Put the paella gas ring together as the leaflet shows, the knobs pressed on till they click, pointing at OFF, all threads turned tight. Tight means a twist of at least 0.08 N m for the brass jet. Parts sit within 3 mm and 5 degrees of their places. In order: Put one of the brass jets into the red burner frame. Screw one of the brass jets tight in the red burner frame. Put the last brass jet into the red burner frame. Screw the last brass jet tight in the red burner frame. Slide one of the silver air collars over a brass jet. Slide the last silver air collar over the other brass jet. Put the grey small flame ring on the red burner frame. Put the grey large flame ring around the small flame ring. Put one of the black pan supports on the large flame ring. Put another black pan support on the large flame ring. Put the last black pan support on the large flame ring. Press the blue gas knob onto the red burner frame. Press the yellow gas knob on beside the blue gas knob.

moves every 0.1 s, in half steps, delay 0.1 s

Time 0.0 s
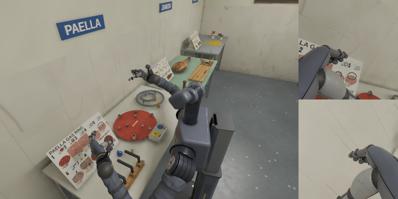C534 R463637535404525511508490599096t515488623i521606624m504606625r487607622l472604602e549681548 L432673411516527595592529476096t515512623i521394624m504394625r487393622l472396602e488728325

hold
R500496500 L500496500
R500486500e500486500 L500486500e500486500
R500472500e502470501 L500472500e503470499
R502458501e500460500 L501458498e500460500
R503448499e492456499 L503450499e494456500
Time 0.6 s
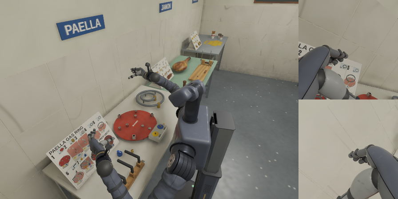C534 R463631535404525511508490599096t515488623i521606624m504606625r487607622l472604602e549675548 L432667411516527595592529476096t515512623i521394624m504394625r487393622l472396602e487722325

R501450498e490458499 L500450500e494456500
R498458499e498460499 L500458500e498458499
R500462500e502460501 L500462500e500460500
R502462501e500462500 L500460500e500462500
R500460500e500462500 L500460500e500462500
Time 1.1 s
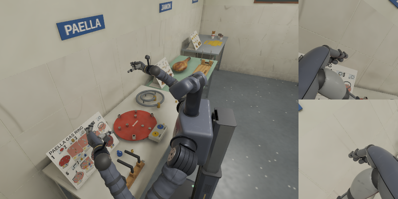C534 R463620535404525511508490599096t515488623i521606624m504606625r487607622l472604602e548666548 L432656411516527595592529476096t515512623i521394624m504394625r487393622l472396602e486713325

R498462499e500462500 L500462500e502462501
R500462500e502460501 L500462500e502462501
R500460500e502460501 L500460500e500460500
R501460498e500460500 L500460500e500460500
R501466498e504462499 L500466500e504462499
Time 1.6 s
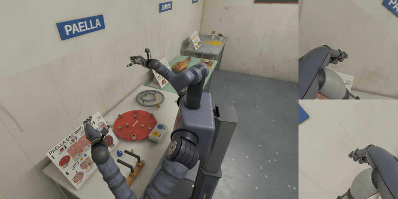C534 R463608535404525511508490599096t515488623i521606624m504606625r487607622l472604602e548653548 L432644411516527595592529476096t515512623i521394624m504394625r487393622l472396602e486700325

R500476500e512466502 L500476500e511470500
Re512482502
hold
R500500500
hold
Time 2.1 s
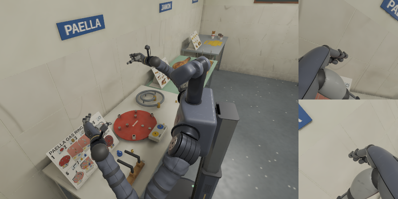C534 R463605535404525511508490599096t515488623i521606624m504606625r487607622l472604602e550648548 L432641411516527595592529476096t515512623i521394624m504394625r487393622l472396602e488696325

R500498500
hold
L503498499 B500500491
B500500475
L501500503 B500500457
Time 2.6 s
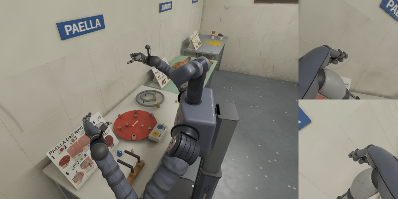C534 R467605538404525514512490599096t515488623i521606624m504606625r487607622l472604602e554648548 L432641415519527594592529473096t515512623i521394624m504394625r487393622l472396602e485696327

R504500506 L502498507 B500500445
B500500441
B500500444
B500500453
B500500469
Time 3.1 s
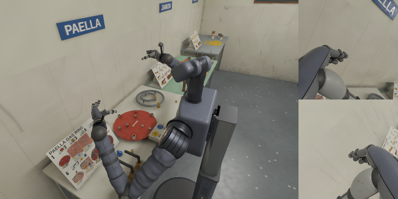C534 R496605556409525533532490594096t515488623i521606624m504606625r487607622l472604602e583648547 L437640443538527588584529454096t515512623i521394624m504394625r487393622l472396602e470696346

B500500487
R495500496 L498502495
hold
L499500497
L500498500
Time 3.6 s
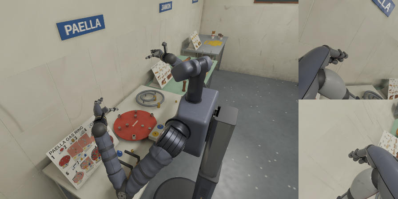C534 R499605557410525535534490594096t515488623i521606624m504606625r487607622l472604602e586648547 L437641445540527587583529453096t515512623i521394624m504394625r487393622l472396602e469696348

hold
hold
hold
hold
Ri499500500m500493500r500499500
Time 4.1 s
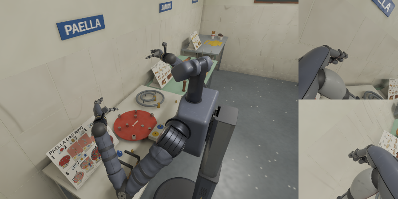C534 R499605557410525535534490594096t515488623i521606624m504606625r487607622l472604602e586648547 L437641445540527587583529453096t515512623i521394624m504394625r487393622l472396602e469696348

Ri497500500m500467494r500480501l501492504
Ri495500500m501445473r501448487l503463506
Rm502451457r502439457l507440486
Ri497500500m502475462r502461448l506449460
Rm501493480r502488463l507477456
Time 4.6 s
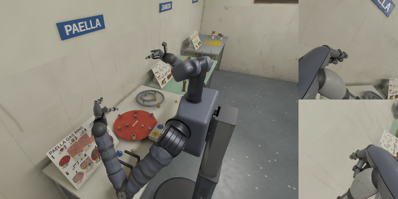C534 R499605557410525535534490594072t515488623i516604624m506545584r489541582l479542588e586648547 L437641445540527587583529453096t515512623i521394624m504394625r487393622l472396602e469696348

Rm500498493r501499489l501496475
Rm500499495r500500498l500500492
Rt500504501i500492501m500500496r500500497l500501495
R502504501t500512501i500484501
R504508501t500513501i500485501l500500498
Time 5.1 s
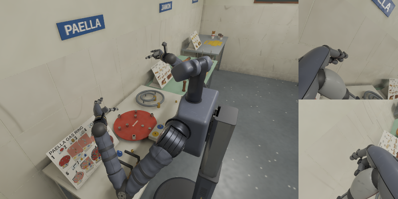C534 R499605557410525535534490594061t515493624i515595625m506543574r490540567l479539560e587648547 L437641445540527587583529453096t515512623i521394624m504394625r487393622l472396602e469696348

R504506501t500513500i500487500
Rt500512500i500487500
Rt500513500i500488500
R500500500t500512500i500488500
Rt500511500i500495500
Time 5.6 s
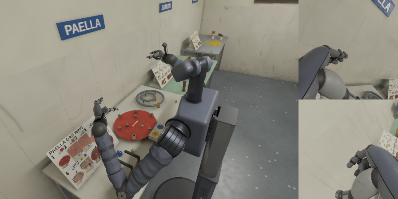C534 R499606557410525535534490594033t515512624i515576625m506544574r490540566l479539560e588648547 L437641445540527587583529453096t515512623i521394624m504394625r487393622l472396602e469696348

Rt500509500i500496500
Rt500502499i500494499l500500499
Rt501512497i502482496m500500497r500501498l500500498
Rt500502500i500498500m500501500r500501500l500501500
R500502500501500498500t501512498i501493498m500500499r500500498l500500499
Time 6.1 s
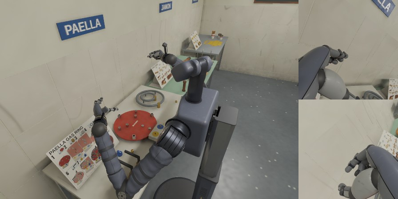C534 R500606557410525535534490594011t516527623i516561623m506544572r490540565l479539559e588648547 L437641445540527587583529453096t515512623i521394624m504394625r487393622l472396602e469696348

R497506503500498494500t499496502i498509502m500500502r500500501l500500501
R495514509500498489500t499496501i499507501e500506500
R493522514499496485500e501512498
R489530519499494478500e501512498
R486536523500492475500e499514497
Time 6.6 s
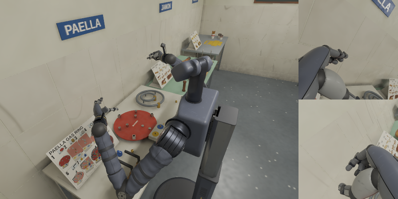C534 R498611560412536532529486595018t515524624i515570625m506544574r490540566l478539559e588650546 L437641445540527587583529453096t515512623i521394624m504394625r487393622l472396602e469696347

R485544524500490470500e499520497
R488554530499488468500e504520495
R489562532498484463500e504524495
R491568533499480461500e505526493
R494574536499478460500e503526492
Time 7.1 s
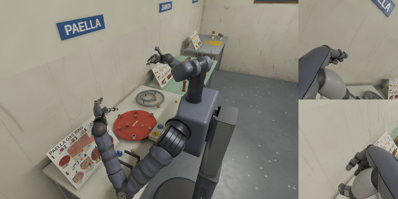C534 R495628568425563520510481598018t515524624i515570625m506544574r490540566l478539560e589656545 L437641445540527587583529453096t515512623i521394624m504394625r487393622l472396602e469696348

R498582537499476460500e505528491
R504588537499472460500e508532488
R510592537499468461500e511532487
R517598538498466463500e514532486
R523602536497466465500e516532484
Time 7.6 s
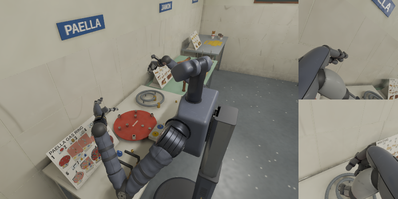C534 R497654578451587501475485596018t515524624i515570625m506544574r490540566l478539560e591665541 L437641445540527587583529453096t515512623i521394624m504394625r487393622l472396602e469696348

R530602536498464470500e517532483
R537604534499462472500e522532480
R545604535500464475500e524530479
R552604533501464479500e527530478
R559602531502464484500e529528476
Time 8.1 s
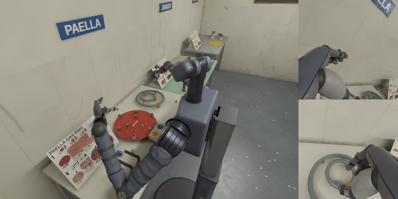C534 R508681586475596487444496583018t515524624i515570625m506544574r490540566l478539560e596672537 L437641445540527587583529453096t515512623i521394624m504394625r487393622l472396602e469696347

R566598529505468487500e530524475
R571596527506470489500e533522473
R576592526505472491500e530520475
R579588523507476492500e529518476
R579582521509478493500e531512477
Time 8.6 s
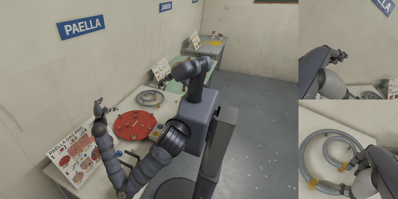C534 R530710594490599486421501561018t515524624i515570625m506544574r490540566l478539560e606679529 L437641445540527587583529453096t515512623i521394624m504394625r487393622l472396602e469696348

R581574518508480494500
R581568516508484494500
R578562513510486495500
R573552511510488495500e526502481
R567546509508490494500e524498485
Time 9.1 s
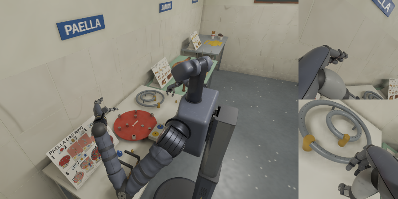C534 R550727598495600493413500549018t515524624i515570625m506544574r490540566l478539560e612682523 L437641445540527587583529453096t515512623i521394624m504394625r487393622l472396602e469696348

R561536509508492494500e519500488
R551530505508494496500e517502489
R541524504505494498500e512500489
R531518502503496497500e509500493
R519510500503498499500e508498496
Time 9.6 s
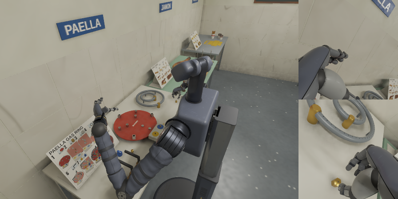C534 R565736600499600499410500543018t515524624i515570625m506544574r490540566l478539560e617682520 L437641445540527587583529453096t515512623i521394624m504394625r487393622l472396602e469696348

R509504499e503500497
R502500501501500498500
R500500500
hold
hold
R498508499
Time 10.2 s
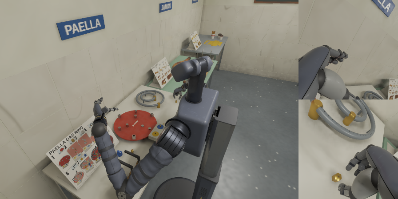C534 R567737600500600500410500543018t515524624i515570625m506544574r490540566l478539560e618682519 L437641445540527587583529453096t515512623i521394624m504394625r487393622l472396602e469696348

R494520500
R494530500
R496536499
R498534499
R498526499
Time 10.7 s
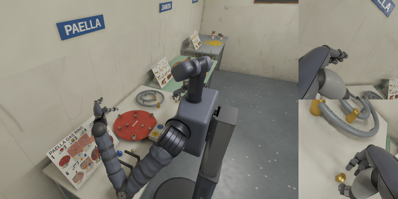C534 R566743600500600500410500543018t515524624i515570625m506544574r490540566l478539560e615684519 L437641445540527587583529453096t515512623i521394624m504394625r487393622l472396602e469696348

R498516499
hold
hold
Rt500501500i499501500
Rt500505500i500497500
hold
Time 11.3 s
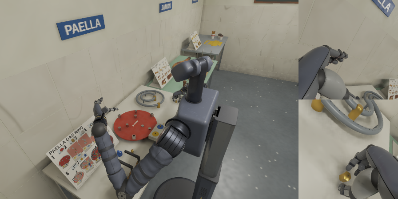C534 R565747600500600500410500543017t515525624i515570625m506544574r490540566l478539560e613686519 L437641445540527587583529453096t515512623i521394624m504394625r487393622l472396602e469696348

Rt500505500
Rt500504500i500497500
Rt500504500i500497500
Rt500504500i500497500
Rt500504500i500497500
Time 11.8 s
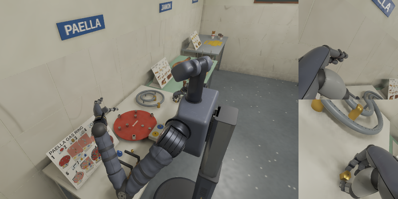C534 R565747600500600500410500543009t515531624i515566625m506544574r490540566l478539560e613686519 L437641445540527587583529453096t515512623i521394624m504394625r487393622l472396602e469696348

Rt500499500i500496500
Rt500503499i500498499
Rt501509497i501493498m500500498r500500498l501500498
Rt501515496i501489497m500500497r500500497
Rt501514496i501488497m500500497l501500497
Rt500508498i501492498m500500497r500500497
Rt500504499i501495499m500500497r500500497l500500498
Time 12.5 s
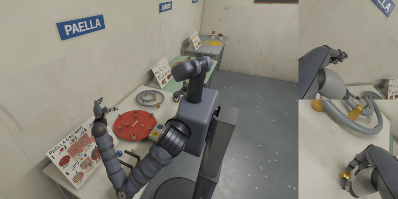C534 R565747600500600500410500543005t515534624i515564625m506544572r490540563l479539557e613686519 L437641445540527587583529453096t515512623i521394624m504394625r487393622l472396602e469696348

Rm500500497r500500497l500500498
Rm500500497r500500497l500500498
Rm500500497r499501498l500501498
hold
hold
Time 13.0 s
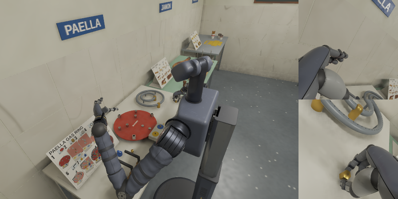C534 R565747600500600500410500543006t515533624i515564625m506544566r490541559l479540554e613686519 L437641445540527587583529453096t515512623i521394624m504394625r487393622l472396602e469696348

Rr500501499l500501499
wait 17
R500480500
R499458497
R493442489504498501500
R482436473508492503500
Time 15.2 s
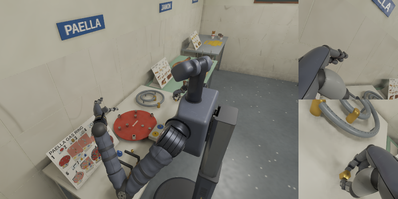C534 R565739599500600501409499542006t515533624i515564625m506544566r490542558l478541553e617684518 L437641446540527587583529453096t515512623i521394624m504394625r487393622l472396602e469696348

R465446449514484503500
R450464430522480503500t501507498i501493498m500501499
R443474421524478504500t501508498i501492498r500501499
R442476418524476504500t501510497i501490497m500501498l500500499
R442480418524474504500t501511497i501489497r500501498
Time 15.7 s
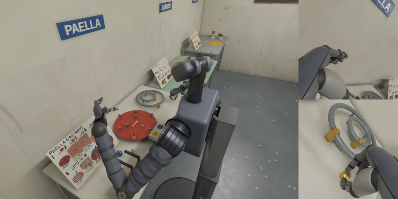C534 R553729584496598518404491526006t515533624i515564625m506545565r490542558l478541552e624686509 L437641445540527587583529453096t515512623i521394624m504394625r487393622l472396602e469696348

R440482417522474503500t501509497i501491497m500500498
R440484417511478504500t501508498i501492498l500501499
R440486417501480503500t501505499i501495499l501500500
R440490417497480503500t501507498i501493498m500500501r500500501
R439492419499480504500t500507498i501493498
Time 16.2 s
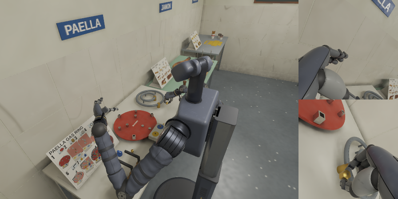C534 R536724561488595529401487503006t515533624i515564625m506545563r490543556l478542551e627690500 L437641445540527587583529453096t515512623i521394624m504394625r487393622l472396602e469696348

R439492419499480504500t500506499i501494499l500500501
R440492417497480503500m500500501
R442494416497480501500t501507498i501493498
R445496415497478501500t501506498i501494498
R446498413493478495500i501493498
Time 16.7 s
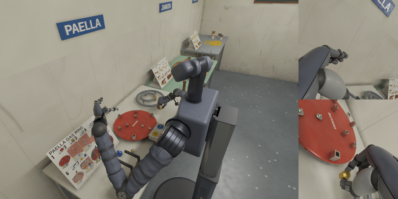C534 R519723538481595525402485484006t515533624i515563625m507545564r490543557l478541552e623692501 L437641445540527587583529453096t515512623i521394624m504394625r487393622l472396602e469696348

R448500412491476490500t500508498i501492498
R450502413488474487500t500507498i501493498e443516535
R451504411484474484500t500508498i501492498e431520533
R453506409485476482500t501509497i501491497m500500499r500500499l500500499e422520530
R455510412486476480500t501511497i501489497e417522520
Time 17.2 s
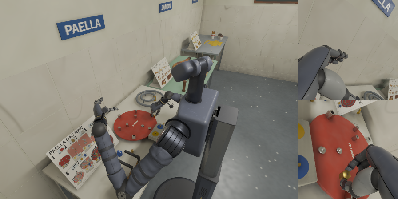C534 R505724513488599511407493463006t515533624i515563625m507545564r490543557l478541552e610696510 L437641445540527587583529453096t515512623i521394624m504394625r487393622l472396602e469696348

R460518420485478482500t501512496i502488496e421524506
R466524433488480487500t501514496i502487496m500500499e437522497
R480534459494488494500
R493538485
R501526498t501511497i502489497
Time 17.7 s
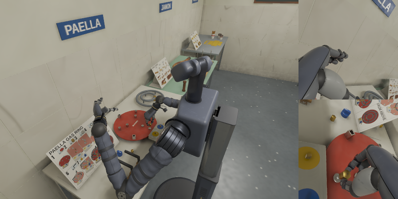C534 R497732496500600501414500449005t515534624i515563625m507545563r490543556l478541551e592702510 L437641445540527587583529453096t515512623i521394624m504394625r487393622l472396602e469696347

Rt501506498i501493498
Rt501505499i501495499m500500501
Rr500500501l501500501
R500500500498500499500m500500502
R497498503497500497500
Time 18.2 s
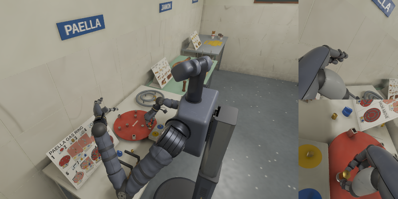C534 R497733496500600500414500449006t515533624i516564625m507545564r490543557l478541552e593703510 L437641445540527587583529453096t515512623i521394624m504394625r487393622l472396602e469696347

R494498504497500497500
R495500502497500497500
R497504501
R500508500
R502508501
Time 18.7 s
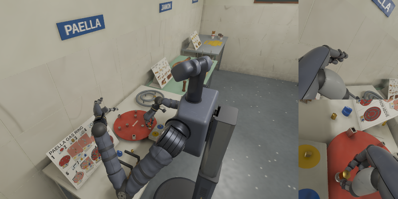C534 R496733496502600498414501449006t515533625i516564625m507545565r490543557l479541552e591703511 L437641445540527587583529453096t515512623i521394624m504394625r487393622l472396602e469696347

R502508501
R500508500
hold
Ri501493498
Ri500494498
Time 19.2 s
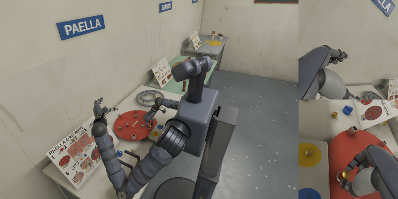C534 R496735496502600498414501449006t515534624i516564625m507545565r490543557l479541552e591703510 L437641445540527587583529453096t515512623i521394624m504394625r487393622l472396602e469696347

Ri501493498
hold
hold
Rt501508498m500500501r500500501l500500501
Rt500496500i500504500m500500502r500499502l500500502
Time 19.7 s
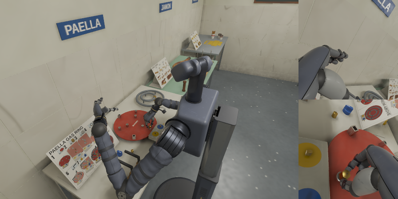C534 R496735496502600498414501449005t515534624i516564625m507545565r490543558l478541552e591703510 L437641445540527587583529453096t515512623i521394624m504394625r487393622l472396602e469696347

Rt498495500i501505500m500500503r500499503
Rt494496500i506503500m500500503l501499502
R500500500t489501500i510498500r500500502
Rt488506500i512494500m500500502l500500502
Rt492507500i508493500r500500501
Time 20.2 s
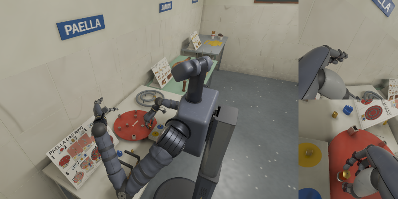C534 R496735496502600498414501449010t506531625i524566625m507545568r490542561l479540555e591703510 L437641445540527587583529453096t515512623i521394624m504394625r487393622l472396602e469696347

Rt500509500i501492499m500500502r500500501l500500501
Rt508513499i494488497r500500501
Rt512515497i493485495r500500501
Rt512508499i494488496
Rt512507498r500500501l500500501
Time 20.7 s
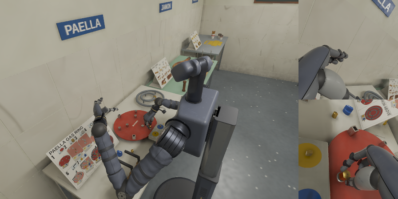C534 R496735496502600498414501449000t505541624i527560625m507545571r490542563l479540556e591703510 L437641445540527587583529453096t515512623i521394624m504394625r487393622l472396602e469696347

Ri495488496
Rt511509497i495487495m500500501
Rt511511496i494486495
Rt511512495i495486494
Ri496485494l501500500
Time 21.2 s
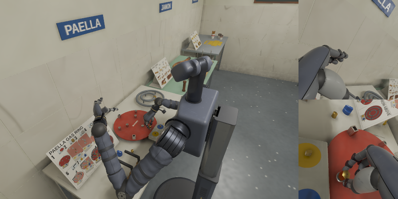C534 R496735496502600498414501449003t511536625i519563626m507545572r490542563l478540557e591703510 L437641445540527587583529453096t515512623i521394624m504394625r487393622l472396602e469696347

Rt509515494
hold
Rt502498500i499501500
Rt501495500i499504500
Rt501494500i499505500
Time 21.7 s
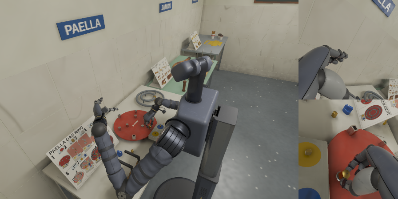C534 R496735496502600498414501449006t515534625i515565625m507545572r490542563l479541557e591703510 L437641446540527587583529453096t515512623i521394624m504394625r487393622l472396602e469696347

Rt497496500i503503500
Rt490500500i509500500
Rt486505500i513495500
Rt488507500i511493500
Rt496508500i504492499
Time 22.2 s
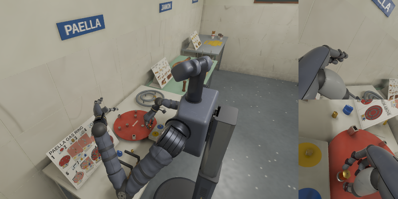C534 R496735496502600498414501449008t504532625i526565626m507545572r490542563l479541557e591703510 L437641445540527587583529453096t515512623i521394624m504394625r487393622l472396602e469696348

Rt506512499i497489498
Rt511515498i493485496
Rt513509498i494488496
hold
Ri495489496
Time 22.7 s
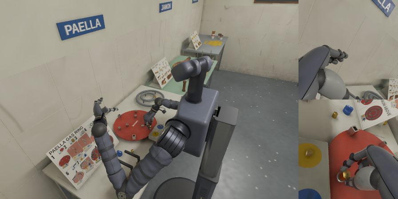C534 R496735496502600498414501449000t507539625i526561626m507545572r490542563l479540557e591703510 L437641445540527587583529453096t515512623i521394624m504394625r487393622l472396602e469696347

Rt510509497i494488495
Rt510511496
Rt510512495i495486494
Rt510514494i496485494
hold
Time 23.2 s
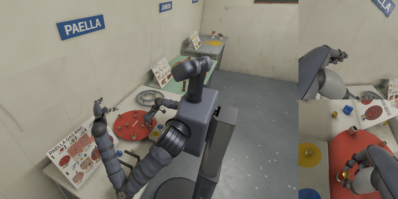C534 R496735496502600498414501449004t513535625i518563625m507545572r490542563l479541557e591703510 L437641445540527587583529453096t515512623i521394624m504394625r487393622l472396602e469696347

Ri499485495
Rt501499500i498500500
Rt500497500i499503500
Rt500495500i499505500
Rt498496500i501503500
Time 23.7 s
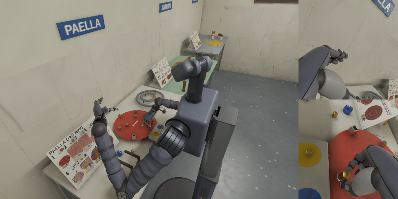C534 R496735496502600498414501449009t516531625i515566625m507545572r490542563l479540557e591703510 L437641445540527587583529453096t515512623i521394624m504394625r487393622l472396602e469696348

Rt492499500i506501500
Rt487503500i511497500
Rt486507500i512494500
Rt493508499i508493499
Rt502510499i500490498
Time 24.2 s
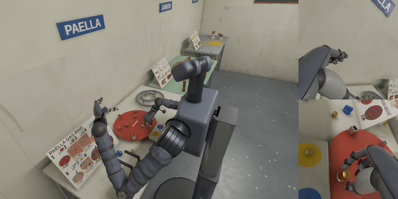C534 R496735496502600498414501449006t501533625i528564626m507545572r490542563l479541557e591703510 L437641445540527587583529453096t515512623i521394624m504394625r487393622l472396602e469696348

Rt510513498i495487496
Rt512514497i493485495
Rt511508499i494489497
Rt511507498i494489496
Rt512508498
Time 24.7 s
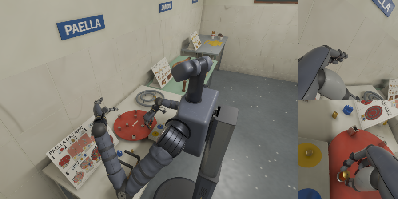C534 R496735496502600498414501449000t506539625i526561626m507545572r490542563l479540557e591703510 L437641445540527587583529453096t515512623i521394624m504394625r487393622l472396602e469696347

Rt512510497i495487495
Rt511512496i495487495
Rt510513495
Rt509514494i496485494
Rt509515494
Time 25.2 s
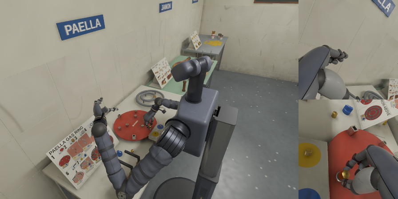C534 R496735496502600498414501449003t513536625i518563626m507545572r490542563l479541557e591703510 L437641445540527587583529453096t515512623i521394624m504394625r487393622l472396602e469696347

Ri500485495
Rt502497500i500502500
Rt500494500i499505500
Ri499505500
Rt495497500i504503500
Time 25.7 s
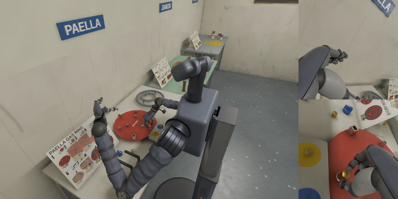C534 R496735496502600498414501449009t516531625i515566625m507545572r490542563l479540557e591703510 L437641445540527587583529453096t515512623i521394624m504394625r487393622l472396602e469696348

Rt489501500i510499500
Rt486505500i513495500
Rt490508500i510493500
R500500500t498509499i503492499
Rt507513498i496488497
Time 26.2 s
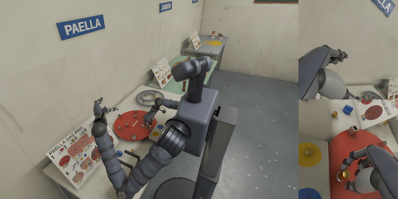C534 R496735496502600498414501449002t502537625i529562625m507545572r490542563l479541557e591703510 L437641445540527587583529453096t515512623i521394624m504394625r487393622l472396602e469696348

Rt511514497i493485495
Rt512507499i494488496
Rt511507499i494488496
Rt511507498
Rt511509497i495487495
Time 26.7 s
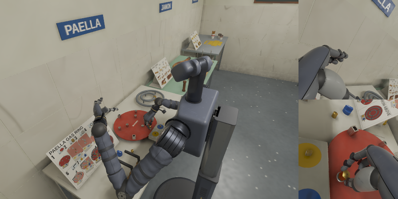C534 R496735496502600498414501449000t507539625i525562626m507545572r490542563l479540557e591703510 L437641445540527587583529453096t515512623i521394624m504394625r487393622l472396602e469696347

Rt511511496i495486495
Rt510512495i495486494
Ri495485494
Rt508515494
Ri500485495
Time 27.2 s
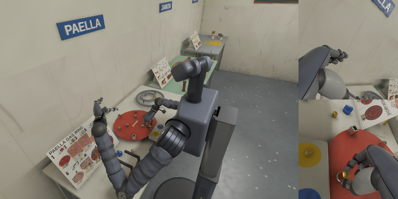C534 R496735496502600498414501449005t515534625i516563625m507545572r490542563l479540557e591703510 L437641445540527587583529453096t515512623i521394624m504394625r487393622l472396602e469696347

Rt501499500i499501500
Rt500496500i499504500
Rt500495500i499504500
Rt497496500i502503500
Rt491499500i508500500
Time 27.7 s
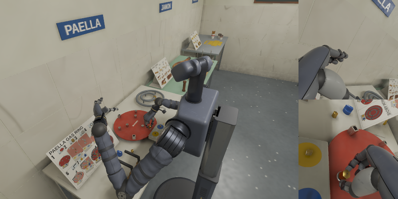C534 R496735496502600498414501449011t516530625i515567625m507545572r490542563l479540557e591703510 L437641445540527587583529453096t515512623i521394624m504394625r487393622l472396602e469696348

Rt486504500i512496500
Rt487507500i512494500
Rt494508499i505493499
Rt504511499i498490498
Rt511514498i494486496
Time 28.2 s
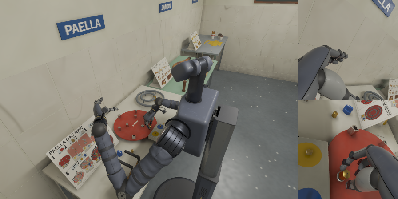C534 R496735496502600498414501449001t501537625i529561625m507545572r490542563l479540557e591703510 L437641445540527587583529453096t515512623i521394624m504394625r487393622l472396602e469696348

Rt511513498i493485496
Rt512507499i495489497
Rt512508498i495489496
Rt512509497i495488495
Rt511510496i494487494
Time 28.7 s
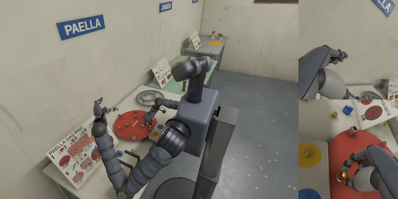C534 R496735496502600498414501449000t507538625i525561626m507545572r490542563l479541557e591703510 L437641445540527587583529453096t515512623i521394624m504394625r487393622l472396602e469696347

R502502501t511512495
Ri496486495
Rt509515495i497485495
Rt508515494
Rt507516494
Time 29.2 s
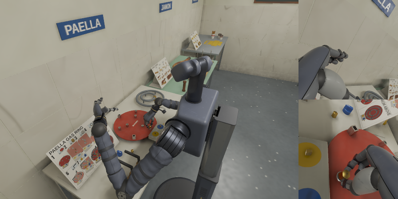C534 R496736496502600498414501449004t514535625i516563625m507545572r490542563l479540557e591703510 L437641445540527587583529453096t515512623i521394624m504394625r487393622l472396602e469696347

Rt502497500i500502500
Rt501494500i500505500
Rt499495500
Rt493498500i505502500
Rt488502500i511498500
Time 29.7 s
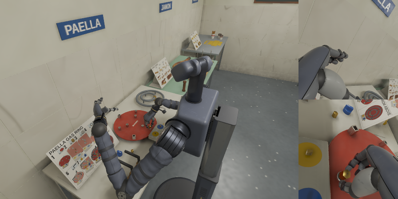C534 R496736496502600498414501449012t514529625i517568625m507545572r490542563l479540557e591703510 L437641445540527587583529453096t515512623i521394624m504394625r487393622l472396602e469696348

Rt486506500i513494500
Rt491507500i508493500
Rt500510499i501491498
Rt509513498i495487496
Rt512514497i493484495
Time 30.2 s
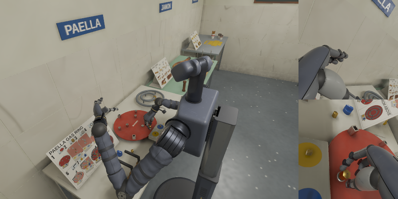C534 R496736496502600498414501449000t504540624i528560625m507545572r490542563l479540557e591703510 L437641445540527587583529453096t515512623i521394624m504394625r487393622l472396602e469696347

Rt512507499i494488496
Ri494488496
Rt511508498
Rt511509497i495487495
Rt512511496i495487495
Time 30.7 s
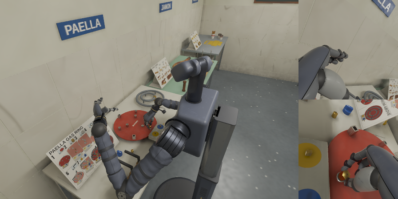C534 R496735496502600498414501449000t507538625i524562626m507545572r490542563l479540557e591703510 L437641445540527587583529453096t515512623i521394624m504394625r487393622l472396602e469696347

Rt512512495i495486494
Ri496485494
hold
Rt508515494i499485495
Rt503498500i498501500
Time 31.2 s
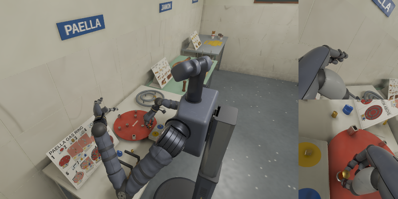C534 R496736496502600498414501449004t514535625i516563625m507545572r490542563l479540557e591703510 L437641445540527587583529453096t515512623i521394624m504394625r487393622l472396602e469696347

Rt503495500i499505500
Rt502495500
Rt497496500i503503500
Rt490500500i508500500
Rt486504500i512496500
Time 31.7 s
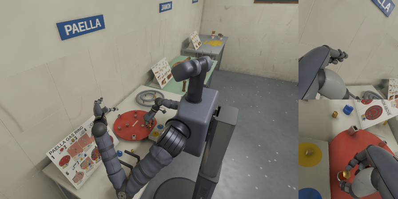C534 R496736496502600498414501449012t512530625i519568625m507545572r490542563l479541557e591703510 L437641445540527587583529453096t515512623i521394624m504394625r487393622l472396602e469696348

Rt488507500i511494500
Rt496508499i504492499
Rt505512499i497489498
Rt511514498i493485496
Rt513509499i494487496
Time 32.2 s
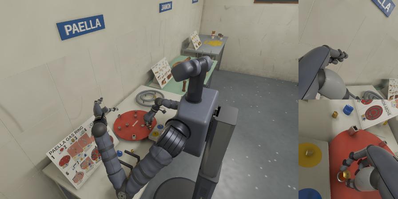C534 R496736496502600498414501449000t504541624i527561626m507545572r490542563l479540557e591703510 L437641445540527587583529453096t515512623i521394624m504394625r487393622l472396602e469696347

Ri495488496
Rt512508498
Rt511509497i495487495
Rt511510496i495487494
Rt511511495i495486494
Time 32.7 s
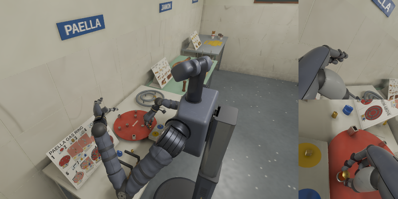C534 R496735496502600498414501449001t509537625i522563626m507545572r490542563l479540557e591703510 L437641445540527587583529453096t515512623i521394624m504394625r487393622l472396602e469696347

Rt511513495i496485494
hold
Ri499484495
Rt503499500i498500500
Rt501496500i499503500
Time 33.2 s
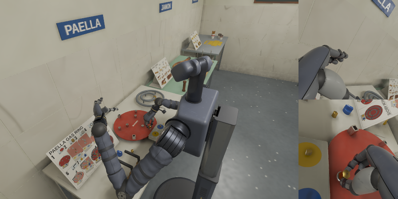C534 R496736496502600498414501449005t516535625i515564625m507545572r490542563l479540557e591703510 L437641445540527587583529453096t515512623i521394624m504394625r487393622l472396602e469696347

Rt501494500i500504500
Rt498496499i501503499
Rt492499500i506501500
Rt487503500i511497500
Rt487506500i512494500
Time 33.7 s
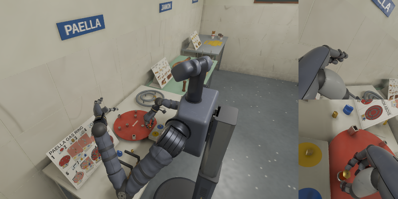C534 R496736496502600498414501449011t508530625i522567625m507545572r490542563l479540557e591703510 L437641445540527587583529453096t515512623i521394624m504394625r487393622l472396602e469696348

Rt493508499i507493499
Rt502510499i500490498
Rt509513499i495487497
Rt511514498i493485496
Rt511508499i494489497
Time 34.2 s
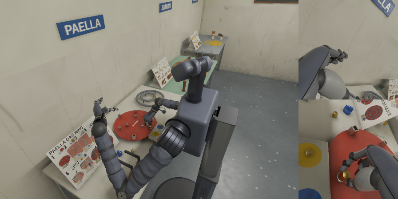C534 R496736496502600498414501449000t505540625i527559625m507545572r490542563l479540557e591703510 L437641445540527587583529453096t515512623i521394624m504394625r487393622l472396602e469696347

Rt511508498i495489496
Rt512508497i495489495
Rt512510496
Ri495487495
Rt510513495i495486495
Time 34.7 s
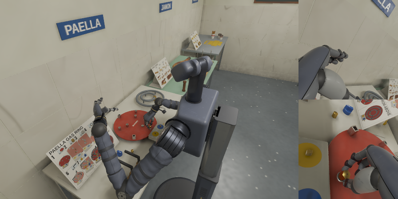C534 R496736496502600498414501449002t510536625i522563626m507545572r490542563l479540557e591703510 L437641445540527587583529453096t515512623i521394624m504394625r487393622l472396602e469696347

Rt510514495
Rt509515494i498485495
Rt507516494
Rt501498500i498502500
Rt500495500i499505500
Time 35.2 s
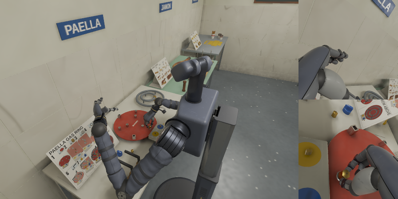C534 R496736496502600498414501449005t517534625i515564625m507545572r490542563l479540557e591703510 L437641446540527587583529453096t515512623i521394624m504394625r487393622l472396602e469696347

Rt499495500
Rt494497500i504502500
Rt489501500i510499500
Rt486505500i513495500
Rt490507500i510493500
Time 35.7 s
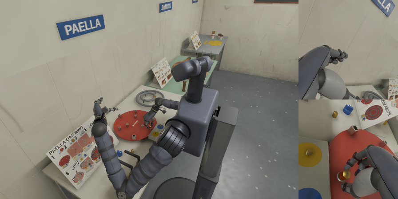C534 R496736496502600498414501449009t505531625i525566626m507545572r490542563l479540557e591703510 L437641445540527587583529453096t515512623i521394624m504394625r487393622l472396602e469696348

R500500500t498509499i503492499
Rt507513498i496488497
Rt512515497i493485495
Rt512508499i494488496
Ri494488496
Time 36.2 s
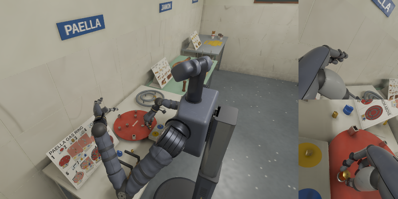C534 R496736496502600498414501449000t505541624i527561626m507545572r490542563l479541557e591703510 L437641445540527587583529453096t515512623i521394624m504394625r487393622l472396602e469696347

Rt511507498
Rt511509497i494487495
Rt511510496
Rt511511495i495486494
Rt511513495i496485494
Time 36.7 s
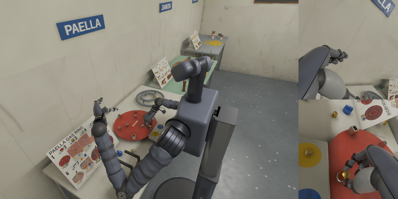C534 R496736496502600498414501449002t510537624i520563626m507545572r490542563l479540557e591703510 L437641445540527587583529453096t515512623i521394624m504394625r487393622l472396602e469696347

hold
Rt509515495i500485495
Rt503498500i499501500
Rt502495500i499504500
Rt501494500i499505500
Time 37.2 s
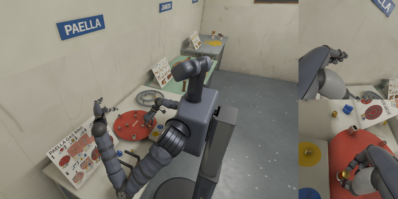C534 R496736496502600498414501449006t515534625i515565625m507545572r490542563l479540557e591703510 L437641445540527587583529453096t515512623i521394624m504394625r487393622l472396602e469696347

Rt498496500i502503500
Rt492499500i508500500
Rt487504500i512496500
Rt487507500i512494500
Rt494508499i506493499
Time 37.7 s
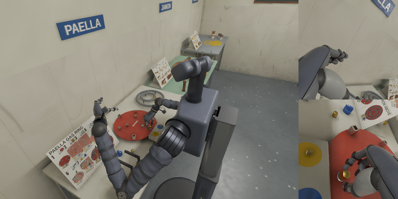C534 R496736496502600498414501449009t505531625i525566625m507545572r490542563l479540557e592703510 L437641445540527587583529453096t515512623i521394624m504394625r487393622l472396602e469696348

R500500500t503511499i498490498
Rt510514498i493486496
Rt511513497i493485495
Rt512507499i495488497
Rt512507498i495488496
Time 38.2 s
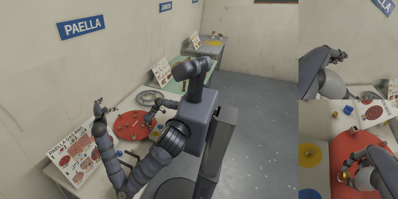C534 R496736496502600498414501449000t505541624i526561625m507545572r490542563l479540557e591703510 L437641445540527587583529453096t515512623i521394624m504394625r487393622l472396602e469696347

hold
Rt511510496i495487494
Rt511512495i495486494
hold
Rt509514495i497485495
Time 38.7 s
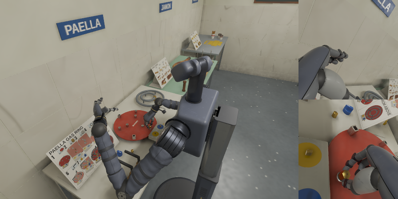C534 R496736496502600498414501449004t513535625i519564625m507545572r490542563l479540557e591703510 L437641445540527587583529453096t515512623i521394624m504394625r487393622l472396602e469696347

Rt507515494
hold
Rt501497500i498502500
Rt500494500i498505500
Rt498495500i499504500
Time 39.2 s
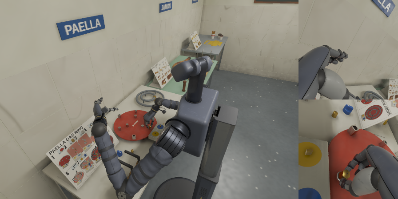C534 R496736496502600498414501449007t516533625i515565625m507545572r490542563l479540557e591703510 L437641445540527587583529453096t515512623i521394624m504394625r487393622l472396602e469696348

Rt493497500i505502500
Rt488502500i511498500
Rt487506500i513494500
Rt491508500i508493500
Rt500510499i501491498
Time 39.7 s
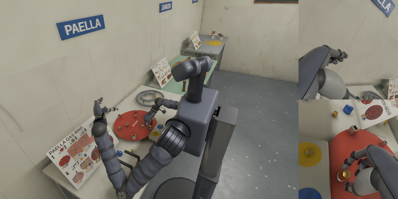C534 R496736496502600498414501449005t501534625i529563626m507545572r490542563l479541557e591703510 L437641445540527587583529453096t515512623i521394624m504394625r487393622l472396602e469696348

Rt508513498i495488496
Rt511514497i493485495
Rt512507499i495488496
Ri495489497
Rt512508498i495488496
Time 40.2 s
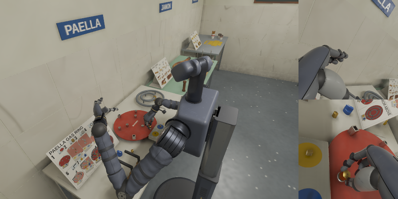C534 R496736496502600498414501449000t506540625i526560625m507545572r490542563l479540557e591703510 L437641445540527587583529453096t515512623i521394624m504394625r487393622l472396602e469696347

Rt511509497i494487495
Rt511511495
Rt511513495i496486494
Ri496485494
Rt509515495
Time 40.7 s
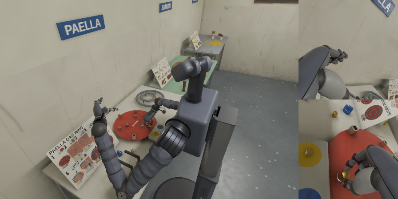C534 R496736496502600498414501449003t512536625i520563626m507545572r490542563l479540557e591703510 L437641445540527587583529453096t515512623i521394624m504394625r487393622l472396602e469696347

Rt508515494
Rt502498499i499501500
Rt501495500i500504500
Rt500495500i499505500
Rt496497500i503503500
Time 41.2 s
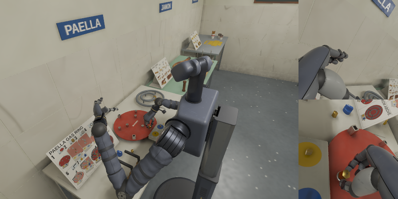C534 R496736496502600498414501449010t516531625i515567625m507545572r490542563l479540557e591703510 L437641445540527587583529453096t515512623i521394624m504394625r487393622l472396602e469696348

Rt490500500i509500500
Rt486504500i513495500
Rt488507500i511493500
Rt496509499i504492499
R500500500t506512499i497489498
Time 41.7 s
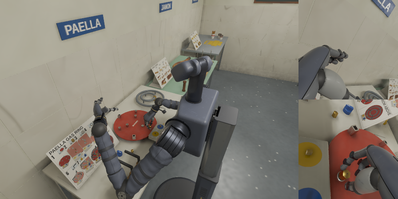C534 R496736496502600498414501449003t501536625i530562625m507545572r490542563l479541557e591703510 L437641445540527587583529453096t515512623i521394624m504394625r487393622l472396602e469696348

Rt511514498i493485496
Rt512508499i493488496
hold
Rt511508498
Rt511509497i495488495
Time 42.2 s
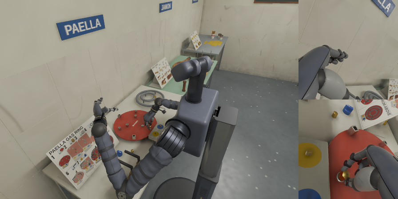C534 R496736496502600498414501449000t507539625i525562626m507545572r490542563l479540557e591703510 L437641445540527587583529453096t515512623i521394624m504394625r487393622l472396602e469696347

Rt511510496i495487494
Rt511511495i495486494
Rt511513495
Ri497485495
hold
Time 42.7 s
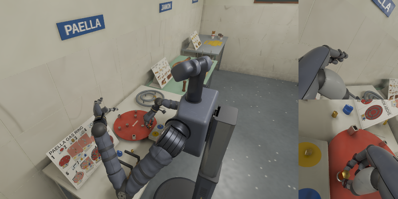C534 R496736496502600498414501449003t513536625i517563625m507545572r490542563l479540557e591703510 L437641445540527587583529453096t515512623i521394624m504394625r487393622l472396602e469696347

Rt504498500i498501500
Rt503496500i500503500
Rt502494500i499505500
Rt499496500i501503500
Rt492499500i506501500
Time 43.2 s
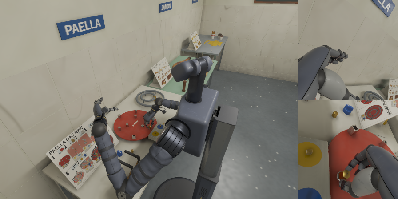C534 R496736496502600498414501449012t516530625i515568625m507545572r490542563l479540557e591703510 L437641445540527587583529453096t515512623i521394624m504394625r487393622l472396602e469696348

Rt487503500i512497500
Rt486506500i512494500
Rt492507500i507493500
Rt502510499i500490498
Rt510514498i494486496
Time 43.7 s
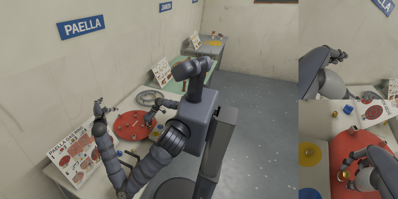C534 R496736496502600498414501449001t502537625i529562625m507545572r490542563l479540557e591703510 L437641445540527587583529453096t515512623i521394624m504394625r487393622l472396602e469696348

Rt512514497i493484495
Rt511507499i494488496
Rt512507499
Rt512508498i495488495
Rt511509497i495487495
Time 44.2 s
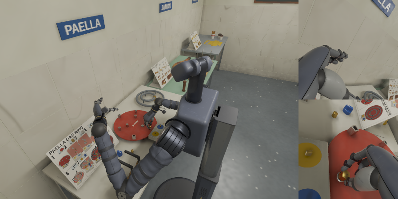C534 R496736496502600498414501449000t507539625i525562626m507545572r490542563l479541557e591703510 L437641445540527587583529453096t515512623i521394624m504394625r487393622l472396602e469696347

Rt511511495i495486494
Rt511512495i495485495
hold
Rt509514495
hold
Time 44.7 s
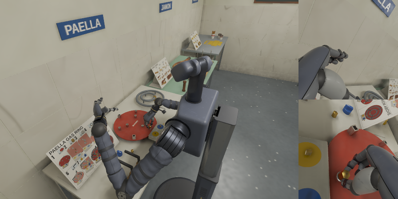C534 R496736496502600498414501449004t513535625i517564626m507545572r490542563l479540557e591703510 L437641445540527587583529453096t515512623i521394624m504394625r487393622l472396602e469696347

Rt502497500i498501500
Rt501494500i498504500
Ri499504499
Rt495497500i504502499
Rt489501500i510499500
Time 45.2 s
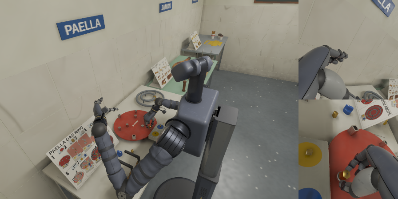C534 R496736496502600498414501449012t515529625i516568625m507545572r490542563l479540557e591703510 L437641445540527587583529453096t515512623i521394624m504394625r487393622l472396602e469696348

Rt486505500i513495500
Rt490507500i510493500
Rt498509499i503492499
R500500500t507513498i496488497
Rt511515497i493485495
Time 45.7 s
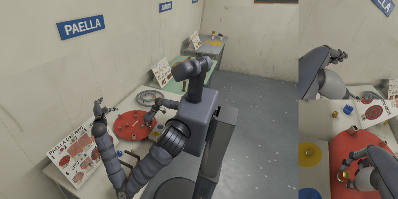C534 R496736496502600498414501449000t504540624i528560625m507545572r490542563l479541557e591703510 L437641445540527587583529453096t515512623i521394624m504394625r487393622l472396602e469696347

Rt512508499i494488496
Ri494489496
Rt511508498
Rt511509497i495488495
Rt511511496i495487495
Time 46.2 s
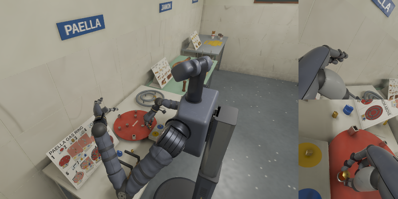C534 R496736496502600498414501449000t507538625i524561626m507545572r490542563l479541557e591703510 L437641445540527587583529453096t515512623i521394624m504394625r487393622l472396602e469696347

Rt511512495i495486495
Rt510514495i495486495
Rt509515494
Rt508516494
Rt502499500i499501500
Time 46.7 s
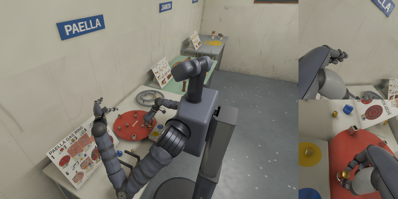C534 R496736496502600498414501449004t516535625i515563625m507545572r490542563l479540557e591703510 L437641445540527587583529453096t515512623i521394624m504394625r487393622l472396602e469696347

Rt500496500i499504500
Rt500495500i499505500
Rt497496499i502503499
Rt491499500i508500500
Rt486504500i512496500
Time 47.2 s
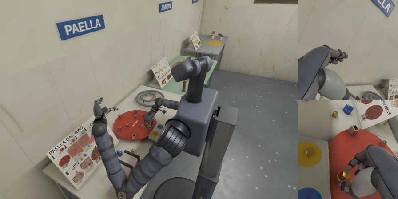C534 R496736496502600498414501449012t513529625i518568625m507545572r490542563l479540557e591703510 L437641445540527587583529453096t515512623i521394624m504394625r487393622l472396602e469696348

Rt487507500i512494500
Rt495508499i506493499
Rt504511499i498490498
Rt510514498i493486496
Rt511513498i493484496
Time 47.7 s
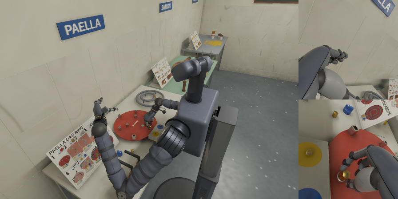C534 R496736496502600498414501449000t504540624i527561625m507545572r490542563l479541557e591703510 L437641445540527587583529453096t515512623i521394624m504394625r487393622l472396602e469696347

Rt512507499i495488497
Rt512507498
Ri495488495
Rt511510496i494487494
Rt511511496
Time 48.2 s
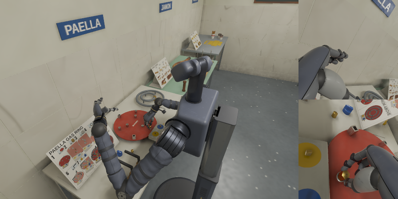C534 R496736496502600498414501449001t508538625i523562626m507545572r490542563l479540557e591703510 L437641445540527587583529453096t515512623i521394624m504394625r487393622l472396602e469696347

Rt511512495i495486494
Rt511514495
Ri499485495
R503500499
Rt502496500i499503500
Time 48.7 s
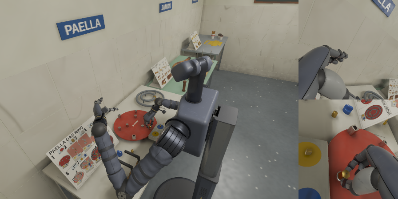C534 R496736497502600498414501449004t515535625i516563625m507545572r490542563l479540557e591703510 L437641446540527587583529453096t515512623i521394624m504394625r487393622l472396602e469696347

Rt502494500i499505500
Rt500494500
Rt494497500i505502500
Rt488502500i511498500
Rt486506500i513495500
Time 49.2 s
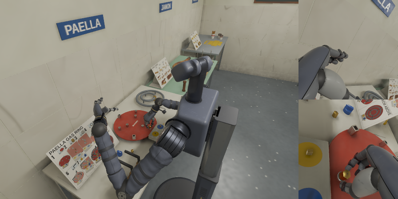C534 R496736496502600498414501449011t510530625i521567625m507545572r490542563l479540557e592703510 L437641445540527587583529453096t515512623i521394624m504394625r487393622l472396602e469696348

Rt491508500i508493500
R500500500t500510499i501491499
Rt508513498i495487497
Rt512514497i493484495
Rt512507499i494488496
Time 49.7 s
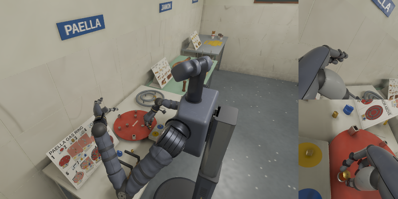C534 R496736496502600498414501449000t504541624i527560626m507545572r490542563l479540557e591703510 L437641445540527587583529453096t515512623i521394624m504394625r487393622l472396602e469696347

hold
Rt512508498i495488495
Rt511509497i495487495
Rt512511496i495487495
Rt511512495i495486494
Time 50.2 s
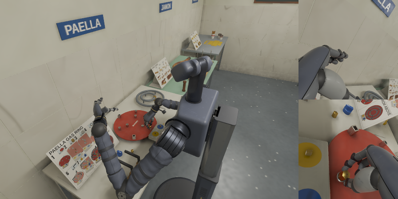C534 R496736496502600498414501449002t509537625i522563626m507545572r490542563l479541557e591703510 L437641445540527587583529453096t515512623i521394624m504394625r487393622l472396602e469696347

Ri496485494
Rt510514494
Ri500484495
Rt501498500i499501500
Rt500495500i500504500
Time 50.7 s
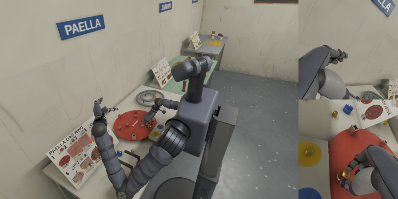C534 R496736496502600498414501449005t517535625i515564625m507545572r490542563l479540557e591703510 L437641445540527587583529453096t515512623i521394624m504394625r487393622l472396602e469696347

Rt499495500i499504500
Rt496497500i503503500
Rt490500500i509500500
Rt486504500i513496500
Rt488507500i511494500
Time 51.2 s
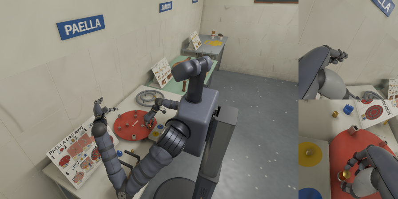C534 R496736496502600498414501449011t509530625i522567625m507545572r490542563l479540557e592703510 L437641445540527587583529453096t515512623i521394624m504394625r487393622l472396602e469696348

Rt496509499i504492499
Rt505512499i497489498
Rt511514498i493485496
Rt513508499i494488496
Ri495489496
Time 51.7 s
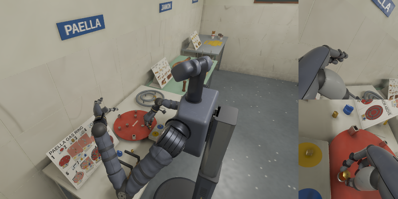C534 R496736496502600498414501449000t505540625i527560626m507545572r490542563l479540557e591703510 L437641445540527587583529453096t515512623i521394624m504394625r487393622l472396602e469696347

Rt511508498i495489496
Rt511510497i495488495
Rt511511496i494487495
Rt511512495
Rt511513494i495486494
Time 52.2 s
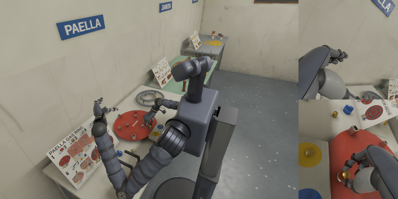C534 R496736496502600498414501449003t510536625i521563626m507545572r490542563l479540557e591703510 L437641445540527587583529453096t515512623i521394624m504394625r487393622l472396602e469696347

Rt510515494
hold
Rt502499500i499500500
Rt501496500i499503500
Rt501495500i499504500
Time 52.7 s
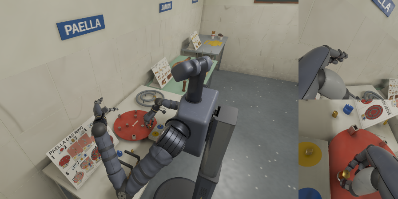C534 R496736496502600498414501449006t515533625i515565625m507545572r490542563l479541557e591703510 L437641445540527587583529453096t515512623i521394624m504394625r487393622l472396602e469696347

Rt499496500i501503500
Rt492499500i506501500
Rt487503500i511497500
Rt486507500i512494500
Rt493508500i508493500
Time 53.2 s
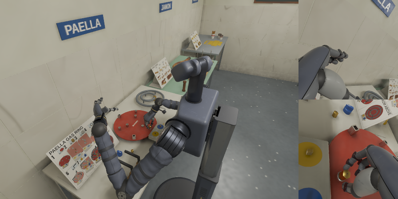C534 R496736496502600498414501449009t506531625i524566625m507545572r490542563l479540557e592703510 L437641445540527587583529453096t515512623i521394624m504394625r487393622l472396602e469696348

R500500500t502510499i500491498
Rt510514498i494487496
Rt512514497i493484495
Rt512507499i495488496
Ri495488496
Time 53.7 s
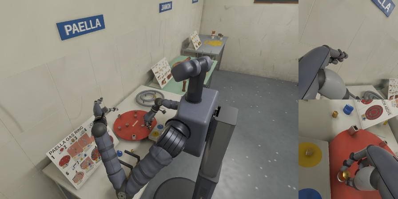C534 R496736496502600498414501449000t505541624i527561626m507545572r490542563l479541557e591703510 L437641445540527587583529453096t515512623i521394624m504394625r487393622l472396602e469696347

Rt511508498i494488495
Rt511509497i494487495
Rt512511495
Ri496486495
Rt511513495
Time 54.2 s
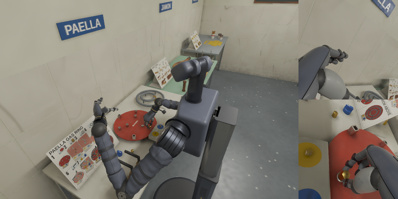C534 R496736496502600498414501449002t509537625i521563626m507545572r490542563l479540557e591703510 L437641445540527587583529453096t515512623i521394624m504394625r487393622l472396602e469696347

Rt510514495i498485495
hold
Rt503497500i498502500
Rt502494500i498505500
hold
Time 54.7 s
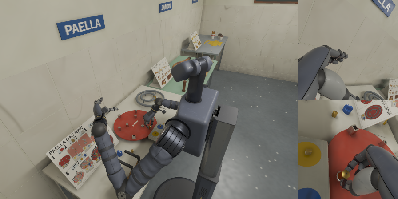C534 R496736496502600498414501449008t515532625i515565626m507545572r490542563l479541557e591703510 L437641445540527587583529453096t515512623i521394624m504394625r487393622l472396602e469696348

Rt496497500i504503500
Rt489501500i510499500
Rt486505500i513495500
Rt490507499i510493499
R500500500t498509499i503492498
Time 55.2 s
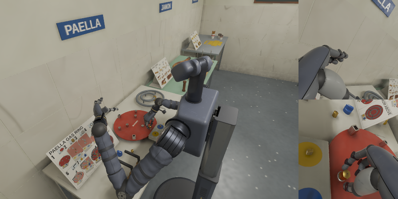C534 R496736496502600498414501449007t503532625i527565626m507545572r490542563l479541557e592703510 L437641445540527587583529453096t515512623i521394624m504394625r487393622l472396602e469696348

Rt507512499i496488497
Rt511514498i493485496
Rt512508500i494488497
Rt511507499i494488496
Rt511508498
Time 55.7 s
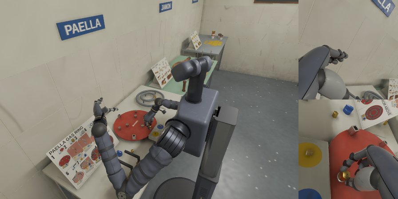C534 R496736496502600498414501449000t506539625i526561626m507545572r490542563l479541557e591703510 L437641445540527587583529453096t515512623i521394624m504394625r487393622l472396602e469696347

Rt511510497i494487495
Rt511511496
Rt511512495i495486494
Rt510514494i496485494
hold
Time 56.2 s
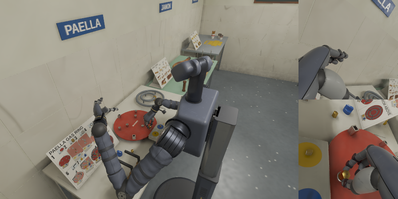C534 R496736496502600498414501449004t513535625i519564626m507545572r490542563l479541557e591703510 L437641445540527587583529453096t515512623i521394624m504394625r487393622l472396602e469696347

hold
Rt501499500i499500500
Rt500496500i499504500
Rt500495500i499504500
Rt497496500i502503500
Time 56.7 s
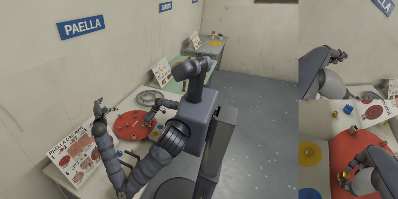C534 R496736496502600498414501449010t517531625i515567625m507545572r490542563l479541557e592703510 L437641445540527587583529453096t515512623i521394624m504394625r487393622l472396602e469696348

Rt491499500i508500500
Rt486504500i512496500
Rt487507500i512494500
Rt494508499i505493499
Rt504511499i498490498
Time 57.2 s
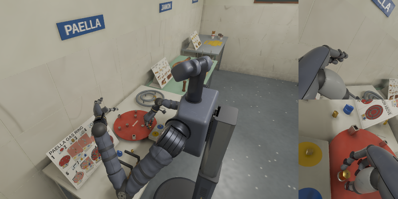C534 R496736496502600498414501449003t501535625i529562625m507545572r490542563l479541557e592703510 L437641445540527587583529453096t515512623i521394624m504394625r487393622l472396602e469696348

Rt511514498i494486496
Rt511513497i493485495
Rt511507499i494489496
hold
Rt512509497i495488495
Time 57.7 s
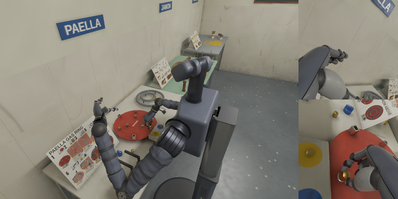C534 R496736496502600498414501449000t506539625i525561626m507545572r490542563l479541557e591703510 L437641445540527587583529453096t515512623i521394624m504394625r487393622l472396602e469696347

Ri495488495
Rt511512495
Rt511513495i496486495
Rt510515494
Ri498484495
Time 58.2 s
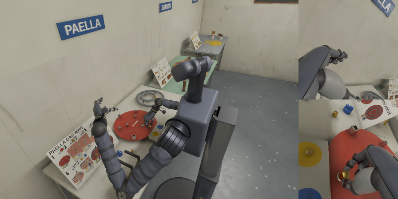C534 R496736496502600498414501449004t513535625i518563626m507545572r490542563l479541557e591703510 L437641445540527587583529453096t515512623i521394624m504394625r487393622l472396602e469696347

hold
Rt501497500i498502500
Rt500494500i499505500
Rt499495500i500504500
Rt494498500i505502500
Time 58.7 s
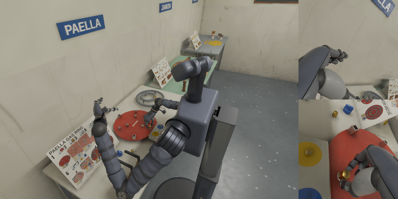C534 R496736496502600498414501449011t516530625i515567626m507545572r490542563l479541557e592703510 L437641445540527587583529453096t515512623i521394624m504394625r487393622l472396602e469696348

Rt488502500i511498500
Rt486506500i513495500
Rt491507499i509493499
Rt500510499i501491498
R500500500t508513499i495487497
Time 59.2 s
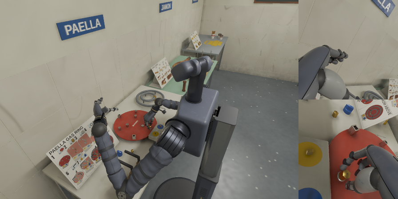C534 R496736496502600498414501449001t502537624i529562625m507545572r490542563l479541557e592703510 L437641445540527587583529453096t515512623i521394624m504394625r487393622l472396602e469696348

Rt512514498i493485495
Rt512507499i494488496
hold
Rt512508498i495488496
Rt512509497i495488495
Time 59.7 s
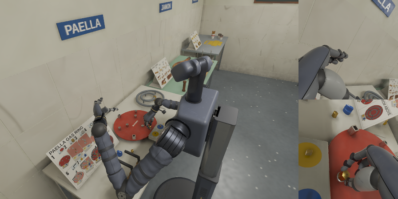C534 R496736496502600498414501449000t507539625i525561626m507545572r490542563l479540557e591703510 L437641445540527587583529453096t515512623i521394624m504394625r487393622l472396602e469696347

Rt512510496i495487495
Rt511512495i495486494
Rt511513495
Rt510514495i497485495
hold
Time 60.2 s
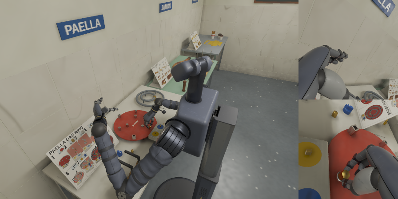C534 R496736496502600498414501449003t513535625i517563625m507545572r490542563l479540557e591703510 L437641445540527587583529453096t515512623i521394624m504394625r487393622l472396602e469696347

Rt503498500i498501500
Rt502495500i499504500
Rt502494500i500505500
Rt497496500i503503500
Rt490500500i509500500
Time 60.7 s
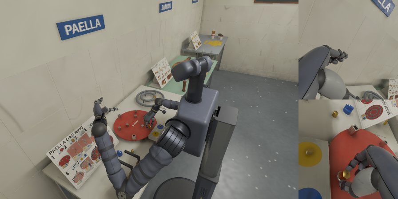C534 R496736496502600498414501449011t516530625i515568625m507545572r490542563l479541557e592703510 L437641445540527587583529453096t515512623i521394624m504394625r487393622l472396602e469696348

Rt486505500i512495500
Rt488507500i511493500
Rt496508499i504492499
R500500500t506512499i497489498
Rt511514498i493485496
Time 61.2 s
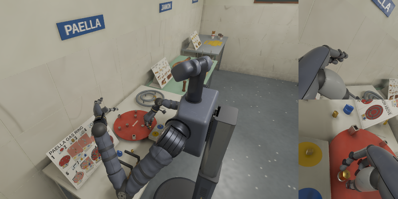C534 R496736496502600498414501449001t501537625i529561625m507545572r490542563l479540557e592703510 L437641445540527587583529453096t515512623i521394624m504394625r487393622l472396602e469696348

Rt513509499i494488496
hold
Rt512508498i495488495
Rt511510497i495488495
Rt510511496i494487495
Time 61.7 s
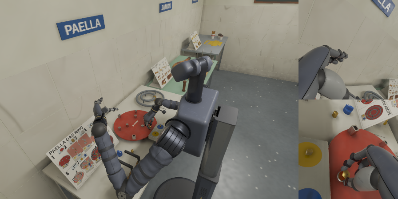C534 R496736496502600498414501449000t508538625i525562626m507545572r490542563l479540557e591703510 L437641445540527587583529453096t515512623i521394624m504394625r487393622l472396602e469696347

Rt510512495i494486494
hold
Rt508515494i497485495
Rt507516494
Rt501499499i498500500
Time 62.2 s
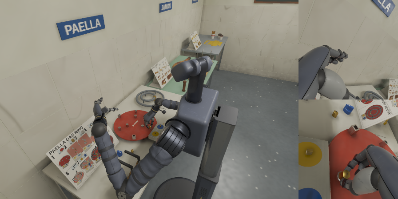C534 R496736496502600498414501449004t517535625i515564625m507545572r490542563l479540557e592703510 L437641445540527587583529453096t515512623i521394624m504394625r487393622l472396602e469696347

Rt500496500i500503500
Rt500495500i500504500
Rt497496500i501503500
Rt492499500i506501500
Rt487503500i511497500
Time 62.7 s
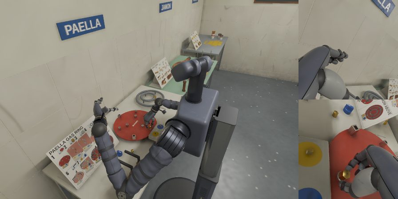C534 R496736496502600498414501449012t513529625i517568626m507545572r490542563l479541557e592703510 L437641445540527587583529453096t515512623i521394624m504394625r487393622l472396602e469696348

Rt487506500i513494500
Rt492507499i507493499
Rt502510499i500490498
Rt509514498i494487496
Rt511514498i493485496
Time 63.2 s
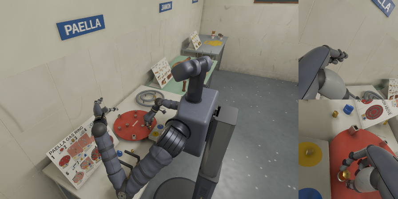C534 R496736496502600498414501449000t504540624i528560625m507545572r490542563l479540557e591703510 L437641445540527587583529453096t515512623i521394624m504394625r487393622l472396602e469696347

Rt511508499i494489496
Rt512508498
Ri495489495
Rt512510496i495488495
Ri495487495
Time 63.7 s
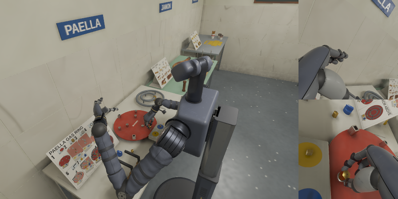C534 R496736496502600498414501449002t508537625i523562626m507545572r490542563l479540557e591703510 L437641445540527587583529453096t515512623i521394624m504394625r487393622l472396602e469696347

Rt511513495i496486495
Ri497485495
Rt508515494
Rt507516494
Rt502498500i499502500
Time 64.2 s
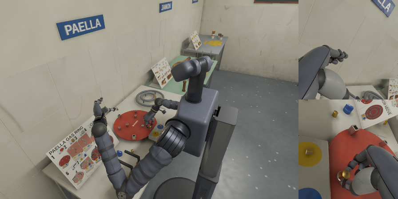C534 R496736496502600498414501449005t516535625i516564625m507545572r490542563l479541557e591703510 L437641445540527587583529453096t515512623i521394624m504394625r487393622l472396602e469696347

Rt501495500i499505500
Rt500495500
Rt495497500i504502500
Rt489501500i510498500
Rt486505500i513495500
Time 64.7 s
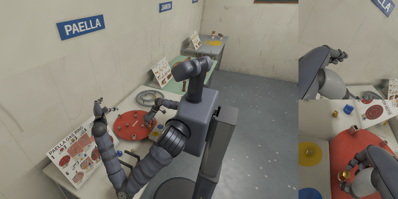C534 R496736496502600498414501449011t511530625i520568626m507545572r490542563l479541557e592703510 L437641445540527587583529453096t515512623i521394624m504394625r487393622l472396602e469696348

Rt490507500i510493500
R500500500t498509500i503492499
Rt507513499i496488497
Rt511515497i492485495
Rt512508498i494488496
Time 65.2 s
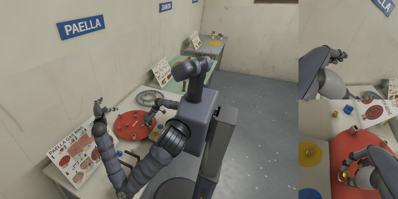C534 R496736496502600498414501449000t504541625i527560625m507545572r490542563l479540557e592703510 L437641445540527587583529453096t515512623i521394624m504394625r487393622l472396602e469696347

Ri495488496
Ri495488496
Rt511509497i494487495
Rt511510496
Rt511512495i496486494
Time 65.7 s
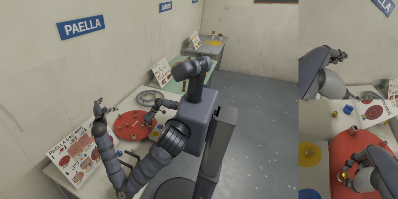C534 R496736496502600498414501449001t508538625i522562626m507545572r490542563l479540557e591703510 L437641445540527587583529453096t515512623i521394624m504394625r487393622l472396602e469696347

Rt511513495i496486494
Ri497485495
Rt511514495i499485495
Rt506497500i498501500
Rt507494500i499504500
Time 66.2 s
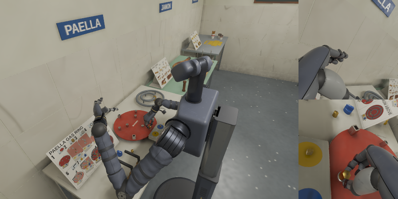C534 R496737496502600498414501449003t510536624i516563625m507545572r490542563l479541557e591703510 L437641445540527587583529453096t515512623i521394624m504394625r487393622l472396602e469696347

Rt506494501i499505500
Rt500496500i502503499
Rt491499500i507500500
Rt486504500i512496500
Rt487507500i512494500
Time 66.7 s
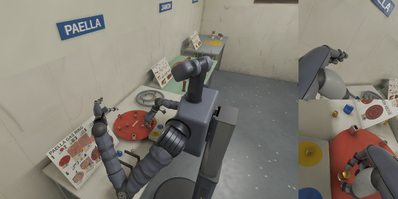C534 R496736496502600498414501449010t507530625i523567625m507545572r490542563l479540557e592703510 L437641445540527587583529453096t515512623i521394624m504394625r487393622l472396602e469696348

Rt495508500i506493500
Rt504511499i498490498
Rt510514498i493486496
Rt511513498i493484495
Rt512508499i495488496
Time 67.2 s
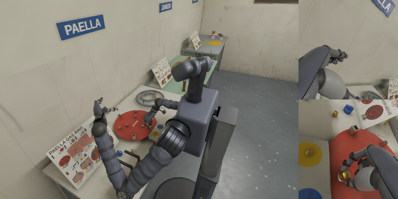C534 R496736496502600498414501449000t505540625i526561626m507545572r490542563l479540557e592703510 L437641445540527587583529453096t515512623i521394624m504394625r487393622l472396602e469696347

Rt512508498i495488496
Rt512509497i495488495
Rt512510496i495487494
Rt513510496i495487494
Rt514511496i495486495
Rt514512496i495486495
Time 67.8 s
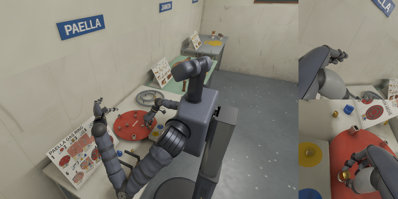C534 R496736496502600498414501448000t506539624i522562625m507545572r490542563l479541557e591703510 L437641445540527587583529453096t515512623i521394624m504394625r487393622l472396602e469696347

hold
hold
Rt508507497i501490497
Rt507497500i500500499
Rt507492501i499506500
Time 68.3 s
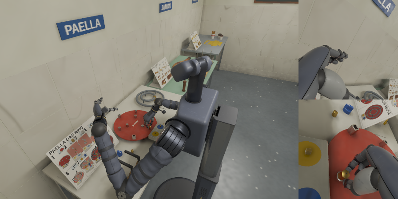C534 R495736497502600498414501449002t510537623i515563625m507545572r490542563l479540557e591703510 L437641446540527587583529453096t515512623i521394624m504394625r487393622l472396602e469696348

Rt506493501
hold
Rt499498500i500501500
hold
Rt501500500
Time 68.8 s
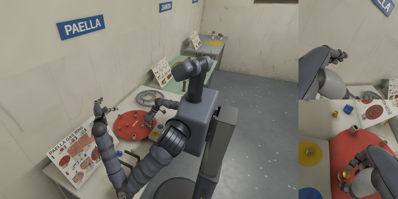C534 R496736496502600498414501449012t516529624i515568625m507545572r490542563l479541557e592703510 L437641445540527587583529453096t515512623i521394624m504394625r487393622l472396602e469696348

Rt500499500i500499500m500499501r500499501
Rt499498500i500498500m500499503r499500502l500499501
Rm499500502r499500502
R499502497501498503500t499497500i500501500m499500501r500499501l500499501
R498502493503496503500r500499501l500499501
R500502494503496503500
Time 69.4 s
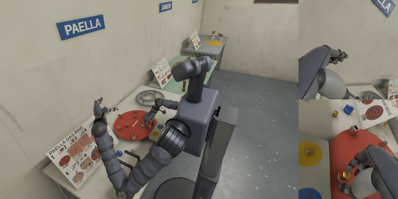C534 R496737496501600499415500448015t515526624i515568625m506544574r490540565l479539559e592703510 L437641445540527587583529453096t515512623i521394624m504394625r487393622l472396602e469696347

hold
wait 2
Rt500506500i500496500
hold
Rt500505500i500496500
Rt500504500i500496500
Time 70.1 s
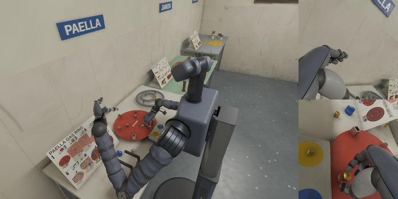C534 R496737495500600500415500447010t515529624i515566625m506544574r490540566l479539559e592703510 L437641445540527587583529453096t515512623i521394624m504394625r487393622l472396602e469696347

Rt500499500i500496500
Rt500502499i500499499
Rt501508498i501494498m500500499r500500499l500501499
Rt501514496i501489497m500500497r500500497l501500497
Rt502515495i502487496l501501497
Rm500500497r500500497
Ri502487496m500500497r500500497l501501498
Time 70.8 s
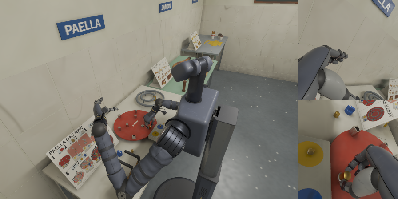C534 R496737496500600500415500447006t515532624i515563625m506544571r490540563l479540556e592703510 L437641445540527587583529453096t515512623i521394624m504394625r487393622l472396602e469696347

R501498498500498500500t501510498i501492498m500500497l500500498
Rt501506499i501495499m500500497r500500497l500500498
Rm500500497l500500498
R501500498m500500497r500501498l500501498
hold
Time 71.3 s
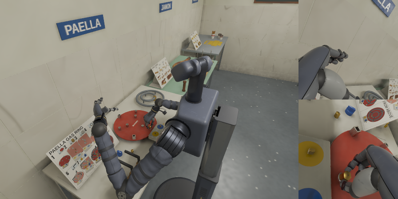C534 R496737495500600500416500446007t515531624i516563625m506544567r490540559l479540554e592703510 L437641445540527587583529453096t515512623i521394624m504394625r487393622l472396602e469696347

hold
Rt501508498i500494498r500501499
hold
Ri501493498m500501499r500501499
hold
Rt501509498r500501499l500501499
Rm500500499
Ri501492498
Rr499501499
Rt502510497m500500499
Rt501508498i501493498m500500501r500499501l500500501
Rt500496500i500504500m500500503r501499503l500499502
Rt498495500i502505500
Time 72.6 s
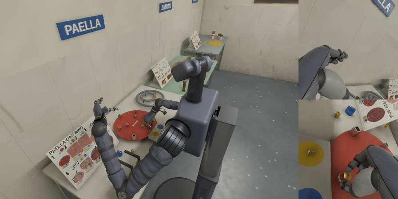C534 R496737495500600500416500446009t514531624i515564625m506545564r490542558l478542552e592703510 L437641445540527587583529453096t515512623i521394624m504394625r487393622l472396602e469696347

Rt493497500i506503500m500500503r500500502l501500502
Rt489502500i511498500m500500502r500500502l501500502
Rt487506500i512494500m500500502
Rt492508500i508493500r500499502
Rt500510500i500491499m500500501l500500501
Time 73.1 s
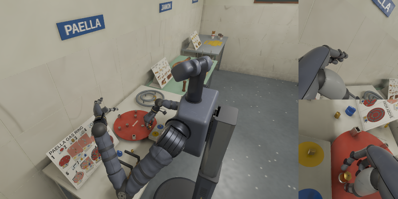C534 R496737495500600500416500446006t500533625i530562625m506545568r490542561l479541555e592703510 L437641445540527587583529453096t515512623i521394624m504394625r487393622l472396602e469696347

Rt509513499i495488497m500500501
Rt512514498i493486496m500500501
Rt513508499i495491497m500500501r500500501
Rt513507499
Rt513508498i495491496m500500501
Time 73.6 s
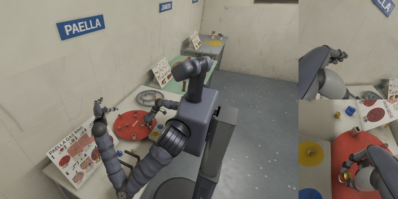C534 R496737495500600500416500446000t503538625i526556625m506545569r490541562l478541556e592703510 L437641445540527587583529453096t515512623i521394624m504394625r487393622l472396602e469696347

Rt514509497i494491495l500500501
Rt515510497
Rt516511496i495489495
Ri496489495
hold
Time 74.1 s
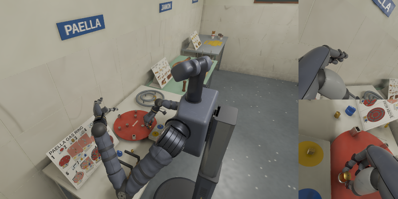C534 R495737495500600500416500446001t505537623i519560625m506545570r490541563l478541557e592703510 L437641446540527587583529453096t515512623i521394624m504394625r487393622l472396602e469696347

Rt515512496
Rt511509498i499489497
Rt511500500i498498499
Rt511492501i497506500
Rt510491501i498507500
hold
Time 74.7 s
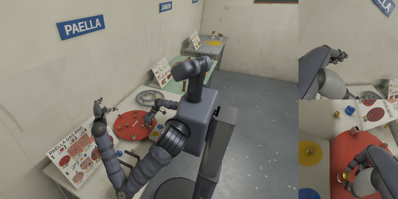C534 R495737496500600500416500446009t513530624i515564625m506545570r490541563l478541557e592703510 L437641446540527587583529453096t515512623i521394624m504394625r487393622l472396602e469696348

Ri500503500
Rt499499500i501501500
Rt500499500i500501500
Ri500499500m500500501
Rm500500502r500500502l500499501
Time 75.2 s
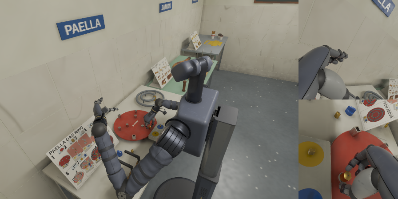C534 R496737495500600500416500446015t515527624i515568625m506545570r490541563l478541557e592703510 L437641445540527587583529453096t515512623i521394624m504394625r487393622l472396602e469696348

Rm500500502
R500494500t500497500i500503500m500500502l500500501
R500476500r500499501l500500501
R497454497500502500500m500499501r500499501
R486436485500506500500m500499501l501499502
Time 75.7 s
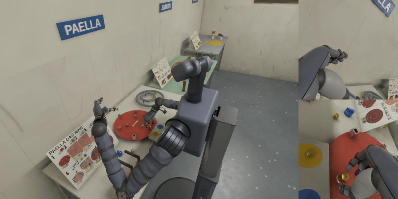C534 R496731495500600500415500447019t515524624i515570625m506544573r490540565l478540558e591702511 L437641445540527587583529453096t515512623i521394624m504394625r487393622l472396602e469696347

R472426471500510500500e447510500
R453432452500514500500e424520486
R440446435500520500500m500500501e408524472
R437464425500526500500e410524456
R441486420500530500500
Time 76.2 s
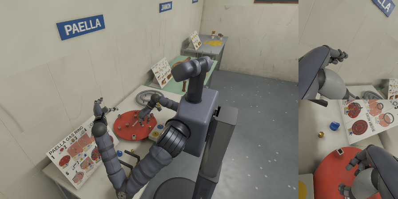C534 R482716481500600500408500461019t515523624i515571625m506544574r490540566l479539560e571707506 L437641445540527587583529453096t515512623i521394624m504394625r487393622l472396602e469696348

R449514416500528500500
R454536414500524500500
R458550415500518500500
R461558418501514503500e478508465
R463562419501512503500e472494496
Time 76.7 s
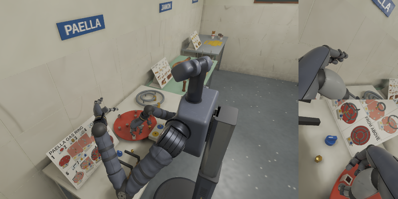C534 R470724460501600500402501481019t515523624i515571625m506544575r490540566l479539560e560712491 L437641445540527587583529453096t515512623i521394624m504394625r487393622l472396602e469696348

R466560427499510502500e466490501
R474548442499508502500e473496486
R482534460
R492516480500502500500
hold
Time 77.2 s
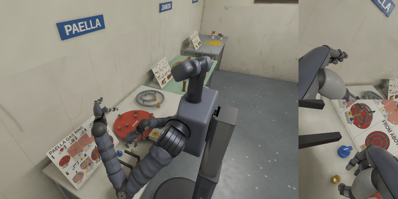C534 R463736444500600501401500488019t515523624i515571625m506544575r490540566l479539560e553712487 L437641445540527587583529453096t515512623i521394624m504394625r487393622l472396602e469696347

hold
hold
R500500500
hold
R500508500498500499500
R502522501498498499500
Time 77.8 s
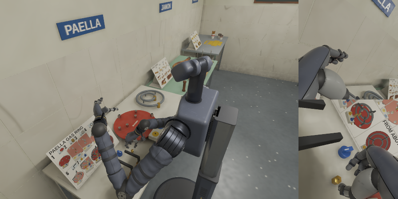C534 R463736444500600501401500488019t515523624i515571625m506544575r490540566l479539560e553712486 L437641445540527587583529453096t515512623i521394624m504394625r487393622l472396602e469696347

R503532503
R502538501
R502536501
R500526500
R500514500
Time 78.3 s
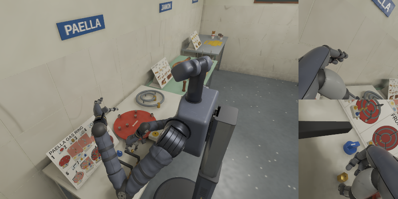C534 R463745444500600500401500488019t515523624i515571625m506544575r490540566l479539560e555713486 L437641445540527587583529453096t515512623i521394624m504394625r487393622l472396602e469696347

hold
R500502500
hold
Ri500501500
Rt500503500i500497500
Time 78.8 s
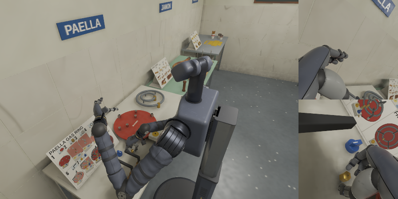C534 R463747444500600500401500488019t515523624i515571625m506544575r490540566l479539560e556713486 L437641445540527587583529453096t515512623i521394624m504394625r487393622l472396602e469696347

hold
Rt500503500
Rt500503500i500497500
Ri500497500
Rt500503500i500497500
Ri500497500
Rt500503500i500497500
Ri500496500
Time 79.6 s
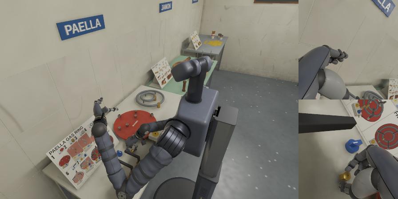C534 R463747444500600500401500488009t516530624i516564625m506544575r490540566l479539560e556713486 L437641445540527587583529453096t515512623i521394624m504394625r487393622l472396602e469696347

Rt499498500i499500500
Rt500504499i500496499m500500499l500500499
Rt500510497i501491497m500500497r500500497l500500497
Rt501513496i502487496
Rt501512497m500500497r500500497l501500497
Rt501512497i502488496m500500497r500500497l501501498
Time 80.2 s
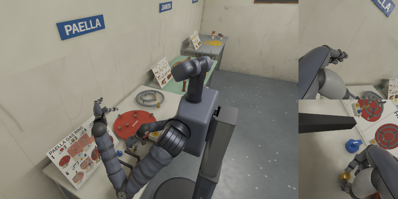C534 R463747444500600500401500488007t515531623i515562625m506544572r491540563l479539557e556713486 L437641445540527587583529453096t515512623i521394624m504394625r487393622l472396602e469696347

Rt501508498i501492498m500500497l501501498
Rt501504499i501496499m500500497r500500497l500500498
Rm500500497l500500498
Rm500500497r499501498
Rm500500497l500501499
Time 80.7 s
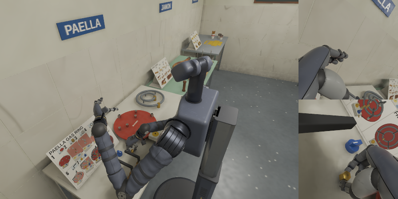C534 R463747444500600500401500488008t515531624i516563625m507544567r490540559l479540553e556713486 L437641445540527587583529453096t515512623i521394624m504394625r487393622l472396602e469696347

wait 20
Rt501506499i500494499r500502499
hold
hold
hold
R500478500
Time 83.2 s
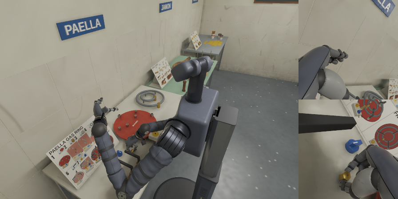C534 R463747444500600500401500488007t515531624i515563625m507544564r490542557l479541553e556713486 L437641445540527587583529453096t515512623i521394624m504394625r487393622l472396602e469696347

R501454503499500502500
R507434517499500504500
R512428538499502508500
R522436565499504515500i501493498l500500499
R528450588500506519500t501508498i501491497m500501499r500500499
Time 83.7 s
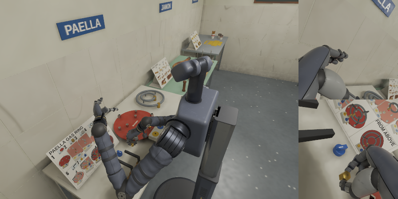C534 R465730452493600499401493489007t516531624i515563625m507544564r490542557l478541553e559711493 L437641445540527587583529453096t515512623i521394624m504394625r487393622l472396602e469696347

R531462598500508517500t501510497i502490496
R531470600500508511500t501512497i502489497r500501499l500501499
R530480602502508505500t501513496i502488496m500500499
R529488604504508499500t501508498i501493498
R528498603501508492500t501505499i501495499e538458566
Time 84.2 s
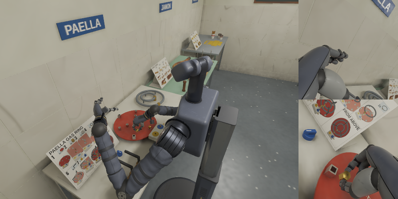C534 R474723480484599502401484496007t516532624i516562625m507545563r490543556l478542551e576705510 L437641445540527587583529453096t515512623i521394624m504394625r487393622l472396602e469696348

R525506604498506482500m500500501e527456562
R523518599497506478500r500499501l501499500e519462549
R521530584497508480500t500506498i500493498
R514538551498504489500
R506542519
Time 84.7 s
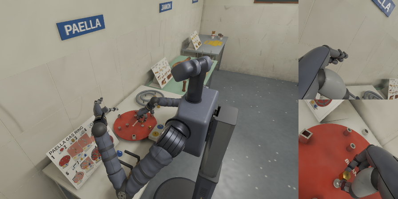C534 R480729503500600499400500502007t516531624i515563625m507545564r490542557l479541551e582696521 L437641446540527587583529453096t515512623i521394624m504394625r487393622l472396602e469696348

R501528503i501494498
hold
R500500500l500500501
hold
hold
R500502500
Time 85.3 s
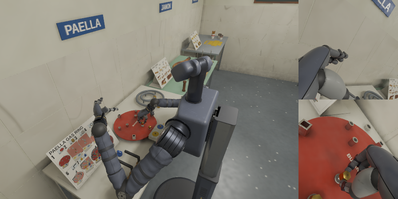C534 R480733504500600500400500502008t516531624i515562625m507545564r490542557l478541552e582697521 L437641445540527587583529453096t515512623i521394624m504394625r487393622l472396602e469696348

R500506500
R500508500
R500508500
R500510500
R500510500
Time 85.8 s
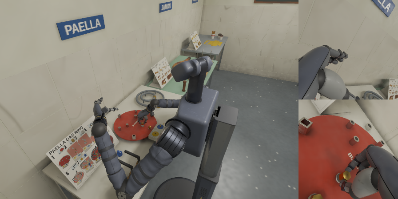C534 R480735504500600500400500502008t516531624i515562625m507545564r490542557l478541552e583697520 L437641445540527587583529453096t515512623i521394624m504394625r487393622l472396602e469696348

R500506500
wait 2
Rt500507498i501493498m500500501r500500501l500500501
Rt500496500i500504500m500500502r500499502l500500502
Rt499495500i502505500m500500503r500499503
Rt494497500i506503500m500500503l501499502
Rt489501500i511498500r500500502
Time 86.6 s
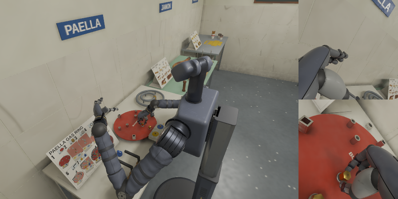C534 R480736504500600500400500502012t515528624i516565625m507545566r490541559l478541554e583697520 L437641445540527587583529453096t515512623i521394624m504394625r487393622l472396602e469696348

Rt487506500i512494500m500500502l500500502
Rt491507500i507493500r500500501
Rt500509500i501492499r500500501l500500501
Rt508513499i495488497m500500501r500500501
Rt511514497i493486495r500500501
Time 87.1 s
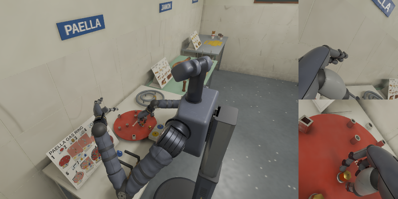C534 R480736504500600500400500502000t503536624i529558625m507545569r490541562l478540556e583697520 L437641445540527587583529453096t515512623i521394624m504394625r487393622l472396602e469696348

Rt512508499i494489496m500500501
Rr500500501l500500501
Rt512508498i494489496m500500501
Rt512509497i494489495
Rt512510495i494488494
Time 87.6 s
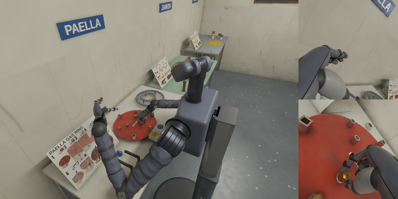C534 R480736504499600500400499502001t507536624i525559626m507545570r490541563l478540557e583697520 L437641445540527587583529453096t515512623i521394624m504394625r487393622l472396602e469696348

Rt511512495i495487494
Rt510514495
Rt508515495i498486495
hold
Rt502498499i499502500
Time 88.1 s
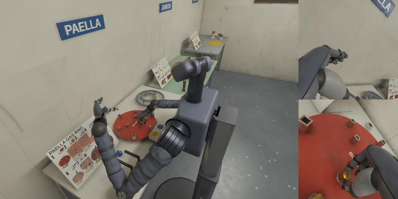C534 R480736504500600500400500502006t515532624i517561625m507545570r490541563l478540557e583697520 L437641446540527587583529453096t515512623i521394624m504394625r487393622l472396602e469696348

Rt501495499i500505500
Rt500494500i499505500
Rt496496500i503503500
Rt490500500i509500500
Rt486505500i513496500
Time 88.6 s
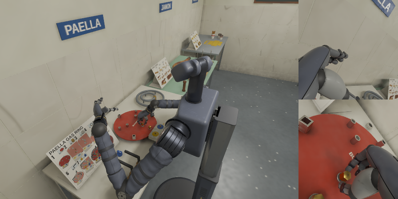C534 R480736504500600500400500502014t514527624i517567625m507545570r490541563l478540557e583697520 L437641445540527587583529453096t515512623i521394624m504394625r487393622l472396602e469696348

Rt487507500i511494500
Rt495508500i504492499
Rt505511499i497489498
Rt511514498i493486496
Rt512509499
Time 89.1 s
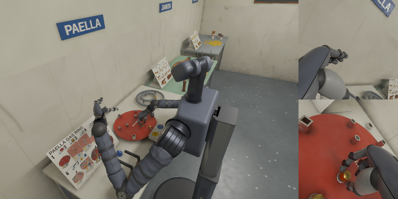C534 R480736504500600500400500502000t503536624i528558624m507545570r490541563l478540557e583697520 L437641445540527587583529453096t515512623i521394624m504394625r487393622l472396602e469696348

Ri495490496
Rt511508498i495490496
Rt511509497i495490495
Rt512510496i495489495
Rt512512495i495488494
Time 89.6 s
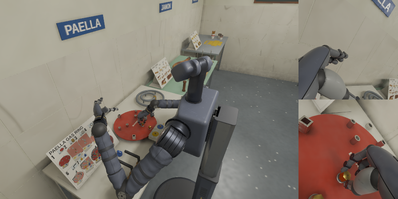C534 R480736504500600500400500502002t508535624i524559625m507545570r490541563l478540557e583697520 L437641445540527587583529453096t515512623i521394624m504394625r487393622l472396602e469696348

Ri495487495
Rt510514495
hold
Rt503499500i498501500
Rt502497500i498504500
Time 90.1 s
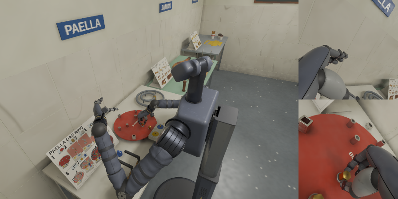C534 R480736504500600500400500502006t516532624i516561625m507545570r490541563l478540557e583697520 L437641445540527587583529453096t515512623i521394624m504394625r487393622l472396602e469696348

Rt502495500i499505500
Rt499496500i501504500
Rt492499500i506501500
Rt486503500i511497500
Rt486507500i513494500
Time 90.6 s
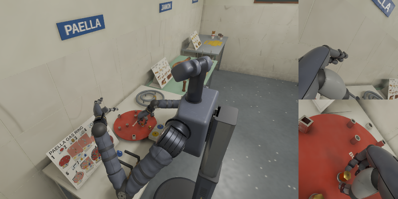C534 R480736504500600500400500502013t511527624i520566625m507545570r490541563l478540557e583697520 L437641445540527587583529453096t515512623i521394624m504394625r487393622l472396602e469696348

R500500500t492508499i508493499
Rt502510499i500491498
Rt509513498i494487496
Rt511513497i493486495
Rt511508499i494489497
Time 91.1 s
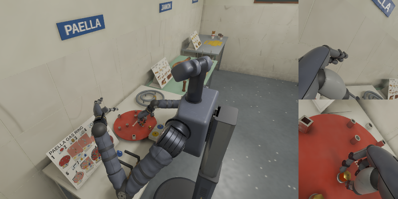C534 R480736504500600500400500502000t504537624i528557624m507545570r490541563l478540557e583697520 L437641445540527587583529453096t515512623i521394624m504394625r487393622l472396602e469696348

Rt512508498
Rt512508498i494489496
Rt512510497i494489495
Rt512511496i495488494
Rt511513495i496487494
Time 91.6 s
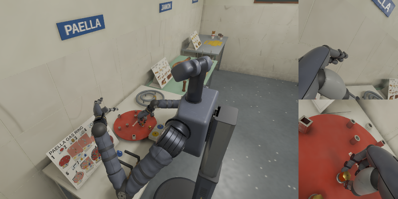C534 R480736504499600500400499502003t507535624i523560626m507545570r490541563l478540557e583697520 L437641445540527587583529453096t515512623i521394624m504394625r487393622l472396602e469696348

Rt511514495
Rt510514495
Ri500485495
Rt503497500i498502500
Rt502494500i498505500
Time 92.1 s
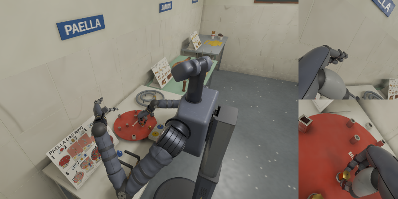C534 R480736505500600500400500502006t515532624i516561625m507545570r490541563l478540557e583697520 L437641446540527587583529453096t515512623i521394624m504394625r487393622l472396602e469696348

Ri499505500
Rt495497500i504503500
Rt489501500i510499500
Rt485505500i513495500
Rt489507500i510493500
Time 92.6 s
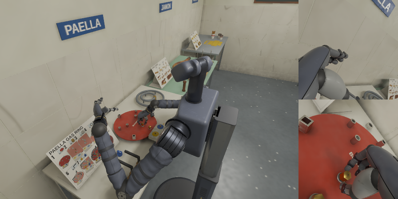C534 R480736504500600500400500502012t508528624i523566625m507545570r490541563l478540557e583697520 L437641445540527587583529453096t515512623i521394624m504394625r487393622l472396602e469696348

Rt498509499i503492499
Rt507512498i496488497
Rt511514497i493486495
Rt511508499i494489496
Rt511507499
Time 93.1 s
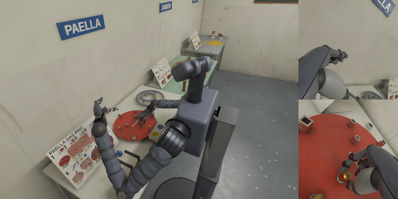C534 R480736504500600500400500502000t504538623i527557625m507545570r490541563l478540557e583697520 L437641445540527587583529453096t515512623i521394624m504394625r487393622l472396602e469696347

Rt511508498i495490496
Rt511510497i495489495
Rt511511496i495488495
Rt511512495i495488494
Rt510513495i495487495
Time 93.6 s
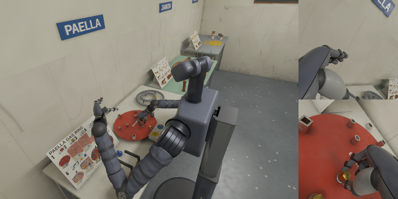C534 R480736504500600500400500502003t509534624i523560625m507545570r490541563l478540557e583697520 L437641445540527587583529453096t515512623i521394624m504394625r487393622l472396602e469696348

Rt509514495
hold
Rt502498500i498501500
Rt501495500i498504500
Rt501495500i499505500
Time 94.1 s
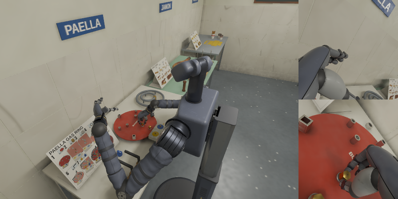C534 R480736504500600500400500502008t516531624i516563625m507545570r490541563l478540557e583697520 L437641445540527587583529453096t515512623i521394624m504394625r487393622l472396602e469696348

Rt497496500i502504500
Rt491499500i508501500
Rt486504500i512496500
Rt487507500i512494500
R500500500t494508499i506493499
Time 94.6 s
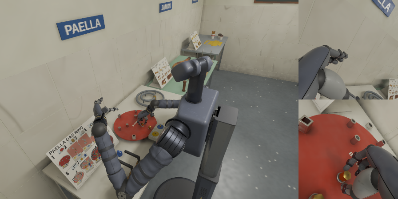C534 R480736504500600500400500502012t508528624i523565625m507545570r490541563l478540557e583697520 L437641445540527587583529453096t515512623i521394624m504394625r487393622l472396602e469696348

Rt503511499i498490498
Rt510514498i494486496
Rt510513497i493486495
Rt511508498i494490496
hold
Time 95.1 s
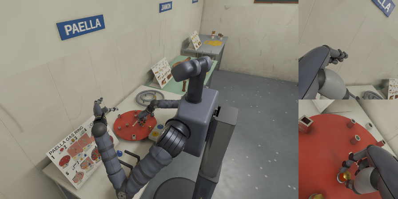C534 R480736504500600500400500502000t504538624i527557625m507545570r490541563l478540557e583697520 L437641445540527587583529453096t515512623i521394624m504394625r487393622l472396602e469696348

Rt512508498
Rt512510496i495489495
Rt512511496
Rt512513495i495488494
hold
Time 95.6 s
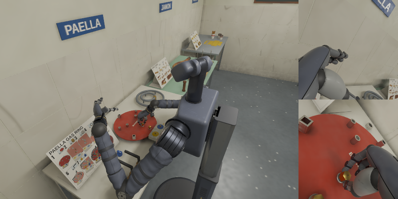C534 R480736504500600500400500502004t509533624i522560625m507545570r490541563l478540557e583697520 L437641445540527587583529453096t515512623i521394624m504394625r487393622l472396602e469696348

Rt509515495i498486495
hold
Rt502497500i498503501
Rt501494499i499506500
Rt499495500i500505500
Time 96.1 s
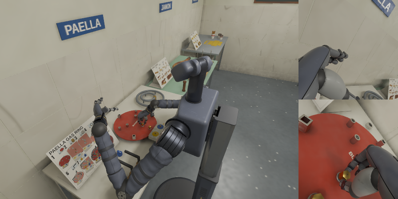C534 R480736504500600500400500502007t516532624i515562625m507545570r490541563l478540557e583697520 L437641446540527587583529453096t515512623i521394624m504394625r487393622l472396602e469696348

Rt494497500i505502500
Rt488502500i511498500
Rt486506500i513494500
Rt491508500i509493500
R500500500t499510500i501491499
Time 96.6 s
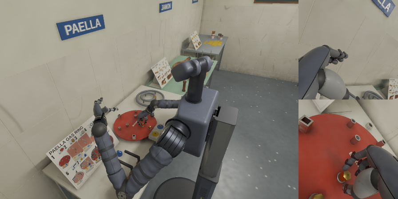C534 R480736504500600500400500502010t505529624i526564625m507545570r490541563l478540557e583697520 L437641445540527587583529453096t515512623i521394624m504394625r487393622l472396602e469696348

Rt508513498i495488496
Rt511514497i493486495
Rt512507499i494489496
Rt512507499
Rt512508498
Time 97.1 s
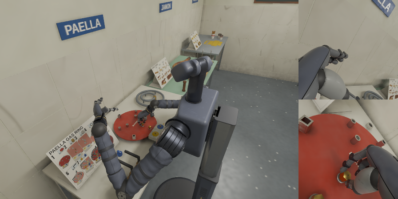C534 R480736504500600500400500502000t505537624i526558625m507545570r490541563l478540557e583697520 L437641445540527587583529453096t515512623i521394624m504394625r487393622l472396602e469696347

Rt511510497i495488495
Rt511511495i494488494
Rt511512495i494487494
hold
Rt509515495i498486495
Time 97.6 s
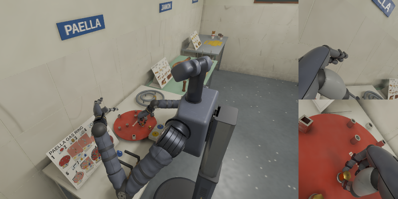C534 R480736504500600500400500502005t513533624i519561625m507545570r490541563l478540557e583697520 L437641445540527587583529453096t515512623i521394624m504394625r487393622l472396602e469696348

hold
Rt502498499i498502500
Rt501495499i499505500
Rt500495500i499505500
Rt496497500i503503500
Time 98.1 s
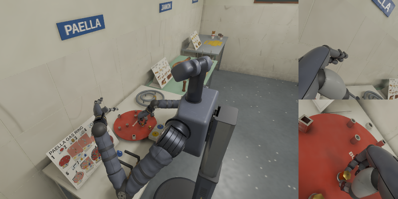C534 R480736504500600500400500502009t517530624i516564625m507545570r490541563l478540557e583697520 L437641445540527587583529453096t515512623i521394624m504394625r487393622l472396602e469696348

Rt490500500i509500500
Rt486504500i513496500
Rt487507500i511494500
Rt495509500i504492499
Rt505512499i497489498
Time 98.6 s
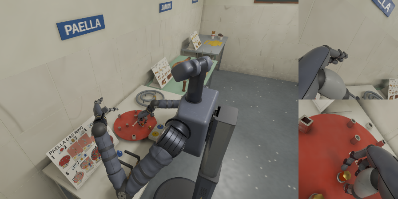C534 R480736504500600500400500502008t502530624i529563625m507545570r490541563l478540557e583697520 L437641445540527587583529453096t515512623i521394624m504394625r487393622l472396602e469696348

Rt511514498i493486496
Rt513508499
hold
Rt511508498i494490496
Rt511509497i494489495
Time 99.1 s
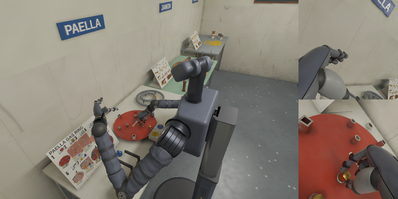C534 R480736504500600500400500502000t506537624i527557625m507545570r490541563l478540557e583697520 L437641445540527587583529453096t515512623i521394624m504394625r487393622l472396602e469696348

Rt511510496i494489495
Rt512512495i495488494
hold
Rt510514495i497486495
Rt509515494
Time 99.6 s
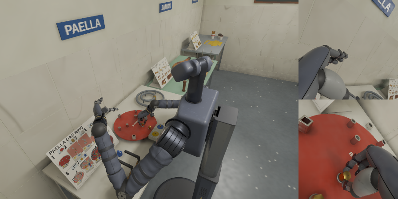C534 R480736504500600500400500502005t512532624i519561625m507545570r490541563l478540557e583697520 L437641445540527587583529453096t515512623i521394624m504394625r487393622l472396602e469696348

Rt504499500i498501500
Rt502496500i499504500
Rt501495500i499505500
Rt499496500i501504500
Rt492499500i506501500
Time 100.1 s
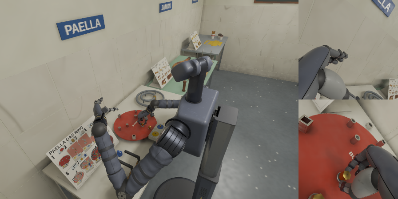C534 R480736504500600500400500502011t517528624i515565625m507545570r490541563l478540557e583697520 L437641445540527587583529453096t515512623i521394624m504394625r487393622l472396602e469696348

Rt487503500i512497500
Rt486507500i513494500
R500500500t492508499i508493499
Rt501510499i500490498
Rt509513498i494487496
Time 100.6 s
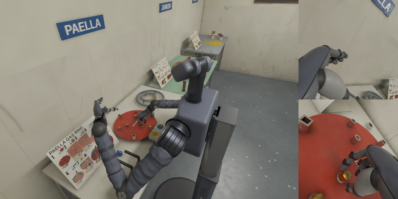C534 R480736504500600500400500502005t501533624i530561625m507545570r490541563l478540557e583697520 L437641445540527587583529453096t515512623i521394624m504394625r487393622l472396602e469696348

Rt511514498i492486496
Rt512508499i494489496
Ri495490496
Rt512509497i495489495
Rt511510496i494489495
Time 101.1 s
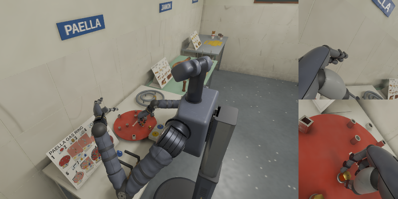C534 R480736504500600500400500502001t507535625i526559625m507545570r490541563l478540557e583697520 L437641445540527587583529453096t515512623i521394624m504394625r487393622l472396602e469696348

Rt511512495
Rt511513495i496487494
Ri497486495
Rt509515495
Ri499485495
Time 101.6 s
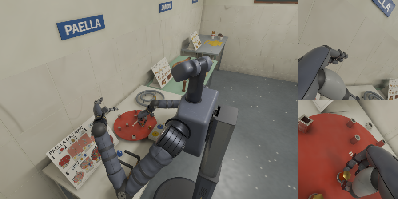C534 R480736504500600500400500502005t514533624i518561625m507545570r490541563l478540557e583697520 L437641446540527587583529453096t515512623i521394624m504394625r487393622l472396602e469696348

Rt502497500i498502500
Rt501494500i498505500
Rt500495500
Rt495497500i504503500
Rt488501500i510499500
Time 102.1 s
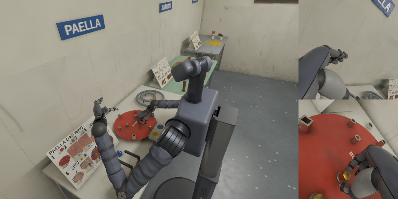C534 R480736504500600500400500502012t517528624i515565625m507545570r490541563l478540557e583697520 L437641445540527587583529453096t515512623i521394624m504394625r487393622l472396602e469696348

Rt485505500i513495500
Rt489507499i510493499
Rt498509499i503492498
Rt507512499i496489497
Rt511514498i493486496
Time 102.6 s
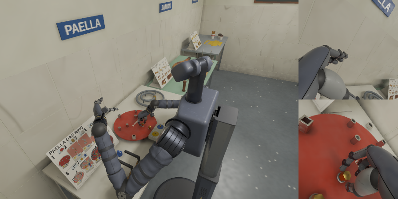C534 R480736504500600500400500502001t502536624i529558624m507545570r490541563l478540557e583697520 L437641445540527587583529453096t515512623i521394624m504394625r487393622l472396602e469696348

Rt512508499i494489497
hold
Rt512509498i495489496
Rt511510497i494489495
Rt512511496
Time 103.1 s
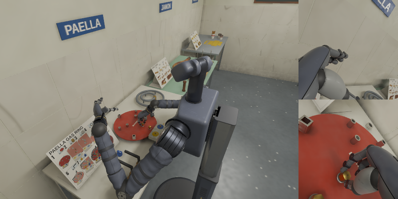C534 R480736504500600500400500502001t506536624i526558625m507545570r490541563l478540557e583697520 L437641445540527587583529453096t515512623i521394624m504394625r487393622l472396602e469696348

Rt512512495i495488494
Rt511513495i496487495
Rt510514495
Rt509515495
Rt504499500i498501500
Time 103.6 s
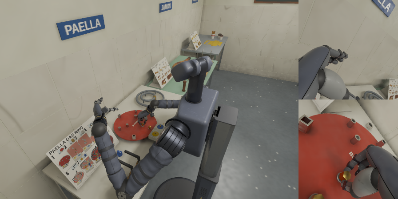C534 R480736504500600500400500502006t514532624i517562625m507545570r490541563l478540557e583697520 L437641445540527587583529453096t515512623i521394624m504394625r487393622l472396602e469696348

Rt503496500i498504500
Rt502495500i498505500
Rt498496499i502503499
R500500500t491499500i508501500
Rt486504500i513497500
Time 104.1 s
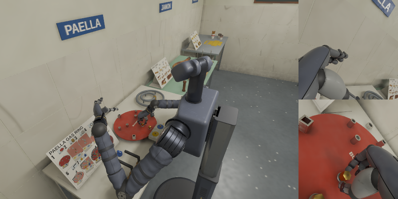C534 R480736504500600500400500502013t516527624i516566625m507545570r490541563l478540557e583697520 L437641445540527587583529453096t515512623i521394624m504394625r487393622l472396602e469696348

Rt486507500i512494500
Rt494508499i506492499
Rt503511499i498489498
Rt510514498i493486496
Rt511513498i493486496
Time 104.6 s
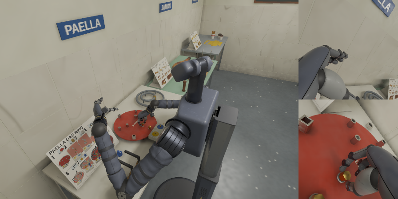C534 R480736504500600500400500502000t503537624i528557624m507545570r490541563l478540557e583697520 L437641445540527587583529453096t515512623i521394624m504394625r487393622l472396602e469696348

Rt512508499i495490496
Rt512508498i495490496
Rt512509497i494490495
Rt512510496
Rt512511496i494488495
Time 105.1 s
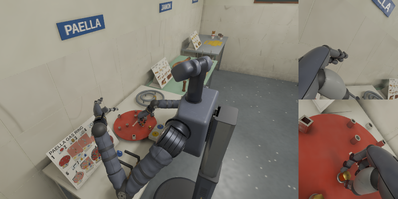C534 R480736504500600500400500502001t506536624i525558625m507545570r490541563l478540557e583697520 L437641445540527587583529453096t515512623i521394624m504394625r487393622l472396602e469696348

Rt512513495
Rt511514495i496486495
Rt509515495
hold
Rt502497500i499503500
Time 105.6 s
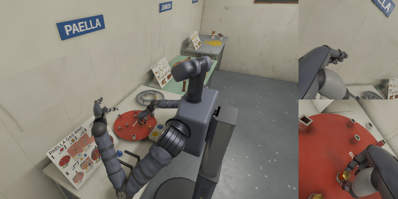C534 R480736504500600500400500502006t515532624i516561625m507545570r490541563l478540557e583697520 L437641446540527587583529453096t515512623i521394624m504394625r487393622l472396602e469696348

Rt501494500i499506500
Rt500495500i500505500
Rt494497500i505502500
Rt488502500i511498500
Rt485506500i513494500
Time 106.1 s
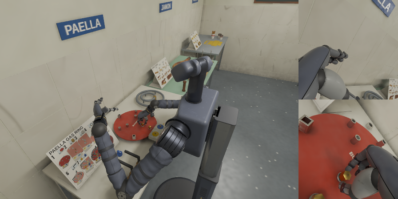C534 R480736504500600500400500502014t513527624i519566625m507545570r490541563l478540557e583697520 L437641445540527587583529453096t515512623i521394624m504394625r487393622l472396602e469696348

Rt490508499i509493499
Rt500510499i502491498
R500500500t508513498i495488496
Rt512514498i493486496
Rt512508499i494489497
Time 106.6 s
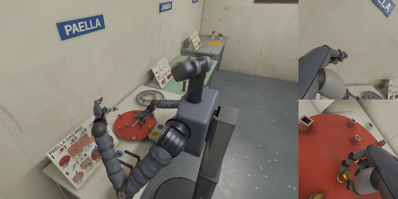C534 R480736504500600500400500502000t503537624i528557624m507545570r490541563l478540557e583697520 L437641445540527587583529453096t515512623i521394624m504394625r487393622l472396602e469696348

hold
Rt512508497i494489495
Rt512510496
Rt512511496i494488494
Rt511513495i495487494
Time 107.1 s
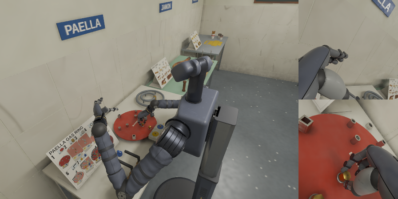C534 R480736504500600500400500502003t509534624i524559625m507545570r490541563l478540557e583697520 L437641445540527587583529453096t515512623i521394624m504394625r487393622l472396602e469696348

Rt510514495i495487494
Rt509515495i498486495
hold
Rt502498500i499502500
Rt502495500i499505500
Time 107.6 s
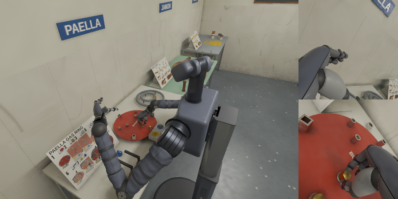C534 R480736504500600500400500502005t516533624i516562625m507545570r490541563l478540557e583697520 L437641445540527587583529453096t515512623i521394624m504394625r487393622l472396602e469696348

Rt501494500i499505500
Rt496496500i503503500
Rt490500500i509499500
Rt486505500i513495500
Rt487507500i511493500
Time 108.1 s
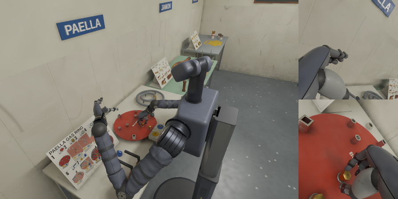C534 R480736504500600500400500502014t512527624i520567625m507545570r490541563l478540557e583697520 L437641445540527587583529453096t515512623i521394624m504394625r487393622l472396602e469696348

Rt495508499i504492499
Rt505511499i497489498
Rt511514498i493486496
Rt512509499
Ri494490496
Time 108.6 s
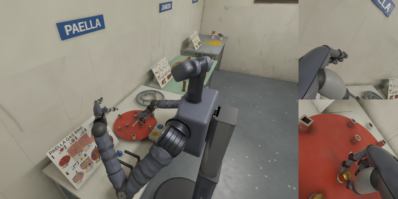C534 R480736504500600500400500502000t504537624i528557625m507545570r490541563l478540557e583697520 L437641445540527587583529453096t515512623i521394624m504394625r487393622l472396602e469696348

Rt511508498
Rt512509497i495489495
Rt512510496i495488494
Rt512511495i495488494
Rt512513495i495487494
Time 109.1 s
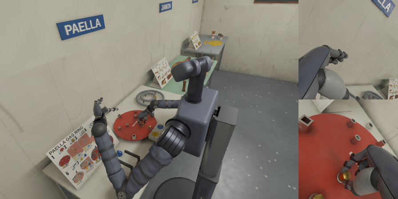C534 R480736504500600500400500502003t509534624i523560625m507545570r490541563l478540557e583697520 L437641445540527587583529453096t515512623i521394624m504394625r487393622l472396602e469696348

Ri496486495
Rt509515495
Rt504499500i498501500
Rt502496500i499503500
Rt501495500i499505500
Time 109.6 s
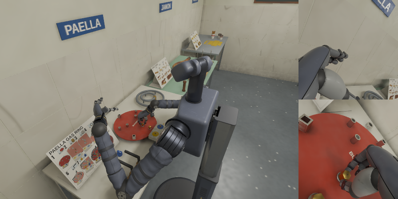C534 R480736504500600500400500502008t516531624i516563625m507545570r490541563l478540557e583697520 L437641446540527587583529453096t515512623i521394624m504394625r487393622l472396602e469696348

Rt499496500i501503500
Rt492499500i506501500
Rt487503500i512497500
Rt486506500i513494500
Rt492508499i507493499
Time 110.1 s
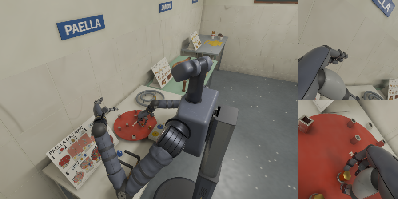C534 R480736504500600500400500502012t509528624i522566625m507545570r490541563l478540557e583697520 L437641445540527587583529453096t515512623i521394624m504394625r487393622l472396602e469696348

Rt501510499i499491498
Rt509513498i494487496
Rt511514497i493486495
Rt512508499i495489496
Ri495489496
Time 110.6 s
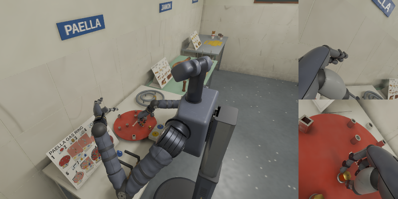C534 R480736504500600500400500502000t504538623i527558625m507545570r490541563l478540557e583697520 L437641445540527587583529453096t515512623i521394624m504394625r487393622l472396602e469696347

Rt512508498i494489496
Rt512509497i494488495
Rt512510496i494488495
Rt512512495i496487494
Rt511513495i496486494
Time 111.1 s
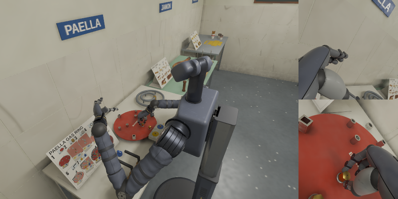C534 R480736504499600500400499502003t508534624i522560625m507545570r490541563l478540557e583697520 L437641445540527587583529453096t515512623i521394624m504394625r487393622l472396602e469696348

Rt510514495
Ri500485495
Rt502497500i500502500
Rt500494500i499505500
hold
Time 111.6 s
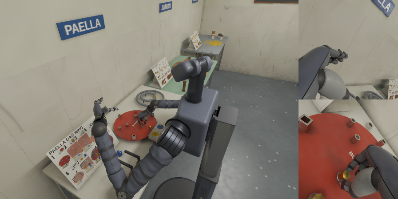C534 R480736504500600500400500502007t517532624i515562625m507545570r490541563l478540557e583697520 L437641446540527587583529453096t515512623i521394624m504394625r487393622l472396602e469696348

Rt494497500i504503500
R500500500t488501500i510499500
Rt485505500i513495500
Rt489507500i510493500
Rt498509499i503492499
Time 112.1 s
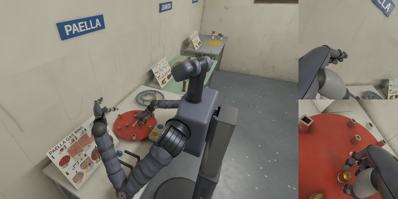C534 R480736504500600500400500502009t503530624i527563625m507545570r490541563l478540557e583697520 L437641445540527587583529453096t515512623i521394624m504394625r487393622l472396602e469696348

Rt507512498i496488497
Rt511514497i493486495
Rt512508499i494489496
Ri495490496
Rt511508498i495490496
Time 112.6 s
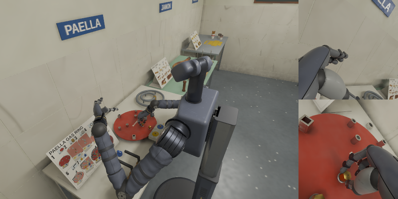C534 R480736504500600500400500502000t505538624i527557625m507545570r490541563l478540557e583697520 L437641445540527587583529453096t515512623i521394624m504394625r487393622l472396602e469696347

Rt511509497i495489495
Rt511510496i494489495
Rt512512495
Ri496487495
Rt510515495
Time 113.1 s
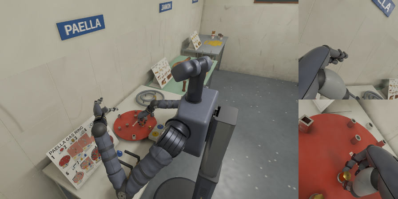C534 R480736504500600500400500502005t511533624i520561625m507545570r490541563l478540557e583697520 L437641445540527587583529453096t515512623i521394624m504394625r487393622l472396602e469696348

Ri499486495
Rt503499500i498502500
Rt502496500i498504500
Rt501495500i498505500
Rt497496500i501503500
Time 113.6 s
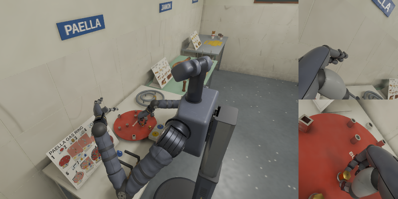C534 R480736504500600500400500502010t517529624i515564625m507545570r490541563l478540557e583697520 L437641445540527587583529453096t515512623i521394624m504394625r487393622l472396602e469696348

Rt491499500i508501500
Rt487504500i513496500
Rt487507500i512494500
Rt494508499i506493499
Rt503511499i498490498
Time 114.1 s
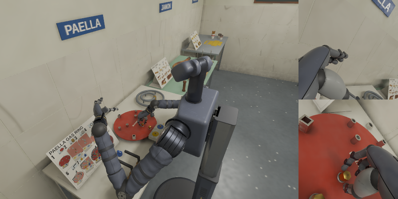C534 R480736504500600500400500502007t502531624i529562625m507545570r490541563l478540557e583697520 L437641445540527587583529453096t515512623i521394624m504394625r487393622l472396602e469696348

Rt510514498i493486496
Rt511513497i493486495
Rt512508498i495489496
Ri495489496
Rt512509497i495489495
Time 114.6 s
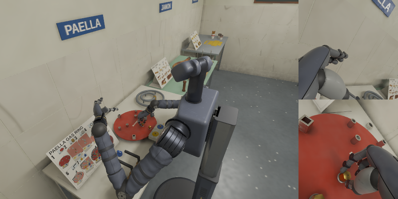C534 R480736504500600500400500502000t505536624i526558625m507545570r490541563l478540557e583697520 L437641445540527587583529453096t515512623i521394624m504394625r487393622l472396602e469696348

Rt512510497i494488495
Rt512512496i494488494
Rt512513495
Ri497486495
Rt509515495
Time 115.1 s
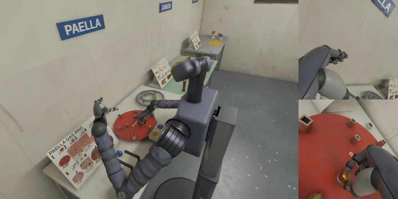C534 R480736504500600500400500502005t512533624i519561625m507545570r490541563l478540557e583697520 L437641445540527587583529453096t515512623i521394624m504394625r487393622l472396602e469696348

hold
R501500498t502497500i499502500
Rt501494500i499505500
Rt499494500
Rt493497500i505502500
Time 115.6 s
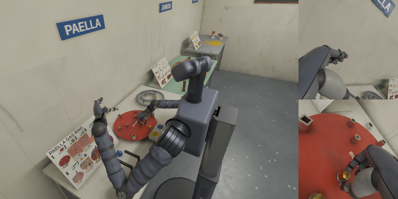C534 R480736504500600500400500502010t517530624i515564625m507545570r490541563l478540557e583697520 L437641445540527587583529453096t515512623i521394624m504394625r487393622l472396602e469696348

Rt487502500i511498500
Rt485506500i513495500
Rt491508499i509493499
Rt499510499i501491498
Rt508513498i495488496
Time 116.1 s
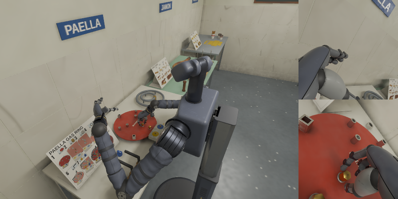C534 R480736504500600500400500502004t501533624i530560625m507545570r490541563l478540557e583697520 L437641445540527587583529453096t515512623i521394624m504394625r487393622l472396602e469696348

Rt511514498i493486496
Rt511507499i494490497
Rt512507498
hold
Rt511510497i495489495
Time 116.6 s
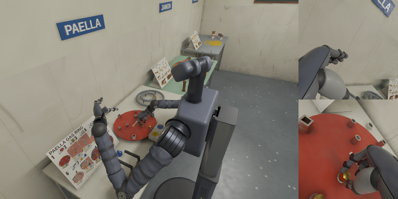C534 R480736504499600500400499502000t506536624i525558625m507545570r490541563l478540557e583697520 L437641445540527587583529453096t515512623i521394624m504394625r487393622l472396602e469696347

Rt511511496
Rt512512495i495488494
Rt511513495i496487495
Rt510514495i497486495
hold
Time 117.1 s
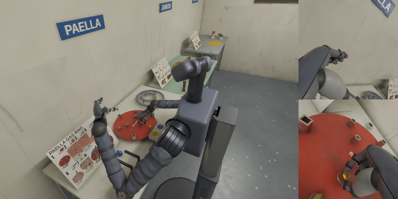C534 R480736504500600500400500502006t513532624i518561625m507545570r490541563l478540557e583697520 L437641445540527587583529453096t515512623i521394624m504394625r487393622l472396602e469696348

Rt503498500i498502500
Rt501495500i498505500
Rt501495500
Rt496497500i502503500
Rt490500500i509500500
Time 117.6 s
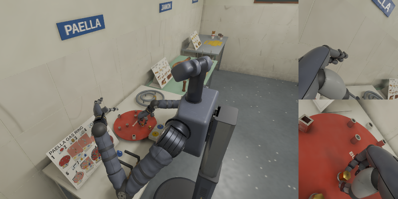C534 R480736504500600500400500502012t517528624i515565625m507545570r490541563l478540557e583697520 L437641445540527587583529453096t515512623i521394624m504394625r487393622l472396602e469696348

Rt486505500i513496500
Rt488507500i512494500
Rt495508499i504492499
Rt505511498i497489497
Rt511514497i493486495
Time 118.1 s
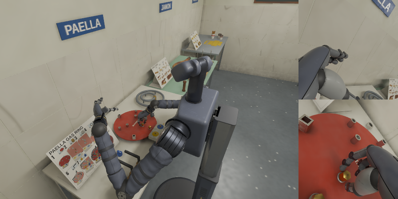C534 R480736504500600500400500502004t501533624i530560625m507545570r490541563l478540557e583697520 L437641445540527587583529453096t515512623i521394624m504394625r487393622l472396602e469696348

Rt512509499i494489496
hold
Rt511508498i495489496
Rt511509497i494489495
Rt512510496
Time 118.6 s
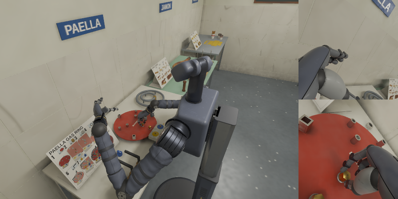C534 R480736504500600500400500502001t506536624i526558625m507545570r490541563l478540557e583697520 L437641445540527587583529453096t515512623i521394624m504394625r487393622l472396602e469696348

Ri495488495
Rt512513495i496487495
Rt511514495i496486495
hold
Rt503499500i497501500
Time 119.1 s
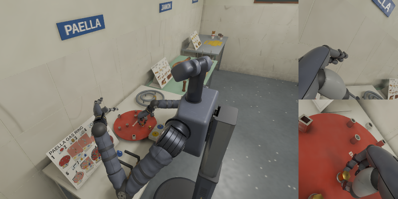C534 R480736504500600500400500502005t514532624i517561625m507545570r490541563l478540557e583697520 L437641446540527587583529453096t515512623i521394624m504394625r487393622l472396602e469696348

Rt502496500i499504500
Rt502495500i500505500
Rt499496500i501504500
Rt492499500i506501500
R500500500t487503500i512497500
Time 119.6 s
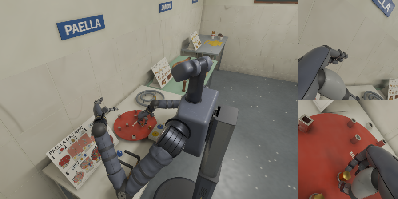C534 R480736504500600500400500502013t517527624i516566625m507545570r490541563l478540557e583697520 L437641445540527587583529453096t515512623i521394624m504394625r487393622l472396602e469696348

Rt486506500i513494500
Rt492507499i507493499
Rt501510499i499490498
Rt509513498i494487496
Rt511514498i493486496
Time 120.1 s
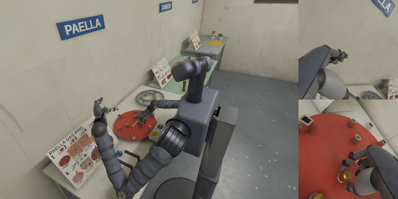C534 R480736504500600500400500502000t503537623i528558624m507545570r490541563l478540557e583697520 L437641445540527587583529453096t515512623i521394624m504394625r487393622l472396602e469696348

Rt512508499i495490496
Ri495490496
Rt512508497i495489495
Rt511510496i494489495
Rt511511495
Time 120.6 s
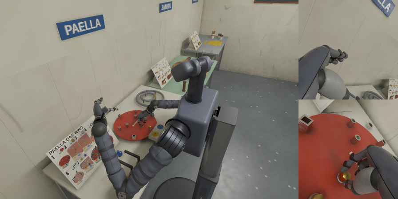C534 R480736504500600500400500502001t507535624i525559625m507545570r490541563l478540557e583697520 L437641445540527587583529453096t515512623i521394624m504394625r487393622l472396602e469696348

Rt510513495i495487494
Rt509514495i496486495
Rt508515495
Rt507515495
Rt501497500i499502500
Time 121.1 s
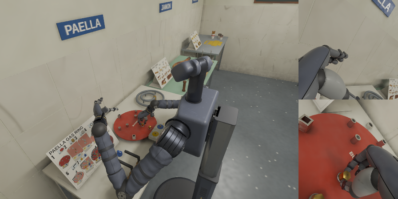C534 R480736504500600500400500502006t516533624i516561625m507545570r490541563l478540557e583697520 L437641445540527587583529453096t515512623i521394624m504394625r487393622l472396602e469696348

Rt500494500i499505500
Ri499505500
Rt495497500i504503500
Rt488501500i510499500
Rt485505500i513495500
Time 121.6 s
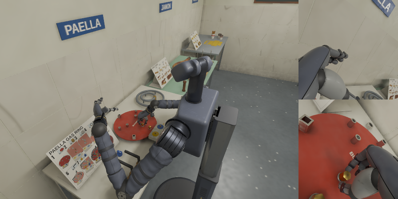C534 R480736504500600500400500502013t515527624i516566625m507545570r490541563l478540557e583697520 L437641445540527587583529453096t515512623i521394624m504394625r487393622l472396602e469696348

Rt489507500i510493500
Rt498509500i503492499
R500500500t507512499i496488497
Rt511514497i493486495
Rt512508498i494489496
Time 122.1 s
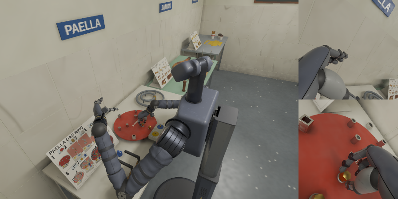C534 R480736504500600500400500502000t504537624i528557625m507545570r490541563l478540557e583697520 L437641445540527587583529453096t515512623i521394624m504394625r487393622l472396602e469696348

Ri495490496
Rt511508498i495490496
Rt511510497i495489495
Rt512511496i495489495
Rt512512495i495488494
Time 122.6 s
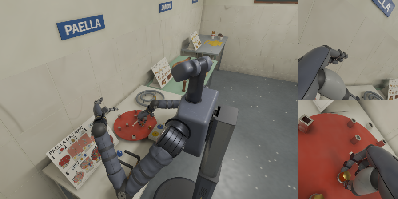C534 R480736504500600500400500502002t507535624i524559625m507545570r490541563l478540557e583697520 L437641445540527587583529453096t515512623i521394624m504394625r487393622l472396602e469696347

Rt511513495i495487495
Rt510515495
hold
Rt502499500i499501500
Rt501496500i499504500
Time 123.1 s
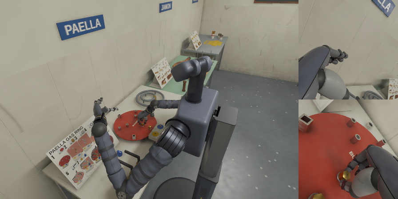C534 R480737504500600500400500502006t516532624i516562625m507545570r490541563l478540557e583697520 L437641446540527587583529453096t515512623i521394624m504394625r487393622l472396602e469696348

Rt501495500i499505500
Rt498496500i502503500
Rt491499500i508501500
Rt486504500i513496500
Rt486507499i512494499
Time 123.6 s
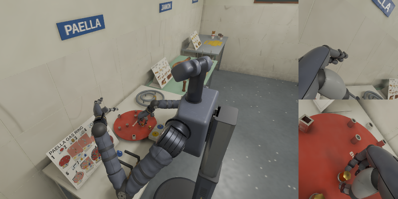C534 R480737504500600500400500502013t511527624i521566625m507545570r490541563l478540557e583697520 L437641445540527587583529453096t515512623i521394624m504394625r487393622l472396602e469696348

Rt494508499i506493499
Rt503511499i498490498
Rt510514498i493486496
Rt511513498i493486496
Rt512507499i495489497
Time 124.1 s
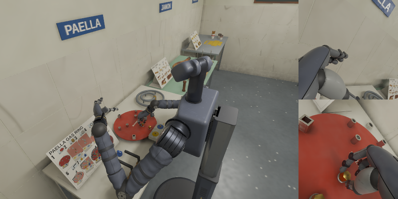C534 R480737504500600500400500502000t504538624i528557624m507545570r490541563l478540557e583697520 L437641445540527587583529453096t515512623i521394624m504394625r487393622l472396602e469696348

Rt512508498i495490496
Rt512509497i494489495
Rt511510496
Rt511512495i495488494
Rt510513495i495487494
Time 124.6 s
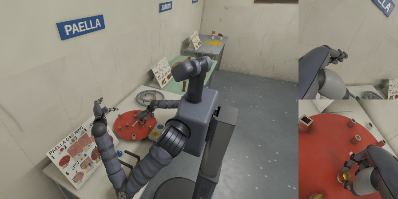C534 R480736504500600500400500502004t510534624i523560625m507545570r490541563l478540557e583697520 L437641445540527587583529453096t515512623i521394624m504394625r487393622l472396602e469696348

hold
Rt508515495
hold
Rt501497499i498503500
Rt501495499i499506500
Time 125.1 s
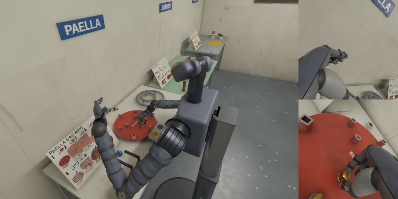C534 R480737504500600500400500502006t517532624i516561625m507545570r490541563l478540557e583697520 L437641445540527587583529453096t515512623i521394624m504394625r487393622l472396602e469696348

Rt499495500
Rt493497500i505502500
Rt488502500i511498500
Rt486506500i513494500
Rt491508500i509493500
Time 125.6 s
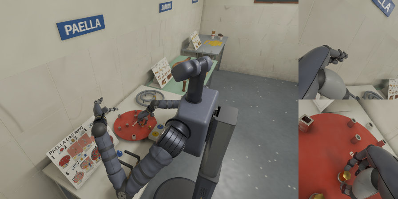C534 R481737504500600500400500502013t510527624i521566625m507545570r490541563l478540557e583697520 L437641445540527587583529453096t515512623i521394624m504394625r487393622l472396602e469696348

R500500500t499509500i501491499
Rt508513499i495488497
Rt511514497i493486495
Rt511508499i494490497
Rt511507498i494490496
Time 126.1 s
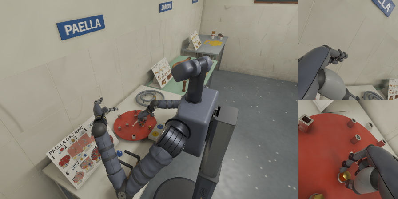C534 R480737504500600500400500502000t505538624i527557625m507545570r490541563l478540557e583697520 L437641445540527587583529453096t515512623i521394624m504394625r487393622l472396602e469696348

hold
Rt511509497i495489495
Rt511511496i495488495
Rt511512495
Rt511514495i497487495
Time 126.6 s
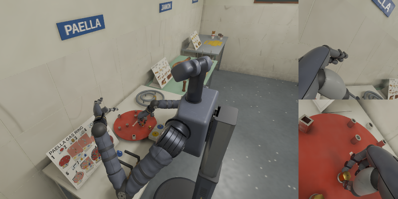C534 R480737504500600500400500502004t509534624i522560625m507545570r490541563l478540557e583697520 L437641445540527587583529453096t515512623i521394624m504394625r487393622l472396602e469696347

Ri498486495
hold
Rt503498500i497502500
Rt502495500i498505500
Rt501495499i498505499
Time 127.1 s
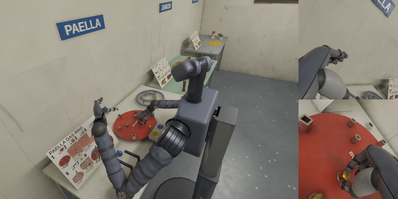C534 R480737504500600500400500502008t516530624i516563625m507545570r490541563l478540557e583697520 L437641445540527587583529453096t515512623i521394624m504394625r487393622l472396602e469696348

Rt497497499i503503499
Rt490500500i509500500
Rt486505500i513496500
Rt487507500i511494500
Rt495509500i504492500
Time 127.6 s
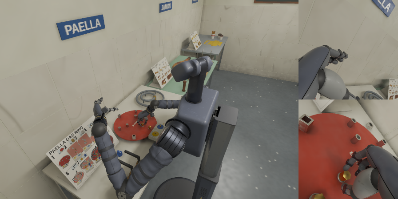C534 R481737504500600500400500502010t504530624i527564625m507545570r490541563l478540557e583697520 L437641445540527587583529453096t515512623i521394624m504394625r487393622l472396602e469696348

Rt505511499i497489498
Rt511514498i493486496
Rt513508499
Ri495489496
Rt512508498
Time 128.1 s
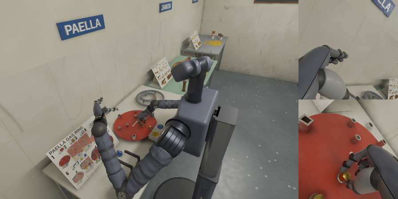C534 R480737504500600500400500502000t505537624i527558625m507545570r490541563l478540557e583697520 L437641445540527587583529453096t515512623i521394624m504394625r487393622l472396602e469696348

Rt511509497i494489495
Rt512510496i494488494
Rt512511495i494488494
Rt512513495
Ri497486495
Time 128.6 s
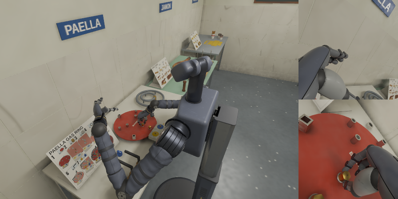C534 R480737504500600500400500502005t511533624i520561625m507545570r490541563l478540557e583697520 L437641445540527587583529453096t515512623i521394624m504394625r487393622l472396602e469696348

Rt509515495
Rt504499500i498501500
Rt502496500i499503500
Rt502495500i499505500
Rt499496500i501503500
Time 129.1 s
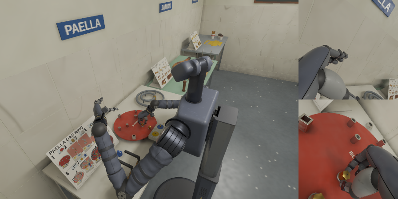C534 R480737504500600500400500502009t516530624i515564625m507545570r490541563l478540557e583697520 L437641446540527587583529453096t515512623i521394624m504394625r487393622l472396602e469696348

R500500500t493499500i507501500
Rt487503500i512497500
Rt486506500i513494500
Rt492507499i507493499
Rt501510499i499490498
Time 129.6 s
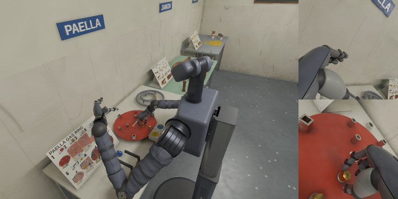C534 R480737504500600500400500502008t502531624i529562625m507545570r490541563l478540557e583697520 L437641445540527587583529453096t515512623i521394624m504394625r487393622l472396602e469696348

Rt509513498i494487496
Rt511514498i493486496
Rt511508499i494490497
Rt512508498i495490496
Ri495489495
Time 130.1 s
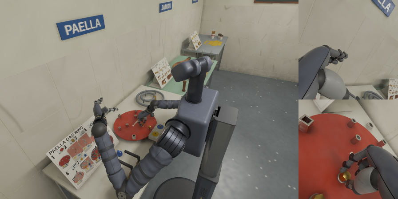C534 R480737504500600500400500502000t506537624i526558625m507545570r490541563l478540557e583697520 L437641445540527587583529453096t515512623i521394624m504394625r487393622l472396602e469696347

Rt511510496i495489494
Rt511511496i494488495
Rt512512495
Rt512513495i496487495
hold
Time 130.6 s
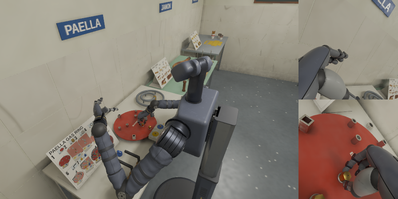C534 R480737504500600500400500502004t509534623i520561625m507545570r490541563l478540557e583697520 L437641445540527587583529453096t515512623i521394624m504394625r487393622l472396602e469696347

hold
Rt506509497i500489496
Rt506500500i499499499
Rt506493501i498506500
hold
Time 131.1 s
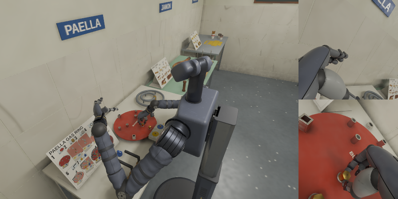C534 R480737504500600500400500502005t511533623i516561625m507545570r490541563l478540557e583697520 L437641445540527587583529453096t515512623i521394624m504394625r487393622l472396602e469696348

Rt504495500
Rt500498500
Ri500501500
Ri500499500
Ri500500501m500500501r500500501
Rt499500500m499499504r500500502l501499502
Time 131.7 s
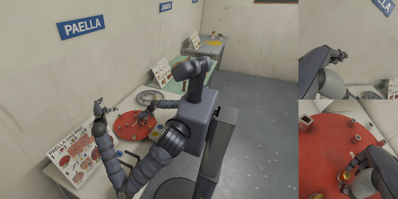C534 R480737504500600500400500502014t516526624i515567625m507545570r490541563l478540557e583697520 L437641445540527587583529453096t515512623i521394624m504394625r487393622l472396602e469696348

hold
R500500500502498501500t499499500i500501499m500500502r500499501
R500500500502492501500m500500501r500499501
R500500500500482500500i500501500
R500500500500472500500
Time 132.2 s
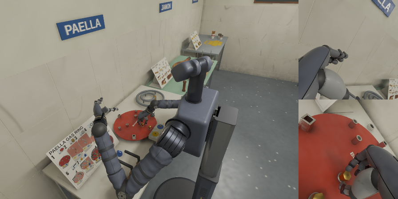C534 R480737504499600500400499495015t515526624i515568625m506544575r490540566l479539559e583696521 L437641445540527587583529453096t515512623i521394624m504394625r487393622l472396602e469696348

R500500500500470500500
R498500499500476500500
R500500500500484500500
R501500498500492500500
hold
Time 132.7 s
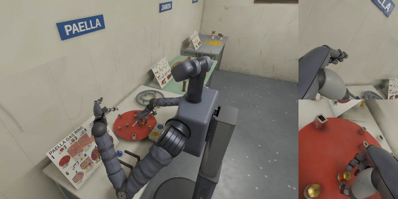C534 R480737504499600501403499476015t515526624i515568626m506544575r490540566l479539559e582693525 L437641445540527587583529453096t515512623i521394624m504394625r487393622l472396602e469696348

hold
Rt500501501i500496500
Rt500504501i500494500
Rt500505500i500494500
Rt500506500i500494500
Rt500505500i500497500
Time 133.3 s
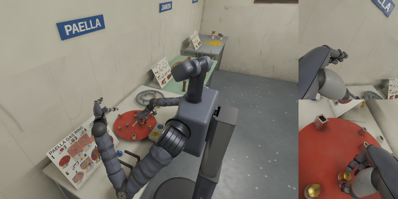C534 R480737504499600501403499476009t515530625i515563626m506544575r490540566l479539559e582693525 L437641445540527587583529453096t515512623i521394624m504394625r487393622l472396602e469696348

Rt500503499i501495499
Rt501509497i502489496m500500498r500500498l500500499
Rt502514495i503484494m500500497r500500497l500500497
Rt502516495i503483494m500500497
Rm500500497r500500497l501500497
Rm500500497r500500497
Rm500500497l501501498
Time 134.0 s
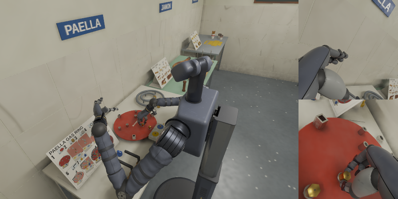C534 R480737504499600501403499476006t515531624i516561626m506544570r491540561l479539555e582693525 L437641446540527587583529453096t515512623i521394624m504394625r487393622l472396602e469696348

Rm500500497r500500497l500500498
hold
Rm500500497r499501497l500500498
hold
Rm500500497
Rm500500497r500501499l500501499
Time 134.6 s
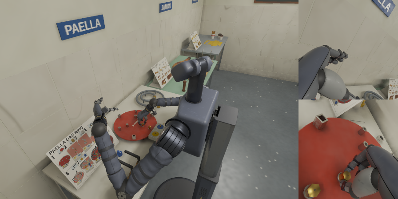C534 R480737504499600501403499476007t515531624i516561626m506544565r490541557l479540552e582693525 L437641446540527587583529453096t515512623i521394624m504394625r487393622l472396602e469696348

hold
hold
Rm500501499r500501499l500501499
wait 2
Rt501511497i501489497m500500501r500499501l500499501
Rt500498500i500502500m500499502r500499502l500499502
Rt499495500i501505500m500499503r500499503
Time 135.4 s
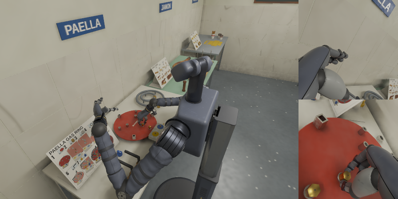C534 R480737504499600501403499476007t515531624i516562626m507545563r490541557l478541551e582693525 L437641445540527587583529453096t515512623i521394624m504394625r487393622l472396602e469696348

Rt495497500i506503500m500500503l501500502
Rt490501500i510499500r500500502l501500502
Rt488505500i512495500m500500502r500500502
Rt491507500i508493500l500500501
Rt499509500i502491499m500500502r500500501
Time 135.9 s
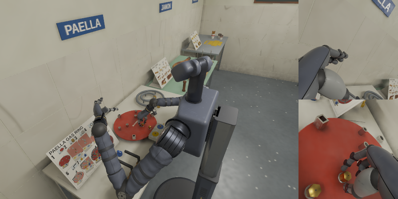C534 R480737504499600501403499476006t502532624i529561626m507544567r490541561l478541555e582693525 L437641445540527587583529453096t515512623i521394624m504394625r487393622l472396602e469696348

Rt507513499i495487497r500500501l500500501
Rt512515497i492485494
Rt514509499i493489496r500500501
hold
Rt514509498i495489495m500500501
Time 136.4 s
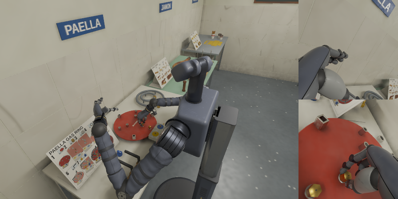C534 R480737504499600500403499476000t503537624i526556626m507545568r490541562l478541555e582693525 L437641445540527587583529453096t515512623i521394624m504394625r487393622l472396602e469696348

Rt515510497i495488495
Rt515512496i494487494l501499501
Rt515513496r500500501
Rt516514495
Ri498485494
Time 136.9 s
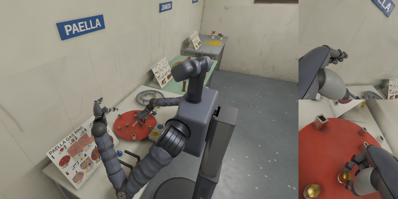C534 R480737504499600501403499475001t506535624i520559626m507545569r490541562l479540556e582693525 L437641445540527587583529453096t515512623i521394624m504394625r487393622l472396602e469696347

hold
Rt510513496i499486494
Rt510504499i499494497
Rt510494501i498504500
Rt510492501i498506500
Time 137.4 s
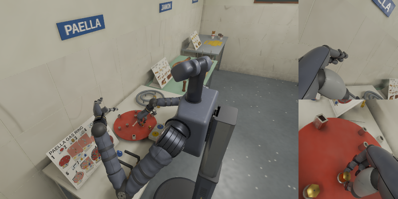C534 R480737504499600501403499475006t509532624i516561625m507545569r490541563l479540556e582693525 L437641446540527587583529453096t515512623i521394624m504394625r487393622l472396602e469696348

hold
Rt501497500
Rt499499500i501501500
hold
Rt500501500i499500500m500500501
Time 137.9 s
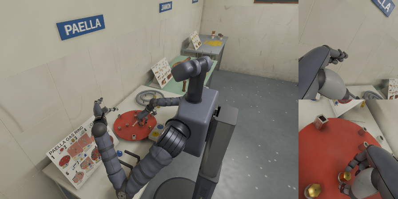C534 R480737504499600501403499476014t515526624i516566625m507545569r490541563l479540556e582693525 L437641445540527587583529453096t515512623i521394624m504394625r487393622l472396602e469696348

Rt500501500i499501500m500500502r500500502l500500502
Rr500499503
Rt500498500i500502500m500500502r500500502
R500500500500504500500m500500502r500500502l500500501
R500500500500508500500
R501498498499512497500m500500502
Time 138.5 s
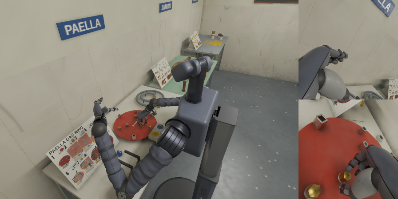C534 R480737504499600500402499479016t515525624i515568626m507544572r490540566l479540559e582693524 L437641445540527587583529453096t515512623i521394624m504394625r487393622l472396602e469696348

R500498500499516497500
R500498500500516500500m499499501
R500500500500512500500
hold
hold
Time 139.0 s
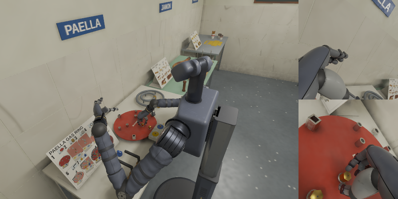C534 R480737504500600500401500490016t515525624i515568626m506543574r490540566l479540559e582695522 L437641445540527587583529453096t515512623i521394624m504394625r487393622l472396602e469696348

Rt500503500i500496500
Rt500504500i500495500
Rt500504500i500495500
Rt499504500i500494500
Rt499504500i500494500
Rt500501500i500497499
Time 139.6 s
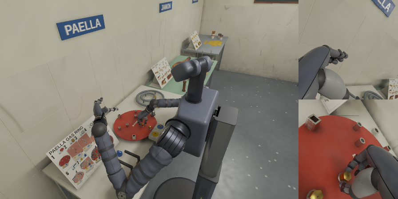C534 R480737504500600500401500490009t515529624i515563626m506543574r490540566l479540559e582695522 L437641445540527587583529453096t515512623i521394624m504394625r487393622l472396602e469696348

R502500501t501507498i501491497m500500499r500500498
R502500501t501513496i502486495m501500497r500500497l500500497
Rt502515495i503484494l501500497
Rt501515495i503483494m500500497r500500497
Rm500500497r499500497l501501498
Rm500500497l500500498
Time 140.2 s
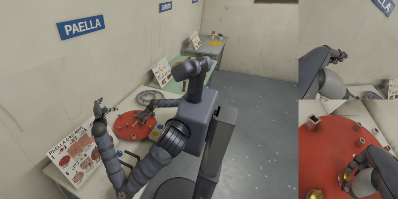C534 R480737504500600500401500490007t515531624i516561626m506544570r490540562l479540556e582695522 L437641445540527587583529453096t515512623i521394624m504394625r487393622l472396602e469696348

Rm500500497r500500497l500500498
hold
Rm500500497r500501497l500501498
hold
Rm500500497r500501498l500501498
hold
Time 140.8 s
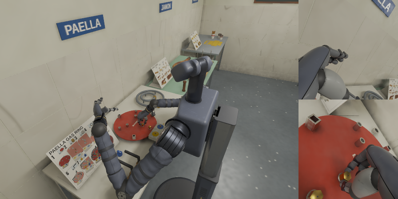C534 R480737504500600500401500490007t515531624i516562626m507544565r490541558l478541553e582695522 L437641445540527587583529453096t515512623i521394624m504394625r487393622l472396602e469696348

hold
Rm500501499r499501499l500501499
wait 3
Rt501510497i502490497m500500501r500500501l500500501
Rt500497500i500503500m500500502r500499502l500499502
Rt499495500i501505500m500500503r500499503
Rt494497500i505503500l501499502
Rt489501500i510499500m500500502r500500502
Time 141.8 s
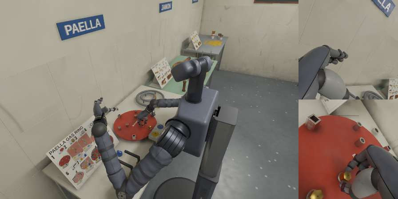C534 R480737504500600500401500490012t515528624i517565626m507545565r490541559l478541553e582695522 L437641445540527587583529453096t515512623i521394624m504394625r487393622l472396602e469696348

Rt487506500i512494500m500499502
Rt491507500i508493500r500500502l500500501
Rt500509500i501491499m500500502
Rt508513498i494487496
Rt512515497i492484494l501500501
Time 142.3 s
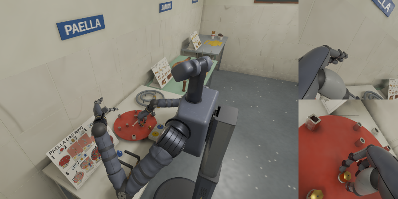C534 R480737504500600500401500490000t502536624i528557625m507544568r490541561l478541555e582695522 L437641445540527587583529453096t515512623i521394624m504394625r487393622l472396602e469696348

Rt513509499i494488496r500500501
Ri495489496
Rt514509498m500500501
Rt513511497
Ri495488495
Rt514512496i495488494
hold
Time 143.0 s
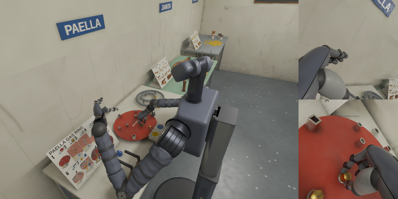C534 R480737503500600500401500489001t505535624i525558626m507544570r490541562l479541555e582695522 L437641445540527587583529453096t515512623i521394624m504394625r487393622l472396602e469696347

hold
Ri497486495
Rt509513496
Rt507504499i499495498
Rt503495500i501504499
Rt503493501i501505500
Rt503494501i499505500
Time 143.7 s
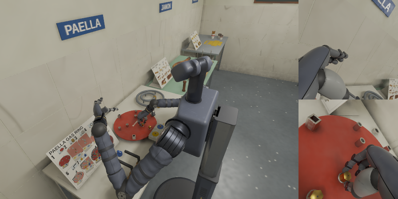C534 R480737504500600500401500490006t507532623i522562625m507544570r490541562l479541555e582695522 L437641445540527587583529453096t515512623i521394624m504394625r487393622l472396602e469696348

Rt504496500i497503500
Rt506498500i495502500
Ri495501500
Rt499500500i499500500m500500501
Rt501500501i499500500m500499504r500500502l500500502
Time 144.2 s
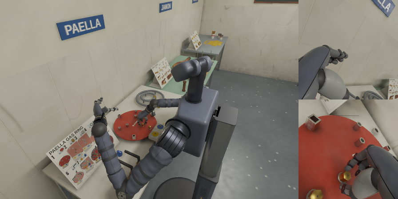C534 R480737504500600500401500490014t514527624i516567626m507544570r490541562l479541555e582695522 L437641445540527587583529453096t515512623i521394624m504394625r487393622l472396602e469696348

Ri499500500
Rt502499500i498502500r500500502
Rt501499500r500500502l500499501
hold
Rr500499501l500499501
hold
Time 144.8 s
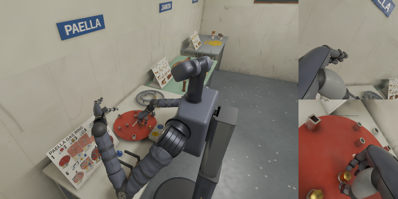C534 R480737504500600500401500490015t515525625i515568626m507543574r490540566l479540559e582695522 L437641445540527587583529453096t515512623i521394624m504394625r487393622l472396602e469696348

Rl501500501
Rl501500501
Rt500505500i500495500
Rt500506500i500494500
Ri501494500
Rt500505500i501494500
Rt500504499i500495499
Rt501509497i501490496m500500498r500501498l500500498
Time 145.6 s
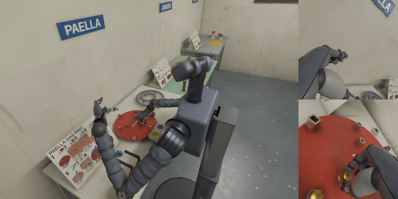C534 R480737504500600500401500490008t515530625i515563626m507543574r490540566l479539559e582695522 L437641445540527587583529453096t515512623i521394624m504394625r487393622l472396602e469696348

Rt502515495i503485494m500500497r500500497
Rt502516495i503484494m500500497r500500497l501500497
Rt501513496i502487496m500500497r500500497
Rt501508498i501491498m500500497r500500497l501501498
Rt501506498i501493498m500500497r500500497l500500498
Rm500500497r500500497l500500498
Rm500500497l500500498
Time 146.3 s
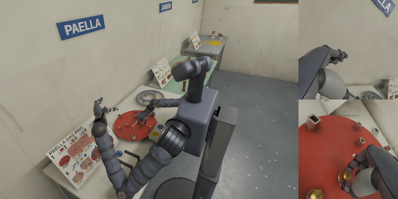C534 R480737504500600500401500490007t515531624i516563625m507544567r490540560l479540554e582695522 L437641445540527587583529453096t515512623i521394624m504394625r487393622l472396602e469696348

Rr500501498l500501498
Rm500501498
hold
Rr500502499
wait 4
Rt501508498i501492498
Ri501491498m500500499l500501499
Rr499500499
hold
hold
Rm500500501r500500501l500500501
Rt500496500i500504500m500500502r501500502l500499502
Rt498495500i501505500m500500503r501499503
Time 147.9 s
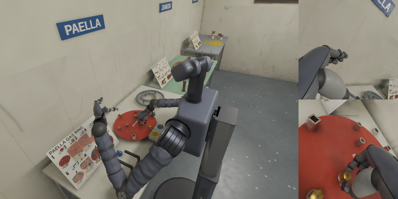C534 R480737504500600500401500490008t515531624i515562626m507545564r490542557l478542552e582695522 L437641445540527587583529453096t515512623i521394624m504394625r487393622l472396602e469696348

Rt494497500i506503500m500500503r500499503l501499502
Rt489502500i511498500l501500502
Rt487506500i512494500m500500502r500500502
Rt491507500i508493500l500500501
Rt500510500i501491499m500500502l500500501
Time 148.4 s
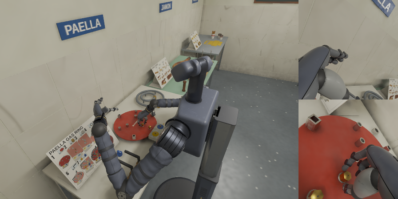C534 R480737504500600500401500490010t504529624i527563626m507545568r490541561l479541555e582695522 L437641445540527587583529453096t515512623i521394624m504394625r487393622l472396602e469696348

Rt509513498i495487496r500500501
Rt512515497i492485494
Rt513509498i494489496
Ri495490496
Rm500500501r500500501l500500501
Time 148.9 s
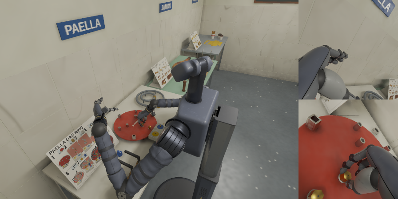C534 R480737504500600500401500490000t503537624i526556625m507545569r490542562l478541556e582695522 L437641445540527587583529453096t515512623i521394624m504394625r487393622l472396602e469696348

Rt513510498i495489496
Rt514510497i495489495
Rt514511497i494489495
Rt514512496
Rt514513496
hold
Rt509512496i498488495
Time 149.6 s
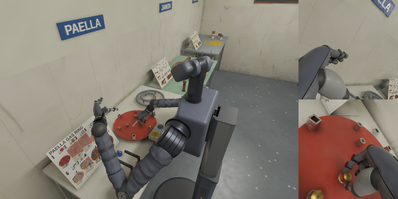C534 R480737504500600500401500489002t506535623i521560626m507545570r490542563l478541557e582695522 L437641445540527587583529453096t515512623i521394624m504394625r487393622l472396602e469696347

Rt506503499i500497498
Rt503494501i501505500
Rt502493501i501506500
Rt503494501i499505500
Rt504496500i496503500
Rt506498500i495502500
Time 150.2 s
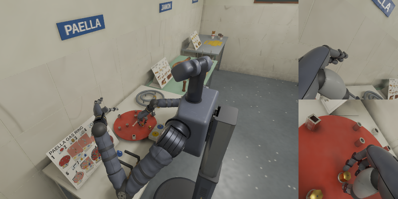C534 R480737504500600500401500490012t509528624i521566625m507545570r490542563l478541557e582695522 L437641445540527587583529453096t515512623i521394624m504394625r487393622l472396602e469696348

Rt501500500i499500500
Rt499500500i499500500m500500501
Rt502500500i498500500m499499504r500499503l500500501
hold
Rt503505500i499496500l501498503
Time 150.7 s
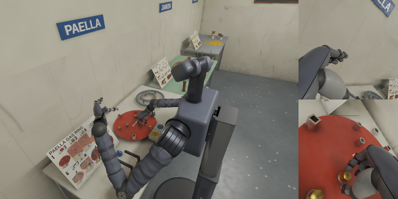C534 R480737504500600500401500490014t513527624i516567625m506544573r490541565l478541557e582695522 L437641445540527587583529453096t515512623i521394624m504394625r487393622l472396602e469696348

Rt501504500i499495500
Rt500504500i499495500
Rt500499500i500497500
Rt501504499i501494498m500500499r500500499l500500499
Rt501511497i502488496m500500497r500500497l500500498
Rt501515496i502484495l501500497
Ri502485495m500500497r500500497
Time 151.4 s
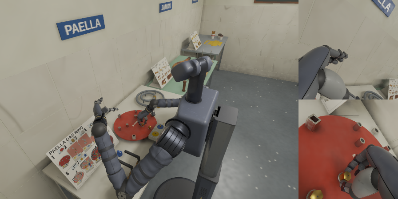C534 R480737504500600500401500490007t515531624i515562625m506544572r491540564l479539558e582695522 L437641445540527587583529453096t515512623i521394624m504394625r487393622l472396602e469696348

Rt501515496m500500497r500500497l501501497
Rm500500497
Rt501509498i502489497m500500497r499500497l500500498
Rt501505499i501493498m500500497r499500497l500500498
Rm500500497
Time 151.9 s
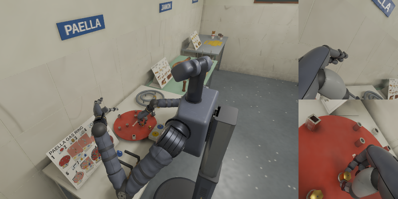C534 R480737504500600500401500490007t515531624i515562626m506544567r490540559l479539554e582695522 L437641445540527587583529453096t515512623i521394624m504394625r487393622l472396602e469696348

Ri501493498m500500497r500501498l500501499
Rm500501498l500501499
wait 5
Rt501514496i502487496m500500501r500500501l500500501
Rt500500499i500500499m500500502r500500502
Rt499495500i500505500m500500503l500499502
Rt496495500i504504500r500499502
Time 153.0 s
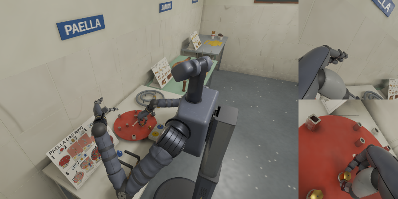C534 R480737504500600500401500490010t515529624i515564625m506545566r490541559l478540554e582695522 L437641445540527587583529453096t515512623i521394624m504394625r487393622l472396602e469696348

Rt490499500i509500500m500500502r500499502l501500502
Rt487504500i513495500m500500502r500500502
Rt489507500i511494500r500500502l501500502
Rt497509500i504492499m500500502
Rt506512499i496488497r500500501
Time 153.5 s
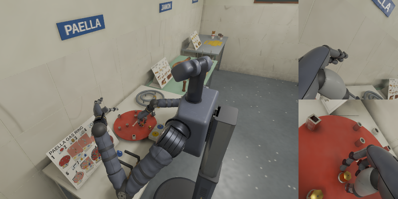C534 R480737504500600500401500490004t500533624i530560625m506545569r490540562l479540556e582695522 L437641445540527587583529453096t515512623i521394624m504394625r487393622l472396602e469696348

Rt512515498i492485495r500500501
Rt514509499i494489496l500500501
Ri495490497
Rm500500501
Rt513509498i495489496
Rt513510497i494489495
Rt513511497r500500501
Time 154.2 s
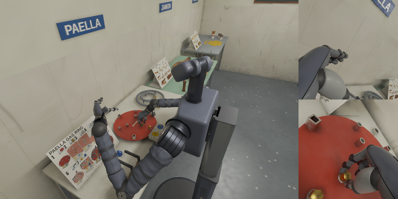C534 R480737504500600500401500489000t504536624i526556625m506545571r490540563l479540557e582695522 L437641445540527587583529453096t515512623i521394624m504394625r487393622l472396602e469696348

Rt514512497i495489495
Rt514512497
Rt514513496i496488494
Rt504497500i497503500
Rt503494501i499505500
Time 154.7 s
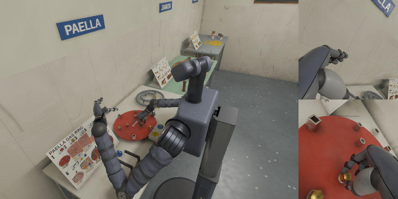C534 R480737504500600500401500489002t505535624i522559625m506545571r490540564l479540558e582695522 L437641445540527587583529453096t515512623i521394624m504394625r487393622l472396602e469696347

Rt502493501i501505500
Rt499496500i503503500
Rt496500500i505500500
Rt493503500i507497500
Rt493505500i507495500
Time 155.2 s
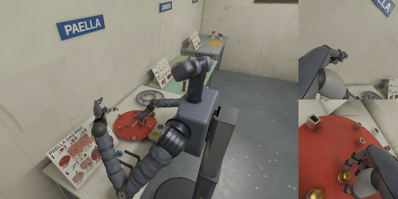C534 R480737504500600500401500490011t505529624i525564626m506545571r490540564l479540558e582695522 L437641445540527587583529453096t515512623i521394624m504394625r487393622l472396602e469696348

Rt497506500i503494500
Rt504509499i497491498
Rt511514499i493486496
Rt512514498i492485495
Rt513508499i494489496
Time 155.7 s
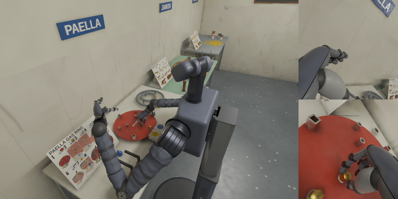C534 R480737504500600500401500490000t503538624i527556625m506545571r490540564l479540558e582695522 L437641445540527587583529453096t515512623i521394624m504394625r487393622l472396602e469696348

Ri495490496
Ri496490496
hold
Rt513510498
Rt514510498i496489495
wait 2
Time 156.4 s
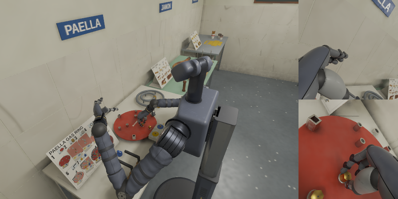C534 R480737504500600500401500489001t504536624i525558626m506545571r490540564l479540558e582695522 L437641445540527587583529453096t515512623i521394624m504394625r487393622l472396602e469696347

Rt513511497
Rt500497500i500503500
Rt498495500i502505500
Ri503504500
Rt497498500i503501500
Rt497500500i503499500
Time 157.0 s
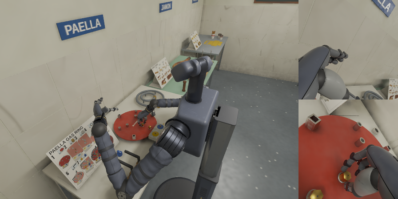C534 R480737504500600500401500490007t503532624i526562626m506545571r490540564l479540558e582695522 L437641445540527587583529453096t515512623i521394624m504394625r487393622l472396602e469696348

Rt496502500i503498500
Rt498503500i502497500
Rt503506500i499494499
Rt509511499i494488497
Rt513515498i492485495
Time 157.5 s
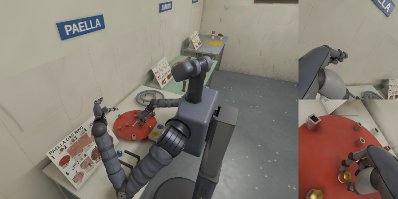C534 R480737504500600500401500490002t500534624i530559625m506545571r490540564l479540558e582695522 L437641445540527587583529453096t515512623i521394624m504394625r487393622l472396602e469696348

Rt514509499i494489496
R500500500t513508499i495490496
hold
hold
Ri496490496
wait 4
Rt510513497i496488495
Rt504506499i498495498
Rt498498500i502503500
Rt497495500i503505500
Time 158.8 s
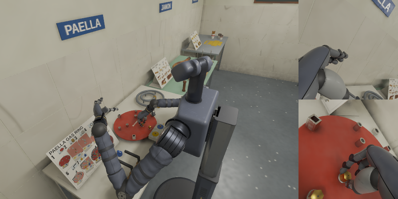C534 R480737504500600500401500490000t502537624i527557625m506545571r490540564l479540558e582695522 L437641445540527587583529453096t515512623i521394624m504394625r487393622l472396602e469696348

Rt501493500i500507500
Rt506492500i494507500
Rt511493500i489506500
Rt511495500i489504500
Rt499501500i501500500
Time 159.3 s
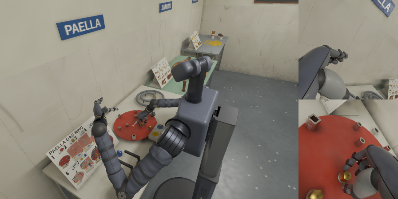C534 R480737504500600500401500490014t512527624i518567625m506545571r490540564l479540558e582695522 L437641445540527587583529453096t515512623i521394624m504394625r487393622l472396602e469696348

Rt503500500i498501500m500499503r500500501l500500501
Ri497501500r500500502l500500502
R500498500
R500490500t502499500i499500500l500499501
R500478500i499500500
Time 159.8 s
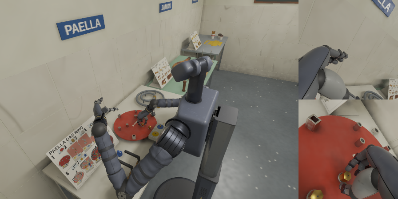C534 R480736504500600500401500490014t515527624i516568625m506544574r490540566l479539560e582695523 L437641445540527587583529453096t515512623i521394624m504394625r487393622l472396602e469696348

R500462500
R502452501
R500456500
R500468500
R500484500
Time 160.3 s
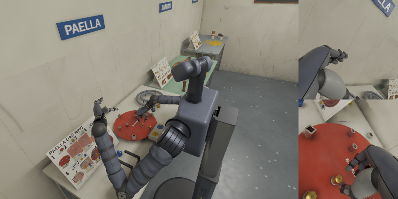C534 R480725504500600500401500490015t515526624i515568625m506544574r490540566l479539560e580692525 L437641445540527587583529453096t515512623i521394624m504394625r487393622l472396602e469696348

hold
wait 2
Rt500497501i500504501m500500503
Rt500486502i500515502m499501517
Rt500477502i505528501m498520540
Rt500468498i507528498m498550545
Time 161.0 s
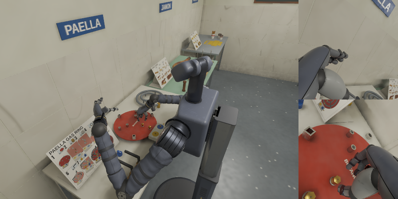C534 R480725504500600500401500490038t515513626i516585628m505546596r490540566l479539560e580692526 L437641445540527587583529453096t515512623i521394624m504394625r487393622l472396602e469696348

Ri505515498m500557529
Rt500485497i504509498m502539509
Rm502517500
Ri502504499m501506500
hold
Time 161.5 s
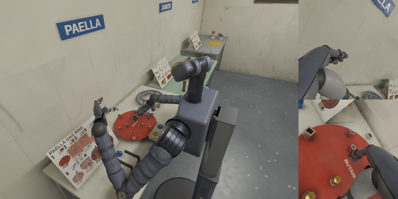C534 R480725504500600500401500490096t515488623i523605625m506605625r490540566l479539560e580692526 L437641445540527587583529453096t515512623i521394624m504394625r487393622l472396602e469696348

Re501510490
Re500522477
Rt500505502i500498501m500499500e500528470
R506494513502500501500t500515502i500490501m500490500
R514486532506502502500t500511501i500489501m500489500e517494506
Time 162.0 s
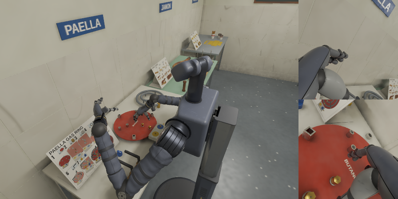C534 R481725504500600500401500490096t515490624i523604625m506605626r490540566l479539560e580696521 L437641445540527587583529453096t515512623i521394624m504394625r487393622l472396602e469696347

R524478557508504503500t500511500i500489500m500489500
R534470578509504503500i500489500m500489500
R539466588511506504500i500489500m500489500
R540464590511506504500t500503499i500490500m500488500
R540464590511506504500t500509500i500496500m500495500
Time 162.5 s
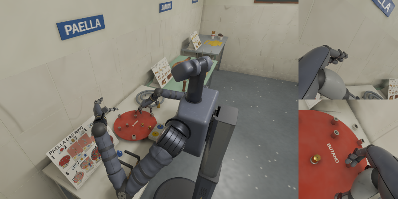C534 R490716526497599510400497494063t515505625i523582626m506583626r490540566l479539560e593686529 L437641445540527587583529453096t515512623i521394624m504394625r487393622l472396602e469696348

R542468593511506504500t500502500i501500500m500500499
R543474594511506504500t500503500i500497500m500498499r500500499l500500499e554450515
R548478593511506504500t500502500i500498500r499500500l501500500e554452508
R550484592509506503500
R550490592510508501500t500503500
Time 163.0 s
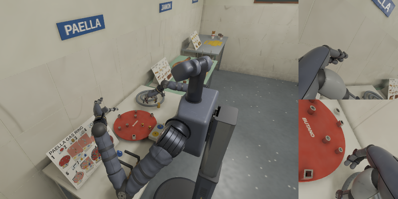C534 R501709549494598519400494499054t515511625i524579626m506580625r490540566l479539559e605674532 L437641445540527587583529453096t515512623i521394624m504394625r487393622l472396602e469696347

R552498593509508499500t500501499i500499499
R555504591510506497500t500507499i500496499m500496500r500500499l500501499
R557508590508506496500t500501500i501500500m500500501r501500500l500501500
R559514586507506498500i500502500
R562520583507508498500t500498500m500502500l500500501
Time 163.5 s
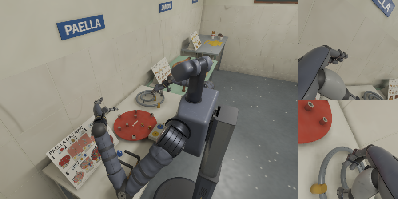C534 R518710577496596528400495505049t515514624i524578625m506579626r490540566l479540559e616664532 L437641445540527587583529453096t515512623i521394624m504394625r487393622l472396602e469696347

R565524580508508496500
R571526576510506497500
R575530569510506497500
R580534562508508496500
R582534556508508496500
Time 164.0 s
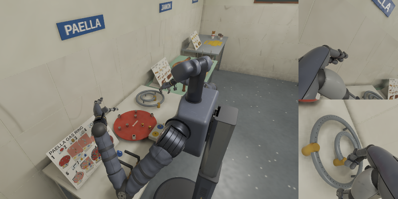C534 R539718598501594534401496512051t515514624i524579625m506579625r491540566l479539560e620668527 L437641445540527587583529453096t515512623i521394624m504394625r487393622l472396602e469696347

R587538548506508496500
R590538540506508496500
R592540532508508496500
R594542527508508496500
R593542524506506496500
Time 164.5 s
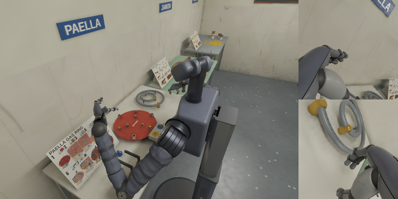C534 R565729609506592540402498519051t515514624i524579625m506579625r491540566l479539560e625674520 L437641445540527587583529453096t515512623i521394624m504394625r487393622l472396602e469696347

R591542524506506496500
R578536519505506498500
R557526514503504499500
R532514507503504499500
hold
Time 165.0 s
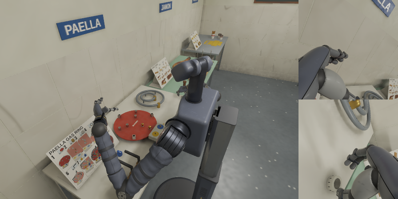C534 R583737613509590543403499523051t515514624i524579625m506579625r491540566l479539560e625678516 L437641445540527587583529453096t515512623i521394624m504394625r487393622l472396602e469696347

R502500501501500498500
hold
hold
R499508502
R501520503
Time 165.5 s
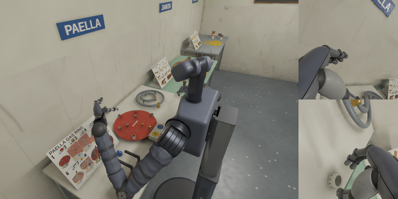C534 R583738613510590543403500523051t515514624i524579625m506579625r491540566l479539560e625678516 L437641445540527587583529453096t515512623i521394624m504394625r487393622l472396602e469696347

R504530508498500499500
R504534512
R504528514
R503522510
R501512504
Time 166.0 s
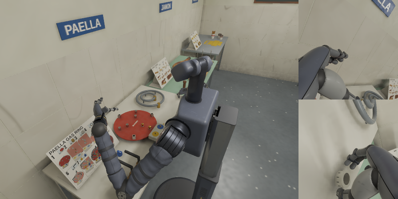C534 R584745616510590542403500523051t515514624i524579625m506579625r491540566l479539560e620681518 L437641446540527587583529453096t515512623i521394624m504394625r487393622l472396602e469696347

hold
Ri500500501
hold
Rt500502500i500499500m500499500
R503502499t500505500i500495500m500495500
Rt500505500
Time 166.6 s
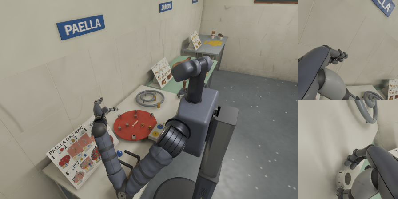C534 R584746616510590542403500523049t515515624i523579625m506579625r491540566l479539560e619681519 L437641445540527587583529453096t515512623i521394624m504394625r487393622l472396602e469696347

R503502499501502498500t500504500i501495500m500495500
Rt500504500i501495500m500495500
R503504499500500500500t500504500i500495500m500495500
Rt500504500i500495500m500495500
Rt500504500i500494500m501500500
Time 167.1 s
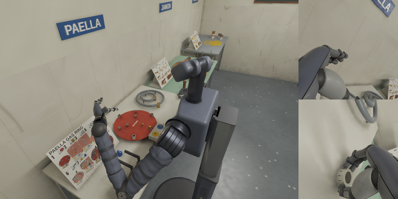C534 R584746616510590543403500524035t515521624i523571626m506571625r491540566l479539560e619682518 L437641445540527587583529453096t515512623i521394624m504394625r487393622l472396602e469696347

R500504500t500499500i500494500m500501500
Ri500497500
Rt500506499i500497499m500496499l500500499
Rt501514497i500495498m500493498r500500497l500500497
R502504501t501517497i500493498m500492498l501500497
Rt501515497r500500497
Rr499500497l501501498
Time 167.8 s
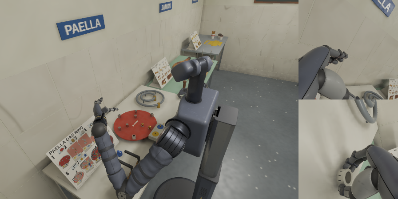C534 R584746616510590543403500524031t515523624i524569625m506570625r491540563l479539557e619682518 L437641445540527587583529453096t515512623i521394624m504394625r487393622l472396602e469696347

R500490500l500500498
R501472498r500500497l500500498
R494448492500498500500t501511498i499494499m500493498r500501497l500500498
R485432478502494501500t501509498i499495499m500495498l500501498e542468489
R468436457502486501500r500501497l500501498
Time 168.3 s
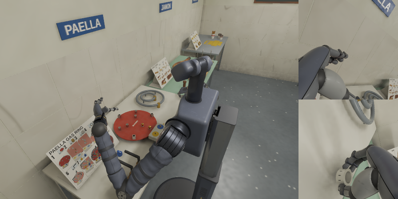C534 R584740615510590542403500523031t515523624i524568625m506570625r490540560l479540554e623679518 L437641446540527587583529453096t515512623i521394624m504394625r487393622l472396602e469696348

R454456433500480500500t501510498m500494498l500501498
R445472421500478500500t501512498r500501498l500501498
R441476420502476501500t501514497i499494498m500493498
R439478419502474501500r499502499
R437482419499474502500e517496481
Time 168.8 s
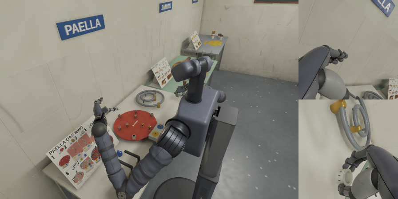C534 R569728596501589546400500503031t516523624i524568625m506570625r490542556l478542551e634675508 L437641445540527587583529453096t515512623i521394624m504394625r487393622l472396602e469696348

R435486420499478502500e513496488
R432492423499480504500e505500491
R428496426499482504500t500512497i499495499m500494498
R428500428499482504500t500510498m500495499
R425502429497482503500i499496499
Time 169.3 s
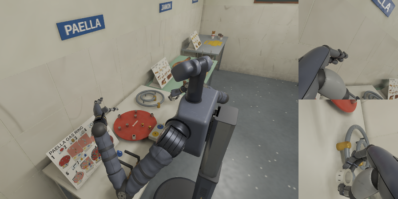C534 R552725576492589545401498485031t516523624i524568625m507570625r490543556l478542551e636675506 L437640445540527587583529453096t515512623i521394624m504394625r487393622l472396602e469696347

R425504431497484503500
R425506431498484506500i499495499
R425506431498482506500
R425504429497482503500t501512498i499494499m500493498
R428502426497484503500t501513497
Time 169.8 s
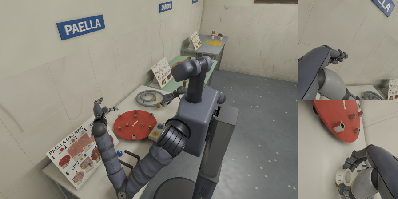C534 R528726555481589541406495467032t515523624i524569625m507570625r490543556l478542551e629679511 L437641445540527587583529453096t515512623i521394624m504394625r487393622l472396602e469696347

R434502422499484504500t501514497i499493499m499492497
R437500419499482504500
R443496414499480502500
R451494411501478498500m500493498
R457492406501478496500e463530504
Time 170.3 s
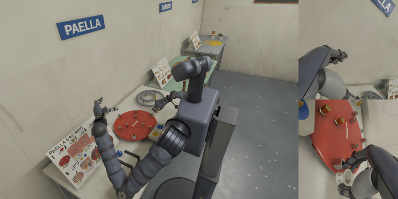C534 R510726532473589536413493451031t516523624i524568625m506569625r490543556l478542551e620684515 L437641445540527587583529453096t515512623i521394624m504394625r487393622l472396602e469696347

R462490404501478496500e460534499
R466488403501478496500t500512498i499495499m500494498e458532498
R469488402503478497500t500510498i499496499m500495498e455534497
R472494405501478496500i499495499e451536494
R474502412501478496500i499496499e451536487
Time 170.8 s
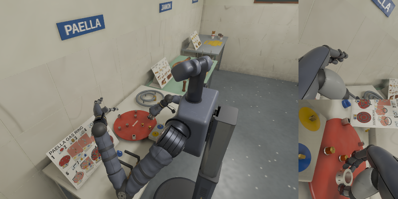C534 R500724505469589533425498434031t515523624i524569626m506570625r490543556l478542551e607694514 L437641445540527587583529453096t515512623i521394624m504394625r487393622l472396602e469696348

R481518438501484496500i499495499
R493534472
R499532491
hold
R502502501
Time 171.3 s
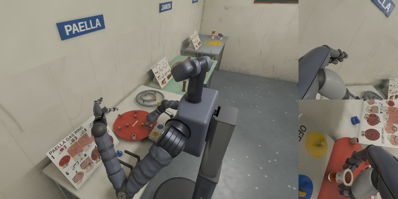C534 R497730494469590531431501428031t515523624i523569626m506570625r490543556l478542551e603699510 L437641445540527587583529453096t515512623i521394624m504394625r487393622l472396602e469696347

hold
hold
R499498502498500499500
R497496503496500494500
R497498503494500492500
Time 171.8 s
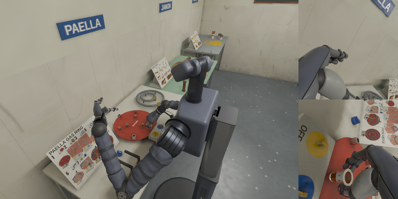C534 R497730494469590530431500428031t515523624i523569626m506570625r490543556l478542551e603698511 L437641445540527587583529453096t515512623i521394624m504394625r487393622l472396602e469696347

R497502501
R499506502
R500508500
R501510498
R500510500
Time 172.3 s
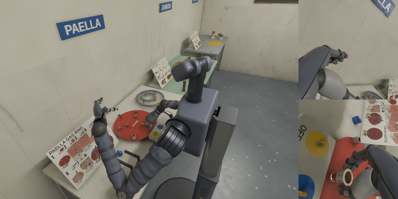C534 R496731495472592528431501428031t515523624i523569626m506570625r490543556l478542551e601699512 L437641445540527587583529453096t515512623i521394624m504394625r487393622l472396602e469696347

R500510500
R500510500
R500512500
R502512501t499510498
R501510498
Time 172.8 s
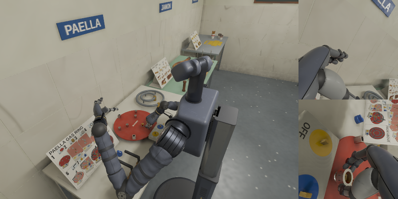C534 R496734495472592528431501428031t515523624i523569626m506570625r490543556l478542551e602699511 L437641445540527587583529453096t515512623i521394624m504394625r487393622l472396602e469696347

R501510498
R500510500
R500510500
R500510500
R500510500
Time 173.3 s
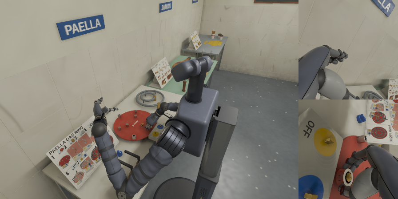C534 R496737494472592528431501428031t514523624i523569626m506570625r490543556l478542551e602699510 L437641445540527587583529453096t515512623i521394624m504394625r487393622l472396602e469696347

R500506500
hold
hold
Rt500507499i500497499m500496499
Rt500502500i500499500m500499500
Rt500499500i500501500m500501500
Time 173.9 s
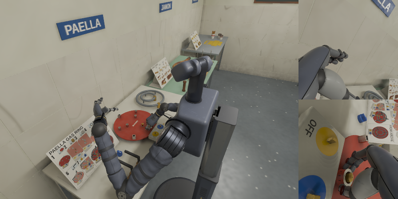C534 R496738494472592528431501428032t514522624i523569625m506570625r490543556l478542551e603700510 L437641445540527587583529453096t515512623i521394624m504394625r487393622l472396602e469696347

Rt500498500i500502500m500502500
R499502502t500497500i500504500m500503500
Rt500496500i500506500m500505500
Ri500507500r500499502l500500503
Ri500507500r500498506l501498505
Rt501500500r500499504l501497504
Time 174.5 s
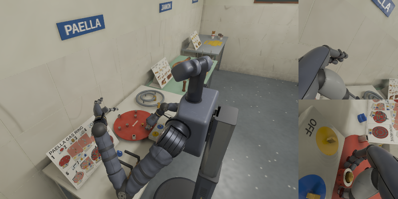C534 R496738495472592528431501428044t514517624i523576625m506576625r490542559l478541554e603699510 L437641445540527587583529453096t515512623i521394624m504394625r487393622l472396602e469696347

Ri501504500r501497504l501498504
Rr501498504l500499504
Ri501502500r500499503l500500503
Ri501501500
Ri501500500r500501501
Rr500501501
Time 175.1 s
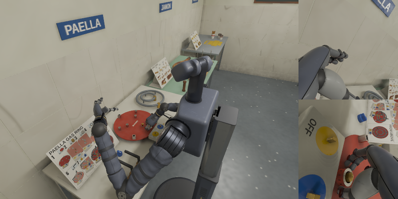C534 R496738495472592528431501428045t515517624i524578625m506576625r490540565l478539559e603699510 L437641445540527587583529453096t515512623i521394624m504394625r487393622l472396602e469696347

R503496499i500499501r500501501
R503480497r500500501
R502460494i500498500
R496444486497502503500e489504502
R484440480491504507500e480512495
R462448470485506514500e472522484
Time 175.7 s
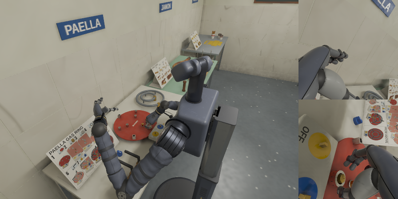C534 R496730493471592527431499428044t515517624i524576625m506576625r490540566l478539559e602699511 L437641445540527587583529453096t515512623i521394624m504394625r487393622l472396602e469696348

R445456464478508520500e464530470
R441454458476512519500
R443448452474514519500
R441458445474512519500
R439474445478512515500
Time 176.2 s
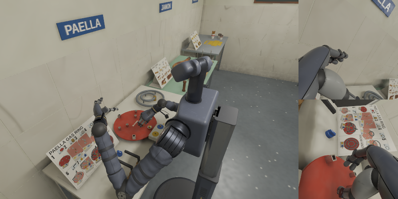C534 R480715480457590510426471439044t515517624i524576625m506576625r490540566l478539559e588709500 L437641445540527587583529453096t515512623i521394624m504394625r487393622l472396602e469696348

R450490455481510510500m501500500
R466496469488506509500
R484500484494502504500
hold
hold
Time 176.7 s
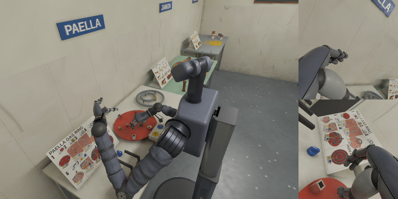C534 R470713471451587503425459448044t515518624i524576625m507576625r490540566l478539559e582713492 L437641445540527587583529453096t515512623i521394624m504394625r487393622l472396602e469696348

hold
hold
B500500495
B500500488
B500500480
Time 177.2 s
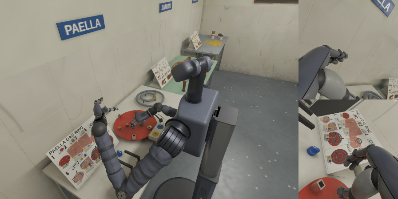C534 R471713472451587503424459449044t515518624i524576625m507576625r490540566l478539559e584713492 L438641447542527587582529451096t515512623i521394624m504394625r487393622l472396602e468696349

R501500503 L501500503 B500500472
L501500503 B500500465
L501500503 B500500458
B500500452
B500500446
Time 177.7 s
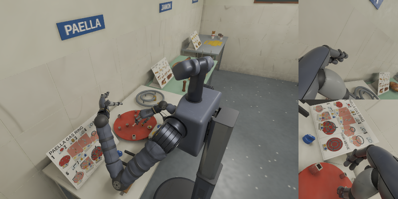C534 R481713485452587510418459460044t515518624i524576625m507576625r490540566l478539559e595713488 L444641465554527580574529440096t515512623i521394624m504394625r487393622l472396602e460696364

B500500440
R502500501 B500500435
B500500430
L502500501 B500500427
R502498501 B500500424
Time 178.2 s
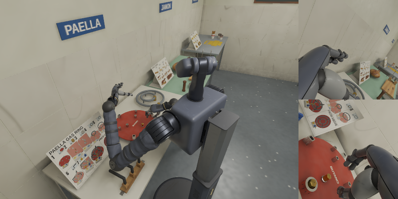C534 R504713504456587522411459482044t515518624i524576625m507576625r490540566l478539559e615713477 L463641494572527564557529423096t515512623i521394624m504394625r487393622l472396602e452696391

L502498501 B500500421
R500500500500502500500 B500500419
L502500501 B500500418
B500500418
B500500419
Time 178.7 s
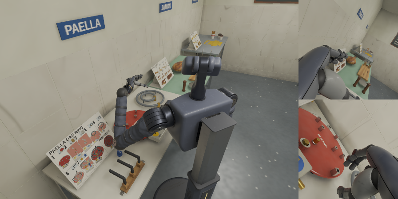C534 R533713517464587534409459509044t515518624i524576625m507576625r490540566l478539559e630713462 L491641519587527541533529410096t515512623i521394624m504394625r487393622l472396602e452696420

B500500420
B500500422
B500500425
B500500429
B500500433
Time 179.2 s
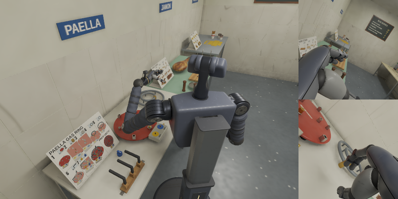C534 R566713521476587543416459535044t515518624i524576625m507576625r490540566l478539559e643713440 L527641535595527513505529405096t515512623i521394624m504394625r487393622l472396602e460696453

B500500438
L498500499 B500500443
B500500449
B500500456
L498500499 B500500463
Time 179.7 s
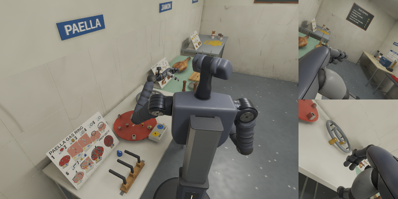C534 R593713517486587548427459554044t515518624i524576625m507576625r490540566l478539559e649713418 L558641540596527490482529406096t515512623i521394624m504394625r487393622l472396602e476696479

B500500469
B500500477
R497500501 L498498499 B500500485
R497500501500498500500 L496498499 B500500492
Re494500498 B502500498
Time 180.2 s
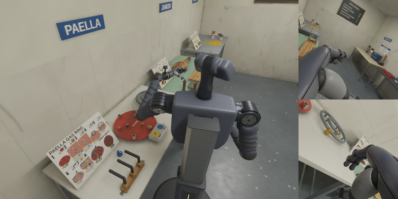C534 R601713515490587548431459560044t515518624i524576625m507576625r490540566l478539559e649713411 L568641540595527483475529408096t515512623i521394624m504394625r487393622l472396602e481696485

B510500500
B520500501
B530500501
B539500501
B547500500
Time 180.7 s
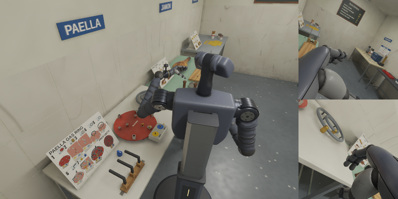C534 R604713524490587549431459559044t515518624i524576625m507576625r490540566l478539559e650713419 L570640550595527483475530408096t515512623i521394624m504394625r487393622l472396602e483696493

B553500500
B559500500
B563500500
B566500500
B567500500
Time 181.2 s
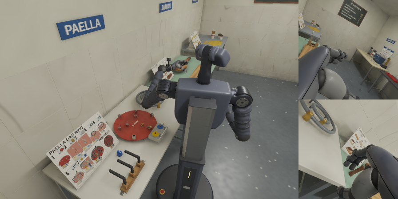C534 R612713555490587548431459559044t515518624i524576625m507576625r490540566l478539559e658713448 L578640581595527483475529408096t515512623i521394624m504394625r487393622l472396602e491696522

B566500500
B564500500
R499498497 B560500500
B555500500
L499500497 B549500499
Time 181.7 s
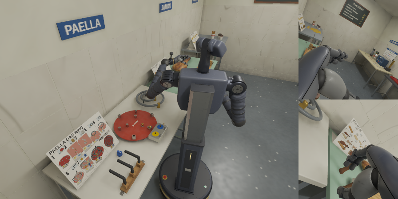C534 R621713593490587548431459559044t515518624i524576625m507576625r490540566l478539559e668713489 L588641619595527483475529408096t515512623i521394624m504394625r487393622l472396602e501696563

B541500499
B532500500
B523500500
B513500500
B504500501
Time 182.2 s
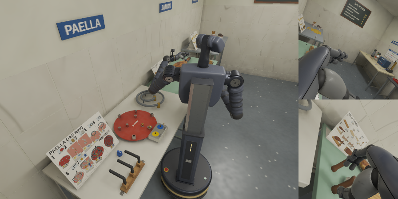C534 R625713608490587548431459559044t515518624i524576625m507576625r490540566l478539559e672713504 L592641634595527483475529408096t515512623i521394624m504394625r487393622l472396602e505696578

B500500506
B499500513
B500500521
B500500529
B500500536
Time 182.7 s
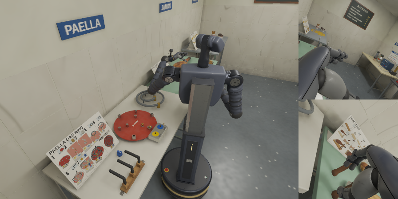C534 R620713609488587548428459556044t515518624i524576625m507576625r490540566l478539559e672713507 L586641634595527487479530407096t515512623i521394624m504394625r487393622l472396602e502696575

R498500499 B500500543
L497498497 B500500549
B500500555
B500500560
R497500501 B500500566
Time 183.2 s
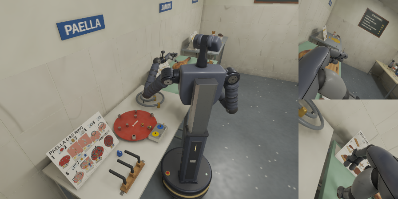C534 R597713614478587544418459540044t515518624i524576625m507576625r490540566l478539559e669713526 L558641630596527507499529404096t515512623i521394624m504394625r487393622l472396602e488696555

L498500499 B500500570
B500500573
B500500576
B500500579
B500500581
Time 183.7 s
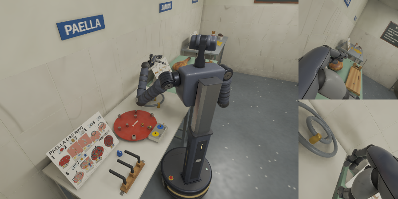C534 R568713613467587537410459517044t515518624i524576625m507576625r490540566l478539559e661713543 L526641619591527532523529407096t515512623i521394624m504394625r487393622l472396602e479696531

B500500582
B500500582
B500500581
B500500579
B500500577
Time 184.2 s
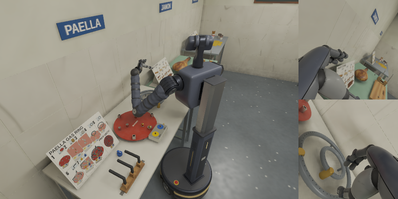C534 R534713601458587525409459489044t515518624i524576625m507576625r490540566l478539559e644713564 L493641594577527558551529419096t515512623i521394624m504394625r487393622l472396602e475696496

B500500575
B500500572
B500500567
B500500562
B500500557
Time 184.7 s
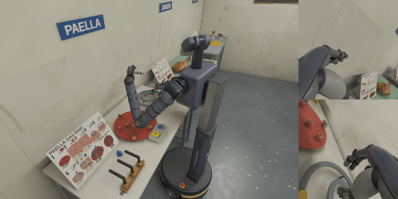C534 R507713581452587511417459463044t515518624i524576625m507576625r490540566l478539559e621713579 L470641561556527578573529438096t515512623i521394624m504394625r487393622l472396602e483696459

B500500551
B500500545
R502500501 L501500503 B500500538
B500500531
R501500503 B500500523
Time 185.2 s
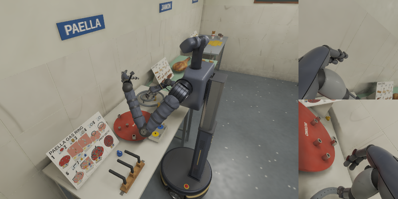C534 R495713566451587503424459449044t515518624i524576625m507576625r490540566l478539559e608713584 L462641541542527587582529451096t515512623i521394624m504394625r487393622l472396602e491696443

B500500516
R501500503 L501498503 B500500508
hold
L501500503
hold
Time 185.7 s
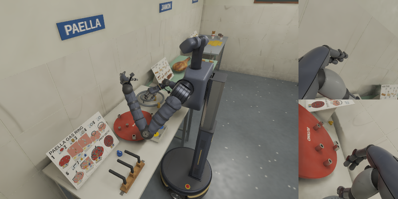C534 R494713564451587502426459447044t515518624i524576625m507576625r490540566l478539559e605713585 L460641538540527588583529453096t515512623i521394624m504394625r487393622l472396602e493696440

hold
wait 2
Li501500500r500508501l500501501
Li502500500m501500500r500538496l502520507
Lm502500500r502562471l505552498
Lr503551451l507561471
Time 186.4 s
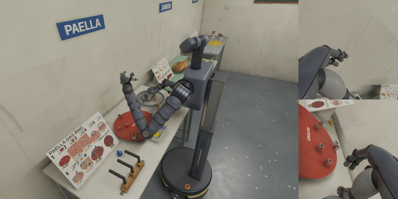C534 R494713564451587502426459447044t515518624i524576625m507576625r490540566l478539559e606713585 L461641538540527588583529453096t515512623i522395624m504394625r487409622l472402605e493696440

Li501500500r503523453l505538452
Ll502511465
Ll500499484
Lr500500498
L496502501497500503500t500492501i500511501m500508500r500500499l500500497
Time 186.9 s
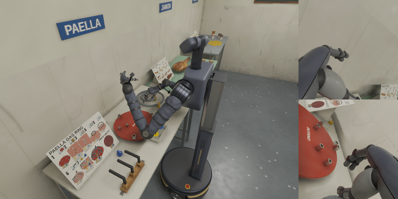C534 R494713564451587502426459447044t515518624i524576625m507576625r490540566l478539559e606713585 L461641538540527588583529453096t515512623i524395624m506394625r490460567l479461562e493696440

L485506501493500508500t500488501i500515501m500512500
L471512505488498515500t500487501i500513500m500512500
L459520509483498519500t500488500i500511500m500512500
L452522509479498524500t500487500i500511500m500512500
L449524507476498526500t500489500i500505500m500512500
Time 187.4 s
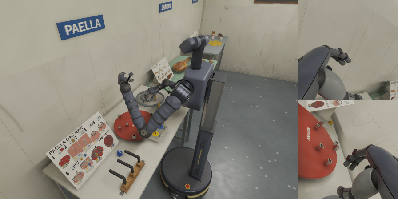C534 R494713564451587502426459447044t515518624i524576625m507576625r490540566l478539559e606713585 L454644539536539585580534451072t515497624i524412625m506409625r490460566l478461560e489692440

L449524507476498526500t500495500i500504500m500505500
L448522509476496527500t500497500m500504500
L450524510476496527500t500495500i500505500r500500499
L450526510476498526500t500498500i500501500
L451526508478498526500t500494499i500503499m500504499
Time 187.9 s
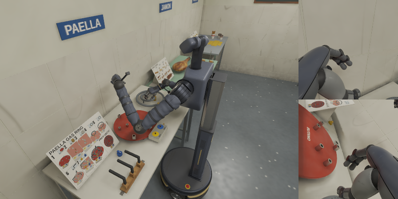C534 R494713564451587502426459447044t515518624i524576625m507576625r490540566l478539559e606713585 L440652541521564574572541444050t515486624i524421625m506420625r490460566l478461559e481684442

L453528507477496528500t500501500i500499500m501500500
L456530506476496527500
L458532504476498526500
L454542503476500526500m500499500
L445556500477502524500
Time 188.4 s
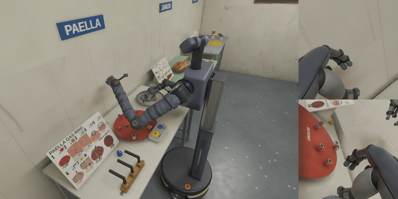C534 R494713564451587502426459447044t515518624i524576625m507576625r490540566l478539559e606713585 L426661542501582557562545435049t515485624i524421625m507421625r490460566l478461559e477678445

L440570496477506524500
L441578492477506524500
L447584488476506521500
L455588484476508521500
L464590481476508521500
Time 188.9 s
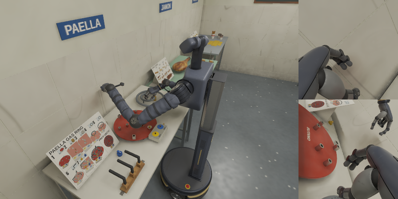C534 R494713564451587502426459447044t515518624i524576625m507576625r490540566l478539559e606713585 L408683540483592536547540421049t515485624i524421625m507420625r490460566l478461559e476677448

L472592477474508519500
L478594473471506515500
L485594469469506515500
L494596468470506513500
L497596467470506513500
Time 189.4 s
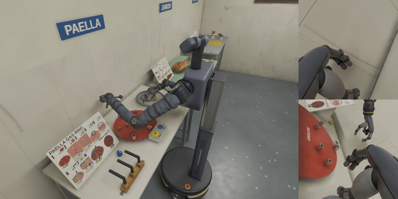C534 R494713564451587502426459447044t515518624i524576625m507576625r490540566l478539559e606713585 L401710532469594513535524409049t515485624i524421625m507420625r490460566l478461559e478680447

L499594466470506513500
L501594466470506513500
L502582471475504510500
L502560477483504507500
L500536487490502505500
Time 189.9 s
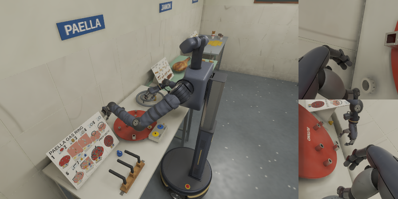C534 R494713564451587502426459447044t515518624i524576625m507576625r490540566l478539559e606713585 L400732523460591492529504405049t515485624i524421625m507420625r490460566l478461559e480684447

L499514496495500502500
hold
hold
hold
L498510499
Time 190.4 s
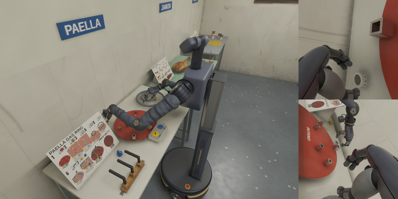C534 R494713564451587502426459447044t515518624i524576625m507576625r490540566l478539559e606713585 L400737521458590487528500404049t515485624i524421625m507420625r490460566l478461559e481685448

L496524499
L492534499
L488534498
L489526496
L491518497
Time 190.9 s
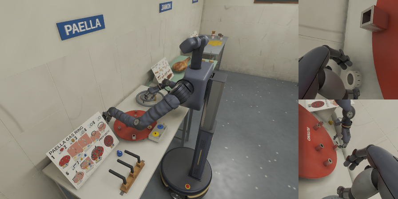C534 R494713564451587502426459447044t515518624i524576625m507576625r490540566l478539559e606713585 L398745520458590487528500404049t515485624i524421625m507420625r490460566l478461559e481686451

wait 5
L501502498
hold
hold
L498502499t500495500i500505500m500505500
L498504499
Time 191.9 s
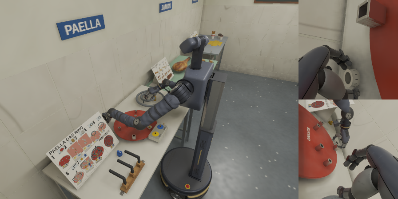C534 R494713564451587502426459447044t515518624i524576625m507576625r490540566l478539559e606713585 L397746520458590488528500404050t515485624i523420625m507420625r490460566l478461559e481686452

Lt500495500i500505500m500505500
Lt500496500i500505500m500505500
Lt500496500i501505500m500505500
L501504496t500496500i501505500m500505500
Lt500499500i500506500m500502500
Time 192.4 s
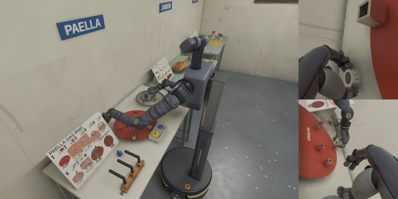C534 R494713564451587502426459447044t515518624i524576625m507576625r490540566l478539559e606713585 L397746520458590488528501404036t515479625i523426626m507429625r490460566l478461559e481686452

Lt500501500i500506500m500500499
Li500506500
Li500506500
L500504500i500507500
Lt500493499i500503499m500501500
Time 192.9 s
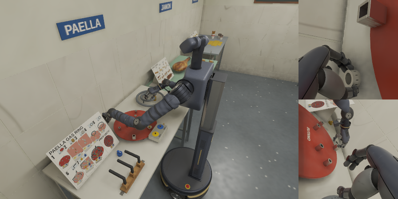C534 R494713564451587502426459447044t515518624i524576625m507576625r490540566l478539559e606713585 L397746520458590488528501404034t515480625i523432626m507429625r490460566l478461559e481686452

Lt501487497i500504498m500504499r500500498l501499498
Lt501482496i499506497m500506498r500500497
Lt502485497i499508498l501500497
Lt501486497i499509498r500500497l500500498
Lm499506499r500500497l500500498
Lr500500497l500500498
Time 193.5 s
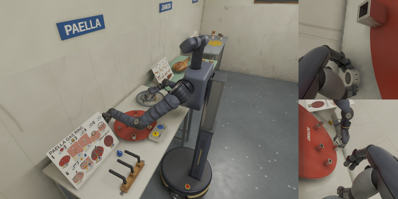C534 R494713564451587502426459447044t515518624i524576625m507576625r490540566l478539559e606713585 L397746520458590488528500404031t515477624i523432625m507430624r490460562l479461556e481686452

L501502498
L501486498r500500497l500499498
L501464498
L515440501502504501500t501490498i499507498m500504498r499499498l500499498
L537430502504510499500m500504499l500499498
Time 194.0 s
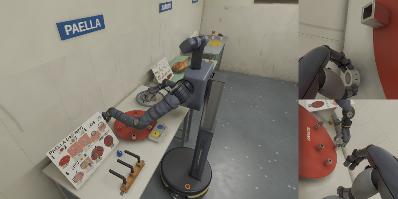C534 R494713564451587502426459447044t515518624i524576625m507576625r490540566l478539559e606713585 L397741520458590488528500404030t515477624i524433625m506430625r491460558l479460553e481685448

L565442502508518501500r500499499
L590460502513524500500t501488498m500505499r500499499l500499499
L604472498513528498500t501486497i499508498r500499499
L606474493513530500500t501485497m500506498r500499499
L604474481508530501500r500498499
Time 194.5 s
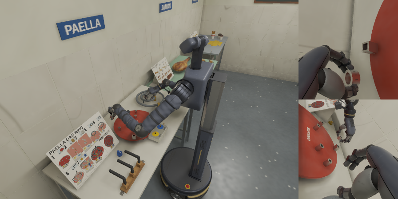C534 R494713564451587502426459447044t515518624i524576625m507576625r490540566l478539559e606713585 L419728520457590505508509401031t515477624i523433625m506430625r490458556l478458551e488684428

L601476472500532500500
L599480465495532502500
L601482461493532502500
L602486462493530502500
L605492467494528500500
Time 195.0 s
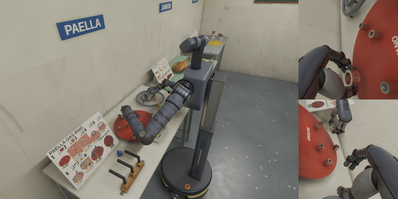C534 R494713564451587502426459447044t515518624i524576625m507576625r490540566l478539559e606713585 L447722512457589516478507403030t515477624i523433625m506431625r490457556l478458551e494673408

L605498473496526501500
L605500478496524501500
L601506478494524500500
L592516479494522500500
L562530488496514499500t501487497i499507498m500505498
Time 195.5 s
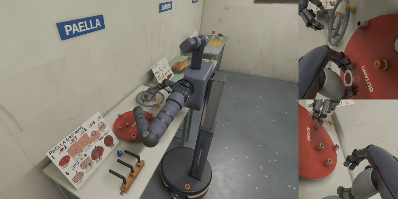C534 R494713564451587502426459447044t515518624i524576625m507576625r490540566l478539559e606713585 L476722504460589521456501410030t515477624i523433625m506431625r490457556l478458551e500663398

L527540495t501490498i499506499m500504499
L507530498
L500512500
hold
hold
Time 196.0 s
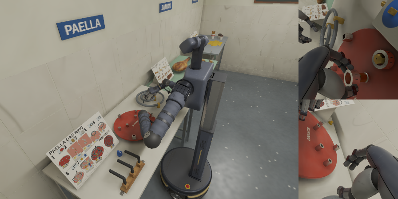C534 R494713564451587502426459447044t515518624i524576625m507576625r490540566l478539559e606713585 L482729503462590522453501412031t515477624i523432626m506430625r490457556l478458551e501665398

hold
hold
hold
L499498502
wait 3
L500502500502500501500
L501504498505500504500
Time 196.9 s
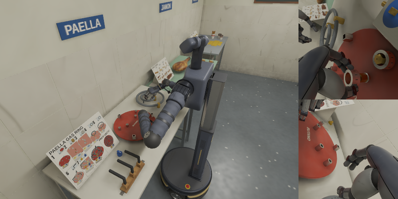C534 R494713564451587502426459447044t515518624i524576625m507576625r490540566l478539559e606713585 L482729503462590522453501412031t515477624i523432626m506430625r490457556l478458551e501665398

L501508498
L502508501
L502508501
L500510500
L500510500
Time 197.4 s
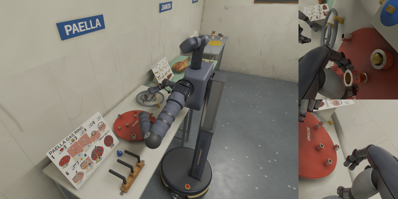C534 R494713564451587502426459447044t515518624i524576625m507576625r490540566l478539559e606713585 L482731503460589524453502412031t515477624i523432626m506430625r490457556l478458551e502665397

L500510500
L500510500
L500510500
L500510500
L500510500
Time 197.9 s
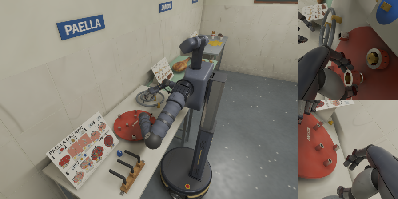C534 R494713564451587502426459447044t515518624i524576625m507576625r490540566l478539559e606713585 L482734503460589523453502412031t515477624i523432626m506430625r490457556l478458551e502667398

L500508500
L501510498
L501510498
L502510501
L502510501
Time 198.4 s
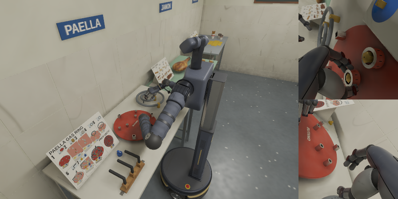C534 R494713564451587502426459447044t515518624i524576625m507576625r490540566l478539559e606713585 L482737503460589523453502412031t515477624i523432626m506430625r490457556l478458551e503669398

L500510500
hold
hold
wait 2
Lt500494499i500504499m500503499
Lt500499500i500501500m500501500
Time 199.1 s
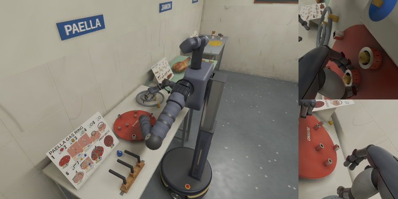C534 R494713564451587502426459447044t515518624i524576625m507576625r490540566l478539559e606713585 L482738503460589524453502412031t515478624i523432626m506430625r490457556l478458551e503669399

Lt500501500i500499500m500499500
Lt500502500i500497500m500497500
Lt500503500i500496500m500496500
Lt500504500i500492500m500495500r500501501l500501501
Lt500502500i500492500m500497500r500501502l500500503
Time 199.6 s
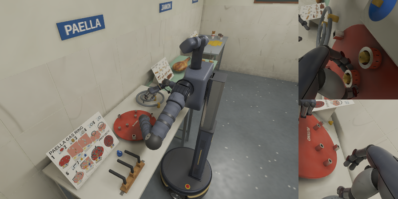C534 R494713564451587502426459447044t515518624i524576625m507576625r490540566l478539559e606713585 L482738503460589524453502412038t515481625i523430626m506427625r490457556l478458551e503669399

Li500493500r500502506l500501504
Lr500501504l501503504
Li501498499r500502506l501502505
Li501501500r500501505
Li500502500
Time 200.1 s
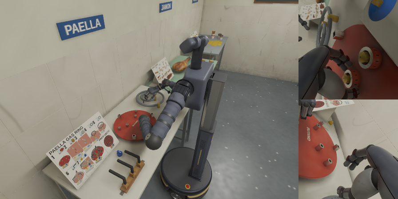C534 R494713564451587502426459447044t515518624i524576625m507576625r490540566l478539559e606713585 L482738503460589523453502412044t515482624i524421625m506425625r490460563l479461558e503669399

Ll500500501
Li500502500
Lr500500501
R500504506503498499500t500501500i499499500 L503494499
R498516523505494498500t500506499i499497499m500497499r500500499 L505476498
R495532545510488497500t500501500i500499500m499500500r500500501 L504458501
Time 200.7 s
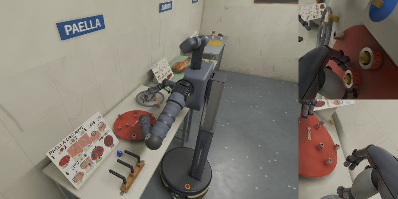C534 R494714565451587502426460446043t515518624i524576625m507576625r490540566l478539559e606713585 L482737503460589523453502412043t515482624i524424625m506425625r490460566l478461559e503669398

R493548568513482494500t500506499i500497500m500497500r500501500 L494444517503500499500
R492556584518478491500t500499500i500501500m500501500r500500501 L478448539507500498500
R490550596520476490500t500505500i500498500m500497500r500500499e482462570 L457470561510498497500
R484534600519476488500t500498500i500499500m500499500r499500500 L449490580510498497500
R479508603517476487500t500498500i500499500 L456496589508498494500
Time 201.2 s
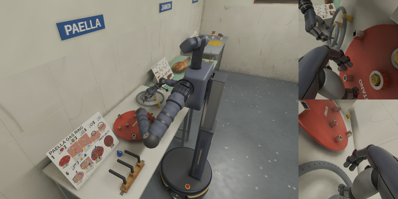C534 R492726587457590507436475427035t515523624i524573625m506574625r490540566l478539559e604705603 L476726513462588528453508412043t515482624i524424625m506425625r490460566l478461559e499670402

R481488603516476484500r500500501 L469498595508500494500
R490484600513476481500 L482498600508500494500
R503490594505478479500 L492498601506500494500
R513502583497482473500 L497500601506500494500
R522512577492486468500 L499500599506500494500
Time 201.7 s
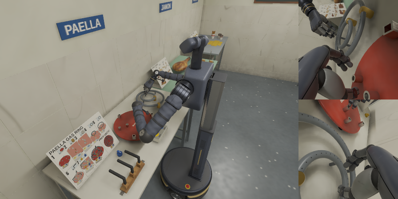C534 R491725616474596507453493412038t515520624i524573625m506573625r490540566l478539559e588690620 L470726544468588534454517413043t515482624i524424625m506424625r490460566l478461559e491690430

R525518574488486466500 L505502599503500491500
R526520566489488471500 L512504599496498486500
R523516550493490476500 L516504601485498482500
R517510531495494483500 L521504603478498479500
R507502515 L528506601476500479500
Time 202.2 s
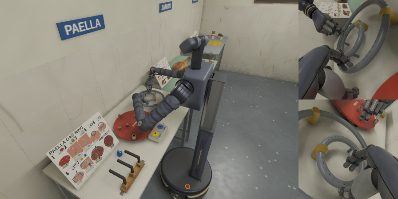C534 R498730631498600496461496408038t515520624i524573625m506573625r490540566l478539559e575681624 L474727572481595526458516411043t515482624i524424625m506424625r490460566l478461559e487693462

L530508597476500477500
R500500500 L530508595478498478500
R499500497 L527508586479498480500
R500500500 L522506565484498486500
R500500500 L515502541490500492500e505470557
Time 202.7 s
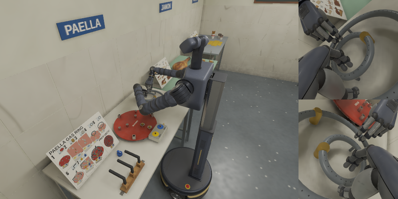C534 R498730632498600497461496408038t515520624i524573625m506573625r490540566l478539559e575681624 L482730594499600506460505408043t515482624i524424625m506424625r490460566l478461559e489687490

L507500517497500497500e498482523
hold
hold
hold
hold
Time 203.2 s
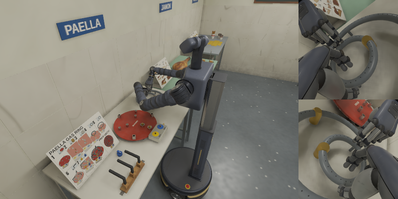C534 R498730632498600497461496408038t515520624i524573625m506573625r490540566l478539559e575681624 L484730597502600503461504408043t515482624i524424625m506424625r490460566l478461559e489683498

R503512499 L500512500t500497500i500502500m500502500
R503526497 L498526499500502500500t501496500r500500499e499498502
R501536496 L499536497t500498500i500502500r499500500e497494503
R501538496 L498536499t500495500i500503500m500502500r500500499e497494503
R501532498 L500532500t500501500i500501500m500501500r500500501e499496504
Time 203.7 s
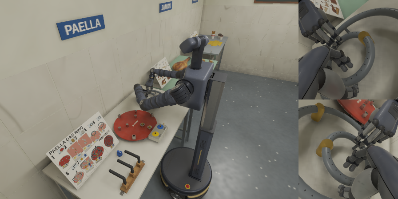C534 R498737631498600496461496408038t515520624i524573625m506573625r490540566l478539559e574683622 L483737597502600503460504409037t515479625i524427625m506427625r490460566l478461559e489682498

R501522498 L500520500t500501500e499498504
L500508500i500499500m500499500
hold
hold
R500500500
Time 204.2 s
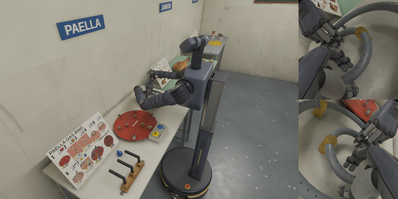C534 R498740631498600497461496408038t515520624i524573625m506573625r490540566l478539559e574684621 L483740597502600503460504408038t515480625i524427625m506426625r490460567l478461559e489682499

Rt500503500i500497500m500497500 Lt500495500i500504500m500504500
Rt500504500i500496500m500496500 Li500505500m500505500
Ri500496500m500496500 L500500500t500495500i500505500m500505500
Rt500503500i500496500m500496500 Lt500495500i500505500m500505500
Rt500503500i500496500m500496500 Lt500496500i500505500m500505500
Rt500503500i500496500m500496500 Lt500495500i500505500m500505500
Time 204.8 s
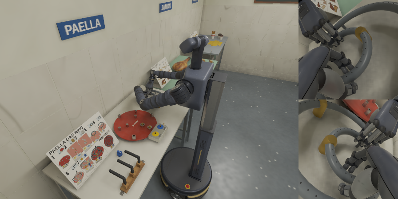C534 R498740631498600497461496408028t515525624i524567625m506568625r490540566l478539559e574684621 L483740597502600503460504408024t515473625i524434625m506434625r490460567l478461559e489682499

Rt500503500i500496500m500496500 Lt500496500i500505500m500505500
Rt500503500i500496500m500496500 Lt500500499i500501500m500501500
Rt500503500i500501500m500496500 Lt501490497i499505498m500505498r500500498
Rt500503500m500501500 Lt502479493i498510497m499509496r500500497l501500497
Rt500499500i500499500m500499500 Lt503472490i498514495m499513494r500500497
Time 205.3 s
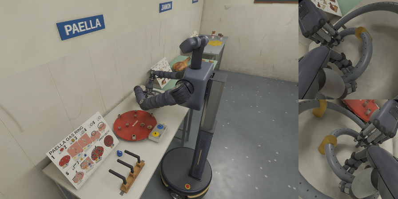C534 R498740631498600497461496408020t515529624i524565625m507563625r490540566l478539559e574684621 L483740597502600503460504408017t515469624i524437625m506436625r490460565l479461558e489682499

Rt500509498i499493499m499494498r500500498l501500499 Lt503474490m499513494r500500497
Rt502520494i498488497m499489496r500500497l501500497 Lt503474490i498515495m500514494r500500497l501499498
Rt503526490i498485495m499486494r500500497 Lr500500497l501499498
Rr500500497l501500497 Lm499514494r500500497l500500498
Rt502526490i498485495m500486494r500500497 Lr500500497l500500498
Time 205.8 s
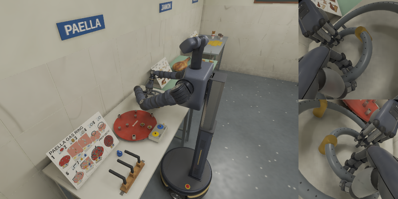C534 R498740631498600496461496408016t516532624i523563625m506562625r490540563l479539556e574684621 L483740597502600503460504408016t515468624i524437625m507437625r490460560l479460554e489682499

Rr500500497l501501498
Rm499486494r500500497l500500498 Lr500499498l500499498
Rl500500498
Rr500501497l500500498
Lr499499499l500499499
L501498498
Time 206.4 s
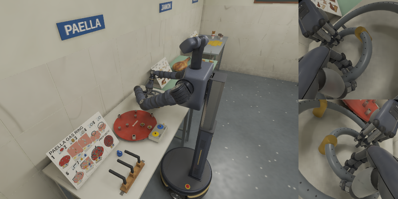C534 R498740631498600496461496408016t515531624i523563625m506562625r490540559l479540553e574684621 L483740597502600503460504408016t515468624i524437625m506437625r491459558l479459552e489682499

R500496500r499501499l500501499
Lr500499499
hold
Rr500501499l500501499
hold
R500486500 L501486498
R500466500 L501466498
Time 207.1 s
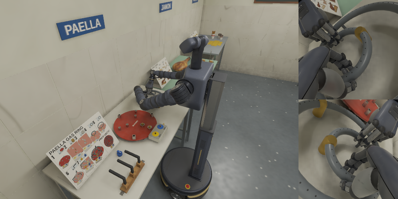C534 R498740631499600496461496408016t515532624i523563625m506562625r490542556l478541551e574684621 L483740597502600503460504408016t515468624i524437625m506437625r490458556l478458551e489682499

R501442498 L499442497
R501424496 L499424496
R498418482501502498500 L497418484500502500500
R494426462501504498500 L490426463500504500500
R488444437500506500500 L481446438498506499500
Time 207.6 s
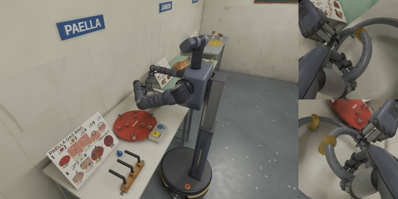C534 R498720627499600497459497409016t515531624i523563625m506562625r490542556l478541551e577681625 L482720593501600504459504409016t515468624i524437625m506437625r490458556l478458551e482677493

R484470414500510500500 L473470419498508499500e467494431
R483488403498510499500 L469486408500510500500e471500420
R482494400498510499500 L470494405501510498500e478502418
R482496400500510500500 L472496405499510497500
R482496400499510502500 L469496407498510499500
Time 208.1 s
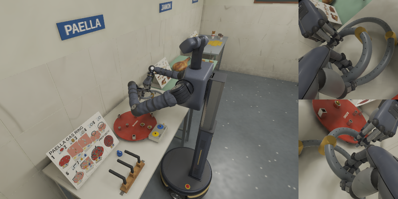C534 R492716602499600497451497413016t515531624i523563625m506562625r490542556l478541551e578687620 L474716569502600503451504413016t515468624i524437625m506437625r490458556l478458551e475677471

R482498400499510502500 L469498407498510499500
R483498399500510500500 L472498405500510500500
R483500399498510499500 L470498405500510500500
R482500400498510499500 L469500407498510499500
R482500400500510500500 L469500408498510499500
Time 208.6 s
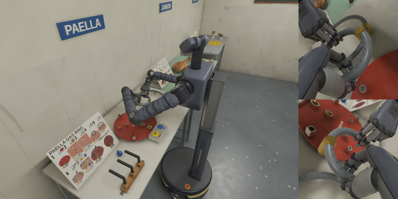C534 R488716577498600497444496417016t515532624i523563625m506562625r490542556l478541551e574692613 L467715546501600503444504417016t515468624i524437626m506437625r490458556l478458551e474676454

R482502400500508500500 L471502407498510499500
R482502400500508500500 L471502407500508500500
R483502399499510502500 L469502407500508500500e509480438
R483502399499510502500 L469502407498510499500e508476441
R483504399500510500500e461508454 L469504407498510499500
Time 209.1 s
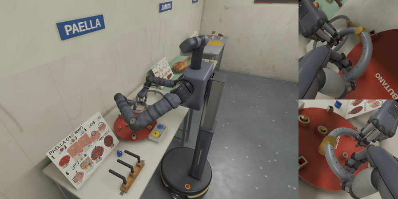C534 R482716549498600497437496423016t515532624i523563625m506562625r490542556l478541551e565697601 L458716521502600503437504423016t515468624i524437626m506437625r490458556l478458551e476673436

R483506403500510500500e460498463 L470506409498510499500t502475490r500499499
R484508407500510500500e465500454 L471508414498508499500
R487518428 L477516433500506500500
R495532460500502500500 L489530464
R500530487 L496530488
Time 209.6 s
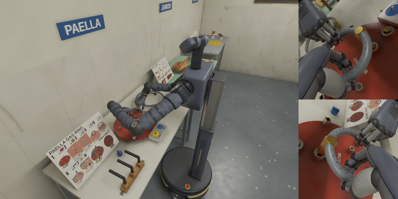C534 R477719526498600497431497427016t515532624i523563626m506562625r490542556l478541551e555698589 L452719499502600503431504428016t515468624i524437626m506437625r490457556l478458551e480668423

R501516503 L497514501
L499502502497500501500
hold
R503500499
R503502499500500500500 L498500499498500499500
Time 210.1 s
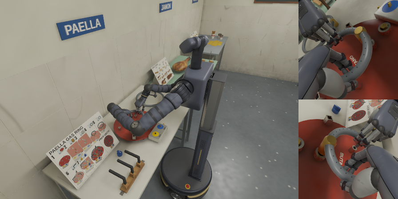C534 R477722526498600497431496428016t515532624i523563626m506562625r490542556l478541551e556700588 L451722499502600502431503428016t515468624i524437626m506437625r490457556l478458551e480669423

R502506501498502499500t504525490r500501500 L497502501496502499500
R501508503496502499500 L497504503
R501508503 L499506502498500499500
R502510501 L500508500
R502510501 L500510500
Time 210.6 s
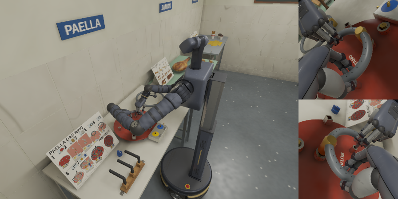C534 R477724525498600495430495429016t515532624i523563626m506562625r490543556l478541551e557700587 L451724499503600501430503429016t515468624i524437626m506437625r490457556l478458551e480670424

R502510501 L500510500
R501512503 L500508500
R501512503 L500510500
R502512501 L500510500
R502508501 L500506500
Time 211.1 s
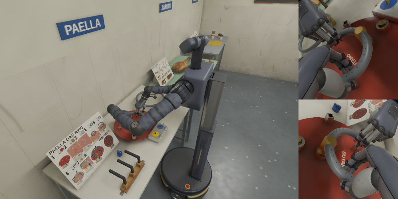C534 R477727525498600495430495429016t515532624i523563626m506562625r490543556l478541551e558701587 L451727499503600501430503429016t515468624i524437626m506437625r490457556l478458551e480671425

R502504501 L500502500
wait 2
R502506501t502513496i499492498m500493497 L500504500t500487496i499508497m500507497
Rt500500501i500499500m500499500 Lt500501500i500500501m500501500
Rt500499500i500502500m500501500 Lt500501500i500498500m500498500
Rt500498500i500503500m500502500 Lt500502500i500497500m500497500
Rt500497499i500503499m500504499 Lt500503500i500496500m500496500
Rt500495500i500504500m500506500r500499502l500499501 Lt500505500i500496500m500496500r500501502l500501501
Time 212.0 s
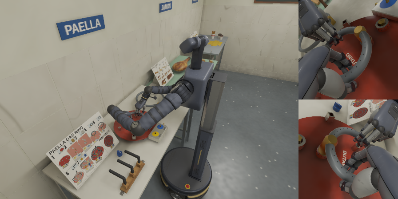C534 R477728525498600495430496428020t515530624i523566626m506564626r490543556l478541551e558701587 L451728499503600500430503429021t515470624i524434626m506434625r490457556l478458551e480672425

Rm500504500r500498504l501498505 Lm500498500r500503503l501503503
Rr500499503l500499504 Lr500502506l501502505
Rr500499506l500499503 Lt500501500r500501504l500501503
Rl500499504 Ll500500502
Rt500499500r500499505 Lr500500502l500499503
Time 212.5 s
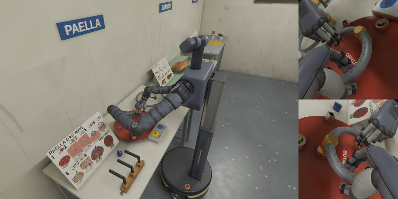C534 R477728526498600496430496428028t515525624i523569626m506569625r490541561l478540555e558701587 L451728499503600501430503429028t515475624i524431626m506431625r490460561l479461555e480671425

Rr500500502l501500503 L500498500
Rr500500502 Lr500500502l500500502
Rr500500501 Lr500500502l500500501
Rl500500501 Lr500500502
R500486500t500494501i501506500m500506500 L500490500t500506500i500494500m500494500r500500502l501500501
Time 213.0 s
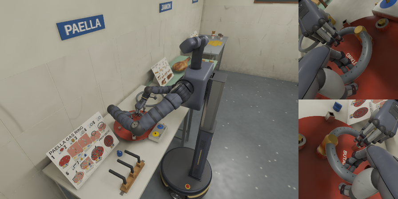C534 R477728525498600496430496428029t515525624i523569626m506569625r490540566l479539559e558701587 L451727499503600501430503429029t515475624i524431626m506431625r490460565l478460559e480671425

R502466501 L500472500
R500450513501500504500t500496500 L502450505499500502500
R494444534500500511500 L505434515502500505500
R491454562504500518500 L512428532509500512500
R486478588505498527500 L522434552514498520500
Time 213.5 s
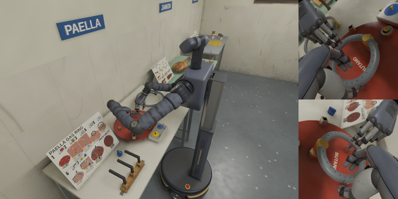C534 R476716533490599497431491428040t515519624i524575626m507575625r490540566l479539560e558699593 L452713503498600504430501429040t515481624i524425626m506425625r490460566l479460559e479667423

R483494604505498534500 L528440565519496526500
R483500609506498536500 L529440569520498526500
R488500608506498536500 L525444568520498526500e494492504
R496500607506498538500 L518452570522498527500
R505500606508500530500 L500468574519496519500
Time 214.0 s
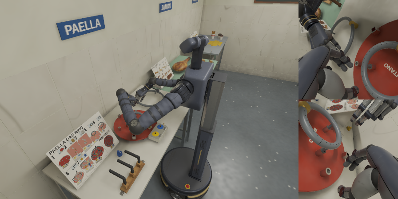C534 R471715560461592502438475426040t515519624i524575626m507575625r490540566l479539560e572697606 L457699520476595519432498427040t515481624i524425626m506425625r490460566l479460559e479666423

R514500606512500515500 L472490579513494507500
R521500605512500502500 L466514584504496495500
R528500603511502498500 L485536584498496487500
R537500600514502496500 L510548582495498483500
R549502596514500496500 L529554576493500483500
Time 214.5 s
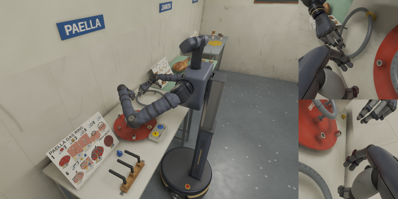C534 R477715589452587512440477424040t515519624i524575626m507575625r490540566l479539560e588690620 L454701543476594524435503424040t515481624i524425626m506425625r490460566l479460559e474671440

R557508592510500495500 L538556573493500483500
R559514591502500488500 L539556571494498481500
R561520587494498481500 L538558573492498480500
R565524582487496476500 L536558574492500480500
R570528579481496474500 L536556574494500481500
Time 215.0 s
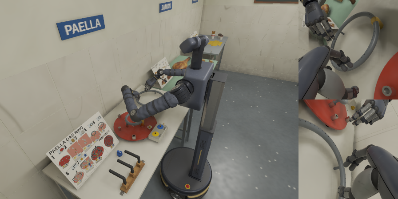C534 R496719616464593511439486422040t515519624i524575626m507575625r490540566l479539560e604678630 L465719565496599515437509423040t515481624i524425626m506425625r490460566l479460559e476679468

R574532574480496474500 L538554573493498483500
R573534570480496474500 L534546561495498485500
R573534570481496474500 L523534544497500490500e515500554
R564528560485496476500 L512522525498500493500
R545522546488496481500 L505508510
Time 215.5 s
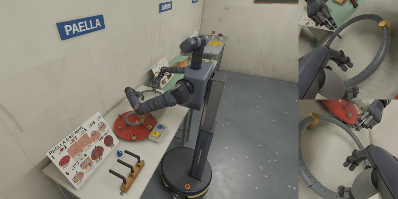C534 R516728635486599493438486423040t515519624i524575626m507575625r490540566l479539560e608674632 L474730580509599510439513422040t515481624i524425626m506425625r490460566l479460559e481681485

R527514526491498488500
R512506508
R504500501501500498500
hold
hold
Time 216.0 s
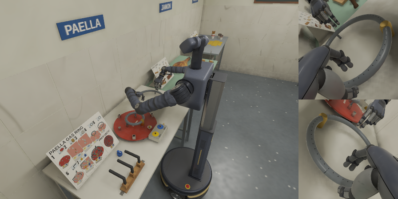C534 R520730639491599489438486422040t515519624i524575626m507575625r490540566l479539560e606674632 L474730580509599511439514422040t515481624i524425626m506425625r490460566l479460559e481681485

hold
R498500499
R498502499
L500500500
hold
L500500500
hold
R501502498 L500502500
R499512496 L500512500
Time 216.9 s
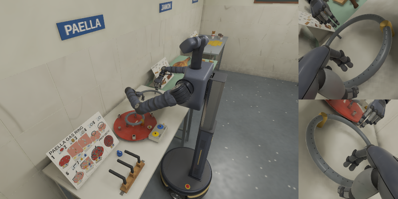C534 R520730639491599489438486422040t515519624i524575626m507575625r490540566l479539560e606674632 L474730580509599511439514422040t515481624i524425626m506425625r490460566l479460559e481681485

R498522493 L502524501500502500500
R496532492 L502532501
R496536494 L501534503
R498530495 L501530503
R499520496 L504520501
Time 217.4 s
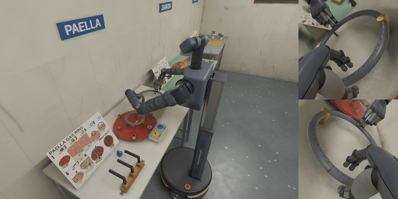C534 R519738637491599489438486422040t515519624i524575626m507575625r490540566l479539560e604678630 L474738580509599510438514423040t515481624i524425626m506425625r490460566l479460559e484683488

R501510498 L502510501
L500502500
R500500500
hold
Rt500505500i500494500m500496500 Lt500496500i500506500m500504500
Rt500506500m500495500 Lt500495500m500505500
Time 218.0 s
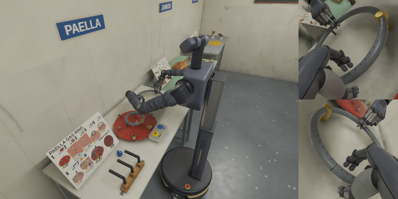C534 R519740637491599489438486423040t515519624i524575626m507575625r490540566l479539560e604678629 L474740580509599511438514423040t515481624i524425626m506425625r490460566l479460559e485683488

Ri500493500m500495500 Li500507499m500505500
Rt500504500i500493500m500495500 Lt500496500i500507499m500505500
Rt500504500i500493500m500495500 Lm500505500
Rt500504500i499493500m500495500 Lt500497500i500501500m500505500
Rt500504500i499498500m500495500 Lt500497500i500499500m500505500
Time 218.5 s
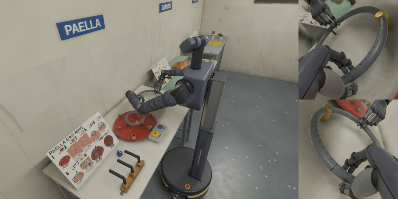C534 R519740637491599489438486422024t515527624i524564626m506567625r490540566l479539560e604678629 L474740580509599511438514423026t515474624i524434625m506433625r490460566l479460559e485683488

Rt500504500m500497500 Lt500496500m500505500
Rt500502500i500499499m500500499 Lt500496500m500500499
Rt501510497i499491497m499494497r500500499l500500499 Lt500496500m500500499
Rt502521492i498485495m499488495r500500497l501500497 Lt500496500
Rt503529488i497481493m499484493 Lt500496499i499503500m500504499
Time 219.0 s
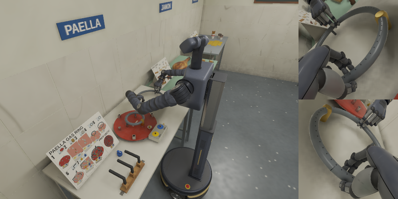C534 R519740637491599489438486422017t515531624i524562626m506564625r490540566l479539559e604678629 L474740580509599511438514423020t515469624i524433625m506435625r490460566l479460559e485683488

Rr500500497l501501497 Lt501485495i498509498m499510497r500500498l500500498
Rr500500497 Lt503475490i498514496m499515494r500500497
Rr500500497l500500498 Lt503473488i498514495m499516493r500500497l500500497
Rr500500497l500500498 Lt503472488i498515495m500516493r500500497
Lr500500497l501499498
Rr500501497l500501498 Lm499516493r500500497l501499498
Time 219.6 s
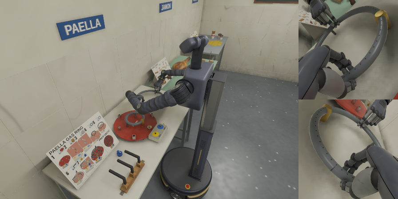C534 R519740637491599489438486422015t515532624i523561625m506563625r490540560l479540554e604679629 L474740580509599511438514423015t515467624i523435625m507437625r490460562l479460556e485683488

Lr500500497l500499498
hold
R500498500r499501498l500501498 Lr500499498l500500498
hold
L501496498r499499498l500499498
Rr500502499
hold
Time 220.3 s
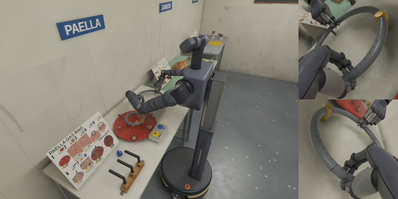C534 R519740637491599489438486423015t515531624i523561625m506563625r490542556l478541551e604679629 L474740580509599511438514423015t515467624i523435625m506437625r490459557l478459552e485684488

Lt502473488r500498499
hold
R500486500 L500486500
R500466500 L500466500
R500442500 L501442498
R503422499 L501424498
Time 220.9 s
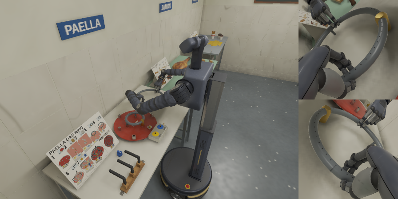C534 R519737637491599489438486423015t514531624i523561625m506563625r490543556l478541551e605677630 L474737581509599510438514423015t515467624i523435625m506437625r490457556l478458551e484683488

R502414494 L500412494
R500414489 L500412489e471470479
R498420476500498500500 L501422473500498500500e472476465
R492430457500496500500 L501432449500496500500e476486441
R486448438500492500500 L501448424500492500500e480496417
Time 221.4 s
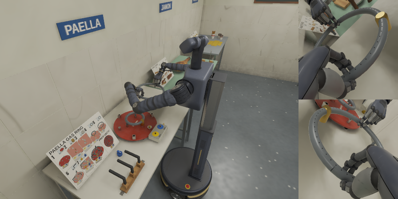C534 R519714633491599489439486422015t514531624i523561625m506563625r490543556l478541551e609669634 L474713576508599511439513422015t515467624i523435625m506437625r490457556l478458551e476676477

R481468421500490500500 L504468404501490498500e489506399
R480484412500488500500 L505484396501488498500e499508389
R480490411500488500500 L503492395501488498500
R478494412500488500500 L503494395500490500500
R478496412498488499500 L502496397498490499500
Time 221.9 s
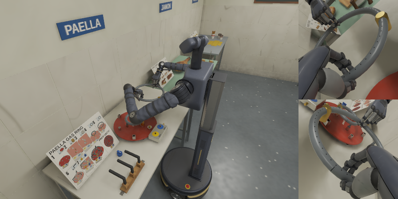C534 R513708611493599489448487416015t514531624i523561625m506563625r490543556l478541551e603672633 L475707550507599512447514416015t515467624i523435625m506437625r490457556l478458551e476677447

R474494410498490499500 L498496397499488497500
R468496410500490500500e449520488 L491498397501488498500
R463496413500488500500e440520485 L486498400500490500500
R458496415499488502500e431522478 L484498401498490499500
R453498418499488502500e425522472 L481498404498488499500
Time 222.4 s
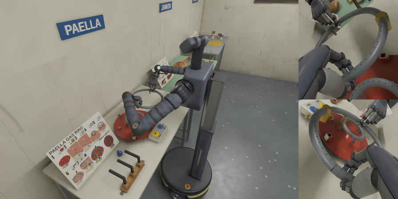C534 R504707587494599488457487411015t514531624i523561625m506563625r490543556l478541551e588678629 L472707522505599513457514411015t515467624i523436625m506437625r490457556l478458551e484671419

R447500420500488500500e418518467 L475500407500488500500
R443500421500488500500e415514464 L470500409500488500500
R439500421500488500500 L466502410500488500500
R436500422500488500500 L465502412498488499500
R435500424499488502500 L465502413498488499500
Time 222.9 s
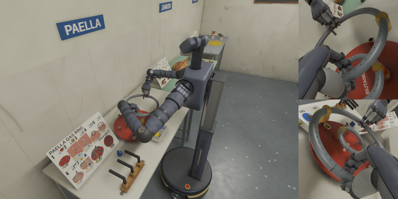C534 R490708566496599487467487407015t514531624i523561625m506563625r490543556l478541551e569682621 L465707499504599514467514407015t515467624i523436625m506437625r490457556l478458551e492660403

R440508428499488502500 L466508420500490500500t501473489
R446518437499490502500t504529488i498483494m500487495 L472518429500490500500
R461532454499494502500 L480532448500492500500
R481544476 L488544473
R494548492 L497548490498500499500
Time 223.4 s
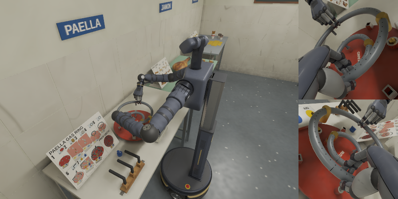C534 R473714548497599487477486404015t515531624i525561626m507563625r490543556l478541551e550683605 L456714478503599514476514404015t514467624i523436625m506437625r490457556l478458551e499651394

R502544501 L501544498e495518509
R504532501500498500500 L502530501
L503510499
R502500501
hold
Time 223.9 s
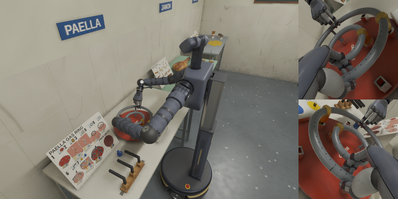C534 R473723547497599487477486404015t516531624i525561626m507563625r490543556l478541551e551686603 L456722477503599513476514404015t514467624i523436625m506437625r490457556l478458551e498654395

hold
R501498503501500498500 L500498500501500498500
R497498503500500494500 L500502500500498494500
R497500503500498494500 L498504499
R499502502 L500504500499500497500
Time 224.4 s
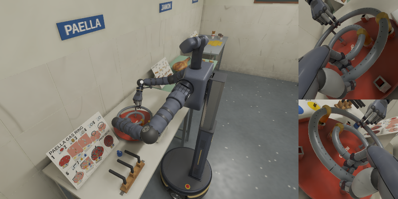C534 R473723547500599486477487404015t516531624i525561626m507563625r490543556l478541551e549685602 L456723477506599513478514404015t514467624i523436625m506437625r490457556l478458551e498655396

R502506501 L501504498
R502508501 L503506499
R502506501 L503506499
R502506501500500500500 L501506498
R500508500 L500508500
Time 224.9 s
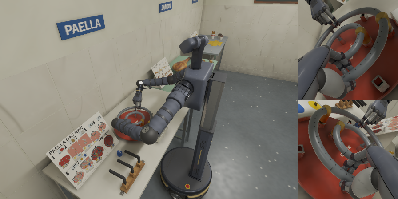C534 R473725547500599486477487404015t516531624i525561626m507563625r490543556l478541551e549686602 L456725477506599513478514404015t514467624i523436625m506437625r490457556l478458551e498656397

R501508503 L500508500
R502504501 L501504498
R502502501
hold
hold
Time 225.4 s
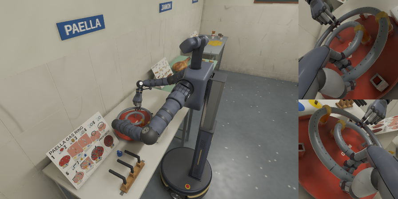C534 R472727547500599486477487404015t516531624i525561626m507563625r490543556l478541551e550686601 L456727477506599513478514404015t514467624i523436625m506437625r490457556l478458551e498657397

R500498500500500500500
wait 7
R500500500t502521492i497487495m499491496 L500502500t501481493i500510497m500512495
Rt501506498i499496499m500497499 Lt500494498i500503499m500504499
Rt500499500i500501500m500501500 Lt500501500i500499500m500499500
Rt500498500i500503500m500502500 Lt500502500i499498500m500498500
Rt500497500i500503500m500503500 Lt500503500i499497500m500497500
Rt500497500i500505500m500504500 Lt500505500i500496500m500496500
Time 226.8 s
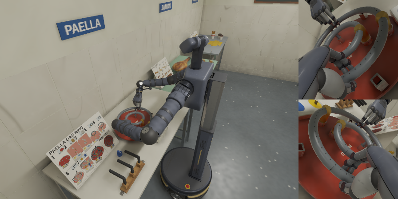C534 R472727547500599486477487404021t516528624i525564626m508565625r490543556l478541551e549686601 L456727477506599513478514404021t514470624i523433625m506434626r490457556l478458551e497657397

Rt500496500i499507500m499505500r500499502l501498503 Lt500506500i500496500m500496500r500501502l500500503
Ri499505499m499503500r500498506l500498505 L502498501i501499500r500502506l501502505
Ri499502499r500498504l500499504 Li501501500r500501504l500501503
Rt499500500r500499506l500499505 Lr500503504l500502504
Rr500499505 Lt501500501r500502504l501502503
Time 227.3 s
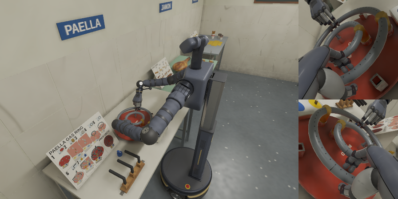C534 R472727547500599486477487404030t516524624i524570625m507569625r490541561l478540555e549686601 L456727477506599513478514404030t514475624i524431625m506430626r490459561l478460555e498657397

Rl501500503 Ll501501503
Rr500500502
Lr500499501l500500501
Rl500500501 Lr500499501l500500501
Lr500499501
hold
R502498501 Lr500500501
L501502503
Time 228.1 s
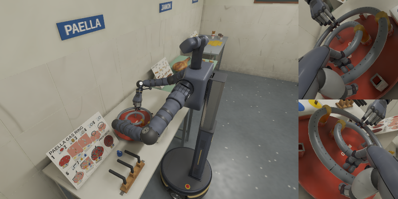C534 R472727547500599486477487404030t515525624i524570625m507569625r490540566l479539560e549686601 L456727477506599513478514404029t515475625i524431625m506430626r490460566l479461560e498657397

R502500501
hold
hold
R500498500 L501496498
R502486501 L501478498t500503500i500498500m500498500
R501470503 L499456497
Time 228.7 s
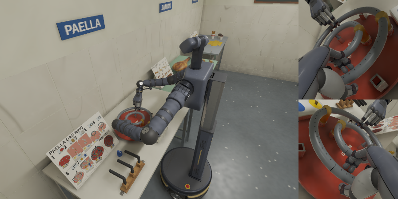C534 R473726547500599486477487404030t515525624i524570625m507569625r490540566l479539560e550686602 L456727477506599513478514404030t515475625i524431625m506430626r490460566l479461560e498656397

R501450504 L491438495500494500500
R501434504 L486430493500488500500
R499426502 L477434494501478503500
R499428502 L467440493501468504500
R499440502 L463444491500464506500
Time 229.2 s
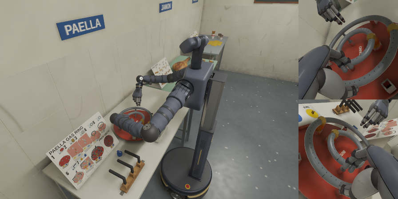C534 R473710548500599486477487404030t515525624i524570625m507569625r490540566l479539560e547680605 L451710476503599514490514401034t515478625i524429625m506429626r490460566l479461560e500645393

R500458500 L462444493500464506500
R500480500 L463444496500466506500
L462444493500466506500
L462444493502464505500
L463448491502464505500
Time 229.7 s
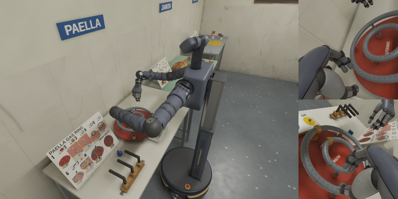C534 R473703548500599486477487404030t515525624i524570625m507569625r490540566l479539560e546678606 L440694474493599513523514404034t515478625i524429625m506429626r490460566l479461560e503633390

L466452488500464506500
L469458485500464506500
L472468482500464506500
L476476477501464504500
L480484472501464503500
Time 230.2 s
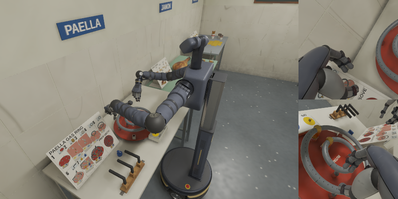C534 R473703548500599486477487404030t515525624i524570625m507569625r490540566l479539560e546678606 L432684470484598509551516416034t515478625i524429625m506429626r490460566l479461560e505627389

L485490471501464503500
L488496468502466501500
L491502465503466499500
L492508461504464499500
L493514459504462499500
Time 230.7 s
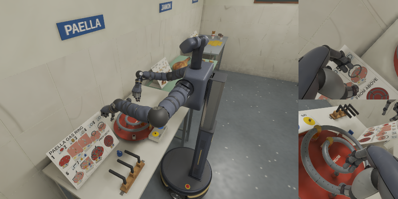C534 R473703548500599486477487404030t515525624i524570625m507569625r490540566l479539560e546678606 L427682460481598505578518440034t515478625i524429625m506428626r490460566l479461560e510616388

L496518456503464499500
L499524453503464499500
L502526452504464499500
L504526453504464499500
L508526454503462499500
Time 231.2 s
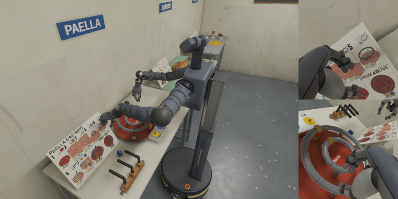C534 R473703548500599486477487404030t515525624i524570625m507569625r490540566l479539560e546678606 L426687449480598502593519468034t515478625i524429625m506428626r490460566l479461560e512616387

L511526455503462499500
L513526456503464499500
L516526455503464499500
L520526454503464497500
L524526455504464495500
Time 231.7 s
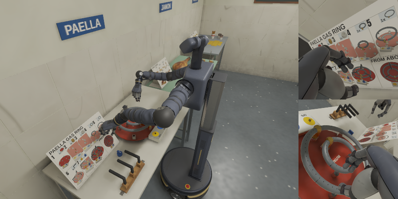C534 R473703548500599486477487404030t515525624i524570625m507569625r490540566l479539560e546678606 L430695434481598498598519507034t515478625i524429625m506428626r490460566l479461560e515616386

L529526455502464494500
L530526456503466492500
L534524457503466492500
L539524456503464492500
L542524458503464492500
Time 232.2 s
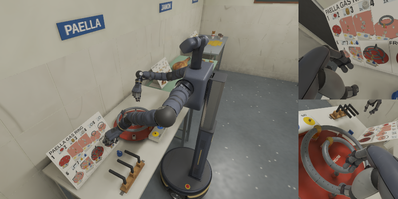C534 R473703548500599486477487404030t515525624i524570625m507569625r490540566l479539560e546678606 L438702422488599496591512540034t515478625i524429625m506428626r490460566l479461560e517615386

L542524460503464492500
L544524460503464492500
L544522458502466494500
L544522458504466495500
L544524460505464493500
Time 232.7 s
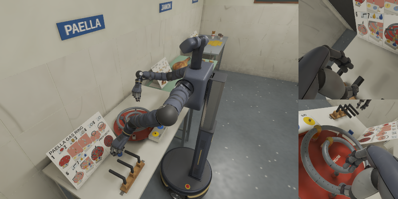C534 R473703548500599486477487404030t515525624i524570625m507569625r490540566l479539560e546678606 L451709410495600496573506568034t515478625i524429625m506428626r490460566l479461560e519613386

L542524460503464492500
L539522461503468492500
L532516469502474494500
L522510478501482496500
L512506489501490498500
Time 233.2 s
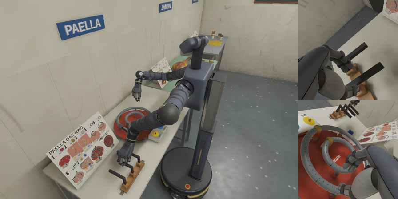C534 R473703548500599486477487404030t515525624i524570625m507569625r490540566l479539560e546678606 L461714400502600499550500587034t515478625i524429625m506428626r490460566l479461560e520612386

L505502498
hold
hold
L499512502
L499524504501502498500
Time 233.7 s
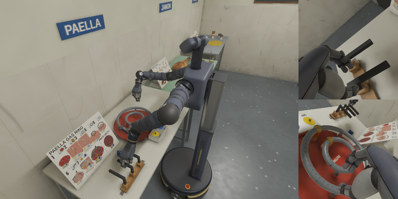C534 R473703548500599486477487404030t515525624i524570625m507569625r490540566l479539560e546678606 L462716399502600499547500588034t515478625i524429625m506428626r490460566l479461560e519612386

L499534502
L500538500
L500532500
L500520500
L502508501
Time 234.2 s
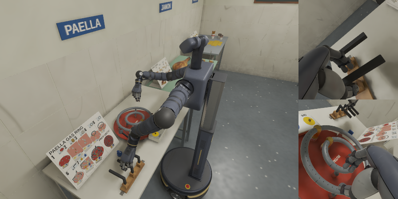C534 R472703548500599486477487404030t515525624i524570625m507569625r490540566l479539560e546678606 L462724399503600500548499588034t515478625i524429625m506428626r490460566l479461560e515618386

hold
hold
L499500502501500503500t500493500i500505500m500506500
L499500502502500505500
Lt500494500i500505500m500506500
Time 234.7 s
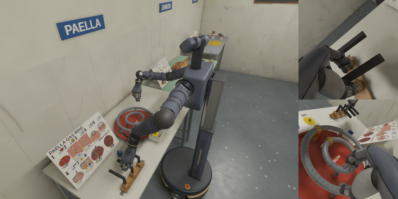C534 R473703548500599486477487404030t515525624i524570625m507569625r490540566l479539560e546678606 L462725400501600500548499588025t515473625i524433625m506433626r490460566l479461560e515618386

Lt500494500i500505500m500506500
Li500505500m500506500
Lt500495499i500505500m500506499
Lt500494499i500505500m500506499
Lt500497500i500505500m500501500
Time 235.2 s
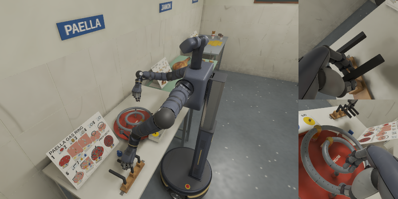C534 R473703548500599486477487404030t515525624i524570625m507569625r490540566l479539560e546678606 L462725400501600501548499588012t515467624i524440626m506440626r490460566l479461560e515618386

Lt500499500i499501500m500501500
Lt501493498i499503499m500504498r500500499l500500499
Lt501486495i498506497m500508496r500500497l501500497
Lt502481493i498509496m499510495
Lr500500497l501499497
L502496501i499509497m499510496r500500497l501500497
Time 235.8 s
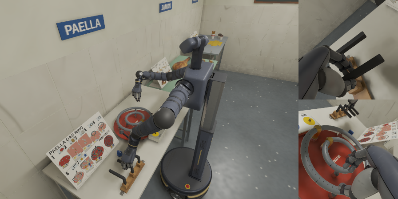C534 R473703548500599486477487404030t515525624i524570625m507569625r490540566l479539560e546678606 L462725400501600501548499588009t515465624i523441625m506441625r490460563l479461557e515618386

L502478501r500500497l500500498
L500456500r500500497l500500498
L499432504
L497416509500502500500r500499497l500499498
L490422518500510500500
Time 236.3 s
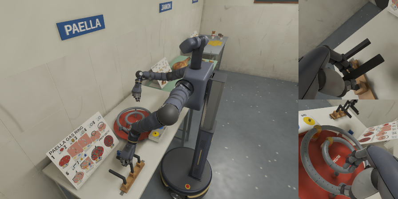C534 R472703548500599486477487404030t515525624i524570625m507569625r490540566l479539560e546678606 L462714400501600501548499588009t515465624i524441625m506441626r490460559l479460554e519612386

L482440528500520500500
L475458536500528500500r499499499l500499499
R500500500 L469468540500534500500
L467474546500538500500
L466476549500538500500t501482493r500499499l500499499
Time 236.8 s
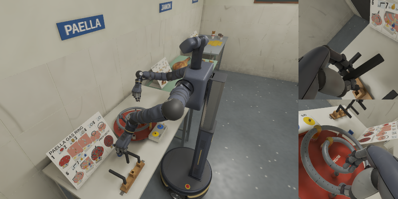C534 R473703548500599486477487404030t515525624i524570625m507569625r490540566l479539560e546678606 L454700411501600500571499571009t515465624i524441625m506441626r490459557l478459552e524606386

L466476549500536500500
L466476549502536501500
L466478549502538501500
L466478549499538502500e488518498
L468476550499536502500
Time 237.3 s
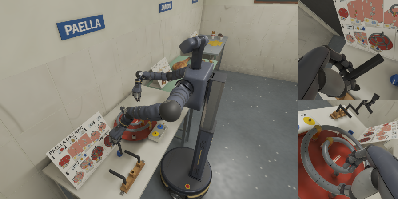C534 R473703548500599486477487404030t515525624i524570625m507569625r490540566l479539560e546678606 L445694424501600499591499541009t515465624i524441625m506441626r490458556l478458551e521609386

L471474551502536501500
L475474553502538501500
L479476554502538501500
L483478549500536500500
L487480544500536500500
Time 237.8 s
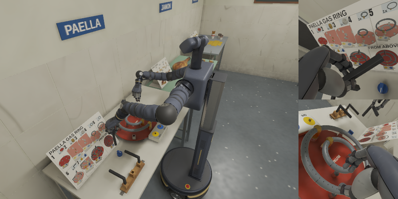C534 R473703548500599486477487404030t515525624i524570625m507569625r490540566l479539560e546678606 L438688439501600500600499507009t515465624i524441625m506441626r490458556l478458551e516613386

L492480542502536501500
L496480541502536501500
L498482542499538502500
L499482540500536500500
L500488525502522501500
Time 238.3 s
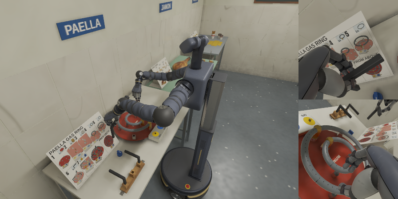C534 R473703548500599486477487404030t515525624i524570625m507569625r490540566l479539560e546678606 L436683450501600499596499472009t515465624i524441625m506441626r490458556l478458551e514616387

L499494508
hold
L503498499500500500500
hold
L501496503500502500500
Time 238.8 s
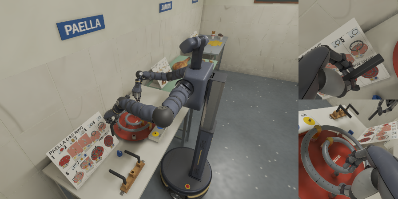C534 R473703548500599486477487404030t515525624i524570625m507569625r490540566l479539560e546678606 L436683451501600500595499468009t515465624i524441625m506441626r490458556l478458551e514616387

L500490517500514500500
L501484532500528500500
L503484541500536500500
L504484544500538500500t500483494r500499500
L504484542500536500500
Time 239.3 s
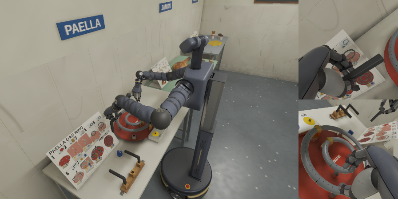C534 R473703548500599486477487404030t515525624i524570625m507569625r490540566l479539560e546678606 L437680458501600500586499448009t515465624i524441625m506441626r490458556l478458551e511620387

L504486542500536500500
L504490544500538500500
L502492543502536501500
L501494547502536501500
L501496551500536500500
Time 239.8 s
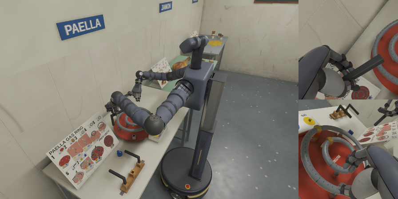C534 R473703548500599486477487404030t515525624i524570625m507569625r490540566l479539560e546678606 L437678470500600500562500422009t515465624i524441625m506441626r490457556l478458551e504632389

L501502558501538498500
L498506565500538500500
L497510569500536500500
L497516569500536500500
L495520568500536500500
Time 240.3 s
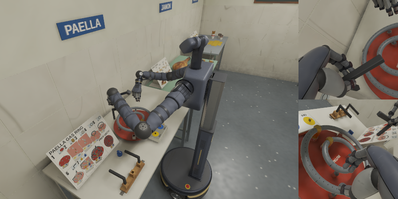C534 R473703548500599486477487404030t515525624i524570625m507569625r490540566l479539560e546678606 L437681489501600500527499404009t515465624i524441625m506441626r490457556l478458551e487655406

L495520568500536500500e455532567
L495520568500536500500e459526568
L494522566500536500500
L494522566500538500500
L495522568500538500500
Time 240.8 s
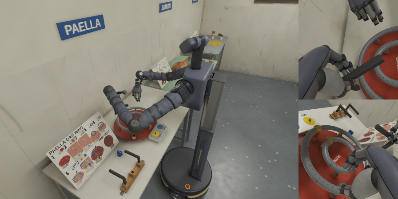C534 R473703548500599486477487404030t515525624i524570625m507569625r490540566l479539560e546678606 L435687508501600499491499400009t515465624i524441625m506441626r490457556l478458551e476663426

L495522568502536501500t501483494m500511495
L496520566501536503500
L496520566499536502500
L495522564500534500500
L497526545500524500500
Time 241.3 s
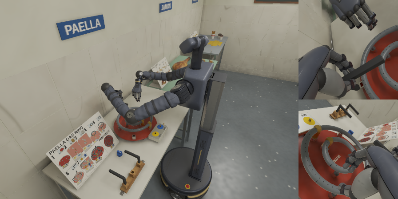C534 R473703548500599486477487404030t515525624i524570625m507569625r490540566l479539560e546678606 L434694526501600499457500410009t515465624i524441625m507441626r490457556l478458551e469665449

L500530523500512500500
L500520506
hold
hold
hold
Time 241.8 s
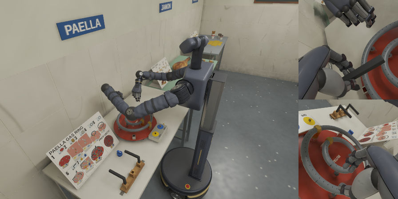C534 R473703548500599486477487404030t515525624i524570625m507569625r490540566l479539560e546678606 L433698529501600499453500412009t515465624i524441625m507441626r490457556l478458551e469666454

L501512503
L500526500
L501534498500498500500
L500536500t502482494i499508498
L500534500
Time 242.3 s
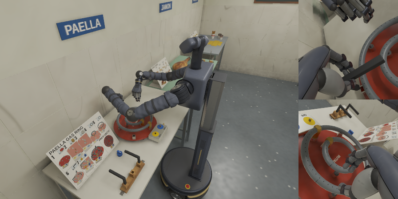C534 R473703548500599486477487404030t515525624i524570625m507569625r490540566l479539560e546678606 L433706530501600499454500411009t515465624i524441625m507441626r490457556l478458551e471669454

L502528501502500501500
L502514501
hold
hold
hold
L500498500499500497500
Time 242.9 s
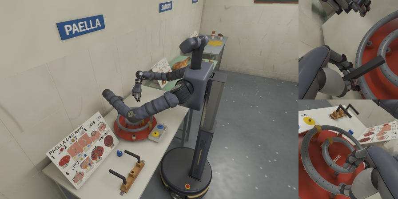C534 R473703548500599486477487404030t515525624i524570625m507569625r490540566l479539560e546678606 L433710530501600500454501411009t515465624i524442626m507442626r490457556l478458551e471671453

L499500502498500495500
L499504504
L499506502
L500506500
L501508498
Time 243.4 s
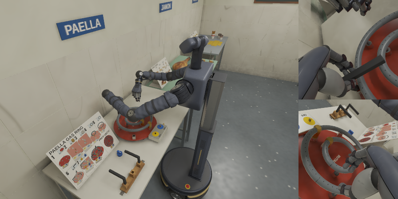C534 R473703548500599486477487404030t515525624i524570625m507569625r490540566l479539560e546678606 L433712530503600499454501411009t515465624i524442626m507442626r490457556l478458551e471671455

L501508498
L500508500
L502508501
L502508501
L500508500
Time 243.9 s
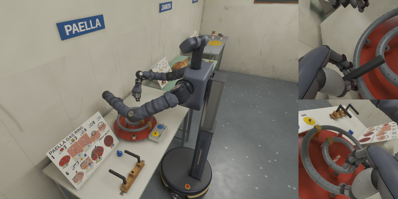C534 R473703548500599486477487404030t515525624i524570625m507569625r490540566l479539560e546678606 L433714530503600499454501411009t515465624i524442626m507441626r490457556l478458551e472672455

L500508500
L502508501
L502508501
L500508500
L500508500t503482493m498511494
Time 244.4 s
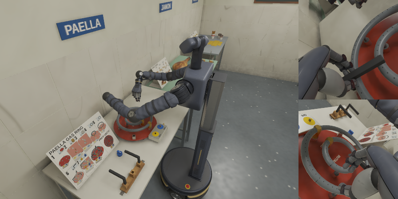C534 R473703548500599486477487404030t515525624i524570625m507569625r490540566l479539560e546678606 L433717530504600499454501411009t515465624i524442626m507441626r490457556l478458551e472673456

L502508501
L502508501
L500506500
hold
hold
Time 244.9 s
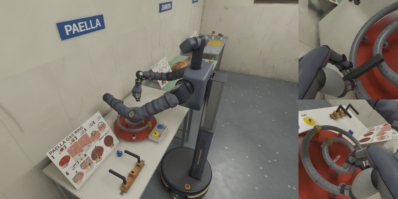C534 R473703548500599486477487404030t515525624i524570625m507569625r490540566l479539560e546678606 L433719530503600499454501411009t516465624i524441626m506442625r490457556l478458551e473674456

hold
L500486500
L500470500
L500458500
L500456500
L500456500t501482494i498508497m499510496e491478495
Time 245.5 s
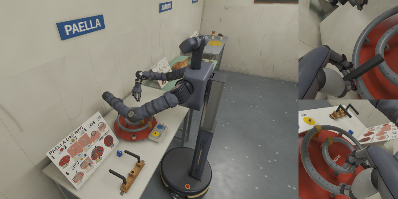C534 R473703548500599486477487404030t515525624i524570625m507569625r490540566l479539560e546678606 L433713530503600499454501411009t516465624i524441626m506442625r490457556l478458551e472672455

L502456501
L500456500
L500458500
L502458501
L502464501
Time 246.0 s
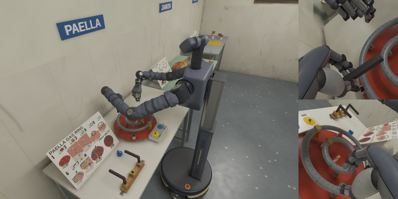C534 R473703548500599486477487404030t515525624i524570625m507569625r490540566l479539560e546678606 L433702530503600499454501411009t516466624i524441626m505442625r490457556l478458551e470667455

L500478500
hold
hold
L503514499501504498500
L504528499501508498500
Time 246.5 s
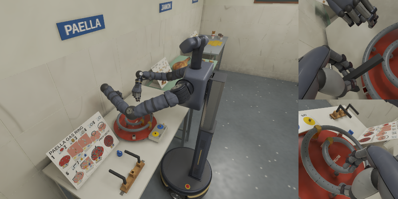C534 R473703548500599486477487404030t515525624i524570625m507569625r490540566l479539560e546678606 L433699530503600499453501412009t516466624i524441626m505442626r490457556l478458551e469666455

L504536501498508499500
L502538501500508500500
L503536499t500482494m500509496
L503528499
L502514501
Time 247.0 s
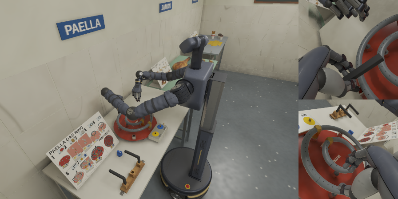C534 R473703548500599486477487404030t515525624i524570625m507569625r490540566l479539560e546678606 L433708530505600499448502415009t515466624i524441626m505442626r490457556l478458551e470669457

hold
hold
hold
L500498500499498502500
L498500499499496502500
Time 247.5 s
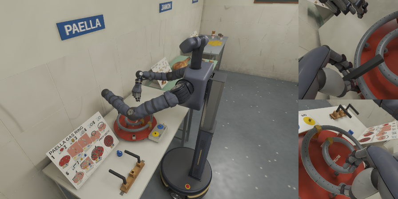C534 R473703548500599486477487404030t515525624i524570625m507569625r490540566l479539560e546678606 L433710530504600499448501415009t515466624i524441626m505442626r490457556l478458551e471670457

L498502499499496502500
L500504500
L502506501
L502508501
L500508500
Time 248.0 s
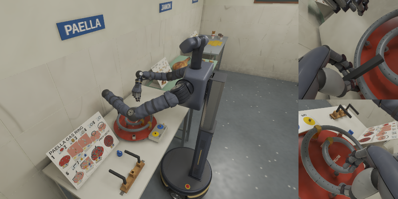C534 R473703548500599486477487404030t515525624i524570625m507569625r490540566l479539560e546678606 L433712530503600499450500413009t515466624i524441626m505442626r490457556l478458551e471671457

L500508500
L500508500
L500508500
L501508498
L503508499
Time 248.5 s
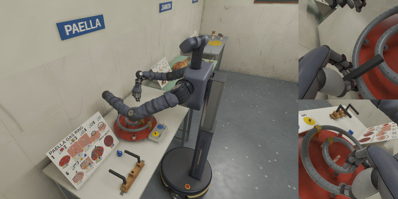C534 R473703548500599486477487404030t515525624i524570625m507569625r490540566l479539560e546678606 L433715530503600499450500413009t515466624i524441626m505442626r490457556l478458551e472672457

L500508500
L500508500
L502508501
L502508501
L500508500
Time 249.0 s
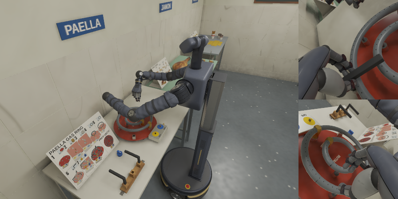C534 R473703548500599486477487404030t515525624i524570625m507569625r490540566l479539560e546678606 L433718530503600499450500413009t515466624i524441626m505442626r490457556l478458551e472673457

L501508498
L503506499
hold
hold
L497502501
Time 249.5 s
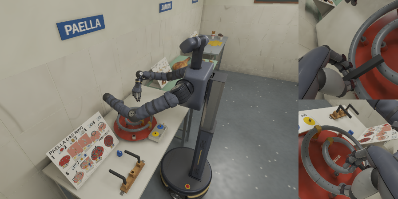C534 R473703548500599486477487404030t515525624i524570625m507569625r490540566l479539560e546678606 L433719530503600499450501413009t515466624i524441626m505442626r490457556l478458551e473674457

hold
hold
L500488500
L500472500
L499460502
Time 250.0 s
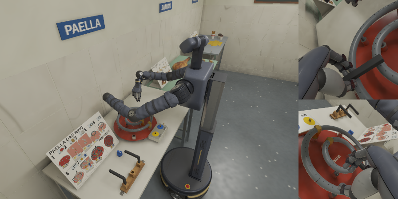C534 R473703548500599486477487404030t515525624i524570625m507569625r490540566l479539560e546678606 L433718530503600499450500413009t515466624i524442626m505442626r490457556l478458551e472673457

L502456501
L502454501e490480492
L500454500t500482494m500510495
L500458500
L500458500
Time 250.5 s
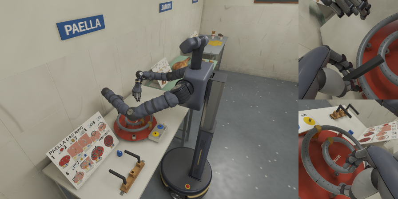C534 R473703548500599486477487404030t515525624i524570625m507569625r490540566l479539560e546678606 L433705530503600499450500413009t515466624i524442626m506442626r490457556l478458551e470668456

L500460500
L502464501
L502478501
hold
hold
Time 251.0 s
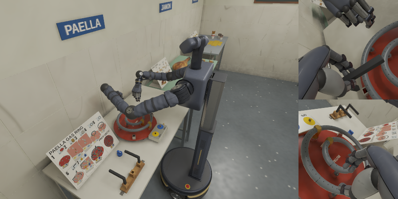C534 R473703548500599486477487404030t515525624i524570625m507569625r490540566l479539560e546678606 L433699530503600499450500413009t515466624i524442626m506442626r490457556l478458551e469666456

L503512499
L503526499501498503500
L503536499501496503500
L503538499
L503536499
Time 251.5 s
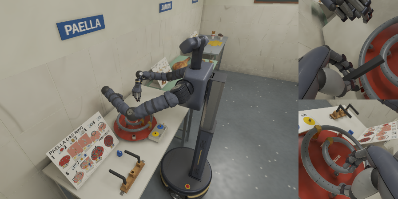C534 R473703548500599486477487404030t515525624i524570625m507569625r490540566l479539560e546678606 L433706530502600499452500413009t515466624i524442626m506442626r490457556l478458551e471669455

L502526501
L502514501
hold
hold
hold
L500498500501498503500
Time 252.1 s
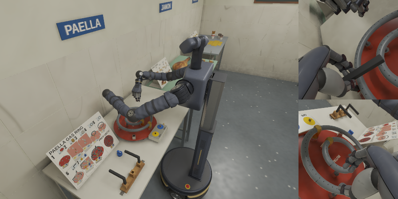C534 R473703548500599486477487404030t515525624i524570625m507569625r490540566l479539560e546678606 L434711530502600499451500413009t515466624i524442626m506442626r490457556l478458551e471671455

L497498501
L498500499
L500504500
L502508501
L502508501
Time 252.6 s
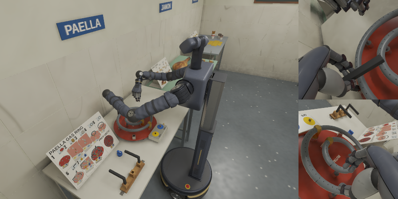C534 R473703548500599486477487404030t515525624i524570625m507569625r490540566l479539560e546678606 L433712530501600500452500412009t515466624i524442626m506442626r490457556l478458551e472672454

L502508501
L500510500
L500512500
L498516499
L498518499
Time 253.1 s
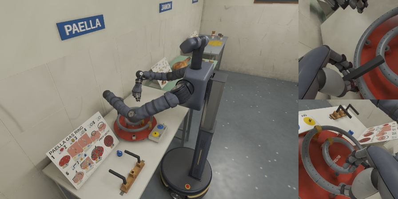C534 R473703548500599486477487404030t515525624i524570625m507569625r490540566l479539560e546678606 L434713530501600500452501412009t515466624i524442626m506443625r490457556l478458551e472672455

L497498501
L496496501
hold
hold
hold
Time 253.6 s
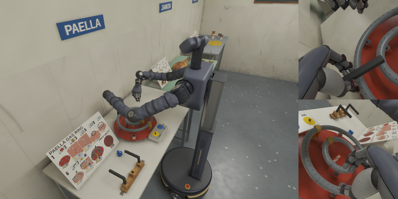C534 R473703548500599486477487404030t515525624i524570625m507569625r490540566l479539560e546678606 L433713530501600500452500412009t515466625i524442625m506443625r490457556l478458551e472672455

hold
L498488499
L500476500m500508496
L500466500
L502462501
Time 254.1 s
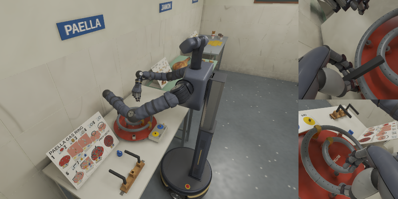C534 R472703548500599486477487404030t515525624i524570625m507569625r490540566l479539560e546678606 L433710530501600500452500412009t515466624i524442625m506442625r490457556l478458551e471671454

L502460501
L502462501
L500466500
L500470500
L503482499
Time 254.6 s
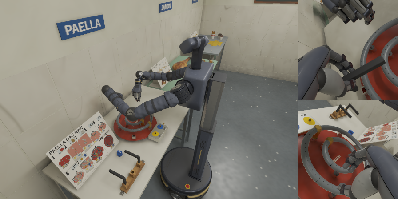C534 R473703548500599486477487404030t515525624i524570625m507569625r490540566l479539560e546678606 L433701530501600500452500412009t514466624i524442625m507442625r490457556l478458551e470668454

hold
L500498500
hold
hold
L502510501499498497500
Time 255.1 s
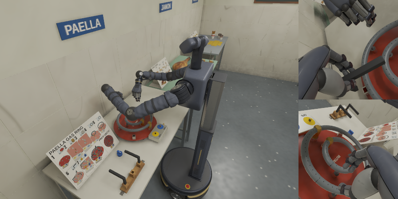C534 R473703548500599486477487404030t515525624i524570625m507569625r490540566l479539560e546678606 L433699530501600500452500412009t514466624i524442625m507442625r490457556l478458551e470667454

L502522501496496494500
L500532500496498492500
L498536499498498495500
L500536500497498497500
L502528501
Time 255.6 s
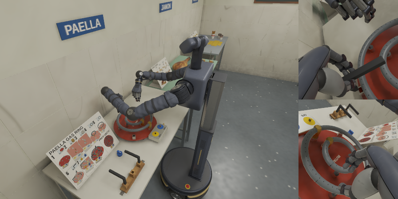C534 R473703548500599486477487404030t515525624i524570625m507569625r490540566l479539560e546678606 L433706530506600497454500411009t514466624i524442625m507442625r490457556l478458551e470669456

L502514501t502482494m499510496
hold
hold
hold
L501500498
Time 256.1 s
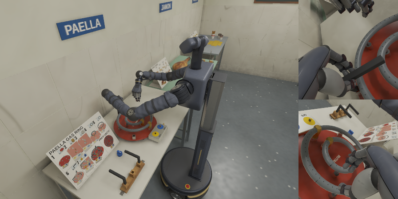C534 R473703548500599486477487404030t515525624i524570625m507569625r490540566l479539560e546678606 L433710530506600497454500411009t515466624i524442625m506442626r490457556l478458551e471671457

L501504498502500501500
L500506500
L500506500
L502506501
L502508501
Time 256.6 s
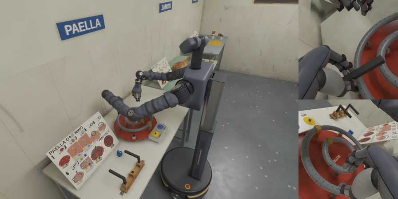C534 R473703548500599486477487404030t515525624i524570625m507569625r490540566l479539560e546678606 L433712530506600498454501411009t515466624i524442625m506442626r490457556l478458551e471672457

L500508500
L500508500
L500508500
L500508500
L503508499
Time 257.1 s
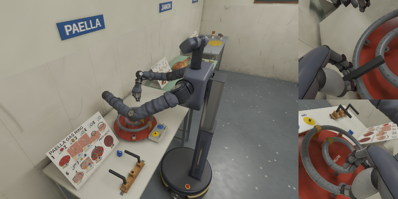C534 R473703548500599486477487404030t515525624i524570625m507569625r490540566l479539560e546678606 L433715530506600497454501411009t515466624i524442625m506442626r490457556l478458551e472673457

L503508499
L500508500
L500508500
L500508500
L500508500
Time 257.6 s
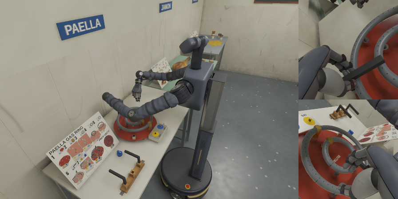C534 R473703548500599486477487404030t515525624i524570625m507569625r490540566l479539560e546678606 L433718530506600498454501411009t515466624i524442625m506442626r490457556l478458551e472673457

L502508501
L502506501
L500504500
hold
hold
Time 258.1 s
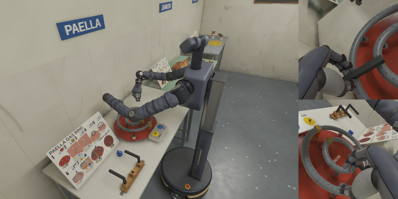C534 R473703548500599486477487404030t515525624i524570625m507569625r490540566l479539560e546678606 L433720530506600498454501411009t515466625i524442625m506442626r490457556l478458551e473674458

L500488500
L500474500
L500460500
L500456500
L500456500e489478496
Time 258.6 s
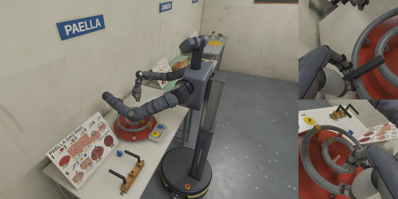C534 R472703548500599486477487404030t515525624i524570625m507569625r490540566l479539560e546678606 L433715530506600497454501411009t515466625i524442625m506442626r490457556l478458551e472673457

L502456501
L500456500
L500458500501500498500
L502458501
L502464501
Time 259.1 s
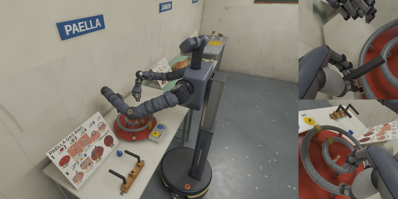C534 R473703548500599486477487404030t515525624i524570625m507569625r490540566l479539560e546678606 L433704530506600498454501411009t515466625i524442625m506442626r490457556l478458551e470668456

L500478500
hold
hold
hold
hold
L503512499500502500500
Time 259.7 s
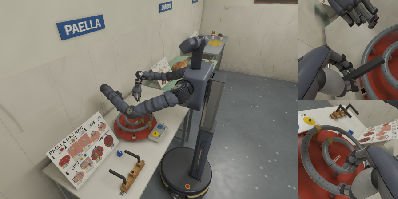C534 R473703548500599486477487404030t515525624i524570625m507569625r490540566l479539560e546678606 L433699530507600498454501411009t515466625i524442625m506442626r490457556l478458551e469666456

L504526499499504502500
L504536499
L502536501501502503500
L502534501
L502526501
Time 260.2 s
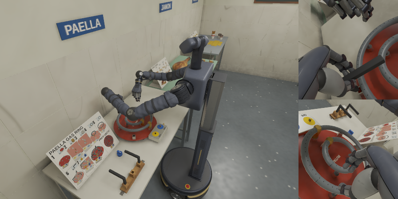C534 R473703548500599486477487404030t515525624i524570625m507569625r490540566l479539560e546678606 L433709530505600498452501412009t515466625i524442625m506442626r490457556l478458551e471670456

L500514500
hold
hold
hold
L499492502501500498500
L499490504
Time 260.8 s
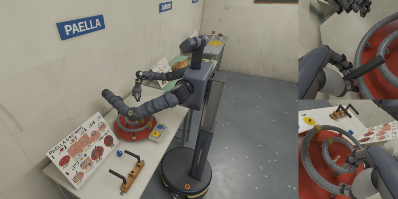C534 R473703548500599486477487404030t515525624i524570625m507569625r490540566l479539560e546678606 L433711530505600498452501412009t515466625i524442625m506442626r490457556l478458551e471671457

L499492502
hold
L502496501502500501500
hold
hold
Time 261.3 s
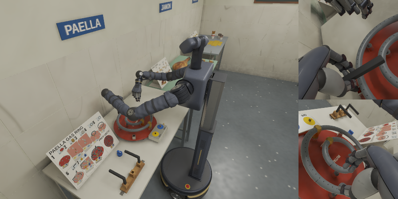C534 R473703548500599486477487404030t515525624i524570625m507569625r490540566l479539560e546678606 L433709531506600499452502412009t515466625i524442625m506442626r490457556l478458551e471671457

L501498498
L499500497499502497500
L499502497
L500504500
L500508500
L500508500
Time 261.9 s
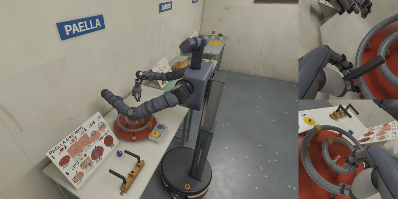C534 R473703548500599486477487404030t515525624i524570625m507569625r490540566l479539560e546678606 L433710530507600498451502413009t515466625i524442625m506442626r490457556l478458551e471670458

L503508499
L502508501
L500508500
L500510500
L500514500
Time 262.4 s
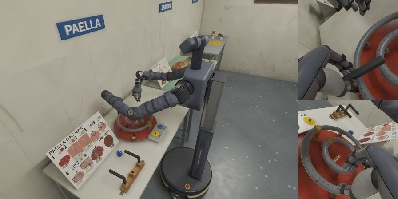C534 R473703548500599486477487404030t515525624i524570625m507569625r490540566l479539560e546678606 L433713530507600499451502413009t515466625i524442625m506442625r490457556l478458551e471671458

L498500499
hold
hold
hold
L500500500
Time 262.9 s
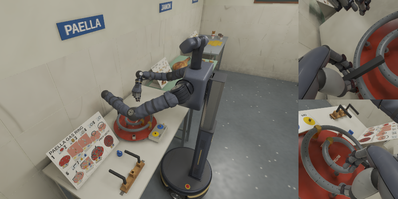C534 R473703548500599486477487404030t515525624i524570625m507569625r490540566l479539560e546678606 L433713530507600499451502413009t515466625i524441626m506442625r490457556l478458551e471671458

hold
hold
L500490500
L500478500
L500466500
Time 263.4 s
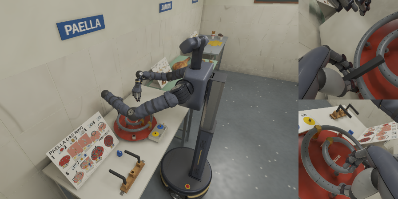C534 R473703548500599486477487404030t515525624i524570625m507569625r490540566l479539560e546678606 L433712530507600498451502413009t515466625i524441626m506442626r490457556l478458551e471671458

L502460501
L502458501
L500458500
L500462500
L500468500
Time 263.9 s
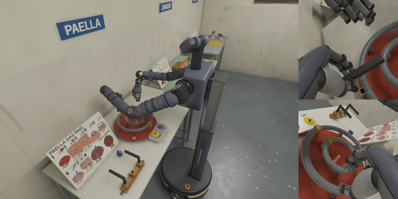C534 R473703548500599486477487404030t515525624i524570625m507569625r490540566l479539560e546678606 L433700530507600498451502413009t515466625i524441626m506442626r490457556l478458551e469667458

L500478500
hold
hold
hold
L503512499498500499500
L504528499
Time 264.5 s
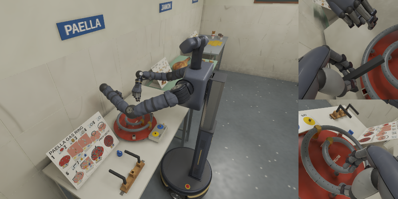C534 R473703548500599486477487404030t515525624i524570625m507569625r490540566l479539560e546678606 L433698530507600498451502413009t515466625i524441626m506442626r490457556l478458551e469666458

L504538499499502497500
L503538497
L503534499498502499500
L503528499
L500514500
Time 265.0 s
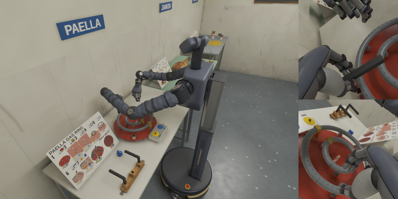C534 R473703548500599486477487404030t515525624i524570625m507569625r490540566l479539560e546678606 L433708530508600497450501413009t515466625i524441626m506442626r490457556l478458551e470670459

L500502500
hold
hold
hold
L500500500502498501500
L497502501
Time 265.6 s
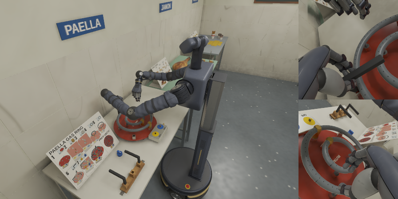C534 R473703548500599486477487404030t515525624i524570625m507569625r490540566l479539560e546678606 L433710530508600497450501413009t515466625i524441626m506442626r490457556l478458551e471671459

L499504502501500503500
L499504502
L500506500500500500500
L502508501
L503510499
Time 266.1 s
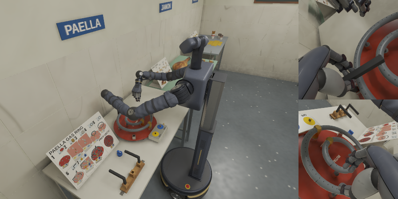C534 R473703548500599486477487404030t515525624i524570625m507569625r490540566l479539560e546678606 L433712530507600498451501413009t515466625i524441626m506442626r490457556l478458551e471671459

L501510498
L500512500
L500514500t500482493m499509496
L497500501
L496498501
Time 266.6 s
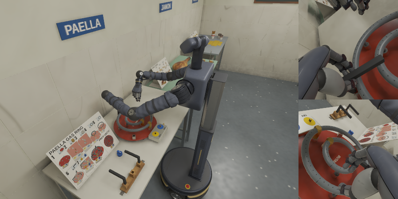C534 R473703548500599486477487404030t515525624i524570625m507569625r490540566l479539560e546678606 L434713530507600498451502413009t516466624i524441626m506443625r490457556l478458551e471672459

hold
hold
hold
hold
L498488499
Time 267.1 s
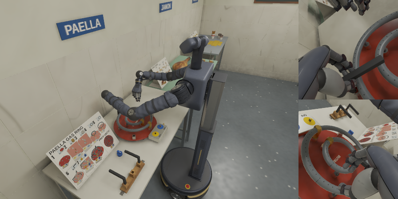C534 R473703548500599486477487404030t515525624i524570625m507569625r490540566l479539560e546678606 L433713530507600498451502413009t515466624i524441626m505442625r490457556l478458551e471672459

L498474499
L500462500
L502458501
L502456501
L500458500
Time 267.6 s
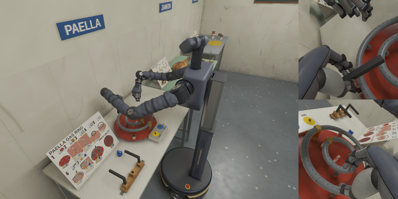C534 R473703548500599486477487404030t515525624i524570625m507569625r490540566l479539560e546678606 L433706530507600498451502413009t515465624i524441626m505442626r490457556l478458551e470670459

L500464500
L500468500
L500480500
L503492499
hold
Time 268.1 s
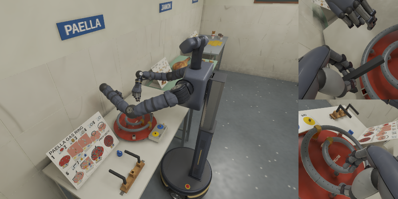C534 R473703548500599486477487404030t515525624i524570625m507569625r490540566l479539560e546678606 L433698530507600498451501413009t515465624i524441626m505442626r490457556l478458551e469666459

hold
R493488514501504504500
R483474530503506510500 Lt499482494
R473460548505510515500
R462452561508514520500
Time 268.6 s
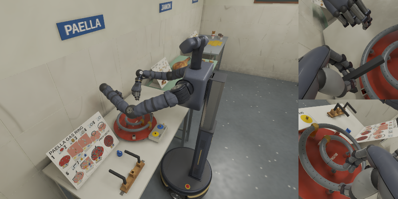C534 R471700552496599487475487404030t515525624i524570625m507569625r490540566l479539560e546677607 L433698530507600498451501413009t515465624i524441626m505442626r490457556l478458551e469666459

R448452564507518522500
R436462560507518524500
R423484549505520521500
R415506538504522518500
R420532534502522518500
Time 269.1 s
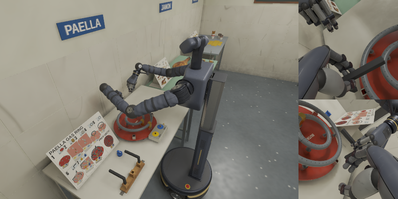C534 R451690569474597497460486409030t515525624i524570625m507569625r490540566l479539560e543670609 L433698530507600497451501413009t514466624i524442625m505442626r490457556l478458551e469666459

R432556536503520516500
R453576538503520516500
R468582536501518515500
R481568529500514511500
R489548519502508507500 Lt501482494
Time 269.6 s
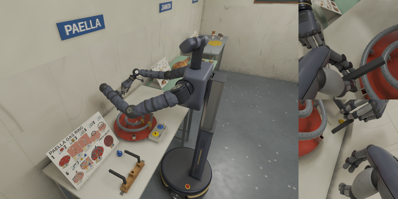C534 R436707580462592504447481418030t515525624i524570625m507569625r490540566l479539560e543677604 L433698530507600497451501413009t514466624i524442625m505442626r490457556l478458551e469666459

R495526509501504504500
hold
hold
hold
L500512500499498497500
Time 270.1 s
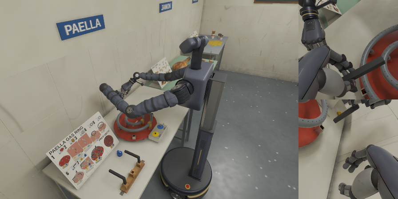C534 R435712582460591505445480419030t515525624i524570625m507569625r490540566l479539560e544678603 L433698530507600498451501413009t514466624i524442625m505442626r490457556l478458551e469666459

L499526497500498494500
L499536497500498494500
L501538498499498496500
L503536499
L502530501
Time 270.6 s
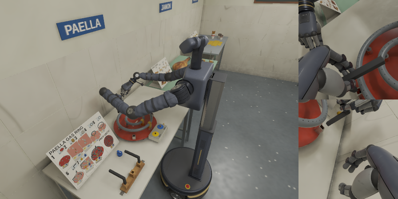C534 R435712581460591505445480419030t515525624i524570625m507569625r490540566l479539560e544678603 L433707530512599497452503412009t514466624i524442625m505442626r490457556l478458551e470669460

L500516500
hold
hold
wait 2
Lt502482494
L502500501501500498500
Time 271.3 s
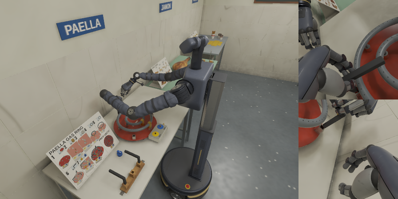C534 R435712582460591505445480419030t515525624i524570625m507569625r490540566l479539560e544678603 L433710530512599497452503412009t514466624i524442625m505442626r490457556l478458551e471671460

L504502501
L502504501
L503506499
L503506499
L500506500
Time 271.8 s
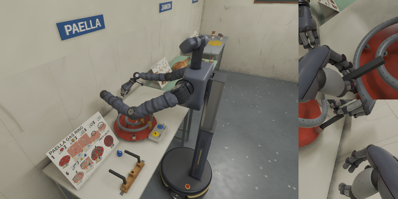C534 R435712582460591505445480419030t515525624i524570625m507569625r490540566l479539560e544678603 L433712530513599497452504412009t514466624i524442625m505442626r490457556l478458551e471671460

L500508500
L502510501
L502508501
L500506500
L500506500
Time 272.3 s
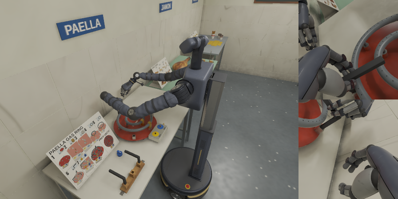C534 R435712581460591505445480419030t515525624i524570625m507569625r490540566l479539560e544678603 L433715530513599497452504412009t514466624i524442625m505442626r490457556l478458551e472672461

L502508501
L502508501
L500508500
L500508500
L503508499
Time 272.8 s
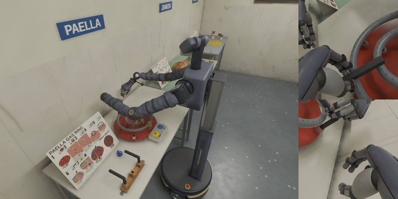C534 R435712581460591505445480419030t515525624i524570625m507569625r490540566l479539560e544678603 L433717530513599497452504412009t514466624i524442625m505442626r490457556l478458551e472673461

L503508499
L500506500
hold
hold
hold
L501500498t501491497i499504498m500505497
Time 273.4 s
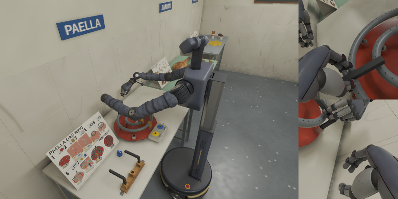C534 R435712582460591505445480419030t515525624i524570625m507569625r490540566l479539560e544678603 L433719530513599497452504412009t514466624i524442625m505442626r490457556l478458551e472674462

Lt501500500i500501500m500501500
Lt500501500i500499500m500499500
L502498501t500502500i500497500m500497500
Lt499503500i500496500m500496500
L500500500t500504500i500495500m500495500r500501502l500501501
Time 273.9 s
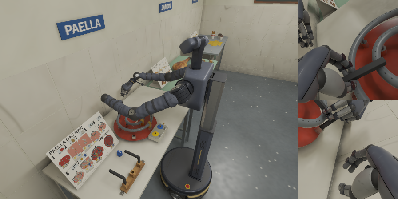C534 R435712581460591505445480419030t515525624i524570625m507569625r490540566l479539560e544678603 L433719530513599498452504412014t515469625i524439625m505439626r490457556l478458551e472674461

Lt500502500i500497500r500502504l501502505
Lr500501503l500501503
Lm501500500r500501506l501501505
Ll501501504
Lm501500499r500501505
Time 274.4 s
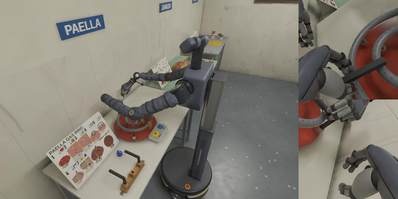C534 R435712581460591505445480419030t515525624i524570625m507569625r490540566l479539560e544678603 L433719530513599497452504412021t515471625i524435626m506435626r490459562l478460556e472674462

Lr500500502l500500502
Lr500500502
Lr500500501l500500501
hold
L500488500t500507500i500493500m500493500
L498468499
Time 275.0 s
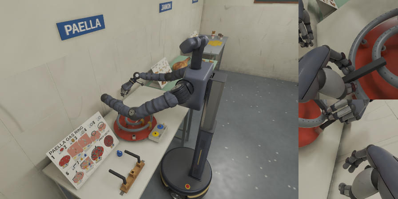C534 R435712581460591505445480419030t515525624i524570625m507569625r490540566l479539560e544678603 L433718530513599497452504412024t515473625i524434626m507434625r490460566l479461559e472673461

L500450494501498503500i500495500
L505444485504496508500e497490454
L511454470507490515500
L515472457511484523500
L522486450512482525500
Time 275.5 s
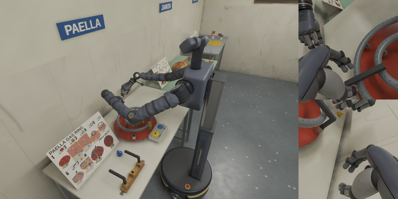C534 R435712582460591505445480419030t515525624i524570625m507569625r490540566l479539560e544678603 L434707525503600502457503410034t515478625i524429626m507428625r490460566l479461559e472672452

L528490450512480525500
L540490453514478526500
L555490452515476524500
L565488453516476520500
L568486456518476521500
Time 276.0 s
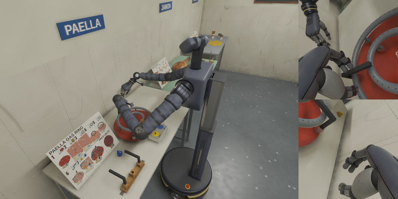C534 R435712582460591505445480419030t515525624i524570625m507569625r490540566l479539560e544678603 L444704512477597512477507403034t515478625i524429626m507428625r490460566l479461559e485675421

L564488463518476521500
L557488469519478519500
L547488476518482515500
L535492485513486511500
L522496493508492507500
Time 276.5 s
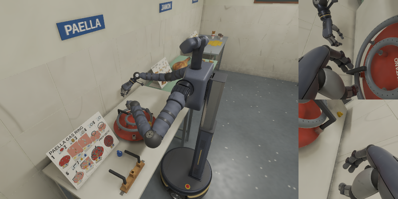C534 R435712581460591505445480419030t515525624i524570625m507569625r490540566l479539560e544678603 L459700503456587522496522403034t515478625i524429626m507428625r490460566l479461559e503660394

L510498497
hold
hold
hold
hold
B500500505
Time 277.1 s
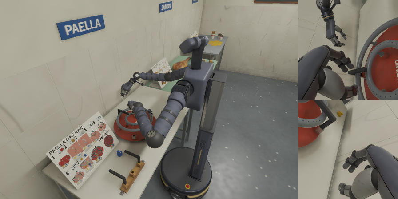C534 R435712581460591505445480419030t515525624i524570625m507569625r490540566l479539560e544678603 L460700502455587522497523403034t515478625i524429626m507428625r490460566l479461559e504659393

B500500518
R499500497 B500500536
L499500496 B500500551
R498498493 L500500494 B500500559
B500500558
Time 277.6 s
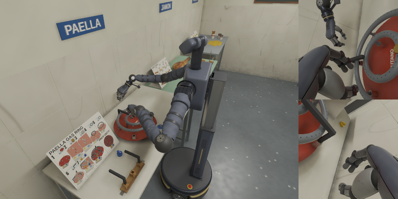C534 R425712558459591499457480412030t515525624i524570625m507569625r490540566l479539560e529678596 L461700483452587515511523403034t515478625i524429626m507428625r490460566l479461559e521658382

B500500550
B500500536
B500500518
R501500504 L499500504
R500500506 L499500504
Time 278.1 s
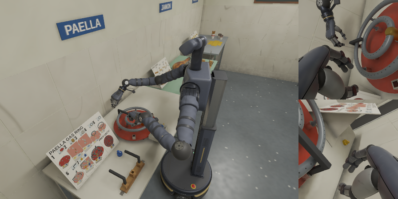C534 R419712539460591495468480407030t515525624i524570625m507569625r490540566l479539560e519678588 L464700469451587510522523405034t515478625i524429626m507428625r490460566l479461559e535658375

hold
R502500501
hold
hold
R500500500
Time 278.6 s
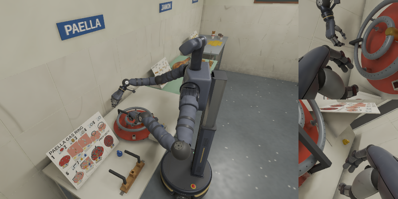C534 R420712540460591495467480408030t515525624i524570625m507569625r490540566l479539560e519678589 L464700470451587510522523405034t515478625i524429626m507428625r490460566l479461559e535658375

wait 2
L493486489502494501500
L483472477504486499500
L470456464507478498500
L462442453510470497500e511456487
L457434449511466498500e519482490
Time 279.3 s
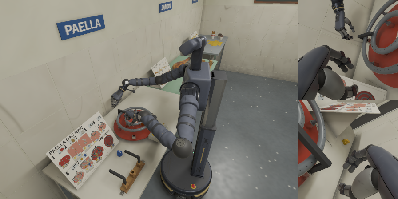C534 R420712540460591495467480408030t515525624i524570625m507569625r490540566l479539560e519678589 L459692463451587507534527410034t515478625i524429626m507428625r490460566l479461559e536652373

L457434447511466500500
L456432444511466500500
L456432444511466500500
L455434446509466499500
L455434446510466497500
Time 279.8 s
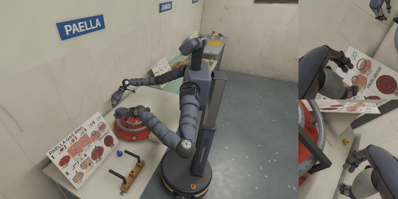C534 R420712540460591495467480408030t515525624i524570625m507569625r490540566l479539560e519678589 L447674448451587501561535429034t515478625i524429626m507428625r490460566l479461559e539653372

L458436443511466500500
L464444441511466500500
L470456445511466500500
L476468453510466501500
L481474457512468502500
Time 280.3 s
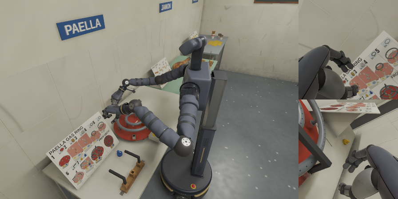C534 R420712540460591495467480408030t515525624i524570625m507569625r490540566l479539560e519678589 L436658431453588494582541460034t515478625i524429626m507428625r490460566l479461559e536648372

L483476458512468502500
L484480456512466502500
L485482457512466502500
L488486456510466501500
L490490456510468501500
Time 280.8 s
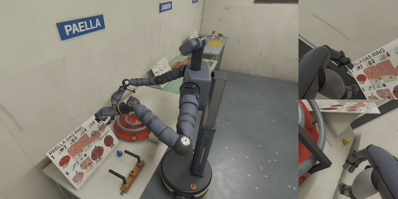C534 R420712540460591495467480408030t515525624i524570625m507569625r490540566l479539560e519678589 L432653419454588490589545493034t515478625i524429626m507428625r490460566l479461559e535646372

L490494461512468502500e499478497
L492500461512466502500
L497506461511466500500
L501516460512468496500
L508534458512468491500
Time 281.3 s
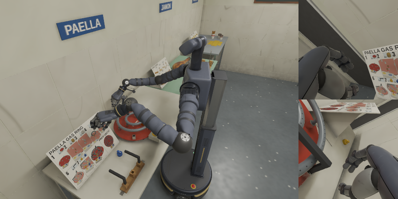C534 R420712540460591495467480408030t515525624i524570625m507569625r490540566l479539560e519678589 L430654407458590486586544526034t515478625i524429626m507428625r490460566l479461559e534642372

L515554457511470487500
L523572459510470484500
L528582463510470484500
L531586466512470485500e512534502
L532588469512470485500
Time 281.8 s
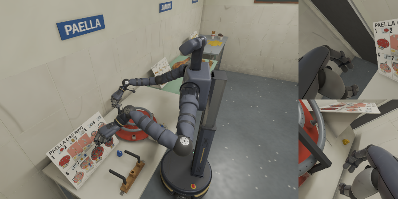C534 R420712540460591495467480408030t515525624i524570625m507569625r490540566l479539560e519678589 L437674397475596487579528555034t515478625i524429626m507428625r490460566l479461559e536650373

L533588467510470484500
L533588467510470484500
L533588467512470485500e509526505
L531588466512470485500
L531588466512470485500
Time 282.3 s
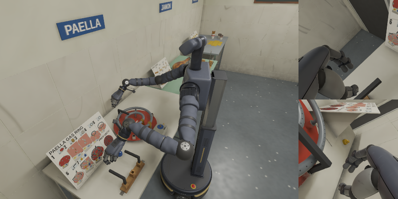C534 R420712540460591495467480408030t515525624i524570625m507569625r490540566l479539560e519678589 L446697388491599492564512576034t515478625i524429626m507428625r490460566l479461559e538657374

L530582468509472486500
L526566475508478490500
L516544484505484493500
L509522493502492494500
L503506499501498498500e496496499
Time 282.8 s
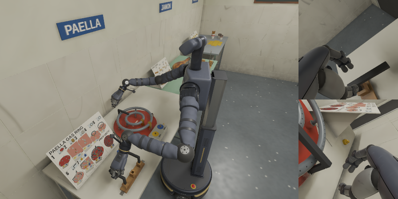C534 R420712540460591495467480408030t515525624i524570625m507569625r490540566l479539560e519678589 L453715382502600499548500588034t515478625i524429626m507428625r490460566l479461559e540665376

hold
L500498500
hold
hold
L500512500502500501500
L497524501504502501500
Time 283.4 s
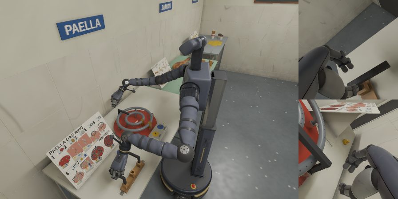C534 R420712540460591495467480408030t515525624i524570625m507569625r490540566l479539560e519678589 L453715382502600499547500588034t515478625i524429626m507428625r490460566l479461559e540664376

L497534501
L499538502
L502532501
L502520501
L502510501
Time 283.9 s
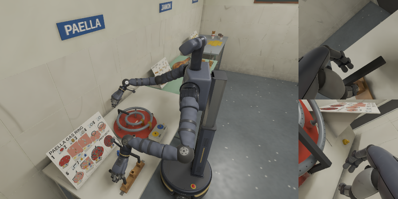C534 R420712540460591495467480408030t515525624i524570625m507569625r490540566l479539560e519678589 L452723382502600500548499588034t515478625i524429626m507428625r490460566l479461559e541669377

L500502500
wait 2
Lt500494500i500505500m500504500
L501500503503500499500t500493500i500506500m500505500
Lt500494500i500506500m500505500
Lt500494500i500506500m500505500
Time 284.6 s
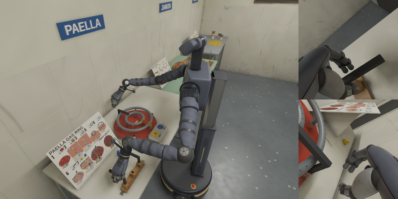C534 R420712540460591495467480408030t515525624i524570625m507569625r490540566l479539560e519678589 L452725382502600501548498588024t515472625i524434626m507432625r490460566l479461559e541669378

Lt500495500i500506500m500505500
Lt500495500i500506500m500505500
Lt500495500i500506500m500505500
Lt500494499i500501499m500505500
Lt500499499m500505500
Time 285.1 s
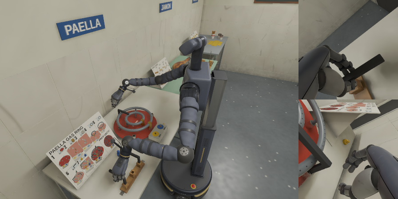C534 R420712540460591495467480408030t515525624i524570625m507569625r490540566l479539560e519678589 L452725382502600501548498588011t515467625i524440626m507440625r490460566l479461559e541669378

L500500500t501492498i499506499m499502499
Lt501485495i498510498m499505497r500500497l500500498
Lt502478492i498512496m499508495l501500497
Lr500500497
L500496500r500500497l501499498
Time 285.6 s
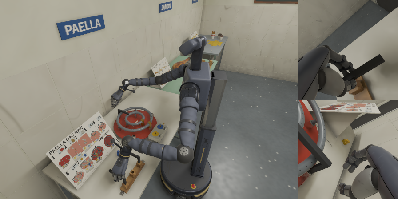C534 R420712540460591495467480408030t515525624i524570625m507569625r490540566l479539560e519678589 L452725382502600501548498588009t515465625i524442626m506441625r490460563l479461557e541669378

L500480500t502480493m500507497r500500497l500500498
L500456500r500500497l500500498
L501430504e496464486
L501412509r500499497l500499498
L498408525500508500500
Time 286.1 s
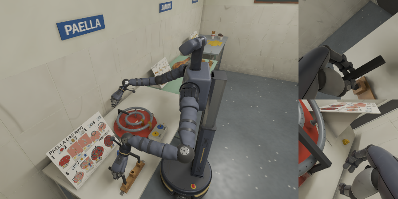C534 R420712540460591495467480408030t515525624i524570625m507569625r490540566l479539560e519678589 L452714383502600501548498588009t514465625i524442626m507441625r490460560l479460554e540663375

L496414543500516500500
L495422562500524500500t503480493m499508496r499499498l500499498
L494428578499530502500e474458495
L492440590499532502500e466460499
L490454596500534500500r500498499
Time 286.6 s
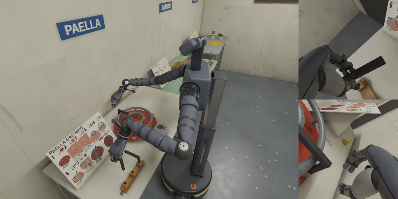C534 R420712540460591495467480408030t515525624i524570625m507569625r490540566l479539560e519678589 L451693398501600500565499576009t514465625i524442626m506441625r490458556l478458551e534654374

L488478600502534501500
L486502605502534501500
L484524605502532501500
L486536599502530501500
L497538601500530500500
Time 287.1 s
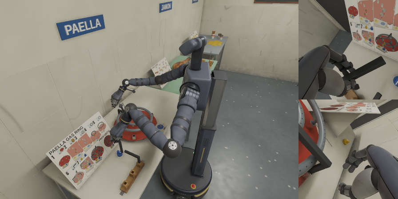C534 R420712540460591495467480408030t515525624i524570625m507569625r490540566l479539560e519678589 L448691423501600500584499554009t514465625i524442626m506441625r490457556l478458551e524663381

L506532604499532502500
L519520604501532503500
L530508602502530501500
L541494599500528500500
L549486596500526500500
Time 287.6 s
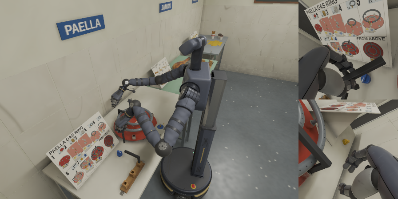C534 R420712540460591495467480408030t515525624i524570625m507569625r490540566l479539560e519678589 L452698454501600500597499525009t514465625i524442626m506441625r490457556l478458551e513678396

L552482593502526501500
L552484588502526501500e466518548
L539498564500518500500e477514534
L522516535500510500500
L507516515
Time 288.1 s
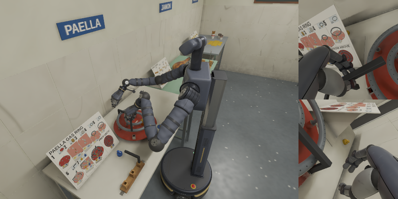C534 R420712540460591495467480408030t515525624i524570625m507569625r490540566l479539560e519678589 L464696475500600499600500505009t514465625i524442626m506441625r490457556l478458551e507683406

Lt504480493m499509496
hold
hold
L501512498503496499500
L501526496503494497500
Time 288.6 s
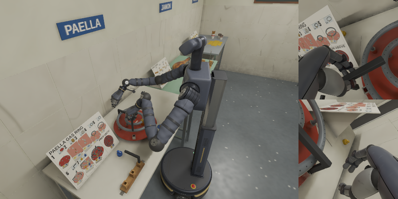C534 R420712540460591495467480408030t515525624i524570625m507569625r490540566l479539560e519678589 L465698477500600500600500503009t514465625i524442626m506441625r490457556l478458551e508684406

L501536496503492499500
L501538498504492499500
L502536501
L500528500
L500514500
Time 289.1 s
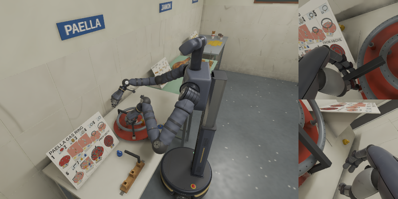C534 R420712540460591495467480408030t515525624i524570625m507569625r490540566l479539560e519678589 L465709477502600503600498509009t514465625i524442626m506441625r490457556l478458551e513687405

L500502500
hold
hold
L502498501
L502500501497502501500
L500504500
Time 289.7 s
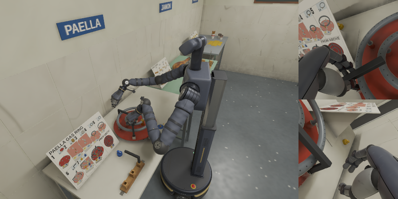C534 R420712540460591495467480408030t515525624i524570625m507569625r490540566l479539560e519678589 L465710477501600503600499509009t514465625i524442626m506441625r490457556l478458551e514688405

L500506500
L502508501
L500508500
L500508500
L500508500
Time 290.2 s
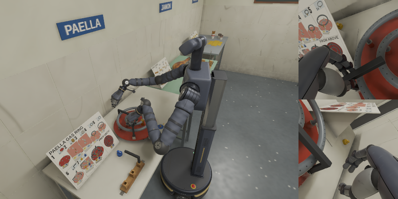C534 R420712540460591495467480408030t515525624i524570625m507569625r490540566l479539560e519678589 L465712477501600502600499508009t514465625i524442626m506441625r490457556l478458551e514688404

L502508501
L502508501
L500508500
L500508500
L500508500
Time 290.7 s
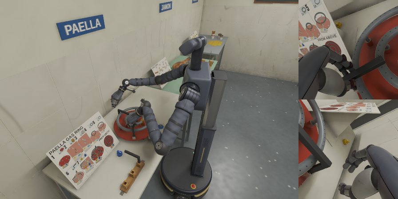C534 R420712540460591495467480408030t515525624i524570625m507569625r490540566l479539560e519678589 L465715477501600502600499508009t514465625i524442626m506441625r490457556l478458551e516689404

L500508500
L502508501
L502508501
L500508500
L500508500
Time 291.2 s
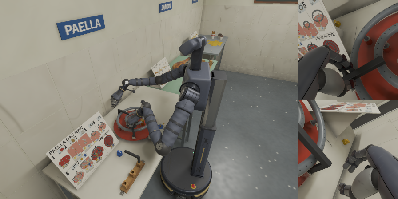C534 R420712540460591495467480408030t515525624i524570625m507569625r490540566l479539560e519678589 L465718477501600502600499508009t514465625i524442626m506441625r490457556l478458551e517689404

L503508499
hold
hold
hold
hold
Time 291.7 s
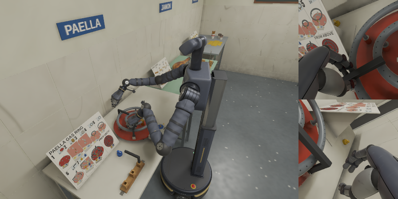C534 R420712540460591495467480408030t515525624i524570625m507569625r490540566l479539560e519678589 L465720477501600502600499508009t514465625i524442626m506441625r490457556l478458551e517690404

L500502500t502490497i498506498m500505498
Lt499500500i500500501m500501500
Lt500501500i500498500m500498500
Lt500502500i500497500m500497500
Lt500503499i500496499m500496499
Lt500505500i500495500m500496500r500501502l500501501
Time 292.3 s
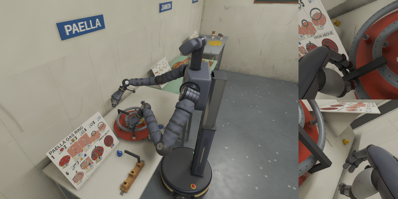C534 R420712540460591495467480408030t515525624i524570625m507569625r490540566l479539560e519678589 L465720477501600502600499508014t514468625i524439626m506438625r490457556l478458551e517690404

L500500500t501503500i500497500m500498501r500504503l500501504
Lm500500501r500501505l500501503
Lr500501503l501501505
Lr500499505l500500503
Ll500500503
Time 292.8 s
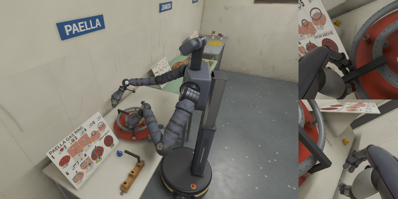C534 R420712540460591495467480408030t515525624i524570625m507569625r490540566l479539560e519678589 L465720477501600502600499508020t515471625i524436626m506436626r490459562l478460557e517690404

Lr500499503
Lr500500502
L500488500t500507500i499493500m500493500l501500501
L500468500r500501501
L493452495498504499500r500501501l501501501
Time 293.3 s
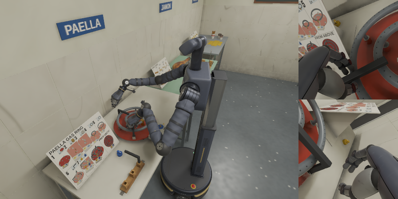C534 R420712540460591495467480408030t515525624i524570625m507569625r490540566l479539560e519678589 L465718477501600502600499508028t515475625i524432626m506432626r490459565l478460559e517690404

L484446486497510501500e477470486
L467458474498518506500e491458465
L453480460497526508500
L443496452497532509500
L441502452497534509500
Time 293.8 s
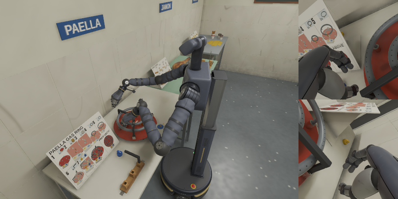C534 R420712540460591495467480408030t515525624i524570625m507569625r490540566l479539560e519678589 L454708469496600499599504488034t515478625i523429626m506429626r490460566l479461559e516678394

L441504452497534509500
L439504449496534511500
L439504449496536511500
L439504449496536511500
L446500449496534511500
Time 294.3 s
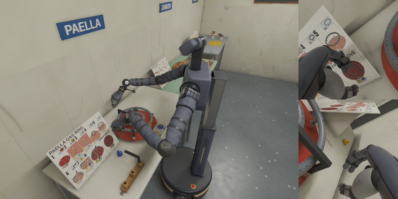C534 R420712540460591495467480408030t515525624i524570625m507569625r490540566l479539560e519678589 L437709455486599498589512456034t515478625i523429626m506429626r490460566l479461559e519667385

L458496451497534509500
L470492460495534507500
L484490473495534502500
L494490481494534500500
L500490483492534499500
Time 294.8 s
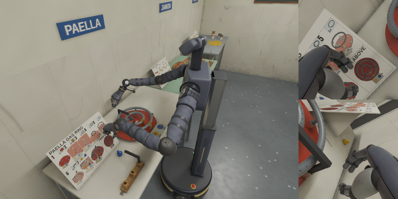C534 R420712540460591495467480408030t515525624i524570625m507569625r490540566l479539560e519678589 L430707446481598499569513429034t515478625i523429626m506429626r490460566l479461559e519660382

L502488484492534499500
L504488482492536499500
L506488483492536499500
L508490484492534499500
L508490484492534499500
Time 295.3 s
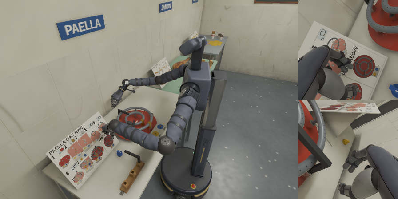C534 R420712540460591495467480408030t515525624i524570625m507569625r490540566l479539560e519678589 L431704441481598498542506409034t515478625i523429626m506429626r490460566l479461559e517659383

L510492484492536499500
L522496480494536498500
L540504470496534492500
L556512462495534490500
L564518463498534489500
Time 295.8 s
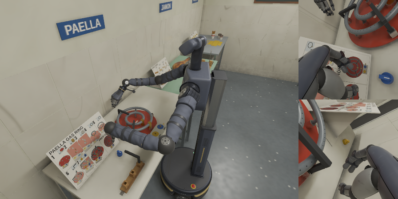C534 R420712540460591495467480408030t515525624i524570625m507569625r490540566l479539560e519678589 L438704435484599499512501401034t515478625i523429626m506429626r490460566l479461559e517658382

L567522466498534489500
L565522466498534489500
L565522466496534488500
L565522466496534488500
L567522466498534489500
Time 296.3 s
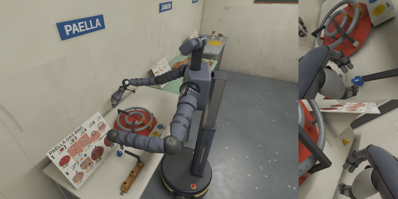C534 R420712540460591495467480408030t515525624i524570625m507569625r490540566l479539560e519678589 L456709425494600500479499402034t515478625i523429626m506429626r490460566l479461559e524654378

L566522468498534489500
L557520471497528490500
L541514478498522493500
L525508488498514493500
L510504495
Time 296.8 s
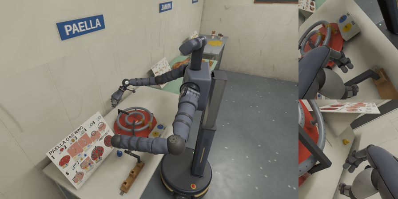C534 R420712540460591495467480408030t515525624i524570625m507569625r490540566l479539560e519678589 L472715417502600499453500412034t515478625i523429626m506429626r490460566l479461559e528649375

hold
L500500500500500500500
hold
hold
L499512502
L499526504500498500500
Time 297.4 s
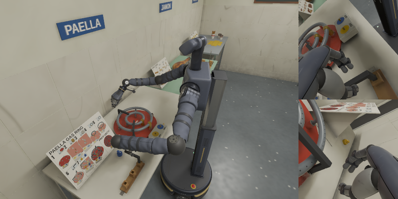C534 R420712540460591495467480408030t515525624i524570625m507569625r490540566l479539560e519678589 L472715417503600499453500412034t515478625i523429626m506429626r490460566l479461559e528650375

L499536504e494510504
L499538502
L500532500
L502522501
L502510501
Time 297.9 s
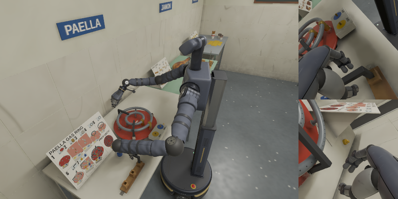C534 R420712540460591495467480408030t515525624i524570625m507569625r490540566l479539560e519678589 L472724417503600499454500411034t515478625i523429626m506429626r490460566l479461559e527653377

hold
hold
hold
Lt500494500i500507500m500506500
hold
Lt500494500i500507500m500506500
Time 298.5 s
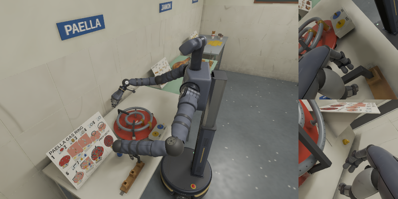C534 R420712540460591495467480408030t515525624i524570625m507569625r490540566l479539560e519678589 L472725417503600499454500411028t515475625i523432626m506432626r490460566l479461559e527654377

Lt500495500i500507500m500506500
Lt500496500i500507500m500506500
Lt500496500i500507500m500506500
Lt500495500i500502499m500506499
Lt500495500m500501499
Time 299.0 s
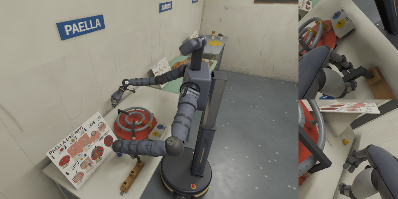C534 R420712540460591495467480408030t515525624i524570625m507569625r490540566l479539560e519678589 L472725417503600499454500411012t515468625i524442626m506441626r490460566l479461559e527654377

Lt500493498i499506498m500504498r500500499
Lt501487495i499510497m500507496r500500497l500500498
Lt502482493i498513496m500511495
Lr500500497l501500497
Lm499509496r500500497
Lr500500497l501499498
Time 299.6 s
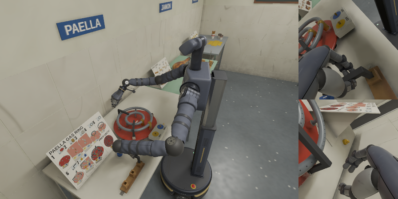C534 R420712540460591495467480408030t515525624i524570625m507569625r490540566l479539560e519678589 L472725417503600499454500411009t515467624i524443626m507442625r490460563l479461557e527654377

Lr500500497l500500498
hold
Lr500499497l500500498
L500488500
L500470500
L499444502r499499498l500499498
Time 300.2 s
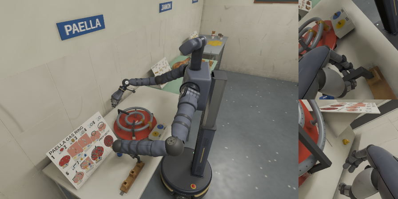C534 R420712540460591495467480408030t515525624i524570625m507569625r490540566l479539560e519678589 L472724417503600499454500411009t515467624i524443626m506442625r490459558l479460553e527653377

L501422504
L503416520500496500500
L508424543502490501500i498510496m500508496r500498499l500499499
L513438566500486500500
L515452586500482500500
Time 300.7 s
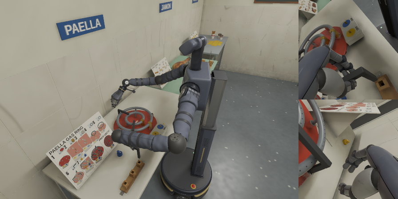C534 R420712540460591495467480408030t515525624i524570625m507569625r490540566l479539560e519678589 L472706422502600499457500410009t515467624i524443626m506442625r490458556l478459551e529645374

L517464597500478500500
L516466601502478501500
L514468600502478501500
L511470601502478501500
L507472602502478501500
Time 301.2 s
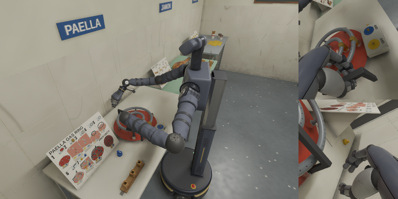C534 R420712540460591495467480408030t515525624i524570625m507569625r490540566l479539560e519678589 L477695450502600499477499403009t515467624i524443626m507442625r490457556l478459551e524650377

L502476603499478502500
L498480603499476502500e442544545
L491480603502476501500e436540556
L487482604502478501500t503481493m499508497e432544567
L485486603500478500500e429536575
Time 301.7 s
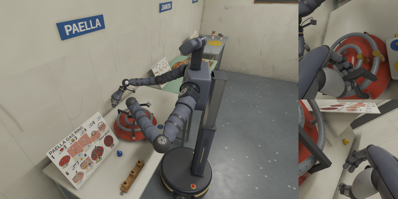C534 R420712540460591495467480408030t515525624i524570625m507569625r490540566l479539560e519678589 L477689476502600499497499400009t515467624i524443626m507442625r490457556l478459551e511661387

L485490603500476500500
L487492604501476503500
L500496602501476503500
L519502598499472502500
L538508590499468502500
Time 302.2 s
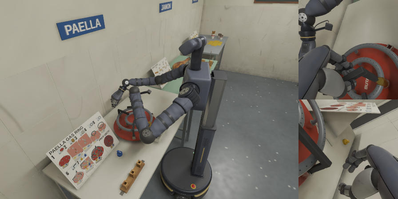C534 R420712540460591495467480408030t515525624i524570625m507569625r490540566l479539560e519678589 L474688508502600499522498402009t515466624i524443626m506442626r490457556l478459551e492670415

L556516581501466503500
L567520574501466503500
L574522568500466500500
L560524553500474500500
L536530532501484503500
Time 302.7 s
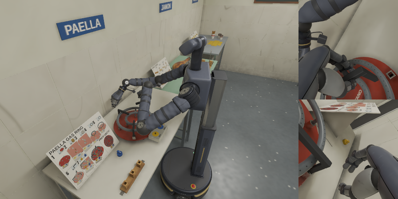C534 R420712540460591495467480408030t515525624i524570625m507569625r490540566l479539560e519678589 L489692527501600499549498413009t515466624i524443626m506442626r490457556l478459551e488677434

L515526512
L506512500
L501502498
hold
hold
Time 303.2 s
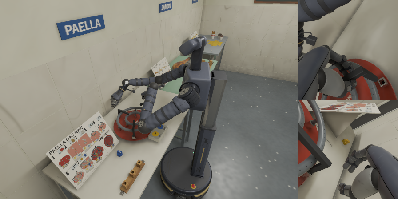C534 R420712540460591495467480408030t515525624i524570625m507569625r490540566l479539560e519678589 L494698531500600499555499416009t515466624i524443626m506442626r490457556l478459551e490681439

L503512499
L505528498503502503500
L508538496504502506500
L507540498
L503536499501500503500
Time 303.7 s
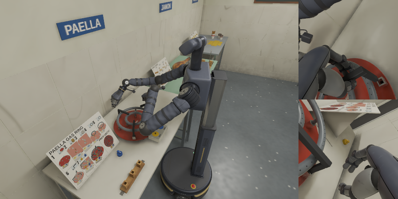C534 R420712540460591495467480408030t515525624i524570625m507569625r490540566l479539560e519678589 L495704531497600501554502416009t515466624i524443626m506442626r490457556l478459551e493685435

L500530500
L502516501
hold
hold
hold
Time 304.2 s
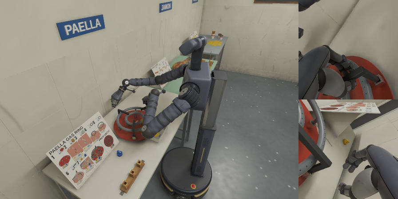C534 R420712540460591495467480408030t515525624i524570625m507569625r490540566l479539560e519678589 L495710531497600501554503416009t515466624i524443626m506442626r490457556l478459551e495687434

L499498502
L497500503502502501500
L497502503
L498506499
L500508500499500502500
L500508500m500509495
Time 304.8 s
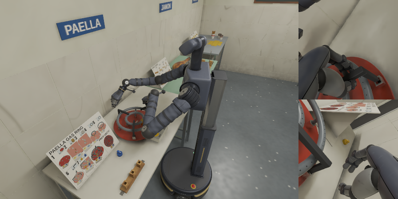C534 R420712540460591495467480408030t515525624i524570625m507569625r490540566l479539560e519678589 L494711532496600502553504415009t515466624i524443626m506442626r490457556l478459551e496687433

L502508501
L500510500
L500510500
L503512499
L500498500500500500500
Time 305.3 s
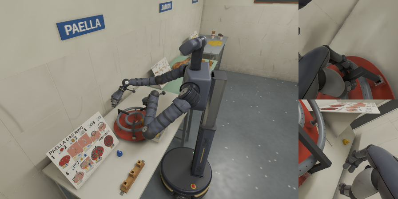C534 R420712540460591495467480408030t515525624i524570625m507569625r490540566l479539560e519678589 L494713532495600502553504416009t515467624i524443625m507442625r490457556l478459551e496688433

L502498501
hold
hold
hold
L500500500
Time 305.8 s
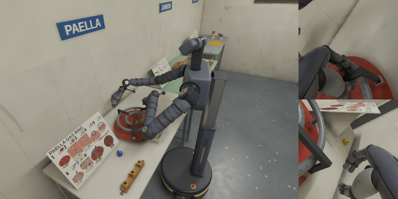C534 R420712540460591495467480408030t515525624i524570625m507569625r490540566l479539560e519678589 L494713532495600502553504416009t515467624i524443625m507442625r490457556l478459551e497688433

hold
L502498501
L503492499498500499500
L503492499498498499500t504481493i498509497
L504494499497496501500
L504496499496496501500
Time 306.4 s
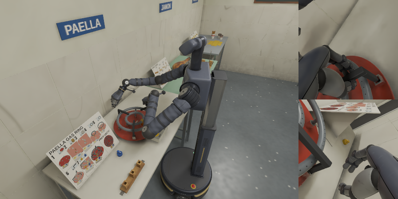C534 R420712540460591495467480408030t515525624i524570625m507569625r490540566l479539560e519678589 L494712531496600501554503416009t516466624i524443626m507442625r490457556l478459551e496688434

hold
hold
hold
L499498497503504499500
L497498497506508496500
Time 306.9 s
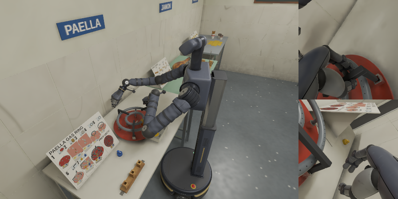C534 R420712540460591495467480408030t515525624i524570625m507569625r490540566l479539560e519678589 L495712531496600499555502417009t517466624i524442626m507443625r490457556l478459551e496688435

L497500497506508496500
L499502497503506497500
L500502500
L502504501
L502506501
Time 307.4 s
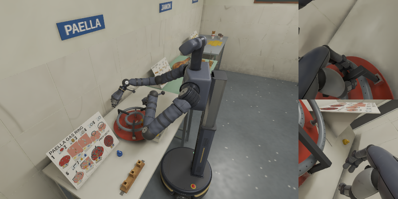C534 R420712540460591495467480408030t515525624i524570625m507569625r490540566l479539560e519678589 L494713531499600503551503414009t517466624i524442626m507443625r490457556l478459551e497688431

L500506500
L501508498
L501510498
L500510500
L500508500t501482493i498511496m499508496
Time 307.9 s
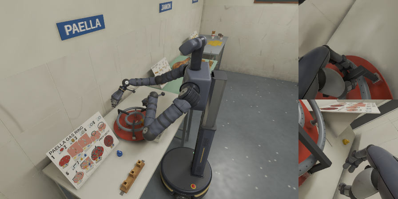C534 R420712540460591495467480408030t515525624i524570625m507569625r490540566l479539560e519678589 L494715531499600503551503414009t517466624i524442626m507443625r490457556l478459551e498689430

L502508501
L503510499
L501510498
L500508500
L500508500
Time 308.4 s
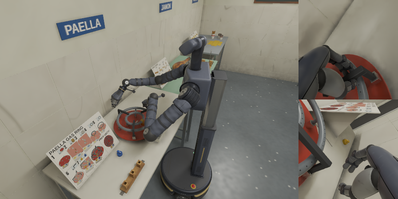C534 R420712540460591495467480408030t515525624i524570625m507569625r490540566l479539560e519678589 L494718531499600503551503414009t516466624i524442626m507442625r490457556l478459551e499689430

L500508500
L500506500
hold
hold
L503500499t501487496i498508497m499506497
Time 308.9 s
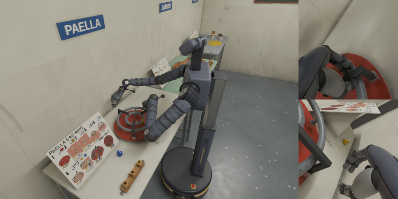C534 R420712540460591495467480408030t515525624i524570625m507569625r490540566l479539560e519678589 L494720531499600503551503414009t516466624i524442626m507442625r490457556l478459551e499690430

Lt500496499i500502499m500502499
Lt500501500i500499500m500499500
Lt500502500i500498500m500498500
Lt500503500i500497500m500497500
Lt500504500i500495500m500495500
L500500500i500494500m500495500r500501502l500501501
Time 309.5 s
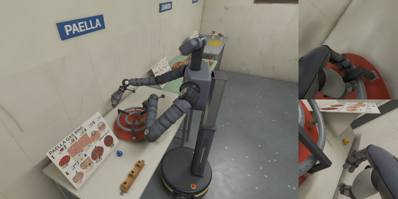C534 R420712540460591495467480408030t515525624i524570625m507569625r490540566l479539560e519678589 L494720531499600503551503414017t516470624i524438626m507438625r490457556l478459551e500690429

Lt500501500r500502506l501502505
Li499499499r500502504l500501504
Lt499500500r500502506l501501506
Lr500501505
Ll501501504
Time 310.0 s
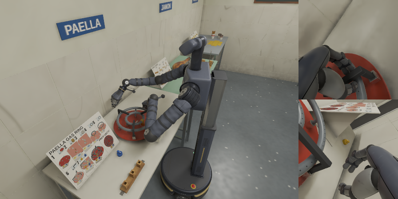C534 R420712540460591495467480408030t515525624i524570625m507569625r490540566l479539560e519678589 L494720531499600503551503414022t515472624i523435625m507435625r490460563l479461557e500690429

Lr500500502l500500502
hold
Lr500500501
L500496500t500506500i500494500m500494500
L500478500
L496458499
L479444493502504505500
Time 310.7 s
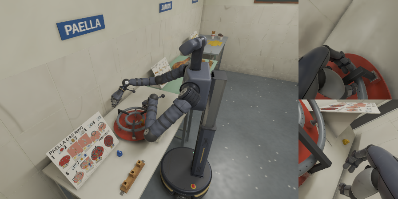C534 R420712540460591495467480408030t515525624i524570625m507569625r490540566l479539560e519678589 L494718531499600503551503414030t515476624i523431625m507430625r490460566l479461560e499690430

L457444485503508510500
L430466476503512516500
L411488471504516518500
L403496468505518521500e496458444
L401494467507518522500
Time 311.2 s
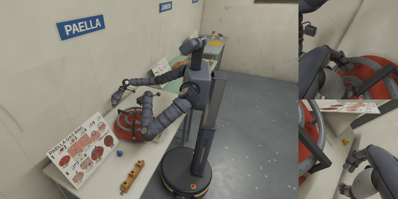C534 R420712540460591495467480408030t515525624i524570625m507569625r490540566l479539560e519678589 L479708526488599506542511410033t515477624i523429625m507429625r490460566l479461560e495681423

L402496466507518522500
L406496461507518524500
L414498449507520524500
L423498435505522523500
L435500420494522517500
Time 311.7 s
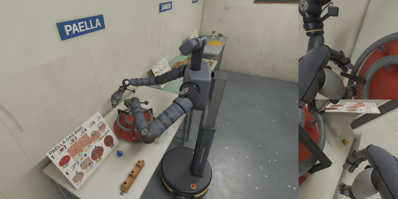C534 R420712540460591495467480408030t515525624i524570625m507569625r490540566l479539560e519678589 L452706516470594516521523405033t515477624i523429625m507429625r490460566l479461560e495671409

L451500411483522511500
L470500405480522508500
L484504401481522506500
L491510397481522506500
L496516397482522504500
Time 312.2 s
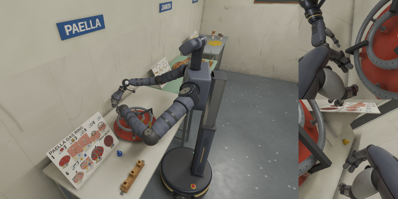C534 R420712540460591495467480408030t515525624i524570625m507569625r490540566l479539560e519678589 L439707488462592512496511401033t515477624i523429625m507429625r490460566l479461560e502658394

L496524401484522498500
L496532408484524490500
L497538412487524483500
L500546415489524477500
L501552420490524473500
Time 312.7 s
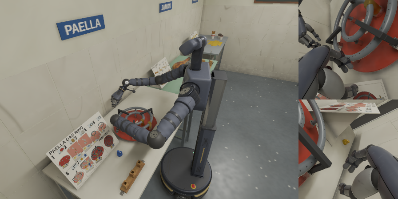C534 R420712540460591495467480408030t515525624i524570625m507569625r490540566l479539560e519678589 L439714464469595507476500403033t515477624i523429625m507429625r490460566l479461560e506657390

L502556422490522473500
L502560422490522475500e472510531
L502556427489522477500e465514539
L501542443491518482500e472516537
L502530463494512487500
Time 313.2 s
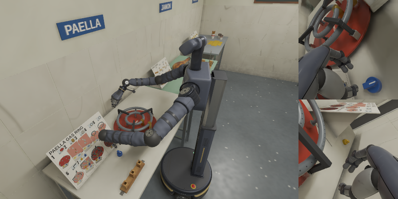C534 R420712540460591495467480408030t515525624i524570625m507569625r490540566l479539560e519678589 L440730440496600503454501411033t515477624i523429625m507429625r490460566l479461560e499662399

L500514481494506494500
L499504496
hold
hold
L499512508500502500500
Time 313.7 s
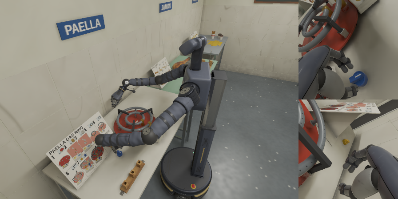C534 R420712540460591495467480408030t515525624i524570625m507569625r490540566l479539560e519678589 L440733436500600500451500413033t515477624i523429625m507429625r490460566l479461560e497662401

L497524514500506500500
L497534514500506500500
L499538508
L501532504
L499522502
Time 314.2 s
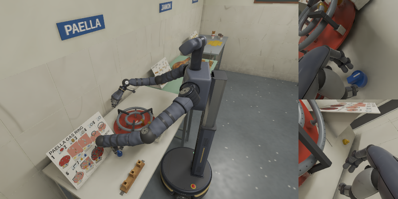C534 R420712540460591495467480408030t515525624i524570625m507569625r490540566l479539560e519678589 L440741439500600500448500415033t515477624i523429625m507429625r490460566l479461560e495667407

L500512500
L500504500500502500500
hold
L500498500
hold
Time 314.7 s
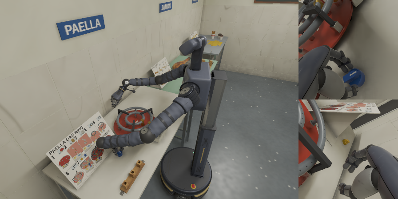C534 R420712540460591495467480408030t515525624i524570625m507569625r490540566l479539560e519678589 L440743439500600500447500415033t515477624i523429625m507429625r490460566l479461560e495668408

hold
L500498500t500496500i500504500m500505500
hold
Lt500496500i500504500m500505500
Lt500497500i500504500m500505500
Lt500497500i500504500m500505500
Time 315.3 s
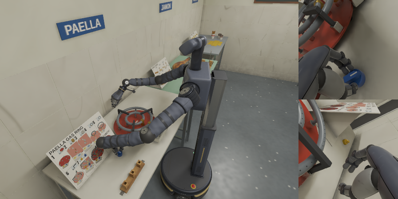C534 R420712540460591495467480408030t515525624i524570625m507569625r490540566l479539560e519678589 L440743439500600500447500415025t515473624i523433625m507434626r490460566l479461560e495667408

Lt500497500i500504500m500506499
Lt500501500i500504500m500501499
Li500504500
Li500504500
Lt500498500i500500499m500501500
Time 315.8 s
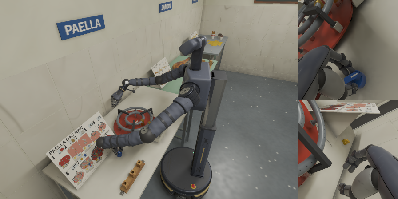C534 R420712540460591495467480408030t515525624i524570625m507569625r490540566l479539560e519678589 L440743439500600500447500415022t515475624i524439625m507437625r490460566l479461560e495667408

Lt501484496i499506498m499507498r500500498l500500498
Lt503472491i498511496m499512495r500500497l501500497
Lt504465486i497516494m499516492r500500497
Lr500500497l501499497
Lt503471490i498513495m499513494r500500497
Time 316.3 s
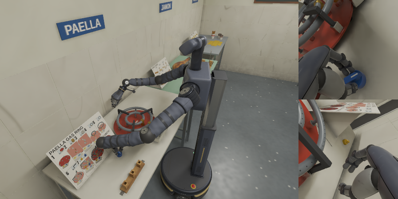C534 R420712540460591495467480408030t515525624i524570625m507569625r490540566l479539560e519678589 L440743439500600500447500415021t515474625i523439625m506437625r490460563l479461557e495667408

L500492500t503475492i499511496m500511495r500500497l500500498
L500472500r500500497l500500498
L500448506499500502500l500500498
L501430515499500504500r500499497l500499498e509464467
L503426535500498511500
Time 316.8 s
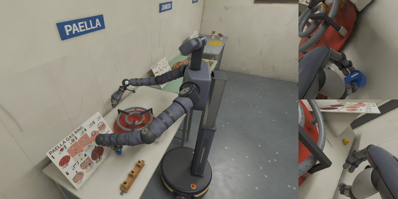C534 R420712540460591495467480408030t515525624i524570625m507569625r490540566l479539560e519678589 L440735440499600500447499415020t515473625i524439625m507437625r490460559l479460553e496665405

L510436563503498522500
L516444582504498531500t503473491i497512496m499512495r499499499l500499499
L522448588505498534500t503470489i497514495m499513494
L533446586507498530500t503467487i497515494m499515493r500498499l500499499
L544446579507498515500t504466486i497517493m499516492
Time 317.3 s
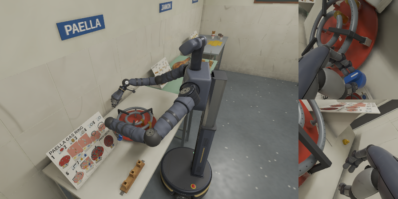C534 R420712540460591495467480408030t515525624i524570625m507569625r490540566l479539560e519678589 L443718459475597502450489414020t515473625i524438626m506437625r490459556l478458551e501658395

L555446572509498505500t503468488i498515494m500515493e506484489
L564448565508498501500t503472490i498514495m500513494e507480487
L573452557507500498500t503471489m500513494
L579458553508500496500t503468487i497516494m499515493
L584470551506500494500t504466486m500516492
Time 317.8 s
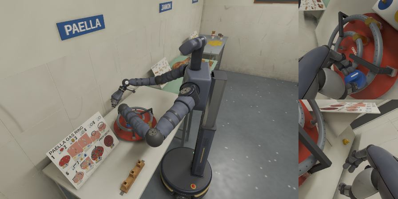C534 R420712540460591495467480408030t515525624i524570625m507569625r490540566l479539560e519678589 L460704478470595507452492413020t515473625i524438626m506438625r490457556l478458551e504653390

L589486548503500491500t503468487i497515494m500514493
L594504541500498487500t502476492i498512496m500511495
L594518535497498484500
L594528529495500483500
L595538525493500483500
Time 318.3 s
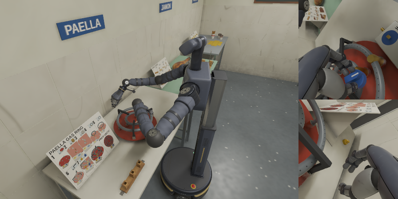C534 R420712540460591495467480408030t515525624i524570625m507569625r490540566l479539560e519678589 L486704489481598507453497412020t515473625i524438626m506438625r490457556l478458551e505655390

L591540524493498483500e493522514
L591540524495498483500e492524516
L588544520495498483500t502474491m499512495
L579548517495500483500t502476492m499511495
L559550514498500489500
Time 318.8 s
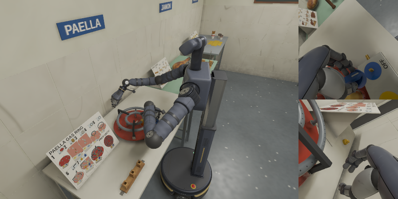C534 R420712540460591495467480408030t515525624i524570625m507569625r490540566l479539560e519679589 L514717495498600500453499411020t515473625i525438626m506438625r490457556l478458551e503664396

L529548508
L510538501
L501518498500500500500
L500504500
hold
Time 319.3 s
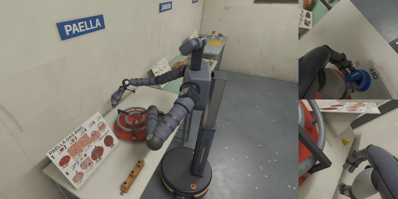C534 R420712540460591495467480408030t515525624i524570625m507569625r490540566l479539560e519678589 L518725496500600500454500411020t515473624i525438626m506438625r490457556l478458551e504669397

hold
L499500502500496500500
L497500503501492498500
L496500505501492498500
L498502506500492500500
L499502504500496500500
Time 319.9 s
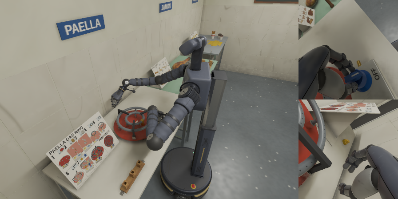C534 R420712540460591495467480408030t515525624i524570625m507569625r490540566l479539560e519678589 L517725497501600500458500409020t515473624i525438626m506438625r490457556l478458551e505669397

L500500500
hold
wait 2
L500502500
L500504500
L503508499
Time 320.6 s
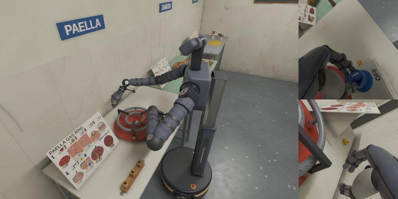C534 R420712540460591495467480408030t515525624i524570625m507569625r490540566l479539560e519678589 L517726497501600500459500409020t515473624i525438626m506438625r490457556l478458551e505670397

L503508499
L500510500
L500510500
L500510500
L500510500502500501500
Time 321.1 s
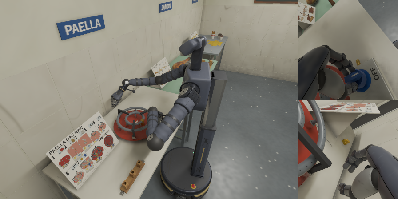C534 R420712540460591495467480408030t515525624i524570625m507569625r490540566l479539560e519678589 L517728497501600500459500409020t515473624i525438626m506438625r490457556l478458551e505671398

hold
hold
hold
L500506500
L500512500
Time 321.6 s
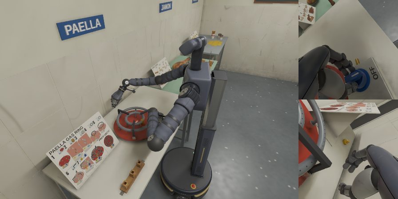C534 R420712540460591495467480408030t515525624i524570625m507569625r490540566l479539560e519678589 L517730497501600501459501409020t515473625i525438626m506438625r490457556l478458551e506671397

L500514500
L501518498t503472490i497513495m500512494
L501518498t503469488i497515494m500513493
L501518498t504466486i497517494m500515493
hold
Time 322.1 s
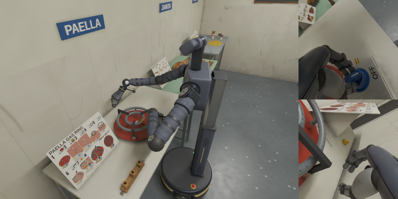C534 R420712540459591495467480408030t515525624i524570625m507569625r490540566l479539560e519678589 L517731497500600501459501409020t515473625i525438625m506438625r490457556l478458551e506671397

Li496516494
L501516498
L501512498
L501506498
L501500498
L501494498
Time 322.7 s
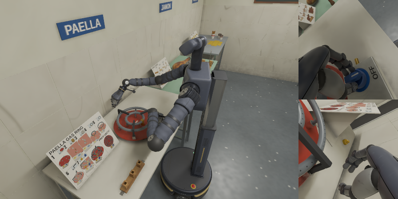C534 R420712540460591495467480408030t515525624i524570625m507569625r490540566l479539560e519679589 L517731497501600501459501409019t515473625i524438626m506438625r490457556l478458551e506672397

hold
hold
L503500499
hold
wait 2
L500500500500500500500
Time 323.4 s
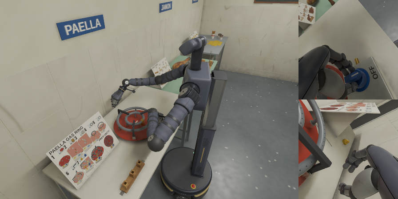C534 R420712540460591495467480408030t515525624i524570625m507569625r490540566l479539560e519678589 L517731497501600501459501409019t515472625i524438626m506438625r490457556l478458551e506671397

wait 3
Lt503467487i497517493
Lt503471489i498514494m500513493r499500501l500500501
Lt501484495i499506497m500505497r500501504l501502503
Lt500498499i499497499m500496499r500502508l501501505
Lt499502500i500495500m500494500r500501505l500501504
Lt500503500i499495500m500494500l500501502
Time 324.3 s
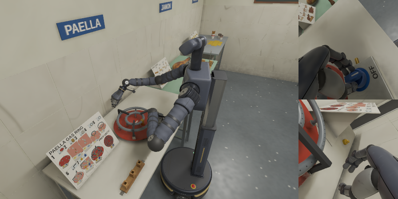C534 R420712540460591495467480408030t515525624i524570625m507569625r490540566l479539560e519678589 L517731497500600501459501409021t515472624i524436625m506436624r490459562l479459555e506671397

Lm500497501r500500502l500500502
Li500499500l500500502
Lr500500502
Lr500500502l500500501
hold
Lr500501501
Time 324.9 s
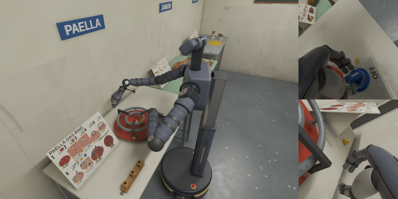C534 R420712540460591495467480408030t515525624i524570625m507569625r490540566l479539560e519678589 L517731497500600501459501409028t515475624i524432625m506432626r490460566l478460558e506671397

Ll501501501
hold
R509500510500504500500 L501486498
R521498524497510501500 L501466498498500499500
R539498546497516503500 L494448504500498500500
R557496562494524504500 L483436511503498503500
R567496574492528506500 L466438520509498512500
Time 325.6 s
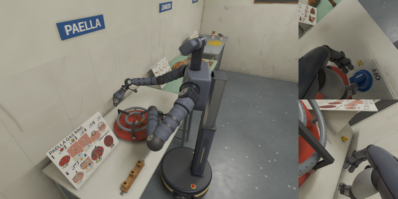C534 R424712545458591497461479410030t515525624i524570625m507569625r490540566l479539560e525682596 L516724497501600501460501408028t515475624i524432625m506432626r490460566l479461559e505669397

R570496578492530506500 L443452531516498520500
R570494573494530504500 L430458537520496522500
R571490569494530504500 L429454541518494521500
R574486568494530504500 L430450541518494521500
R577482565493530502500 L434450543518494521500
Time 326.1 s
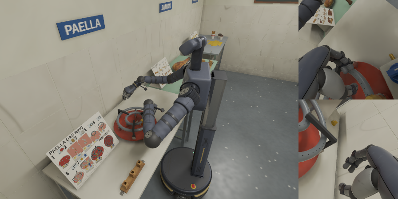C534 R446709568453588504437470429030t515525624i524570625m507569625r490540566l479539560e556690616 L498708507482597516463509408028t515475624i524432625m506432626r490460566l479461559e500665400

R578476561493530502500 L431460539518494521500
R577472559496530501500 L423474532518496521500
R577474559496528501500 L428486524515496518500
R574476562496528501500 L448496516510496514500
R571482569498524499500 L471500509507498509500
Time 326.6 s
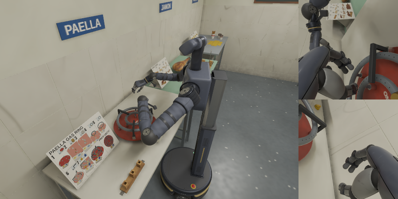C534 R468702585453588512421464451030t515525624i524570625m507569625r490540566l479539560e581687625 L479700517464589530465516408028t515475624i524432625m506432626r490460566l479461559e497666404

R568490577503520499500e586458528 L488500504
R565494580505516498500e584448527
R562498583506514496500 Le498494499
R558502584508514496500
R558502584507514498500 L501500498
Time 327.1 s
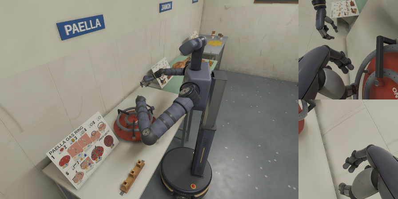C534 R485700604456588521414466463030t515525624i524570625m507569625r490540566l479539560e601675631 L476700518462587532464518408028t515475624i524432625m506432626r490460566l479461559e497666404

R559502584505516498500e576470489
R559502586505516498500e570488476
R550502575505514498500
R537502557505510498500
R522502535
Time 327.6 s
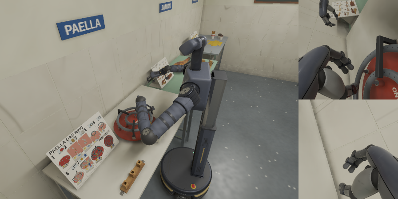C534 R500700625460587530409468473030t515525624i524570625m507569625r490540566l479539560e620666628 L476700518462587532465518408028t515475624i524432625m506432626r490460566l479461559e497666404

R507502515503504499500
hold
hold
R502500501
B500500502
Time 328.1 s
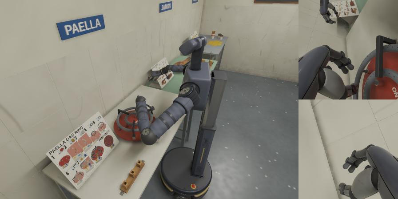C534 R503700630462586533408469475030t515525624i524570625m507569625r490540566l479539560e623666627 L476700518462587531465518408028t515475624i524432625m506432626r490460566l479461559e497666404

B500500508
B500500516
B500500524
R499500497 B500500532
B500500539
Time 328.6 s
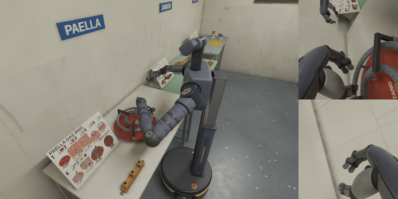C534 R496700625460586531410469470030t515525624i524570625m507569625r490540566l479539560e617666628 L475700512460587529470518406028t515475624i524432625m506432626r490460566l479461559e501666400

R498498499 B500500546
L501500498 B500500552
R499500497 L499500497500498500500 B500500558
B500500563
B500500568
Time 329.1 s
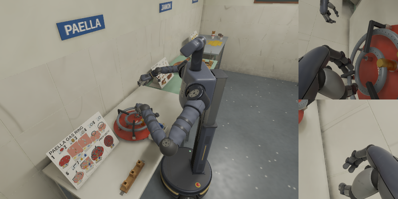C534 R471700602455586522419470451030t515525624i524570625m507569625r490540566l479539560e586666631 L476700486455587519492518402028t515475624i524432625m506432626r490460566l479461559e528666382

L503500499 B500500572
B500500575
R501500498500498500500 B500500578
B500500580
B500500581
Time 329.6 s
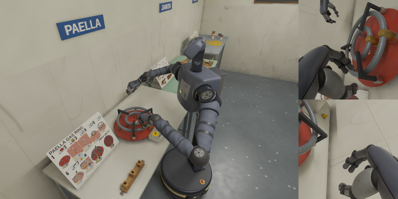C534 R447700563450587507437470428030t515525624i524570625m507569625r490540566l479539560e549666626 L485700455451587505521518404028t515475624i524432625m506432626r490460566l479461559e565666370

B500500581
B500500581
B500500580
B500500578
B500500576
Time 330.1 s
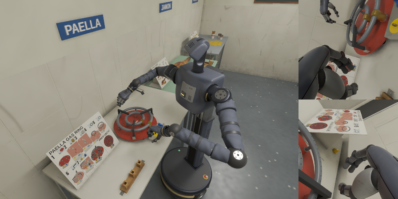C534 R435700522450587493459470414030t515525624i524570625m507569625r490540566l479539560e519666612 L502700428451587491547518413028t515475624i524432625m506432626r490460566l479461559e599666368

B500500572
B500500568
B500500563
R499500502 B500500557
B500500551
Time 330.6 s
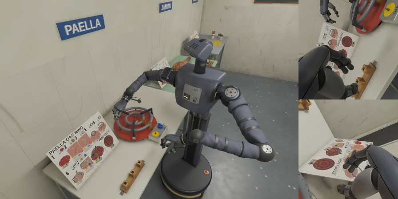C534 R436700478454586479485470406030t515525624i524570625m507569625r490540566l479539560e488666585 L527700407456587478569518430028t515475624i524432625m506432626r490460566l479461559e639666379

B500500545
R499498502 B500500538
L497498501 B500500531
R499500502 B500500523
B500500515
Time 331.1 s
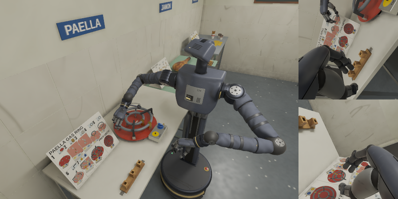C534 R440700457458586473499470405030t515525624i524570625m507569625r490540566l479539560e478666571 L540700399459587472578518440028t515475624i524432625m506432626r490460566l479461559e656666387

R499500504498502499500 B500500508
L499500502500502500500 B505500502
R500500500500500500500 B518500500
B533500499
B544500499
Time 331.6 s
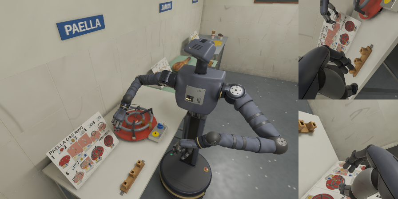C534 R438699450458586472499469405030t515525624i524570625m507569625r490540566l479539560e473666563 L538699394459587471579518441028t515475624i524432625m506432626r490460566l479461559e653666381

B549500499
B547500500
R502498505 B537500500
L504496508 B521500500
hold
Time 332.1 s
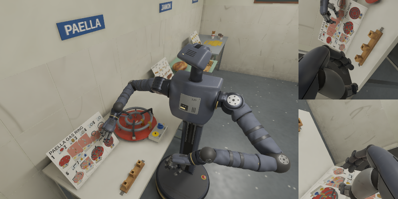C534 R426701430458587473499470405030t515525624i524570625m507569625r490540566l479539560e464666546 L527700373460587472579518441028t515475624i524432625m506432626r490460566l479461559e644666364

hold
hold
hold
hold
hold
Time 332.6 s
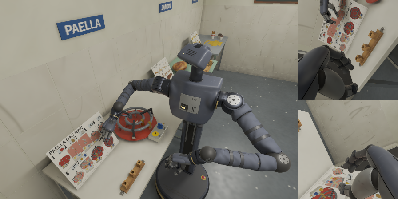C534 R427700431458586472499469405030t515525624i524570625m507569625r490540566l479539560e463666545 L527700374459587472579518441028t515475624i524432625m506432626r490460566l479461559e643666362

hold
hold
R502502501 L502502501
R501516498e500516500 L501516498e500516500
R498532499e500532500 L499532497e498534499
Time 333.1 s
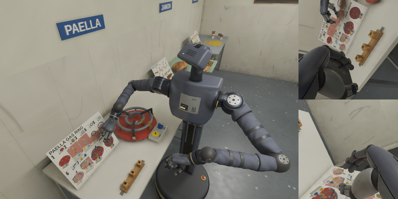C534 R427700431458586472499469405030t515525624i524570625m507569625r490540566l479539560e463666545 L527700374459587472579518441028t515475624i524432625m506432626r490460566l479461559e643666363

R498544499e500542500 L498544499e498544499
R500552500e503546499 L499550502e499546502
R500548500e502544501 L501548503e501542503
R500540500e500540500 L500542500e500538500
R500536500e500538500 L501538498e500538500
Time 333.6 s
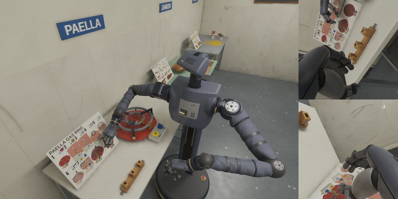C534 R427714431458586472499469405030t515525624i524570625m507569625r490540566l479539560e463679545 L527714374459587472579518441028t515475624i524432625m506432626r490460566l479461559e643679363

R502532501e499536502 L500532500e500536500
R502520501e497528501 L500520500e499528497
R500506500
L502498501
hold
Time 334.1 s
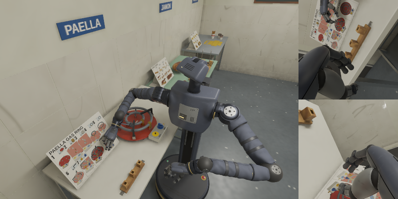C534 R427719431458586472499469405030t515525624i524570625m507569625r490540566l479539560e463685545 L527719374459587472579518441028t515475624i524432625m506432626r490460566l479461559e643685362

hold
hold
R486484504
R470464507502500501500
R454444509504500501500
R441426511504498501500
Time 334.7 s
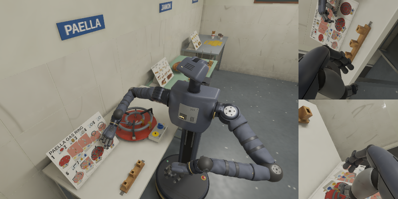C534 R422713432458587473499470405030t515525624i524570625m507569625r490540566l479539560e460680545 L527719374459587472579518441028t515475624i524432625m506432626r490460566l479461559e643684362

R436418514504498499500
R433416515506500500500
R434416513506500502500
R434416513506500502500
R431418516506500502500
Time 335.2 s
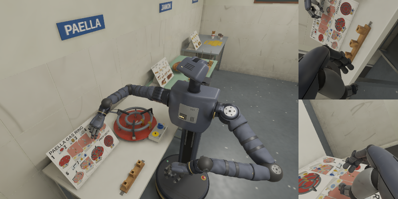C534 R404691436458587477501475403030t515525624i524570625m507569625r490540566l479539560e453671540 L527719374459587472579518441028t515475624i524432625m506432626r490460566l479461559e643684362

R429422520504498501500
R427432532506498502500
R425444546506500502500
R426466561508500501500
R427490574510498501500
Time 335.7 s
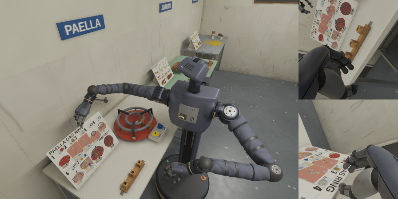C534 R386673443457588480502479402030t515525624i524570625m507569625r490540566l479539560e448665535 L527719374459587472579518441028t515475624i524432625m506432626r490460566l479461559e643684362

R436510581508498503500
R445528585508500501500e506504508
R452540587508500501500
R461548586510498501500 L500500500
R477556585510498501500
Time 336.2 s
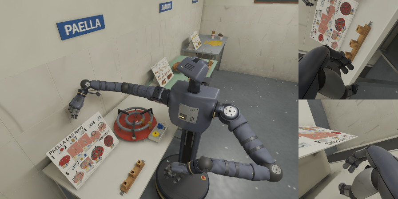C534 R368678469457589486504487401030t515525624i524570625m507569625r490540566l479539560e448666535 L527719374459587472579518441028t515475624i524432625m506432626r490460566l479461559e643685362

R494564583508500501500
R515568577508498501500
R533570569508496501500e542544536
R550570558507496498500
R561570551507498498500
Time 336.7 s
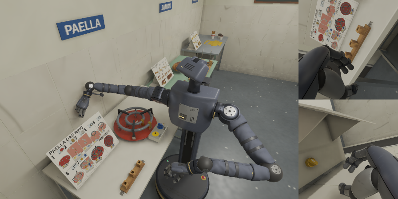C534 R371697490456590492507495400030t515525624i524570625m507569625r490540566l479539560e459679544 L527719374459587472579518441028t515475624i524432625m506432626r490460566l479461559e643685362

R563574545507498498500
R555578536505496498500
R535580521505496498500e541530516
R510580508e521518505
R487574493
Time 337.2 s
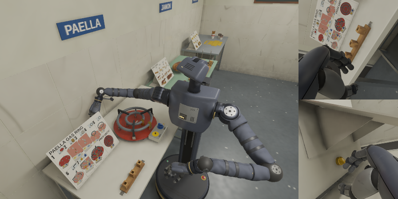C534 R385716499458590495510499400030t515525624i524570625m507569625r490540566l479539560e471689550 L527719374459587472579518441028t515475624i524432625m506432626r490460566l479461559e643685362

R476566485
R472552482
R476538485
R486520491
hold
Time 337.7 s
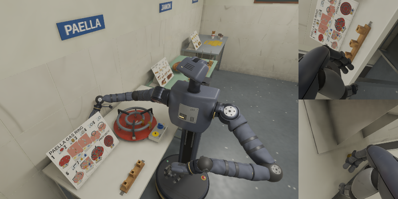C534 R379733496458591496510500400030t515525624i524570625m507569625r490540566l479539560e468692545 L527719374459587472579518441028t515475624i524432625m506432626r490460566l479461559e643685362

hold
hold
R495502485
R487504470
R480504455
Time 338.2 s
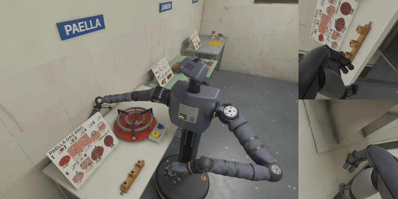C534 R378734494458591496510500400030t515525624i524570625m507569625r490540566l479539560e466692543 L527719374459587472579518441028t515475624i524432625m506432626r490460566l479461559e643685362

R475502445
R476504443e462482474
R476504443500498500500
R475504445
R476502447
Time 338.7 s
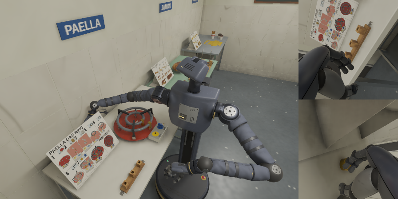C534 R371735479459591496511500401030t515525624i524570625m507569625r490540566l479539560e456688535 L527719374459587472579518441028t515475624i524432625m506432626r490460566l479461559e643685362

R479504450
R482502455499500502500
R485502465
R487500472
R491500482
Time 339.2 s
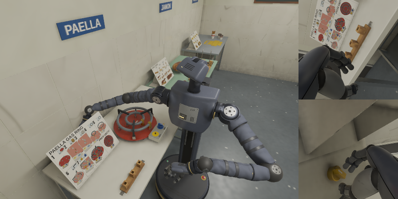C534 R366736467458591496510500401030t515525624i524570625m507569625r490540566l479539560e450686528 L527719374459587472579518441028t515475624i524432625m506432626r490460566l479461559e643685362

hold
hold
hold
hold
hold
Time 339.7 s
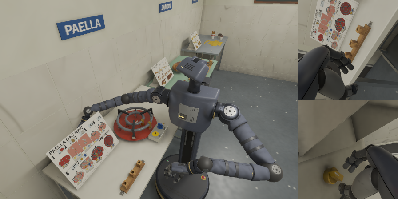C534 R364736465458591496511500401030t515525624i524570625m507569625r490540566l479539560e449686526 L527719374459587472579518441028t515475624i524432625m506432626r490460566l479461559e643685362

R501502498
hold
R502500501
hold
hold
R498506499500498494500
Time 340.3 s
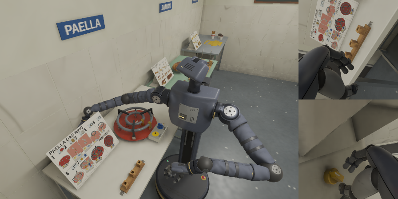C534 R365736465458591496511500401030t515525624i524570625m507569625r490540566l479539560e449686526 L527719374459587472579518441028t515475624i524432625m506432626r490460566l479461559e643685362

R496512499502498488500
R494514498502498488500
R494516498501498492500
R496518499499500496500
R498518499
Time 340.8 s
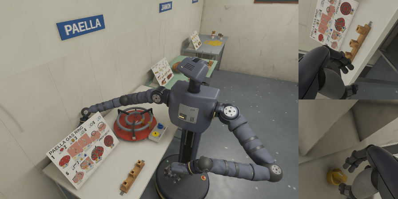C534 R364740465466594496512500401030t515525624i524570625m507569625r490540566l479539560e446687519 L527719374459587472579518441028t515475624i524432625m506432626r490460566l479461559e643685362

hold
hold
hold
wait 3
R499500502
hold
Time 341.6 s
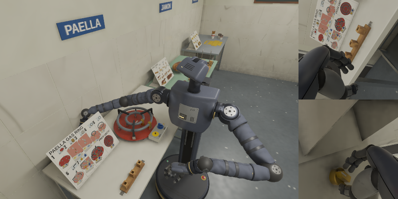C534 R363742465466594496512500401030t515525624i524570625m507569625r490540566l479539560e446688519 L527719374459587472579518441028t515475624i524432625m506432626r490460566l479461559e643685362

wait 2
Rt500504500i500496500m500495500
hold
Rt500504500i500496500m500495500
Rt500504500i500496500m500495500
Ri500496500m500495500
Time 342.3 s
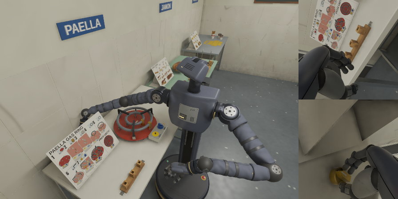C534 R363742465466594496512500401021t515529624i524566625m507565625r490540566l479539560e446688519 L527719374459587472579518441028t515475624i524432625m506432626r490460566l479461559e643685362

Rt500503500i500496500m500495500
Rt500504500i500496500m500495500
Ri500496500m500495500
Rt500499500i500496500m500500499
hold
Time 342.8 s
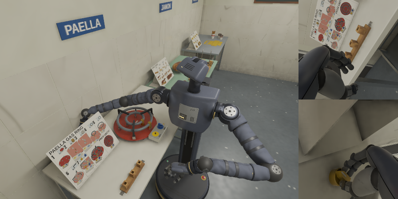C534 R363742465466594496512500401012t515532625i524559625m507558626r490540566l479539560e446688519 L527719374459587472579518441028t515475624i524432625m506432626r490460566l479461559e643685362

Rt501514496i499496498m499493497r500500499l500500499
Rt503527490i498491496m499486495r500500497l501500497
Rt504535484i497486494m499483492
Rt504533485r500500497l501501497
Rm497483491r500500497
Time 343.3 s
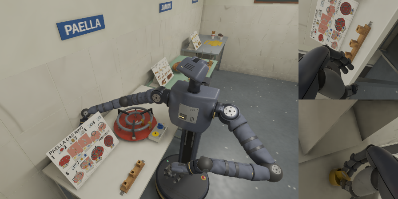C534 R363742465466594496512500401008t516534624i524558625m508557625r490540563l479539557e446688519 L527719374459587472579518441028t515475624i524432625m506432626r490460566l479461559e643685362

Rl500500498
Rr500500497l500500498
hold
Rm495483491r500501497l500501498
R504494508 L510498495498500499500
R512482521 L529494485497498497500
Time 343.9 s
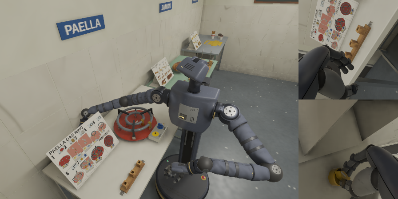C534 R364742465466594496512500401008t516534624i524557625m510557625r490541558l479540553e446688519 L527719374459587472579518441028t515475624i524432625m506432626r490460566l479461559e643685362

R523472538i497487495r499501499l500501498 L550482471494498494500
R533468556e528496559 L567466460491498490500
R541468571e540508561 L572450453489496490500
R544468579501500498500m495482490r500501499 L566434451491496490500
R549464579499500497500 L567444454493496489500
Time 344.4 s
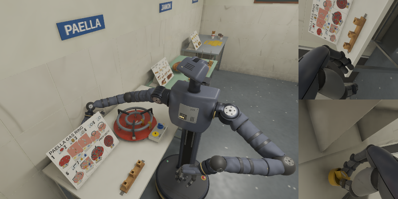C534 R372734479466594495512500401008t516534624i524557625m510557625r490542557l478542551e453687532 L543710363466587464581507442028t515475624i524432625m506432626r490460566l479461559e655675365

R556458575494500498500 L578478453491496488500
R569450564487502500500 L587512456491496490500
R580442549477502500500 L589536463493498491500
R587440537468502501500 L574538471494498492500
R587440530466502501500e584542525 L547530480
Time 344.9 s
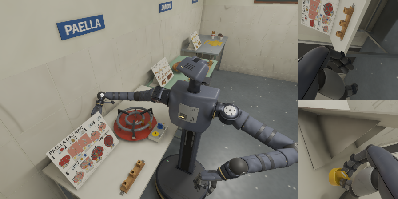C534 R390720496465592483511486402008t516534624i524557625m508557625r490543556l478542551e472694547 L565709351475587457583496444028t515475624i524432625m506432626r490460566l479461559e671665375

R586442526466502499500e581538518 L523518489499498497500
R586442526465502498500e578538508
R577448523468502500500e569534503 L503500499
R562460517475500500500
R541474510484500498500
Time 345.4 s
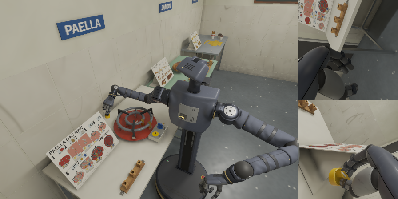C534 R414703503463582456509456411008t516534624i524557625m508557625r490543556l478542551e497706551 L570712349477587456583494445028t515475624i524432625m506432626r490460566l479461559e675663379

R516490502492500499500
hold
hold
R500500500
hold
hold
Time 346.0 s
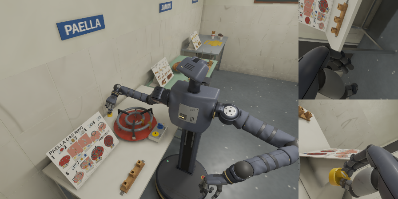C534 R416702503463580453509453412008t516534624i524557625m508557625r490543556l478542551e499707550 L570712349477587456583494445028t515475624i524432625m506432626r490460566l479461559e675663379

R500496500 L500496500
R500484500e498484499 L500484500e500482500
R500468500e500466500 L500468500e500464500
R500454500e497456501 L500456500e500456500
R500450500e497456501 L500450500e500458500
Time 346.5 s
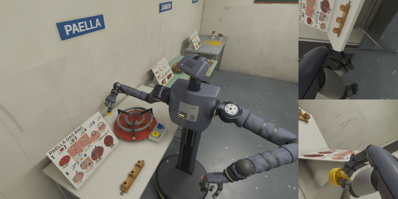C534 R416695503463580453509453412008t516534624i524557625m508557625r490543556l478542551e498701551 L570706349477587456583494445028t515475624i524432625m506432626r490460566l479461559e675657379

R500452500t503532485i497488495m497481489e497456501 L500452500e500458500
R500458500e500458500 L500460500e500458500
R500460500e500460500 L500460500e500458500
R500464500i498486494m499483490e501462498 L500462500e500460500
R500474500e505466498 L500474500e500464500
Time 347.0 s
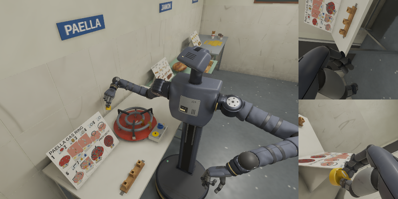C534 R416684503463580453509453412008t516534624i523558625m505556625r490543556l478542551e498691551 L570695349477587456583494445028t515475624i524432625m506432626r490460566l479461559e675647379

hold
hold
hold
hold
Rt501532486i498487495m497482490
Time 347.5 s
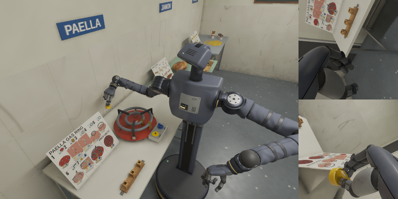C534 R416682503463580453509453412008t517534624i523558625m508556625r490543556l478542551e499687550 L570693349477587456583494445028t515475624i524432625m506432626r490460566l479461559e675643379

B499500499
B495500492
B488500480
R502498505 B479501467
R503498510498500499500 L502496507 B472501456
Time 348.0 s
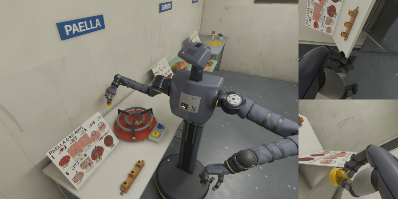C534 R420682515460580456504453412008t516534624i523558625m505556625r490543556l478542551e506687559 L565693353475587457580494440028t515475624i524432625m506432626r490460566l479461559e672643377

L501496509 B466502447
R502500505 B460502439
L500498500500502500500 B456503433
R504498501t501531485m500483490 B453503429
B452503426
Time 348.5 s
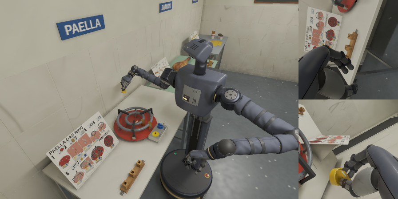C534 R444682564452580464485453413008t516534624i523558625m505556625r490543556l478542551e532687584 L551692375466587464565494424028t515475624i524432625m506432626r490460566l479461559e661643375

L502500501 B451503426
B452503427
B455503430
B459503436
Rt500531486 B463502444
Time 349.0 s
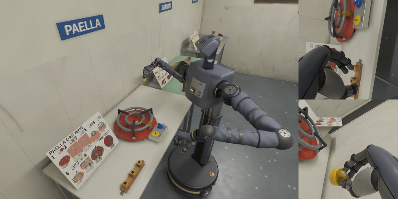C534 R494682621443580480460452422008t515534624i523558625m504556625r490543556l478542551e589687616 L539692409457587475539494408028t515475624i524432625m506432626r490460566l479461559e642643376

B469502454
B476501464
R495500496 L499502497 B483501476
L498502495 B491501487
R493500495 L499502496500498500500
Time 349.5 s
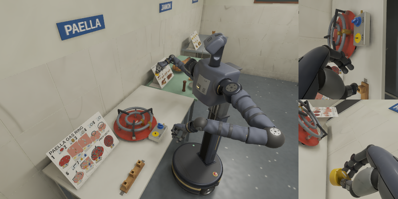C534 R519682639441580487451452427008t514534624i523558625m504556625r490543556l478542551e611687622 L538692423454587481528494404028t515475624i524432625m506432626r490460566l479461559e636643378

hold
hold
hold
R504498501
hold
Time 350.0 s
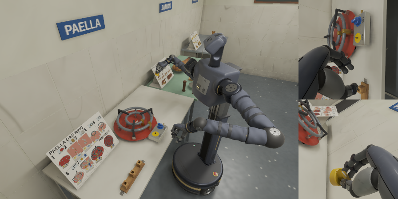C534 R518682639441580488450453427008t514534624i523558625m504556625r490543556l478542551e612687623 L538693423454587480529494404028t515475624i524432625m506432626r490460566l479461559e637643378

L498500499
hold
hold
hold
R490504481t500530486
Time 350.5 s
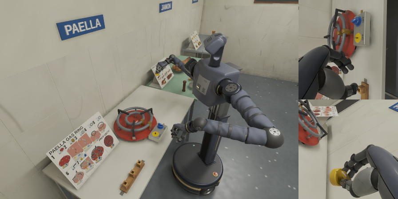C534 R519681639441580488450453427008t514534624i523558625m504556625r490543556l478542551e612687623 L537693423454587481528494404028t515475624i524432625m506432626r490460566l479461559e636643378

R476508460503500499500
R460512437
R448518418503498497500
R444520411503498497500
R444518411505498498500
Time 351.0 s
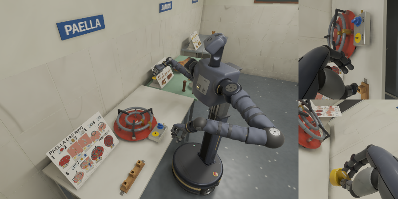C534 R507686621444582489450456426008t514534624i523558625m504556625r490543556l478542551e609691621 L537693423454587481528494404028t515475624i524432625m506432626r490460566l479461559e636643378

R444518411
R443518410503500499500e470502508
R443520408503498497500e462500512
R443520408505498498500
R443518410
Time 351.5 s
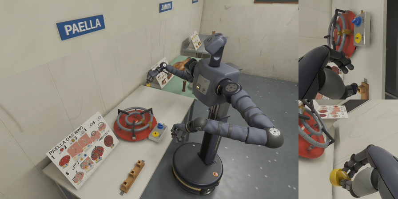C534 R493691599446584491450460423008t514534624i523558625m504556625r490543556l478542551e602692622 L538692423454587480528494404028t515475624i524432625m506432626r490460566l479461559e636643378

R443518408503498499500t499530486m501482489
R443520408505498498500
R445520409505500498500
R450518406503500497500
R456516402503498497500e421518470
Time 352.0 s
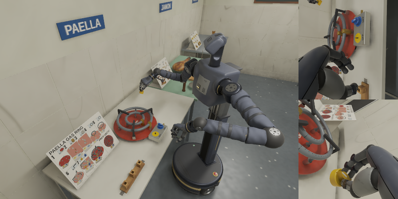C534 R476697571449586495449465421008t513534624i523557625m504556625r490543556l478542551e578693623 L537692423454587480528494404028t515475624i524432625m506432626r490460566l479461559e636643378

R466514397504498499500e427526455
R478512393505498498500e432528446
R492510391506498496500e436528440
R502508392506498494500e443526433
R514504393506498494500e451526428
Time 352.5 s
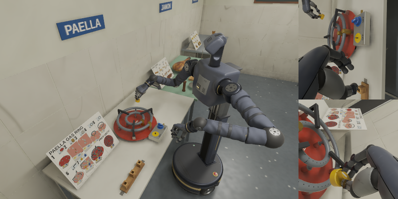C534 R471700542452588499450472418008t513534624i523557625m504556625r490543556l478542551e559700608 L537692423454587480528493404028t515475624i524432625m506432626r490460566l479461559e636643378

R524502394506498494500e458524426
R536500398506496494500e465522424
R543498401506496494500
R547496402506498494500
R549496403506498494500
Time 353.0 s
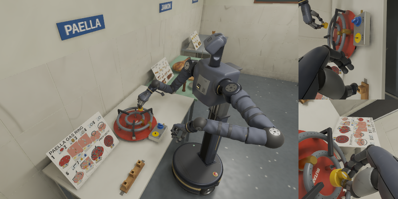C534 R481700513458591504450480416008t512534624i523557625m504556625r490543556l478542551e550705586 L538693423454587480528494404028t515475624i524432625m506432626r490460566l479461559e636643378

R549500403506498494500
R550504405506498494500
R555516409508496494500
R559530415509496493500e489496447
R562544426510496491500e476486472
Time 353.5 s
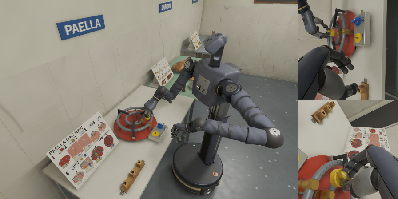C534 R496704488463592510451490413008t512534624i523557625m504556625r490543556l478542551e546707566 L538693423454587480528494404028t515475624i524432625m506432626r490460566l479461559e636643378

R560554436510496491500t502530487m501481489e479488482
R551562452507496492500e489494488
R537562466505496493500e507504492
R519556481e517510500
R509546493e516510508
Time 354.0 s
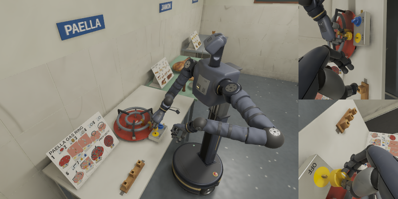C534 R508719476469594515453499412008t512534624i523556625m506557625r490543556l478542551e544705562 L537693423454587481528494404028t515475624i524432625m506432626r490460566l479461559e636643378

R502528501
R499508502500500500500
hold
R500500500
hold
R496504501498504499500
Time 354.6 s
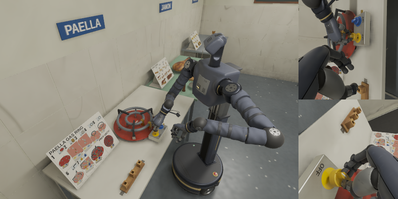C534 R508724475469594515453499412008t512534624i523556625m507557625r490543556l478542551e546707563 L537693423454587481528494404028t515475624i524432625m506432626r490460566l479461559e636643378

R493506502498508499500
R496504501t503531487i499489495m498480488
hold
hold
Rt504532486i498491496
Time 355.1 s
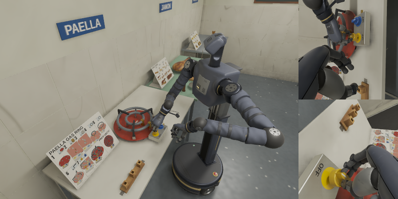C534 R507725475470594516450499413008t512533624i524555624m507556625r490543556l478542551e546707563 L537693423454587481528494404028t515475624i524432625m506432626r490460566l479461559e636643378

hold
R500502500498502499500
R500506500498504499500
R500510500
R500510500500502500500
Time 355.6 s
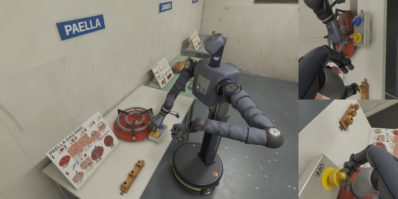C534 R507726475470594515449498414008t513533624i524556624m507556625r490543556l478542551e547707563 L537693423454587481528494404028t515475624i524432625m506432626r490460566l479461559e636643378

R500508500
R502512501
R499514502t505532486m498480488
R499516502
R500508500
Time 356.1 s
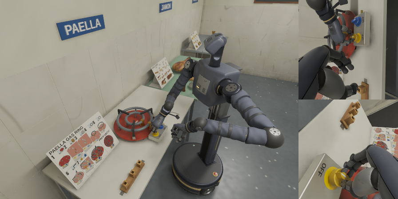C534 R507728476470594516448498415008t513533624i524556624m506556625r490543556l478542551e548708563 L538693423454587481528494404028t515475624i524432625m506432626r490460566l479461559e636643378

hold
hold
hold
R501506498
R500512500
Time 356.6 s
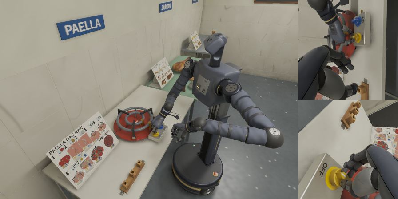C534 R507729476470594516448498414008t514533624i524556624m506556625r490543556l478542551e548708564 L537692423454587481528494404028t515475624i524432625m506432626r490460566l479461559e636643378

R500514500
R500516500
R500516500
R500516500
Rt506532486
hold
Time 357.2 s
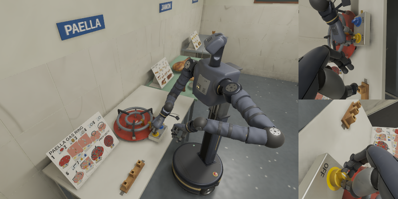C534 R507730475470594515448497415008t513533624i524556624m506556624r490543556l478542551e549708564 L538692423454587480528494404028t515475624i524432625m506432626r490460566l479461559e636643378

hold
R499510502
R499504502
R500500500
R500496500
R500496500t507533485
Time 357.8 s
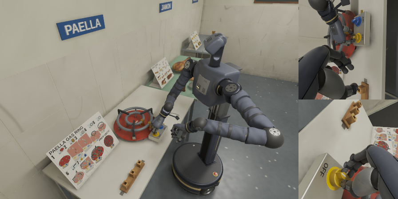C534 R507729475470594516448498414008t514533624i524556624m506556624r490543556l478542551e548708564 L537693423454587481528494404028t515475624i524432625m506432626r490460566l479461559e636643378

R500496500
hold
hold
R501504498
R501510498
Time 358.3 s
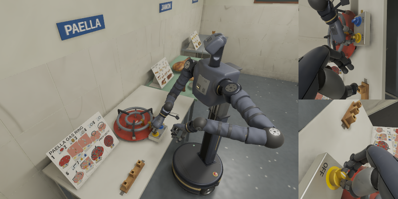C534 R507729476470594516448498414008t515533624i524556624m506556624r490543556l478542551e548708564 L537692423454587481528494404028t515475624i524432625m506432626r490460566l479461559e636643378

R501514498t505532486
R501518498
R500520500
R500518500
hold
hold
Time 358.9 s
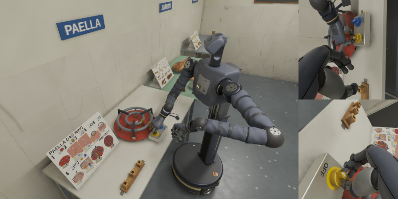C534 R507730475470594515448497415008t514533624i524556624m506556624r490543556l478542551e549708564 L538692423454587480528494404028t515475624i524432625m506432626r490460566l479461559e636643378

R500512500
R500504500
R500498500
R501494498
R501492498
hold
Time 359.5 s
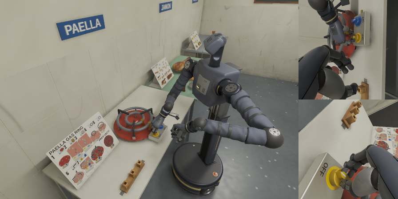C534 R507729476471594516448498414008t515533624i524557624m506556624r490543556l478542551e548708563 L537693423454587481528494404028t515475624i524432625m506432626r490460566l479461559e636643378

hold
hold
R501504498
R501510498
R500514500
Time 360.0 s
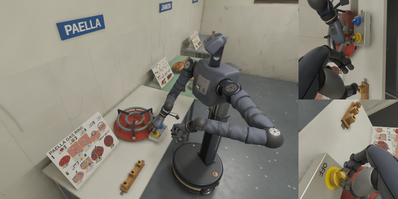C534 R507729476470594516448498414008t515533624i524556624m506556624r490543556l478542551e548708563 L537692423454587481528494404028t515475624i524432625m506432626r490460566l479461559e636643378

R500516500
R501518498
R501522498
R500522500
R500522500t505533485i497487495m499485493
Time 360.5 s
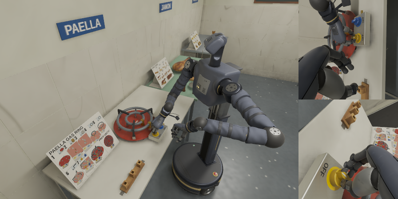C534 R507730475469594515448497415008t514533624i524556624m506556624r490543556l478542551e549708564 L538692423454586480528494404028t515475624i524432625m506432626r490460566l479461559e636643378

hold
hold
R499512502
R499504504
R497498503
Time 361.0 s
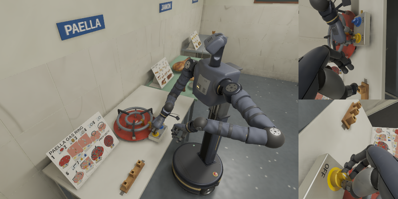C534 R507730475470594515448497414008t512533624i522556624m500555625r490543556l478542551e549708563 L538692423454587480528494404028t515475624i524432625m506432626r490460566l479461559e636643378

R497492501
R499492502
R500492500
R500496500
hold
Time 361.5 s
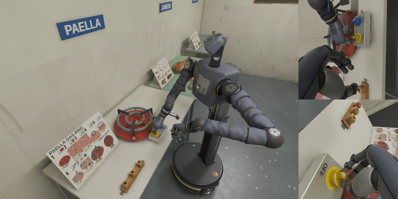C534 R507729475470594516448498414008t513533624i523556625m501555625r490543556l478542551e549708563 L537692423454587481528494404028t515475624i524432625m506432626r490460566l479461559e636643378

R500498500500498500500
R500498500500492500500
R500498500501488498500
R502498501499484497500t504533485i498486493
R502502501499484497500
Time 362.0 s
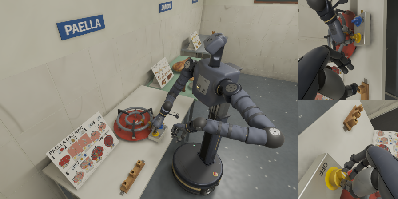C534 R507728475470595513456498410008t514533624i523556625m501555625r490543556l478542551e547707565 L537692423454587481528494404028t515475624i524432625m506432626r490460566l479461559e636643378

R500502500501490498500
hold
hold
hold
hold
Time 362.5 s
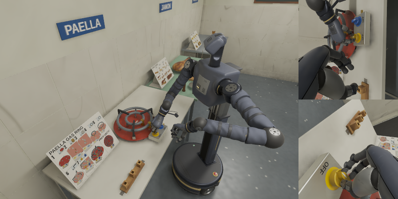C534 R507728475470595512460499408008t514533624i524556624m501555625r490543556l478542551e546707566 L537692423454587481528494404028t515475624i524432625m506432626r490460566l479461559e636643378

Rt503533485i497486494
R503502499
hold
hold
hold
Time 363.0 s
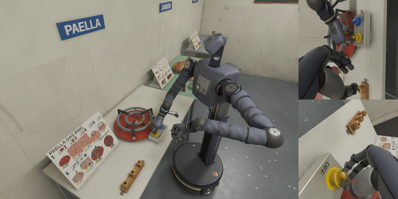C534 R507729475470595512460499408008t513533624i523557625m501555625r490543556l478542551e546707566 L537692423454587481528494404028t515475624i524432625m506432626r490460566l479461559e636643378

R500506500
R500512500
R500514500
R500516500t502533486m504485492
R500522500
R500526500
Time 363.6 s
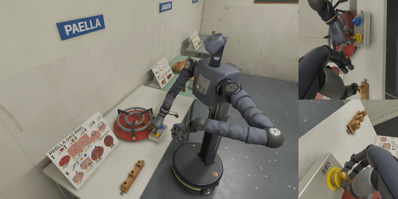C534 R507730475470595512460498408008t512533624i522556624m501555625r490543556l478542551e547707567 L538692423454587480528494404028t515475624i524432625m506432626r490460566l479461559e636643378

R499530502t507534485i499487495m505486493
R500534500
R500534500
hold
hold
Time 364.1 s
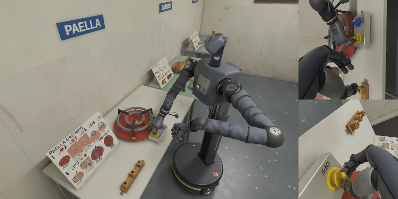C534 R507730475469594511459497409008t513532624i524555624m509555625r490543556l478542551e547707567 L538692423454586480528493404028t515475624i524432625m506432626r490460566l479461559e636643378

R502528501
R502522501
R502514501
R503508499
R504500499
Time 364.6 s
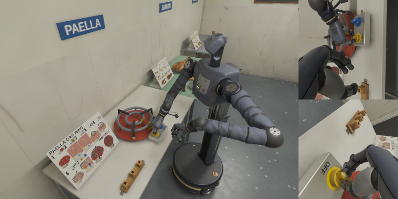C534 R507730475470595512460498409008t514532624i524555624m510555625r490543556l478542551e546707566 L538692423454587480528494404028t515475624i524432625m506432626r490460566l479461559e636643378

R504496499
R503496499
Ri496487494m495485491
hold
R503496499
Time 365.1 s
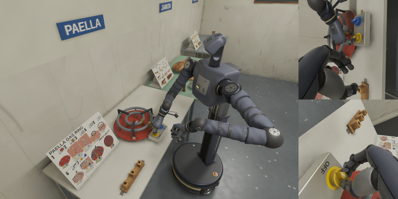C534 R507729475470595512460499408008t514533624i524556625m507556626r490543556l478542551e546707566 L537692423454587481528494404028t515475624i524432625m506432626r490460566l479461559e636643378

Rt506533485m502483490
R500498500500506500500
R503500499500510500500
R504502499500512500500t504533485m497485491
R504502499500512500500
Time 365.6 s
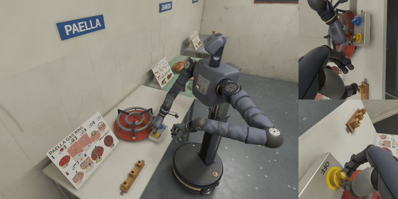C534 R507730475471595513457499410008t514533624i522556625m509556625r490543556l478542551e547707566 L537692423454587480528494404028t515475624i524432625m506432626r490460566l479461559e636643378

R503500499500510500500m499483491
R499500502500508500500m504481489
R499500502500506500500m502482490
Rm498483491
hold
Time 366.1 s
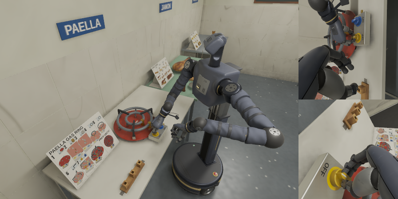C534 R507730475472595515449499414008t512533624i522556624m505557625r490543556l478542551e549708563 L537692423454587481528494404028t515475624i524432625m506432626r490460566l479461559e636643378

Rt506532486m501482490
Rt505525491i499490496m504484492
Rt501509498i500497499m500495498
R502500501t499499500i500501500m497500500
Rt500498500i500502500m500502500
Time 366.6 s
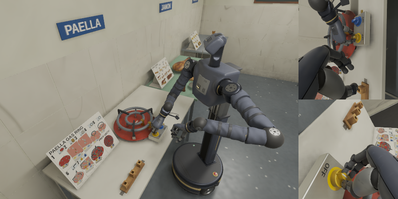C534 R507730475472595515449499414010t511532624i522556625m502557625r490543556l478542551e549708563 L537693423454587481528494404028t515475624i524432625m506432626r490460566l479461559e636643378

Rt500497500i500503500m499503500
Rt500497500i500504500m498504500
Rt502497500i500505501m500505500r500500503l500499504
Rt503499500i501504501m502504500r500499504l500499503
Rt503500500m504502500r500498507l501498505
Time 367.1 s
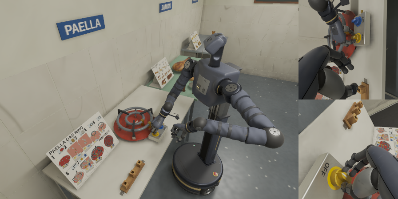C534 R507730476472595516449499414020t512528624i522562625m501563626r490542558l478541553e549708563 L537692423454587481528494404028t515475624i524432625m506432626r490460566l479461559e636643378

Rt502501500i501502500l500500503
Rt502501500i501502500m503501500r500501503l500500503
Ri501502500r500500502l500500502
Rr500500502
Rl501500501
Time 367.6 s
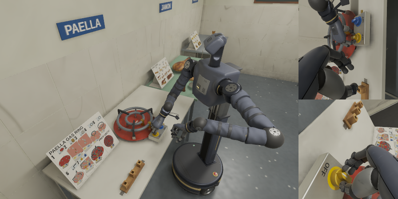C534 R507730475472595516449499414021t515529624i524565625m506565626r490541565l478540558e549708563 L537693423454587481528494404028t515475624i524432625m506432626r490460566l479461559e636643378

Rr500499501l501500501
R500498500
R503484499l500499501
R505464498
R506444496498500499500e482488485
R505432498496500501500e475484487
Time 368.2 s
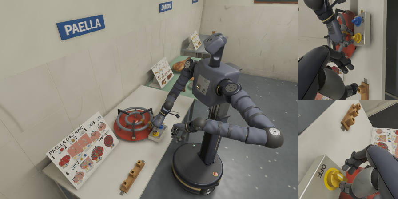C534 R508722475472595515449499414021t515529624i524565625m506565626r490540566l478539559e547707561 L537692423454587481528494404028t515475624i524432625m506432626r490460566l479461559e636643378

R502426501485498499500e466480507
R501424504475496498500e467482527
R497420508469496498500e480490527
R495418509467496497500
R495422509470496496500
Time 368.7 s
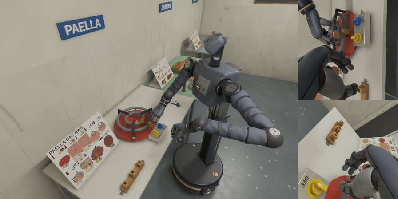C534 R508703475473596495451482415021t515529624i524565625m506565626r490540566l478539559e541704565 L537693423454587481528494404028t515475624i524432625m506432626r490460566l479461559e636643378

R495430507472496495500
R494450506479496495500
R494470504485498495500
R497486503
R500496500498500499500
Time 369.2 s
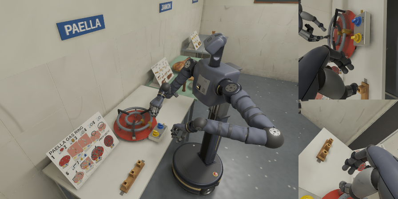C534 R507689476478594475453467419021t515529624i524565625m506565626r490540566l478539559e540703568 L537692423454587481528494404028t515475624i524432625m506432626r490460566l479461559e636643378

hold
R500500500
hold
hold
hold
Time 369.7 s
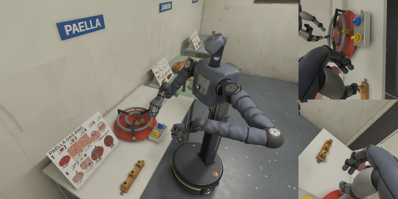C534 R507688476477594474453466419021t515529624i524565625m506565626r490540566l478539559e540703568 L537693423454587481528494404028t515475624i524432625m506432626r490460566l479461559e636643378

hold
hold
hold
hold
hold
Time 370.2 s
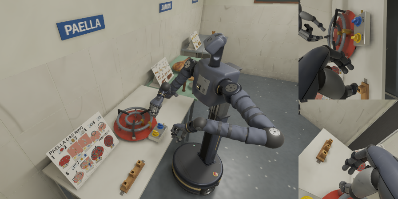C534 R507688476477594474453466419021t515529624i524565625m506565626r490540566l478539559e540703568 L537693423454587481528494404028t515475624i524432625m506432626r490460566l479461559e636643378

done
